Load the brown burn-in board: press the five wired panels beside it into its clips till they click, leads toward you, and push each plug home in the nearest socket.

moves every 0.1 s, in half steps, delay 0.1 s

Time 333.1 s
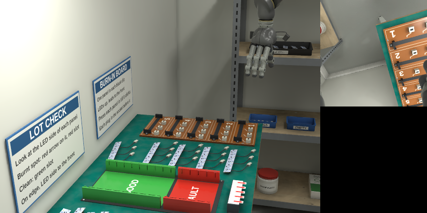C520 R608617695500600500443500418152t500408676i530590678m500590678r470590678e665491637

hold
B500500504
B500500515
B500500530
R497500497 B500500543
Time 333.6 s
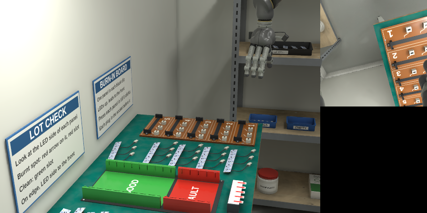C520 R607617693500600500444500417152t500408676i530590678m500590678r470590678e664491636

B500500554
B500500563
B500500569
B500500572
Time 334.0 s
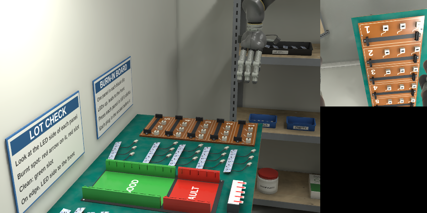C520 R591617673500600500461500408152t500408676i530590678m500590678r470590678e659491629

B500500571
B500500566
B500500559
B500500550
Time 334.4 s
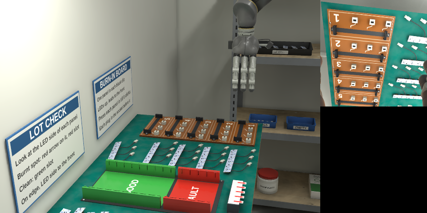C520 R579617648500600500481500402152t500408676i530590678m500590678r470590678e654491619

B500500538
B500500524
B501500510
R501500504 B507500503
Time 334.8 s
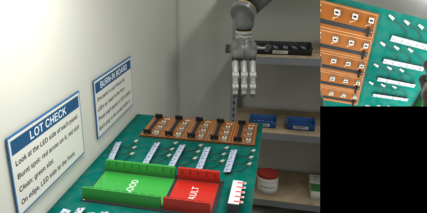C520 R575617635500600500491500400152t500408676i530590678m500590678r470590678e652491613

R500500503 B520500503
B534500506
B545500510
B553501512
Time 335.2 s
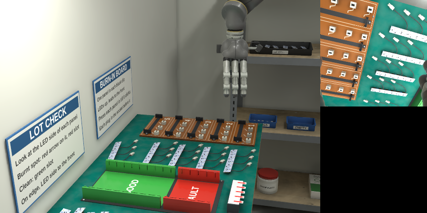C520 R563617634500600500492500400152t500408676i530590678m500590678r470590678e644491614

B558501513
B559501512
B556501512
B550500511
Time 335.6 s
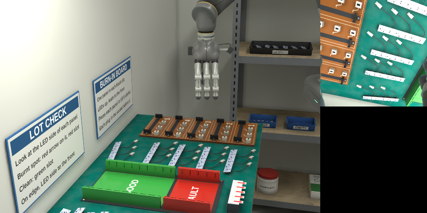C520 R540617631500600500496500400152t500408676i530590678m500590678r470590678e619491613

B541500508
B529500507
B515500504
hold
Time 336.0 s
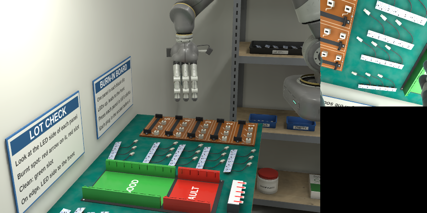C520 R521618628501600500499500400152t500408676i530590678m500590678r470590678e600491612

hold
hold
hold
Ri500501500r500501500
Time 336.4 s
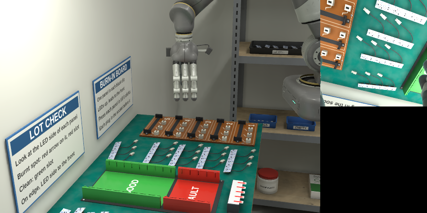C520 R520617628500600500499500400152t500408676i530590678m500590678r470590678e599491612

Ri500507497r500507497
Ri500517491r500517491
Ri500523487r500523487
Ri500522487r500522487
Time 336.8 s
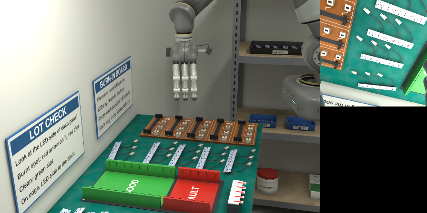C520 R520617628500600500499500400152t500408676i530601673m500590678r470601673e599491612

Ri500519487r500519487
Ri500512491r500512491
hold
hold
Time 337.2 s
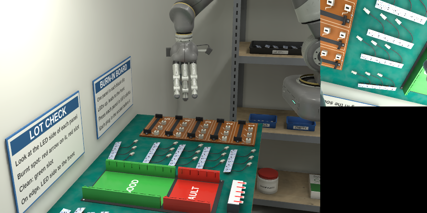C520 R520617628500600500499500400152t500407676i530622659m500590678r470622659e599491612

R486492502497528497500t500505500m500495500
R470486505496554495500t500512500m500488500
R466486506493562495500t500511500m500489500
R466486506493564495500t500510499m500490499
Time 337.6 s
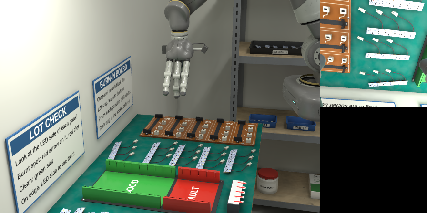C520 R516615628502600498473498404143t500415677i530625657m500581679r470625657e597493612

R467484505493564495500t500508499m500490499
R466484503493562495500t500507500m500489500
R466486506493562495500t500507500m500488500
R466484506495562497500t500507500m500488500
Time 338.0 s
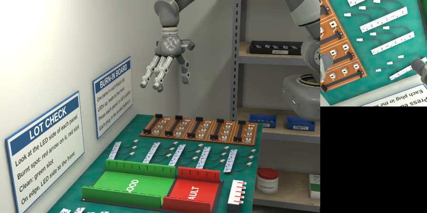C520 R509612629503600492434496425123t500424676i530625657m500570678r470625657e591495612

R467484505495564497500t500507500m500488500
R467484505493562495500t500508499m500488500
R467486505493562495500t500508499m500488500
R468486506495562497500t500509500m500495500
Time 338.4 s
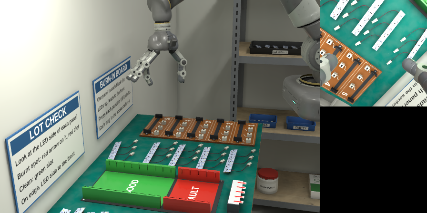C520 R501608630501599486404497471097t500433676i530625657m500554678r470625657e586498612

R469484503495562497500t500509500m500495500
R469484503493562498500t500510500
R468484506491562505500t500510500
R470484505492562512500t500509500
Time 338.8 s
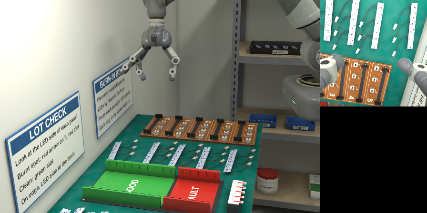C520 R493605631495598482402499520081t500443676i530625657m500548678r470625657e582500612

R471484503492562515500t500505500i500498502m500488499r500498502
R470484502490560516500i500500501m500499500r500501500
R470486505490560516500t500505499i500499501m500493499r500499501
R471484503493562516500t500502500i500500499m500505500r500500499
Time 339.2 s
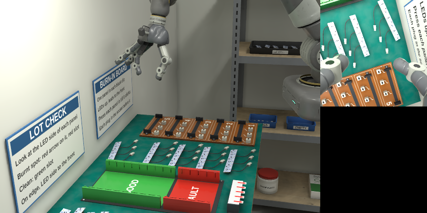C520 R487602632479596481419493558069t500449676i530624657m500541678r470624657e586498610

R472484501493562516500i500501499
R469484500490560516500i500504497r500503497
R469486503492560515500i500503497r500503497
R470486502492562515500i500502498r500503497
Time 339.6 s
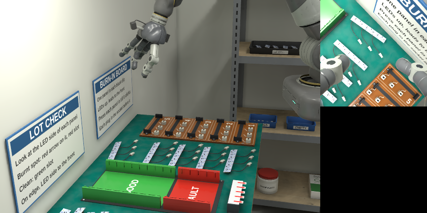C520 R480598632461591489456491589071t500451676i530623659m500545678r470620661e590495606

R469484498493562516500r500503497e506498455
R469484500493562516500r500503497e500504448
R467486499493562516500r500503497
R469488500493556514500
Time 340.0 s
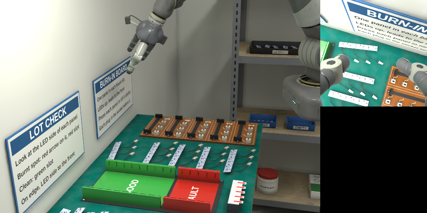C520 R472595633449585508509497600072t500451676i530625657m500546678r470619662e591495597

R480492498497534508500r500506494
hold
R500498503501502502500
hold
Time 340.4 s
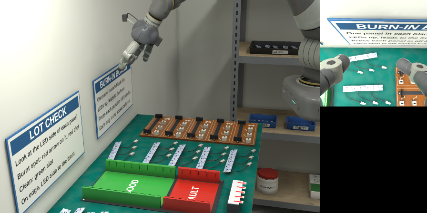C520 R468593634447583517530500595072t500451676i530625657m500546678r470618662e589497588

hold
hold
hold
R503502500
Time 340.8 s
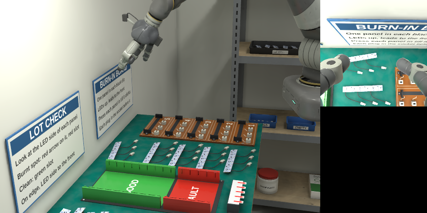C520 R468593634447583517531500595072t500451676i530625657m500546678r470619662e589497588

R502510499e500508500
R500518500e499520498
R498528501e500530500
R500536500e500536500
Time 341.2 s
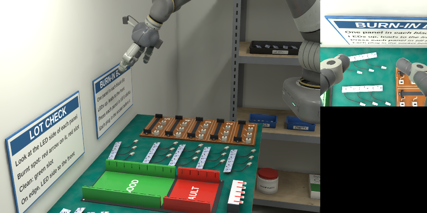C520 R468596634447583517530500595072t500451676i530625657m500546678r470619662e589499588

R500544500e499540498
R500548500e497542500
R500548500e498542501
R500544500e500542500
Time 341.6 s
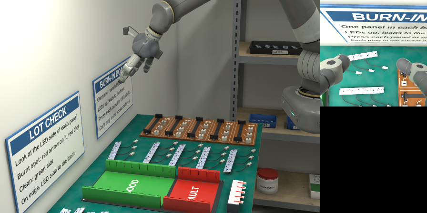C520 R468605634447583517531500595072t500451676i530625657m500546678r470619662e589508588

R500540500e500540500
R500538500e500538500
R500538500e500538500
R500538500e500538500
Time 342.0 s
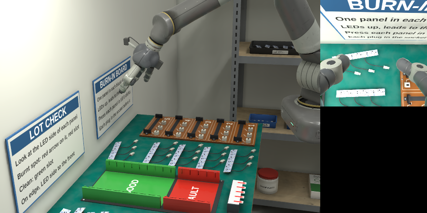C520 R468615634447583517531500595072t500451676i530625657m500546678r470619662e589517588

R500538500e502538499
R500536500e502538499
R500538500e500538500
R500538500e500538500
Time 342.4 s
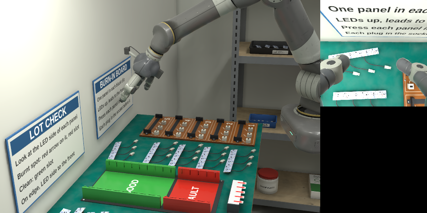C520 R468624634447583517530500595072t500451676i530625657m500546678r470619662e589526588

R500538500e503538500
R500538500e501540502
R500540500e500540500
R500540500e500540500
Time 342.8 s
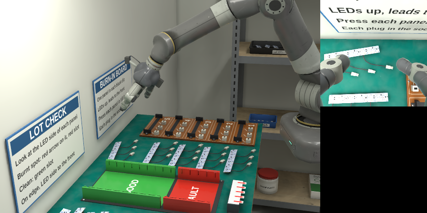C520 R468632634447583517530500595072t500451676i530625657m500546678r470619662e589534588

R500540500e502540499
R500540500e502540499
R500540500e500540500
R500538500e502540499
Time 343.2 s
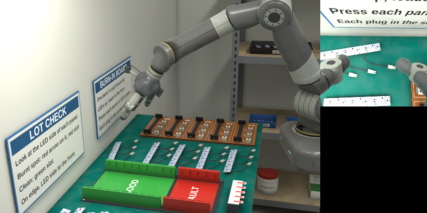C520 R468642633447583517530500595072t500451676i530625657m500546678r470619662e589543588

R501540502e502540499
R500538500e500540500
R500532500e503538500
R500524500e506534500
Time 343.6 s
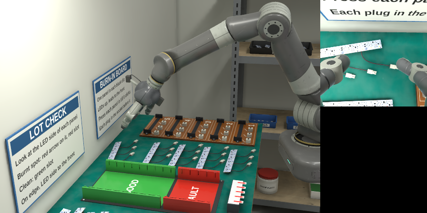C520 R468650634447583517530500595072t500451676i530625657m500546678r470619662e589552588

R500514500e503520500
Re502506499
hold
hold
R473520484504500505500
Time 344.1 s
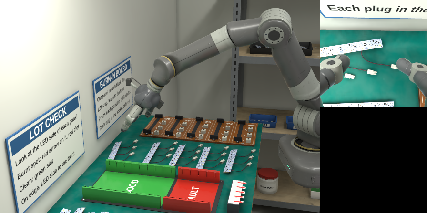C520 R468653633447583517530500595072t500451676i530625657m500546678r470619662e589557588

R443538467506500510500
R428548459508502512500
R431544462508502512500
R439542468508500512500
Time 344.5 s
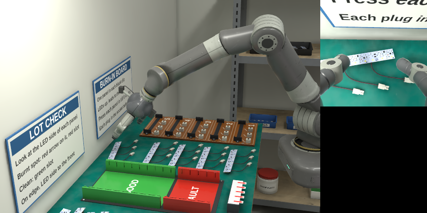C520 R460658629443580519531499595072t500451676i530625657m500546678r470619662e582563583

R451542476506500510500
R465538490
R477536498
R490538503
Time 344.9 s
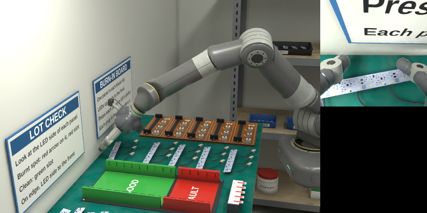C520 R446668623438575524532496595072t500451676i530625657m500546678r470619662e573572578

R497534500
R500520500
hold
hold
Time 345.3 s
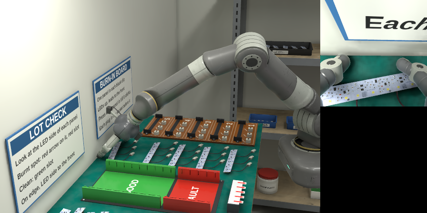C520 R445675623438574524532496595072t500451676i530625657m500546678r470619662e570574579

R520502496
R539502493
R549502492
R547502494502498499500
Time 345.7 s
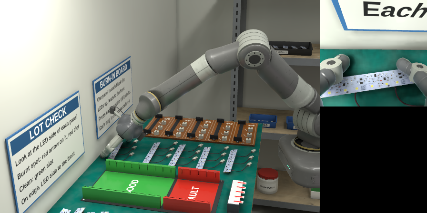C520 R449675623437574523532497595072t500451676i530625657m500546678r470619662e572572579

R546502492m500501501
R546504492
R546504492
R543504495499498498500
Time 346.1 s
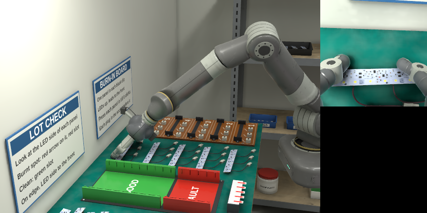C520 R459675621437574523531496595073t500451676i530625657m500547678r470619662e579566580

R526504496
R510504499
hold
Rm500500499
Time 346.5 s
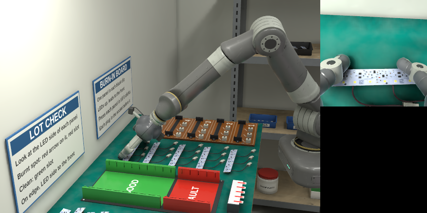C520 R465675620437574522530497595073t500451676i530625657m500547679r470619662e583562582

Rm500499499
R500498500t500504494m500496494
R500478500500502497500t500509488m500488482
R497458500499506496500t500512483m500488484
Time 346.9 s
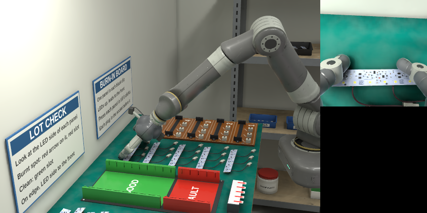C520 R465675620437574522530497595072t500451676i530625657m500546678r470619662e583562582

R502460496494518490500t500511487m500490489e509516443
R505472493489532481500t500507492m500497497e495528439
R509476489488540474500t500504497m500497499e482530455
R513476494487544472500t500503499m500496499e472532471
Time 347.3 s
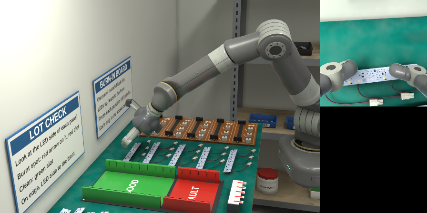C520 R466667619447581526542499591042t500467658i530625657m500532660r470619662e585565571

R513480497485546470500t500498504m500498499e459540480
R509484495484546469500t500494505i500496504m500496499r500503497
R506488498484548472500t500501500i500500499m500498500r500506495
R504494502483552480500t500504498i500499500r500506495
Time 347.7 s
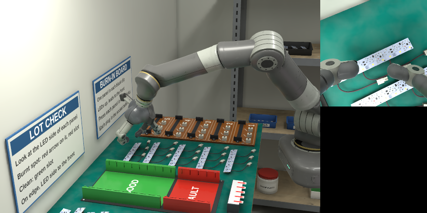C520 R470663618471591529567497575039t500467658i530625657m500529660r470619662e577573567

R500500503481554487500t500506497i500497502m500499500r500503497
R497504505482554492500t500503499i500502499r500503497
R495508510484554493500i500501500m500498500r500501499
R495510510482554494500i500497503r500497502
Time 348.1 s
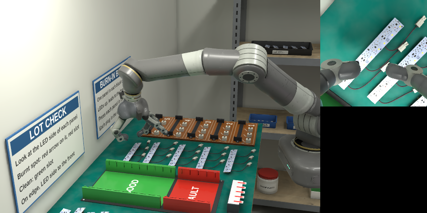C520 R471662618496597523592495539034t500470658i530622659m500527660r470622659e566582570

R495510510481554493500i500500499m500501500r500501499
R495510510481554493500
R493510511482554494500
R493510511482554494500
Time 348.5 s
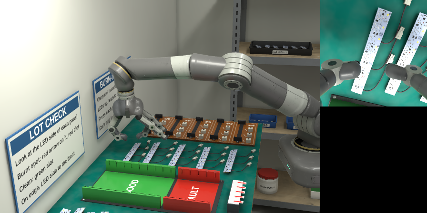C520 R470664619506599511600493503033t500470658i530622659m500526660r470622659e557590578

R497508508486540496500i500501500
R498506504493518498500i500500501
Ri500500501
R500500500
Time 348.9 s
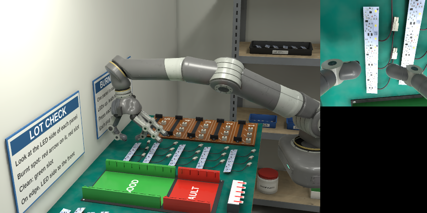C520 R469666621511599497595488471034t500470658i530625656m500528660r470624657e552595585

hold
R499514490500496500500
R496540474499490498500
R497556471499490498500
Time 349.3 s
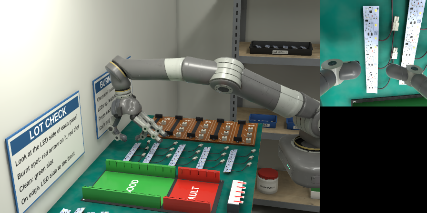C520 R469667620511599496595488471034t500470658i530623658m500528660r470624657e552595584

R498552483i500502498
R499534493
R500516497
hold
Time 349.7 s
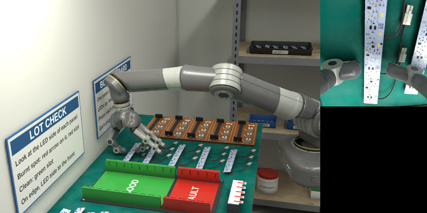C520 R468677616512599496596487476034t500470658i530623658m500528660r470624657e551599581

hold
Rt500505500i500502498m500496500
hold
Rm500496500
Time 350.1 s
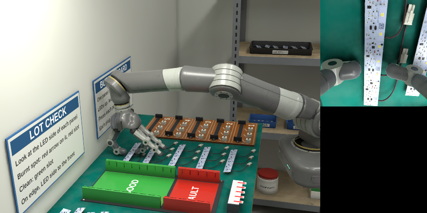C520 R468678615512599496596487476033t500471658i530623659m500527660r470624657e551599581

Rt500503500m500496500
Rt500502500m500496500
Rt500503500m500496500
Rt500503500m500496501
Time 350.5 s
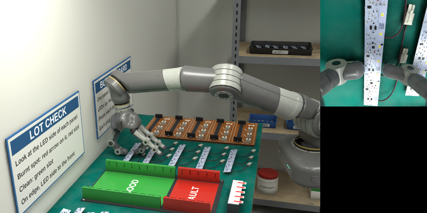C520 R468678615512599496596487476024t500475658i530622659m500522660r470624657e551599581

Rt500504500m500496501
Rt500504500m500495500
Rt500499500m500499500
Rt500500499i500501499m500497498r500498502
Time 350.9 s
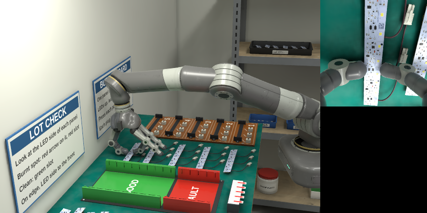C520 R468678615512599496596487476017t500478658i530622659m500519661r470624657e551599581

Ri500499501r500494505
Rt500501499i500498502m500496498r500493506
Ri500498502m500497499r500493505
Rr500495504
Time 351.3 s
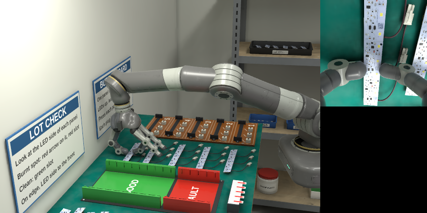C520 R468678615512599496596487476017t500478658i530620661m500518660r470619662e551599581

Ri500498501r500496503
hold
R500492500
R500474500
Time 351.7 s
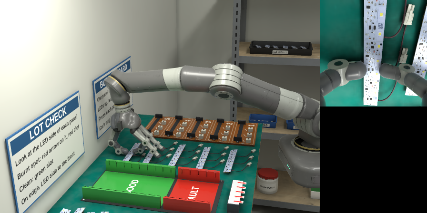C520 R468678615512599496596487476016t500478658i530615665m500518660r470614665e551599581

R500446500
R500418500
R507402502
R522400507
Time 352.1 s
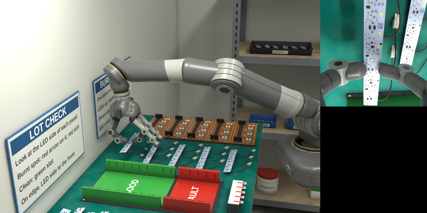C520 R468664615512599496596488476016t500478658i530613667m500517660r470614666e553595583

R537414513
R554436517
R571462521
R586482526
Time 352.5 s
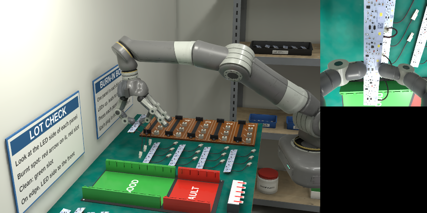C520 R476648618511599496596488476016t500478658i530613667m500517660r470614666e560584583

R596496529
R600500530
R600500530
R598502532502502496500
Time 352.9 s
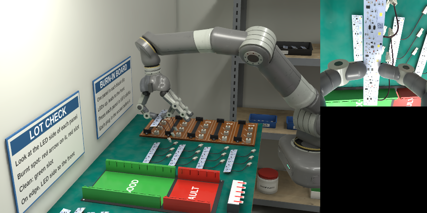C520 R499646625511599496596488476015t500478658i530613667m500517660r470614666e575570579

R600502530
R600500530
R600498530
R597500530
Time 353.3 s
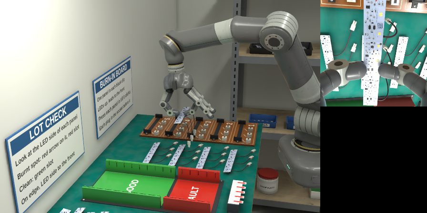C520 R518646631512599496596488475015t500478658i530613667m500516660r470614666e590559579

R597500530
R594500530e575468523
R589500527e564478513
R583502523500502497500e544492486
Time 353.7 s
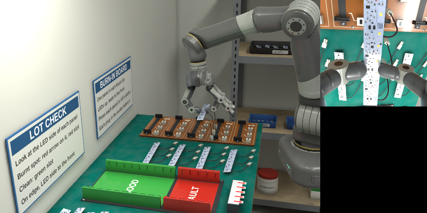C520 R542646638512599496596488475015t500478658i530613667m500516660r470614666e608550584

R580500523e529500470
R586500526e527504464
R594500530e523508462
R597500530e517510462
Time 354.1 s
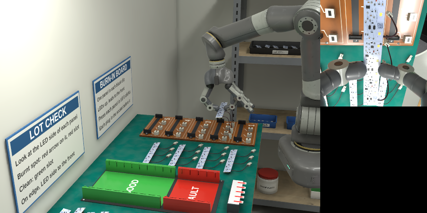C520 R561646644512599496596488474015t500478658i530613667m500516660r470614666e617549579

R597498530e513510463
R600498530e508508469
R600500530e499510472
R587500528500502497500e477516470
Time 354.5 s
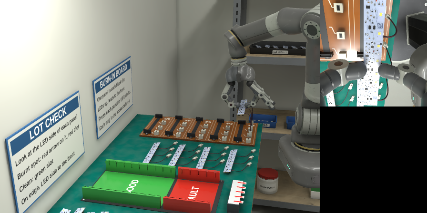C520 R582646650512599496596488474015t500478658i530613667m500516660r470614666e621551571

R572500523e460520471
R554506517e456518480
R540514513e461516489
R521528509e472508501
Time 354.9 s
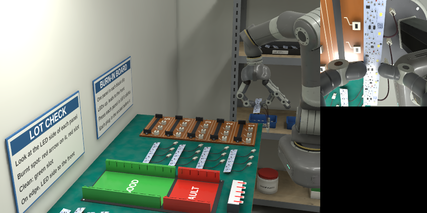C520 R597647655512599495596487473015t500478658i530613667m500516660r470614666e614555565

R501542504e484498511
R481548506e491492523
R467546510e492490533
R459542511e491488539
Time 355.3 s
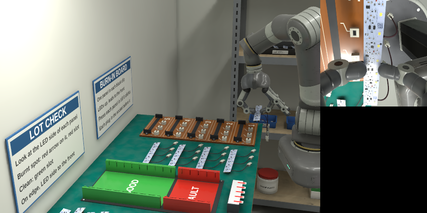C520 R597655656513599495595486473015t500478658i530613667m500516660r470614666e610555569

R457542511e492486543
R457540511e494488545
R458538512e492490546
R461534513e491492545
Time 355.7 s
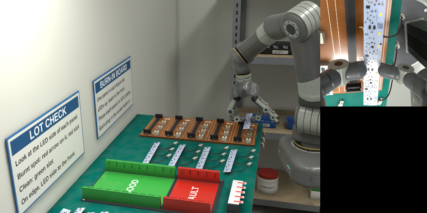C520 R586666659514599495595486473015t500478658i530613667m500516660r470614666e608551579

R462530511e490494540
R474518507e494498524
R490506503
hold
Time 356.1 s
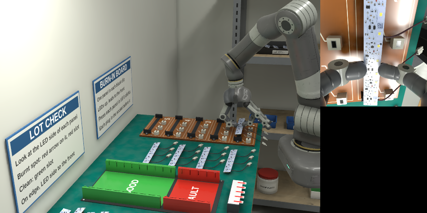C520 R580671661513599495595486473015t500478658i530613667m500516660r470614666e606550588

R500500500
hold
hold
hold
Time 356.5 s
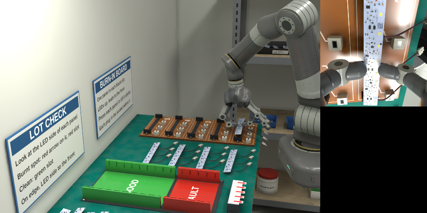C520 R580671661513599496595486473015t500478658i530613667m500516660r470614666e606550588

hold
R500502500500500497500
R500506500499500493500
R500510500
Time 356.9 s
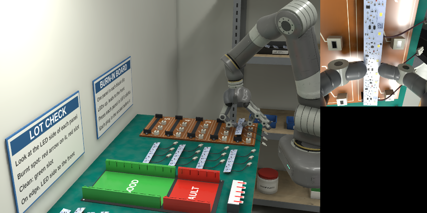C520 R580671661514599496595485473015t500478658i530613667m500516660r470614666e606550588

R500510500
R500510500
R500512500i500505497m500499500
Ri500502499
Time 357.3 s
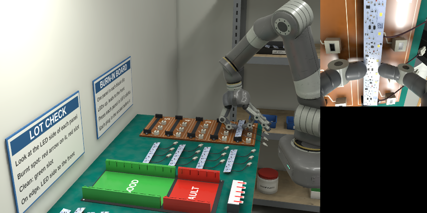C520 R580674661516599495595483473015t500479657i530613667m500517660r470614666e603551589

Rt500498501i500499500m500500499
Rt500497501i500497502m500501499
Rt500495501i500499501m500503499
Rt500494501m500505499
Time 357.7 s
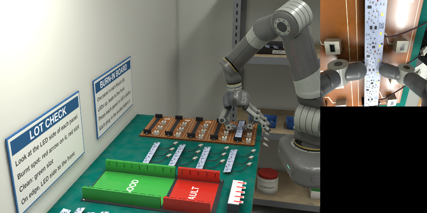C520 R580674661516599495595484473017t500478657i530612667m500518660r470614666e603551589

Rt500495501i500506496m500506500r500505496
Rt500498501i500508494r500508494
Ri500506495r500508493
Ri500506495r500506495
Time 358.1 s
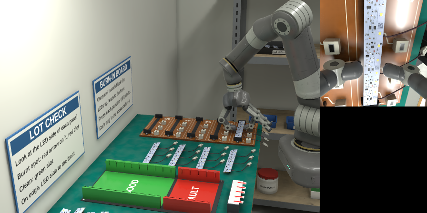C520 R580674661516599495595483473028t500473658i530618663m500524660r470620661e603551589

Rt500501500i500505495
Rr500503498
Ri500502498
Ri500505496
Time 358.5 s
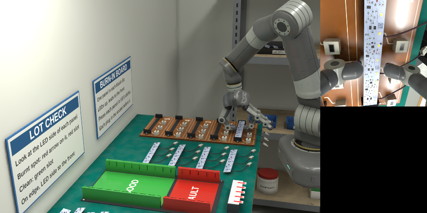C520 R580674661516599495595483473027t500474658i530620661m500524660r470625657e603551589

Ri500505496
hold
R498492501
R498482501t500504500m500496500
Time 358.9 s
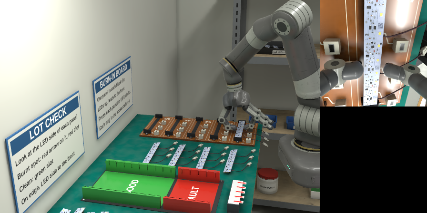C520 R580674661516599495595483473027t500474658i530624658m500524660r470625657e603551589

R500482503502500506500t500505500m500495500
R504490505503498513500m500495500e536488498
R503496503t500504500m500495500e528490502
R501498502m500495500
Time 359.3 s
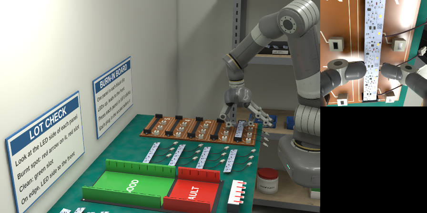C520 R580671661510599497596489474018t500478658i530623658m500519660r470625657e608550588

Rt500503500m500495500
R500500500t500503500m500495500
R500504500t500504500m500495500
Rt500504500m500495500
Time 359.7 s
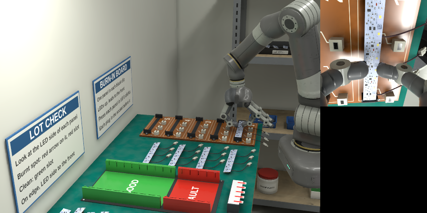C520 R580671661510599497596489474009t500481658i530623658m500513660r470625657e609549588

R500506500t500504500m500495500
R500508500t500505500m500495500
R500510500t500505500
R500512500t500505500
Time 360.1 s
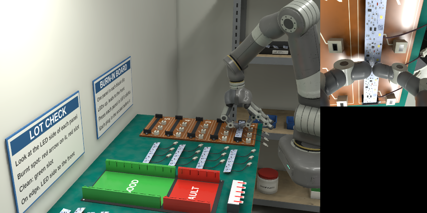C520 R580673661510599497596489474000t500486658i530623658m500508660r470625657e608549589

R500516500t500505499
R502520499t500501499i500500499m500497498r500498501
R504524499i500498502r500496503
R506526498i500497502m500496499r500495504
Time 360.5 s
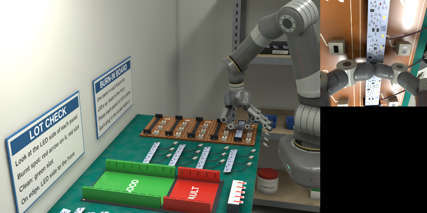C520 R579674662510599497596490474000t500489656i530623659m500508660r470624658e607549590

Ri500499501r500494505
Ri500499501r500494505
Rr500494504
Rr500496503
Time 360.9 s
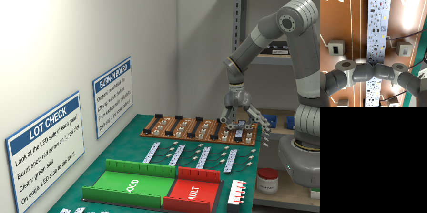C520 R579675662510600497596490474000t500489654i530618663m500508657r470616664e607549591

R506516498t500499503
R505486496t500495504i500502498m500502502r500502499
R498454494t500488504i500504496m500512503r500507494
R475446487t500484503i500505496m500519501r500510492
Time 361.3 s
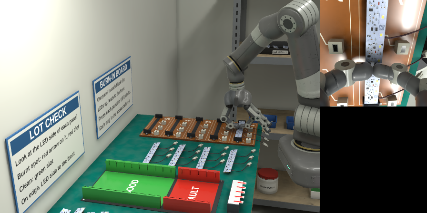C520 R580672661510599497596490474000t500486657i530618663m500509659r470615665e608549589

R449460478t500486502i500507494r500509493
R426480469i500507494m500510500
R411494461497500497500
R405500457499498496500t500498499
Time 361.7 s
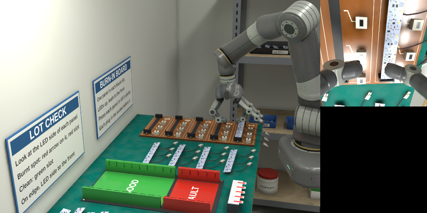C520 R567665656511599497596489474032t500472659i530623658m500526660r470625657e606551582

R403502457e457520487
R404502456
R405502457497498500500
R404500456
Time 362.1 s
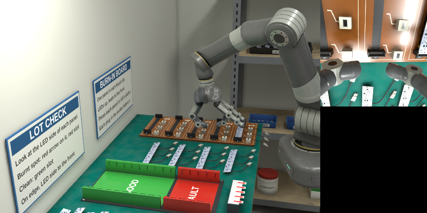C520 R546665646513599497596486475034t500471658i530625657m500527660r470625657e596556579

R404500459
R404500459500500500500
R404502459
R405502457498498501500
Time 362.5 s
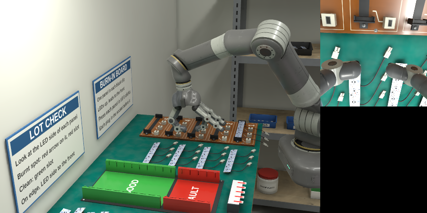C520 R524665637515599497596484475034t500471658i530625657m500527660r470625657e584565575

R405500457497498500500
R404500459
R404500459500498500500
R405500457
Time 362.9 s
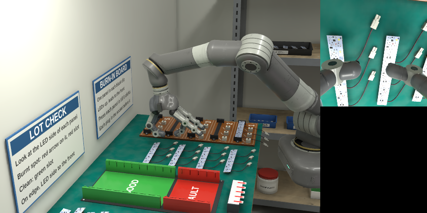C520 R503665627517598496596483476034t500471658i530625657m500527660r470625657e572574574

R411500461498498501500
R445500476
hold
hold
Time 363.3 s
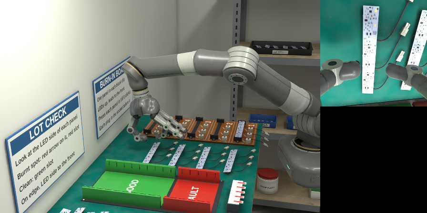C520 R488666620518598496596482477034t500471658i530625657m500527660r470625657e562584576

hold
R497528484
R494554471500502500500
R495558475
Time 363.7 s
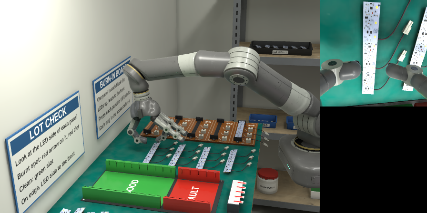C520 R488668619517598496596483477034t500471658i530625657m500527660r470625657e562584575

R498546489
R500526497
R499508498
hold
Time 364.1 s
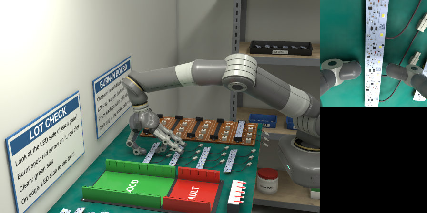C520 R487678615517598496596482477034t500471658i530625657m500527660r470625657e560589572

Rt500505500m500496500
Rt500506500m500495500
Rm500495500
Rm500495500
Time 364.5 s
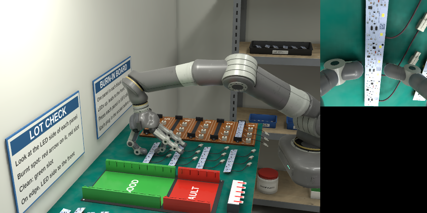C520 R487678615517598496596482477028t500474658i530625657m500525660r470625657e560589572

Rt500502500m500495500
Rt500502500m500495500
Rt500503500m500495500
Rt500504500m500501500
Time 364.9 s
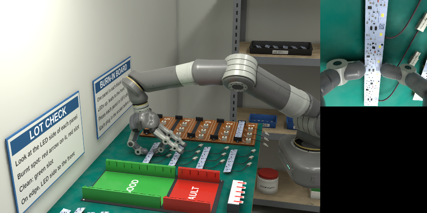C520 R488678615517598496596482477019t500477658i530625657m500519660r470625657e560589572

Rt500499500m500499500
Rt500500499i500498502m500497499r500498502
Ri500496503m500496498r500496504
Rt500501499i500495504r500495504
Ri500496503m500497499r500496504
Ri500494505r500496503
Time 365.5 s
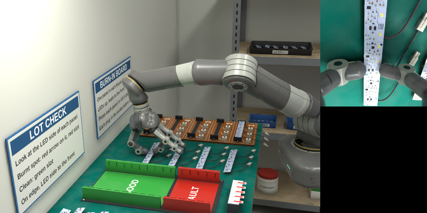C520 R488678615517598496596482477017t500478658i530620661m500517659r470620661e560589572

Ri500494505r500495504
R500498500
R500484500i500498501r500496503
R500462500t500501500r500498501
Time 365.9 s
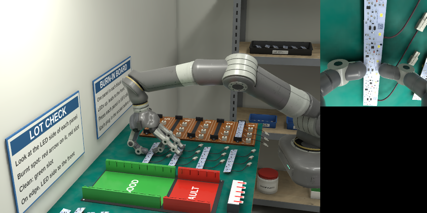C520 R488677615517598496596482477016t500478657i530614666m500517660r470615665e560589572

R500432500
R501408502i500499500m500498499r500499500
R512398508t500502499
R526404515
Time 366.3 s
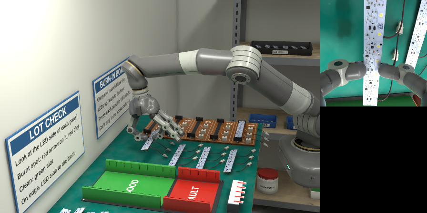C520 R488661615517599496596483477016t500478658i530613666m500517660r470613666e564583574

R542424522
R556448528
R572474538
R583492545500502497500
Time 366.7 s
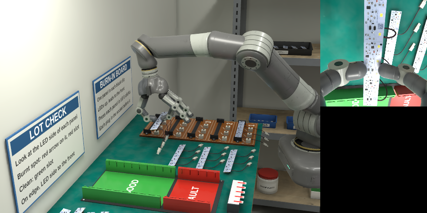C520 R496647620516599496596483477015t500478657i530612666m500517660r470613666e572573576

R589500548
R589502548
R589500548
R587500546
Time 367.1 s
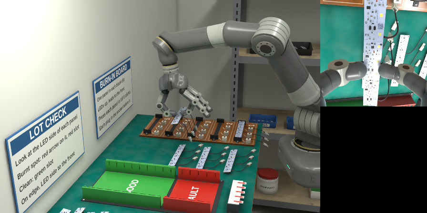C520 R518646631516599495596483476015t500478657i530612666m500517660r470613666e584563578

R589500545500502497500
R589500548
R589500548
R589500548
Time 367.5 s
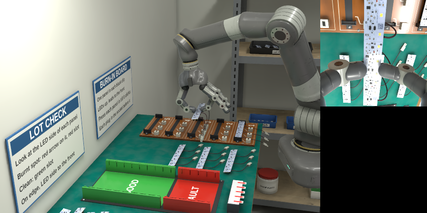C520 R537646642517598495595483475015t500478657i530612666m500517660r470613666e597555582

R590500547500502497500
R589500548e556476531
R587500546
R586500545
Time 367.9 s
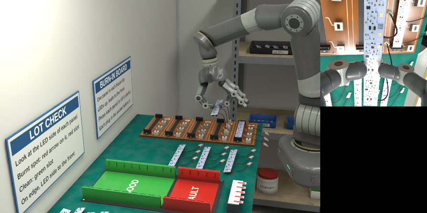C520 R557646652517598494595482474015t500479657i530612666m500516660r470613666e610549588

R575500538
R563500533
R548506525502502496500e504500499
R533516517
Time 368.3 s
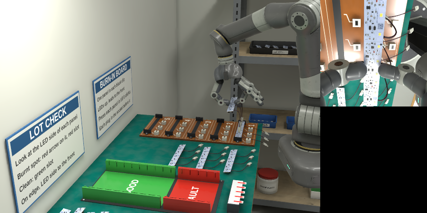C520 R571646660517598495595482474015t500479657i530612666m500516660r470613666e615548588

R512532511
R497544505
R487538506e509492545
R481528506e512494548
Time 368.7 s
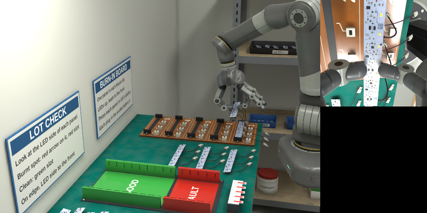C520 R574654662519598494594480473015t500479657i530612666m500516660r470613666e616547593

R478522505e495498531
R475524505e460508500
R468530509e429518479
R462536511e419526482
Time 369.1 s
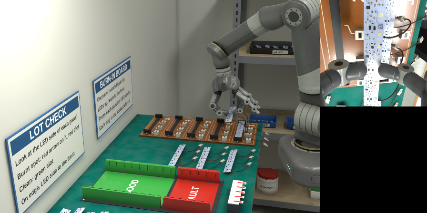C520 R569659664519598495594480473015t500479657i530612666m500516660r470613666e613547599

R459540511
R459538511
R461534513
R464528510
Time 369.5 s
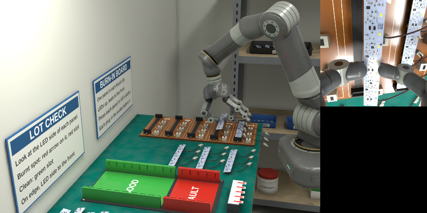C520 R560668666519598495594480473015t500479657i530612666m500516660r470613666e595553596

R478514505
hold
hold
R500500500
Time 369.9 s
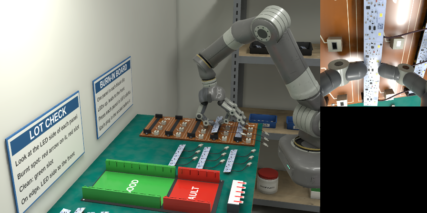C520 R557671667519598495594480473014t500479657i530612666m500516659r470613666e589556597

hold
hold
hold
hold
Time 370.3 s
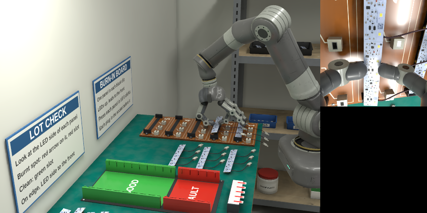C520 R557671667519598495594481473014t500479657i530612666m500516659r470613666e589556596

hold
hold
hold
hold
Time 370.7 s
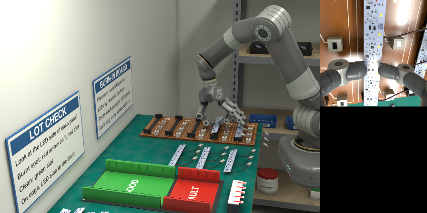C520 R557671667519598495594481473014t500479657i530612666m500516659r470613666e589556596

R502502499500500503500
R502504499
R502508499
R500512500
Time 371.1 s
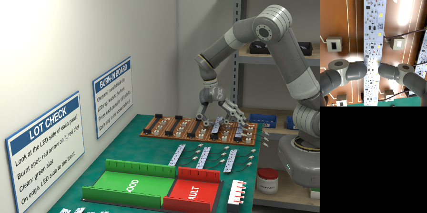C520 R557672667517598495595482473014t500479657i530612666m500516659r470613666e590556597

R500512500501500502500
R500510500t500501500
R500506500500500500500m500499500
Rt500498501m500500499
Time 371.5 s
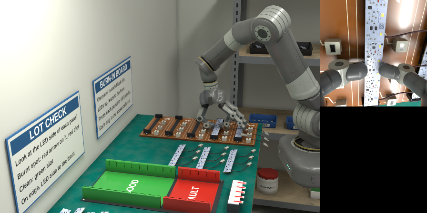C520 R557674667517598495595483473015t500480656i530612666m500517660r470613666e589556597

Rt500497501m500501499
Rt500495501m500503499
Rt500494501m500504499
Rt500494501i500506496m500507500r500506496
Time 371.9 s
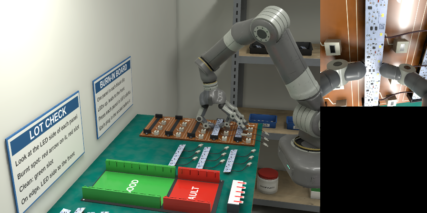C520 R557674667517598495595482473019t500477657i530612666m500519660r470613666e588557597

Rt500498501i500508494m500505500r500508494
Ri500508494r500509493
Ri500507495r500506495
Ri500505496r500504497
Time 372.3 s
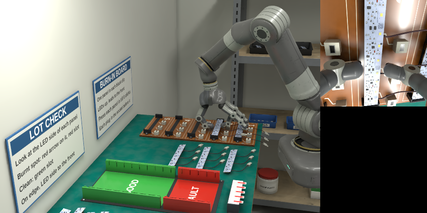C520 R557674667517598495595482473028t500473658i530619661m500524660r470620661e588557597

Rr500503498
hold
Ri500504496
Ri500505496
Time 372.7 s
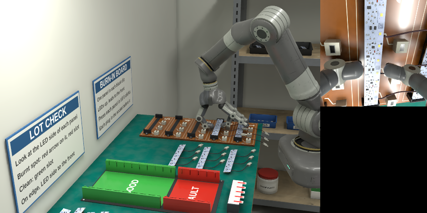C520 R557674667517598495595482473028t500474658i530620661m500524660r470625657e588557597

hold
R499490498
R500482500501500502500t500504500i500501499m500496500
R501484502502500509500t500505500m500495500
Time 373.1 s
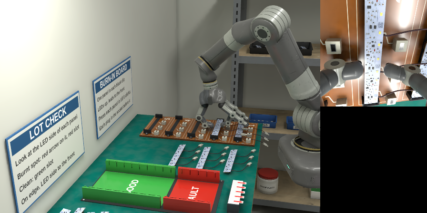C520 R557673667517598495595483473028t500474658i530625657m500524660r470625657e589556597

R504490505503500513500
R503494503502498509500t500504500m500495500
R500496500t500503500m500495500
R500500500500500500500t500503500m500495500
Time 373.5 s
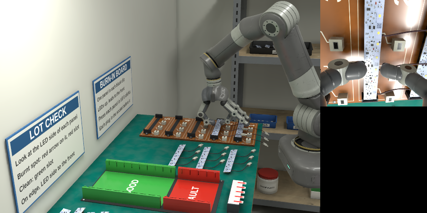C520 R557671668510599497596489474018t500478658i530625657m500519660r470625657e595553597

Rt500504499m500495500
R500502500m500495500
R499504498t500504500m500495500
R500506500t500504500m500495500
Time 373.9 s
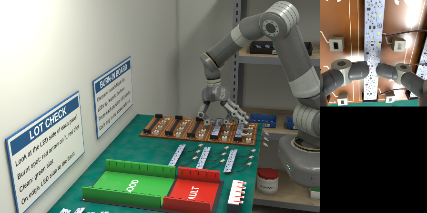C520 R557671668510599497596489474007t500482658i530625657m500513660r470625657e595553597

R501508502t500504500m500495500
R500512500t500504500
R500514500t500504500
R500516500t500505500
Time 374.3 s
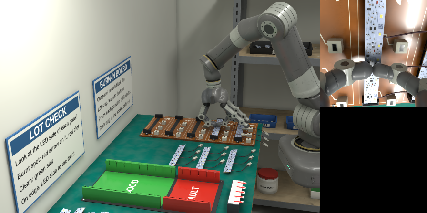C520 R557673668510599497596489474000t500486658i530625657m500508660r470625657e594554597

R503518500
R504522499t500499501
R504526499t500499501i500497503m500497499r500497502
R507524499i500495504r500496504
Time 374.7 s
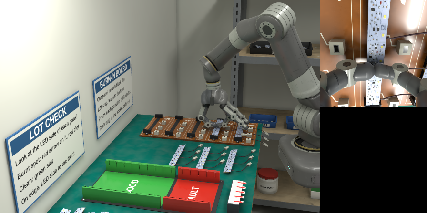C520 R556675668509600497596490474000t500489655i530625657m500509659r470625657e593554597

Ri500495504r500496504
Ri500496503r500493505
Ri500494504r500497503
R504514499t500499503i500494504r500500499
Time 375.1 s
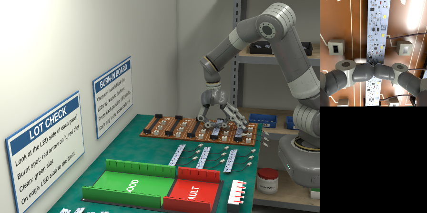C520 R556675668509600497596490474000t500488654i530619662m500508658r470616664e592554597

R503484497t500495503i500498501m500502502r500505496
R499452493t500488504i500506496m500512502r500509492
R481444472t500484502i500508494m500518501r500508493
R460462450499500498500i500508494m500516500r500509492
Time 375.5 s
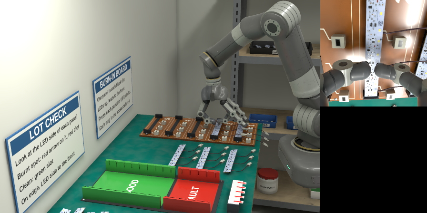C520 R556668666510599497596490473010t500482658i530619662m500514660r470618663e596553597

R441484432499500496500m500510500r500506494
R432496421499500496500t500496500r500503497
R430500415499500496500r500505496
R430502415r500503497
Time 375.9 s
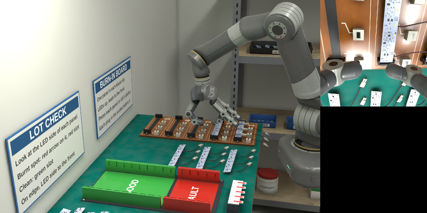C520 R543665651512599497596487474033t500471658i530625657m500527660r470619662e597553590

R430502415497500497500
R430502415r500505496
R428502416499500498500r500505496e474522472
R430502415497500497500e471524472
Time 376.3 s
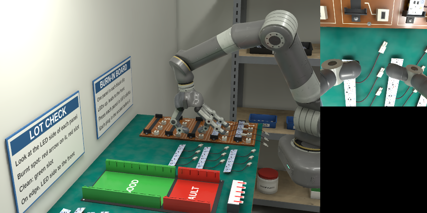C520 R529665634515599497595485473034t500470658i530625657m500528660r470619662e591558581

R431502417r500503497e468530469
R434502423497500500500
R460500453
hold
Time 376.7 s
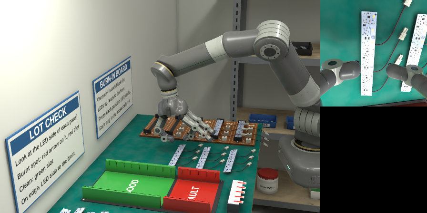C520 R513665614517598496595482474034t500470658i530625657m500528660r470624657e584565574

R501498502
hold
R499506498
R500528487
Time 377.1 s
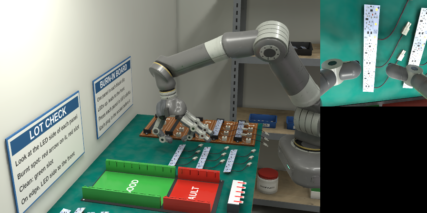C520 R512665614516599495595483474034t500470658i530625657m500528660r470624657e584565573

R498552476
R496558477500502500500
R498548489
R500526497500500500500
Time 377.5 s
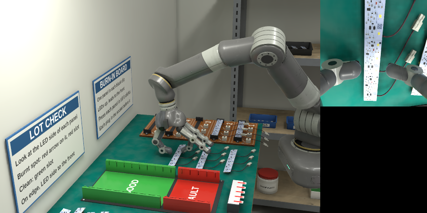C520 R512676609517598495595482473034t500470658i530625657m500528660r470625657e581569570

hold
hold
Rt500504500m500496500
Rt500505500m500495500
hold
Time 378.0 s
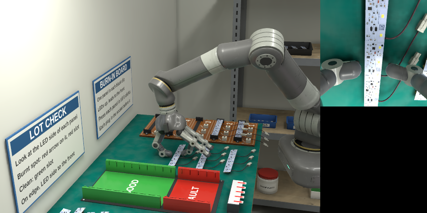C520 R512678609517598495595482473033t500471658i530625657m500527660r470625657e580570569

Rt500504500m500495500
Rm500495500
Rt500503499m500495500
Rt500503499m500495500
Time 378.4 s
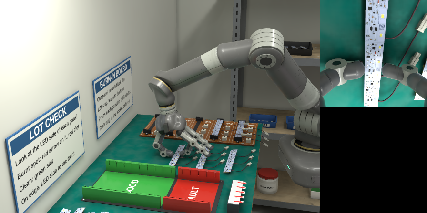C520 R512678609517598495595482473022t500476658i530625657m500521660r470625657e580570569

Rt500504499m500499500
Rt500499500
Rt500500499i500498502m500498498r500497503
Ri500496503r500493506
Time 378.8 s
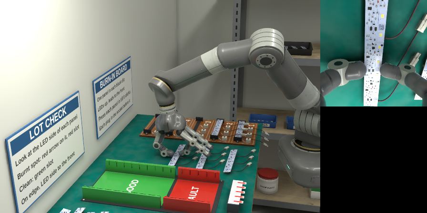C520 R512678609517598495595483473018t500478658i530625657m500519660r470625657e580570569

Ri500495504m500497499
Rt500501500i500496503r500496503
Ri500494505r500496503
Ri500494505r500496503
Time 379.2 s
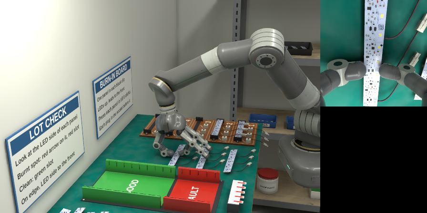C520 R512678609517598495595482473017t500478657i530620661m500517659r470618663e580570569

R500498500i500495504r500496503
R500484500i500498501
R500462500m500498500r500498501
R500432500t500501500i500499500
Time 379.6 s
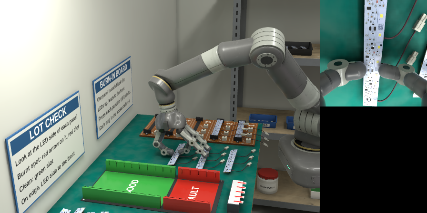C520 R512675609517598495595483473016t500478657i530614666m500517659r470614666e580569569

R501408502
R509400513t500502499m500497499
R519404528
R528424542
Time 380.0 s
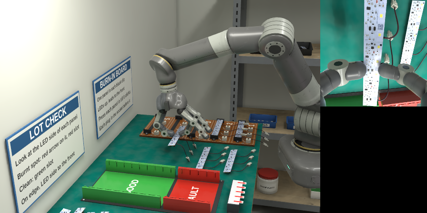C520 R513658610516599495595483473016t500478658i530613666m500516660r470613666e587563573

R538448557
R550474573
R559492584
R563500589
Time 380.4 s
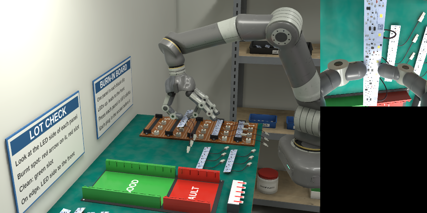C520 R521646623516599495595483473015t500478657i530613666m500516660r470613666e595556581

R561500590500498497500
R561500590
R560500588
R561498587
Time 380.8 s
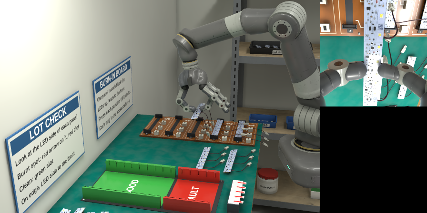C520 R535646643517598495595482474015t500478657i530613666m500516660r470613666e599552589

R561500587
R552500576
R542502561
R531508545
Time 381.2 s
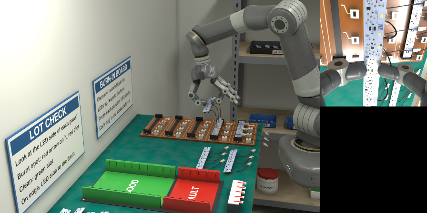C520 R549646663517598494595482474015t500478657i530613666m500516660r470613666e601551596

R522516531
R507532518
R494544508
R477548507
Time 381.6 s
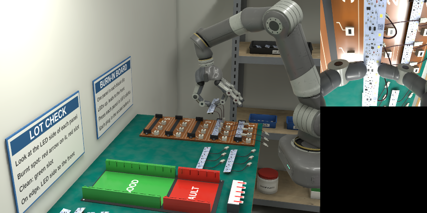C520 R552651669517598495595482474015t500478657i530613666m500516660r470613666e598552598

R465546509
R459544511500500500500
R458542512
R457540511
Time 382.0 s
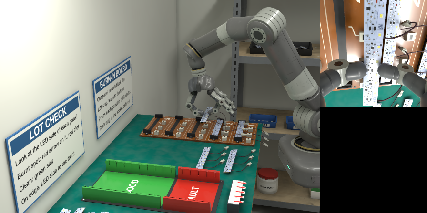C520 R545662671518598494595481474014t500478657i530613666m500516660r470613666e586558598

R457536511
R461534510
R467530510
R481516506
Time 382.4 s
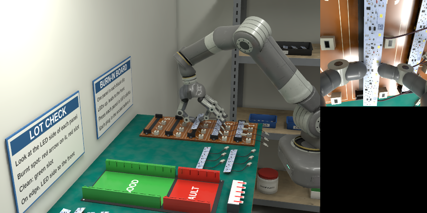C520 R536670673519598494595481474014t500478657i530613666m500516660r470613666e575565600

R493504501
hold
hold
hold
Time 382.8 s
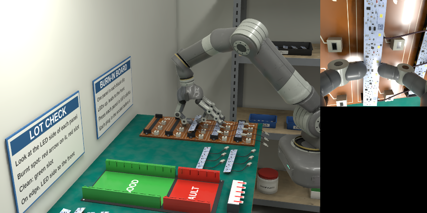C520 R534671674518598495595481474014t500478657i530613666m500516660r470613666e572567601

hold
hold
hold
hold
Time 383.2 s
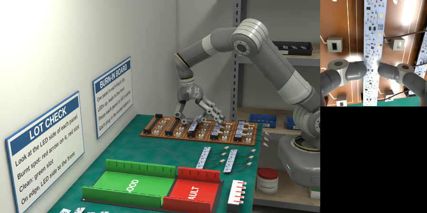C520 R534671674518598495595481474014t500478657i530613666m500516660r470613666e573567601

hold
hold
hold
R502500499
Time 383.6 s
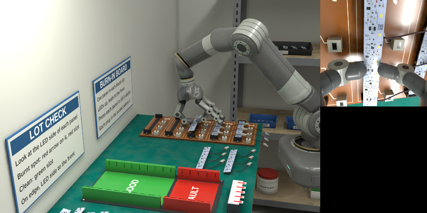C520 R534671674518598495595482474014t500478657i530613666m500516660r470613666e573567601

R502502499503500500500
R500506500
R499510498
R500514500
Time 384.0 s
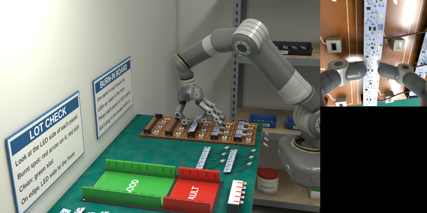C520 R534672674518598496595482474014t500478657i530613666m500516660r470613666e573567600

R502512499t500501500
R500506500m500499499
R500502500t500498501m500500499
Rt500496501m500501499
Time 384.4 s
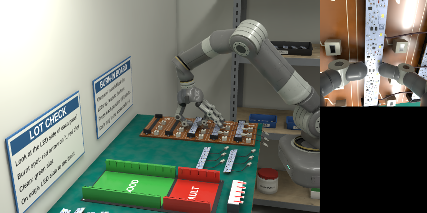C520 R534674674517598496595482474015t500479656i530613666m500517661r470613666e572568600

Rt500495501m500503499
Rt500494501m500504499
Rt500497501i500506496m500507500r500506496
Ri500509494r500509494
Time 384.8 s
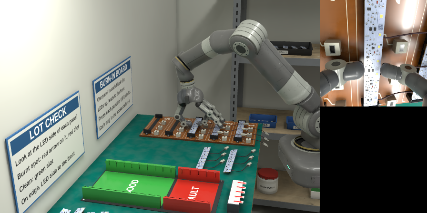C520 R534674674518598496595482474021t500475657i530613666m500519660r470613666e572568600

Ri500509493m500503500r500509493
Ri500506495r500506495
hold
Ri500505496r500502498
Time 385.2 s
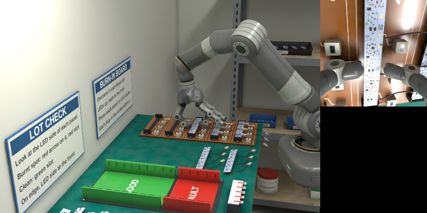C520 R534674674518598496595482474028t500473658i530621660m500524660r470623659e572568600

hold
Ri500502498r500501499
hold
R500498500
R500490500
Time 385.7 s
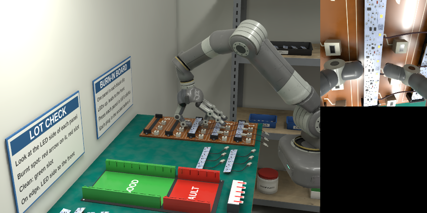C520 R534674674518598496595482474028t500473658i530624657m500524660r470625657e572568600

R498484501t500504500m500496500
R501484502502500509500t500505500m500495500
R501490502503500516500
R503494500t500504500m500495500
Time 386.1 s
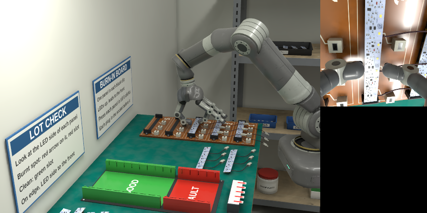C520 R534672674515599497595485474022t500476658i530624657m500521660r470625657e574566600

R500498500500500503500t500503500m500495500
Rt500503500m500495500
R501500502t500504500m500495500
R501502502t500504500m500495500
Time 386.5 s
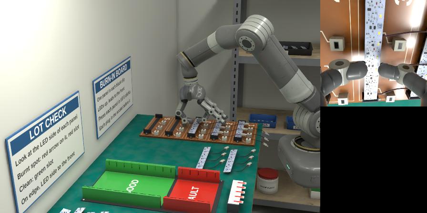C520 R534671674510599497596489474014t500479658i530624657m500516660r470625657e577564600

R500504500t500504499m500495500
R500506500t500504499m500495500
R500508500t500504500m500495500
R500510500t500504500
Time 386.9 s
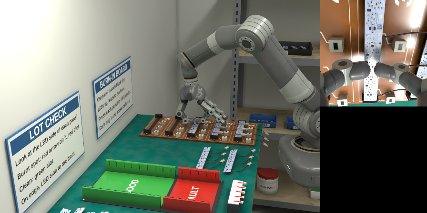C520 R534672674510599497596489474004t500483658i530624657m500511660r470625657e576564600

R500514500t500504500
R500516500t500505500
R502518499t500499500
R504522499t500499500i500496503m500497498r500496504
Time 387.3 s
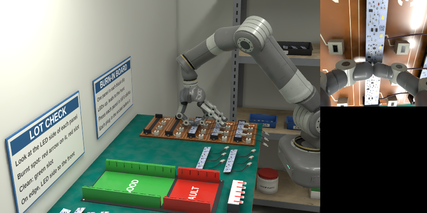C520 R534674674510599497596490474000t500488657i530624657m500508660r470625657e575565600

R504526499i500494505r500493506
Ri500493506m500497500
R503522497i500494505r500497503
Rt500500503i500495504r500496503
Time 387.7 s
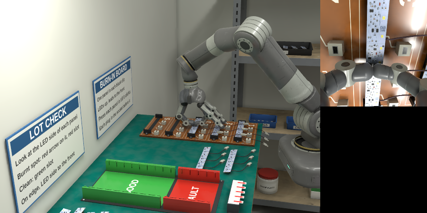C520 R534675674509600497596490474000t500488654i530619662m500507658r470619662e575565600

hold
R503516497r500498501
R505486496t500496503i500502498m500503502r500502498
R504454489t500488504i500507495m500513502r500507495
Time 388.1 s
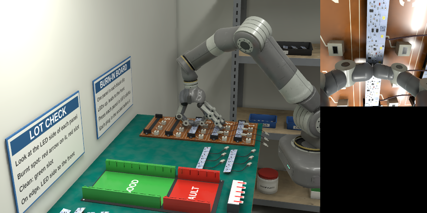C520 R534674674510599497596490474000t500487655i530614665m500507659r470615664e575565600

R503444466t500485502i500510492m500519501r500509493
R502458441499500498500t500486501m500516500
R501482415499500496500m500510500e545474464
R501496399499500496500
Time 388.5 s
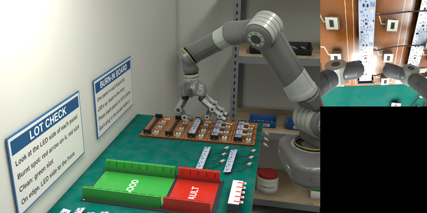C520 R534665665510599497596489473029t500473658i530624658m500525660r470625657e583560596

R503500392499500496500
R504502394499500496500
R504502394
R503500392496500495500
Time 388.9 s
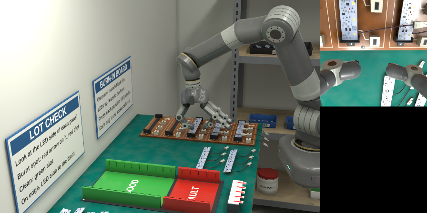C520 R535665644512599497596487473034t500470658i530624657m500527660r470625657e594555586

R504500394
R504502394499500496500
R504502394499500496500
R502502401496500495500
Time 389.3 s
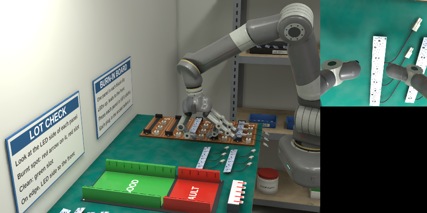C520 R536665620515599496595485473034t500470658i530624657m500527660r470625657e603553580

R500500439
R500500482
hold
hold
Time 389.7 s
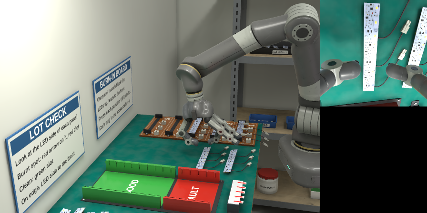C520 R536665606517598495595483473034t500470658i530624657m500528660r470625657e607553576

R500528487500500500500
R498556476
R496560480
R498546491
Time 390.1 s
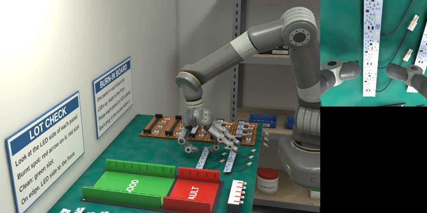C520 R536673603517598495595482473035t500470658i530624657m500528660r470625657e603555573

R502526499
hold
hold
Rt500507500m500496500
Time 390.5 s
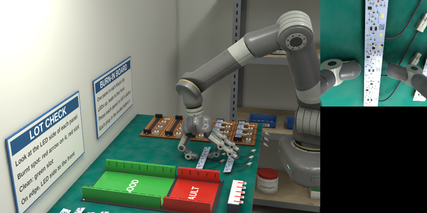C520 R536678602517598495595482473035t500470658i530624657m500528660r470625657e600558570

Rt500508500m500495500
Rm500495500
Rm500495500
Rm500495500
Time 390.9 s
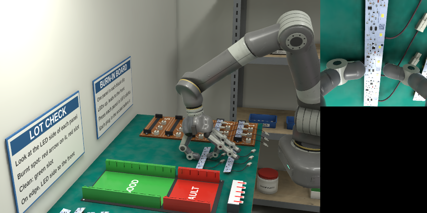C520 R536678602517598495595483473023t500477658i530624657m500523660r470625657e600558570

Rt500502500m500495500
Rt500497499m500495500
Rt500499499m500499499
Rt500500499i500498501m500498499r500498502
Ri500496503m500499499r500496504
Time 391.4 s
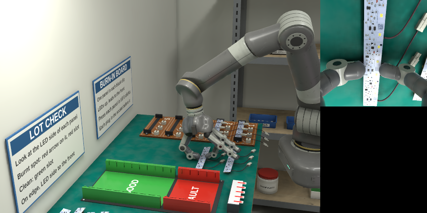C520 R536678602517598495595483473018t500476658i530624657m500518660r470625657e600557570

Rt500502499i500496504m500498499r500495504
Ri500493505r500496504
Rt500502500i500493505r500497503
R500498500r500495503
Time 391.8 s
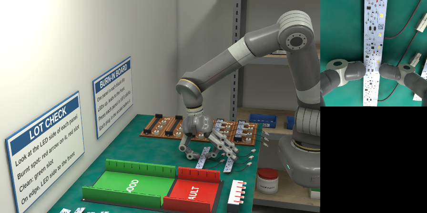C520 R536678602517598495595483473017t500477657i530617663m500517659r470619661e600557570

R500484500i500498502r500498502
R500462500
R500432500i500499501m500498500r500504497
R500408503e548468541
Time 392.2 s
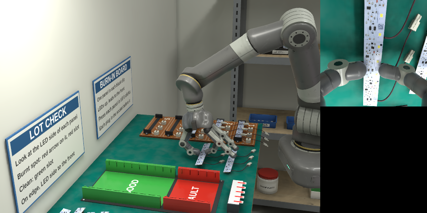C520 R536674602517599495595483473016t500478658i530614665m500517659r470614666e603556572

R497400515e544470549
R497404534t500502499
R496424551
R495448568m500498499
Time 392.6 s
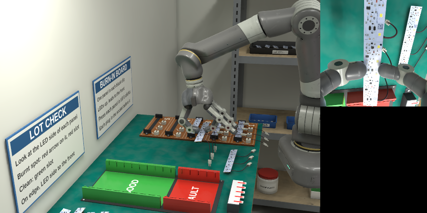C520 R535651607516599495595483474015t500478658i530613666m500517660r470618663e613550582

R493474587
R492492604500500497500
R492500610
R490502608
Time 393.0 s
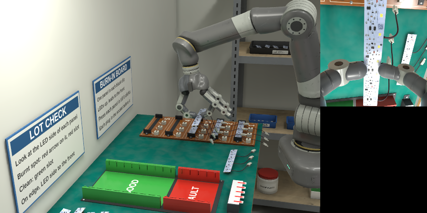C520 R534646628517598495595482474015t500479657i530613666m500517660r470618663e607550585

R492500607
R492500607500500500500
R492500607
R492500607
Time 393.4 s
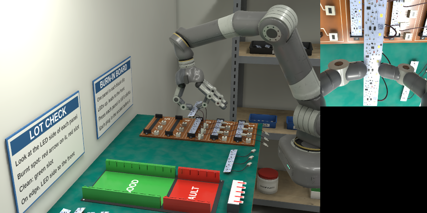C520 R532646649518598494595481474015t500479657i530613666m500517660r470618663e593555590

R493500593
R494502576503500500500
R496508556
R496516538
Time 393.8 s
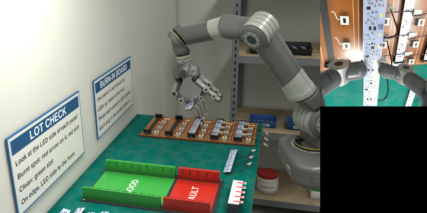C520 R530646671519598494595481474015t500479657i530613666m500517660r470618663e581561599

R494530521
R491544508
R478548505500500500500
R467546510
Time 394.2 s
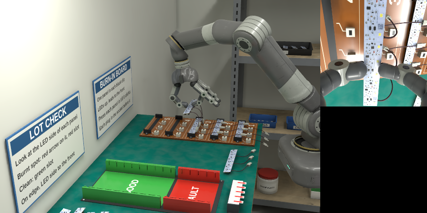C520 R529653675518598495595481474015t500479657i530613666m500517660r470618663e575565602

R459544511
R457542511
R458540512
R459538511
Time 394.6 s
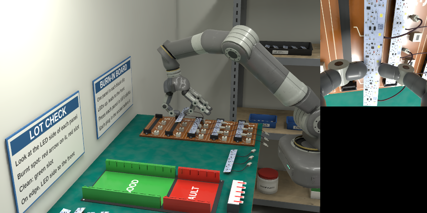C520 R521663677519598494594480474015t500479657i530613666m500516660r470618663e566573605

R461534510
R467530510
R480518507
hold
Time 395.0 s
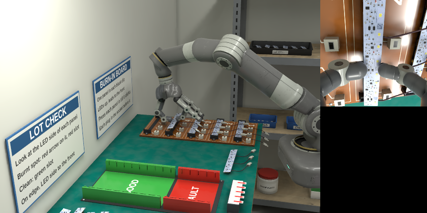C520 R512671680519598494594480474015t500479657i530613666m500516660r470618663e559581609

hold
hold
hold
hold
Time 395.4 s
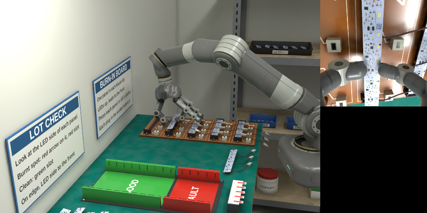C520 R511671680519598495595481474015t500479657i530613666m500516660r470618663e559581609

hold
hold
Re495506491
Re487516485
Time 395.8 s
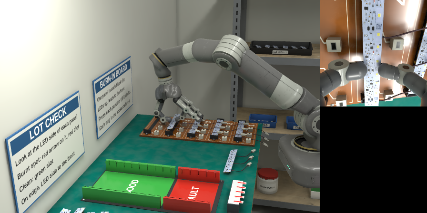C520 R511671680518598495595481474015t500479657i530613666m500516660r470618663e559581609

Re484520482
hold
hold
hold
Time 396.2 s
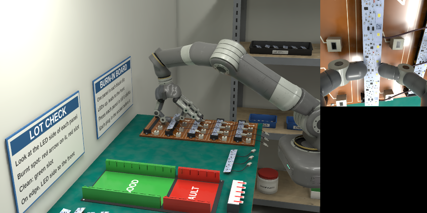C520 R511671680518598495595481474015t500479657i530613666m500516660r470618663e556584606

R500500500
hold
hold
hold
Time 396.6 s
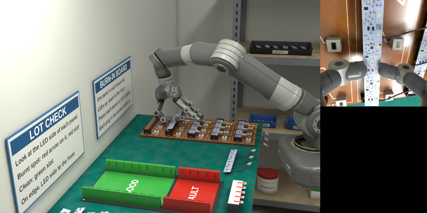C520 R511671680518598495595481474015t500479657i530613666m500516660r470618663e556584606

hold
hold
hold
hold
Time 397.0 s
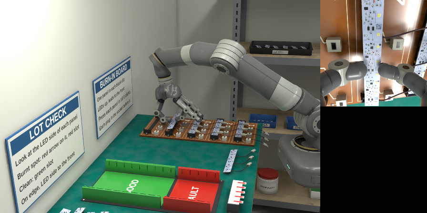C520 R511671680518598495595481474015t500479657i530613666m500516660r470618663e556584606

R500502500501504502500
R500504500503506503500
R500506500503504503500
R500510500
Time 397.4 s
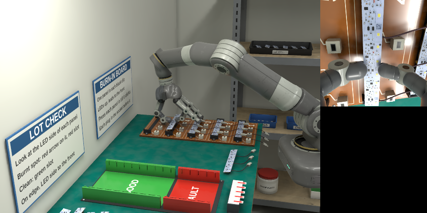C520 R511672680517598495594482471015t500479657i530613666m500516660r470618663e556584605

R500512500
R499512498t500501500
Rm500499500
Rt500498501m500500499
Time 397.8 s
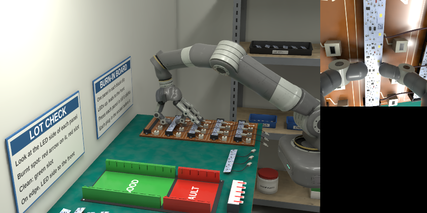C520 R511674680516599496594483471015t500480656i530613666m500518661r470618663e556585605

Rt500496501m500501499
Rt500495501m500503499
Rt500494501m500504499
Rt500496501i500505496m500506500r500503497
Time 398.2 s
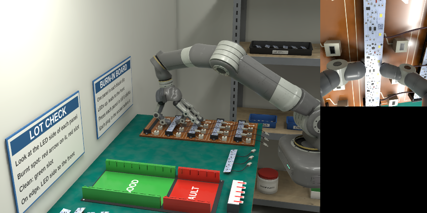C520 R511674680517599496594483471020t500476657i530613666m500519660r470618663e556585604

Ri500508494r500505496
Ri500509493
Rm500501500
Ri500504497r500505496
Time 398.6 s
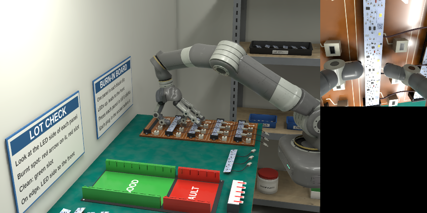C520 R511674680517599496594483471028t500473658i530621660m500524660r470620661e556585604

Rt500501500r500504496
Ri500501499
hold
Ri500502498
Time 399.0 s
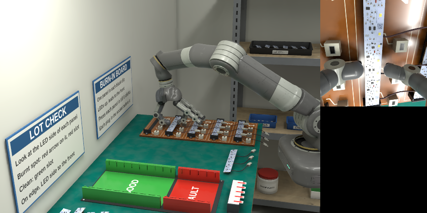C520 R511674680517599496594483471027t500474658i530623659m500524660r470624657e556585604

hold
R500492500
R500484500t500504500i500502498m500496500
R501484502501496507500t500505500m500495500
R503488503502494514500m500495500
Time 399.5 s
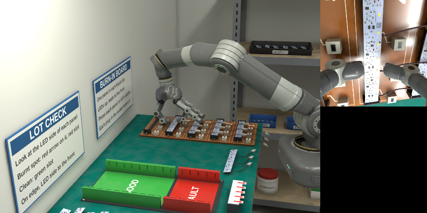C520 R511672680516599496594484471024t500475658i530622659m500523660r470625657e556584604

Rt500503500m500495500
R501496502t500503500i500503497m500495500
Rt500503500m500495500
R500500500t500504500m500495500
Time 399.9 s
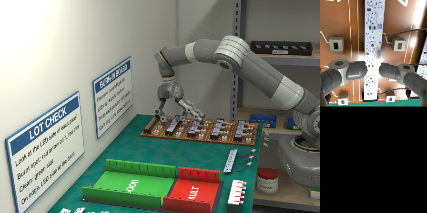C520 R511671680510599497596489473014t500479658i530621660m500517660r470625657e559581603

R500504500t500504500m500495500
R500506500t500504500m500495500
R500506500501498502500t500504500m500495500
R500508500t500504500m500495500
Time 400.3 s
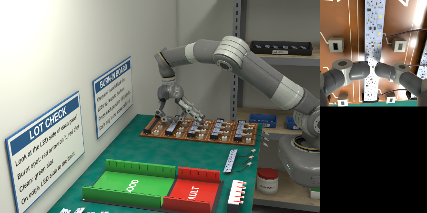C520 R511672680510599497596489473004t500483658i530621660m500511660r470625657e559581603

R500510500500500500500t500505500
R500512500t500505500
R500514500t500505499
R502520499t500501499i500502498m500496498r500498502
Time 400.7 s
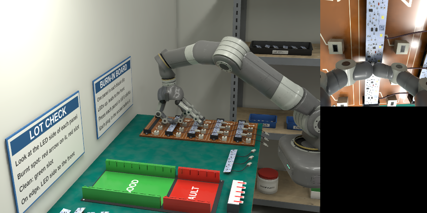C520 R511673680510599497596490474000t500488658i530621660m500508661r470625657e558582603

R503524497i500500499m500496498r500495505
R504528499i500499500r500493506
Ri500499500
Rr500497502
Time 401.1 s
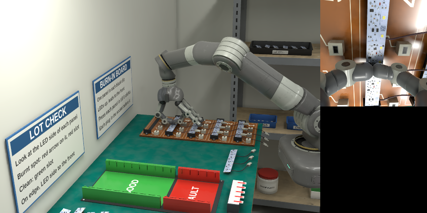C520 R511675681509600497596491474000t500488655i530617664m500507659r470621661e558582603

Rr500496502
Rr500496503
R503518497i500505496
R505490496t500496502m500503501r500501499
R506458492t500488504m500513502r500507495
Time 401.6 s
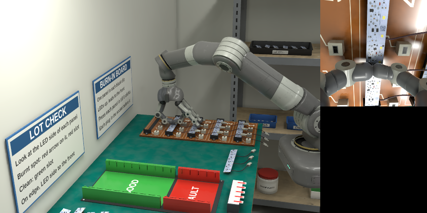C520 R511674681509600497596490474000t500487656i530613667m500507659r470614665e558582603

R515446477t500485502i500510491m500519501r500510492
R525456458t500486501i500511491m500517501r500508493
R539478438500502497500i500509492m500510500e535468446
R547494423499502496500i500508493r500505496e542468435
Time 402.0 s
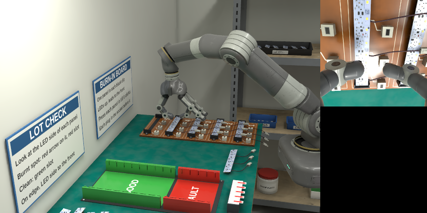C520 R515665674510599497596490473029t500473658i530620661m500525660r470621661e564576599

R551500415r500505496e548466436
R552500416499500496500
R552500416i500501499
R551502415499502496500
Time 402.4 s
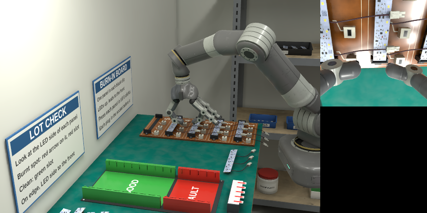C520 R526665655511599497595488473034t500470658i530625657m500527660r470624658e575568584

R552502413
R552500413499500496500
R551500415498500494500
R551500415
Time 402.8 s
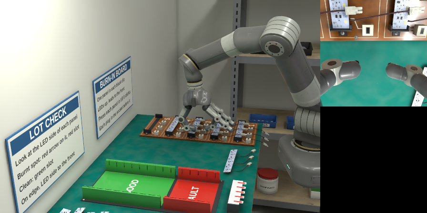C520 R537665638512599497595487472034t500470658i530624657m500527660r470625657e590562572

R550502417497502497500
R550500417497502497500
R548500417499502496500
R549502416e570504456
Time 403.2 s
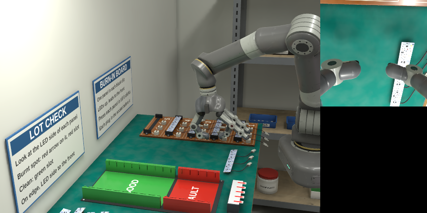C520 R549665618514599495595486471034t500470658i530624657m500527660r470625657e606559562

R551502415499500496500e574508457
R550500420498500494500
R531500447
R510500481
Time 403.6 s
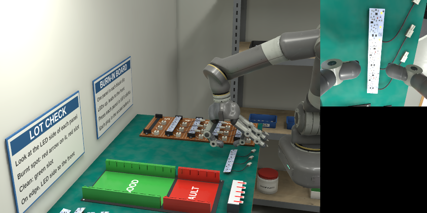C520 R560665600516599496594484471034t500470658i530624657m500527660r470625657e623562551

R500500500
hold
R499502498
R498526489
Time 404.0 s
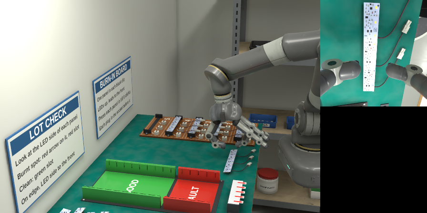C520 R560666599517598495594483471034t500470658i530624657m500527660r470625657e624562550

R497552479
R497556481e481512487
R499546490
R500526497
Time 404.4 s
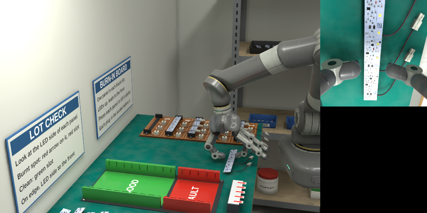C520 R560676595517598495594482471034t500470658i530624657m500527660r470625657e621565547

hold
hold
Rt500504500m500496500
Rt500506500m500495500
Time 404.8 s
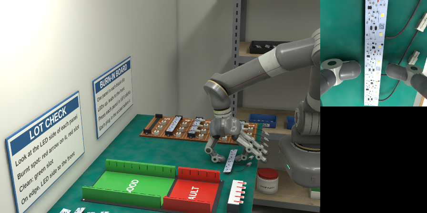C520 R560678595517598495594482471034t500470658i530624657m500527660r470625657e619565546

Rm500495500
Rm500495500
Rt500503500m500495500
Rm500495500
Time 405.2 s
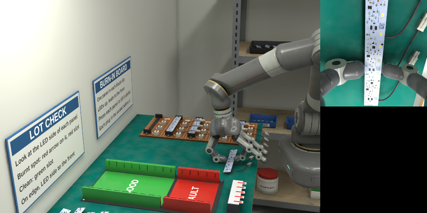C520 R560678595517598495594482471023t500475658i530624657m500521660r470625657e619565546

Rt500504499m500495500
Rt500504499m500498500
Rt500504500m500501500
R500502500t500500499i500499501m500497498r500499501
Ri500496503m500496498r500496503
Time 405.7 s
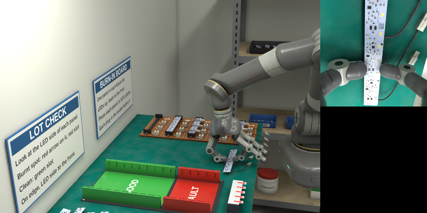C520 R560678595517598495594482471017t500479658i530624657m500518661r470625657e619565546

Ri500495504r500495504
Ri500495504m500497499r500495504
Ri500494505r500493505
Ri500494505
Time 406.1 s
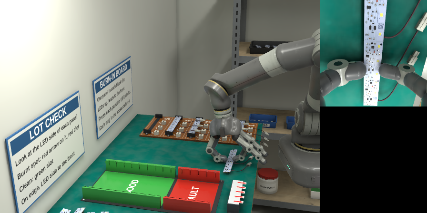C520 R560678595517598495594482471016t500478657i530620661m500517660r470620661e619565546

R498498501r500495504
R498484501i500498501
R500466500t500501500
R502436499
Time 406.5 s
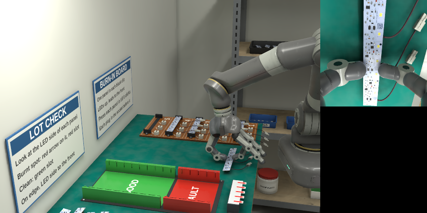C520 R560675595517598495594483471016t500477658i530613666m500516659r470614666e620565547

R498410501i500499500e545480519
R493400511m500498500e533474530
R484404524e514474535
R476424539e490474543
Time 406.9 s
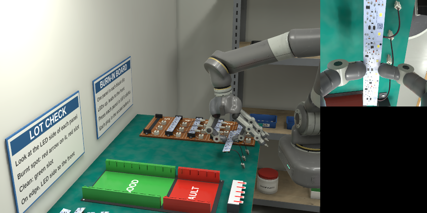C520 R559658596516599495594483471016t500478658i530612666m500516660r470613666e629561550

R467446554t500502499m500497499e471474549
R458470568500498500500e453472559
R453490577e444474567
R456500575e450476574
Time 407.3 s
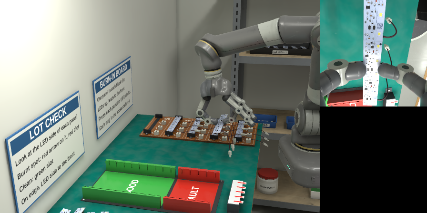C520 R552646607516599495594483471015t500478658i530612666m500516660r470613666e623555561

R459500566e458482565
R461500562e457492548
R463500561e447506524
R463500561e433522499
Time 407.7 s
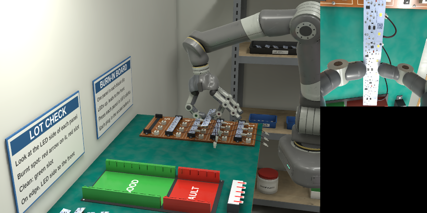C520 R542646624517598495594482472015t500478658i530612666m500516660r470613666e612552575

R461500562e420534484
R455502570501498504500e416536498
R453502577
R452500583
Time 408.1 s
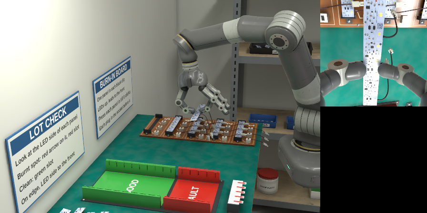C520 R533646639516599495595483473015t500478658i530612666m500516660r470613666e595558576

R448500584
R447500585
R448500587503498503500
R449500585
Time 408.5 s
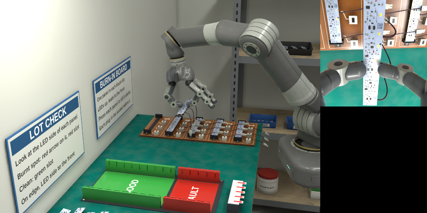C520 R521646658516599495595483473015t500478658i530612666m500516660r470613666e578565587

R450500583
R453500574
R463502561
R472506545501500504500
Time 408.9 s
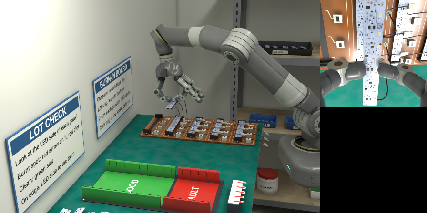C520 R511646675516599495595484473015t500478658i530612666m500516660r470613666e565574601

R479514531
R486530515
R487544506
R478548505
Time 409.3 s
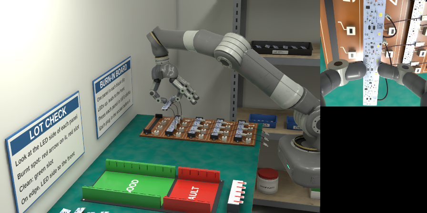C520 R507651681514599496595485473015t500478658i530612666m500516660r470613666e560579608

R467546510
R459544511
R457542511
R458540512
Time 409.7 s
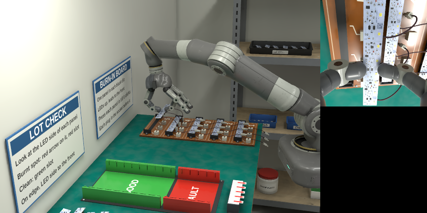C520 R500660683514599496595485473015t500478658i530612666m500516660r470613666e555587611

R459540511
R461536510
R467528510
R478516505
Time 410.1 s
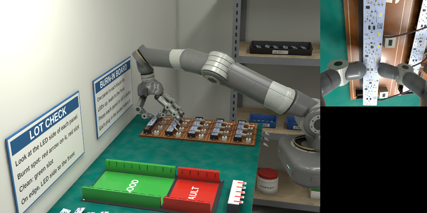C520 R490670686515599496595485473015t500478658i530612666m500516660r470613666e550597618

hold
hold
hold
hold
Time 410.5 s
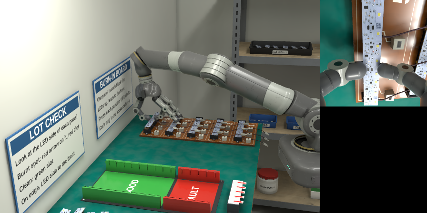C520 R488671686514599496595485473015t500478658i530612666m500516660r470613666e549599620

hold
hold
R500498500
hold
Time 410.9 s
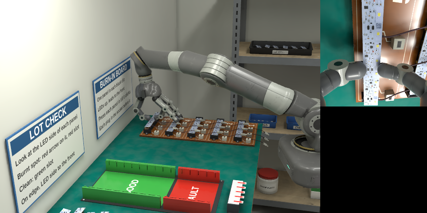C520 R488671686514599496595486473015t500478658i530612666m500516660r470613666e549599619

hold
hold
hold
hold
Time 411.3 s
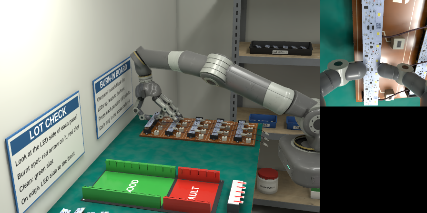C520 R488671686514599496595486473015t500478658i530612666m500516660r470613666e549599619

hold
hold
hold
hold
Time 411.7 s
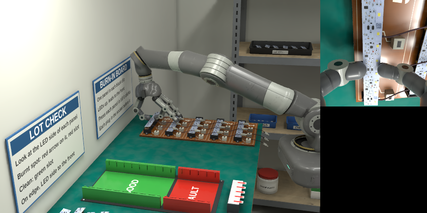C520 R488671686514599496595486473015t500478658i530612666m500516660r470613666e549599619

hold
R500502500502502499500
R502506499502504499500
R502510499
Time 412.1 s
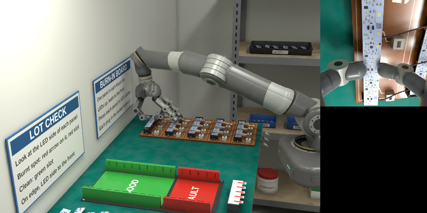C520 R488671686514599496595485472015t500478658i530612666m500516660r470613666e549599619

R500510500
R500512500
R500512500t500501500
Rm500499499
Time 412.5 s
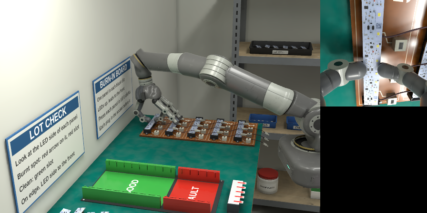C520 R488674686514599496595485471015t500478657i530612666m500516661r470613666e548600619

Rt500498501m500500499
Rt500497501m500502499
Rt500495501m500503499
Rt500494501m500504500
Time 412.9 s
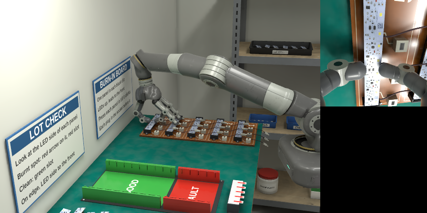C520 R488674686514599496595485471017t500477657i530612666m500518660r470613666e548600619

Ri500506496m500507500r500505496
Rt500499500i500508494r500508494
Ri500508494m500503500r500509493
Ri500507495r500506495
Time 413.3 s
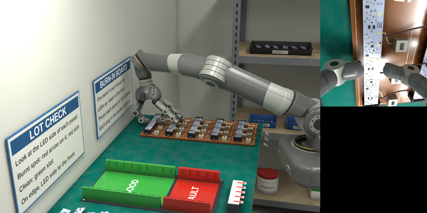C520 R488674686514599496595485471028t500473658i530618662m500524660r470619662e548600619

Rr500503497
Ri500503498r500502498
hold
hold
R500492500
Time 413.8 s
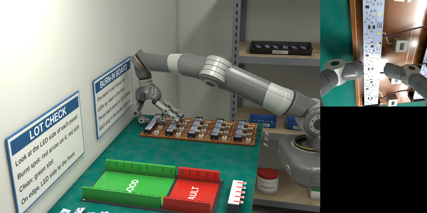C520 R488674686514599496595485471027t500474658i530624658m500524660r470624658e548600619

R500484500t500504501m500495500
R500484503501498504500t500505501
R502490506501496510500t500505500m500495500
R503492503t500504500m500495500
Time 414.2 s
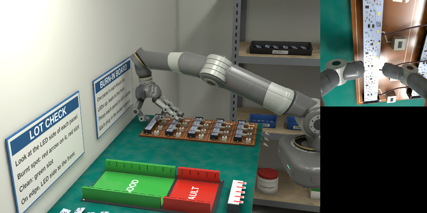C520 R488672686513599497595486472022t500476658i530624658m500521660r470624657e549599618

Rt500503500m500495500
R497500500500498500500t500503500m500495500
Rt500504500m500495500
R500502500t500504499m500495499
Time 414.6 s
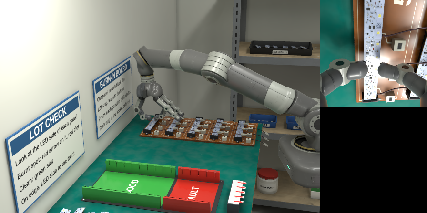C520 R488671687510599497596489474012t500480659i530624658m500515660r470624657e550597618

R500504500t500505499m500495499
R500506500t500505499m500495500
R500508500t500504500m500496500
R500512500t500504500m500497500
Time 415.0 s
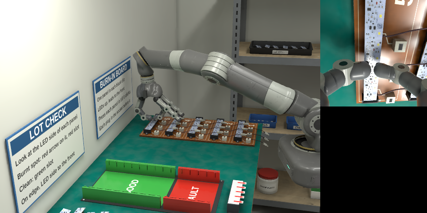C520 R488672687510599497596489474003t500484658i530624658m500510660r470624657e550597618

R500514500t500504500
R500516500t500502500m500499500
R502520499t500500499i500499501m500497498r500498502
R502524499i500497502r500494505
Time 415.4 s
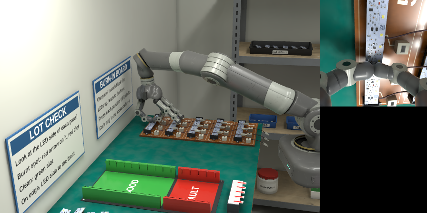C520 R488674687510599497596490474000t500488657i530624658m500508660r470624657e549598617

R503526500i500496503m500497499
R503526500t500500502i500497503r500495504
Ri500494505r500495504
Ri500494505r500495504
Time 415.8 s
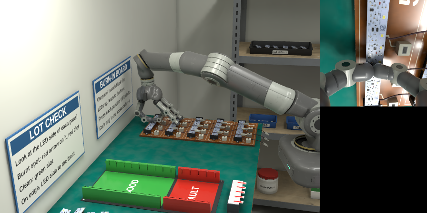C520 R488675687509600497596491474000t500488655i530620661m500508658r470618662e549598617

Ri500497502
R504516499r500498501
R509486498t500498503i500503498m500501501r500502498
R515452495t500494503i500507495m500507502r500508494
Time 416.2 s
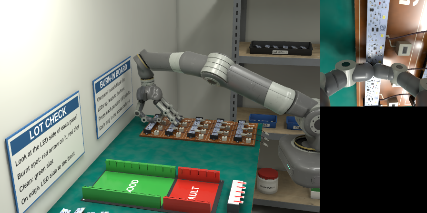C520 R488675687509600497596491474000t500488655i530615665m500507658r470614666e549598617

R519436492500490500500t500493502i500508493m500510501r500511491
R518446487499476498500t500493501m500509501
R518472484499458498500i500505496m500506500
R521490482497444500500i500503497r500505496
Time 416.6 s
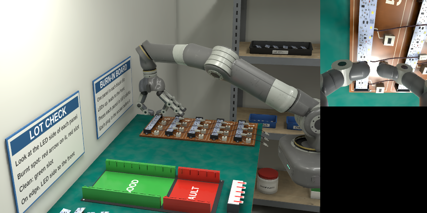C520 R492664685510599498598490482011t500482658i530620661m500516660r470621660e553591615

R525498476496440498500i500504496r500505496
R522502476497440497500i500502498
R522504476499440498500r500501499
R525502476497438500500
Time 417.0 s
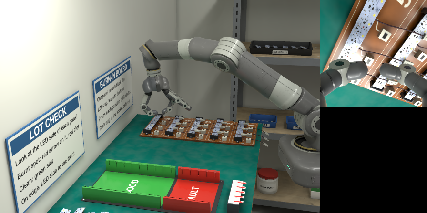C520 R496663680511599500596489527016t500479658i530624657m500519660r470625657e558582611

R523502478496438498500
R523502478496440498500
R522502476497440500500
R523502478499440498500
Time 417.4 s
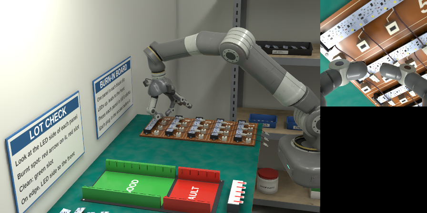C520 R501664675511599503572490569017t500479658i530625656m500519660r470624658e565574607

R523502478499440498500
R525502476496440498500
R525500476496440498500
R521502479497444500500
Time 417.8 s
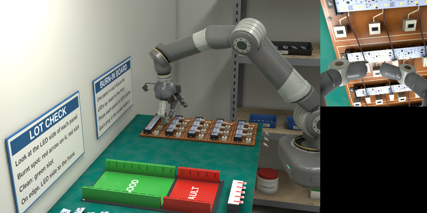C520 R507664670509599506532492594017t500479658i530625656m500519660r470624658e573566606

R512502487497466500500
hold
hold
hold
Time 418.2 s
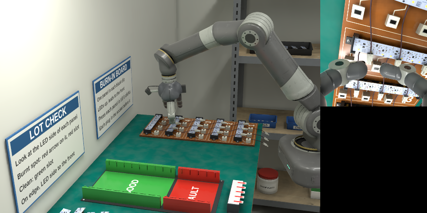C520 R510665667507600506505493600017t500479658i530625657m500519660r470624658e578563606

R502518496500508487500
R503536495499512477500
R499540496499510480500
R500530500498506489500
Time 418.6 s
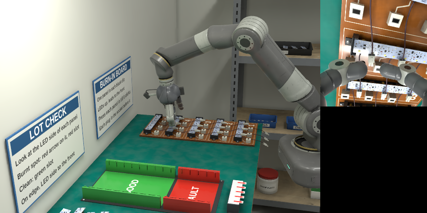C520 R510668667516599505510493599017t500479658i530625657m500519660r470624658e573567606

R501520502
R500512500
R502504499
hold
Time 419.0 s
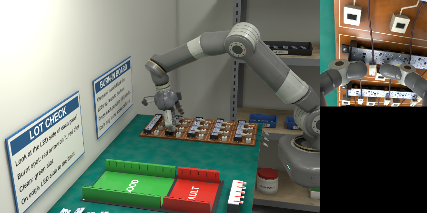C520 R510673667522598504512493599016t500479658i530625657m500519660r470624658e568571607

hold
Rt500504500m500496500r500501499
Rt500505500m500495500
Rm500495500
Rt500504500m500495500
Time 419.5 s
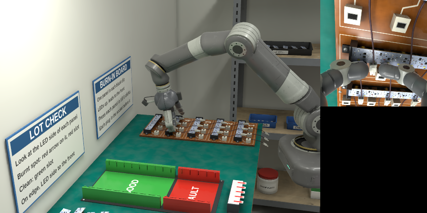C520 R510673667521598504512494599011t500482658i530625657m500516660r470623659e568571607

Rt500503500m500495500
Rt500503500m500495500
Rt500500499i500498501m500498498r500501499
Rt500501498i500493506m500496497r500498502
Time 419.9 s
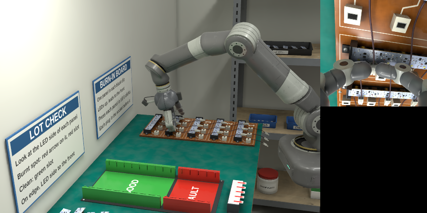C520 R510673667521598504512493599005t500485658i530625657m500512661r470623659e568571607

Ri500493506r500494505
Rt500503499i500492506m500495498r500493506
Rt500503499i500492506r500493505
Ri500492506r500495503
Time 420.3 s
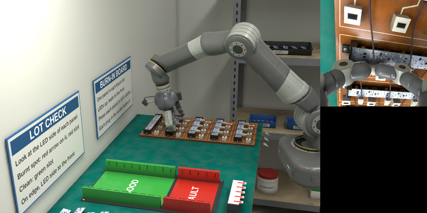C520 R510673667521598504512493599004t500484657i530618663m500512659r470617664e568571607

Ri500492505r500497502
R500500500501500502500i500492505r500494504
R500490500505502515500i500492505r500493505
R498482501506504529500i500493504r500495503e551456483
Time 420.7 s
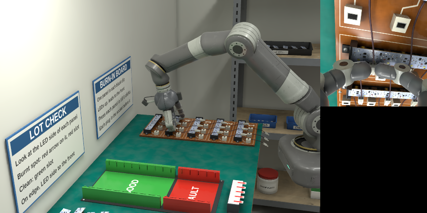C520 R510673667521598504512493599004t500485658i530608669m500511660r470611668e569571607

R489476509506504534500e553456489
R472480519506504537500e544466499
R452486528506504537500i500498501r500498501
R442488534507504536500
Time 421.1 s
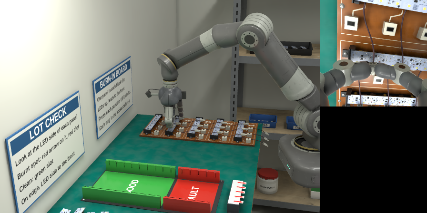C520 R507669669497600508517493598004t500484658i530601673m500511660r470606671e579562605

R436494536507504536500r500497502
R441500535507504536500
R457504524507504539500
R474508512507504539500
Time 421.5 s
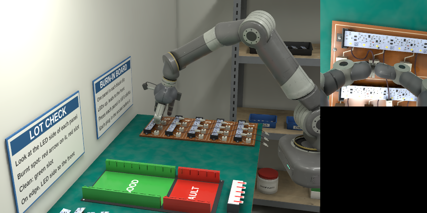C520 R494668675475596512521493598004t500484658i530600674m500511660r470603673e580561608

R490510506507504536500
R498516501507502533500
R504516499505502525500
R507512499
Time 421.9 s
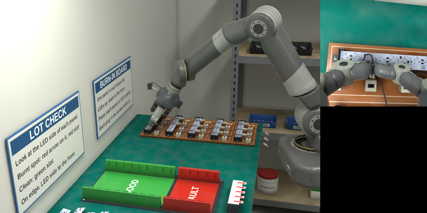C520 R489671678448584518526495596004t500485658i530600674m500511660r470602673e588557614

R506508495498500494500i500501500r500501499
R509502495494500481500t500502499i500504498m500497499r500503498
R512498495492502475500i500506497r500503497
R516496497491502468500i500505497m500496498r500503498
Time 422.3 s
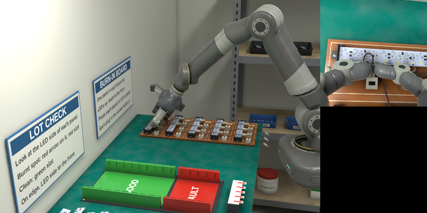C520 R490672678448583519526495596004t500485658i530601674m500511660r470603673e588557614

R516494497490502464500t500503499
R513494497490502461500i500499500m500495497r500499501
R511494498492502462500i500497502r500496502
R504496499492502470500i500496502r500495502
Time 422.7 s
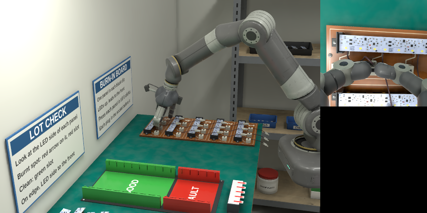C520 R494671677473596512527495596004t500485658i530605671m500511660r470606671e579562608

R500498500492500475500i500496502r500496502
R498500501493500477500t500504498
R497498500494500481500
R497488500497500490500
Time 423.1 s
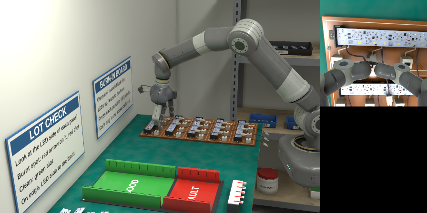C520 R495670676493600507527495596003t500484658i530601673m500511660r470601673e570569609

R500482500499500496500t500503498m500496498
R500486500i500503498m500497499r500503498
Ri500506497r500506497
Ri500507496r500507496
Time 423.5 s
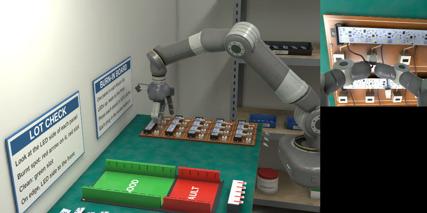C520 R495668676498600506527495596004t500485658i530601673m500511660r470601673e568571610

Rt500502499i500506497r500506497
R500500497m500496498
R498496483t500503498i500501500r500501500
R493494464503500500500i500497502m500495497r500497502
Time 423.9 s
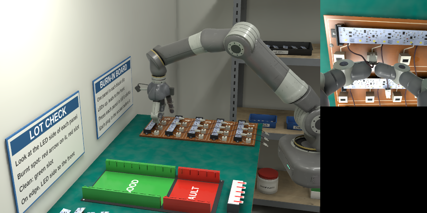C520 R495668676498600506527495596004t500485658i530609669m500511660r470609669e568571610

R487496445i500496502r500497501
R488500437r500498501
R495504454i500497502r500497501
R502506477
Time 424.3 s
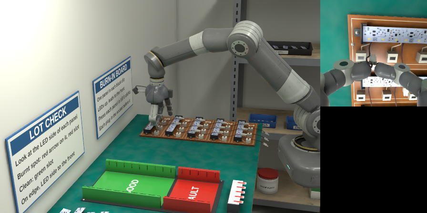C520 R493667667498600507527494596004t500485658i530606671m500511660r470606671e570569604

R502506493
hold
Rm500495498r500499501
hold
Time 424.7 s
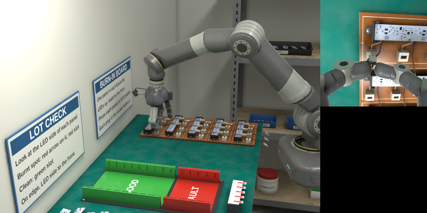C520 R493668662498600507527493596004t500485658i530604672m500511660r470604672e571568603

R502500499
R505500496
R506502495
R506504498
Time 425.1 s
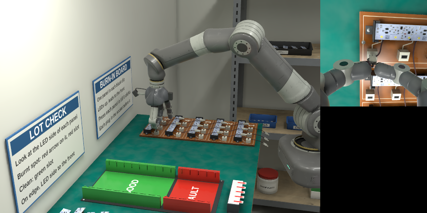C520 R494668662498600507527494596004t500485658i530604672m500511660r470603672e571568602

R503504500
R502506499
R502508499
hold
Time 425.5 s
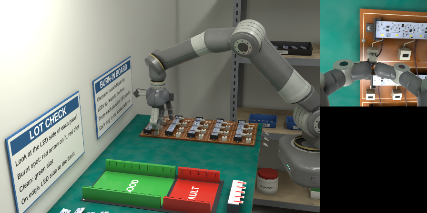C520 R494669662498600507527494596004t500485658i530604672m500511660r470603672e571568602

Rt500504498i500499500m500494497r500499501
Rt500503498i500498501m500495497r500497501
Rr500498501
Rt500504498i500497501m500494497r500498501
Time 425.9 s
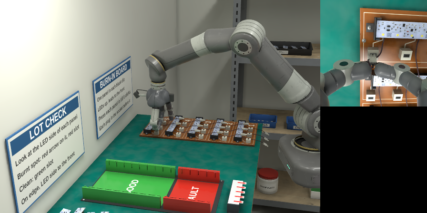C520 R494669662498600507527494596003t500485658i530603673m500511660r470602673e571568602

Ri500499500r500501499
R497502503t500506497m500491495
R493504504t500507496i500499501m500489494r500498501
R493510504t500508496i500497502m500487493r500497502
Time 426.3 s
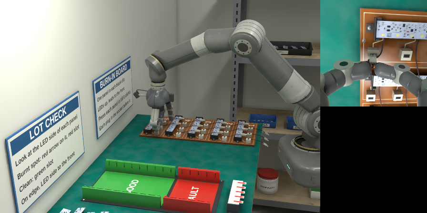C520 R494669662498600507527494596004t500485658i530600674m500511660r470600674e571568602

R497514503t500510495i500496502m500485492r500496502
R501518502t500511494i500496502m500483490r500496502
R501520502t500512493i500497501m500481488
R500522503t500514492m500479487
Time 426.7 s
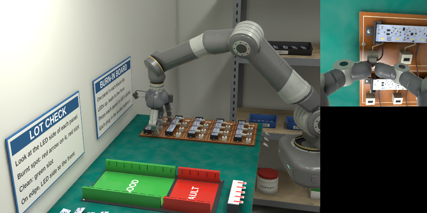C520 R493671662498600507526494596003t500485658i530597675m500511660r470597675e570569603

R500520503t500515491m500477485
Ri500499500r500499500
hold
hold
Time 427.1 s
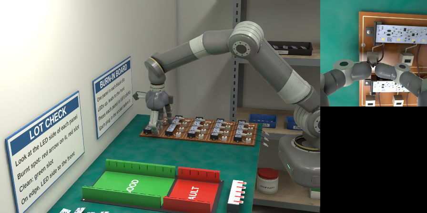C520 R493672662498600507526494596004t500485657i530595676m500512660r470595676e570569603

R498512501t500513493i500503499m500479487r500503499
R500504500t500506496i500513493m500489493r500513493
R501502502t500497499i500525485m500502498r500524485
R501498502t500494500i500521487m500507500
R506486500t500494501i500515490m500508501r500514490
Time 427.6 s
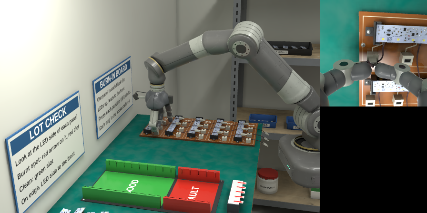C520 R493672662498600507527494596004t500484657i530607670m500512659r470606670e570569603

R513474500i500509492r500507495
R527470513500494497500t500498501i500506495m500502501r500505497
R540474531498490494500r500504497
R551482551498486491500r500503498
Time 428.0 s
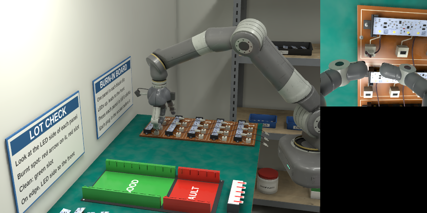C520 R497667663499600507525493597017t500479658i530623658m500519660r470622659e573567603

R559492563499482490500
R560496567498480489500r500504496
R556498562498480489500r500503497
R533500538
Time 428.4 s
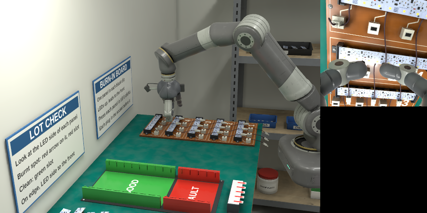C520 R509665676505600506511493599017t500479658i530625657m500519660r470623659e576564610

R511500509r500503497
R500500497502500499500
hold
R500502500500500497500
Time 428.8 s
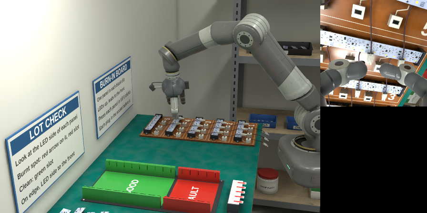C520 R514665681507600506506493600017t500479658i530625657m500519660r470622659e576564612

R500518497500506487500
R500534494499510477500
R498538494499510480500
R499530498499506490500
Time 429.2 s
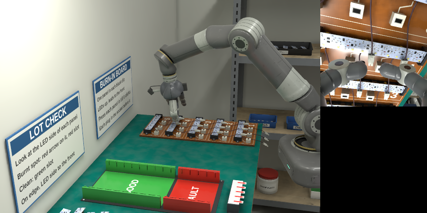C520 R514668680517598505509493599017t500479658i530625657m500519660r470622659e571569612

R501520502499502496500
R500512500
hold
R500500500
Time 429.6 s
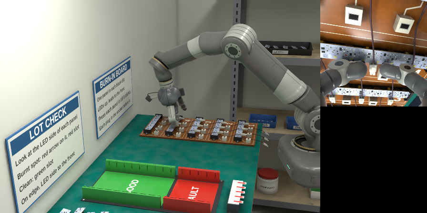C520 R514673680522597504512493599017t500479658i530625657m500519660r470622659e566573613

Rt500504500m500495500r500502498
Rt500505500
Rt500505500m500495500
Rt500504500m500494500
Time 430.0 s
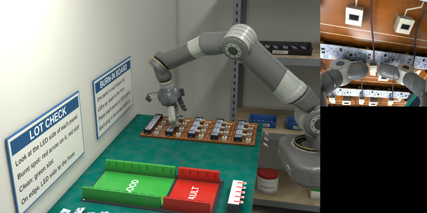C520 R514673680522597504512493599011t500481658i530625657m500515660r470622660e566573613

Rt500504500m500495500
Rt500501500m500499500
Rt500500498i500498502m500497497r500502498
Rt500502497i500494505m500495496r500498501
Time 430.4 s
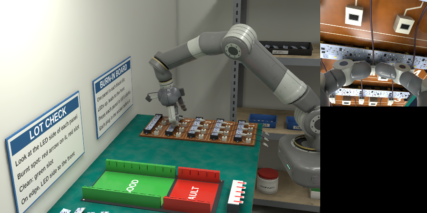C520 R514673680522598504512493599005t500484659i530625657m500512661r470621660e567573613

Rt500502498i500493506r500495504
Rt500503499i500493506r500495504
Ri500492506r500497502
Ri500492506r500498501
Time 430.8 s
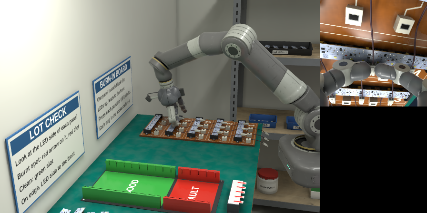C520 R514673680522598504512493599004t500484657i530619662m500511659r470614666e566573613

hold
Ri500494504r500502499
hold
R500502500
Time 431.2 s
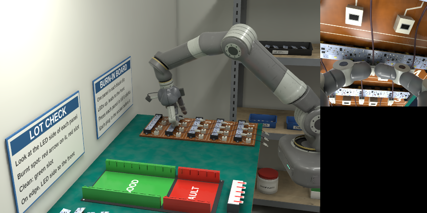C520 R514673680522598504512493599004t500485658i530610668m500511659r470607671e567573613

Ri500497502m500495499r500503498
hold
hold
hold
R503492500503502516500
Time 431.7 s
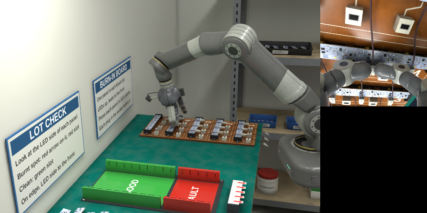C520 R514673680522598504512493599003t500485658i530606671m500511660r470611668e566573613

R500484500505504530500
R486478499504504536500
R465480496506504537500
R445484494506504537500i500501499m500496497
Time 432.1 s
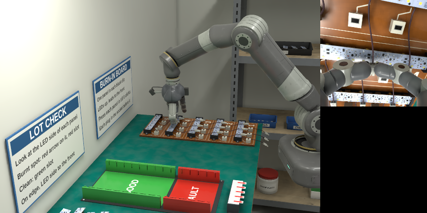C520 R512671680504600506515493599003t500484658i530606672m500511661r470611668e575565611

R431488493506504537500
R424496494506506537500i500499500
R429500495506506537500i500498501
R449504496506504537500i500496502
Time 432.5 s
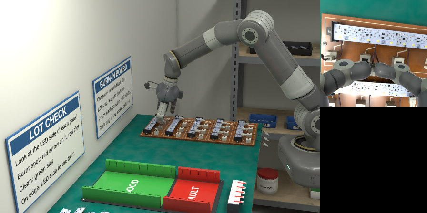C520 R495668679474596511521494598003t500484658i530605671m500511660r470611668e580561610

R470508502506504537500
R489510502504504536500
R499514498505504533500i500497501
R504514499505502525500
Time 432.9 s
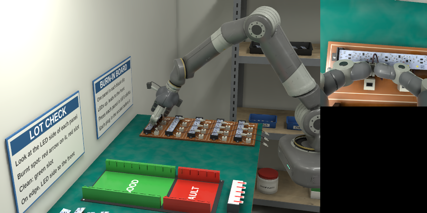C520 R489670679451585516525497597003t500484658i530602673m500511660r470611668e586558613

R506514500
R506510498497500497500i500501500
R509502495493500482500i500502499m500496498r500501499
R513496494492500472500t500502499i500505498r500502498
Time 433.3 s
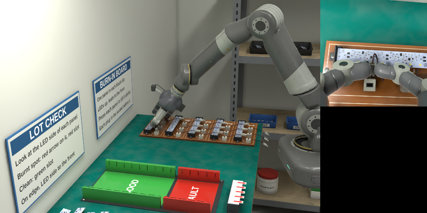C520 R490672679446582517526497596003t500484658i530600674m500511660r470611668e589556618

R516496497491502465500i500505497r500503498
R517494498492502462500
R514494498490502461500i500502498
R510494497490502464500t500503498i500501500m500495498
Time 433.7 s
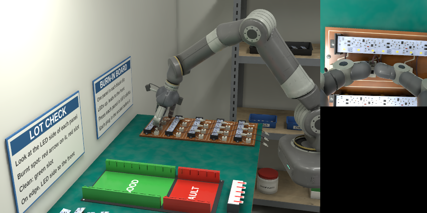C520 R494672677467594512526497596004t500484658i530605671m500511660r470611668e582560611

R504496499492500470500i500499501
R501498502493500477500i500496502r500499501
R498500501495500478500i500496502r500498501
R498496501494500481500
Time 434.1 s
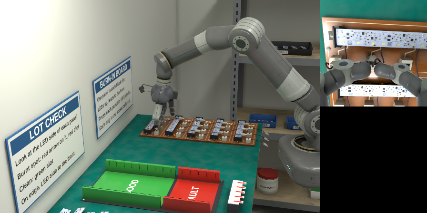C520 R496671677490599505527497596003t500484658i530603672m500511660r470613667e572567611

R499488498497500490500i500501499m500496498
R500482500499500496500t500502499i500503499r500498501
R500486500i500505497
Ri500505497
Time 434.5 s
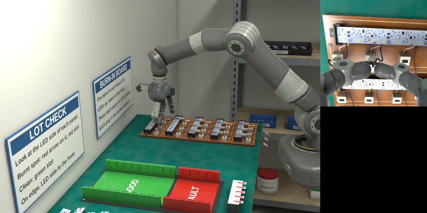C520 R496668677497600504527497596004t500484658i530604672m500511660r470611668e569571612

hold
hold
R502498499503500500500
R505498496504500499500t500503498m500495497r500499501
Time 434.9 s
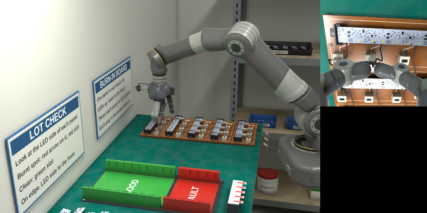C520 R495668677498600504527497596004t500484658i530608669m500511660r470609669e569571613

R506500492i500498502r500497501
R508504493i500496502r500497502
Ri500495503r500497501
R502500499r500497502
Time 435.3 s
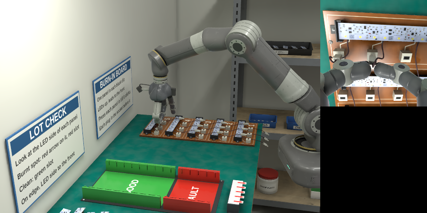C520 R497668676498600505527495596004t500484658i530606671m500511660r470607670e570570611

hold
hold
R503500500
R506502498
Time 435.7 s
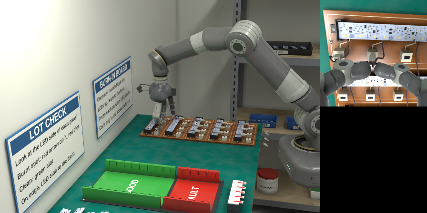C520 R497668676498600505527495596004t500484658i530604672m500511660r470604672e570570611

R506504498
R502504499
R502506499
R502508499
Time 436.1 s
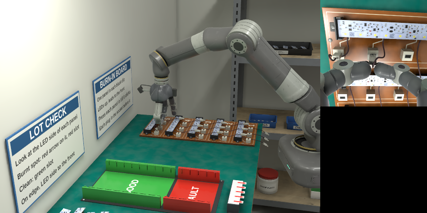C520 R498669675498600505527495596004t500484658i530604672m500511660r470604672e570569610

hold
R500506500t500504498i500498501m500494497r500498501
Rt500505498i500495502m500493497r500496502
Rt500505497i500494503m500492496r500495502
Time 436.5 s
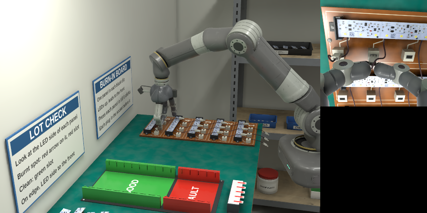C520 R498670675498600505527495596004t500484658i530603672m500511660r470603673e570569610

Rt500507496i500496502m500489494
R498502504t500512494i500501500m500483490r500499500
R497504505t500515491i500500501m500478486r500499500
R498508504i500498501m500477485r500498501
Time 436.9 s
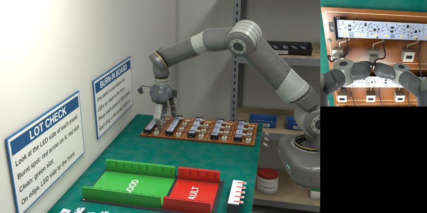C520 R498670675498600505527495596003t500484658i530599674m500511660r470599674e570569610

R498514504
R498518504r500497502
R501522504i500498501
R500522503
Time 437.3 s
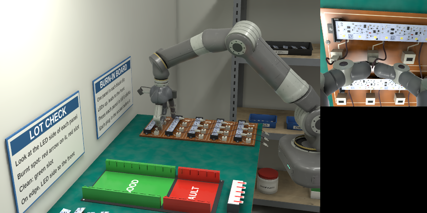C520 R498672676498600505526495596003t500484658i530596676m500511660r470596676e569570611

R500520503
hold
hold
R500512503t500513492i500502499m500479486r500502499
R500506503t500506496i500514492m500490493r500506497
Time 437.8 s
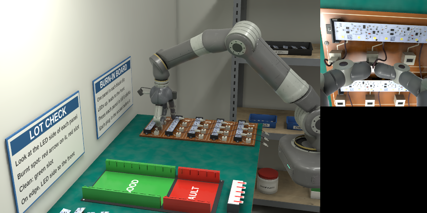C520 R498672676498600506526495596004t500484658i530595676m500511660r470596676e569570611

R501504502t500498499i500522487m500503498r500517490
R503498500t500495500i500521486m500508500r500521487
R506488500t500494501i500516489m500509501r500520487
R513476502t500496501i500511492m500506502r500513490
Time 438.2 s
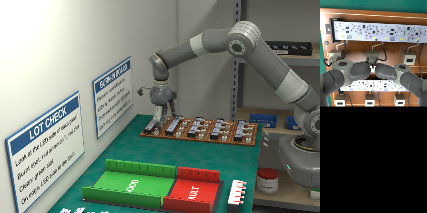C520 R498672676498600505527495596007t500483657i530614665m500513659r470610668e569570611

R526470515500494497500r500508493
R539470533500488494500
R550482552501486492500
R557492564499482490500
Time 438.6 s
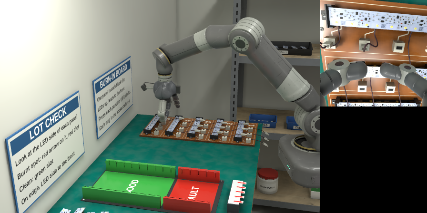C520 R503666680500600506522494597017t500479658i530624658m500519660r470624657e573567612

R561498569501480489500
R556498565501482489500
R533498538499488493500
hold
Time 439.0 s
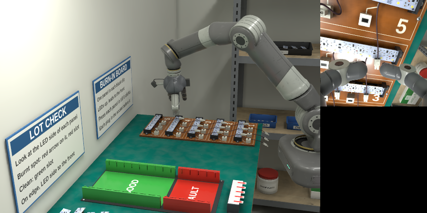C520 R516665694506600506508493599017t500479658i530624658m500519661r470625657e575567619

hold
hold
R501500502
hold
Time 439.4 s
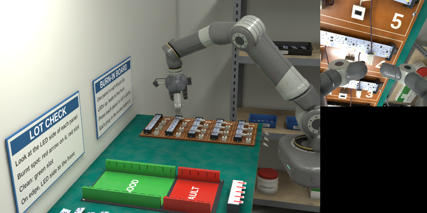C520 R517665695507600506505493600017t500479658i530624658m500519661r470625657e575567620

R501500502
hold
hold
hold
R502518496500506487500
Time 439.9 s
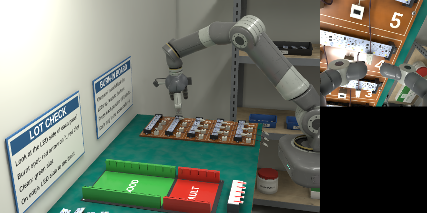C520 R518665696508600506506493600017t500479658i530624658m500519661r470625657e575567620

R502536493499508477500e449546499
R496540495499506480500
R500530500498504489500
R503518500499502496500
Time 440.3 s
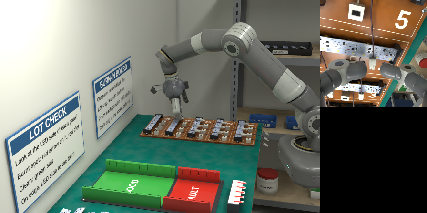C520 R518670695518598505509493599017t500479658i530624658m500519661r470625657e567574620

R500512500
hold
R500502500
R500500500t500505500m500495500
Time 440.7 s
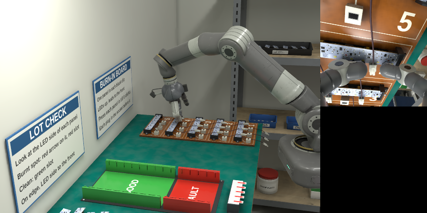C520 R518673695521598504510493599017t500479658i530624658m500519661r470625657e565576621

Rt500506500m500494500
hold
Rt500504500m500494499
Rt500503500m500494499
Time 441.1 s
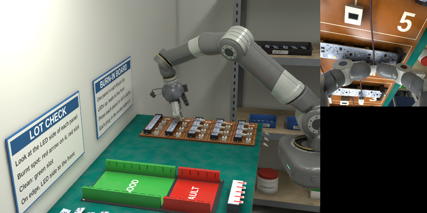C520 R518673695521598504510493599007t500484658i530624658m500514661r470625657e565576621

Rt500499500m500498499r500500501
Rt500501498i500498501m500497497r500496504
Ri500494505m500496497r500493506
Rt500503498i500492507m500495498r500493506
Ri500494504m500496499r500492506
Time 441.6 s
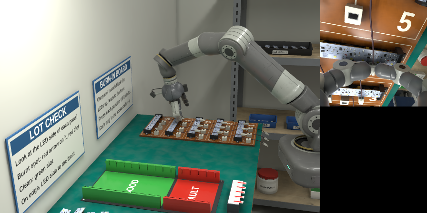C520 R518673695521598504510493599004t500484658i530619662m500511659r470622660e565576621

Ri500496503r500492506
Ri500497502r500492506
Ri500494504r500492505
R500500500501500502500i500496503r500492505
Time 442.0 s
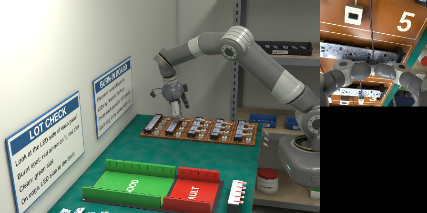C520 R518673695521598504510493599004t500484658i530613667m500511660r470613666e565576621

R500492500503502516500i500496502
R499482498505504530500r500494503
R487476498506506534500i500500499
R466478495506506534500t500503498i500497502m500496498r500496502
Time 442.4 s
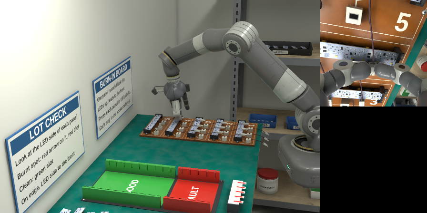C520 R518672695510599506512493599004t500484658i530607671m500511660r470604672e571570619

R444484493507504536500t500503499i500495502m500497499r500501500
R428488490506504537500t500502499i500498501m500498499r500504498
R426494490506504537500i500502499m500497499r500505497
R430502492507504536500t500503499m500496498
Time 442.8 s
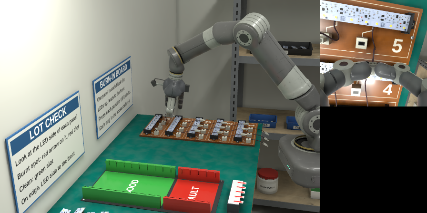C520 R508668694487599510517492598004t500485658i530603672m500511660r470602673e578564617

R448504495506504537500i500501500r500501499
R469510498506504537500i500497501m500495497r500498501
R489512502507506536500t500503498r500496502
R500514500506504534500i500497501r500496502
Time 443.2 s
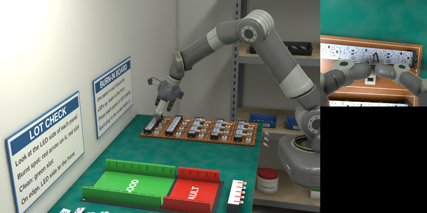C520 R494669692462591515522494597004t500485658i530606671m500511660r470605671e582561618

R506516500504504523500i500497502r500497502
R507514502
R505510496499500496500t500503499
R512502495494500481500t500502499i500503498m500496498r500503498
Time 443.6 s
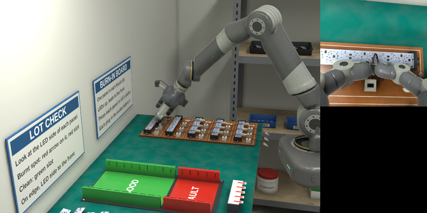C520 R493672693445581520527495596004t500485658i530602673m500511660r470602673e589558623

R515496495491500471500i500506497r500505497
R516494494490502464500i500507496r500506496
R516494497490502461500
R514494498490502461500i500500499m500495498r500501499
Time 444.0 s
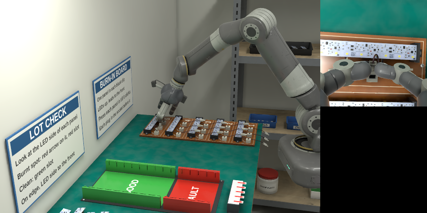C520 R496672691458590516526495596004t500485658i530605671m500511660r470605671e582561618

R510496499490502464500t500503498i500498501m500495497r500498501
R504496499494502471500i500496502m500494497r500496503
R500498500495502475500i500495503r500496503
R498498501495500478500r500496503
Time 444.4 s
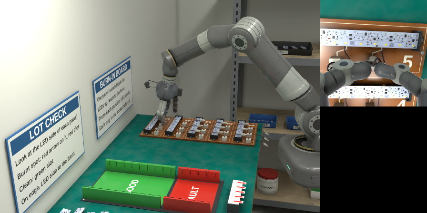C520 R499670691486599509527495596004t500485658i530606671m500511660r470605671e572568617

R500496503494500484500i500497502r500497502
R498486501t500502499i500499500m500496498r500499500
R499482498499500496500i500503498r500503498
R499488498i500506497r500506497
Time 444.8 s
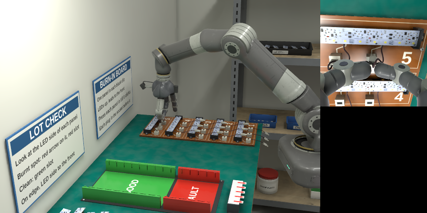C520 R499669691497600506527495596003t500484658i530601673m500511660r470601673e568573619

R500498500500500500500i500507496r500506496
Rr500505497
R500500500
hold
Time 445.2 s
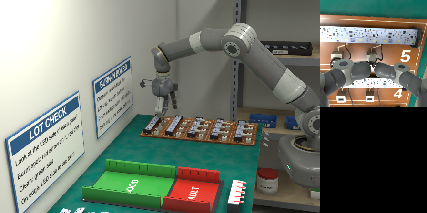C520 R499667691498600506527495596004t500484658i530608669m500511660r470607670e568573619

Ri500502499r500501499
R499500498
hold
R499500498
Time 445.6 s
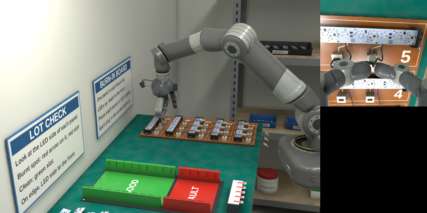C520 R499668691498600506527495596004t500484658i530610668m500511660r470610668e567573619

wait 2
R503498500
R506496498t500503498i500498501r500498501
R509500498i500496503m500495497r500496503
R509504498i500495503r500495503
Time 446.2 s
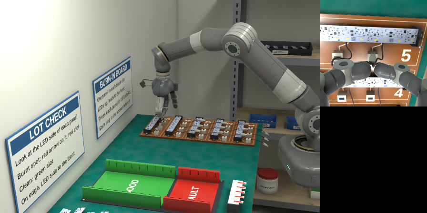C520 R500667690498600506527495596004t500484658i530609668m500511660r470609668e568573618

Ri500495503r500496503
Rr500497502
R500500500
hold
hold
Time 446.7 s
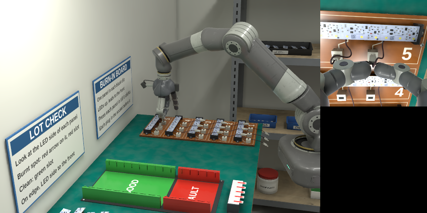C520 R501668690498600506527495596004t500484658i530605671m500511660r470604672e568572618

R504502499i500498501m500495498r500499501
R509504498
R506504498
R503504497
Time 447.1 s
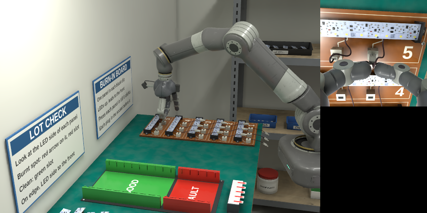C520 R502668690498600506527495596003t500484658i530603672m500511661r470604672e569572618

R502506499
R503508500m500495497r500501499
hold
Rm500494497r500500499
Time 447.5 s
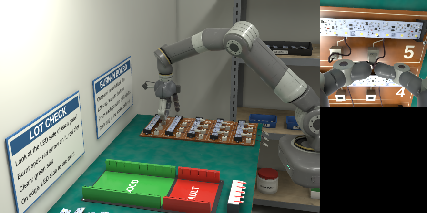C520 R502670690498600506527495596004t500484658i530603672m500511660r470603672e569571617

Rt500504498i500497502r500497501
Ri500495503m500493496r500494503
Rt500507497i500496502m500490495r500496502
R496504501t500511494i500499500m500483490r500499501
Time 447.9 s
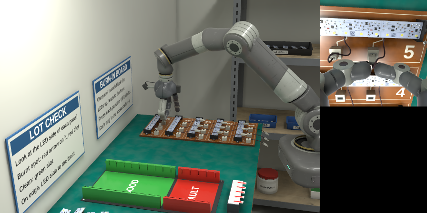C520 R502670690498600506527495596004t500484658i530600674m500511660r470600674e569571617

R494506502t500515491m500477485r500499500
R495510504i500499500r500498501
R497514503i500497501r500497502
R497518503i500497502r500497502
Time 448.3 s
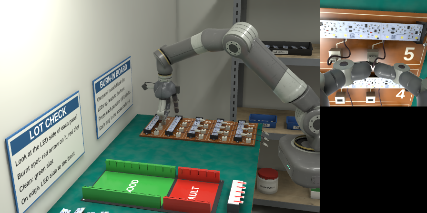C520 R502670690498600506527495596003t500485658i530598674m500511660r470598675e568572618

R497522503
R498522501
R498518501
R498520501
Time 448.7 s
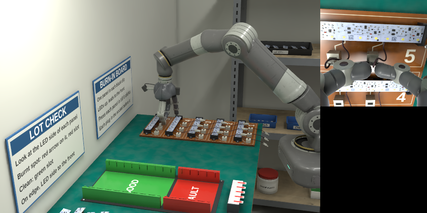C520 R501672690498600506527495596003t500485658i530596676m500511660r470596676e568573618

hold
hold
R498512501t500508496i500499500m500487493
R498506501t500501500i500501500m500499500
R500504500t500498500i500501500m500501500
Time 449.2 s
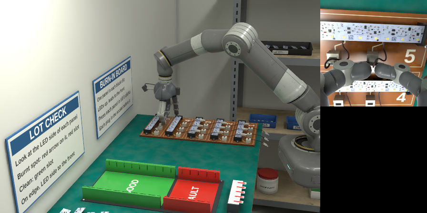C520 R501672690497600506527495596004t500485658i530595676m500511660r470596676e568573618

R500500500t500497500m500503500
R504490499t500495500i500499500m500505500
R509476495t500495500i500507496m500507500r500508496
R510466481t500497500i500515491m500505500r500517490
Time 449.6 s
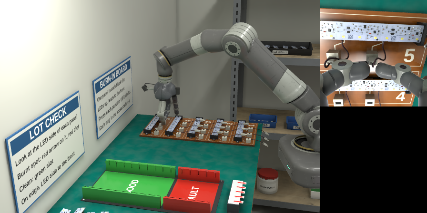C520 R502672690498600506527495596007t500483658i530597676m500513660r470596676e568572618

R507466465i500520487r500522486
R501474446i500516489
R495484436i500513490r500513490
R496494456i500509494r500508494
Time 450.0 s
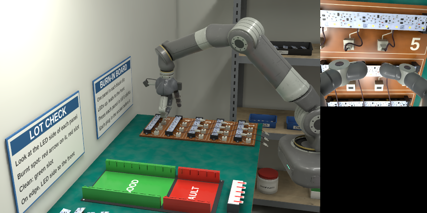C520 R503664683498600506527495596016t500479658i530614665m500518660r470616664e573567613

Ri500506495
R500500500i500504497r500502498
hold
Rr500501499
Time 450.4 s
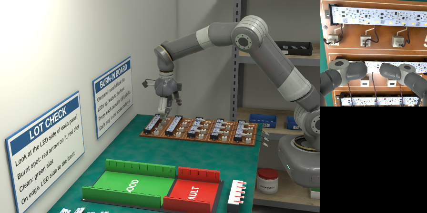C520 R503663677498600506527495596016t500479658i530623658m500518660r470624658e575566610

hold
R490500485
R472498458
R458498439
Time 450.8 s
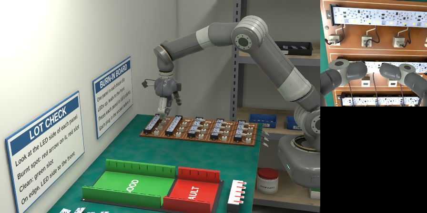C520 R502663676498600506527495596016t500479658i530625657m500518660r470625657e574566610

R454498434
R464498449
R485500476
hold
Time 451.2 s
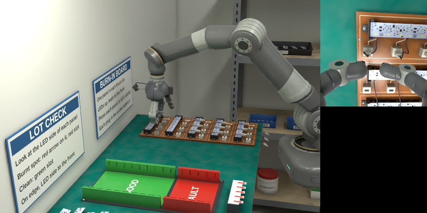C520 R493663663498600506527495596016t500479658i530625657m500518660r470625657e572567604

hold
hold
R500516500
R498534501
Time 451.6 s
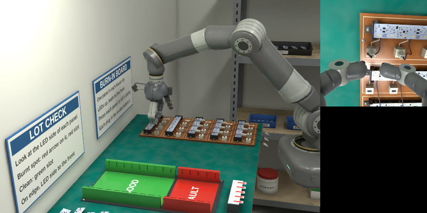C520 R493663663498600506527495596016t500479658i530625657m500518660r470625657e572567604

R498538501
R500530500
R502518499
R500512500
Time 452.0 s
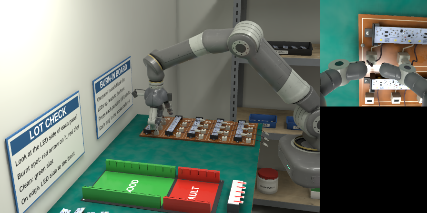C520 R493669663498600506527495596016t500479658i530625657m500518660r470625657e570569604

hold
hold
Rt500504500m500496500
Rt500505500m500495500
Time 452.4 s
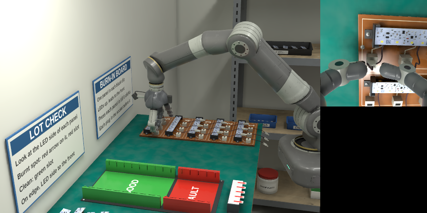C520 R493672663498600506527495596016t500479658i530625657m500518660r470625657e570570604

Rt500505500m500495500
Rt500504500m500495500
Rt500504500m500495500
Rt500504500m500495500
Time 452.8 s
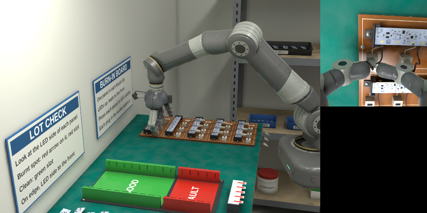C520 R493672663498600506527495596006t500483658i530625657m500513660r470625657e570570604

Rt500500499m500499500
Rt500502498i500499501m500496497r500498502
Rt500504497i500494505m500494496r500493506
Rt500504498i500492507m500494497
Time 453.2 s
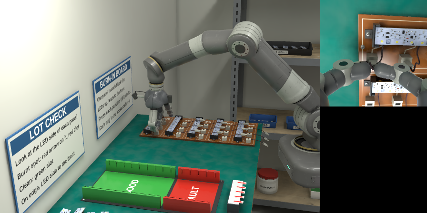C520 R493671663498600506527495596004t500484658i530624657m500511660r470624658e570570604

Ri500492506r500492506
Ri500492506r500492506
Ri500493505r500492506
Rt500505497i500492505m500492496r500492505
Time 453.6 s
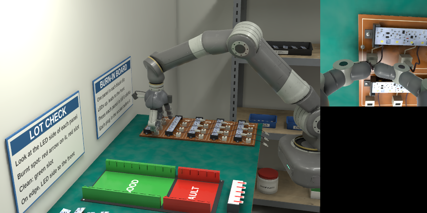C520 R493671663498600506527495596004t500484658i530614665m500511660r470614666e570570604

Rt500506497i500495503m500490495r500495503
R502504499t500507496r500498501
R502506499m500489494
R500510500t500508496m500488494
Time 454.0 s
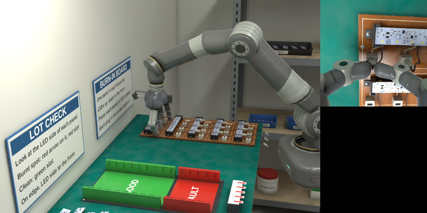C520 R493671663498600506527495596004t500484658i530608669m500511660r470608669e570570604

R501514502m500487493
R501518502t500509495
R501520502i500499501m500486492r500499500
R501522502
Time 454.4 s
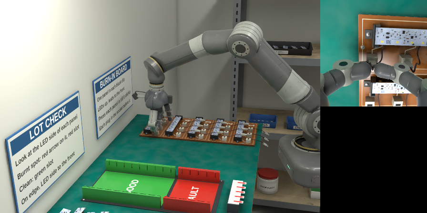C520 R493672663498600506527495596004t500484658i530608669m500511660r470608669e570570604

R501522502t500510495i500498501m500484492r500498501
hold
Rt500511495i500497501m500483491r500497502
hold
Rt500512494i500497502m500482490r500497502
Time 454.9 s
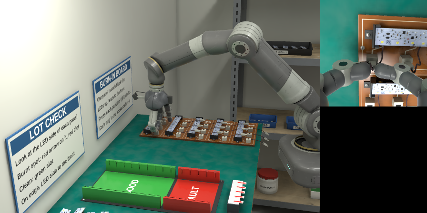C520 R493672663497600506527495596004t500484657i530606671m500511659r470606670e569570604

hold
Rt500513494i500497502m500480490r500497502
hold
Rt500514493i500497502m500479488r500497502
hold
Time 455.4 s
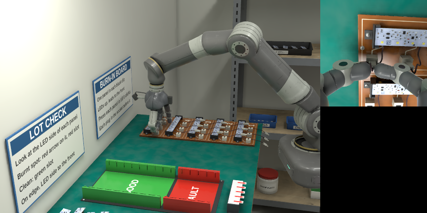C520 R493672663498600506527495596004t500484657i530602673m500511659r470601674e569570604

Rr500498501
R500510500t500509495i500503498m500486492r500506496
R501504502t500501499i500516489m500499498r500515490
R503500500t500496500i500517489m500507500r500516490
R503496500t500495501i500516489m500508501r500516489
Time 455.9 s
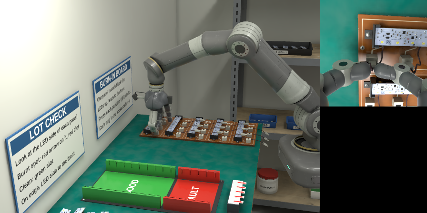C520 R493672663498600506527495596004t500484657i530610668m500511659r470609668e569570604

R507486499t500494501i500511491m500508502r500512491
R513474502t500497501m500503501r500508493
R521466519t500499500
R531466542r500502498
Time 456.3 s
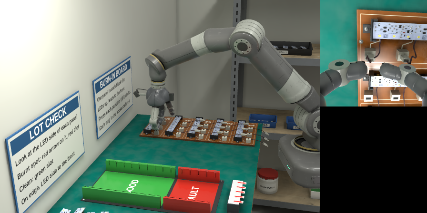C520 R495668663498600506527495596017t500479658i530623658m500519660r470623658e571568604

R539474567
R538484572
R521494546
hold
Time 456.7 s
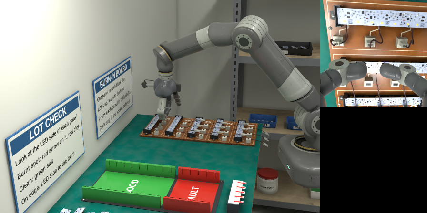C520 R502663676498600506527495596017t500479658i530624657m500519660r470625657e575565610

R499502498
R500500500
hold
hold
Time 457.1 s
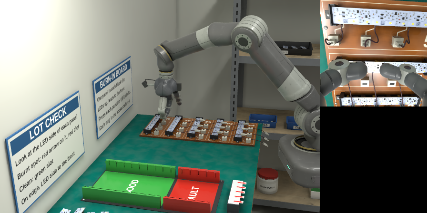C520 R503663677498600506527495596016t500479658i530624657m500519660r470625657e575566610

R524502485500498497500
R562504462500496494500
R586502447499494493500
R592502445499494490500
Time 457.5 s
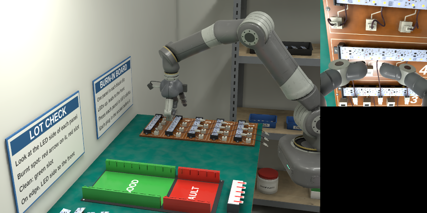C520 R512664672500600506524494597016t500479658i530624657m500519660r470625657e579562608

R592504445498496489500
R592504445498496489500
R568502460499496490500e549476484
R530502482
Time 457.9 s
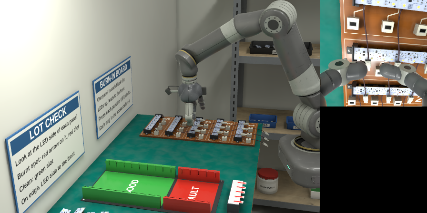C520 R532665660507600505520493598016t500479658i530624657m500519660r470625657e596553603

hold
hold
hold
hold
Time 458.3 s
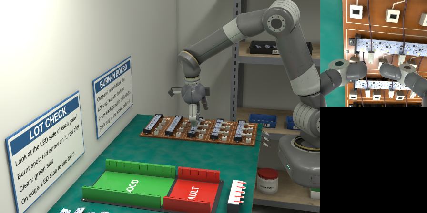C520 R533665659508600505520493598016t500479658i530624657m500519660r470625657e598551602

R497516500498500489500
R496532498496500477500
R494538500496502480500
R498530501497502490500
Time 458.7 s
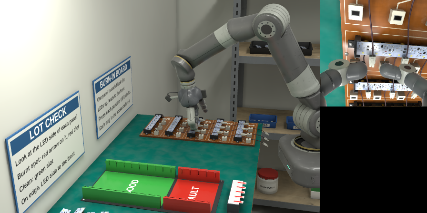C520 R533669659519598503519493598016t500479658i530624657m500519660r470625657e590555601

R501520502499500496500
R500512500
hold
R502502499t500504500m500496500
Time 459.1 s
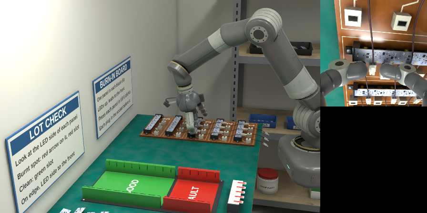C520 R533673659522597502520493598016t500479657i530624657m500519660r470625657e584559601

Rm500495500
Rt500504501m500495500
Rt500503501m500495500
Rt500503501m500495500
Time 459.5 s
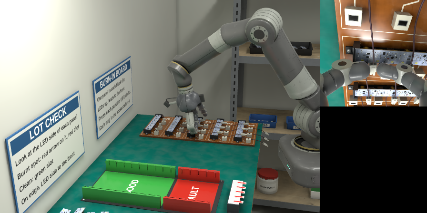C520 R533673659522598502520493598007t500483657i530624657m500514660r470625657e584559601

Rt500503500m500495500
Rt500499500m500499499
Rt500501498i500496503m500496497r500496503
Rt500502498i500493506m500495497r500493506
Ri500492506r500492506
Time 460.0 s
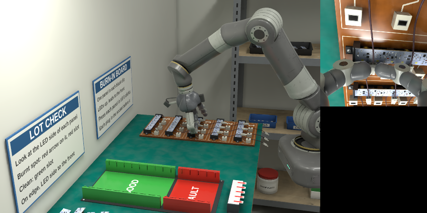C520 R533673659522598503520493598004t500484658i530624658m500511660r470624657e584558601

Rt500503499i500492506r500492506
Ri500492506r500492506
Ri500492505r500492505
R500498500500500503500i500492505r500492505
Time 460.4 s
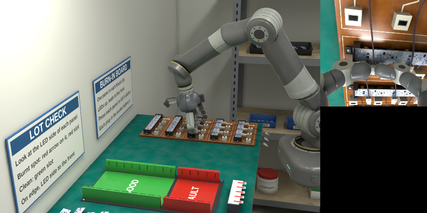C520 R533673659522598503520493598004t500484658i530614665m500511660r470614665e584558601

R500490500503500516500i500492505m500495498r500492505
R498482501506500529500
R489476509509502535500i500495503r500495503
R473480521509502535500i500495503r500495503
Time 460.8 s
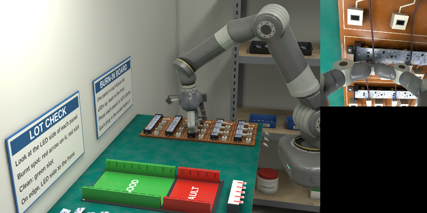C520 R533671659511599505520493598004t500484658i530605671m500511660r470605671e592554601

R454486532507500536500
R442490539507500536500
R439496542507502536500
R440500538508502538500
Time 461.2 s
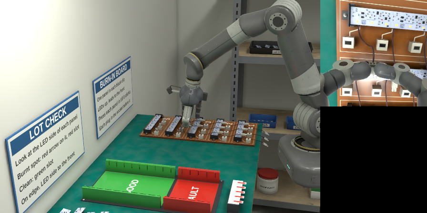C520 R523668665484598510523493597004t500484658i530600674m500511660r470600674e600551604

R455504528508500538500
R473508515508500538500
R490508506508500530500
R500508503507500523500
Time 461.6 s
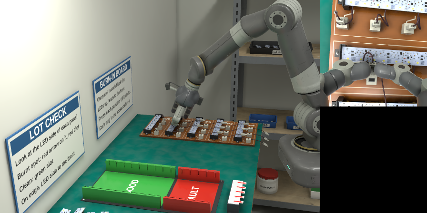C520 R512668671462591515525494597004t500484658i530600674m500511660r470600674e603550609

R500510497504500520500
R504510499504502517500
R507510502
R506512500
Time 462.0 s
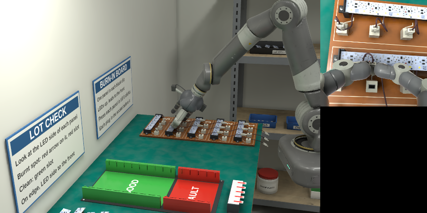C520 R512671672446582520526494596003t500484658i530600674m500511660r470600674e608548613

R503508497496500495500
R506502495495500488500
R507498496494500484500
R507498499496502483500
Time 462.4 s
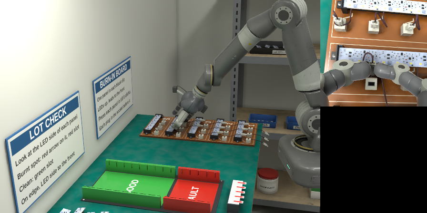C520 R513672671448584519526495596003t500484658i530600674m500511660r470600674e607549613

R510496499495502478500
R515494495491502468500
R515494495490502464500
R511496498490502461500
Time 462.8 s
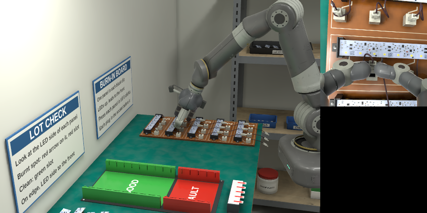C520 R516671670464592514526495596004t500484658i530600674m500511660r470600674e602550608

R507496499491502465500
R502496499493502474500
R500498500493500480500
R497498500493500480500
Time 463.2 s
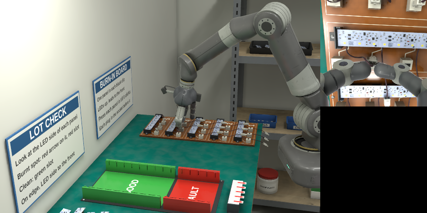C520 R518670670488599509527494596004t500484658i530600674m500511660r470600674e591555606

R496494501495500485500
R497484500
R500482500499500498500
hold
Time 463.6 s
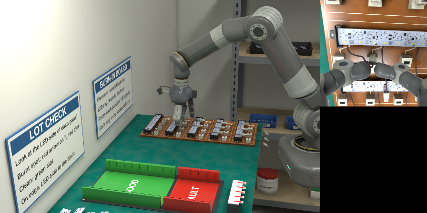C520 R518668670498600506527495596004t500484658i530600674m500511660r470600674e586557606

hold
hold
R500498497
R497496484502500499500t500505497m500492496
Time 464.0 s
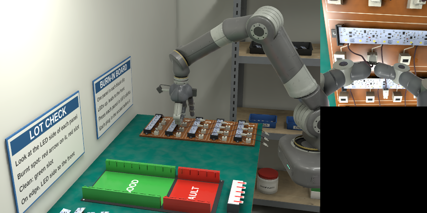C520 R518667670498600505527495596004t500484658i530600674m500511660r470600674e586557606

R494494466t500506497i500498501m500490495r500498501
R490496445i500497501r500496502
R488500437t500507496i500496502r500496502
R494504453r500497502
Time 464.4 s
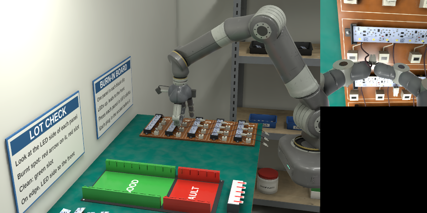C520 R517667663499600506527494596003t500484658i530598675m500511660r470599674e588556603

R500506476500500500500i500498501r500498501
R503504492
R500502497
hold
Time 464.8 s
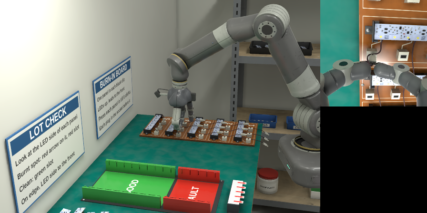C520 R516667656499600507527494596003t500484658i530595676m500510660r470595676e590555600

hold
R502502499
R505506496
hold
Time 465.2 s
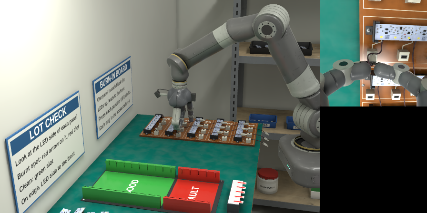C520 R516668656499600506527494596003t500484658i530595676m500511660r470595676e590555600

R503504500
R503506500
R503508500
R502506499
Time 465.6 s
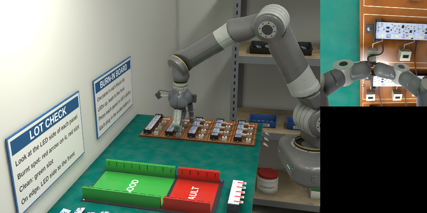C520 R517669656499600506527494596003t500484658i530595676m500511660r470595676e590555600

R500504500
hold
hold
hold
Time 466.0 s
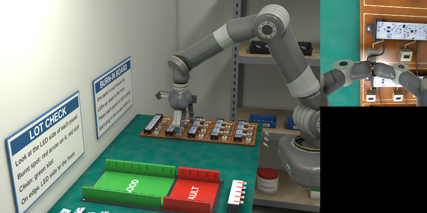C520 R517670655498600506527494596003t500484658i530595676m500511660r470595676e590555600

hold
R500504503t500511494i500502499m500484490r500502499
Rt500515491m500477485
R498510504i500501500r500501499
R500516506i500499500m500477484r500499500
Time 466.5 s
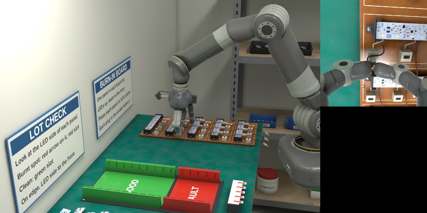C520 R517670655498600506527494596003t500484658i530596675m500511660r470596676e590556600

R501518504t500516490i500498501
R501522502r500499501
R500520503
R501520502
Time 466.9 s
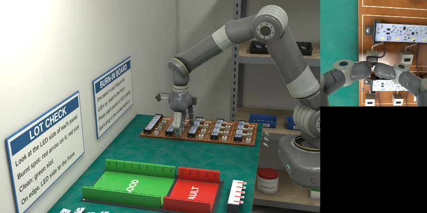C520 R517672656498600506527494596003t500484658i530595676m500511660r470596676e588556600

hold
R501520502
hold
hold
R500512503t500508496m500487493
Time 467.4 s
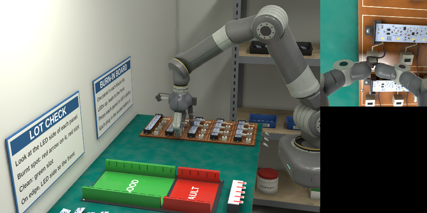C520 R517672656498600507527494596004t500485657i530595676m500511660r470596676e588556600

R500506503t500500501m500499500r500499500
R501504502t500498500m500501500r500501500
R503500500t500497500m500503500r500501500
R507488499t500496500m500505500
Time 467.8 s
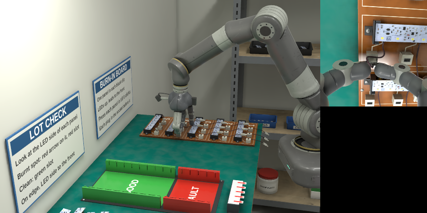C520 R517672656498600506527494596004t500484658i530595676m500511660r470595676e588556600

R513476500t500495500i500509496m500506500r500506497
R526470512500498497500t500497500i500517491m500505500r500516491
R538472528500496494500i500517490r500521487
R549482545499494493500i500515490r500519487
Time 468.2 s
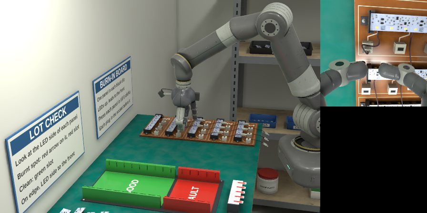C520 R521667658500600507525493596015t500479658i530606671m500518660r470607671e592554601

R558492556498492491500i500514490r500510492
R562498560498492489500i500511491r500507494
R558498556498492489500i500507494r500505495
R534500534499496493500
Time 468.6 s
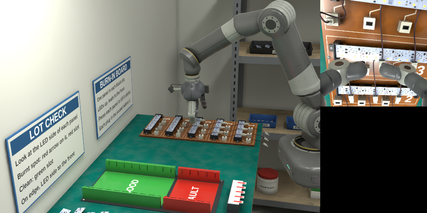C520 R534665670506600506519493598016t500479658i530622659m500518660r470621660e595553605

R510500512
Ri500501499
hold
R499504498500500497500
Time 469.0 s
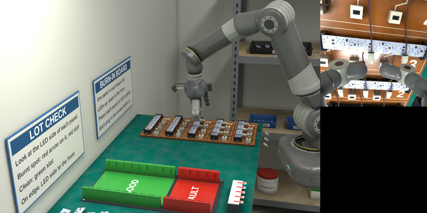C520 R537665673508600506518493598016t500479658i530624657m500518660r470624657e595553607

R499518498497502487500e458522494
R497532497495504478500
R496536498497502481500
R498530501498500489500
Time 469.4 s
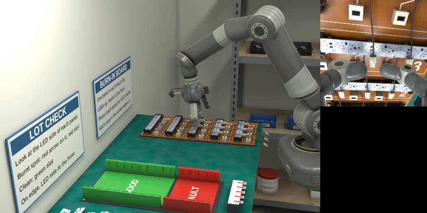C520 R537670672519598503519493598016t500479658i530625657m500518660r470624657e587557606

R500520500499500496500
R500512500
hold
R500500500
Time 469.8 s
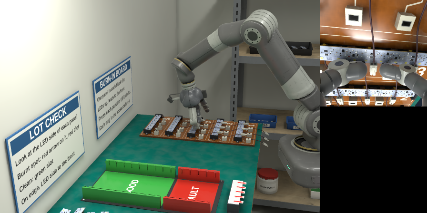C520 R537673672522598502519493598016t500479658i530625657m500518660r470624657e582560606

hold
Rt500505500m500495500
hold
Rt500505500m500495500
Rt500504500m500495500
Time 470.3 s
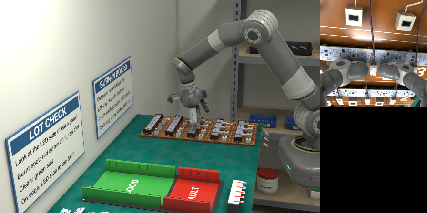C520 R537673672522598503519493598010t500482658i530625657m500515660r470624657e582560606

Rt500503500m500495500
Rt500501500m500499500
Rt500500499i500498501m500498498r500499501
R500502500t500502498i500493506m500496497r500495504
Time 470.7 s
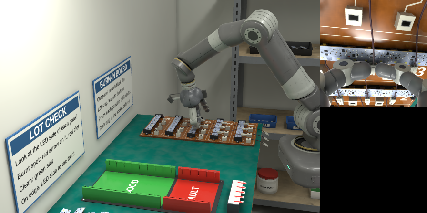C520 R537673672522598503519493598005t500484658i530625657m500512661r470624657e582560606

Ri500493506r500493506
Ri500492506m500495499r500492506
Ri500492506r500492506
Ri500492506r500492506
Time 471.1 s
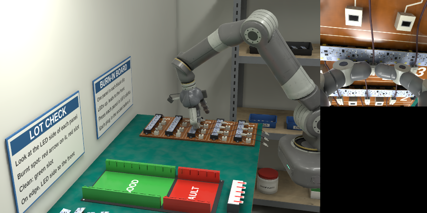C520 R537673672522598503519493598004t500484657i530617663m500512659r470618662e582560606

Ri500492505m500496498r500492505
R500496500502500509500t500503498i500492505r500492505
R502486499504502523500i500492505r500492505
R494478500506502532500t500503499i500493504m500497499
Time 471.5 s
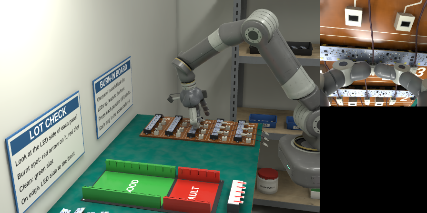C520 R537673673519598503519493598004t500484658i530607669m500511660r470608669e583559606

R476478500507502536500i500496502r500495503
R453484498507502536500t500502499i500500499m500498499r500499501
R436488497507500536500i500505497r500503498
R428492496507500536500i500506497r500505497
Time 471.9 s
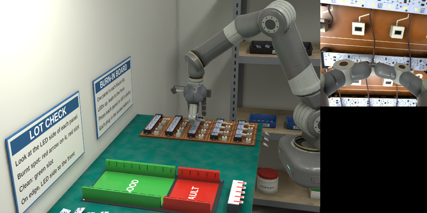C520 R531669672494599508522494597004t500485658i530601673m500511660r470602672e597552606

R426496497506502537500t500502499m500496498
R439502500506502537500t500503499i500501500r500501499
R459508501507502539500i500498501m500495498r500498501
R479510500506500534500t500503498i500495502r500496502
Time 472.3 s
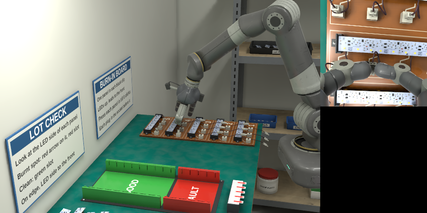C520 R516668672471595512524495597004t500485658i530607670m500511660r470607670e600551608

R494508502505500527500i500495503r500496503
R500510500504502523500i500496502r500496502
R503510500504502520500
R506510500503500513500
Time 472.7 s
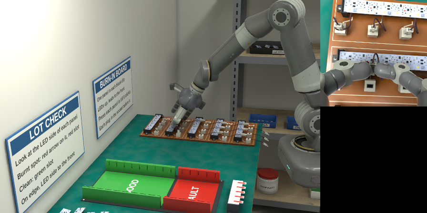C520 R512670672449584516526497596003t500485658i530602673m500511660r470602672e606549612

R507512499501500504500
R505508496499500496500
R505504496495500488500i500501500
R507502496494500484500r500499501
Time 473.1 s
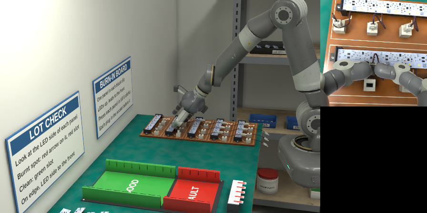C520 R513672672445581518526497596004t500485658i530600673m500511660r470602672e607549614

R509500498493502482500i500499500
R510496497492502478500
R515494495491502468500t500503499i500499500
R516494497490502464500i500504499m500496498r500502499
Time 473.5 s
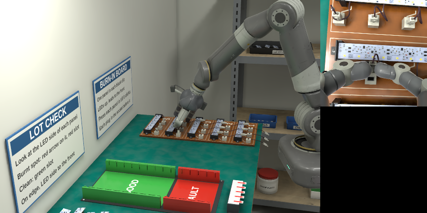C520 R515672671457589514526498596004t500485658i530600673m500511660r470601673e604550610

R513494500490502461500i500504498m500495497
R507496499491500465500t500503498i500502499
R500496500492500472500t500504498i500499501m500494497r500499500
R497498500493500480500i500498501r500498501
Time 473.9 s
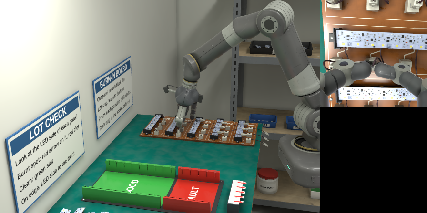C520 R518671671483598508527497596003t500485658i530603672m500511660r470603672e593554607

R497498500494500481500t500503498m500495497r500499501
R499492498495500485500i500500499m500496498r500501500
R497484500i500505497r500504498
R498484501i500506497r500506497
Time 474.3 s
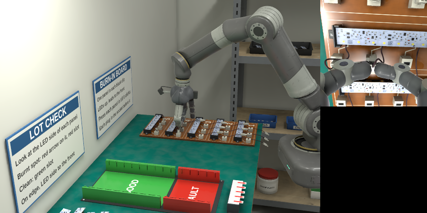C520 R518670670496600504527497596003t500485658i530601673m500511660r470602673e586558607

R500492500i500506497r500506496
Rt500502499i500504498r500504497
hold
hold
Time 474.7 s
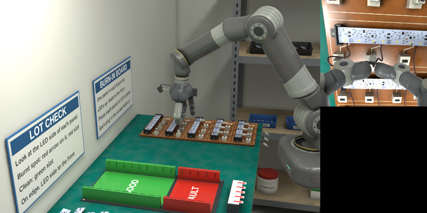C520 R518668671497600503527498596003t500485658i530608670m500511660r470607670e586558607

R502498499502500499500t500503498
R503496497504500499500i500498501m500495497r500498502
R506498495504500499500i500496502r500496503
R508504493i500496502r500495503
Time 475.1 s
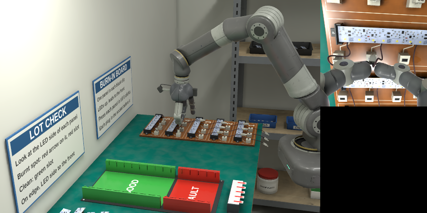C520 R519667670498600505527496596003t500485658i530609669m500511660r470609669e587557606

R506504495i500496502
R503502497
hold
hold
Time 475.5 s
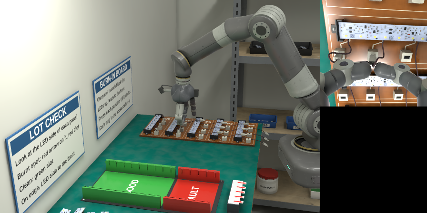C520 R520668669498600506527495596003t500485658i530604672m500511660r470604672e588557606

Rr500499501
R503502500
R506504498
R506504498
R503504500
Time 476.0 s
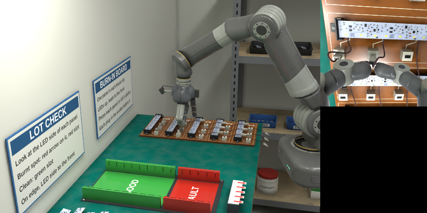C520 R521668669498600506527495596003t500485658i530604672m500511660r470603673e588556606

R500506500
R502508499
hold
Rt500504498i500499501
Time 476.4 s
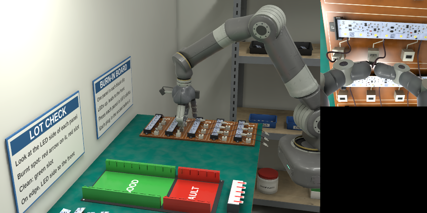C520 R521670669498600506527495596004t500484658i530604672m500511660r470603673e588557606

R500502500i500498501r500498501
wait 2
Rt500505497i500497501m500494497r500498501
Rt500506497m500491496
R498502504t500510494i500500501m500486492r500499500
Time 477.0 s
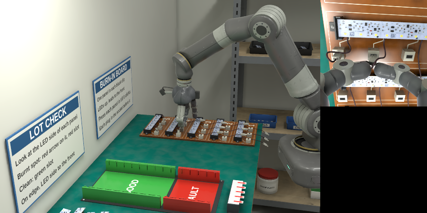C520 R521670669498600506527495596003t500484658i530601673m500511660r470601673e588557606

R497504505t500514491i500500501m500479487r500499500
R498510504t500515490i500498501m500477485r500498501
R500516503r500497502
R498518504i500496501r500496502
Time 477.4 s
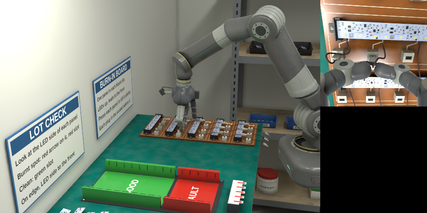C520 R521670669498600506527495596003t500485658i530599674m500511660r470599674e587557606

R500520503t500515491i500497501
R500520503
R500520503
hold
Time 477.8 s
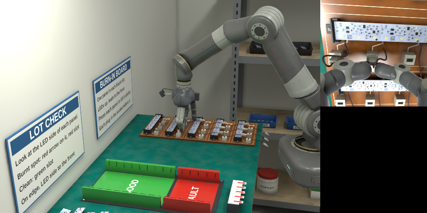C520 R521672669498600506527495596004t500485658i530595675m500511660r470596675e586557606

hold
hold
R498512501t500512494m500482490
R498506501t500504498m500493497
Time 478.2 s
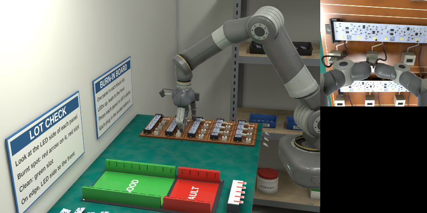C520 R520672670497600506527495596004t500484658i530595676m500511660r470596676e586558606

R501504502t500499500m500501500r500501500
R503500500t500498500m500502500r500501500
R506490500t500496500m500504500r500500499
R511478501t500495500m500505500r500500499
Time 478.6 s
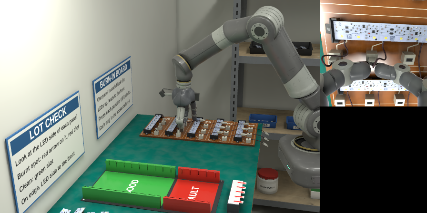C520 R521672670498600506527495596005t500484658i530595676m500511660r470596676e586557606

R525470513500496497500i500513493m500506500r500514492
R540470531500492494500t500498500i500520489r500517490
R553480549501488492500r500521487
R561492559499484490500i500514491r500516489
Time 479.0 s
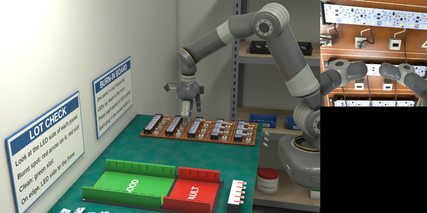C520 R528666675500600506522494597016t500479658i530610668m500518660r470609668e591555607

R560498564498484489500i500511491r500511492
R558498561498484489500i500509493r500506495
R537500537
R512500511
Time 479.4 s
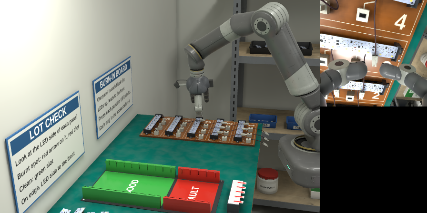C520 R540665687506600506511494599016t500479658i530622659m500518660r470623659e592555613

R500500500502500499500r500501499
hold
R500504500500500497500
R497518500500502487500e459520495
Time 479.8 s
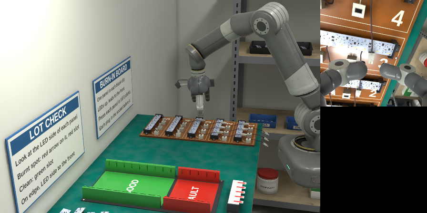C520 R541665688507600506510493599017t500479658i530624657m500519660r470624657e592555613

R494532500499506477500
R494536500499504480500
R500530500499502490500
R503518500499502496500
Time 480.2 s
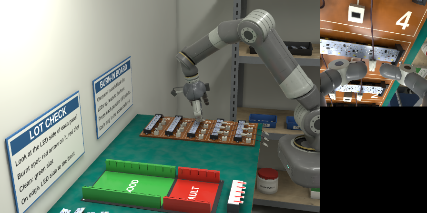C520 R541671688521598505511493599017t500479658i530624658m500519660r470625657e581561613

R499510498
R498506501
R500502500
hold
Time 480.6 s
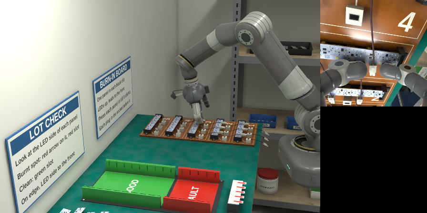C520 R541673688522597504512493599016t500479658i530624658m500519660r470625657e579563614

Rt500504500m500496500
Rt500505500m500495500
hold
Rt500504500m500495500
Rt500503500m500495500
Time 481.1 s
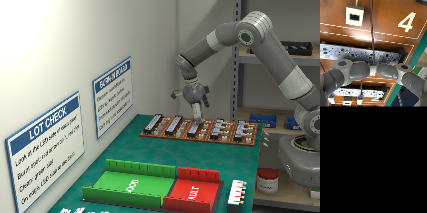C520 R541673688522598504512493599008t500483658i530624658m500514660r470625657e579563614

Rt500504500m500495500
Rt500500499m500499499r500499501
Rt500501498i500497502m500496497r500494505
Ri500493506r500493506
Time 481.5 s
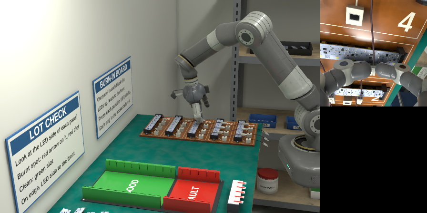C520 R541673688522598504512493599005t500484658i530624658m500512660r470624657e579563614

Rt500503499i500491507m500495498r500492506
Ri500494504r500492506
Ri500497502r500492506
Rr500492505
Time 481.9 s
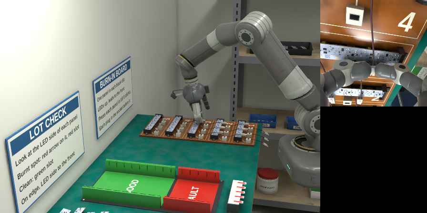C520 R541673688522598504512493599004t500484658i530611668m500512660r470616664e579563614

R500500500500500503500i500502498r500492505
R500492500503502516500r500492505
R500482500506502529500r500493504
R486476499507504536500
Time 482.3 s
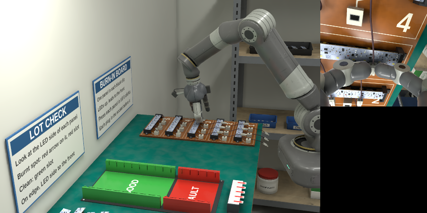C520 R540672688514599505513493599004t500485658i530606672m500511660r470605671e582561613

R466478497507504536500
R444484493506504534500
R428490490506504537500t500503498
R424496491506504537500m500495498
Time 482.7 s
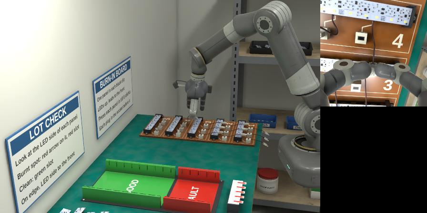C520 R533668687491599510518492598004t500485658i530605672m500511660r470601673e594554612

R429500495507504536500r500499501
R448504497507504536500
R470508499506504537500
R489510502506502532500
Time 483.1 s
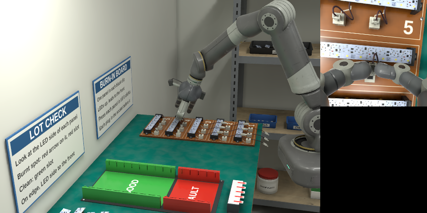C520 R517668686465593515523493597004t500485658i530605672m500511660r470601673e597552613

R498510501505502525500
R502512499504502523500
R504510499503502519500
R507512499
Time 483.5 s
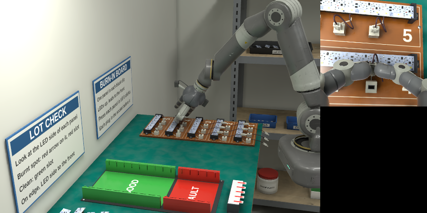C520 R515670686448583519526494596003t500485658i530605672m500511660r470600674e604550618

R505510496499500498500t500503499i500507495m500496498r500501499
R505504496495500488500t500502499i500509494m500497498r500505497
R507500496494500481500i500510493r500506496
R510498497495502478500r500507496
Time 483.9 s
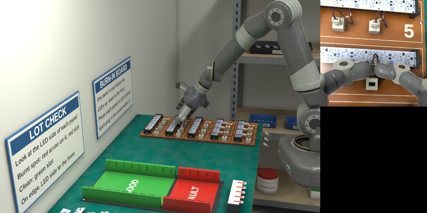C520 R517672686449584518526495596004t500485658i530609670m500511660r470603672e604550618

R513496497494502471500i500505496
R516494497491502465500m500496498e452516472
R514494498490502461500t500503498r500499500
R511494498490502461500i500502498m500495498r500497501
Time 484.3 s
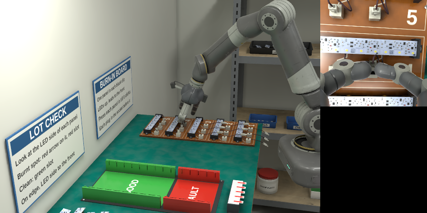C520 R520671685466593514527495596004t500485658i530612668m500511660r470609669e597552613

R504496499492500470500i500501499r500496503
R500498500493500477500i500501499r500496503
R500498500495502478500t500504498r500495503
R497496500494500481500i500503498
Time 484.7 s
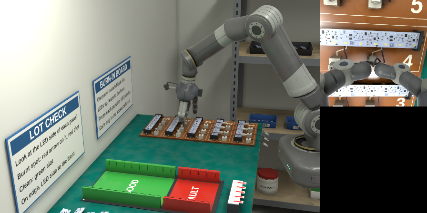C520 R522671685489599508527495596003t500485658i530608670m500511660r470605671e587557611

R497488500495500488500
R498482501t500503498
R500486500t500502499i500505497m500496498r500503498
Ri500505496r500506497
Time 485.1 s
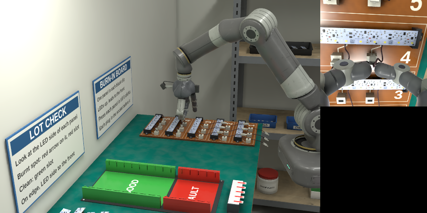C520 R522668685498600506527495596003t500485658i530609669m500511661r470601673e582560612

Ri500505496r500507496
Ri500502498
Ri500499501r500503498
R503498500t500503498i500496503m500495497r500501500
R504496499i500495503r500498501
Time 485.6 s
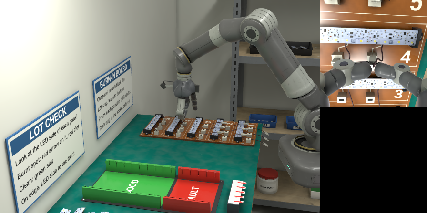C520 R522668684498600506527495596003t500485658i530614666m500511661r470608669e582560612

R509500498i500498501r500496502
R509504498i500498501r500496502
R506504498i500496502r500497502
hold
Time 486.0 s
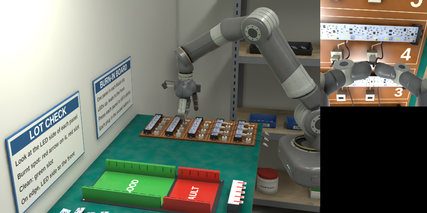C520 R523668684498600506527495596003t500485658i530610669m500511661r470605671e584559611

Ri500495503
hold
hold
R502500499
R506502498
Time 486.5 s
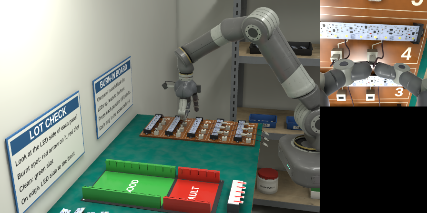C520 R524668684498600506527495596003t500485658i530604672m500511661r470603672e584559611

hold
R502504499
R500508500
R502508499
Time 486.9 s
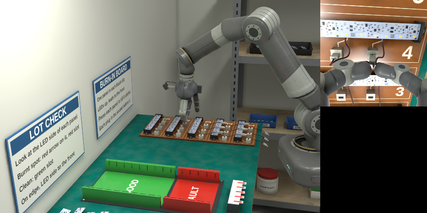C520 R524668684498600506527495596003t500485658i530603672m500511661r470603672e584559611

hold
Rt500504498i500499500m500494497r500499500
R500502500i500498501m500495497r500498501
hold
Rt500505497m500492496
R500504503t500508496m500487493
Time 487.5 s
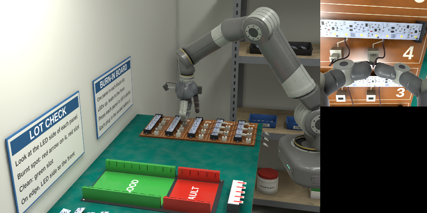C520 R525669684498600506527495596004t500485658i530602673m500511660r470602673e584559611

Rt500512493i500499500m500481488r500499500
R498510501t500514491i500496502m500478485r500497502
R498516501t500515491i500495502m500477485r500496502
R500520503r500495502
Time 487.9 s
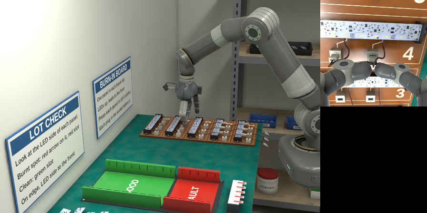C520 R524670684498600506527495596003t500485658i530600674m500511660r470600673e583559611

R500522503i500497502
R500518503i500498501r500498501
R501520502
hold
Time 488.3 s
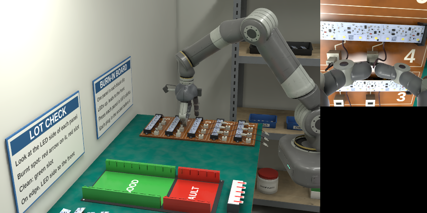C520 R524672684498600506527495596004t500485658i530596676m500512660r470595676e582560612

hold
R498512501t500513492i500503499m500479487r500502499
R498506501t500506496i500514493m500490493r500514493
R501504502t500498499i500517491m500502499r500521487
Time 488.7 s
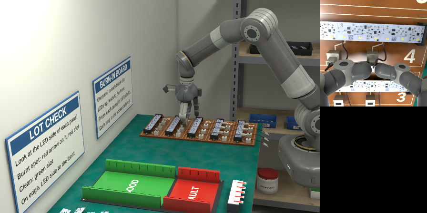C520 R524672684498600506527495596004t500485658i530595676m500512660r470596676e583560612

R503500500t500495500i500520487m500507500r500524484
R507488499t500494501i500516489m500508501
R509474495i500513490r500510492
R508466482m500502501
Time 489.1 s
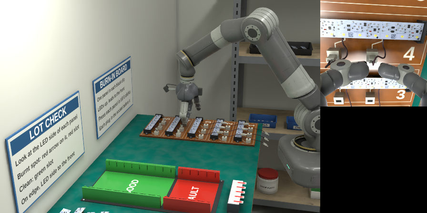C520 R525670684498600506527495596014t500480658i530619662m500518660r470622659e583559612

R505466466t500499500
R500474445
R495484436
R495492457
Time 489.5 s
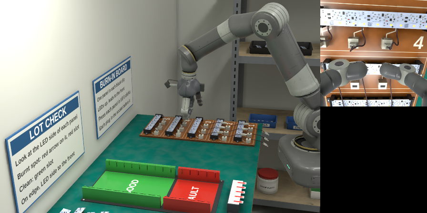C520 R526664674498600506527495596017t500479658i530624658m500519660r470625657e591555608

hold
R498500501
hold
R506500495500498500500
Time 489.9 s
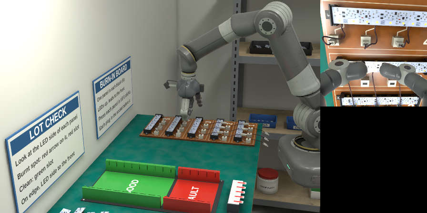C520 R526663671498600506527495596017t500479658i530624658m500519660r470625657e593554605

R539502477500494497500
R574504457499492493500
R589504447499490490500
R592504448499490490500
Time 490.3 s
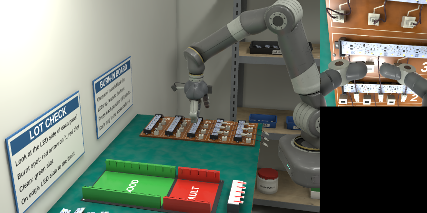C520 R534664666500600506523494597017t500479658i530624658m500519660r470625657e601550605

R592504448499490490500
R586504450499490490500
R551502470499494493500
R516502489
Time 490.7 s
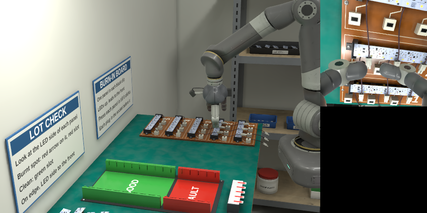C520 R555665654506600506514493599017t500479658i530624658m500519660r470625657e623545608

R502502499499500496500
hold
hold
hold
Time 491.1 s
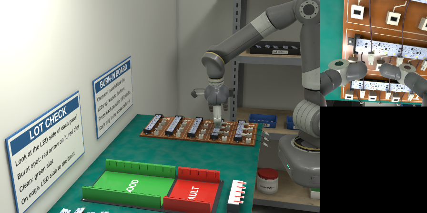C520 R556665653508600506514493599017t500479658i530624658m500519660r470625657e625545609

hold
hold
R502498499
hold
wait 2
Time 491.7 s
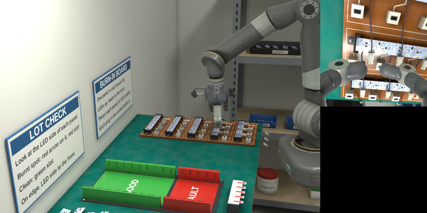C520 R556664653508600506514493599017t500479658i530624658m500519660r470625657e625545609

hold
R499500498
R496500498 B499500499
R496500498 B499500497
R496500498 B498500496
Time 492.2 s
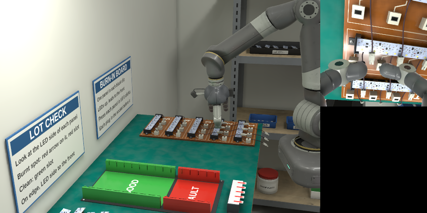C520 R556665653508600506514493599017t500479658i530624658m500519660r470625657e625545609

R493500498500498500500 B497500495
R492500497 B497500494
R490500495 B497500493
R488500495500498500500 B496500492
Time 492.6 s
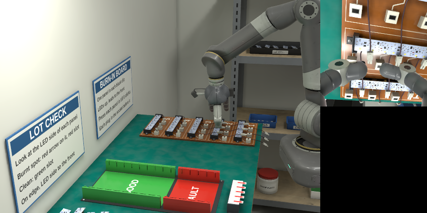C520 R556665654508599506515493599017t500479658i530624658m500519660r470625657e625545608

R486498493 B495500491
R484500490500496500500 B495500490
R482500489 B494500489
R481500487500496500500 B494500489
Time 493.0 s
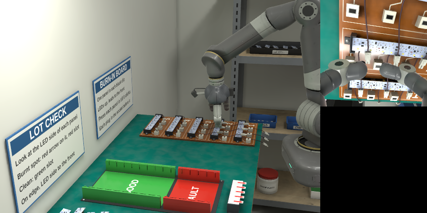C520 R557665655508599506515493599017t500479658i530624658m500519660r470625657e624545608

R481500487500496500500 B493500488
R478500487500496500500 B493500487
R477500485498496501500 B492500485
R476500484498494501500 B492500484
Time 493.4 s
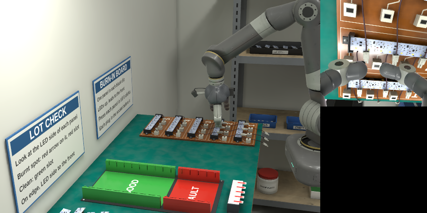C520 R557665656509599506516493598017t500479658i530624658m500519660r470625657e624546608

R474500482500494500500 B492500484
R472500482500494500500 B491500484
R470500481500494500500 B490500483
R470498481501494502500 B490500481
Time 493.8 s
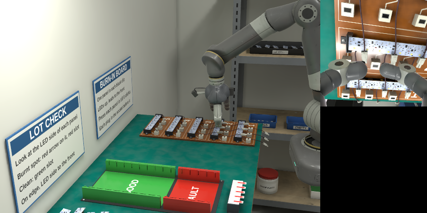C520 R557665656509599505517493598017t500479658i530624658m500519660r470625657e624546607

R467500480501494502500 B490500480
R466500479500494500500 B490500480
R465500477500492500500 B489500480
R464500476498492501500 B489500480
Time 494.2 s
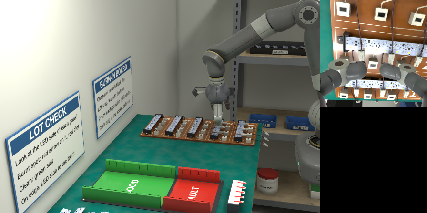C520 R558665658509599506518493598017t500479658i530624658m500519660r470625657e624547607

R465500475498492501500 B489500479
R464500476500492500500 B488500478
R464500476500492500500 B488500477
R462498474500492500500 B488500477
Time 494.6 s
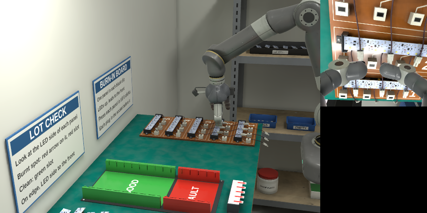C520 R558665658509599506518493598017t500479658i530624658m500519660r470625657e625549606

R459500474500492500500 B487500477
R458500473500492503500e477510485 B487500476
R460500471498492501500 B487500475
R458500473500490500500 B487500476
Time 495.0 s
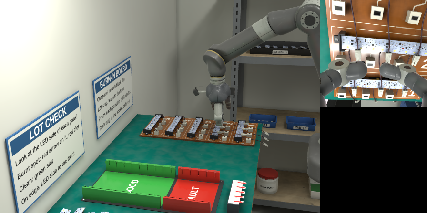C520 R558664659508599505519493598017t500479658i530624658m500519660r470625657e625551606

R458500473500490500500 B487500476
R457500471500490500500 B487500475
R457500471500492500500 B487500475
R457500471500492503500 B487500475
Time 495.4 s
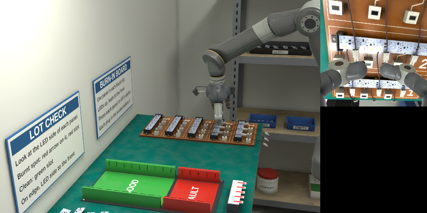C520 R559665660509599506519493598017t500479658i530624658m500519660r470625657e626553605

R457500471500490503500 B487501475
R458500473500490500500 B486501475
R457500471500490500500 B486500476
R456500467500490500500 B487500476
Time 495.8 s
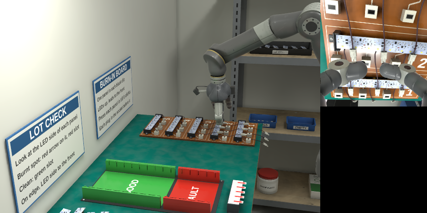C520 R559665661509599505520493598017t500479658i530624658m500519660r470625657e627555605

R456500470500490500500 B487501475
R458500473498490501500 B487501476
R458500473498492501500 B487500477
R456500470500492500500 B487500477
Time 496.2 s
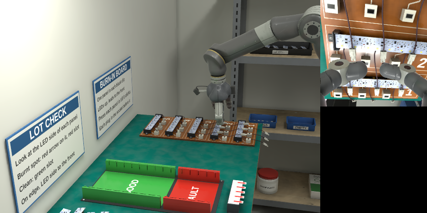C520 R560664661509599505520493598017t500479658i530624658m500519660r470625657e628558605

R457502468500490500500 B487501476
R461500473501490502500 B488501477
R459500474501492502500 B488500478
R458500470498492501500 B488500479
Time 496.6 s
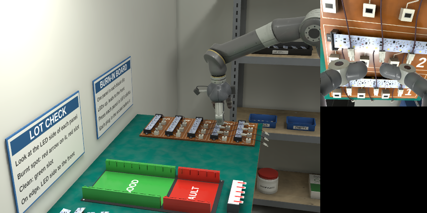C520 R560665662509599506520493598017t500479658i530624658m500519660r470625657e630561605

R460498471498490501500 B488500478
R464500476500492500500 B489500478
R462500474500492500500 B489500479
R462500474500492500500 B489500480
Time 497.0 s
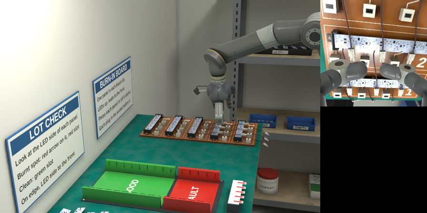C520 R560665662509599505520493598017t500479658i530624658m500519660r470625657e631563605

R467500473500492500500 B489500481
R466500476501492502500 B490500481
R466500476501492502500 B491500482
R468500478498492501500 B491500483
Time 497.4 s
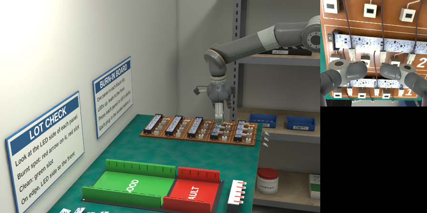C520 R560664661509599506520492598017t500479658i530624658m500519660r470625657e632566605

R469500476498492501500 B491500483
R470500478500494500500 B491500484
R472500479500494500500 B492500485
R473500478500494500500 B492500486
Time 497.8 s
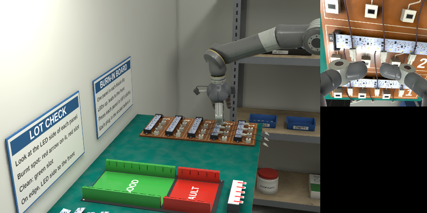C520 R559665661509599506519493598017t500479658i530624658m500519660r470625657e633568605

R475500480500494500500 B493500487
R476500481500494500500 B494500488
R476500484500494500500 B494500488
R481500484 B494500489
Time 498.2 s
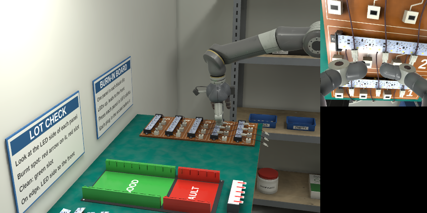C520 R559665660509599506519493598017t500479658i530624658m500519660r470625657e633570604

R481500484498496501500 B495500491
R483500486498496501500 B495500492
R484500487500496500500 B496500492
R487498488 B496500493
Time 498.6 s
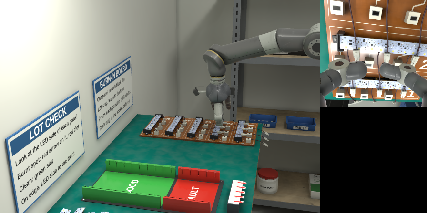C520 R559665659508600505519493598017t500479658i530624658m500519660r470625657e634572604

R488500489500496500500 B497500495
R490500488 B498500496
R491500489 B498500497
R493500492500498500500 B499500498
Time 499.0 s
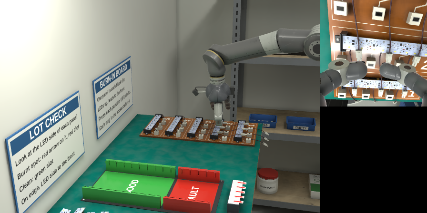C520 R558665658509599505518493598017t500479658i530624658m500519660r470625657e634573604

R495498494 B499500498
R496500495
R499500496
R499500496
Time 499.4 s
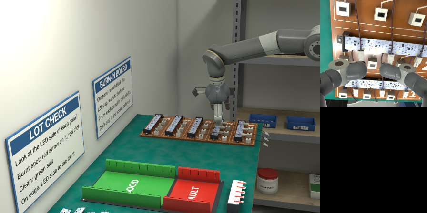C520 R558665658508599505517493598017t500479658i530624658m500519660r470625657e634573603

hold
R499500498500498500500
hold
hold
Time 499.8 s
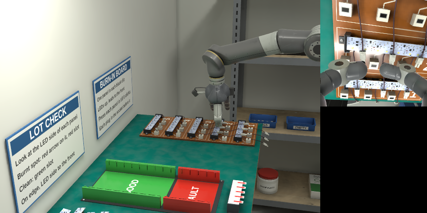C520 R557665657508599505517493598017t500479658i530624658m500519660r470625657e634573603

R495518485498498489500
R489536472497494479500
R490540479499494480500
R498530494498498489500
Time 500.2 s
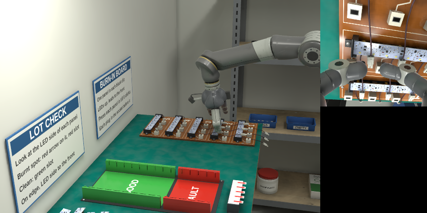C520 R556670653518598505513493599017t500479658i530624658m500519660r470625657e629578603

R501518502
R500514500
hold
Rt500500501
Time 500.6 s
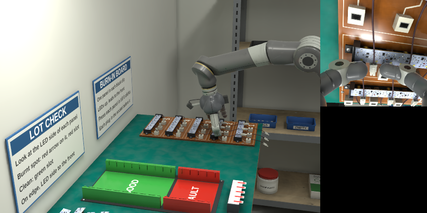C520 R556673653521598504513493599016t500480657i530624658m500519660r470625657e626583604

Rt500503501m500495500
Rt500504501
Rt500504501m500494500
Rt500503501m500494500
Rt500503501m500494500
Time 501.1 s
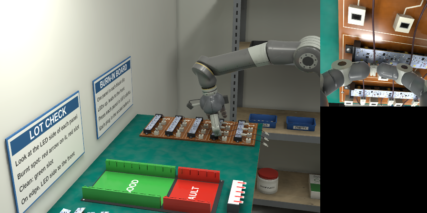C520 R556673653521598504513493599008t500483657i530624658m500514660r470625657e626583604

Rt500499500m500499499
Rt500500499i500499500m500497497r500498502
Rt500501498i500495504m500495496r500494505
Ri500493506r500492506
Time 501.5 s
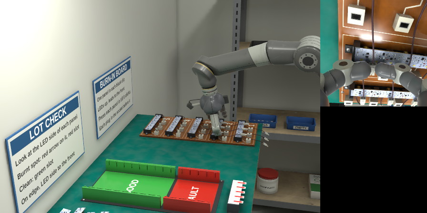C520 R556673653521598504513493599005t500484658i530624658m500512661r470625657e626583604

Rt500503499i500494504m500496499r500492506
Ri500496503r500492506
Ri500497502r500492505
Ri500494504r500492505
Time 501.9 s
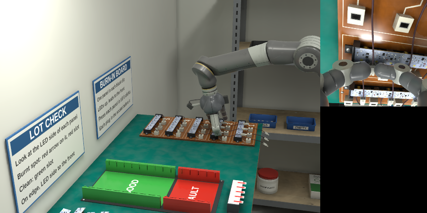C520 R556673653521598504513493599004t500484657i530613666m500511660r470615665e626583604

R500500500501500502500i500495503r500492505
R501492502503500513500i500495503m500495498r500493504
R500482503505502527500i500496502r500493504
R488476508507504536500i500496502r500495503
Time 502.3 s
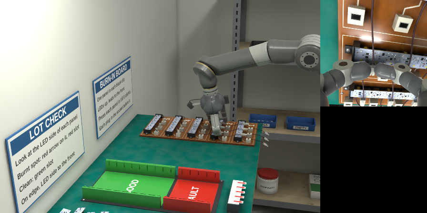C520 R556673653519598505513493599004t500484657i530608670m500511660r470607670e628580603

R470478518506504537500i500496502
R454484529506504537500i500495502
R443488538507504536500
R439494539507504536500
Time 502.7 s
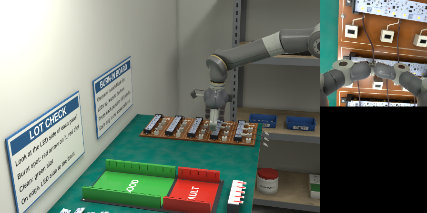C520 R549669657491599509518493598004t500484658i530603672m500511660r470601674e637570602

R439500536507504539500
R455504528507504539500
R472506513507504539500
R488512505507504539500
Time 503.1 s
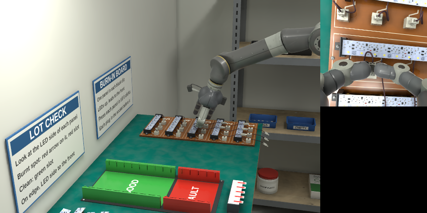C520 R536669665465593515523493597004t500484658i530600673m500511660r470600674e639569605

R501516502507504536500
R506516500505502522500
R507514499501500507500
R507506496495500488500t500502499i500502499m500496498r500502499
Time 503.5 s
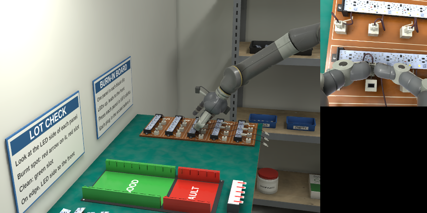C520 R535671665446582519527495596004t500484658i530600673m500511660r470600674e646565608

R515498495491502471500i500505498m500497498r500505497
R515496493490502464500i500506497m500496498r500506497
R517494496489502462500
R516492497490502461500t500503499i500501500m500495498r500501500
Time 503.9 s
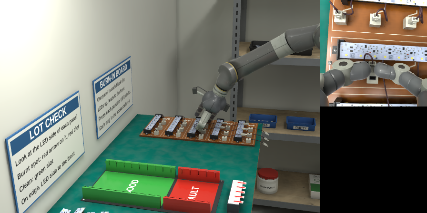C520 R538672664460590516526495596004t500484658i530604671m500511660r470605671e641567605

R511494498492502462500t500503498i500498501r500498501
R504498499491502468500i500496502
R501498502492502475500i500496502r500498501
R500498500495500478500i500497501r500497501
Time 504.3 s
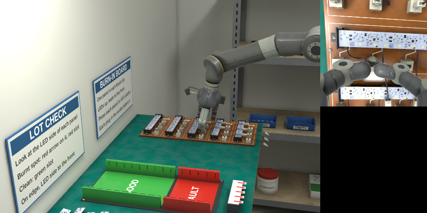C520 R541671664485598509526495596004t500484658i530603672m500511660r470605672e632576606

R499496498494500481500
R498490501i500498501r500497502
R500482503499500496500
R500484500t500502499i500502500m500496498r500501500
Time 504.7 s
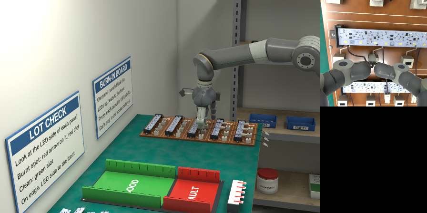C520 R541670663497600506526495596004t500484658i530600673m500511660r470602673e626584609

Ri500505497r500504498
Ri500507496r500506496
Ri500506496r500506496
Ri500505497r500505497
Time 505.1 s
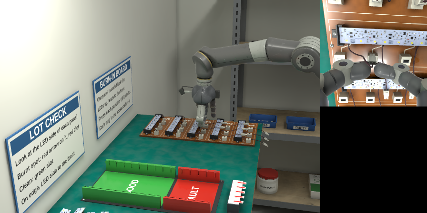C520 R541668664498600506526495596004t500484658i530603672m500511660r470604672e626584609

hold
R501498492t500503499r500501499
R496494474502500499500i500498501m500495497r500498501
R491494455i500496502r500497502
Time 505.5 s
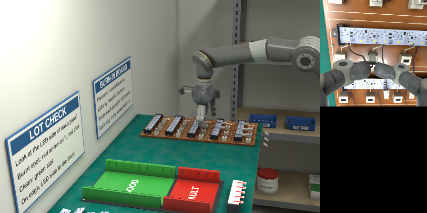C520 R541668663498600506526495596004t500484658i530609669m500511660r470609669e626584608

R486498438i500496503r500496502
R492502444i500497502r500496502
R498504464
R503506485i500498501r500498501
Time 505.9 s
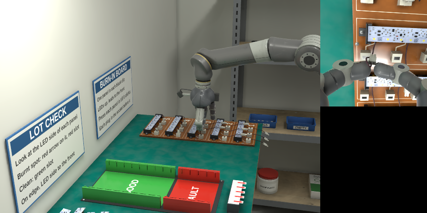C520 R539667652499600507526494596003t500484658i530605671m500510660r470605671e626581602

hold
hold
hold
hold
hold
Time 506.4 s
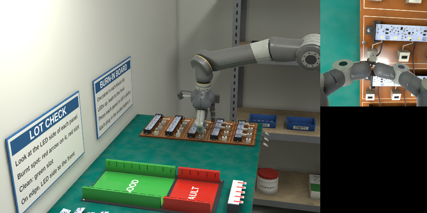C520 R539668650499600507526494596003t500484659i530604672m500510660r470603672e627581601

R503500497
R506502495
R505502496
R504504499
R503506500
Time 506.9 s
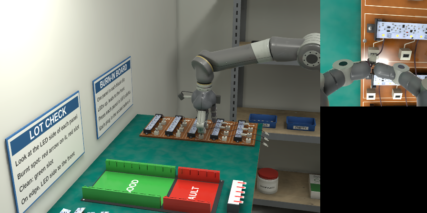C520 R540668649499600507526494596003t500484659i530604672m500510660r470603672e627580600

R502508499
Rt500504498i500499501m500495498r500499501
R500504500i500498501r500498501
Rt500505497i500497502m500495498r500497501
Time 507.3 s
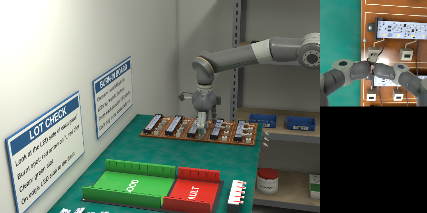C520 R540669649499600507526494596003t500483659i530603672m500510659r470603672e627580600

Ri500495502m500494498r500496502
Rt500506496i500495502m500493497r500496502
Rt500507496i500495502m500492496r500496502
R498494501m500491496
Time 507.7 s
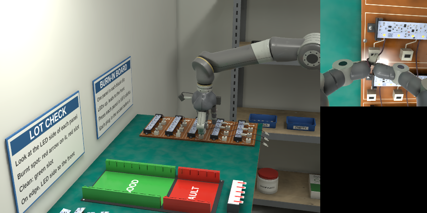C520 R540669649498600507526494596003t500483659i530598674m500510659r470599674e627580600

R495488504i500498501r500497501
R497490503i500498501m500492497r500498501
Rt500505497m500495498
Ri500502499r500502499
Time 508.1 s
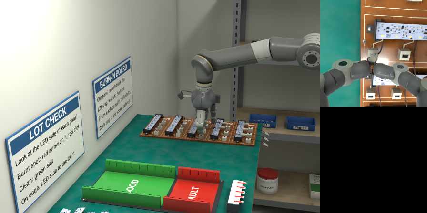C520 R539668649499600507526494596003t500483659i530596675m500509659r470596675e627580601

Ri500504498m500495498r500504498
R500500497t500504497i500506497r500506497
R499500480i500507497m500496498r500507497
R498500467i500507497m500496498r500507497
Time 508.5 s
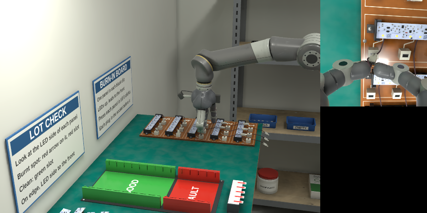C520 R539668649499600506526494596003t500484659i530598674m500510660r470598674e627580601

R498500476t500503498i500506497r500506497
R499500493i500505497r500505497
R500512500i500504497r500504497
R500520500i500503498r500503498
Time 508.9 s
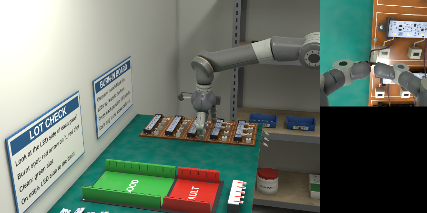C520 R539668644499600507526494596003t500484659i530606671m500510660r470606671e628579598

R502516506
R503504510
R505498512
R503498513
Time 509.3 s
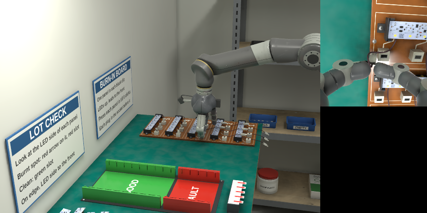C520 R539671645499600506526494596003t500484659i530609669m500510660r470609668e627580599

R502498509
R501496504
R500488500
R502482499
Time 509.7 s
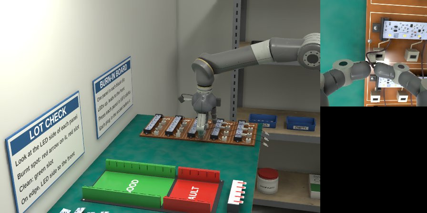C520 R540670647499600506526494596004t500484658i530609668m500510661r470609668e627580599

R502486499
hold
hold
hold
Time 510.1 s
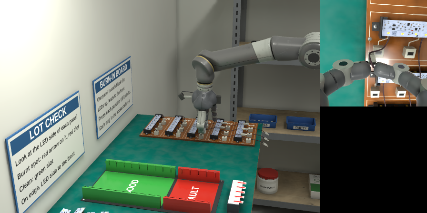C520 R540668647499600507526494596004t500484659i530609668m500510661r470609668e628579599

R499500514i500501500r500501500
R498502525t500504498i500499501m500495497r500499501
R498502520i500496502r500496502
Ri500497501m500494497r500497502
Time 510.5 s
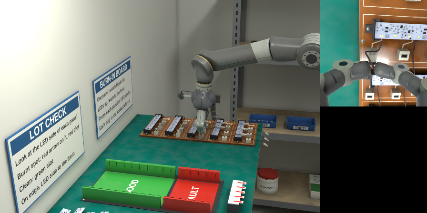C520 R540668650499600506526494596003t500484659i530610669m500510661r470609669e627580601

Ri500497502r500496502
Ri500497502r500497502
hold
hold
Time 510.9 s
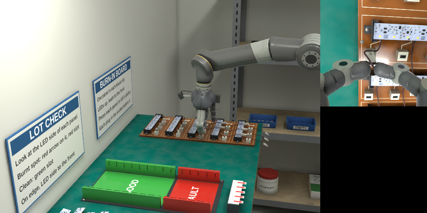C520 R539668650499600506526494596003t500484659i530605671m500510661r470605671e627581601

R509504498
R515506495
R510504497
R503504500
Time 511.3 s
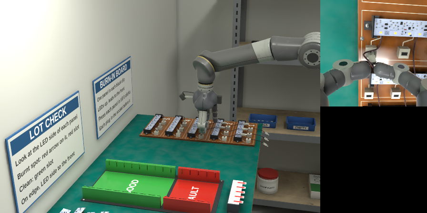C520 R541669650499600507526494596003t500484659i530604672m500510661r470604672e628579601

R501508502i500499500r500499500
R503508500
R502506499i500499500r500499500
Rt500505497i500497502m500493496r500497502
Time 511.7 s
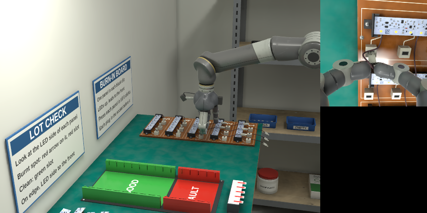C520 R542670650498600506526494596003t500484658i530603672m500510661r470603672e628579601

Ri500495503m500492495r500495503
Rt500506497i500494503m500491495r500494503
Rm500490494
Rt500507496i500497501m500489494r500497501
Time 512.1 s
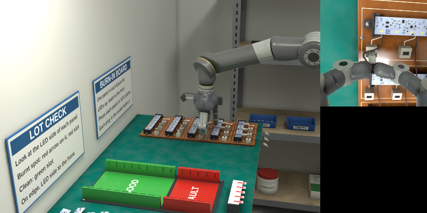C520 R542670649499600506526494596003t500484658i530597675m500510661r470597675e628579600

Ri500498501r500498501
R498502501t500509495i500501500m500487492r500501500
R494502502t500513492i500502499m500480487r500502499
R491504502t500515491i500501500m500477484r500501499
R490504503i500499500m500476484r500499500
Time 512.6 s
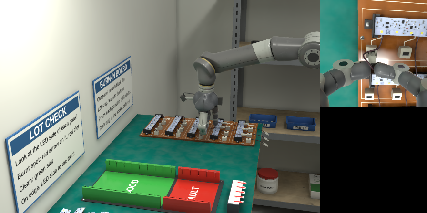C520 R542670650499600506526494596003t500484658i530597675m500510661r470597675e628579601

R490506503i500498501r500498501
R491510502t500516490
R494516502
R497518503
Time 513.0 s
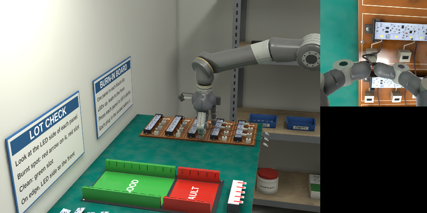C520 R540670650499600506526494596003t500484658i530596676m500510661r470596676e627581601

R497522503
R497518503
R497520503
hold
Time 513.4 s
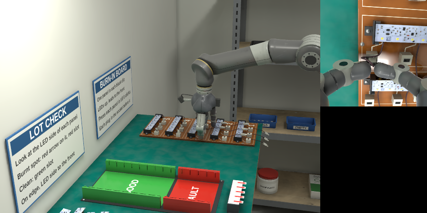C520 R540672650498600507526494596003t500484658i530595676m500511660r470595676e626581601

hold
R497512503t500508496m500487493
R497504503t500501500m500499500
R500500503t500498500m500501500
R501496502t500497500m500503500
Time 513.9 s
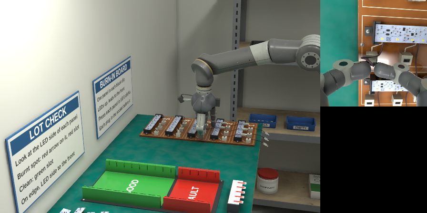C520 R539672650498600506526494596003t500484658i530595676m500511660r470595676e626581601

R506486500t500495500m500505500
R511476501t500495500i500508496m500508500r500508496
R527472513500498497500t500497500i500517491m500506500r500519490
R543474529500494494500i500517490r500520488
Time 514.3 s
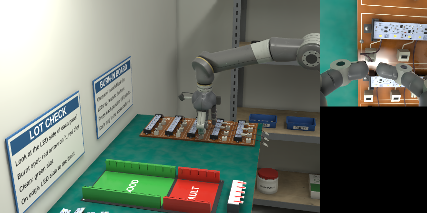C520 R541669650499600507526494596012t500480658i530597675m500515660r470596675e628580601

R555484545499492493500i500516489r500516489
R560492551498490491500i500514490r500510491
R561498556498490489500t500501500i500511492r500512490
R557498554498492489500
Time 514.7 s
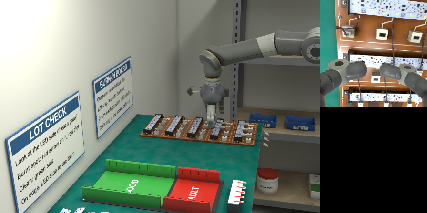C520 R552665659503600506520493598017t500478658i530618663m500519660r470614666e632575604

R534498534499496493500i500502498r500507494
R512498511500498497500i500501499
Ri500503497
hold
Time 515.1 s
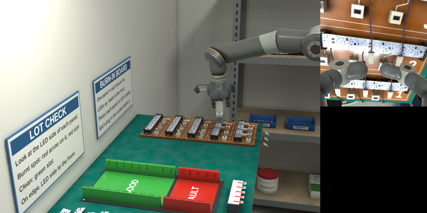C520 R560665667508600506516493599016t500479658i530622660m500519661r470624657e634574608

R500504500500500497500
R499518498498500489500
R497534500497502479500
R498538501497502481500
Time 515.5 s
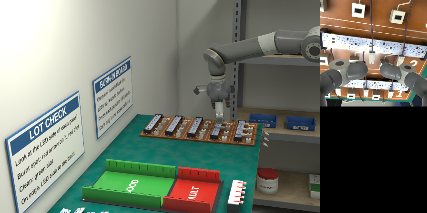C520 R560666666512599505515493599016t500479658i530622659m500519661r470624657e632577608

R500532500498500489500
R500518500
R497512500
R500506500
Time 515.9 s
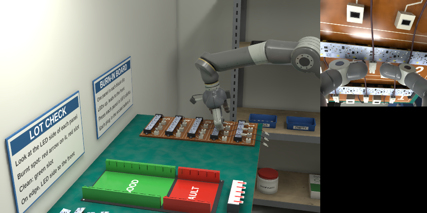C520 R560673666522598504515493599016t500479658i530622659m500519661r470624657e626585610

hold
hold
Rt500504500i500503498m500495500
Rt500505500
Rm500494500
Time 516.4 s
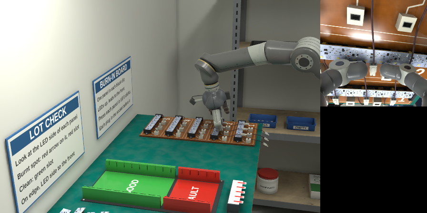C520 R560673666521598504515493599015t500480658i530623659m500518661r470624657e626585610

Rt500504500m500494499
Rt500503500m500494499
Rt500499500m500498499
Rt500501498i500496504m500496497r500498502
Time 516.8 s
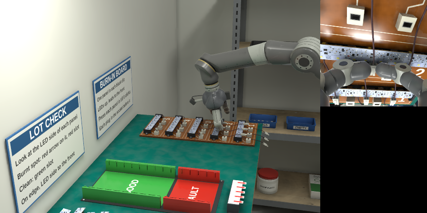C520 R560673666521598504515493599005t500484658i530624657m500513661r470624657e626585610

Ri500493506r500494505
Rt500503498i500493506m500495497r500491507
Ri500492506m500496499r500492507
Ri500492506r500492506
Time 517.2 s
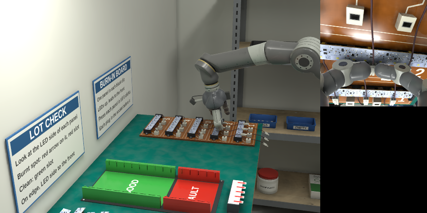C520 R560673666521598504515493599004t500484657i530619662m500511659r470619662e626585610

Ri500492506r500492505
Ri500492505r500494504
R502498499500500503500i500493504r500494503
R502490499502502514500i500495503r500494504
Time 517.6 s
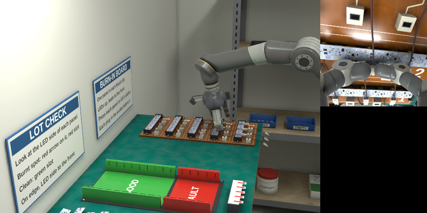C520 R560673666521598504515493599004t500484657i530610669m500511660r470609669e626585610

R499482498505502527500i500494503r500494503
R484476500506502534500t500503499m500496498r500495503
R466478500506504537500
R446484499506504537500
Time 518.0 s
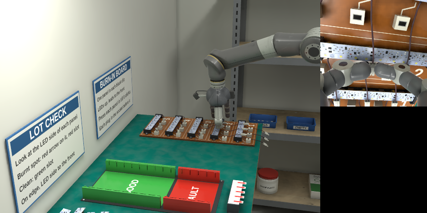C520 R558670666504600506518493598004t500484657i530602673m500511660r470602673e633575608

R431488496506502537500
R424494497507502536500
R429500500508504538500
R449504499507504539500
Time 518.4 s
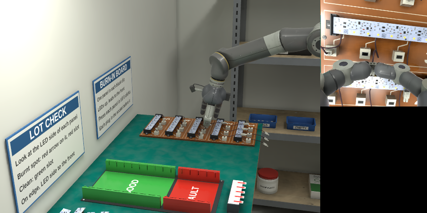C520 R546668666481598510521494598004t500484658i530601673m500511660r470601674e637571606

R470508502505502540500
R489514502504502539500
R498516501506504534500
R504516499505502522500
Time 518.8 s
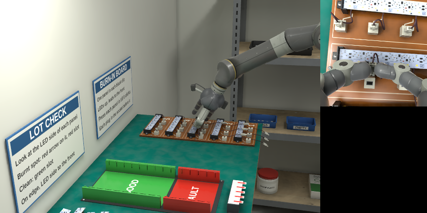C520 R535670666452586515525497597004t500484658i530601673m500511660r470601674e643566608

R507514499501500507500
R509506498495500488500
R515502495491502471500
R516498494487502464500
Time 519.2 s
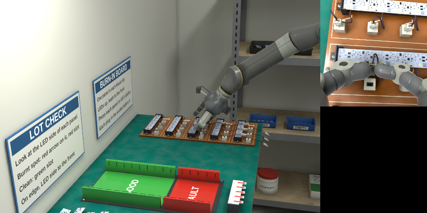C520 R536672666448583517526497597004t500484658i530601673m500511660r470601673e645565609

R519494497489502462500i500499501m500495498r500499500
R517492498490502461500
R510496497490502461500
R504498499491500468500
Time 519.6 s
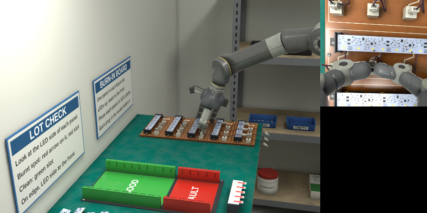C520 R540671665473596510527497596004t500484658i530601674m500511660r470600674e637571606

R501498502493500477500
R501496502495500478500
R500496500494500481500
R497490500495500488500
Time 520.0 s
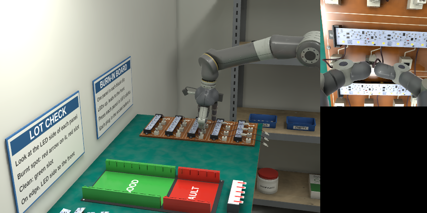C520 R542670664492600505527497596004t500484658i530600674m500511660r470600674e628581609

R498482501499500496500
R500486500t500502499i500502499m500496498r500502499
Ri500505497m500497498r500505497
Ri500507496r500507496
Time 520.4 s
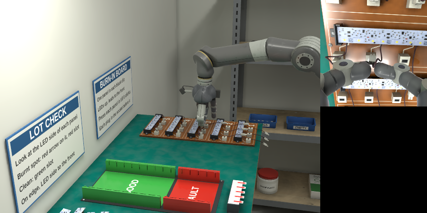C520 R541668664497600504527497596004t500484658i530600674m500511660r470601673e626584610

R500500500i500507496r500507496
hold
R503498497503500500500t500503499i500501499m500496498r500501500
R505496496504500499500i500498501m500495498r500498501
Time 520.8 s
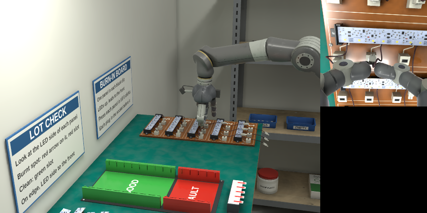C520 R541668664497600504526497596004t500484658i530607670m500511660r470608669e626584610

R506498495i500497502r500496502
R507506496502500499500i500497502r500496502
R507504496i500497502m500495497r500497502
R503500497
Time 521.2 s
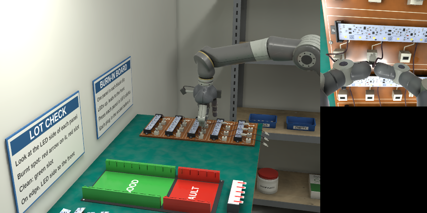C520 R542668664498600506526495596003t500484658i530606671m500511661r470605671e627582608

hold
hold
hold
R503500500
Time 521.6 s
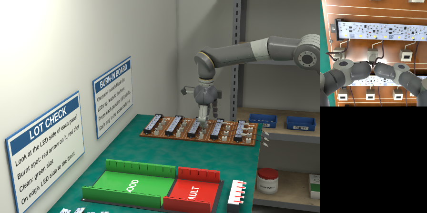C520 R543668663498600506526495596003t500484658i530604672m500511660r470603672e627582608

R506502498
hold
R502504499
R500508500
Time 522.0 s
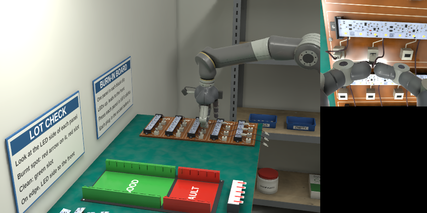C520 R544668663498600506526495596003t500484658i530604672m500511660r470603672e628581608

R502508499
hold
Rt500504498i500499500r500499500
Rm500496498r500498501
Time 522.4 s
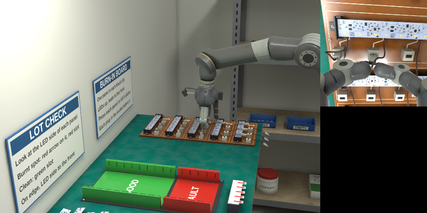C520 R544669663498600506527495596003t500484658i530604672m500511660r470603672e628581608

Rt500504497i500498501m500495497r500498501
R501502502t500506496i500498501m500492496r500498501
R500504503t500509495i500499501m500487493r500499500
R498506504t500511494i500497501m500484491r500498501
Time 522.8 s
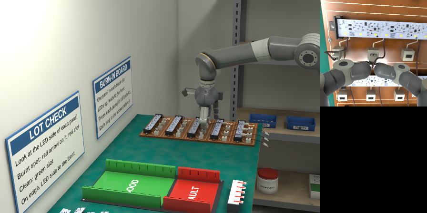C520 R544669663498600506526495596003t500484658i530601673m500511660r470601673e628581608

R498510504t500512492i500496502m500482489r500497502
R500516506t500514491i500496502m500480487r500496502
R500520506t500515490i500496502m500478486r500496502
R500522503
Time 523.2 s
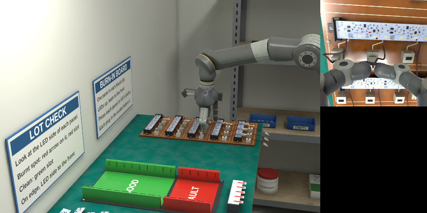C520 R543670663498600506526495596003t500484658i530598675m500511660r470598675e627582608

R500524503r500498501
R501518502
hold
R500520503
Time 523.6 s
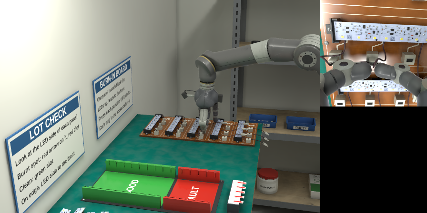C520 R543672663498600506526495596004t500485658i530595676m500511660r470596676e627582608

hold
hold
R501510502t500508496m500487493r500499500
R501504502t500501500m500499500r500501500
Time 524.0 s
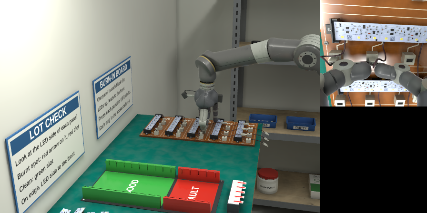C520 R543672663498600506526495596004t500484658i530595676m500511660r470596676e627582608

R501500502t500498500m500501500r500501500
R504496502t500497500m500503500r500500501
R506486500t500495500m500505500r500499500
R511476501i500508496m500507500r500505497
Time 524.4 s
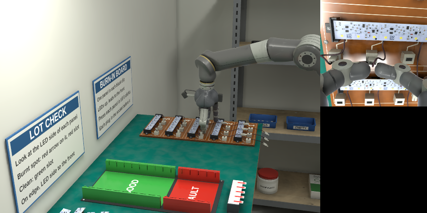C520 R544671663498600506526495596007t500483658i530595676m500513660r470597676e627582608

R526472512500500497500i500517491r500515491
R542474527500500494500i500522486r500520488
R552482545499500493500r500516490
R558492556497500490500i500513490r500514490
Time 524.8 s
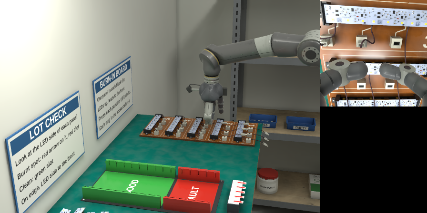C520 R551665668501600506526494596016t500479658i530613666m500518660r470612667e630579608

R561498556498500489500r500509492
R556498553499500490500i500506496r500506495
R534498531499500493500r500502498
R512500511i500501499r500505496
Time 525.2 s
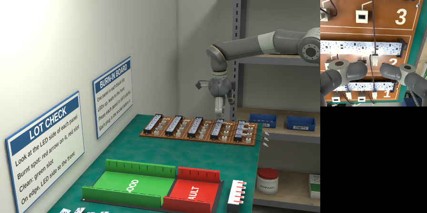C520 R562665678507600505526493596016t500479658i530624658m500519660r470621660e633578614

Rr500503497
R500500500
Ri500502498
Ri500503497
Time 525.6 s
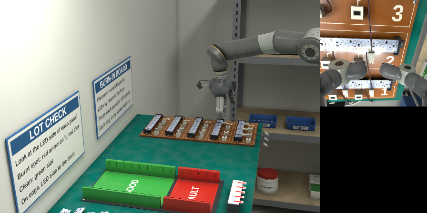C520 R564665680509600505526493596017t500479658i530623659m500519660r470624657e633578614

hold
R501500502
hold
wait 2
R499518498498496489500
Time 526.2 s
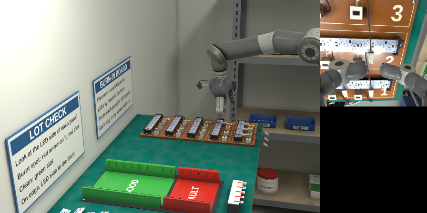C520 R564665680509600505526493596017t500479658i530622659m500519660r470625657e633578615

R499536498495492478500
R496540498494494481500
R500530500498498489500
R500518500
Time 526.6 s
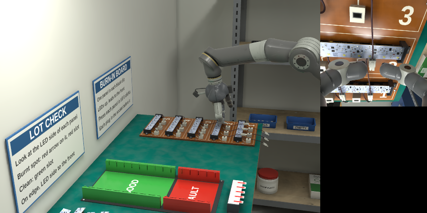C520 R564671680520598503521493598017t500479658i530622659m500519660r470625657e627586617

R499514498499498498500
hold
hold
Rt500504500i500502498m500496500
Rm500495500
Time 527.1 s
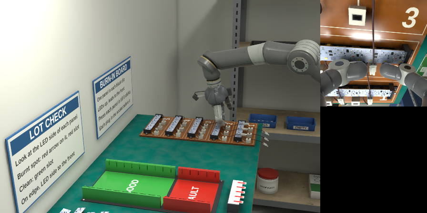C520 R564674679522598502520493598016t500479658i530622659m500519660r470625657e626589618

Rt500504500m500495500
Rt500504500i500503497m500495500
Rm500495500
Rt500503500m500495500
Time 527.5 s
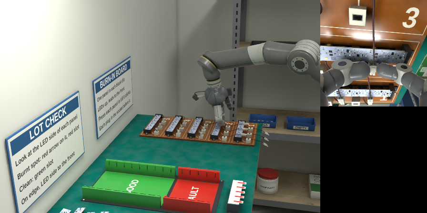C520 R564674679522598502520493598007t500483657i530621660m500513660r470625657e626589618

Rt500500499i500503497m500498498r500499501
Rt500501498i500499500m500496496r500493506
Ri500496503
Rt500503499i500495504m500495498r500492506
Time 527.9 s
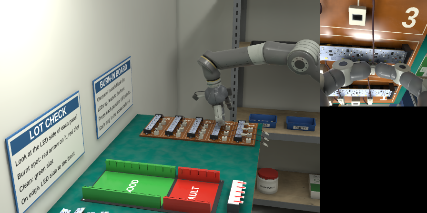C520 R564674679522598502520493598005t500484657i530619662m500512660r470623658e626589618

Ri500497502r500492506
Ri500499501m500496499r500492506
Rr500492505
R500500500501500502500i500501499r500492505
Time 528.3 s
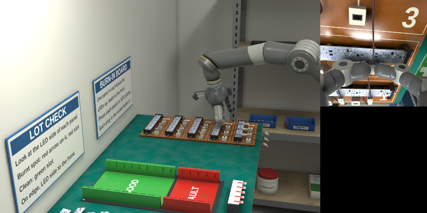C520 R564673679522598502520493598004t500484658i530610669m500511659r470613666e626589618

R501492502505500515500r500492505
R498482501506500529500r500492504
R484476500507502536500
R466478500507502536500e537450476
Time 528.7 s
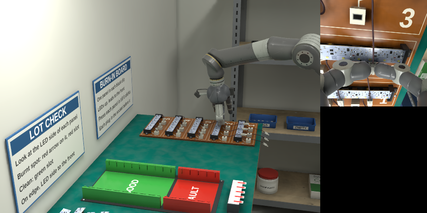C520 R564673680514599504520493598004t500484658i530608670m500511660r470605671e631581615

R445484500507500536500
R431488499510500536500
R426494500510502536500
R431498499508500538500
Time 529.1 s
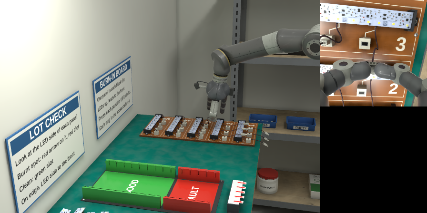C520 R552668680484598511523493597004t500484658i530607671m500511660r470600673e636574612

R449504502508500538500
R470508505508500538500
R489514502507500539500
R500516500507500536500
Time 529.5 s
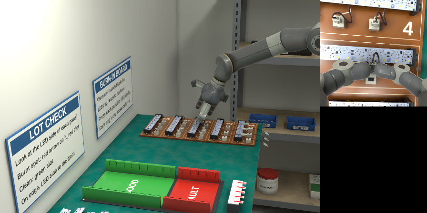C520 R540669680462591516525494597004t500484658i530607671m500511660r470600673e640570612

R506514500505502522500
R507512499502500506500
R509508498497500487500t500502499i500505496r500502499
R514500498492502472500i500507495m500497499r500506498
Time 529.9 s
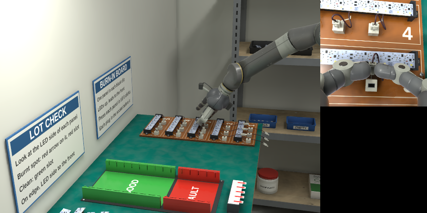C520 R539672680445581520526495596004t500484658i530607671m500511660r470600673e647566616

R515494493490502464500i500508494r500507497
R519494494490502461500m500496498r500504498
R516494497490502461500t500503499i500505496m500495498r500499500
R511494498490502464500i500504497r500498501
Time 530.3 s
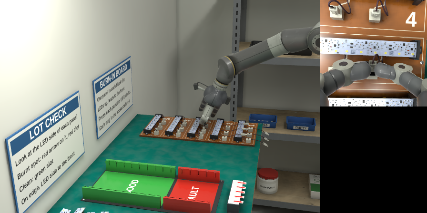C520 R543671679466593514527495596004t500484658i530609670m500511660r470606671e638571611

R504496499491502468500i500503498r500496502
R500498500493500474500m500495497r500496502
R498500501495500478500t500504498i500503498
R500498500494500481500
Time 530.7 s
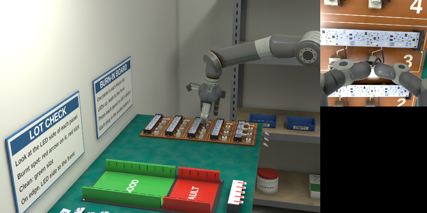C520 R545671678489599508527495596003t500484658i530609669m500511660r470603672e629582614

R500488500
R498482501499500496500
R500484500t500503498i500501499m500496498r500501500
Rt500502499i500503498r500504498
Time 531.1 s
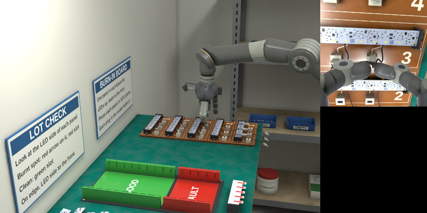C520 R545669678498600506526495596003t500484658i530611668m500511660r470601673e626588616

R500500500i500504497r500506497
Ri500505496r500506496
Ri500504497
R503498500t500503498i500503498m500495498r500501499
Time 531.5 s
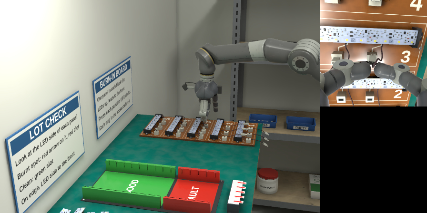C520 R545668678498600506526495596003t500484658i530612667m500511660r470606671e626588616

R506496498i500502498r500498501
R509500498i500500499r500496502
R509504498i500499501r500496502
Ri500494504r500497502
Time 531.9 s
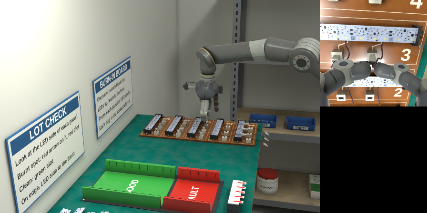C520 R546668678498600506526495596003t500484658i530613666m500511660r470606670e626587616

R502500499
R502500499i500499501m500495497
hold
hold
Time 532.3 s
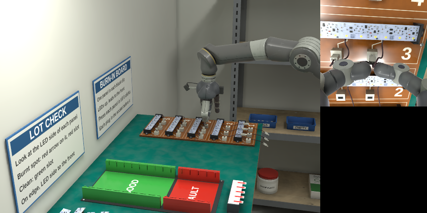C520 R547668678498600506526495596003t500484658i530605672m500511660r470604672e627586615

hold
R504500499
R506502498
R504502499
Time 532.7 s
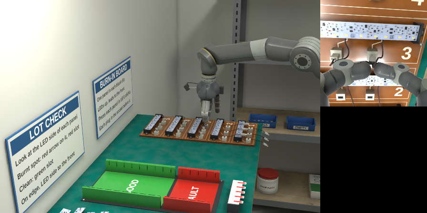C520 R547668678498600506526495596003t500484658i530611668m500511660r470603672e627585615

R503504500
R503508500
R502508499
hold
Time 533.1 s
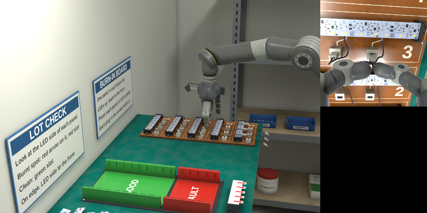C520 R548669678498600506526495596003t500484658i530611668m500511660r470603672e627585615

Rt500504498i500501499r500499501
Ri500499500m500494497r500497502
Rt500505497i500499501m500493496r500495503
Rt500507496m500490495r500496502
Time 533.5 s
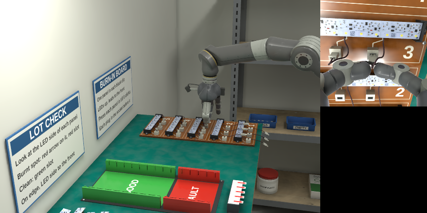C520 R548669677498600506526495596003t500484658i530609670m500510660r470603673e627585615

R498504504t500511494i500504497m500484491r500499500
R497506505t500515490m500478485r500499500
R498510504i500502499r500498501
R500516503t500516490i500502499m500477485r500497501
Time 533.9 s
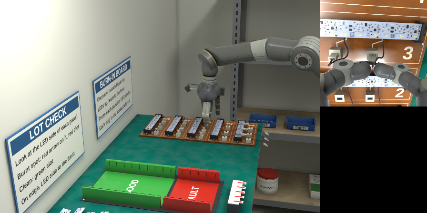C520 R548669678498600506526495596003t500484658i530607671m500510660r470599674e627585615

R500520503r500497501
R500522503
R500524503
R500520503
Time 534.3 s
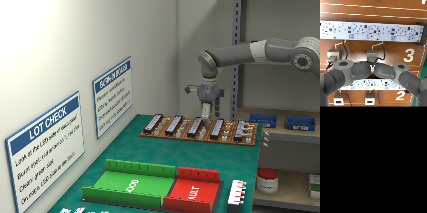C520 R547671678498600506526495596003t500484658i530608670m500510660r470596675e626586615

hold
hold
R500512503t500514492i500502499m500479487r500502499
R500504503t500506496i500508494m500490493r500512494
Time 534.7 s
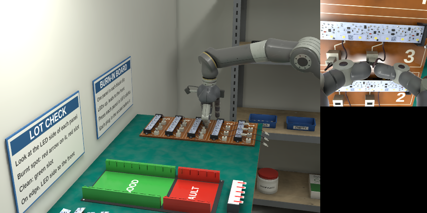C520 R547672678497600506526495596003t500484658i530608671m500511660r470595676e627586615

R501502502t500498499i500509493m500503498r500522487
R503498500t500495500i500514488m500508500r500521487
R506486500t500494501i500510492m500509501r500515489
R509474495t500496501i500508493r500510492
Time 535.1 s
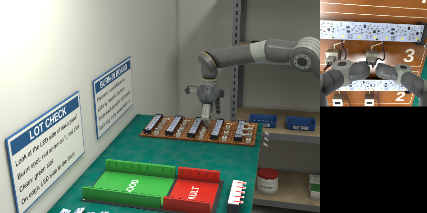C520 R548672678498600506526495596007t500483657i530616664m500513659r470614665e627586615

R510468481m500502500
R507466462r500504497
R500474445
R495484436
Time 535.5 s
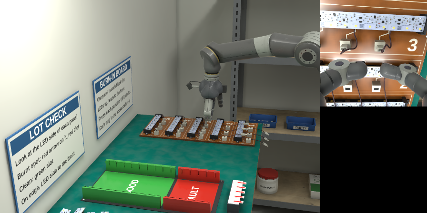C520 R549665674498600506526495596017t500479658i530624657m500519660r470624657e629581612

R496494459
R500498487
hold
hold
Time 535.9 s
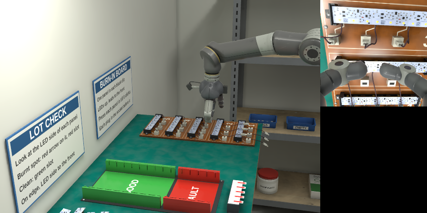C520 R549663665498600506526495596017t500479658i530624657m500519660r470625657e631577607

R537502476500498497500
R577504452499496493500
R594500441498496491500
R592502445499494490500
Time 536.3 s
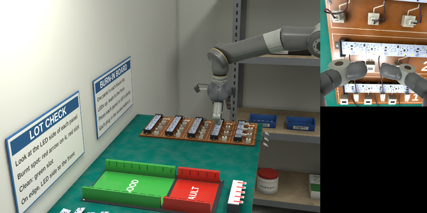C520 R560664658501600506524494597017t500479658i530624657m500519660r470625657e636571602

R589504444501494489500
R585502448499496490500
R552502469498498491500
R518502490
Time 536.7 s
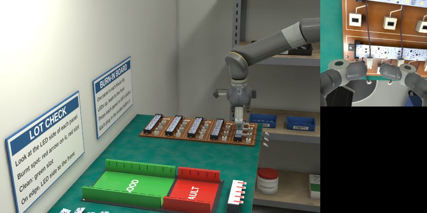C520 R578664647507600506520493598017t500479658i530624657m500519660r470625657e650559595

hold
hold
R501498502500500500500
hold
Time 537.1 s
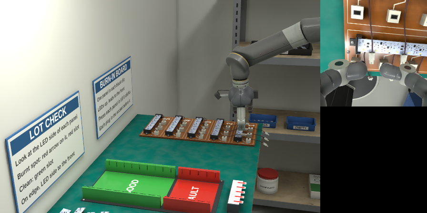C520 R579665646508600505520493598017t500479658i530624657m500519660r470625657e651558594

R498510501499500493500
R498526501496500483500
R498536501495500478500
R498534501497500484500
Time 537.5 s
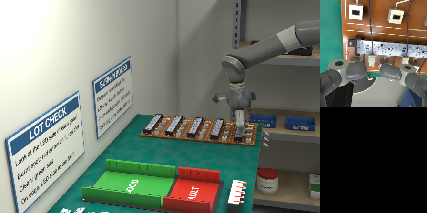C520 R579668646517599503520493598017t500479658i530624657m500519660r470625657e647561595

R500526500
R500516500
R503508500
R501504502500500500500
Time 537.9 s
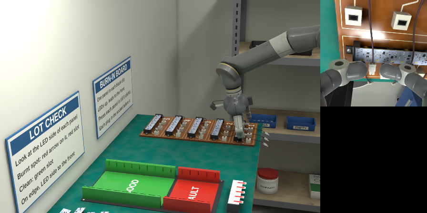C520 R579673646521598503519493598017t500479658i530624657m500519660r470625657e641566596

hold
hold
Rt500505500m500496500
hold
Rm500496501
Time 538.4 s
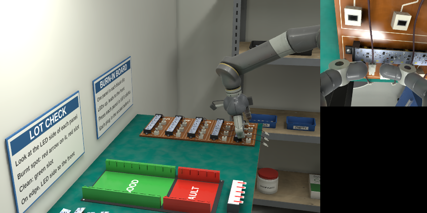C520 R579673646521598502520493598015t500480657i530624657m500518660r470625657e641566596

Rt500503501m500496501
Rt500503501m500495500
Rt500503501m500495500
Rt500499500m500498499
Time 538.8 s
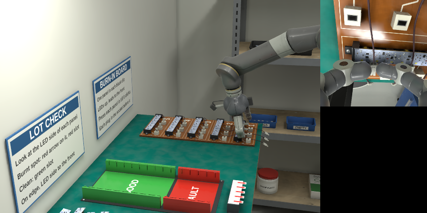C520 R579673646522598502520493598005t500485658i530624657m500513661r470625657e641566596

Rt500500499i500497503m500496497r500497503
Rt500501498i500493506m500495496r500493506
Rt500503498i500493506m500495497r500493506
Ri500492506r500492506
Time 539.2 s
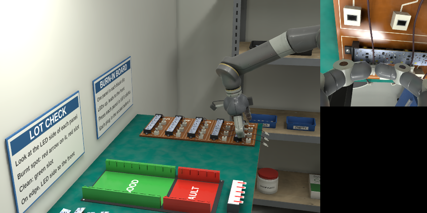C520 R579673647521598503519493598004t500485658i530623658m500512660r470624658e641566596

Ri500492506m500496499r500492506
Ri500492506r500492506
Ri500492505r500492505
Rt500503499i500492505m500495498r500494504
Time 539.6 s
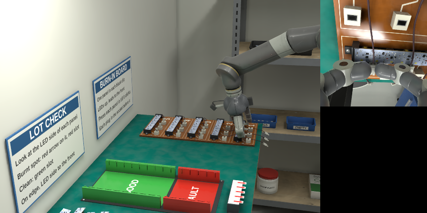C520 R579673647521598503519493598004t500485657i530613666m500512660r470614666e641566596

Ri500493504r500496503
Ri500493504r500495503
Ri500494503r500498501
Rr500501499
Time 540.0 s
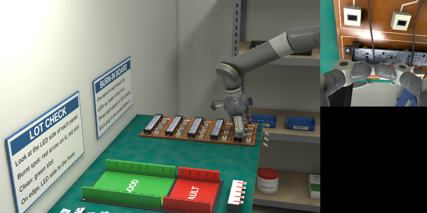C520 R579673647521598503519493598004t500485658i530605671m500512660r470606671e641566596

Rr500499500
hold
hold
R502490499502502514500r500497502
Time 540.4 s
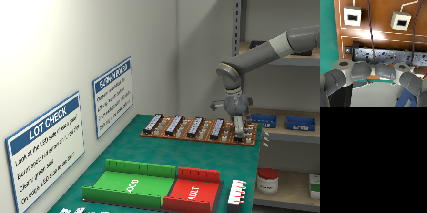C520 R579673647521598503519493598004t500485658i530602673m500512660r470604672e641566596

R500482500506502529500
R489476509509502535500
R470480520508502538500
R454484532507500536500
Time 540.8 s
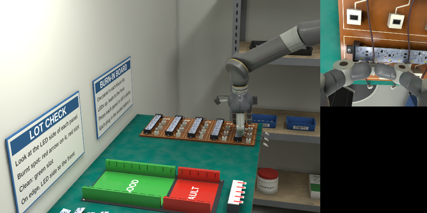C520 R578670647504600506521493597004t500485658i530601673m500511660r470601674e650559595

R443488541507500536500r500501499
R437496543508502538500
R442500539508502538500
R457504526508500538500r500499500
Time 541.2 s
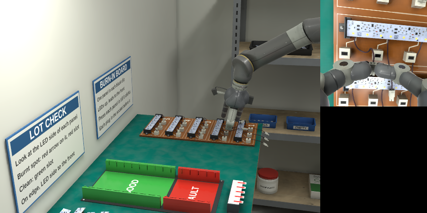C520 R565668655478597512524493597004t500485658i530600673m500511660r470601674e654557597

R473508515508500538500
R488512505507500536500
R498514501507500533500
R506514500505502525500e528492523
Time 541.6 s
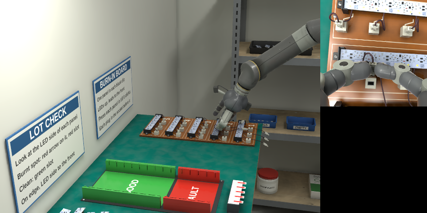C520 R558669659456588517525494597004t500485658i530600673m500511660r470600674e659555602

R507512502e513498512
R506510498499500496500e495502497
R510504497494500481500e480504480
R513498494492502472500e472508474
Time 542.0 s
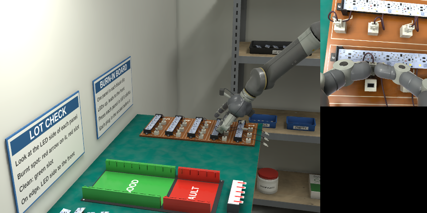C520 R558672659446582519526495596004t500485658i530600673m500511660r470600674e661554604

R515494495491502468500e468512475
R516492497490502464500
R514494498490502461500
R510496499492502462500
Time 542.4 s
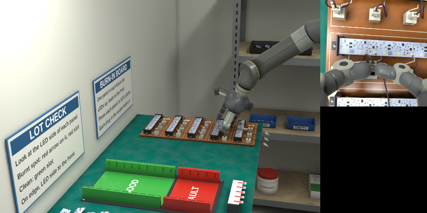C520 R562671658463592515526495596004t500485658i530600673m500511660r470600673e655557599

R504496499492502470500
R500496500493502477500
R500498500493502480500
R500498500494500481500
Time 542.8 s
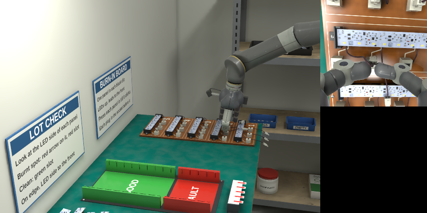C520 R564670658487599509527495596004t500485658i530600673m500511660r470600673e646563599

R498488501497500487500
R498480501
R498486501
hold
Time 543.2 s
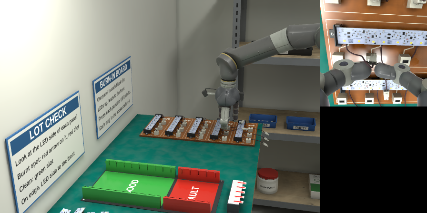C520 R564668658498600506527495596004t500485658i530600673m500511660r470600673e642566600

hold
hold
hold
hold
R497496481t500505497m500492496
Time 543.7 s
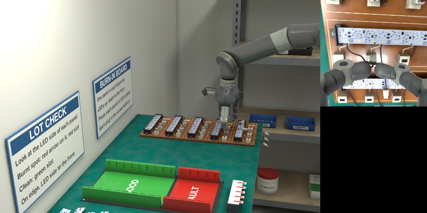C520 R564668658498600506527495596004t500485658i530600673m500511660r470600673e641566600

R494494463502500499500t500506497i500498501m500490495r500498501
R492496444i500496502r500496502
R489500438i500496502r500496502
R492502454t500507496i500496502r500496502
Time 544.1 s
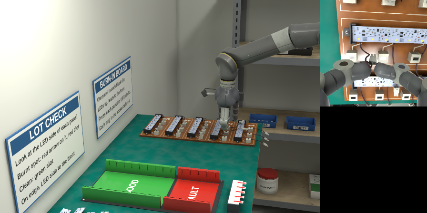C520 R563667650499600507527494596003t500484658i530599674m500511660r470599674e642564596

R499506474
hold
hold
hold
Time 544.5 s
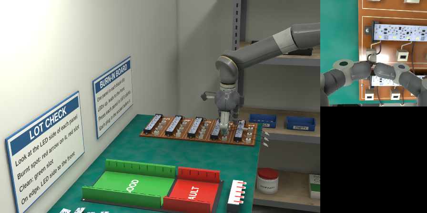C520 R562668644499600507527494596003t500484659i530596676m500511660r470596676e643564593

R503504495
R505506490
R505504493
R503504497
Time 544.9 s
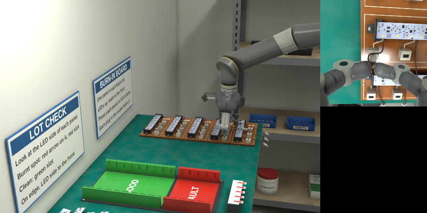C520 R563668642499600507527494596003t500484659i530595676m500511660r470595676e644563593

R503506500
R502508499
hold
R500504500
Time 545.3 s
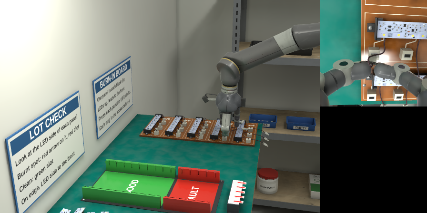C520 R563669642499600507527494596003t500484659i530595676m500511660r470595676e644563593

hold
hold
R500504503t500511493i500502499m500485491r500502499
R498506507t500515490m500478486
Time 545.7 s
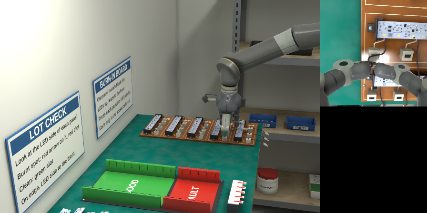C520 R563669642499600507527494596003t500484659i530595676m500511660r470595676e644563593

R499510508t500516490i500501500r500501500
R501516507i500499500m500477485r500499500
R501520504i500498501r500498501
R501522504500500500500
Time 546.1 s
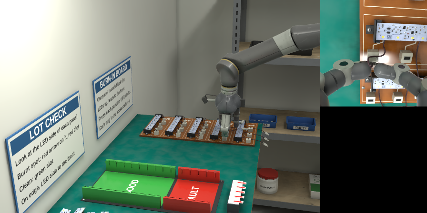C520 R563671643498600507526494596003t500484659i530596676m500511660r470596676e643564593

R501524504
R501520502
R501522502
hold
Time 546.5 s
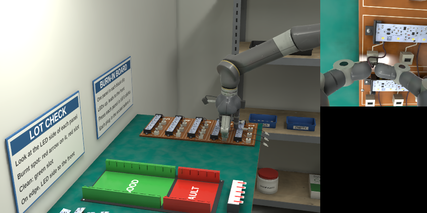C520 R563672643497600507526494596004t500485658i530595676m500511660r470595676e643564594

hold
hold
R501512502t500512493m500482489
R503504503t500504498m500493497
R503502503t500499500m500501500
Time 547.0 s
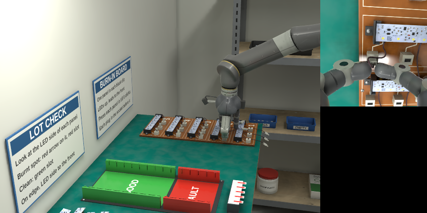C520 R563672643498600507526494596004t500485658i530595676m500511660r470595676e643564594

R504498502t500498500m500502500
R507488499t500496500m500504500
R513476502t500495500m500505500
R526470515500498497500i500514492m500506500r500515492
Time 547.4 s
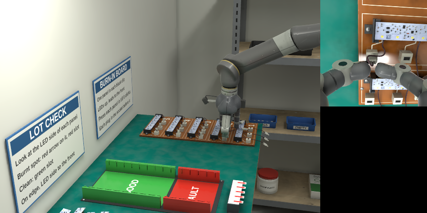C520 R563671643498600507526494596006t500483658i530595676m500512660r470595676e644563594

R540472529500494494500i500520489m500504500r500520489
R552484545499492493500i500520488r500519488
R558492556498490489500i500516489r500515489
R561498561498490489500i500510492r500511491
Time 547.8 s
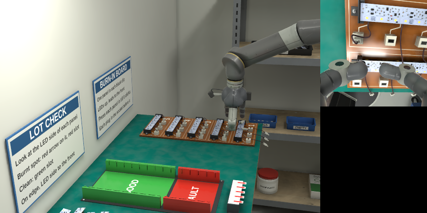C520 R570666648500600507523493597015t500479658i530610668m500518660r470611668e648560595

R557498557499490490500i500507494
R537498534499494493500
Ri500504496r500502498
hold
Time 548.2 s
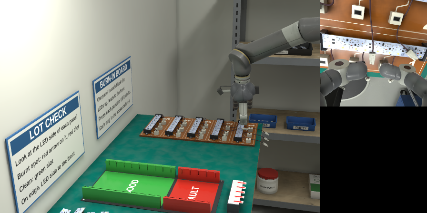C520 R583665661507600506515493599016t500479658i530621660m500518660r470623658e650560600

hold
R498518501498502489500i500503497
R496534501496502477500
R493540501496502480500
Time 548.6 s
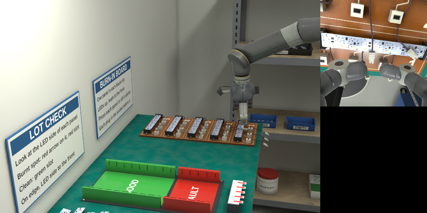C520 R583666660511599505516493599016t500479658i530621660m500518660r470624657e648561600

R497532500498502489500i500503497
R501520502
R500512500
Ri500503497
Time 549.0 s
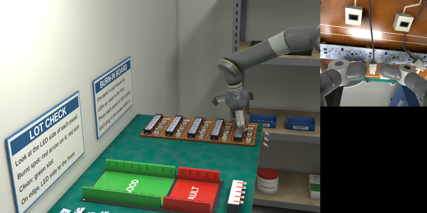C520 R582673661522598503516493598016t500479658i530620661m500518660r470624657e640568602

hold
Rt500504500i500506495m500496500
Rt500505500m500495500
Rm500495500
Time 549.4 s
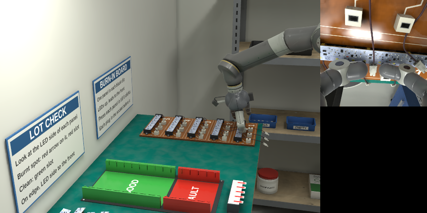C520 R583673660521598503516493598013t500480658i530620661m500517660r470624657e640568602

Rt500504500m500495500
Rt500504500m500495500
Rm500498500
Rt500500499i500500499m500498498r500499501
Rt500501498i500496503m500495497r500495505
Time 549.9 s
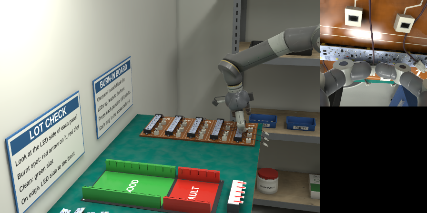C520 R583673660521598503516493598005t500484658i530624658m500512661r470624657e640568602

Ri500493506r500493506
Rt500503498i500494505m500495498r500492506
Rt500503499i500496503r500492506
Ri500497502r500492506
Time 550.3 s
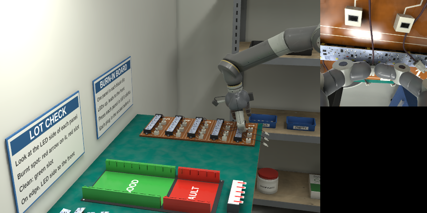C520 R583673661521598503516493598004t500484657i530615665m500511659r470617663e640568602

Ri500497502r500492505
R500500500501500502500r500492505
R502492499502502514500r500493504
R500482500503502529500r500492504
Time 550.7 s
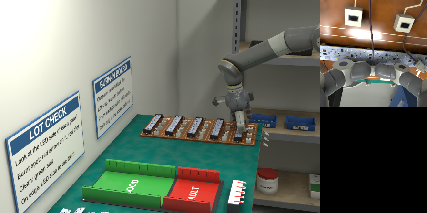C520 R583673660521598503516493598004t500484658i530609670m500511660r470609669e640567602

R487476500507502536500
R466478497507502536500
R444484496507502536500
R431490496506504537500
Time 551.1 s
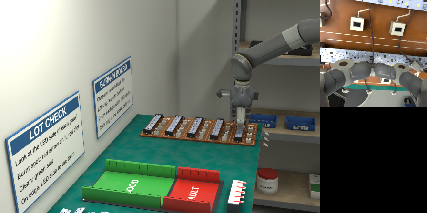C520 R580670660500600507519493598004t500484658i530608670m500511660r470601673e651559600

R425496496506504537500
R429500497506502537500
R448504497506502537500
R469508500506502537500
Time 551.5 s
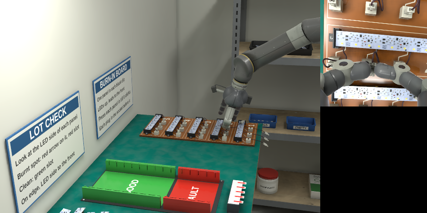C520 R562668660471595512523495597004t500484658i530608671m500511660r470600673e654558600

R487510500506502534500
R498512501505502530500
R504514499505502525500e529492525
R506514500e516496515
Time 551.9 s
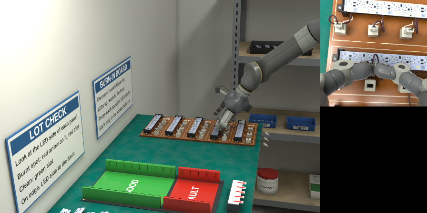C520 R557670660451586516525497597004t500484658i530608671m500511660r470600673e660555604

R506510498498500501500
R507506496495500488500
R512504495492502475500
R513498494488502468500
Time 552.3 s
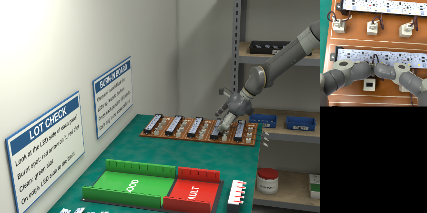C520 R559672660447583517526497596004t500484658i530608671m500511660r470601673e661555604

R517494496489502465500
R517494498489502462500m500495498r500501500
R511494498490500461500r500501500
R507496499493500467500
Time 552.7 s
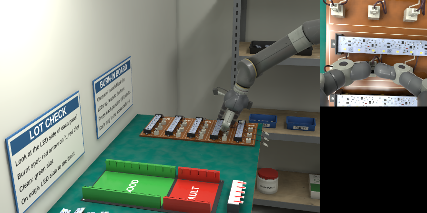C520 R563671658470595510527498596004t500484658i530608671m500511660r470601673e652558599

R503496500493500474500r500499501
R498496501495502478500
R498498501495500478500
R499492498495500485500
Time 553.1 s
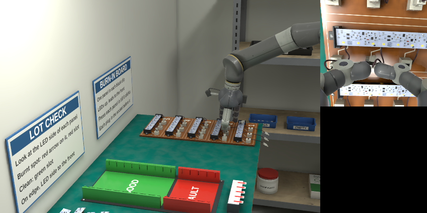C520 R564670658491599505527497596004t500484658i530608671m500511660r470601673e644564600

R498482501
R498482501t500502499m500496498r500500499
Ri500506496m500497499r500504498
R500500500i500507495r500507496
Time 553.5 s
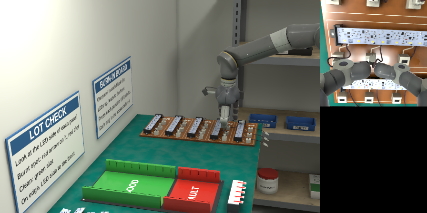C520 R564668658497600504527497596004t500484658i530608671m500511660r470600674e641566600

Ri500507495r500507496
Ri500505496m500497498r500505497
hold
Rm500496498
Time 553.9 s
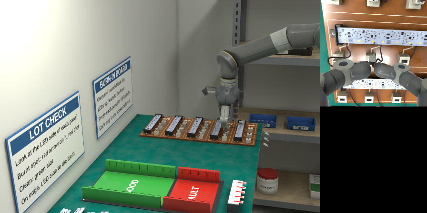C520 R564668658497600503527497596004t500484658i530613667m500511660r470607670e641566600

R502498496504500499500i500502499r500499501
R505498493t500503498i500501499m500495497r500497502
R508500493r500496502
R509504498502500499500i500499501
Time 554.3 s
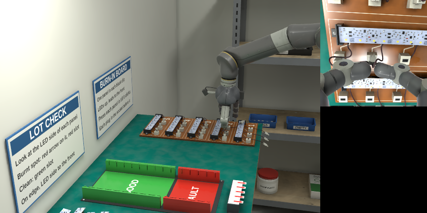C520 R564667658498600505527496596004t500484658i530613667m500511660r470609669e642566599

Ri500496502r500497501
R502500499
hold
Ri500495503r500499501
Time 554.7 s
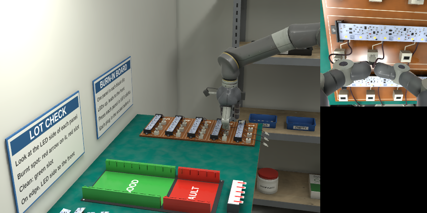C520 R565668657498600506527495596004t500484658i530609669m500511660r470603672e642565598

R502500499i500494504
R504502499
R507502499
R506502500
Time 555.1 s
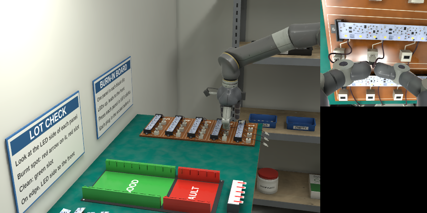C520 R566668657498600506527495596004t500484658i530604672m500511660r470603672e642565598

R503504500
R502506499
R502508499
hold
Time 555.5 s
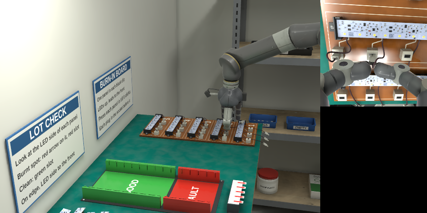C520 R567669657498600506527495596004t500484658i530603673m500511660r470603673e643565598

Rt500504498
Ri500499500r500499501
Rr500499500
hold
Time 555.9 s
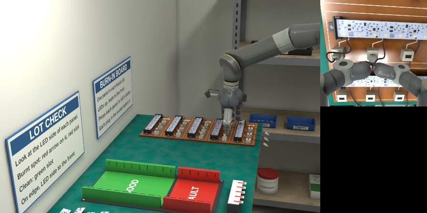C520 R567669657498600506527495596004t500484658i530602673m500511660r470602673e643565598

hold
R497502503i500501499m500494497r500502499
R495504504t500506497i500499500m500491495r500501500
R497510503t500508496i500497501m500488494r500498501
R498516501t500510495i500496502m500486492r500495503
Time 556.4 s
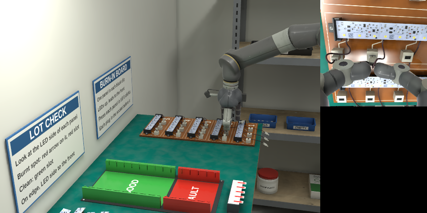C520 R566670657498600506527495596004t500484658i530602673m500511660r470603672e642565599

R500520503t500511494i500496503m500483490r500494503
R500522503t500512493i500496502m500481489
R498522501t500514492m500479487r500497501
R500518500t500515491m500477485r500498501
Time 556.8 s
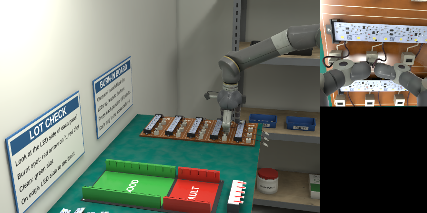C520 R566672657498600506527495596004t500484658i530597675m500511660r470597675e641566599

R498520501i500499501
hold
hold
hold
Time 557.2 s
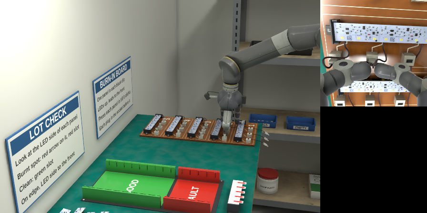C520 R566672657497600506527495596004t500484657i530595676m500511659r470596676e641566599

R500512503t500508496m500487494
R501504502t500501500m500499500
R501502502t500498500m500501500
R503498500t500497500m500503500
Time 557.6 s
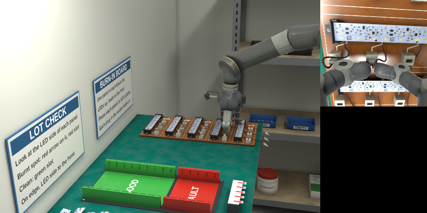C520 R566672657498600506527495596004t500484658i530595676m500511660r470596676e641566599

R504488499t500496500m500505500
R513476500t500495500i500509495m500507500r500509496
R527470513500496497500t500498500i500517491r500517491
R542472530500494494500t500499500i500523486r500518489
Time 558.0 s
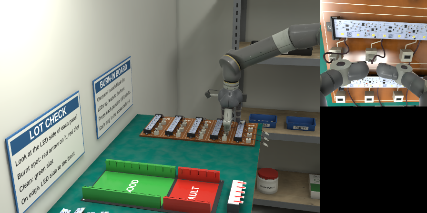C520 R567669657498600506527495596012t500480658i530596676m500515660r470597675e643564599

R553484547498494491500r500514490
R561494556498492489500i500510492r500512491
R563498562498490489500i500507494r500510492
R559496557499490490500i500506495r500507494
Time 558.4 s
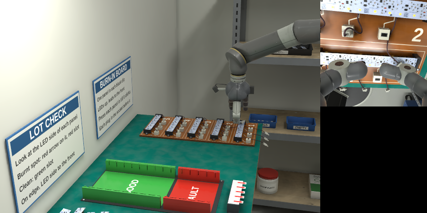C520 R579665667504600506521494598016t500479658i530619662m500518660r470617663e647562602

R536498535500494494500
R512500511i500502498r500502498
hold
hold
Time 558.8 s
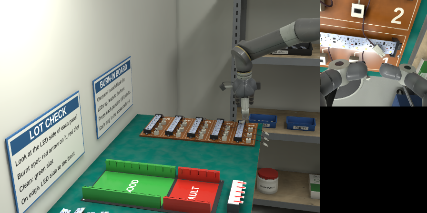C520 R587665675507600506516493599016t500479658i530624657m500518660r470624658e648562606

R497500505500486500500
R493500511500470500500
R495500512500466500500
R495500512500466500500
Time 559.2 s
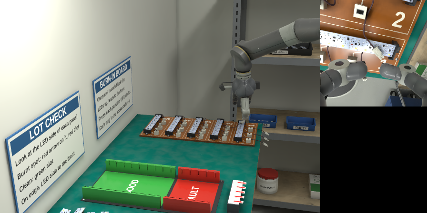C520 R586665676507600506505493600016t500479658i530625657m500518660r470624657e648562606

R495500512500464500500
R495502512500468500500
R495500507500482500500
R498500501500494500500
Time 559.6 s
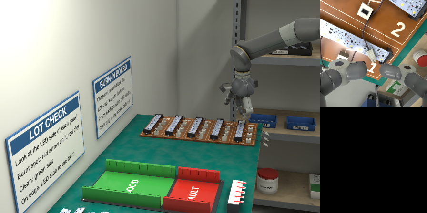C520 R585665678506600508481493598016t500479658i530625657m500518660r470624657e649563609

R500500500
hold
hold
hold
R499508498503490495500
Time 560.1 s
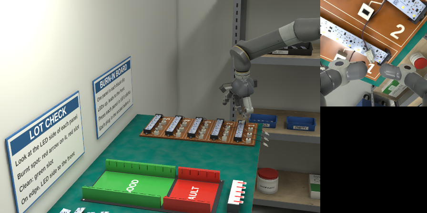C520 R585665679505600508476493597016t500479658i530625657m500518660r470624657e649563609

R496516495505478488500
R495518494507476486500
R498518494505478488500
R499524496504480489500
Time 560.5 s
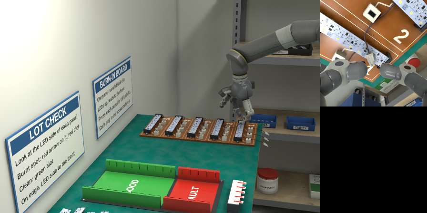C520 R584668678511599512463492593016t500479658i530625657m500518660r470624657e646564608

R499528498503486492500
R501520502
R501510502500498500500
R500504500
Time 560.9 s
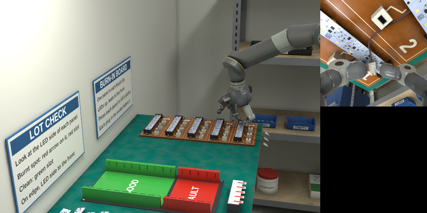C520 R584673678515598516453493588016t500479658i530625657m500518660r470624657e643566608

R499502498500500500500
hold
Rt500505500m500495500
hold
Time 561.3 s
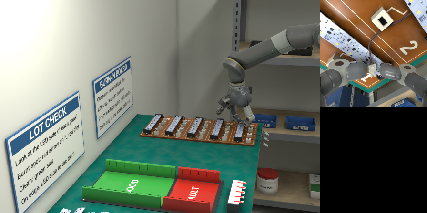C520 R584673678515598516453493588016t500479658i530625657m500518660r470624657e643567608

hold
Rt500504500m500495500
Rm500495500
Rt500499500m500499500
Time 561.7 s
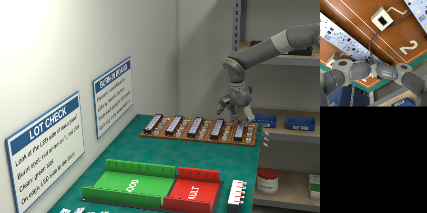C520 R584673678515598516453493588006t500484658i530625657m500513660r470624657e643566608

Rt500500499i500498501m500498499r500499501
Rt500501498i500493506m500496497r500494505
Ri500493506m500497498r500493506
Rt500503499i500492506m500496498r500492506
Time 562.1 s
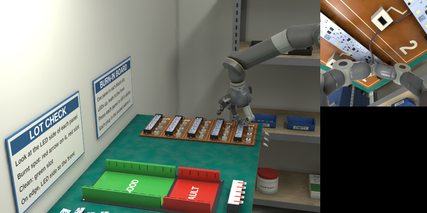C520 R584673678515598516453493588005t500484658i530623658m500512660r470624657e643566608

Ri500492506r500492506
Ri500492506r500492506
Ri500492505r500492505
R503498500500504503500i500492505r500492505
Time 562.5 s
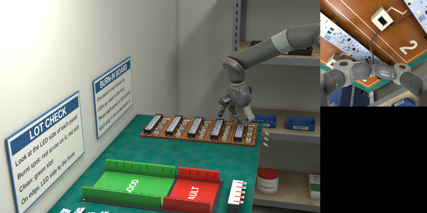C520 R584673678515598516453493588004t500485657i530614666m500512660r470614665e643566608

R503494500499510511500i500493504r500492505
R501488502499512517500i500493504m500495498r500493504
R501488502497514518500
R497488500496514520500m500496498
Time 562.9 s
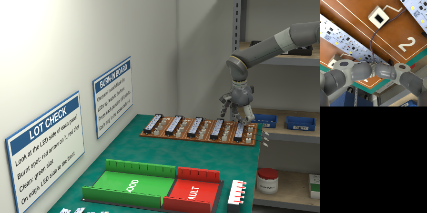C520 R584672678509599515459490591003t500485657i530603672m500512660r470604672e646564608

R490490498497514518500t500501500i500502499m500497498r500502499
R485488497498514520500i500506497r500505497
R480490496498514520500i500507496r500506496
R478490495497514518500i500506496r500506497
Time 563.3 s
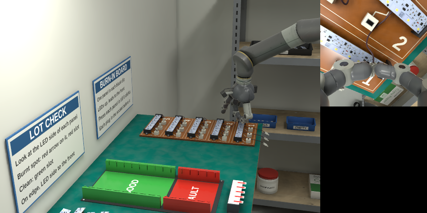C520 R582670677498599512469488594003t500485657i530602673m500511660r470602672e651561608

R471494493497514518500
R467496492497514518500
R467496492497514518500
R465496493498514520500i500501499r500501499
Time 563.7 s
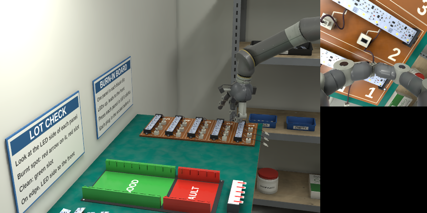C520 R575668676484598511483486598003t500485657i530609669m500511660r470609669e653559608

R467498492498514520500
R468500490497514518500
R468500493497514518500
R473502497498514520500
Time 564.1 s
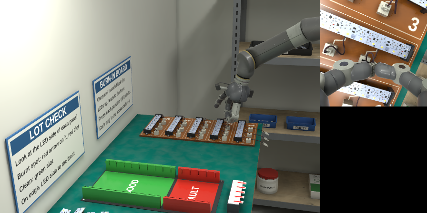C520 R569668674473596512495486599003t500485657i530609668m500511660r470610668e654559607

R483504499498514520500i500500501r500499501
R490504501497514521500i500498502m500496498r500498502
R491504502497514521500i500496503m500495497r500496502
R493506501498514520500t500502499i500495503
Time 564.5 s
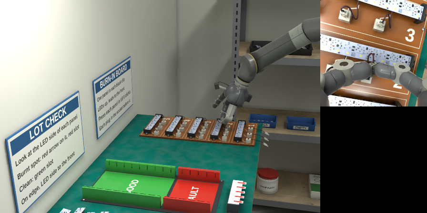C520 R563668674461591514507488599003t500485657i530610668m500511660r470610668e656558608

R497508497497514518500i500495503r500497501
R502510499497514518500r500497502
R504508502498514520500t500502500m500496498
R504510499499510514500t500501500i500501499r500500501
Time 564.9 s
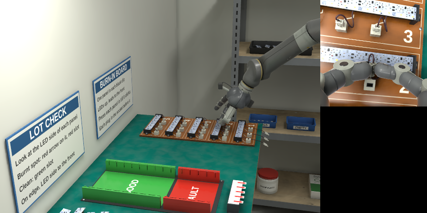C520 R562670674449584518521493597003t500485657i530604672m500511660r470605671e660556610

R504512499i500503498r500502499
R505510496497502497500t500502499i500504497m500497498r500504498
R510504497494502484500i500504498r500504497
R512496495493500474500
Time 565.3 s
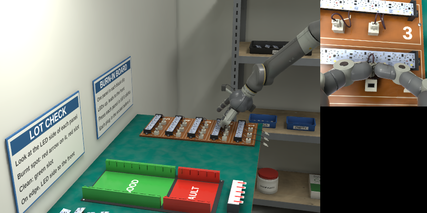C520 R562672674446582519527495596003t500485658i530606670m500511660r470606671e662556611

R513494497491500468500
R519494497490502464500i500499500m500496498r500499500
R516494497492502462500i500498501m500495498r500497502
R510494497492502462500t500503499i500496502m500495497r500495503
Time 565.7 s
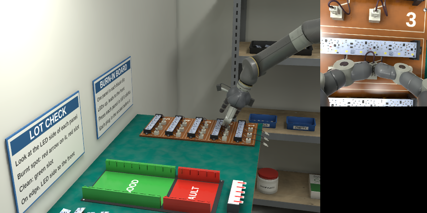C520 R566671673466593514526496596003t500485657i530609669m500512660r470609669e654559605

R504496499493502467500i500495503r500495503
R500496500493500474500i500494503r500495503
R498498501495500478500r500496502
R498498501494502481500
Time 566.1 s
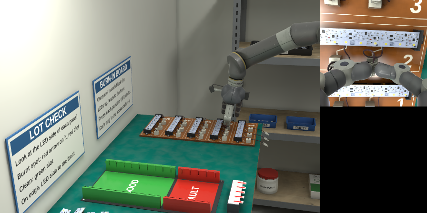C520 R568670672489599509526495596003t500485657i530603672m500512660r470603672e644565605

R497490500495500488500
R497482500t500502499i500501500m500496498r500501500
R500484500t500501499i500504498r500505498
Ri500506497r500506497
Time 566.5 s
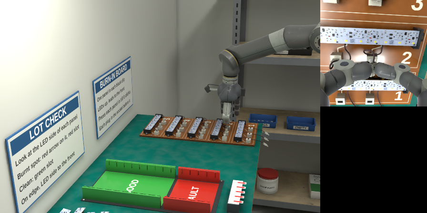C520 R568668672498600506526495596003t500486658i530602673m500512660r470601673e640568606

Ri500506497r500506496
Ri500505497m500497498
Rm500496498r500503498
R503498500t500502499i500499500r500501500
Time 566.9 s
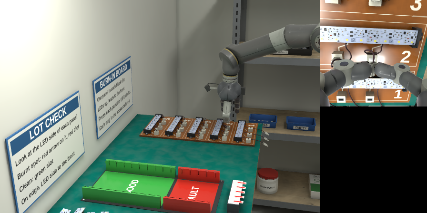C520 R568667672498600506526495596003t500485657i530608670m500511660r470607670e640568606

R504496499i500497502m500495497r500498501
R507498499i500496502r500496502
R509504498i500496502
R506504498i500497502r500497502
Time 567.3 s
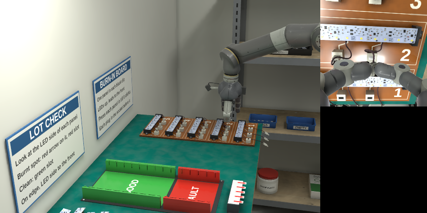C520 R569667672498600506526495596003t500485657i530607670m500511660r470608670e641567606

hold
hold
hold
R513502502506496498500
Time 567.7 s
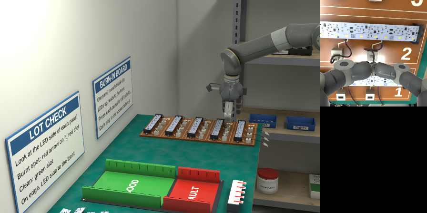C520 R570668671498600506526495596003t500485657i530604672m500511660r470604672e642567606

R524502506511492498500
R535500507518486500500
R543502508526482499500
R546504505529482497500t500503499i500499500r500499501
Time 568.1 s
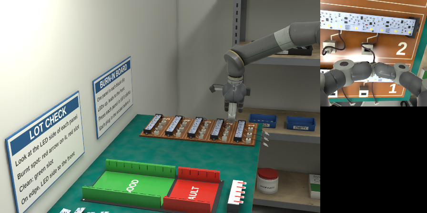C520 R574668673498599514520487597003t500485657i530604672m500511660r470604672e645564602

R544508505529482497500i500497502m500494497r500497502
R535510504527480498500t500504498i500495502m500493496r500496502
R525512502524482498500i500494503m500492495r500497501
R516514500519486497500t500505498m500491495r500498501
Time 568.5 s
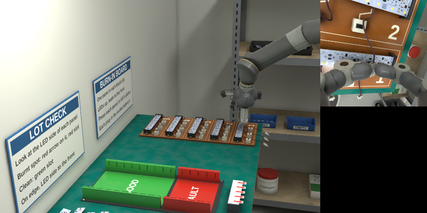C520 R584670675496594534505467594003t500485657i530601674m500511661r470601674e653558595

R507514499514490498500t500503499m500494497r500498501
R503508500t500501500i500501500m500498499r500500501
R500502497503498500500t500499500i500502499m500501500r500501500
Rt500497500i500502499m500502500
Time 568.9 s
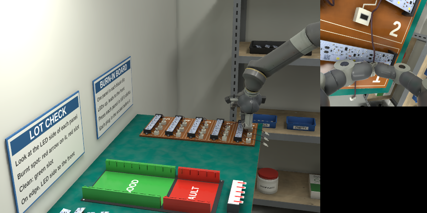C520 R586672675493590543498457590003t500486657i530597675m500512661r470599675e654557591

Rt500496500m500504500
Rt500494500m500505500
Rt500493501i500513493m500505500r500511493
Rt500493501i500516490r500513492
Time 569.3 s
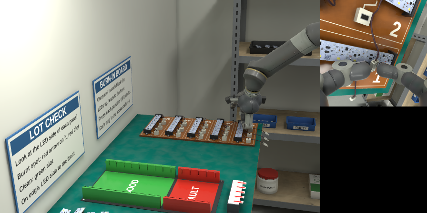C520 R586672675493590543497456590009t500483657i530599674m500515661r470600675e654557590

Ri500516489r500514491
Rt500495501i500513490m500501499r500512491
Ri500511492r500509493
hold
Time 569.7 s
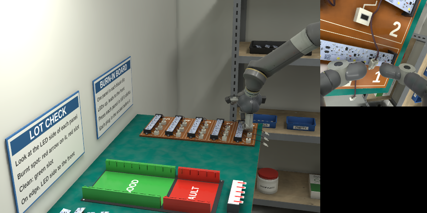C520 R586672675493590543497456590017t500478657i530615665m500518661r470614666e654557590

Ri500504497r500505496
Rt500498502r500505495
hold
Rt500499502r500504496
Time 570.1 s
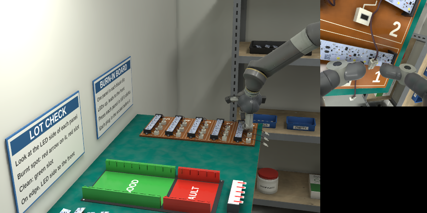C520 R586672675493590543497456590019t500477657i530625657m500519660r470621660e654557590

Rr500503497
Rt500499502r500503497
hold
Rt500499502r500503497
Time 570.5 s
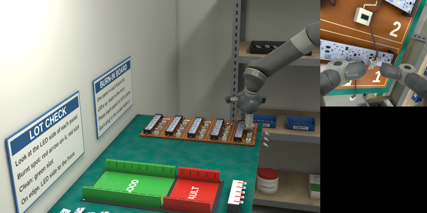C520 R586672674493590543497457590018t500477658i530624657m500519660r470620661e654557590

Rr500503497
Rr500503497
Rr500503497
R500504503t500499501r500504497
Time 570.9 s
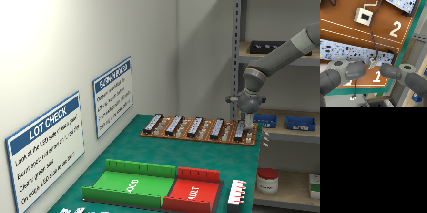C520 R586672674493590543497457590018t500478658i530624657m500519660r470617663e654556590

hold
hold
R497500505486500493500r500505496
R495496507472498489500r500505496
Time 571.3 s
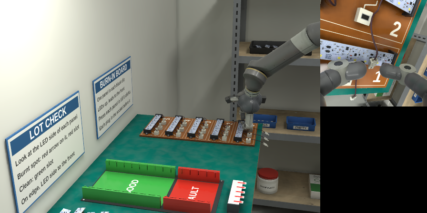C520 R586672674493590543497457590018t500478658i530624657m500519660r470619662e654556591

R497494508467498489500t500501500r500504496
R497490505464498489500t500502499
R495494504464496489500r500503497
R495498504468496490500r500503497
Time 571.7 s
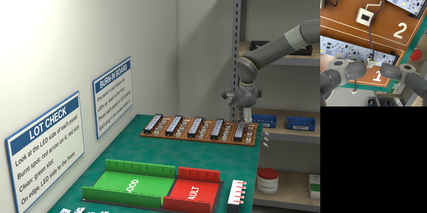C520 R585671675501598521493479597018t500478659i530624657m500519660r470622660e651560601

R498498501479498494500
hold
hold
Rr500503497
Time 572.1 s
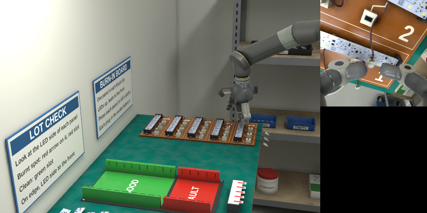C520 R585670675505600506491495599017t500479658i530624657m500519660r470621660e647564608

R498500501498502501500
R497498500498506501500
R496500498497508500500r500503497
R497502497497506500500
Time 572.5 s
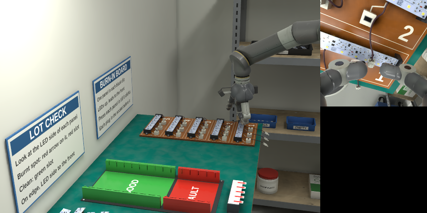C520 R584670675505600505492495600017t500479658i530624657m500519660r470620661e647564608

R500504500498504501500r500503497
R500504500r500503497
R500506500r500506494
R502506499
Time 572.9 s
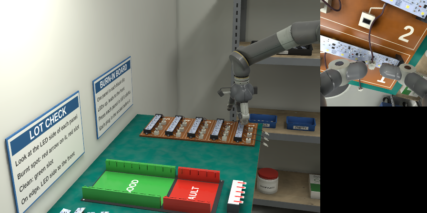C520 R584671675505600504496496600017t500479658i530624657m500519660r470618663e646564609

hold
hold
Rt500504500m500496500
Rt500505500m500495500
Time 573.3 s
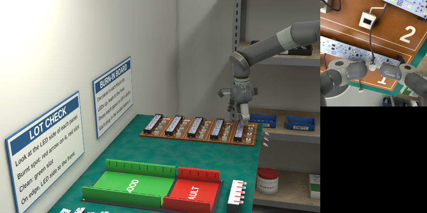C520 R584672675505600504496497600016t500479658i530624657m500519660r470619662e646564609

hold
Rt500504500m500495500
Rt500504500m500495500
Rm500495500
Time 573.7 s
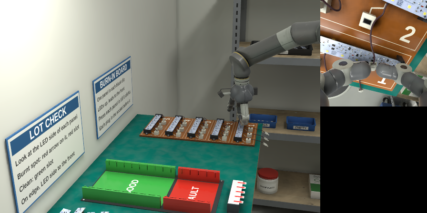C520 R584672675505600504496497600006t500484658i530624657m500513660r470619662e646564609

Rt500504500m500495500
Rt500501498m500497498r500505495
Rt500502497i500496503m500495496r500502499
Ri500492507r500498502
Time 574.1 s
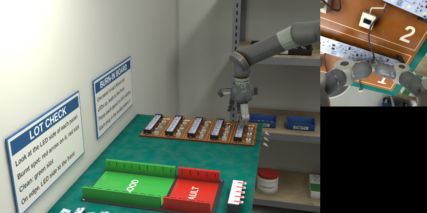C520 R584671675505600504496496600003t500485659i530624657m500512661r470619662e646564609

Rt500504498i500491507m500494497r500495503
Ri500494504r500494505
Ri500496503r500494505
Ri500493504r500492505
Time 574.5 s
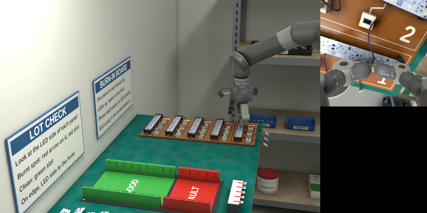C520 R584672675505600504496497600003t500485658i530613666m500511660r470614666e646564609

Ri500493505r500497502
R500498500
R500490500502506511500i500495503
R497482500502510524500i500499500
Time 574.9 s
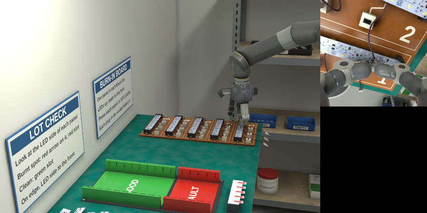C520 R584671675504600504497496600003t500485658i530607671m500511660r470606671e646564609

R489484499503512529500
R470492499505512530500i500499500
R451496495505512530500i500496502
R438492492505512530500
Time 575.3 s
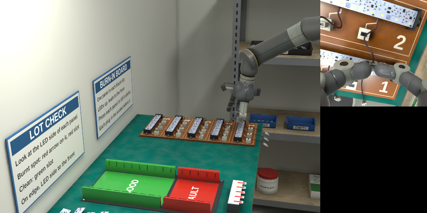C520 R579669675483598507507494600003t500485658i530604672m500511661r470607671e654559607

R433496492505510530500i500496502
R436500497505510530500
R455504499503512531500
R472510501503512531500
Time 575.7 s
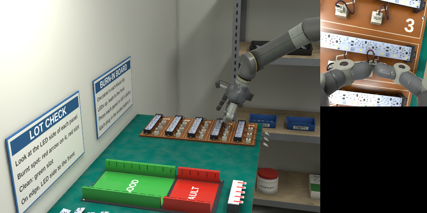C520 R564668674462592513516493598003t500485658i530600674m500511660r470607671e655558606

R487512500505512533500
R500516500505510530500
R507516499504506517500
R506514498501504504500
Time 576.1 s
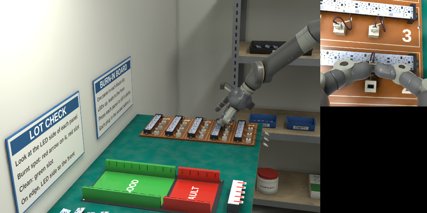C520 R562671674445581519526495596003t500485658i530600674m500511661r470607671e661556610

R506508495497502490500
R510502497492500478500
R512496495491500471500
R516494497491502465500
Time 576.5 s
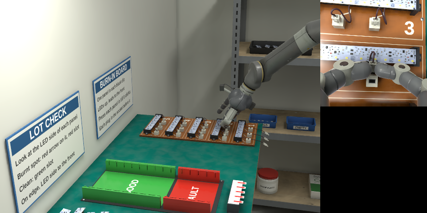C520 R564672673454587517526496596003t500485658i530600674m500511661r470607671e659557608

R517492496492502462500
R514494498490502461500
R508496501490502464500
R503498500494502471500
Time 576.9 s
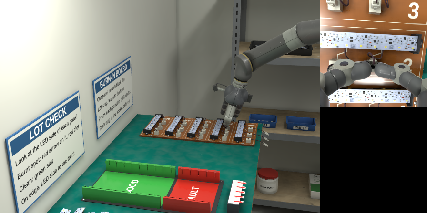C520 R568671672479597511526495596003t500485658i530600674m500511661r470607671e649561604

R500498500496502477500
R500498500495500478500
R498494501494500484500
R498484501
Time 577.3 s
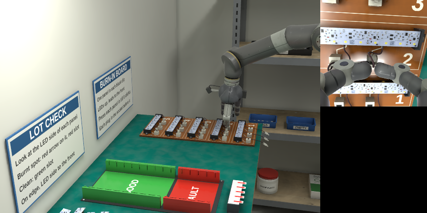C520 R568670672496600507526495596003t500485658i530600674m500511661r470607671e641567605

R499480498499500498500
hold
hold
hold
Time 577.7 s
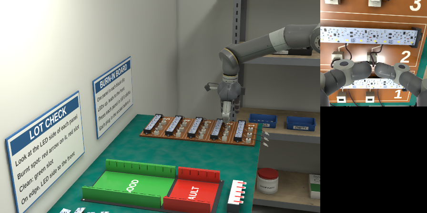C520 R568667672498600506527495596003t500485658i530600674m500511661r470607671e640568605

hold
R503498500t500505497m500493496
R507496499t500507496m500490494r500503498
R509500498i500497501m500489494r500502498
R507504496i500496502r500502499
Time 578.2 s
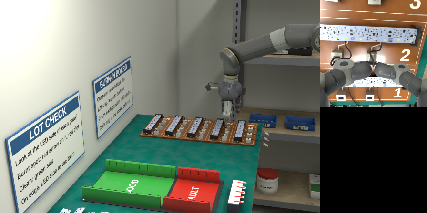C520 R569667672498600506527495596003t500485658i530600674m500511660r470607671e640568605

R504504499i500496502
hold
hold
hold
R505502496
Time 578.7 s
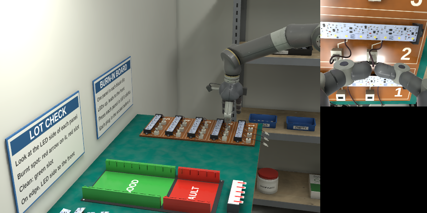C520 R570668672498600506527495596003t500485659i530596676m500511660r470607671e641567605

R507506496
R506506498
R503504500
R502506499
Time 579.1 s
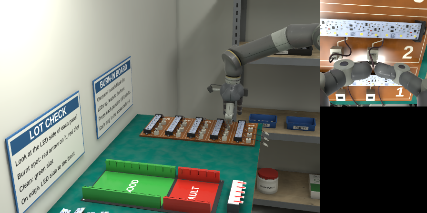C520 R571669671498600506527495596003t500485659i530595676m500511660r470607671e642567605

R502508499
hold
hold
hold
R500504503t500511494i500502499m500484491r500502498
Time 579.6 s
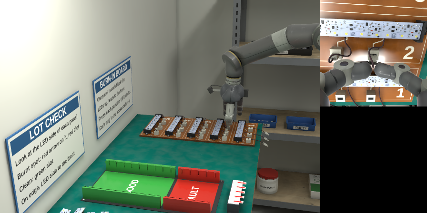C520 R571669671497600506526495596003t500485658i530595676m500511660r470607671e642567605

R498506504t500515490m500477485
R500512503i500501500
R500516503i500499500m500476484r500503498
R500520503i500498501
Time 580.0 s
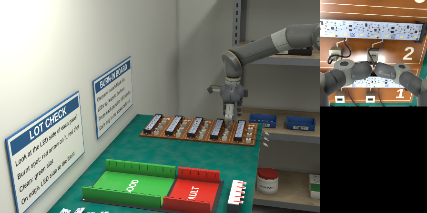C520 R571670671497600506527495596003t500485658i530597675m500511661r470604673e641567605

R498524501t500515491
R498522501
R501520502500500497500
R501520502
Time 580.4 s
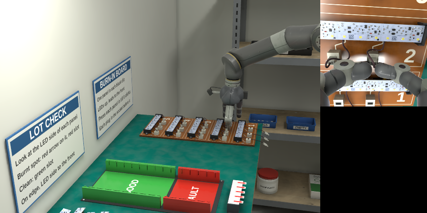C520 R570672671497600506526495596003t500485658i530595676m500512660r470604673e640568605

hold
hold
R501512502t500508496m500487493r500502499
R501504502t500501500m500499500r500501500
R503502500t500498500m500501500
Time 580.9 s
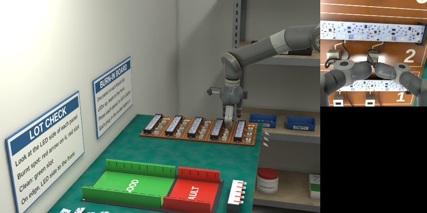C520 R570672671498600506526495596003t500485658i530595676m500512660r470604673e640568605

R503498500t500497500m500503500
R507488499t500495500m500505500
R509476495t500495500i500508496m500507500r500506496
R510468481i500517491m500505500r500508495
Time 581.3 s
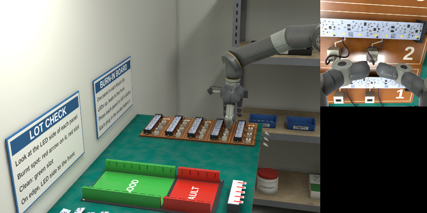C520 R571670671498600506526495596010t500482658i530595676m500515660r470604673e641567605

R507468465i500520488r500514490
R500474445i500516489r500510493
R493484437500500500500i500513490r500507495
R495492460i500509493r500506495
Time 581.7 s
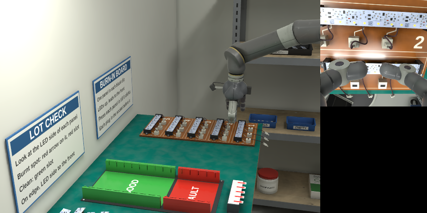C520 R572664664498600506526495596016t500479658i530615665m500519660r470615665e646563600

R500498487i500506495r500506495
hold
Rr500505496
R506502498i500501499r500504497
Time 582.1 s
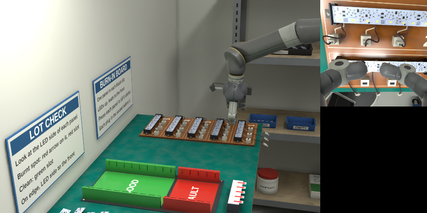C520 R572663658498600506527495596017t500479658i530624658m500519660r470622660e647561598

R541506478504492505500
R579510456506486510500
R598510448508484512500
R596520449509484511500
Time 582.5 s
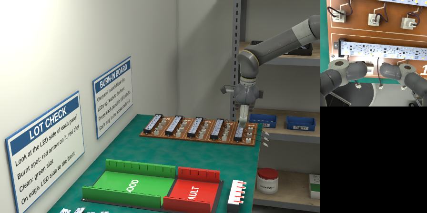C520 R580665653494599508521493597017t500479658i530624657m500519660r470624657e657555595

R592534450508486509500
R583540455507488508500
R548528472504492505500
hold
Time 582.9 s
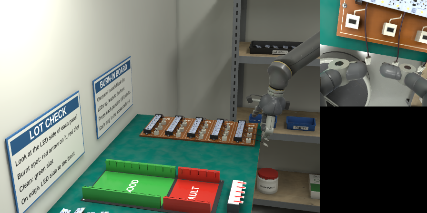C520 R602672642484598514510488599017t500479658i530624657m500519660r470625657e680547591

hold
R500500503
R501504502498500501500
R497524500500498513500
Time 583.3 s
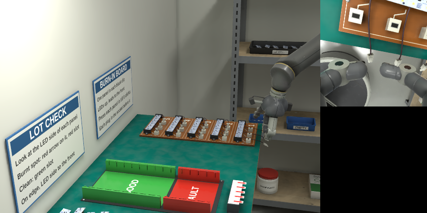C520 R602672642483598514510488599017t500479658i530624657m500519660r470625657e682546591

R496542501502496524500
R500540503504496523500
R503530503502498514500
R501520502501500507500
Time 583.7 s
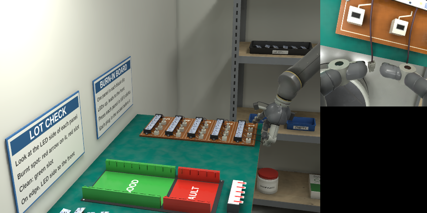C520 R601679642471595514509488599017t500479658i530624657m500519660r470625657e681546592

R501512502
R500504500
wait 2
Rt500505500m500495500
hold
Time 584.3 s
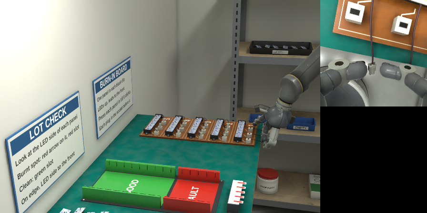C520 R601682642468594515509488599017t500479658i530624657m500519660r470625657e680547593

Rt500505500m500495500
Rt500504500m500494500
Rt500504500m500495500
Rt500499500m500498500
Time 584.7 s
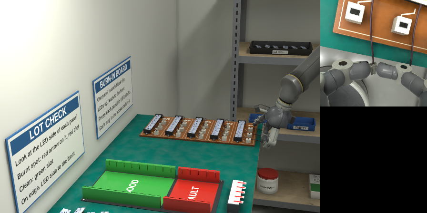C520 R601682642468594515509488599006t500484658i530624657m500513661r470625657e680547593

Rt500501498i500499501m500497497r500499501
Rt500502497i500493506m500495496r500493506
hold
Rt500503498i500492506m500495498r500492506
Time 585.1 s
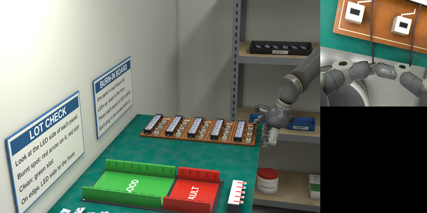C520 R601682642468594515509488599005t500484658i530624658m500512660r470624657e680547593

Ri500492506r500492506
Ri500492506r500492506
Ri500492505r500492505
Ri500492505r500492505
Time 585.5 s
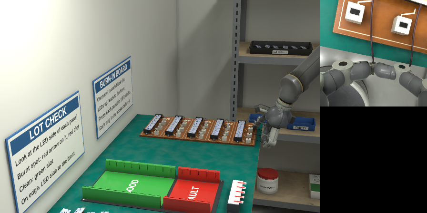C520 R601682642468594515509488599004t500484658i530613666m500511660r470613666e680547593

Ri500492505r500492505
Ri500492505r500492504
hold
hold
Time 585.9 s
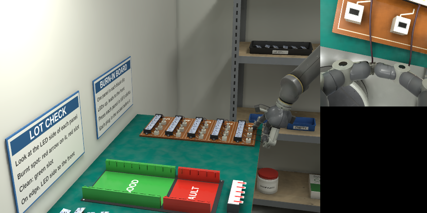C520 R601682643468593515510487599004t500484658i530610668m500511660r470605671e680547593

hold
hold
R499500498
R499488498497502503500
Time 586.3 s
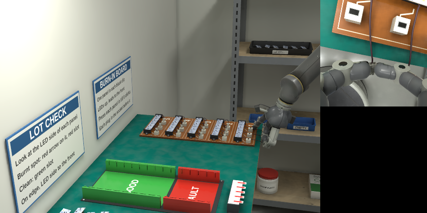C520 R601682643468593516510487599004t500484658i530609669m500511660r470600673e680547593

R497470500497502505500
R497450503498502507500i500494503
R494440505499504508500
R482446510499504508500
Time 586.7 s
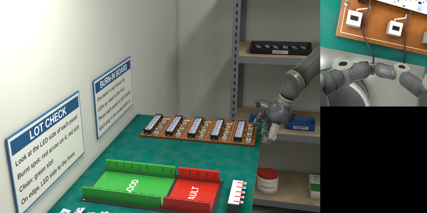C520 R601676643465592515511488599004t500484658i530603672m500511660r470600673e686545592

R467462517498504510500
R456486525499506511500
R448500531500508513500
R442504531500506513500
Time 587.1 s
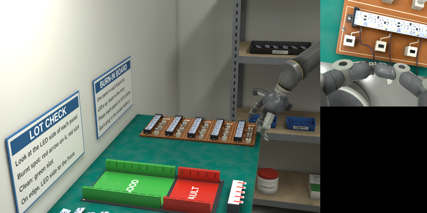C520 R594668646458589516516490598004t500484658i530600673m500511660r470600673e688545592

R444502530499506514500
R457504521499506514500
R472508511499506514500
R487512503500506516500
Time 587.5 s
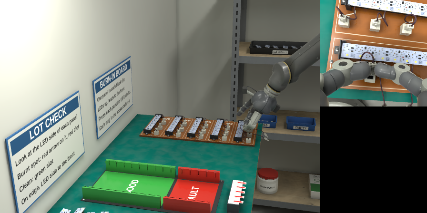C520 R582668652451585517522493597004t500484658i530600673m500511660r470600673e678547595

R498516501500506513500
R506516500501504507500
R506514498
R504506499499500496500
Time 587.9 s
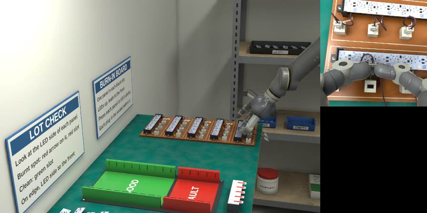C520 R581672653445581519526495596004t500484658i530600673m500511660r470600673e678548598

R506502498497500490500
R506500498494502487500
R509498498494502487500
R509498498495502485500
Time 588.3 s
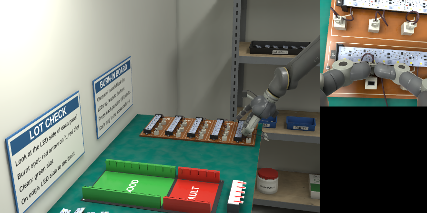C520 R582672653449584519526494596004t500484658i530600673m500511660r470601673e676548596

R510496497493502477500
R513494497491502468500
R514494498490502464500e453514482
R511494498492502462500
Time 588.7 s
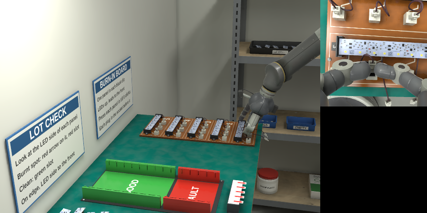C520 R585672652465593514526495596004t500484658i530600673m500511660r470600673e672549593

R504496499493502467500
R500496500493500474500
R498498501493500480500
R498498501494502481500
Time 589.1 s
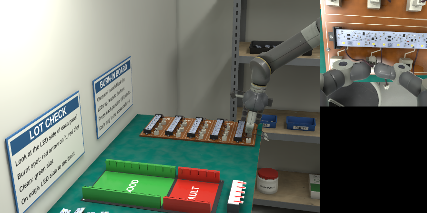C520 R587671652486599510527494596004t500484658i530600673m500511660r470600673e661553591

R497490500497500487500
R497482500
R500484500499500498500
hold
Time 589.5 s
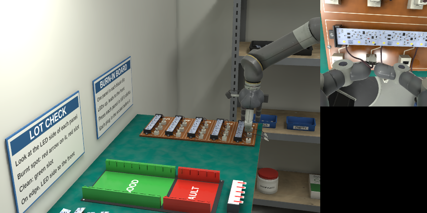C520 R587668652498600506526495596004t500484658i530600673m500511660r470600673e657555591

hold
hold
R498496483
R494494463502500499500t500505498m500493496
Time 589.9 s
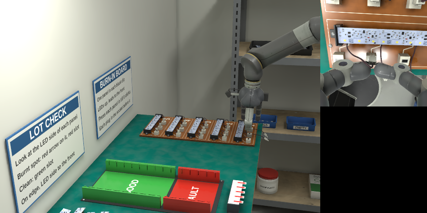C520 R587668652498600506527495596004t500484658i530600673m500511660r470600673e657555591

R489496444t500506497i500498501m500491495r500498502
R486500438i500496502r500496502
R494502453i500496502m500490495r500496502
R502506475i500496502r500496502
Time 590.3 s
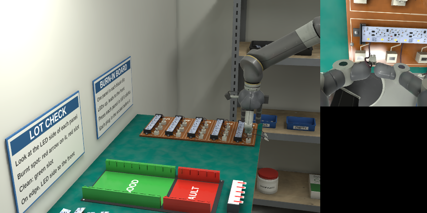C520 R585667641499600507527494596004t500484658i530599674m500511660r470599674e659554587

Rt500507497
hold
hold
R500500500
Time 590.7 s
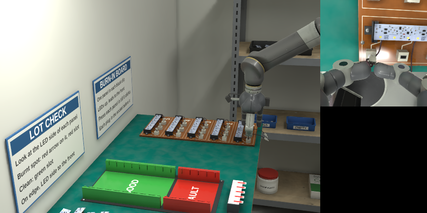C520 R585668637499600507527494596003t500484658i530595676m500511660r470595676e660553586

hold
R503502497
R505502493
R503502495
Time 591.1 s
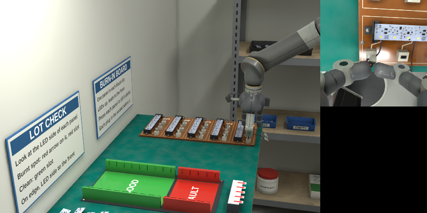C520 R585668637499600507527494596003t500484659i530595676m500511660r470595676e660553586

R503504497
R503508500
R503508500
R500508500
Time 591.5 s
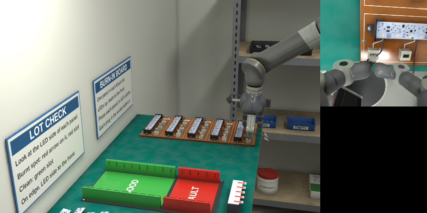C520 R586669636499600507527494596003t500484659i530595676m500510660r470595676e661553586

hold
R501504502
hold
R500502503
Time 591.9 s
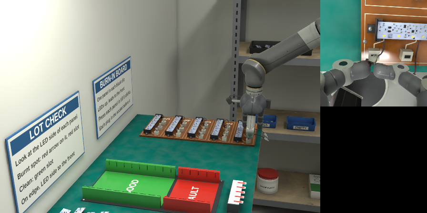C520 R586669636499600506527494596003t500484659i530595676m500510659r470595676e660553586

R498494504
R495488504
R497490503
hold
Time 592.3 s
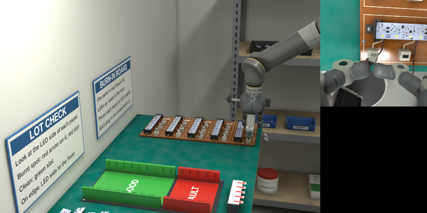C520 R585668637499600507527494596003t500484659i530595676m500510659r470595676e661553586

hold
hold
R497500479
R496500461t500507496i500499500m500493497
R497498471t500506496
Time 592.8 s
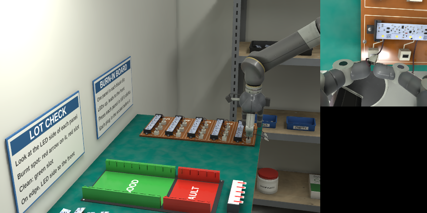C520 R585668636499600507527494596003t500484659i530595676m500510659r470595676e661553586

R499502493m500494498
R501512502
R501520502i500501500
R501516504t500505497m500494497r500501499
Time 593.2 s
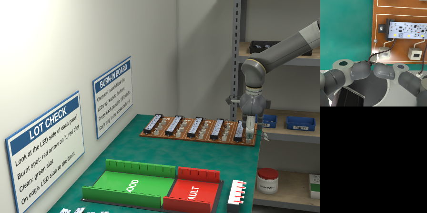C520 R584669632499600507527494596003t500484659i530594676m500510660r470595676e661553585

R503504510i500502499
R503498513i500502499r500502499
R503498513
R502498509i500502499m500494497r500503499
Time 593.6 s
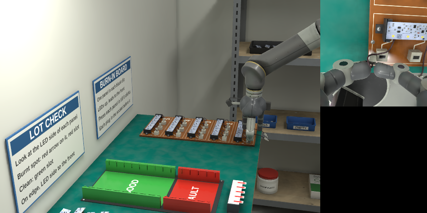C520 R585671633499600506527494596003t500484659i530596675m500510661r470596676e660553585

R501496504501500502500i500502499
R501488502i500502499
R502482499
R499486498
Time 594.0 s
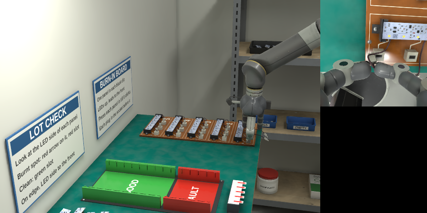C520 R585669634498600507526494596003t500484658i530598675m500511661r470599675e661553586

hold
hold
hold
R503500513t500505497i500502499m500493495r500501499
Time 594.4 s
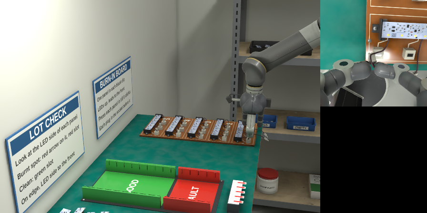C520 R585668634498600507527494596003t500484659i530598674m500511661r470599674e662552586

R502502524t500507496i500501500m500489493
R503502519i500498501r500498501
Ri500496502r500497502
Rr500496502
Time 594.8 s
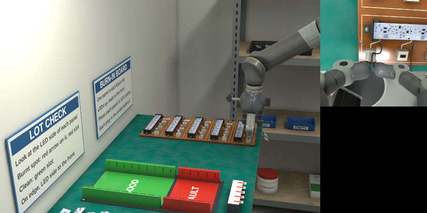C520 R585668638498600507527494596003t500484659i530599674m500511661r470599674e661553587

hold
hold
R504504499
R507506496
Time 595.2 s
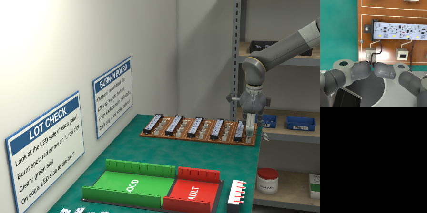C520 R586668638498600507527494596003t500484659i530596676m500511661r470595676e661553587

R507506496i500498501
R504504499
R500506500
R500508500
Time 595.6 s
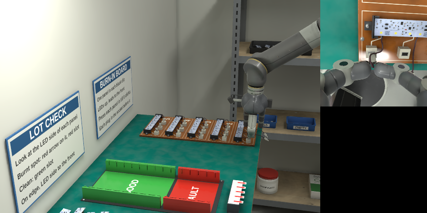C520 R587669637498600507527494596003t500484659i530595676m500511661r470595676e662552587

R502508499
hold
hold
hold
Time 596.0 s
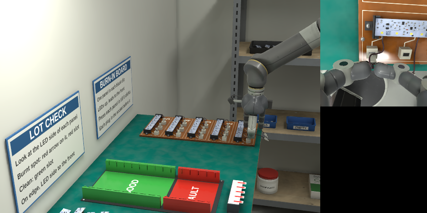C520 R587670637498600507527494596003t500484659i530595676m500511660r470595676e662553587

hold
R497504503t500509495i500501499m500487493r500501500
R495504504t500513492i500503498m500480488r500503499
R494504502t500516490i500502499m500477484r500501499
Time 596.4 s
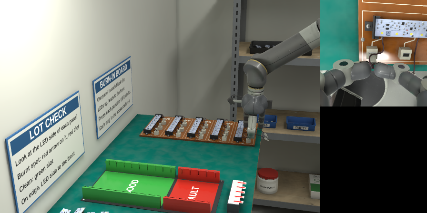C520 R587670637498600507527494596003t500484659i530595676m500511661r470596676e661553587

R494506502m500476484r500499500
R495510504i500499501
R495514504i500498501
R495518504
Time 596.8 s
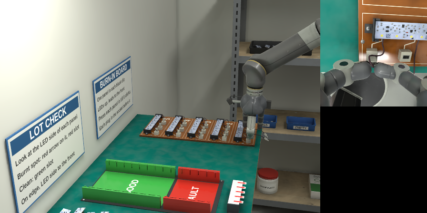C520 R586670637498600507526494596003t500485658i530596676m500511661r470596676e660553587

R497520503
R498516504
R498520504
hold
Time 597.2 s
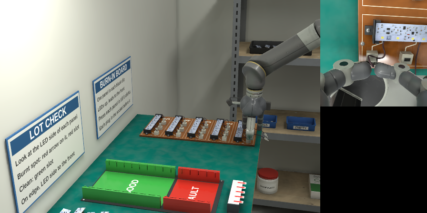C520 R586672637498600507526494596003t500485658i530595676m500511660r470596676e659554587

hold
R500512503t500512493m500481489r500499501
R500504503t500504498m500493497r500499500
R500502503t500499500m500501500r500500499
R501498502t500498500m500502500r500501500
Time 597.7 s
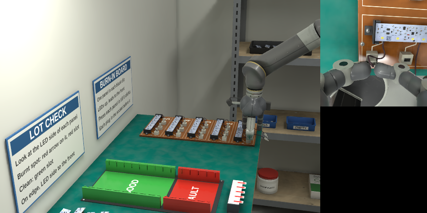C520 R586672637498600507526494596003t500484658i530595676m500511660r470595676e659554587

R506488500t500496500m500504500r500501500
R513476502t500495500m500505500
R530472516501494504500i500514492m500506500r500514493
R546476535505488509500t500498500i500517491r500519489
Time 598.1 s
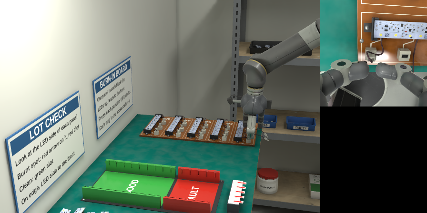C520 R587669637498600507527494596010t500481658i530595676m500514660r470596676e662552587

R558488553509484513500i500517490r500522486
R563506562510482515500i500514490
R563528562507482515500i500513490r500510492
R553540552506484513500r500505495
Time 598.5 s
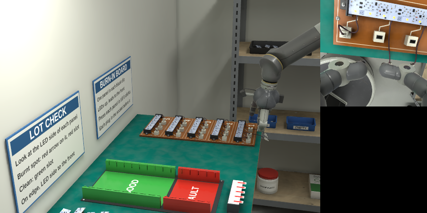C520 R597666646489599511517491598016t500479658i530612667m500518660r470617664e676548591

R532530531507492508500i500506495
Ri500503498r500504496
Rr500505496
hold
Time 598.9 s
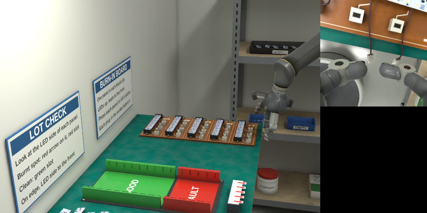C520 R606673655480597514509488599016t500479658i530624657m500518660r470620661e679547593

R500504500498500501500r500504496
R496522498500498513500r500501499
R494540500501498523500
R498538501501498520500
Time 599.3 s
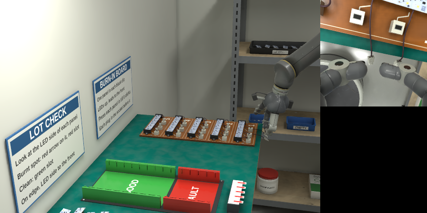C520 R605675655477596514509488599016t500479658i530625657m500518660r470624657e679547594

R501530502502500511500
R501520502
R501512502
R502506499
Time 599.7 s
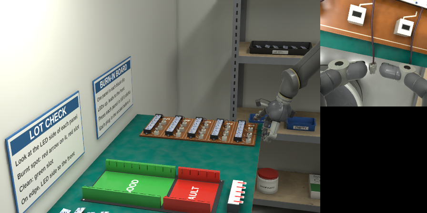C520 R605681656467593515510488599016t500479658i530625657m500518660r470625657e677548596

hold
R500500500
Rt500505500m500496500
Rm500495500
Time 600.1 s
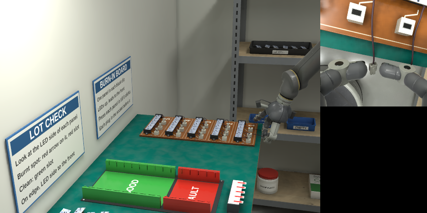C520 R605682655467593515510488599016t500479658i530625657m500518660r470625657e677548596

Rt500505500m500495500
Rt500504500m500495500
Rt500504500m500495500
Rt500504500m500495500
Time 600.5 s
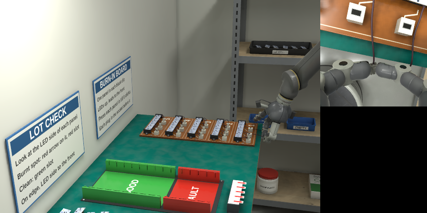C520 R605682656467593515510488599006t500484658i530625657m500513660r470625657e677548596

Rt500500498m500498498r500499501
Rt500501497i500496504m500495496r500495505
Ri500492507r500493506
Rt500504498i500491507m500494497r500491507
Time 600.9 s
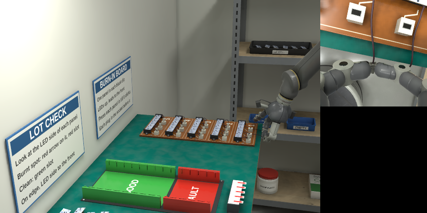C520 R605682656467593515510488599004t500484658i530623659m500511660r470622659e677548596

Ri500492507m500495498r500493505
Ri500494505r500496503
Ri500492505
R500498500i500495503
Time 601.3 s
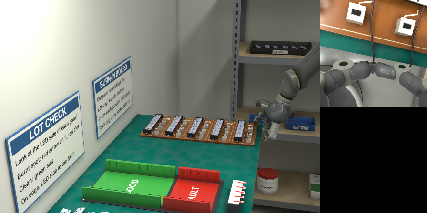C520 R605682656467593515510488599004t500484658i530614666m500511660r470609670e677548596

R498484501500500506500i500499501m500494497r500502498
R496470498498502507500
R496450498498504507500
R490440498498504507500
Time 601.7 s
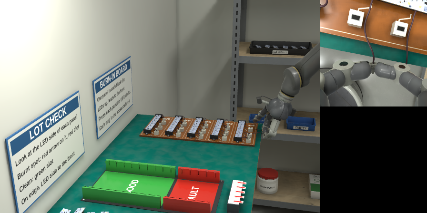C520 R604677656464592515511489599004t500484658i530609670m500511660r470606671e680547596

R479448500499504508500
R463464497498504510500
R447484493498506510500
R438500492499506511500
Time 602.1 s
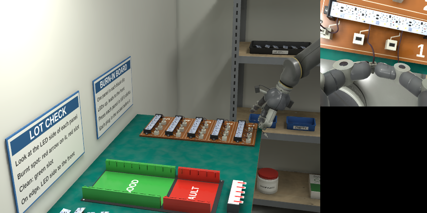C520 R598667655458590515516491598004t500484658i530610669m500511660r470605672e687545594

R433504492498506513500
R434502493499506514500
R449504496499506514500
R470508499497508515500
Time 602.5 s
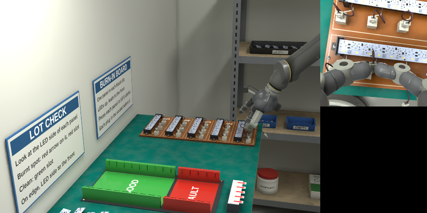C520 R583668653451586516521493598004t500484658i530610669m500511660r470605672e679547594

R487512500497506515500e492502507
R498516501498506513500e497502508
R503516500501504507500
R508512501501502502500
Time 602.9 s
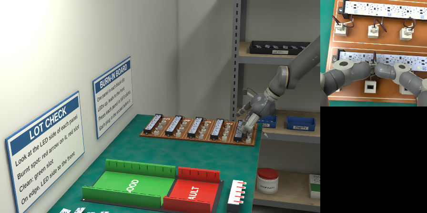C520 R580671653445582517526497597004t500484658i530610669m500511660r470605672e676548596

R506504498498500494500
R505502496495500488500
R506500498494500484500
R509498498494502484500
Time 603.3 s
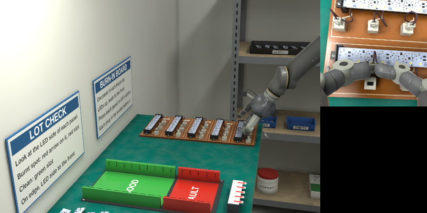C520 R582672653449585516526497597004t500484658i530610669m500511660r470605672e675548596

R511496498493502480500
R515494495491500471500
R515494495490500464500
R513494500490502461500
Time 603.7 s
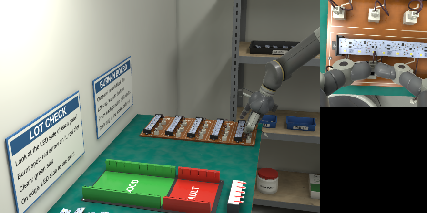C520 R585671652466593511526498597004t500484658i530610669m500511660r470605672e671549593

R508496501491502465500
R500498500493500474500
R497498500495500478500
R497498500495500478500
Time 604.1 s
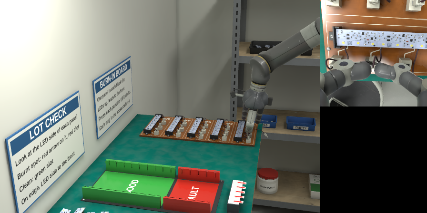C520 R587670652488599506527497596004t500485658i530610669m500511660r470605672e661553591

R497492500494500484500
R500484500
R500482500
hold
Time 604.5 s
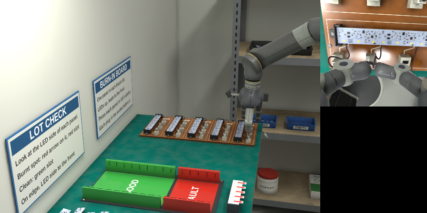C520 R587668652497600503527498596004t500485658i530610669m500511660r470605672e655556591

hold
hold
hold
R503498497504500499500t500505498i500501499m500492496
R505496496506500498500t500506497i500499500m500490495r500505497
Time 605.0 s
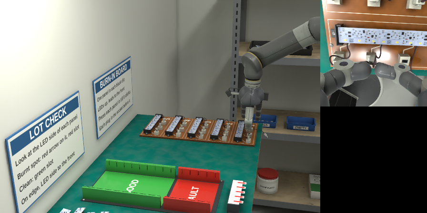C520 R587667652497600503527498596004t500485658i530610669m500511660r470605672e656556591

R508498493m500490494r500504497
R509504495t500507496i500501499r500503498
R506504498i500503498
Rr500497502
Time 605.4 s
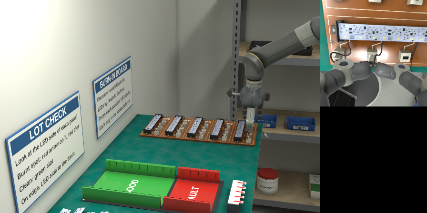C520 R588667651498600506527495596003t500485658i530604673m500511660r470608671e657555590

hold
R500500500
hold
R502502499
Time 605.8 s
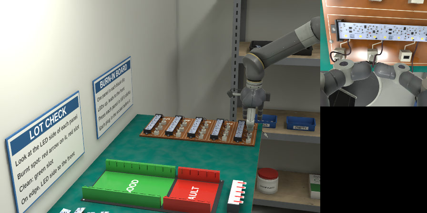C520 R588668651498600506527495596003t500485658i530604673m500511660r470605672e657555590

R504504499
R504504499
R503504497
R502506499
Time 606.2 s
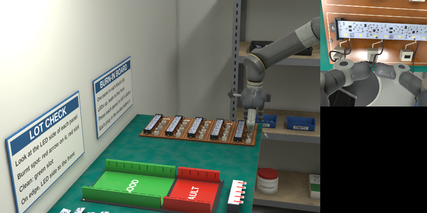C520 R589668650498600506527495596003t500485658i530604673m500511660r470605672e658555590

R503508500
R501506502
R500504500
hold
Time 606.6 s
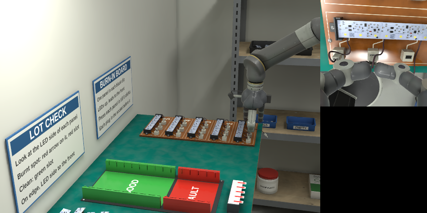C520 R589669650498600506527495596003t500485658i530604673m500511660r470605672e657555590

hold
R501504502t500511494i500505497m500484491r500502499
R500506503t500515491m500478486
R500510503t500515490m500477485
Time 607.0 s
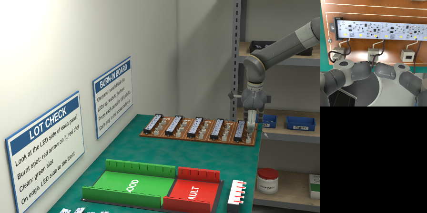C520 R589669650498600506527495596003t500485658i530606672m500511660r470607671e657555590

R500516503i500502499r500501499e488506495
R500520503
R500522503
R501520502
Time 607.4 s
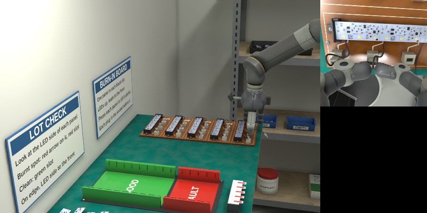C520 R589671651498600506526495596003t500485658i530608670m500511660r470605672e656556589

R501520502
R500520500
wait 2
R500512500t500508496m500487493r500502499
R500504500t500500501m500499500r500501500
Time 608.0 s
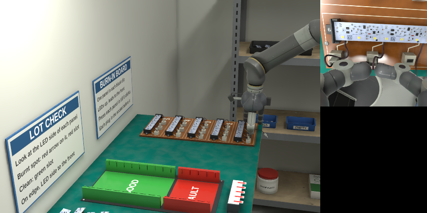C520 R589672651497600506527495596004t500485657i530608670m500511659r470603673e655556589

R501500502t500498500m500501500
R503498500t500497500m500503500
R506488498t500495499m500505500r500499501
R513476500501498502500t500496500i500505497m500506500r500506497
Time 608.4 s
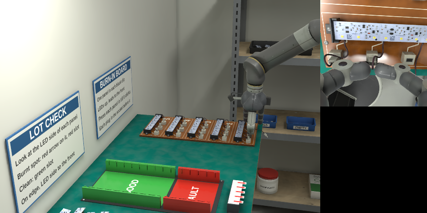C520 R589672651498600506527495596005t500484658i530608670m500511660r470603673e656556589

R528472518503494503500i500509493r500513491
R545476538504490505500i500507494r500510493
R559490557508486506500i500505496r500512490
R563504567509482508500i500511491
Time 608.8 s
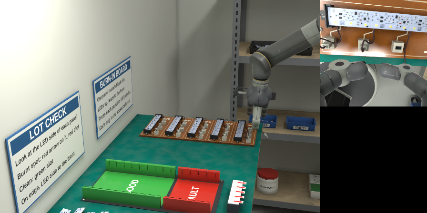C520 R594667653496600507523494597015t500480657i530613667m500517660r470611668e663552590

R562526566508482509500i500513489
R554540557507486508500i500511491r500506495
R534530534505492503500i500505496
Ri500504496r500505496
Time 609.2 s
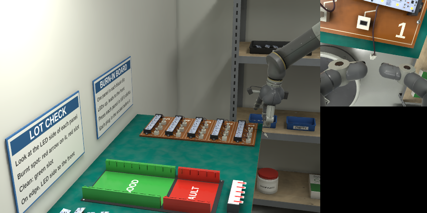C520 R607670667489599512511490599016t500479657i530620661m500518660r470615665e669550596

Rr500505496
Rr500505496
R500502500500502503500i500504496r500505496
R497512497502504511500r500505495
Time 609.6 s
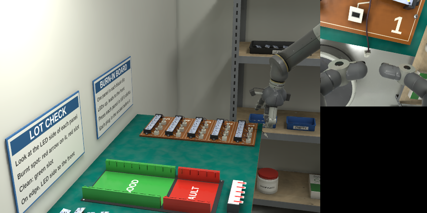C520 R610672670488598513509488599016t500479657i530621660m500518660r470619662e670550596

R492524494504506520500
R492530491502508524500r500504496
R495530494504508526500r500503497
R497528497504506520500r500503497
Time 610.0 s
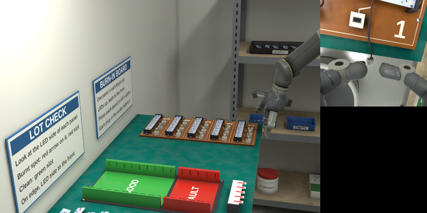C520 R608677669476596515515488598016t500479657i530621660m500518660r470620661e672549597

R502526499502504514500
R503520500502502509500r500503497
R503512500501502504500r500503497
Rr500503497
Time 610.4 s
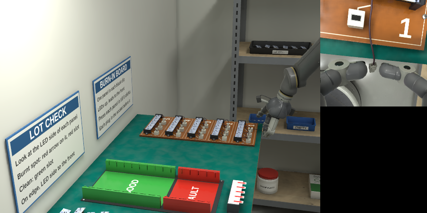C520 R608683669466592519519488597016t500479657i530621660m500518660r470618663e674549600

R500502500r500503497
hold
Rt500505500i500503497m500496500r500508493
Rr500509492
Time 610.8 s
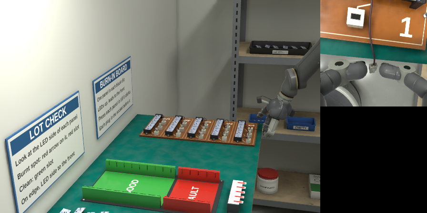C520 R608683669465592519520488597016t500479657i530621660m500518660r470616665e674549600

Rm500496500
Rt500504500m500496500
Rm500496500
Rt500503500m500496500
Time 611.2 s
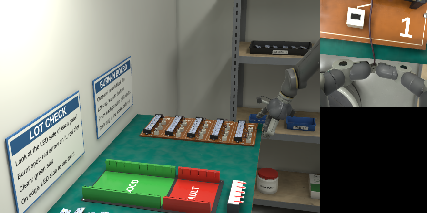C520 R608683669465592519520488597007t500484658i530620661m500513660r470620661e674549600

Rt500500499m500499499
Rt500501498i500501499m500497497r500502498
Ri500497502m500496497r500498502
Rt500503499i500495504r500495504
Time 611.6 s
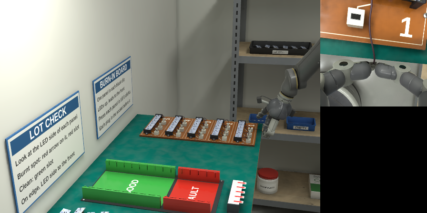C520 R608683669465592519520488597004t500484657i530619662m500512659r470619662e674549600

Ri500495503m500496499r500495504
Ri500498501r500495503
Rr500496503
R500492500i500502498m500495498r500497502
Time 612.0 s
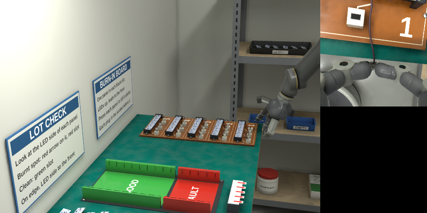C520 R608683669465592519520488597004t500485658i530608670m500512660r470612667e674549600

R498478501500500503500r500495503
R496458501500500506500r500497502
R494438500499502508500r500497502
R487436498499502508500r500497502
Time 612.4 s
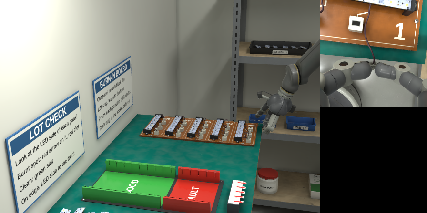C520 R607678669463591519520488597004t500485658i530605672m500512660r470608670e677548599

R472450498499502508500r500498501
R455474499499502508500
R444496496499500508500r500499500
R437504494501500510500r500498501
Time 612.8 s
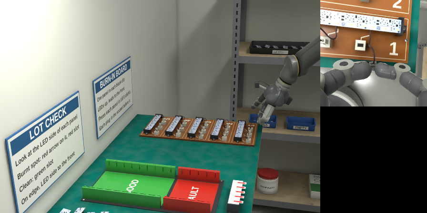C520 R600667668457588519523490597004t500485658i530605672m500512660r470606671e683546596

R434504493499502511500r500497502
R442502497500502513500r500496502
R462506501500502513500
R480508501500502513500
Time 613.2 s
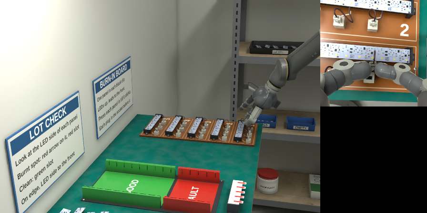C520 R586669667450585519524492597004t500485658i530605672m500512660r470602673e675548598

R493514501500502513500
R503516500499502508500
R506514500
R504508499499500498500e490502495
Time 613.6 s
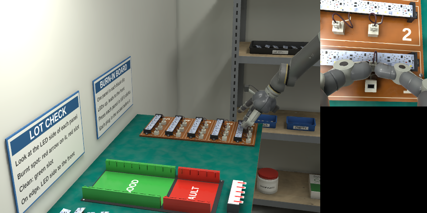C520 R585671667445581520526495596004t500485658i530605672m500512660r470601673e674549601

R507506496497500490500e481504484
R509502495494500481500e478504477
R510500497495500478500
R511496498493502474500
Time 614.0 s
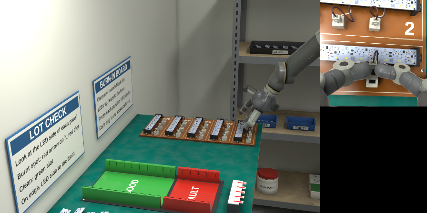C520 R586672667453586517526495596004t500485658i530605672m500511660r470601673e671550599

R516494497493502467500
R516494497492502462500
R511494498490502461500
R506496500490502467500
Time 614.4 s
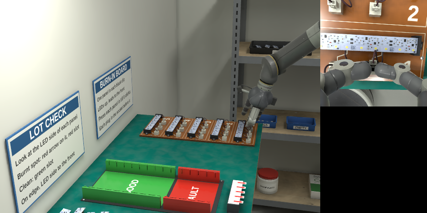C520 R590671666475596512526495596004t500485658i530605672m500511660r470601673e664552594

R501498502493502474500
R500498500495500478500
R497496500494500481500
R498490501497500487500
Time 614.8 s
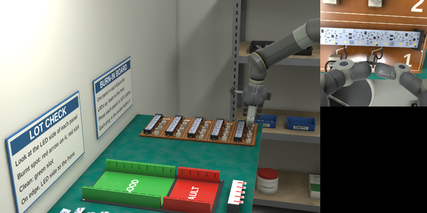C520 R591670666492599507526495596004t500485658i530605672m500511660r470601673e654557594

R498482501
R500484500
R500494500
hold
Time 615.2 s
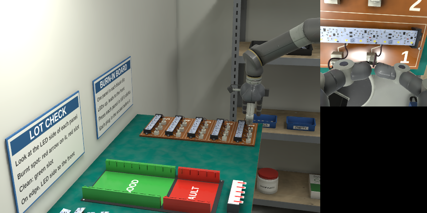C520 R591668666498600506526495596004t500485658i530605672m500511660r470601673e652558594

hold
R503498500
R506496498t500505497i500506496m500492496r500499500
R509498498t500506497i500505497m500490495r500497501
R509504498i500503498r500496502
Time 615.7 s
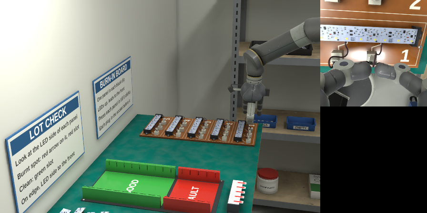C520 R592667665498600506526495596004t500485658i530606671m500511660r470600674e652558594

Rr500496502
Rt500507496
Ri500499501r500498501
hold
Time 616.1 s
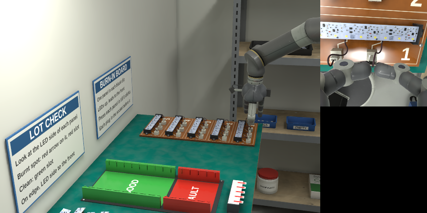C520 R592668665498600506526495596003t500485658i530608670m500511660r470596675e653557593

R502500499
R503502497
R505504496
R503504497
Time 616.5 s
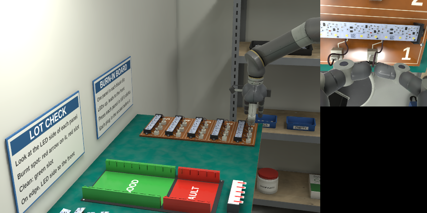C520 R593668665498600506526495596003t500485658i530606672m500511660r470595676e653557593

R503504500
R503506500
R502508499
hold
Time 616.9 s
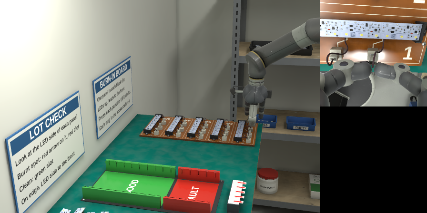C520 R593669665498600506526495596003t500485658i530606672m500511660r470595676e653557593

R500504500
hold
hold
R501502502t500508495i500503498m500488493r500501500
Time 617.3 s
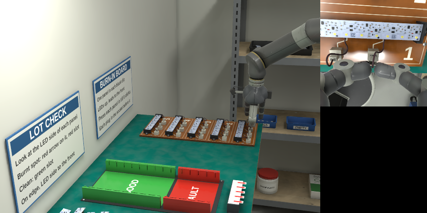C520 R593670665498600506526495596003t500485658i530606672m500511660r470595676e653557593

R501504502t500513492i500504497m500481488r500502499
R500510503t500515491i500503498m500478485r500501499
R500514503m500477485r500499500
R500518503i500502499
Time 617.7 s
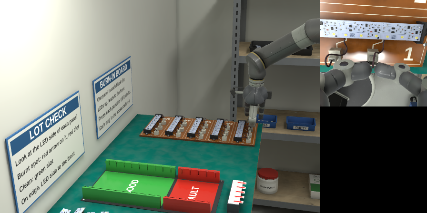C520 R593670665498600506526495596003t500485658i530606671m500511660r470596675e653557593

R501520502
R500520503r500499501
R501520502
hold
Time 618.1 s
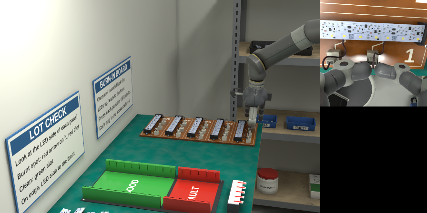C520 R593672665497600506526495596004t500485658i530608670m500512660r470596676e652558594

hold
R500512500t500512493m500482489
R501504502t500504498m500493497
R501500502t500499500m500501500
R503498500t500498500m500502500
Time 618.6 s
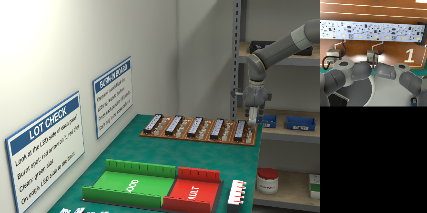C520 R593672665497600506526495596003t500485658i530608670m500511660r470595676e652558594

R507488499t500496500m500504500
R509476495t500495500m500505500
R509468479i500508494m500506500r500515492
R506468464i500512491m500504500r500520488
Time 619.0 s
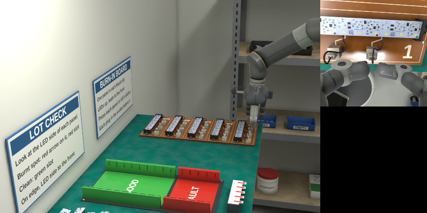C520 R595669665498600506526495596010t500481658i530608670m500514660r470595676e654557593

R498474446i500512490r500521487
R493484437i500509493r500515489
R496494459i500505496r500510492
R498498489r500506495
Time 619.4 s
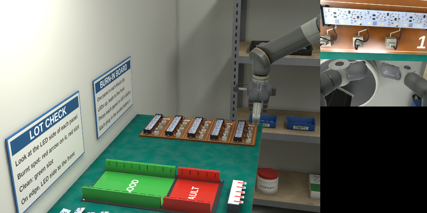C520 R595663654498600506526495596016t500479658i530618663m500518660r470618663e662552589

Ri500505496r500504496
R500500500
hold
hold
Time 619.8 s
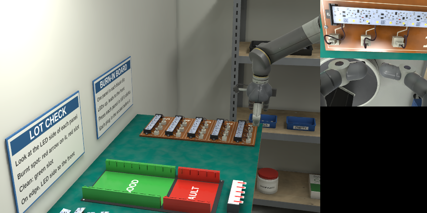C520 R594663652498600506526495596016t500479658i530624658m500518660r470623658e663552588

R509468498t500492500i500502498m500508500r500503497
R519436494t500484500m500516500r500503497
R523422493r500503497
R522426495i500503497r500506494
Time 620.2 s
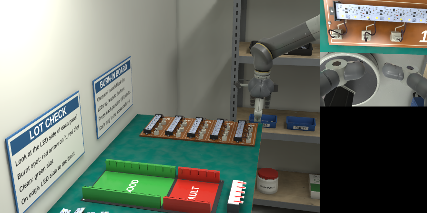C520 R597656651498600506526495596029t500473658i530623659m500525660r470618663e668550588

R520426493
R522430495
R513458497
R502486499
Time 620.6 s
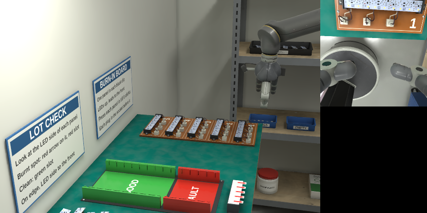C520 R601642650497600506526495596047t500464657i530622659m500534660r470618662e681546590

hold
hold
hold
hold
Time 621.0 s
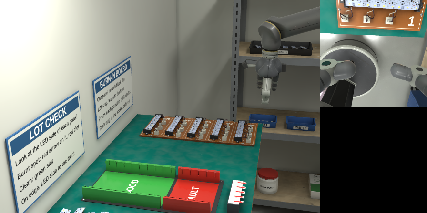C520 R602638650498600506526495596048t500463658i530622659m500534660r470619662e681546590

hold
hold
hold
hold
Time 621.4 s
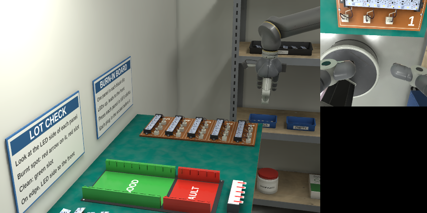C520 R602638650498600506526495596048t500463658i530622659m500534660r470619662e681546590

hold
hold
hold
hold
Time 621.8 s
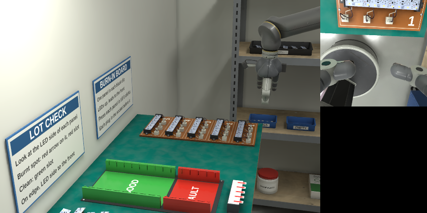C520 R602638650498600506526495596048t500463658i530622659m500534660r470619662e681546590

done
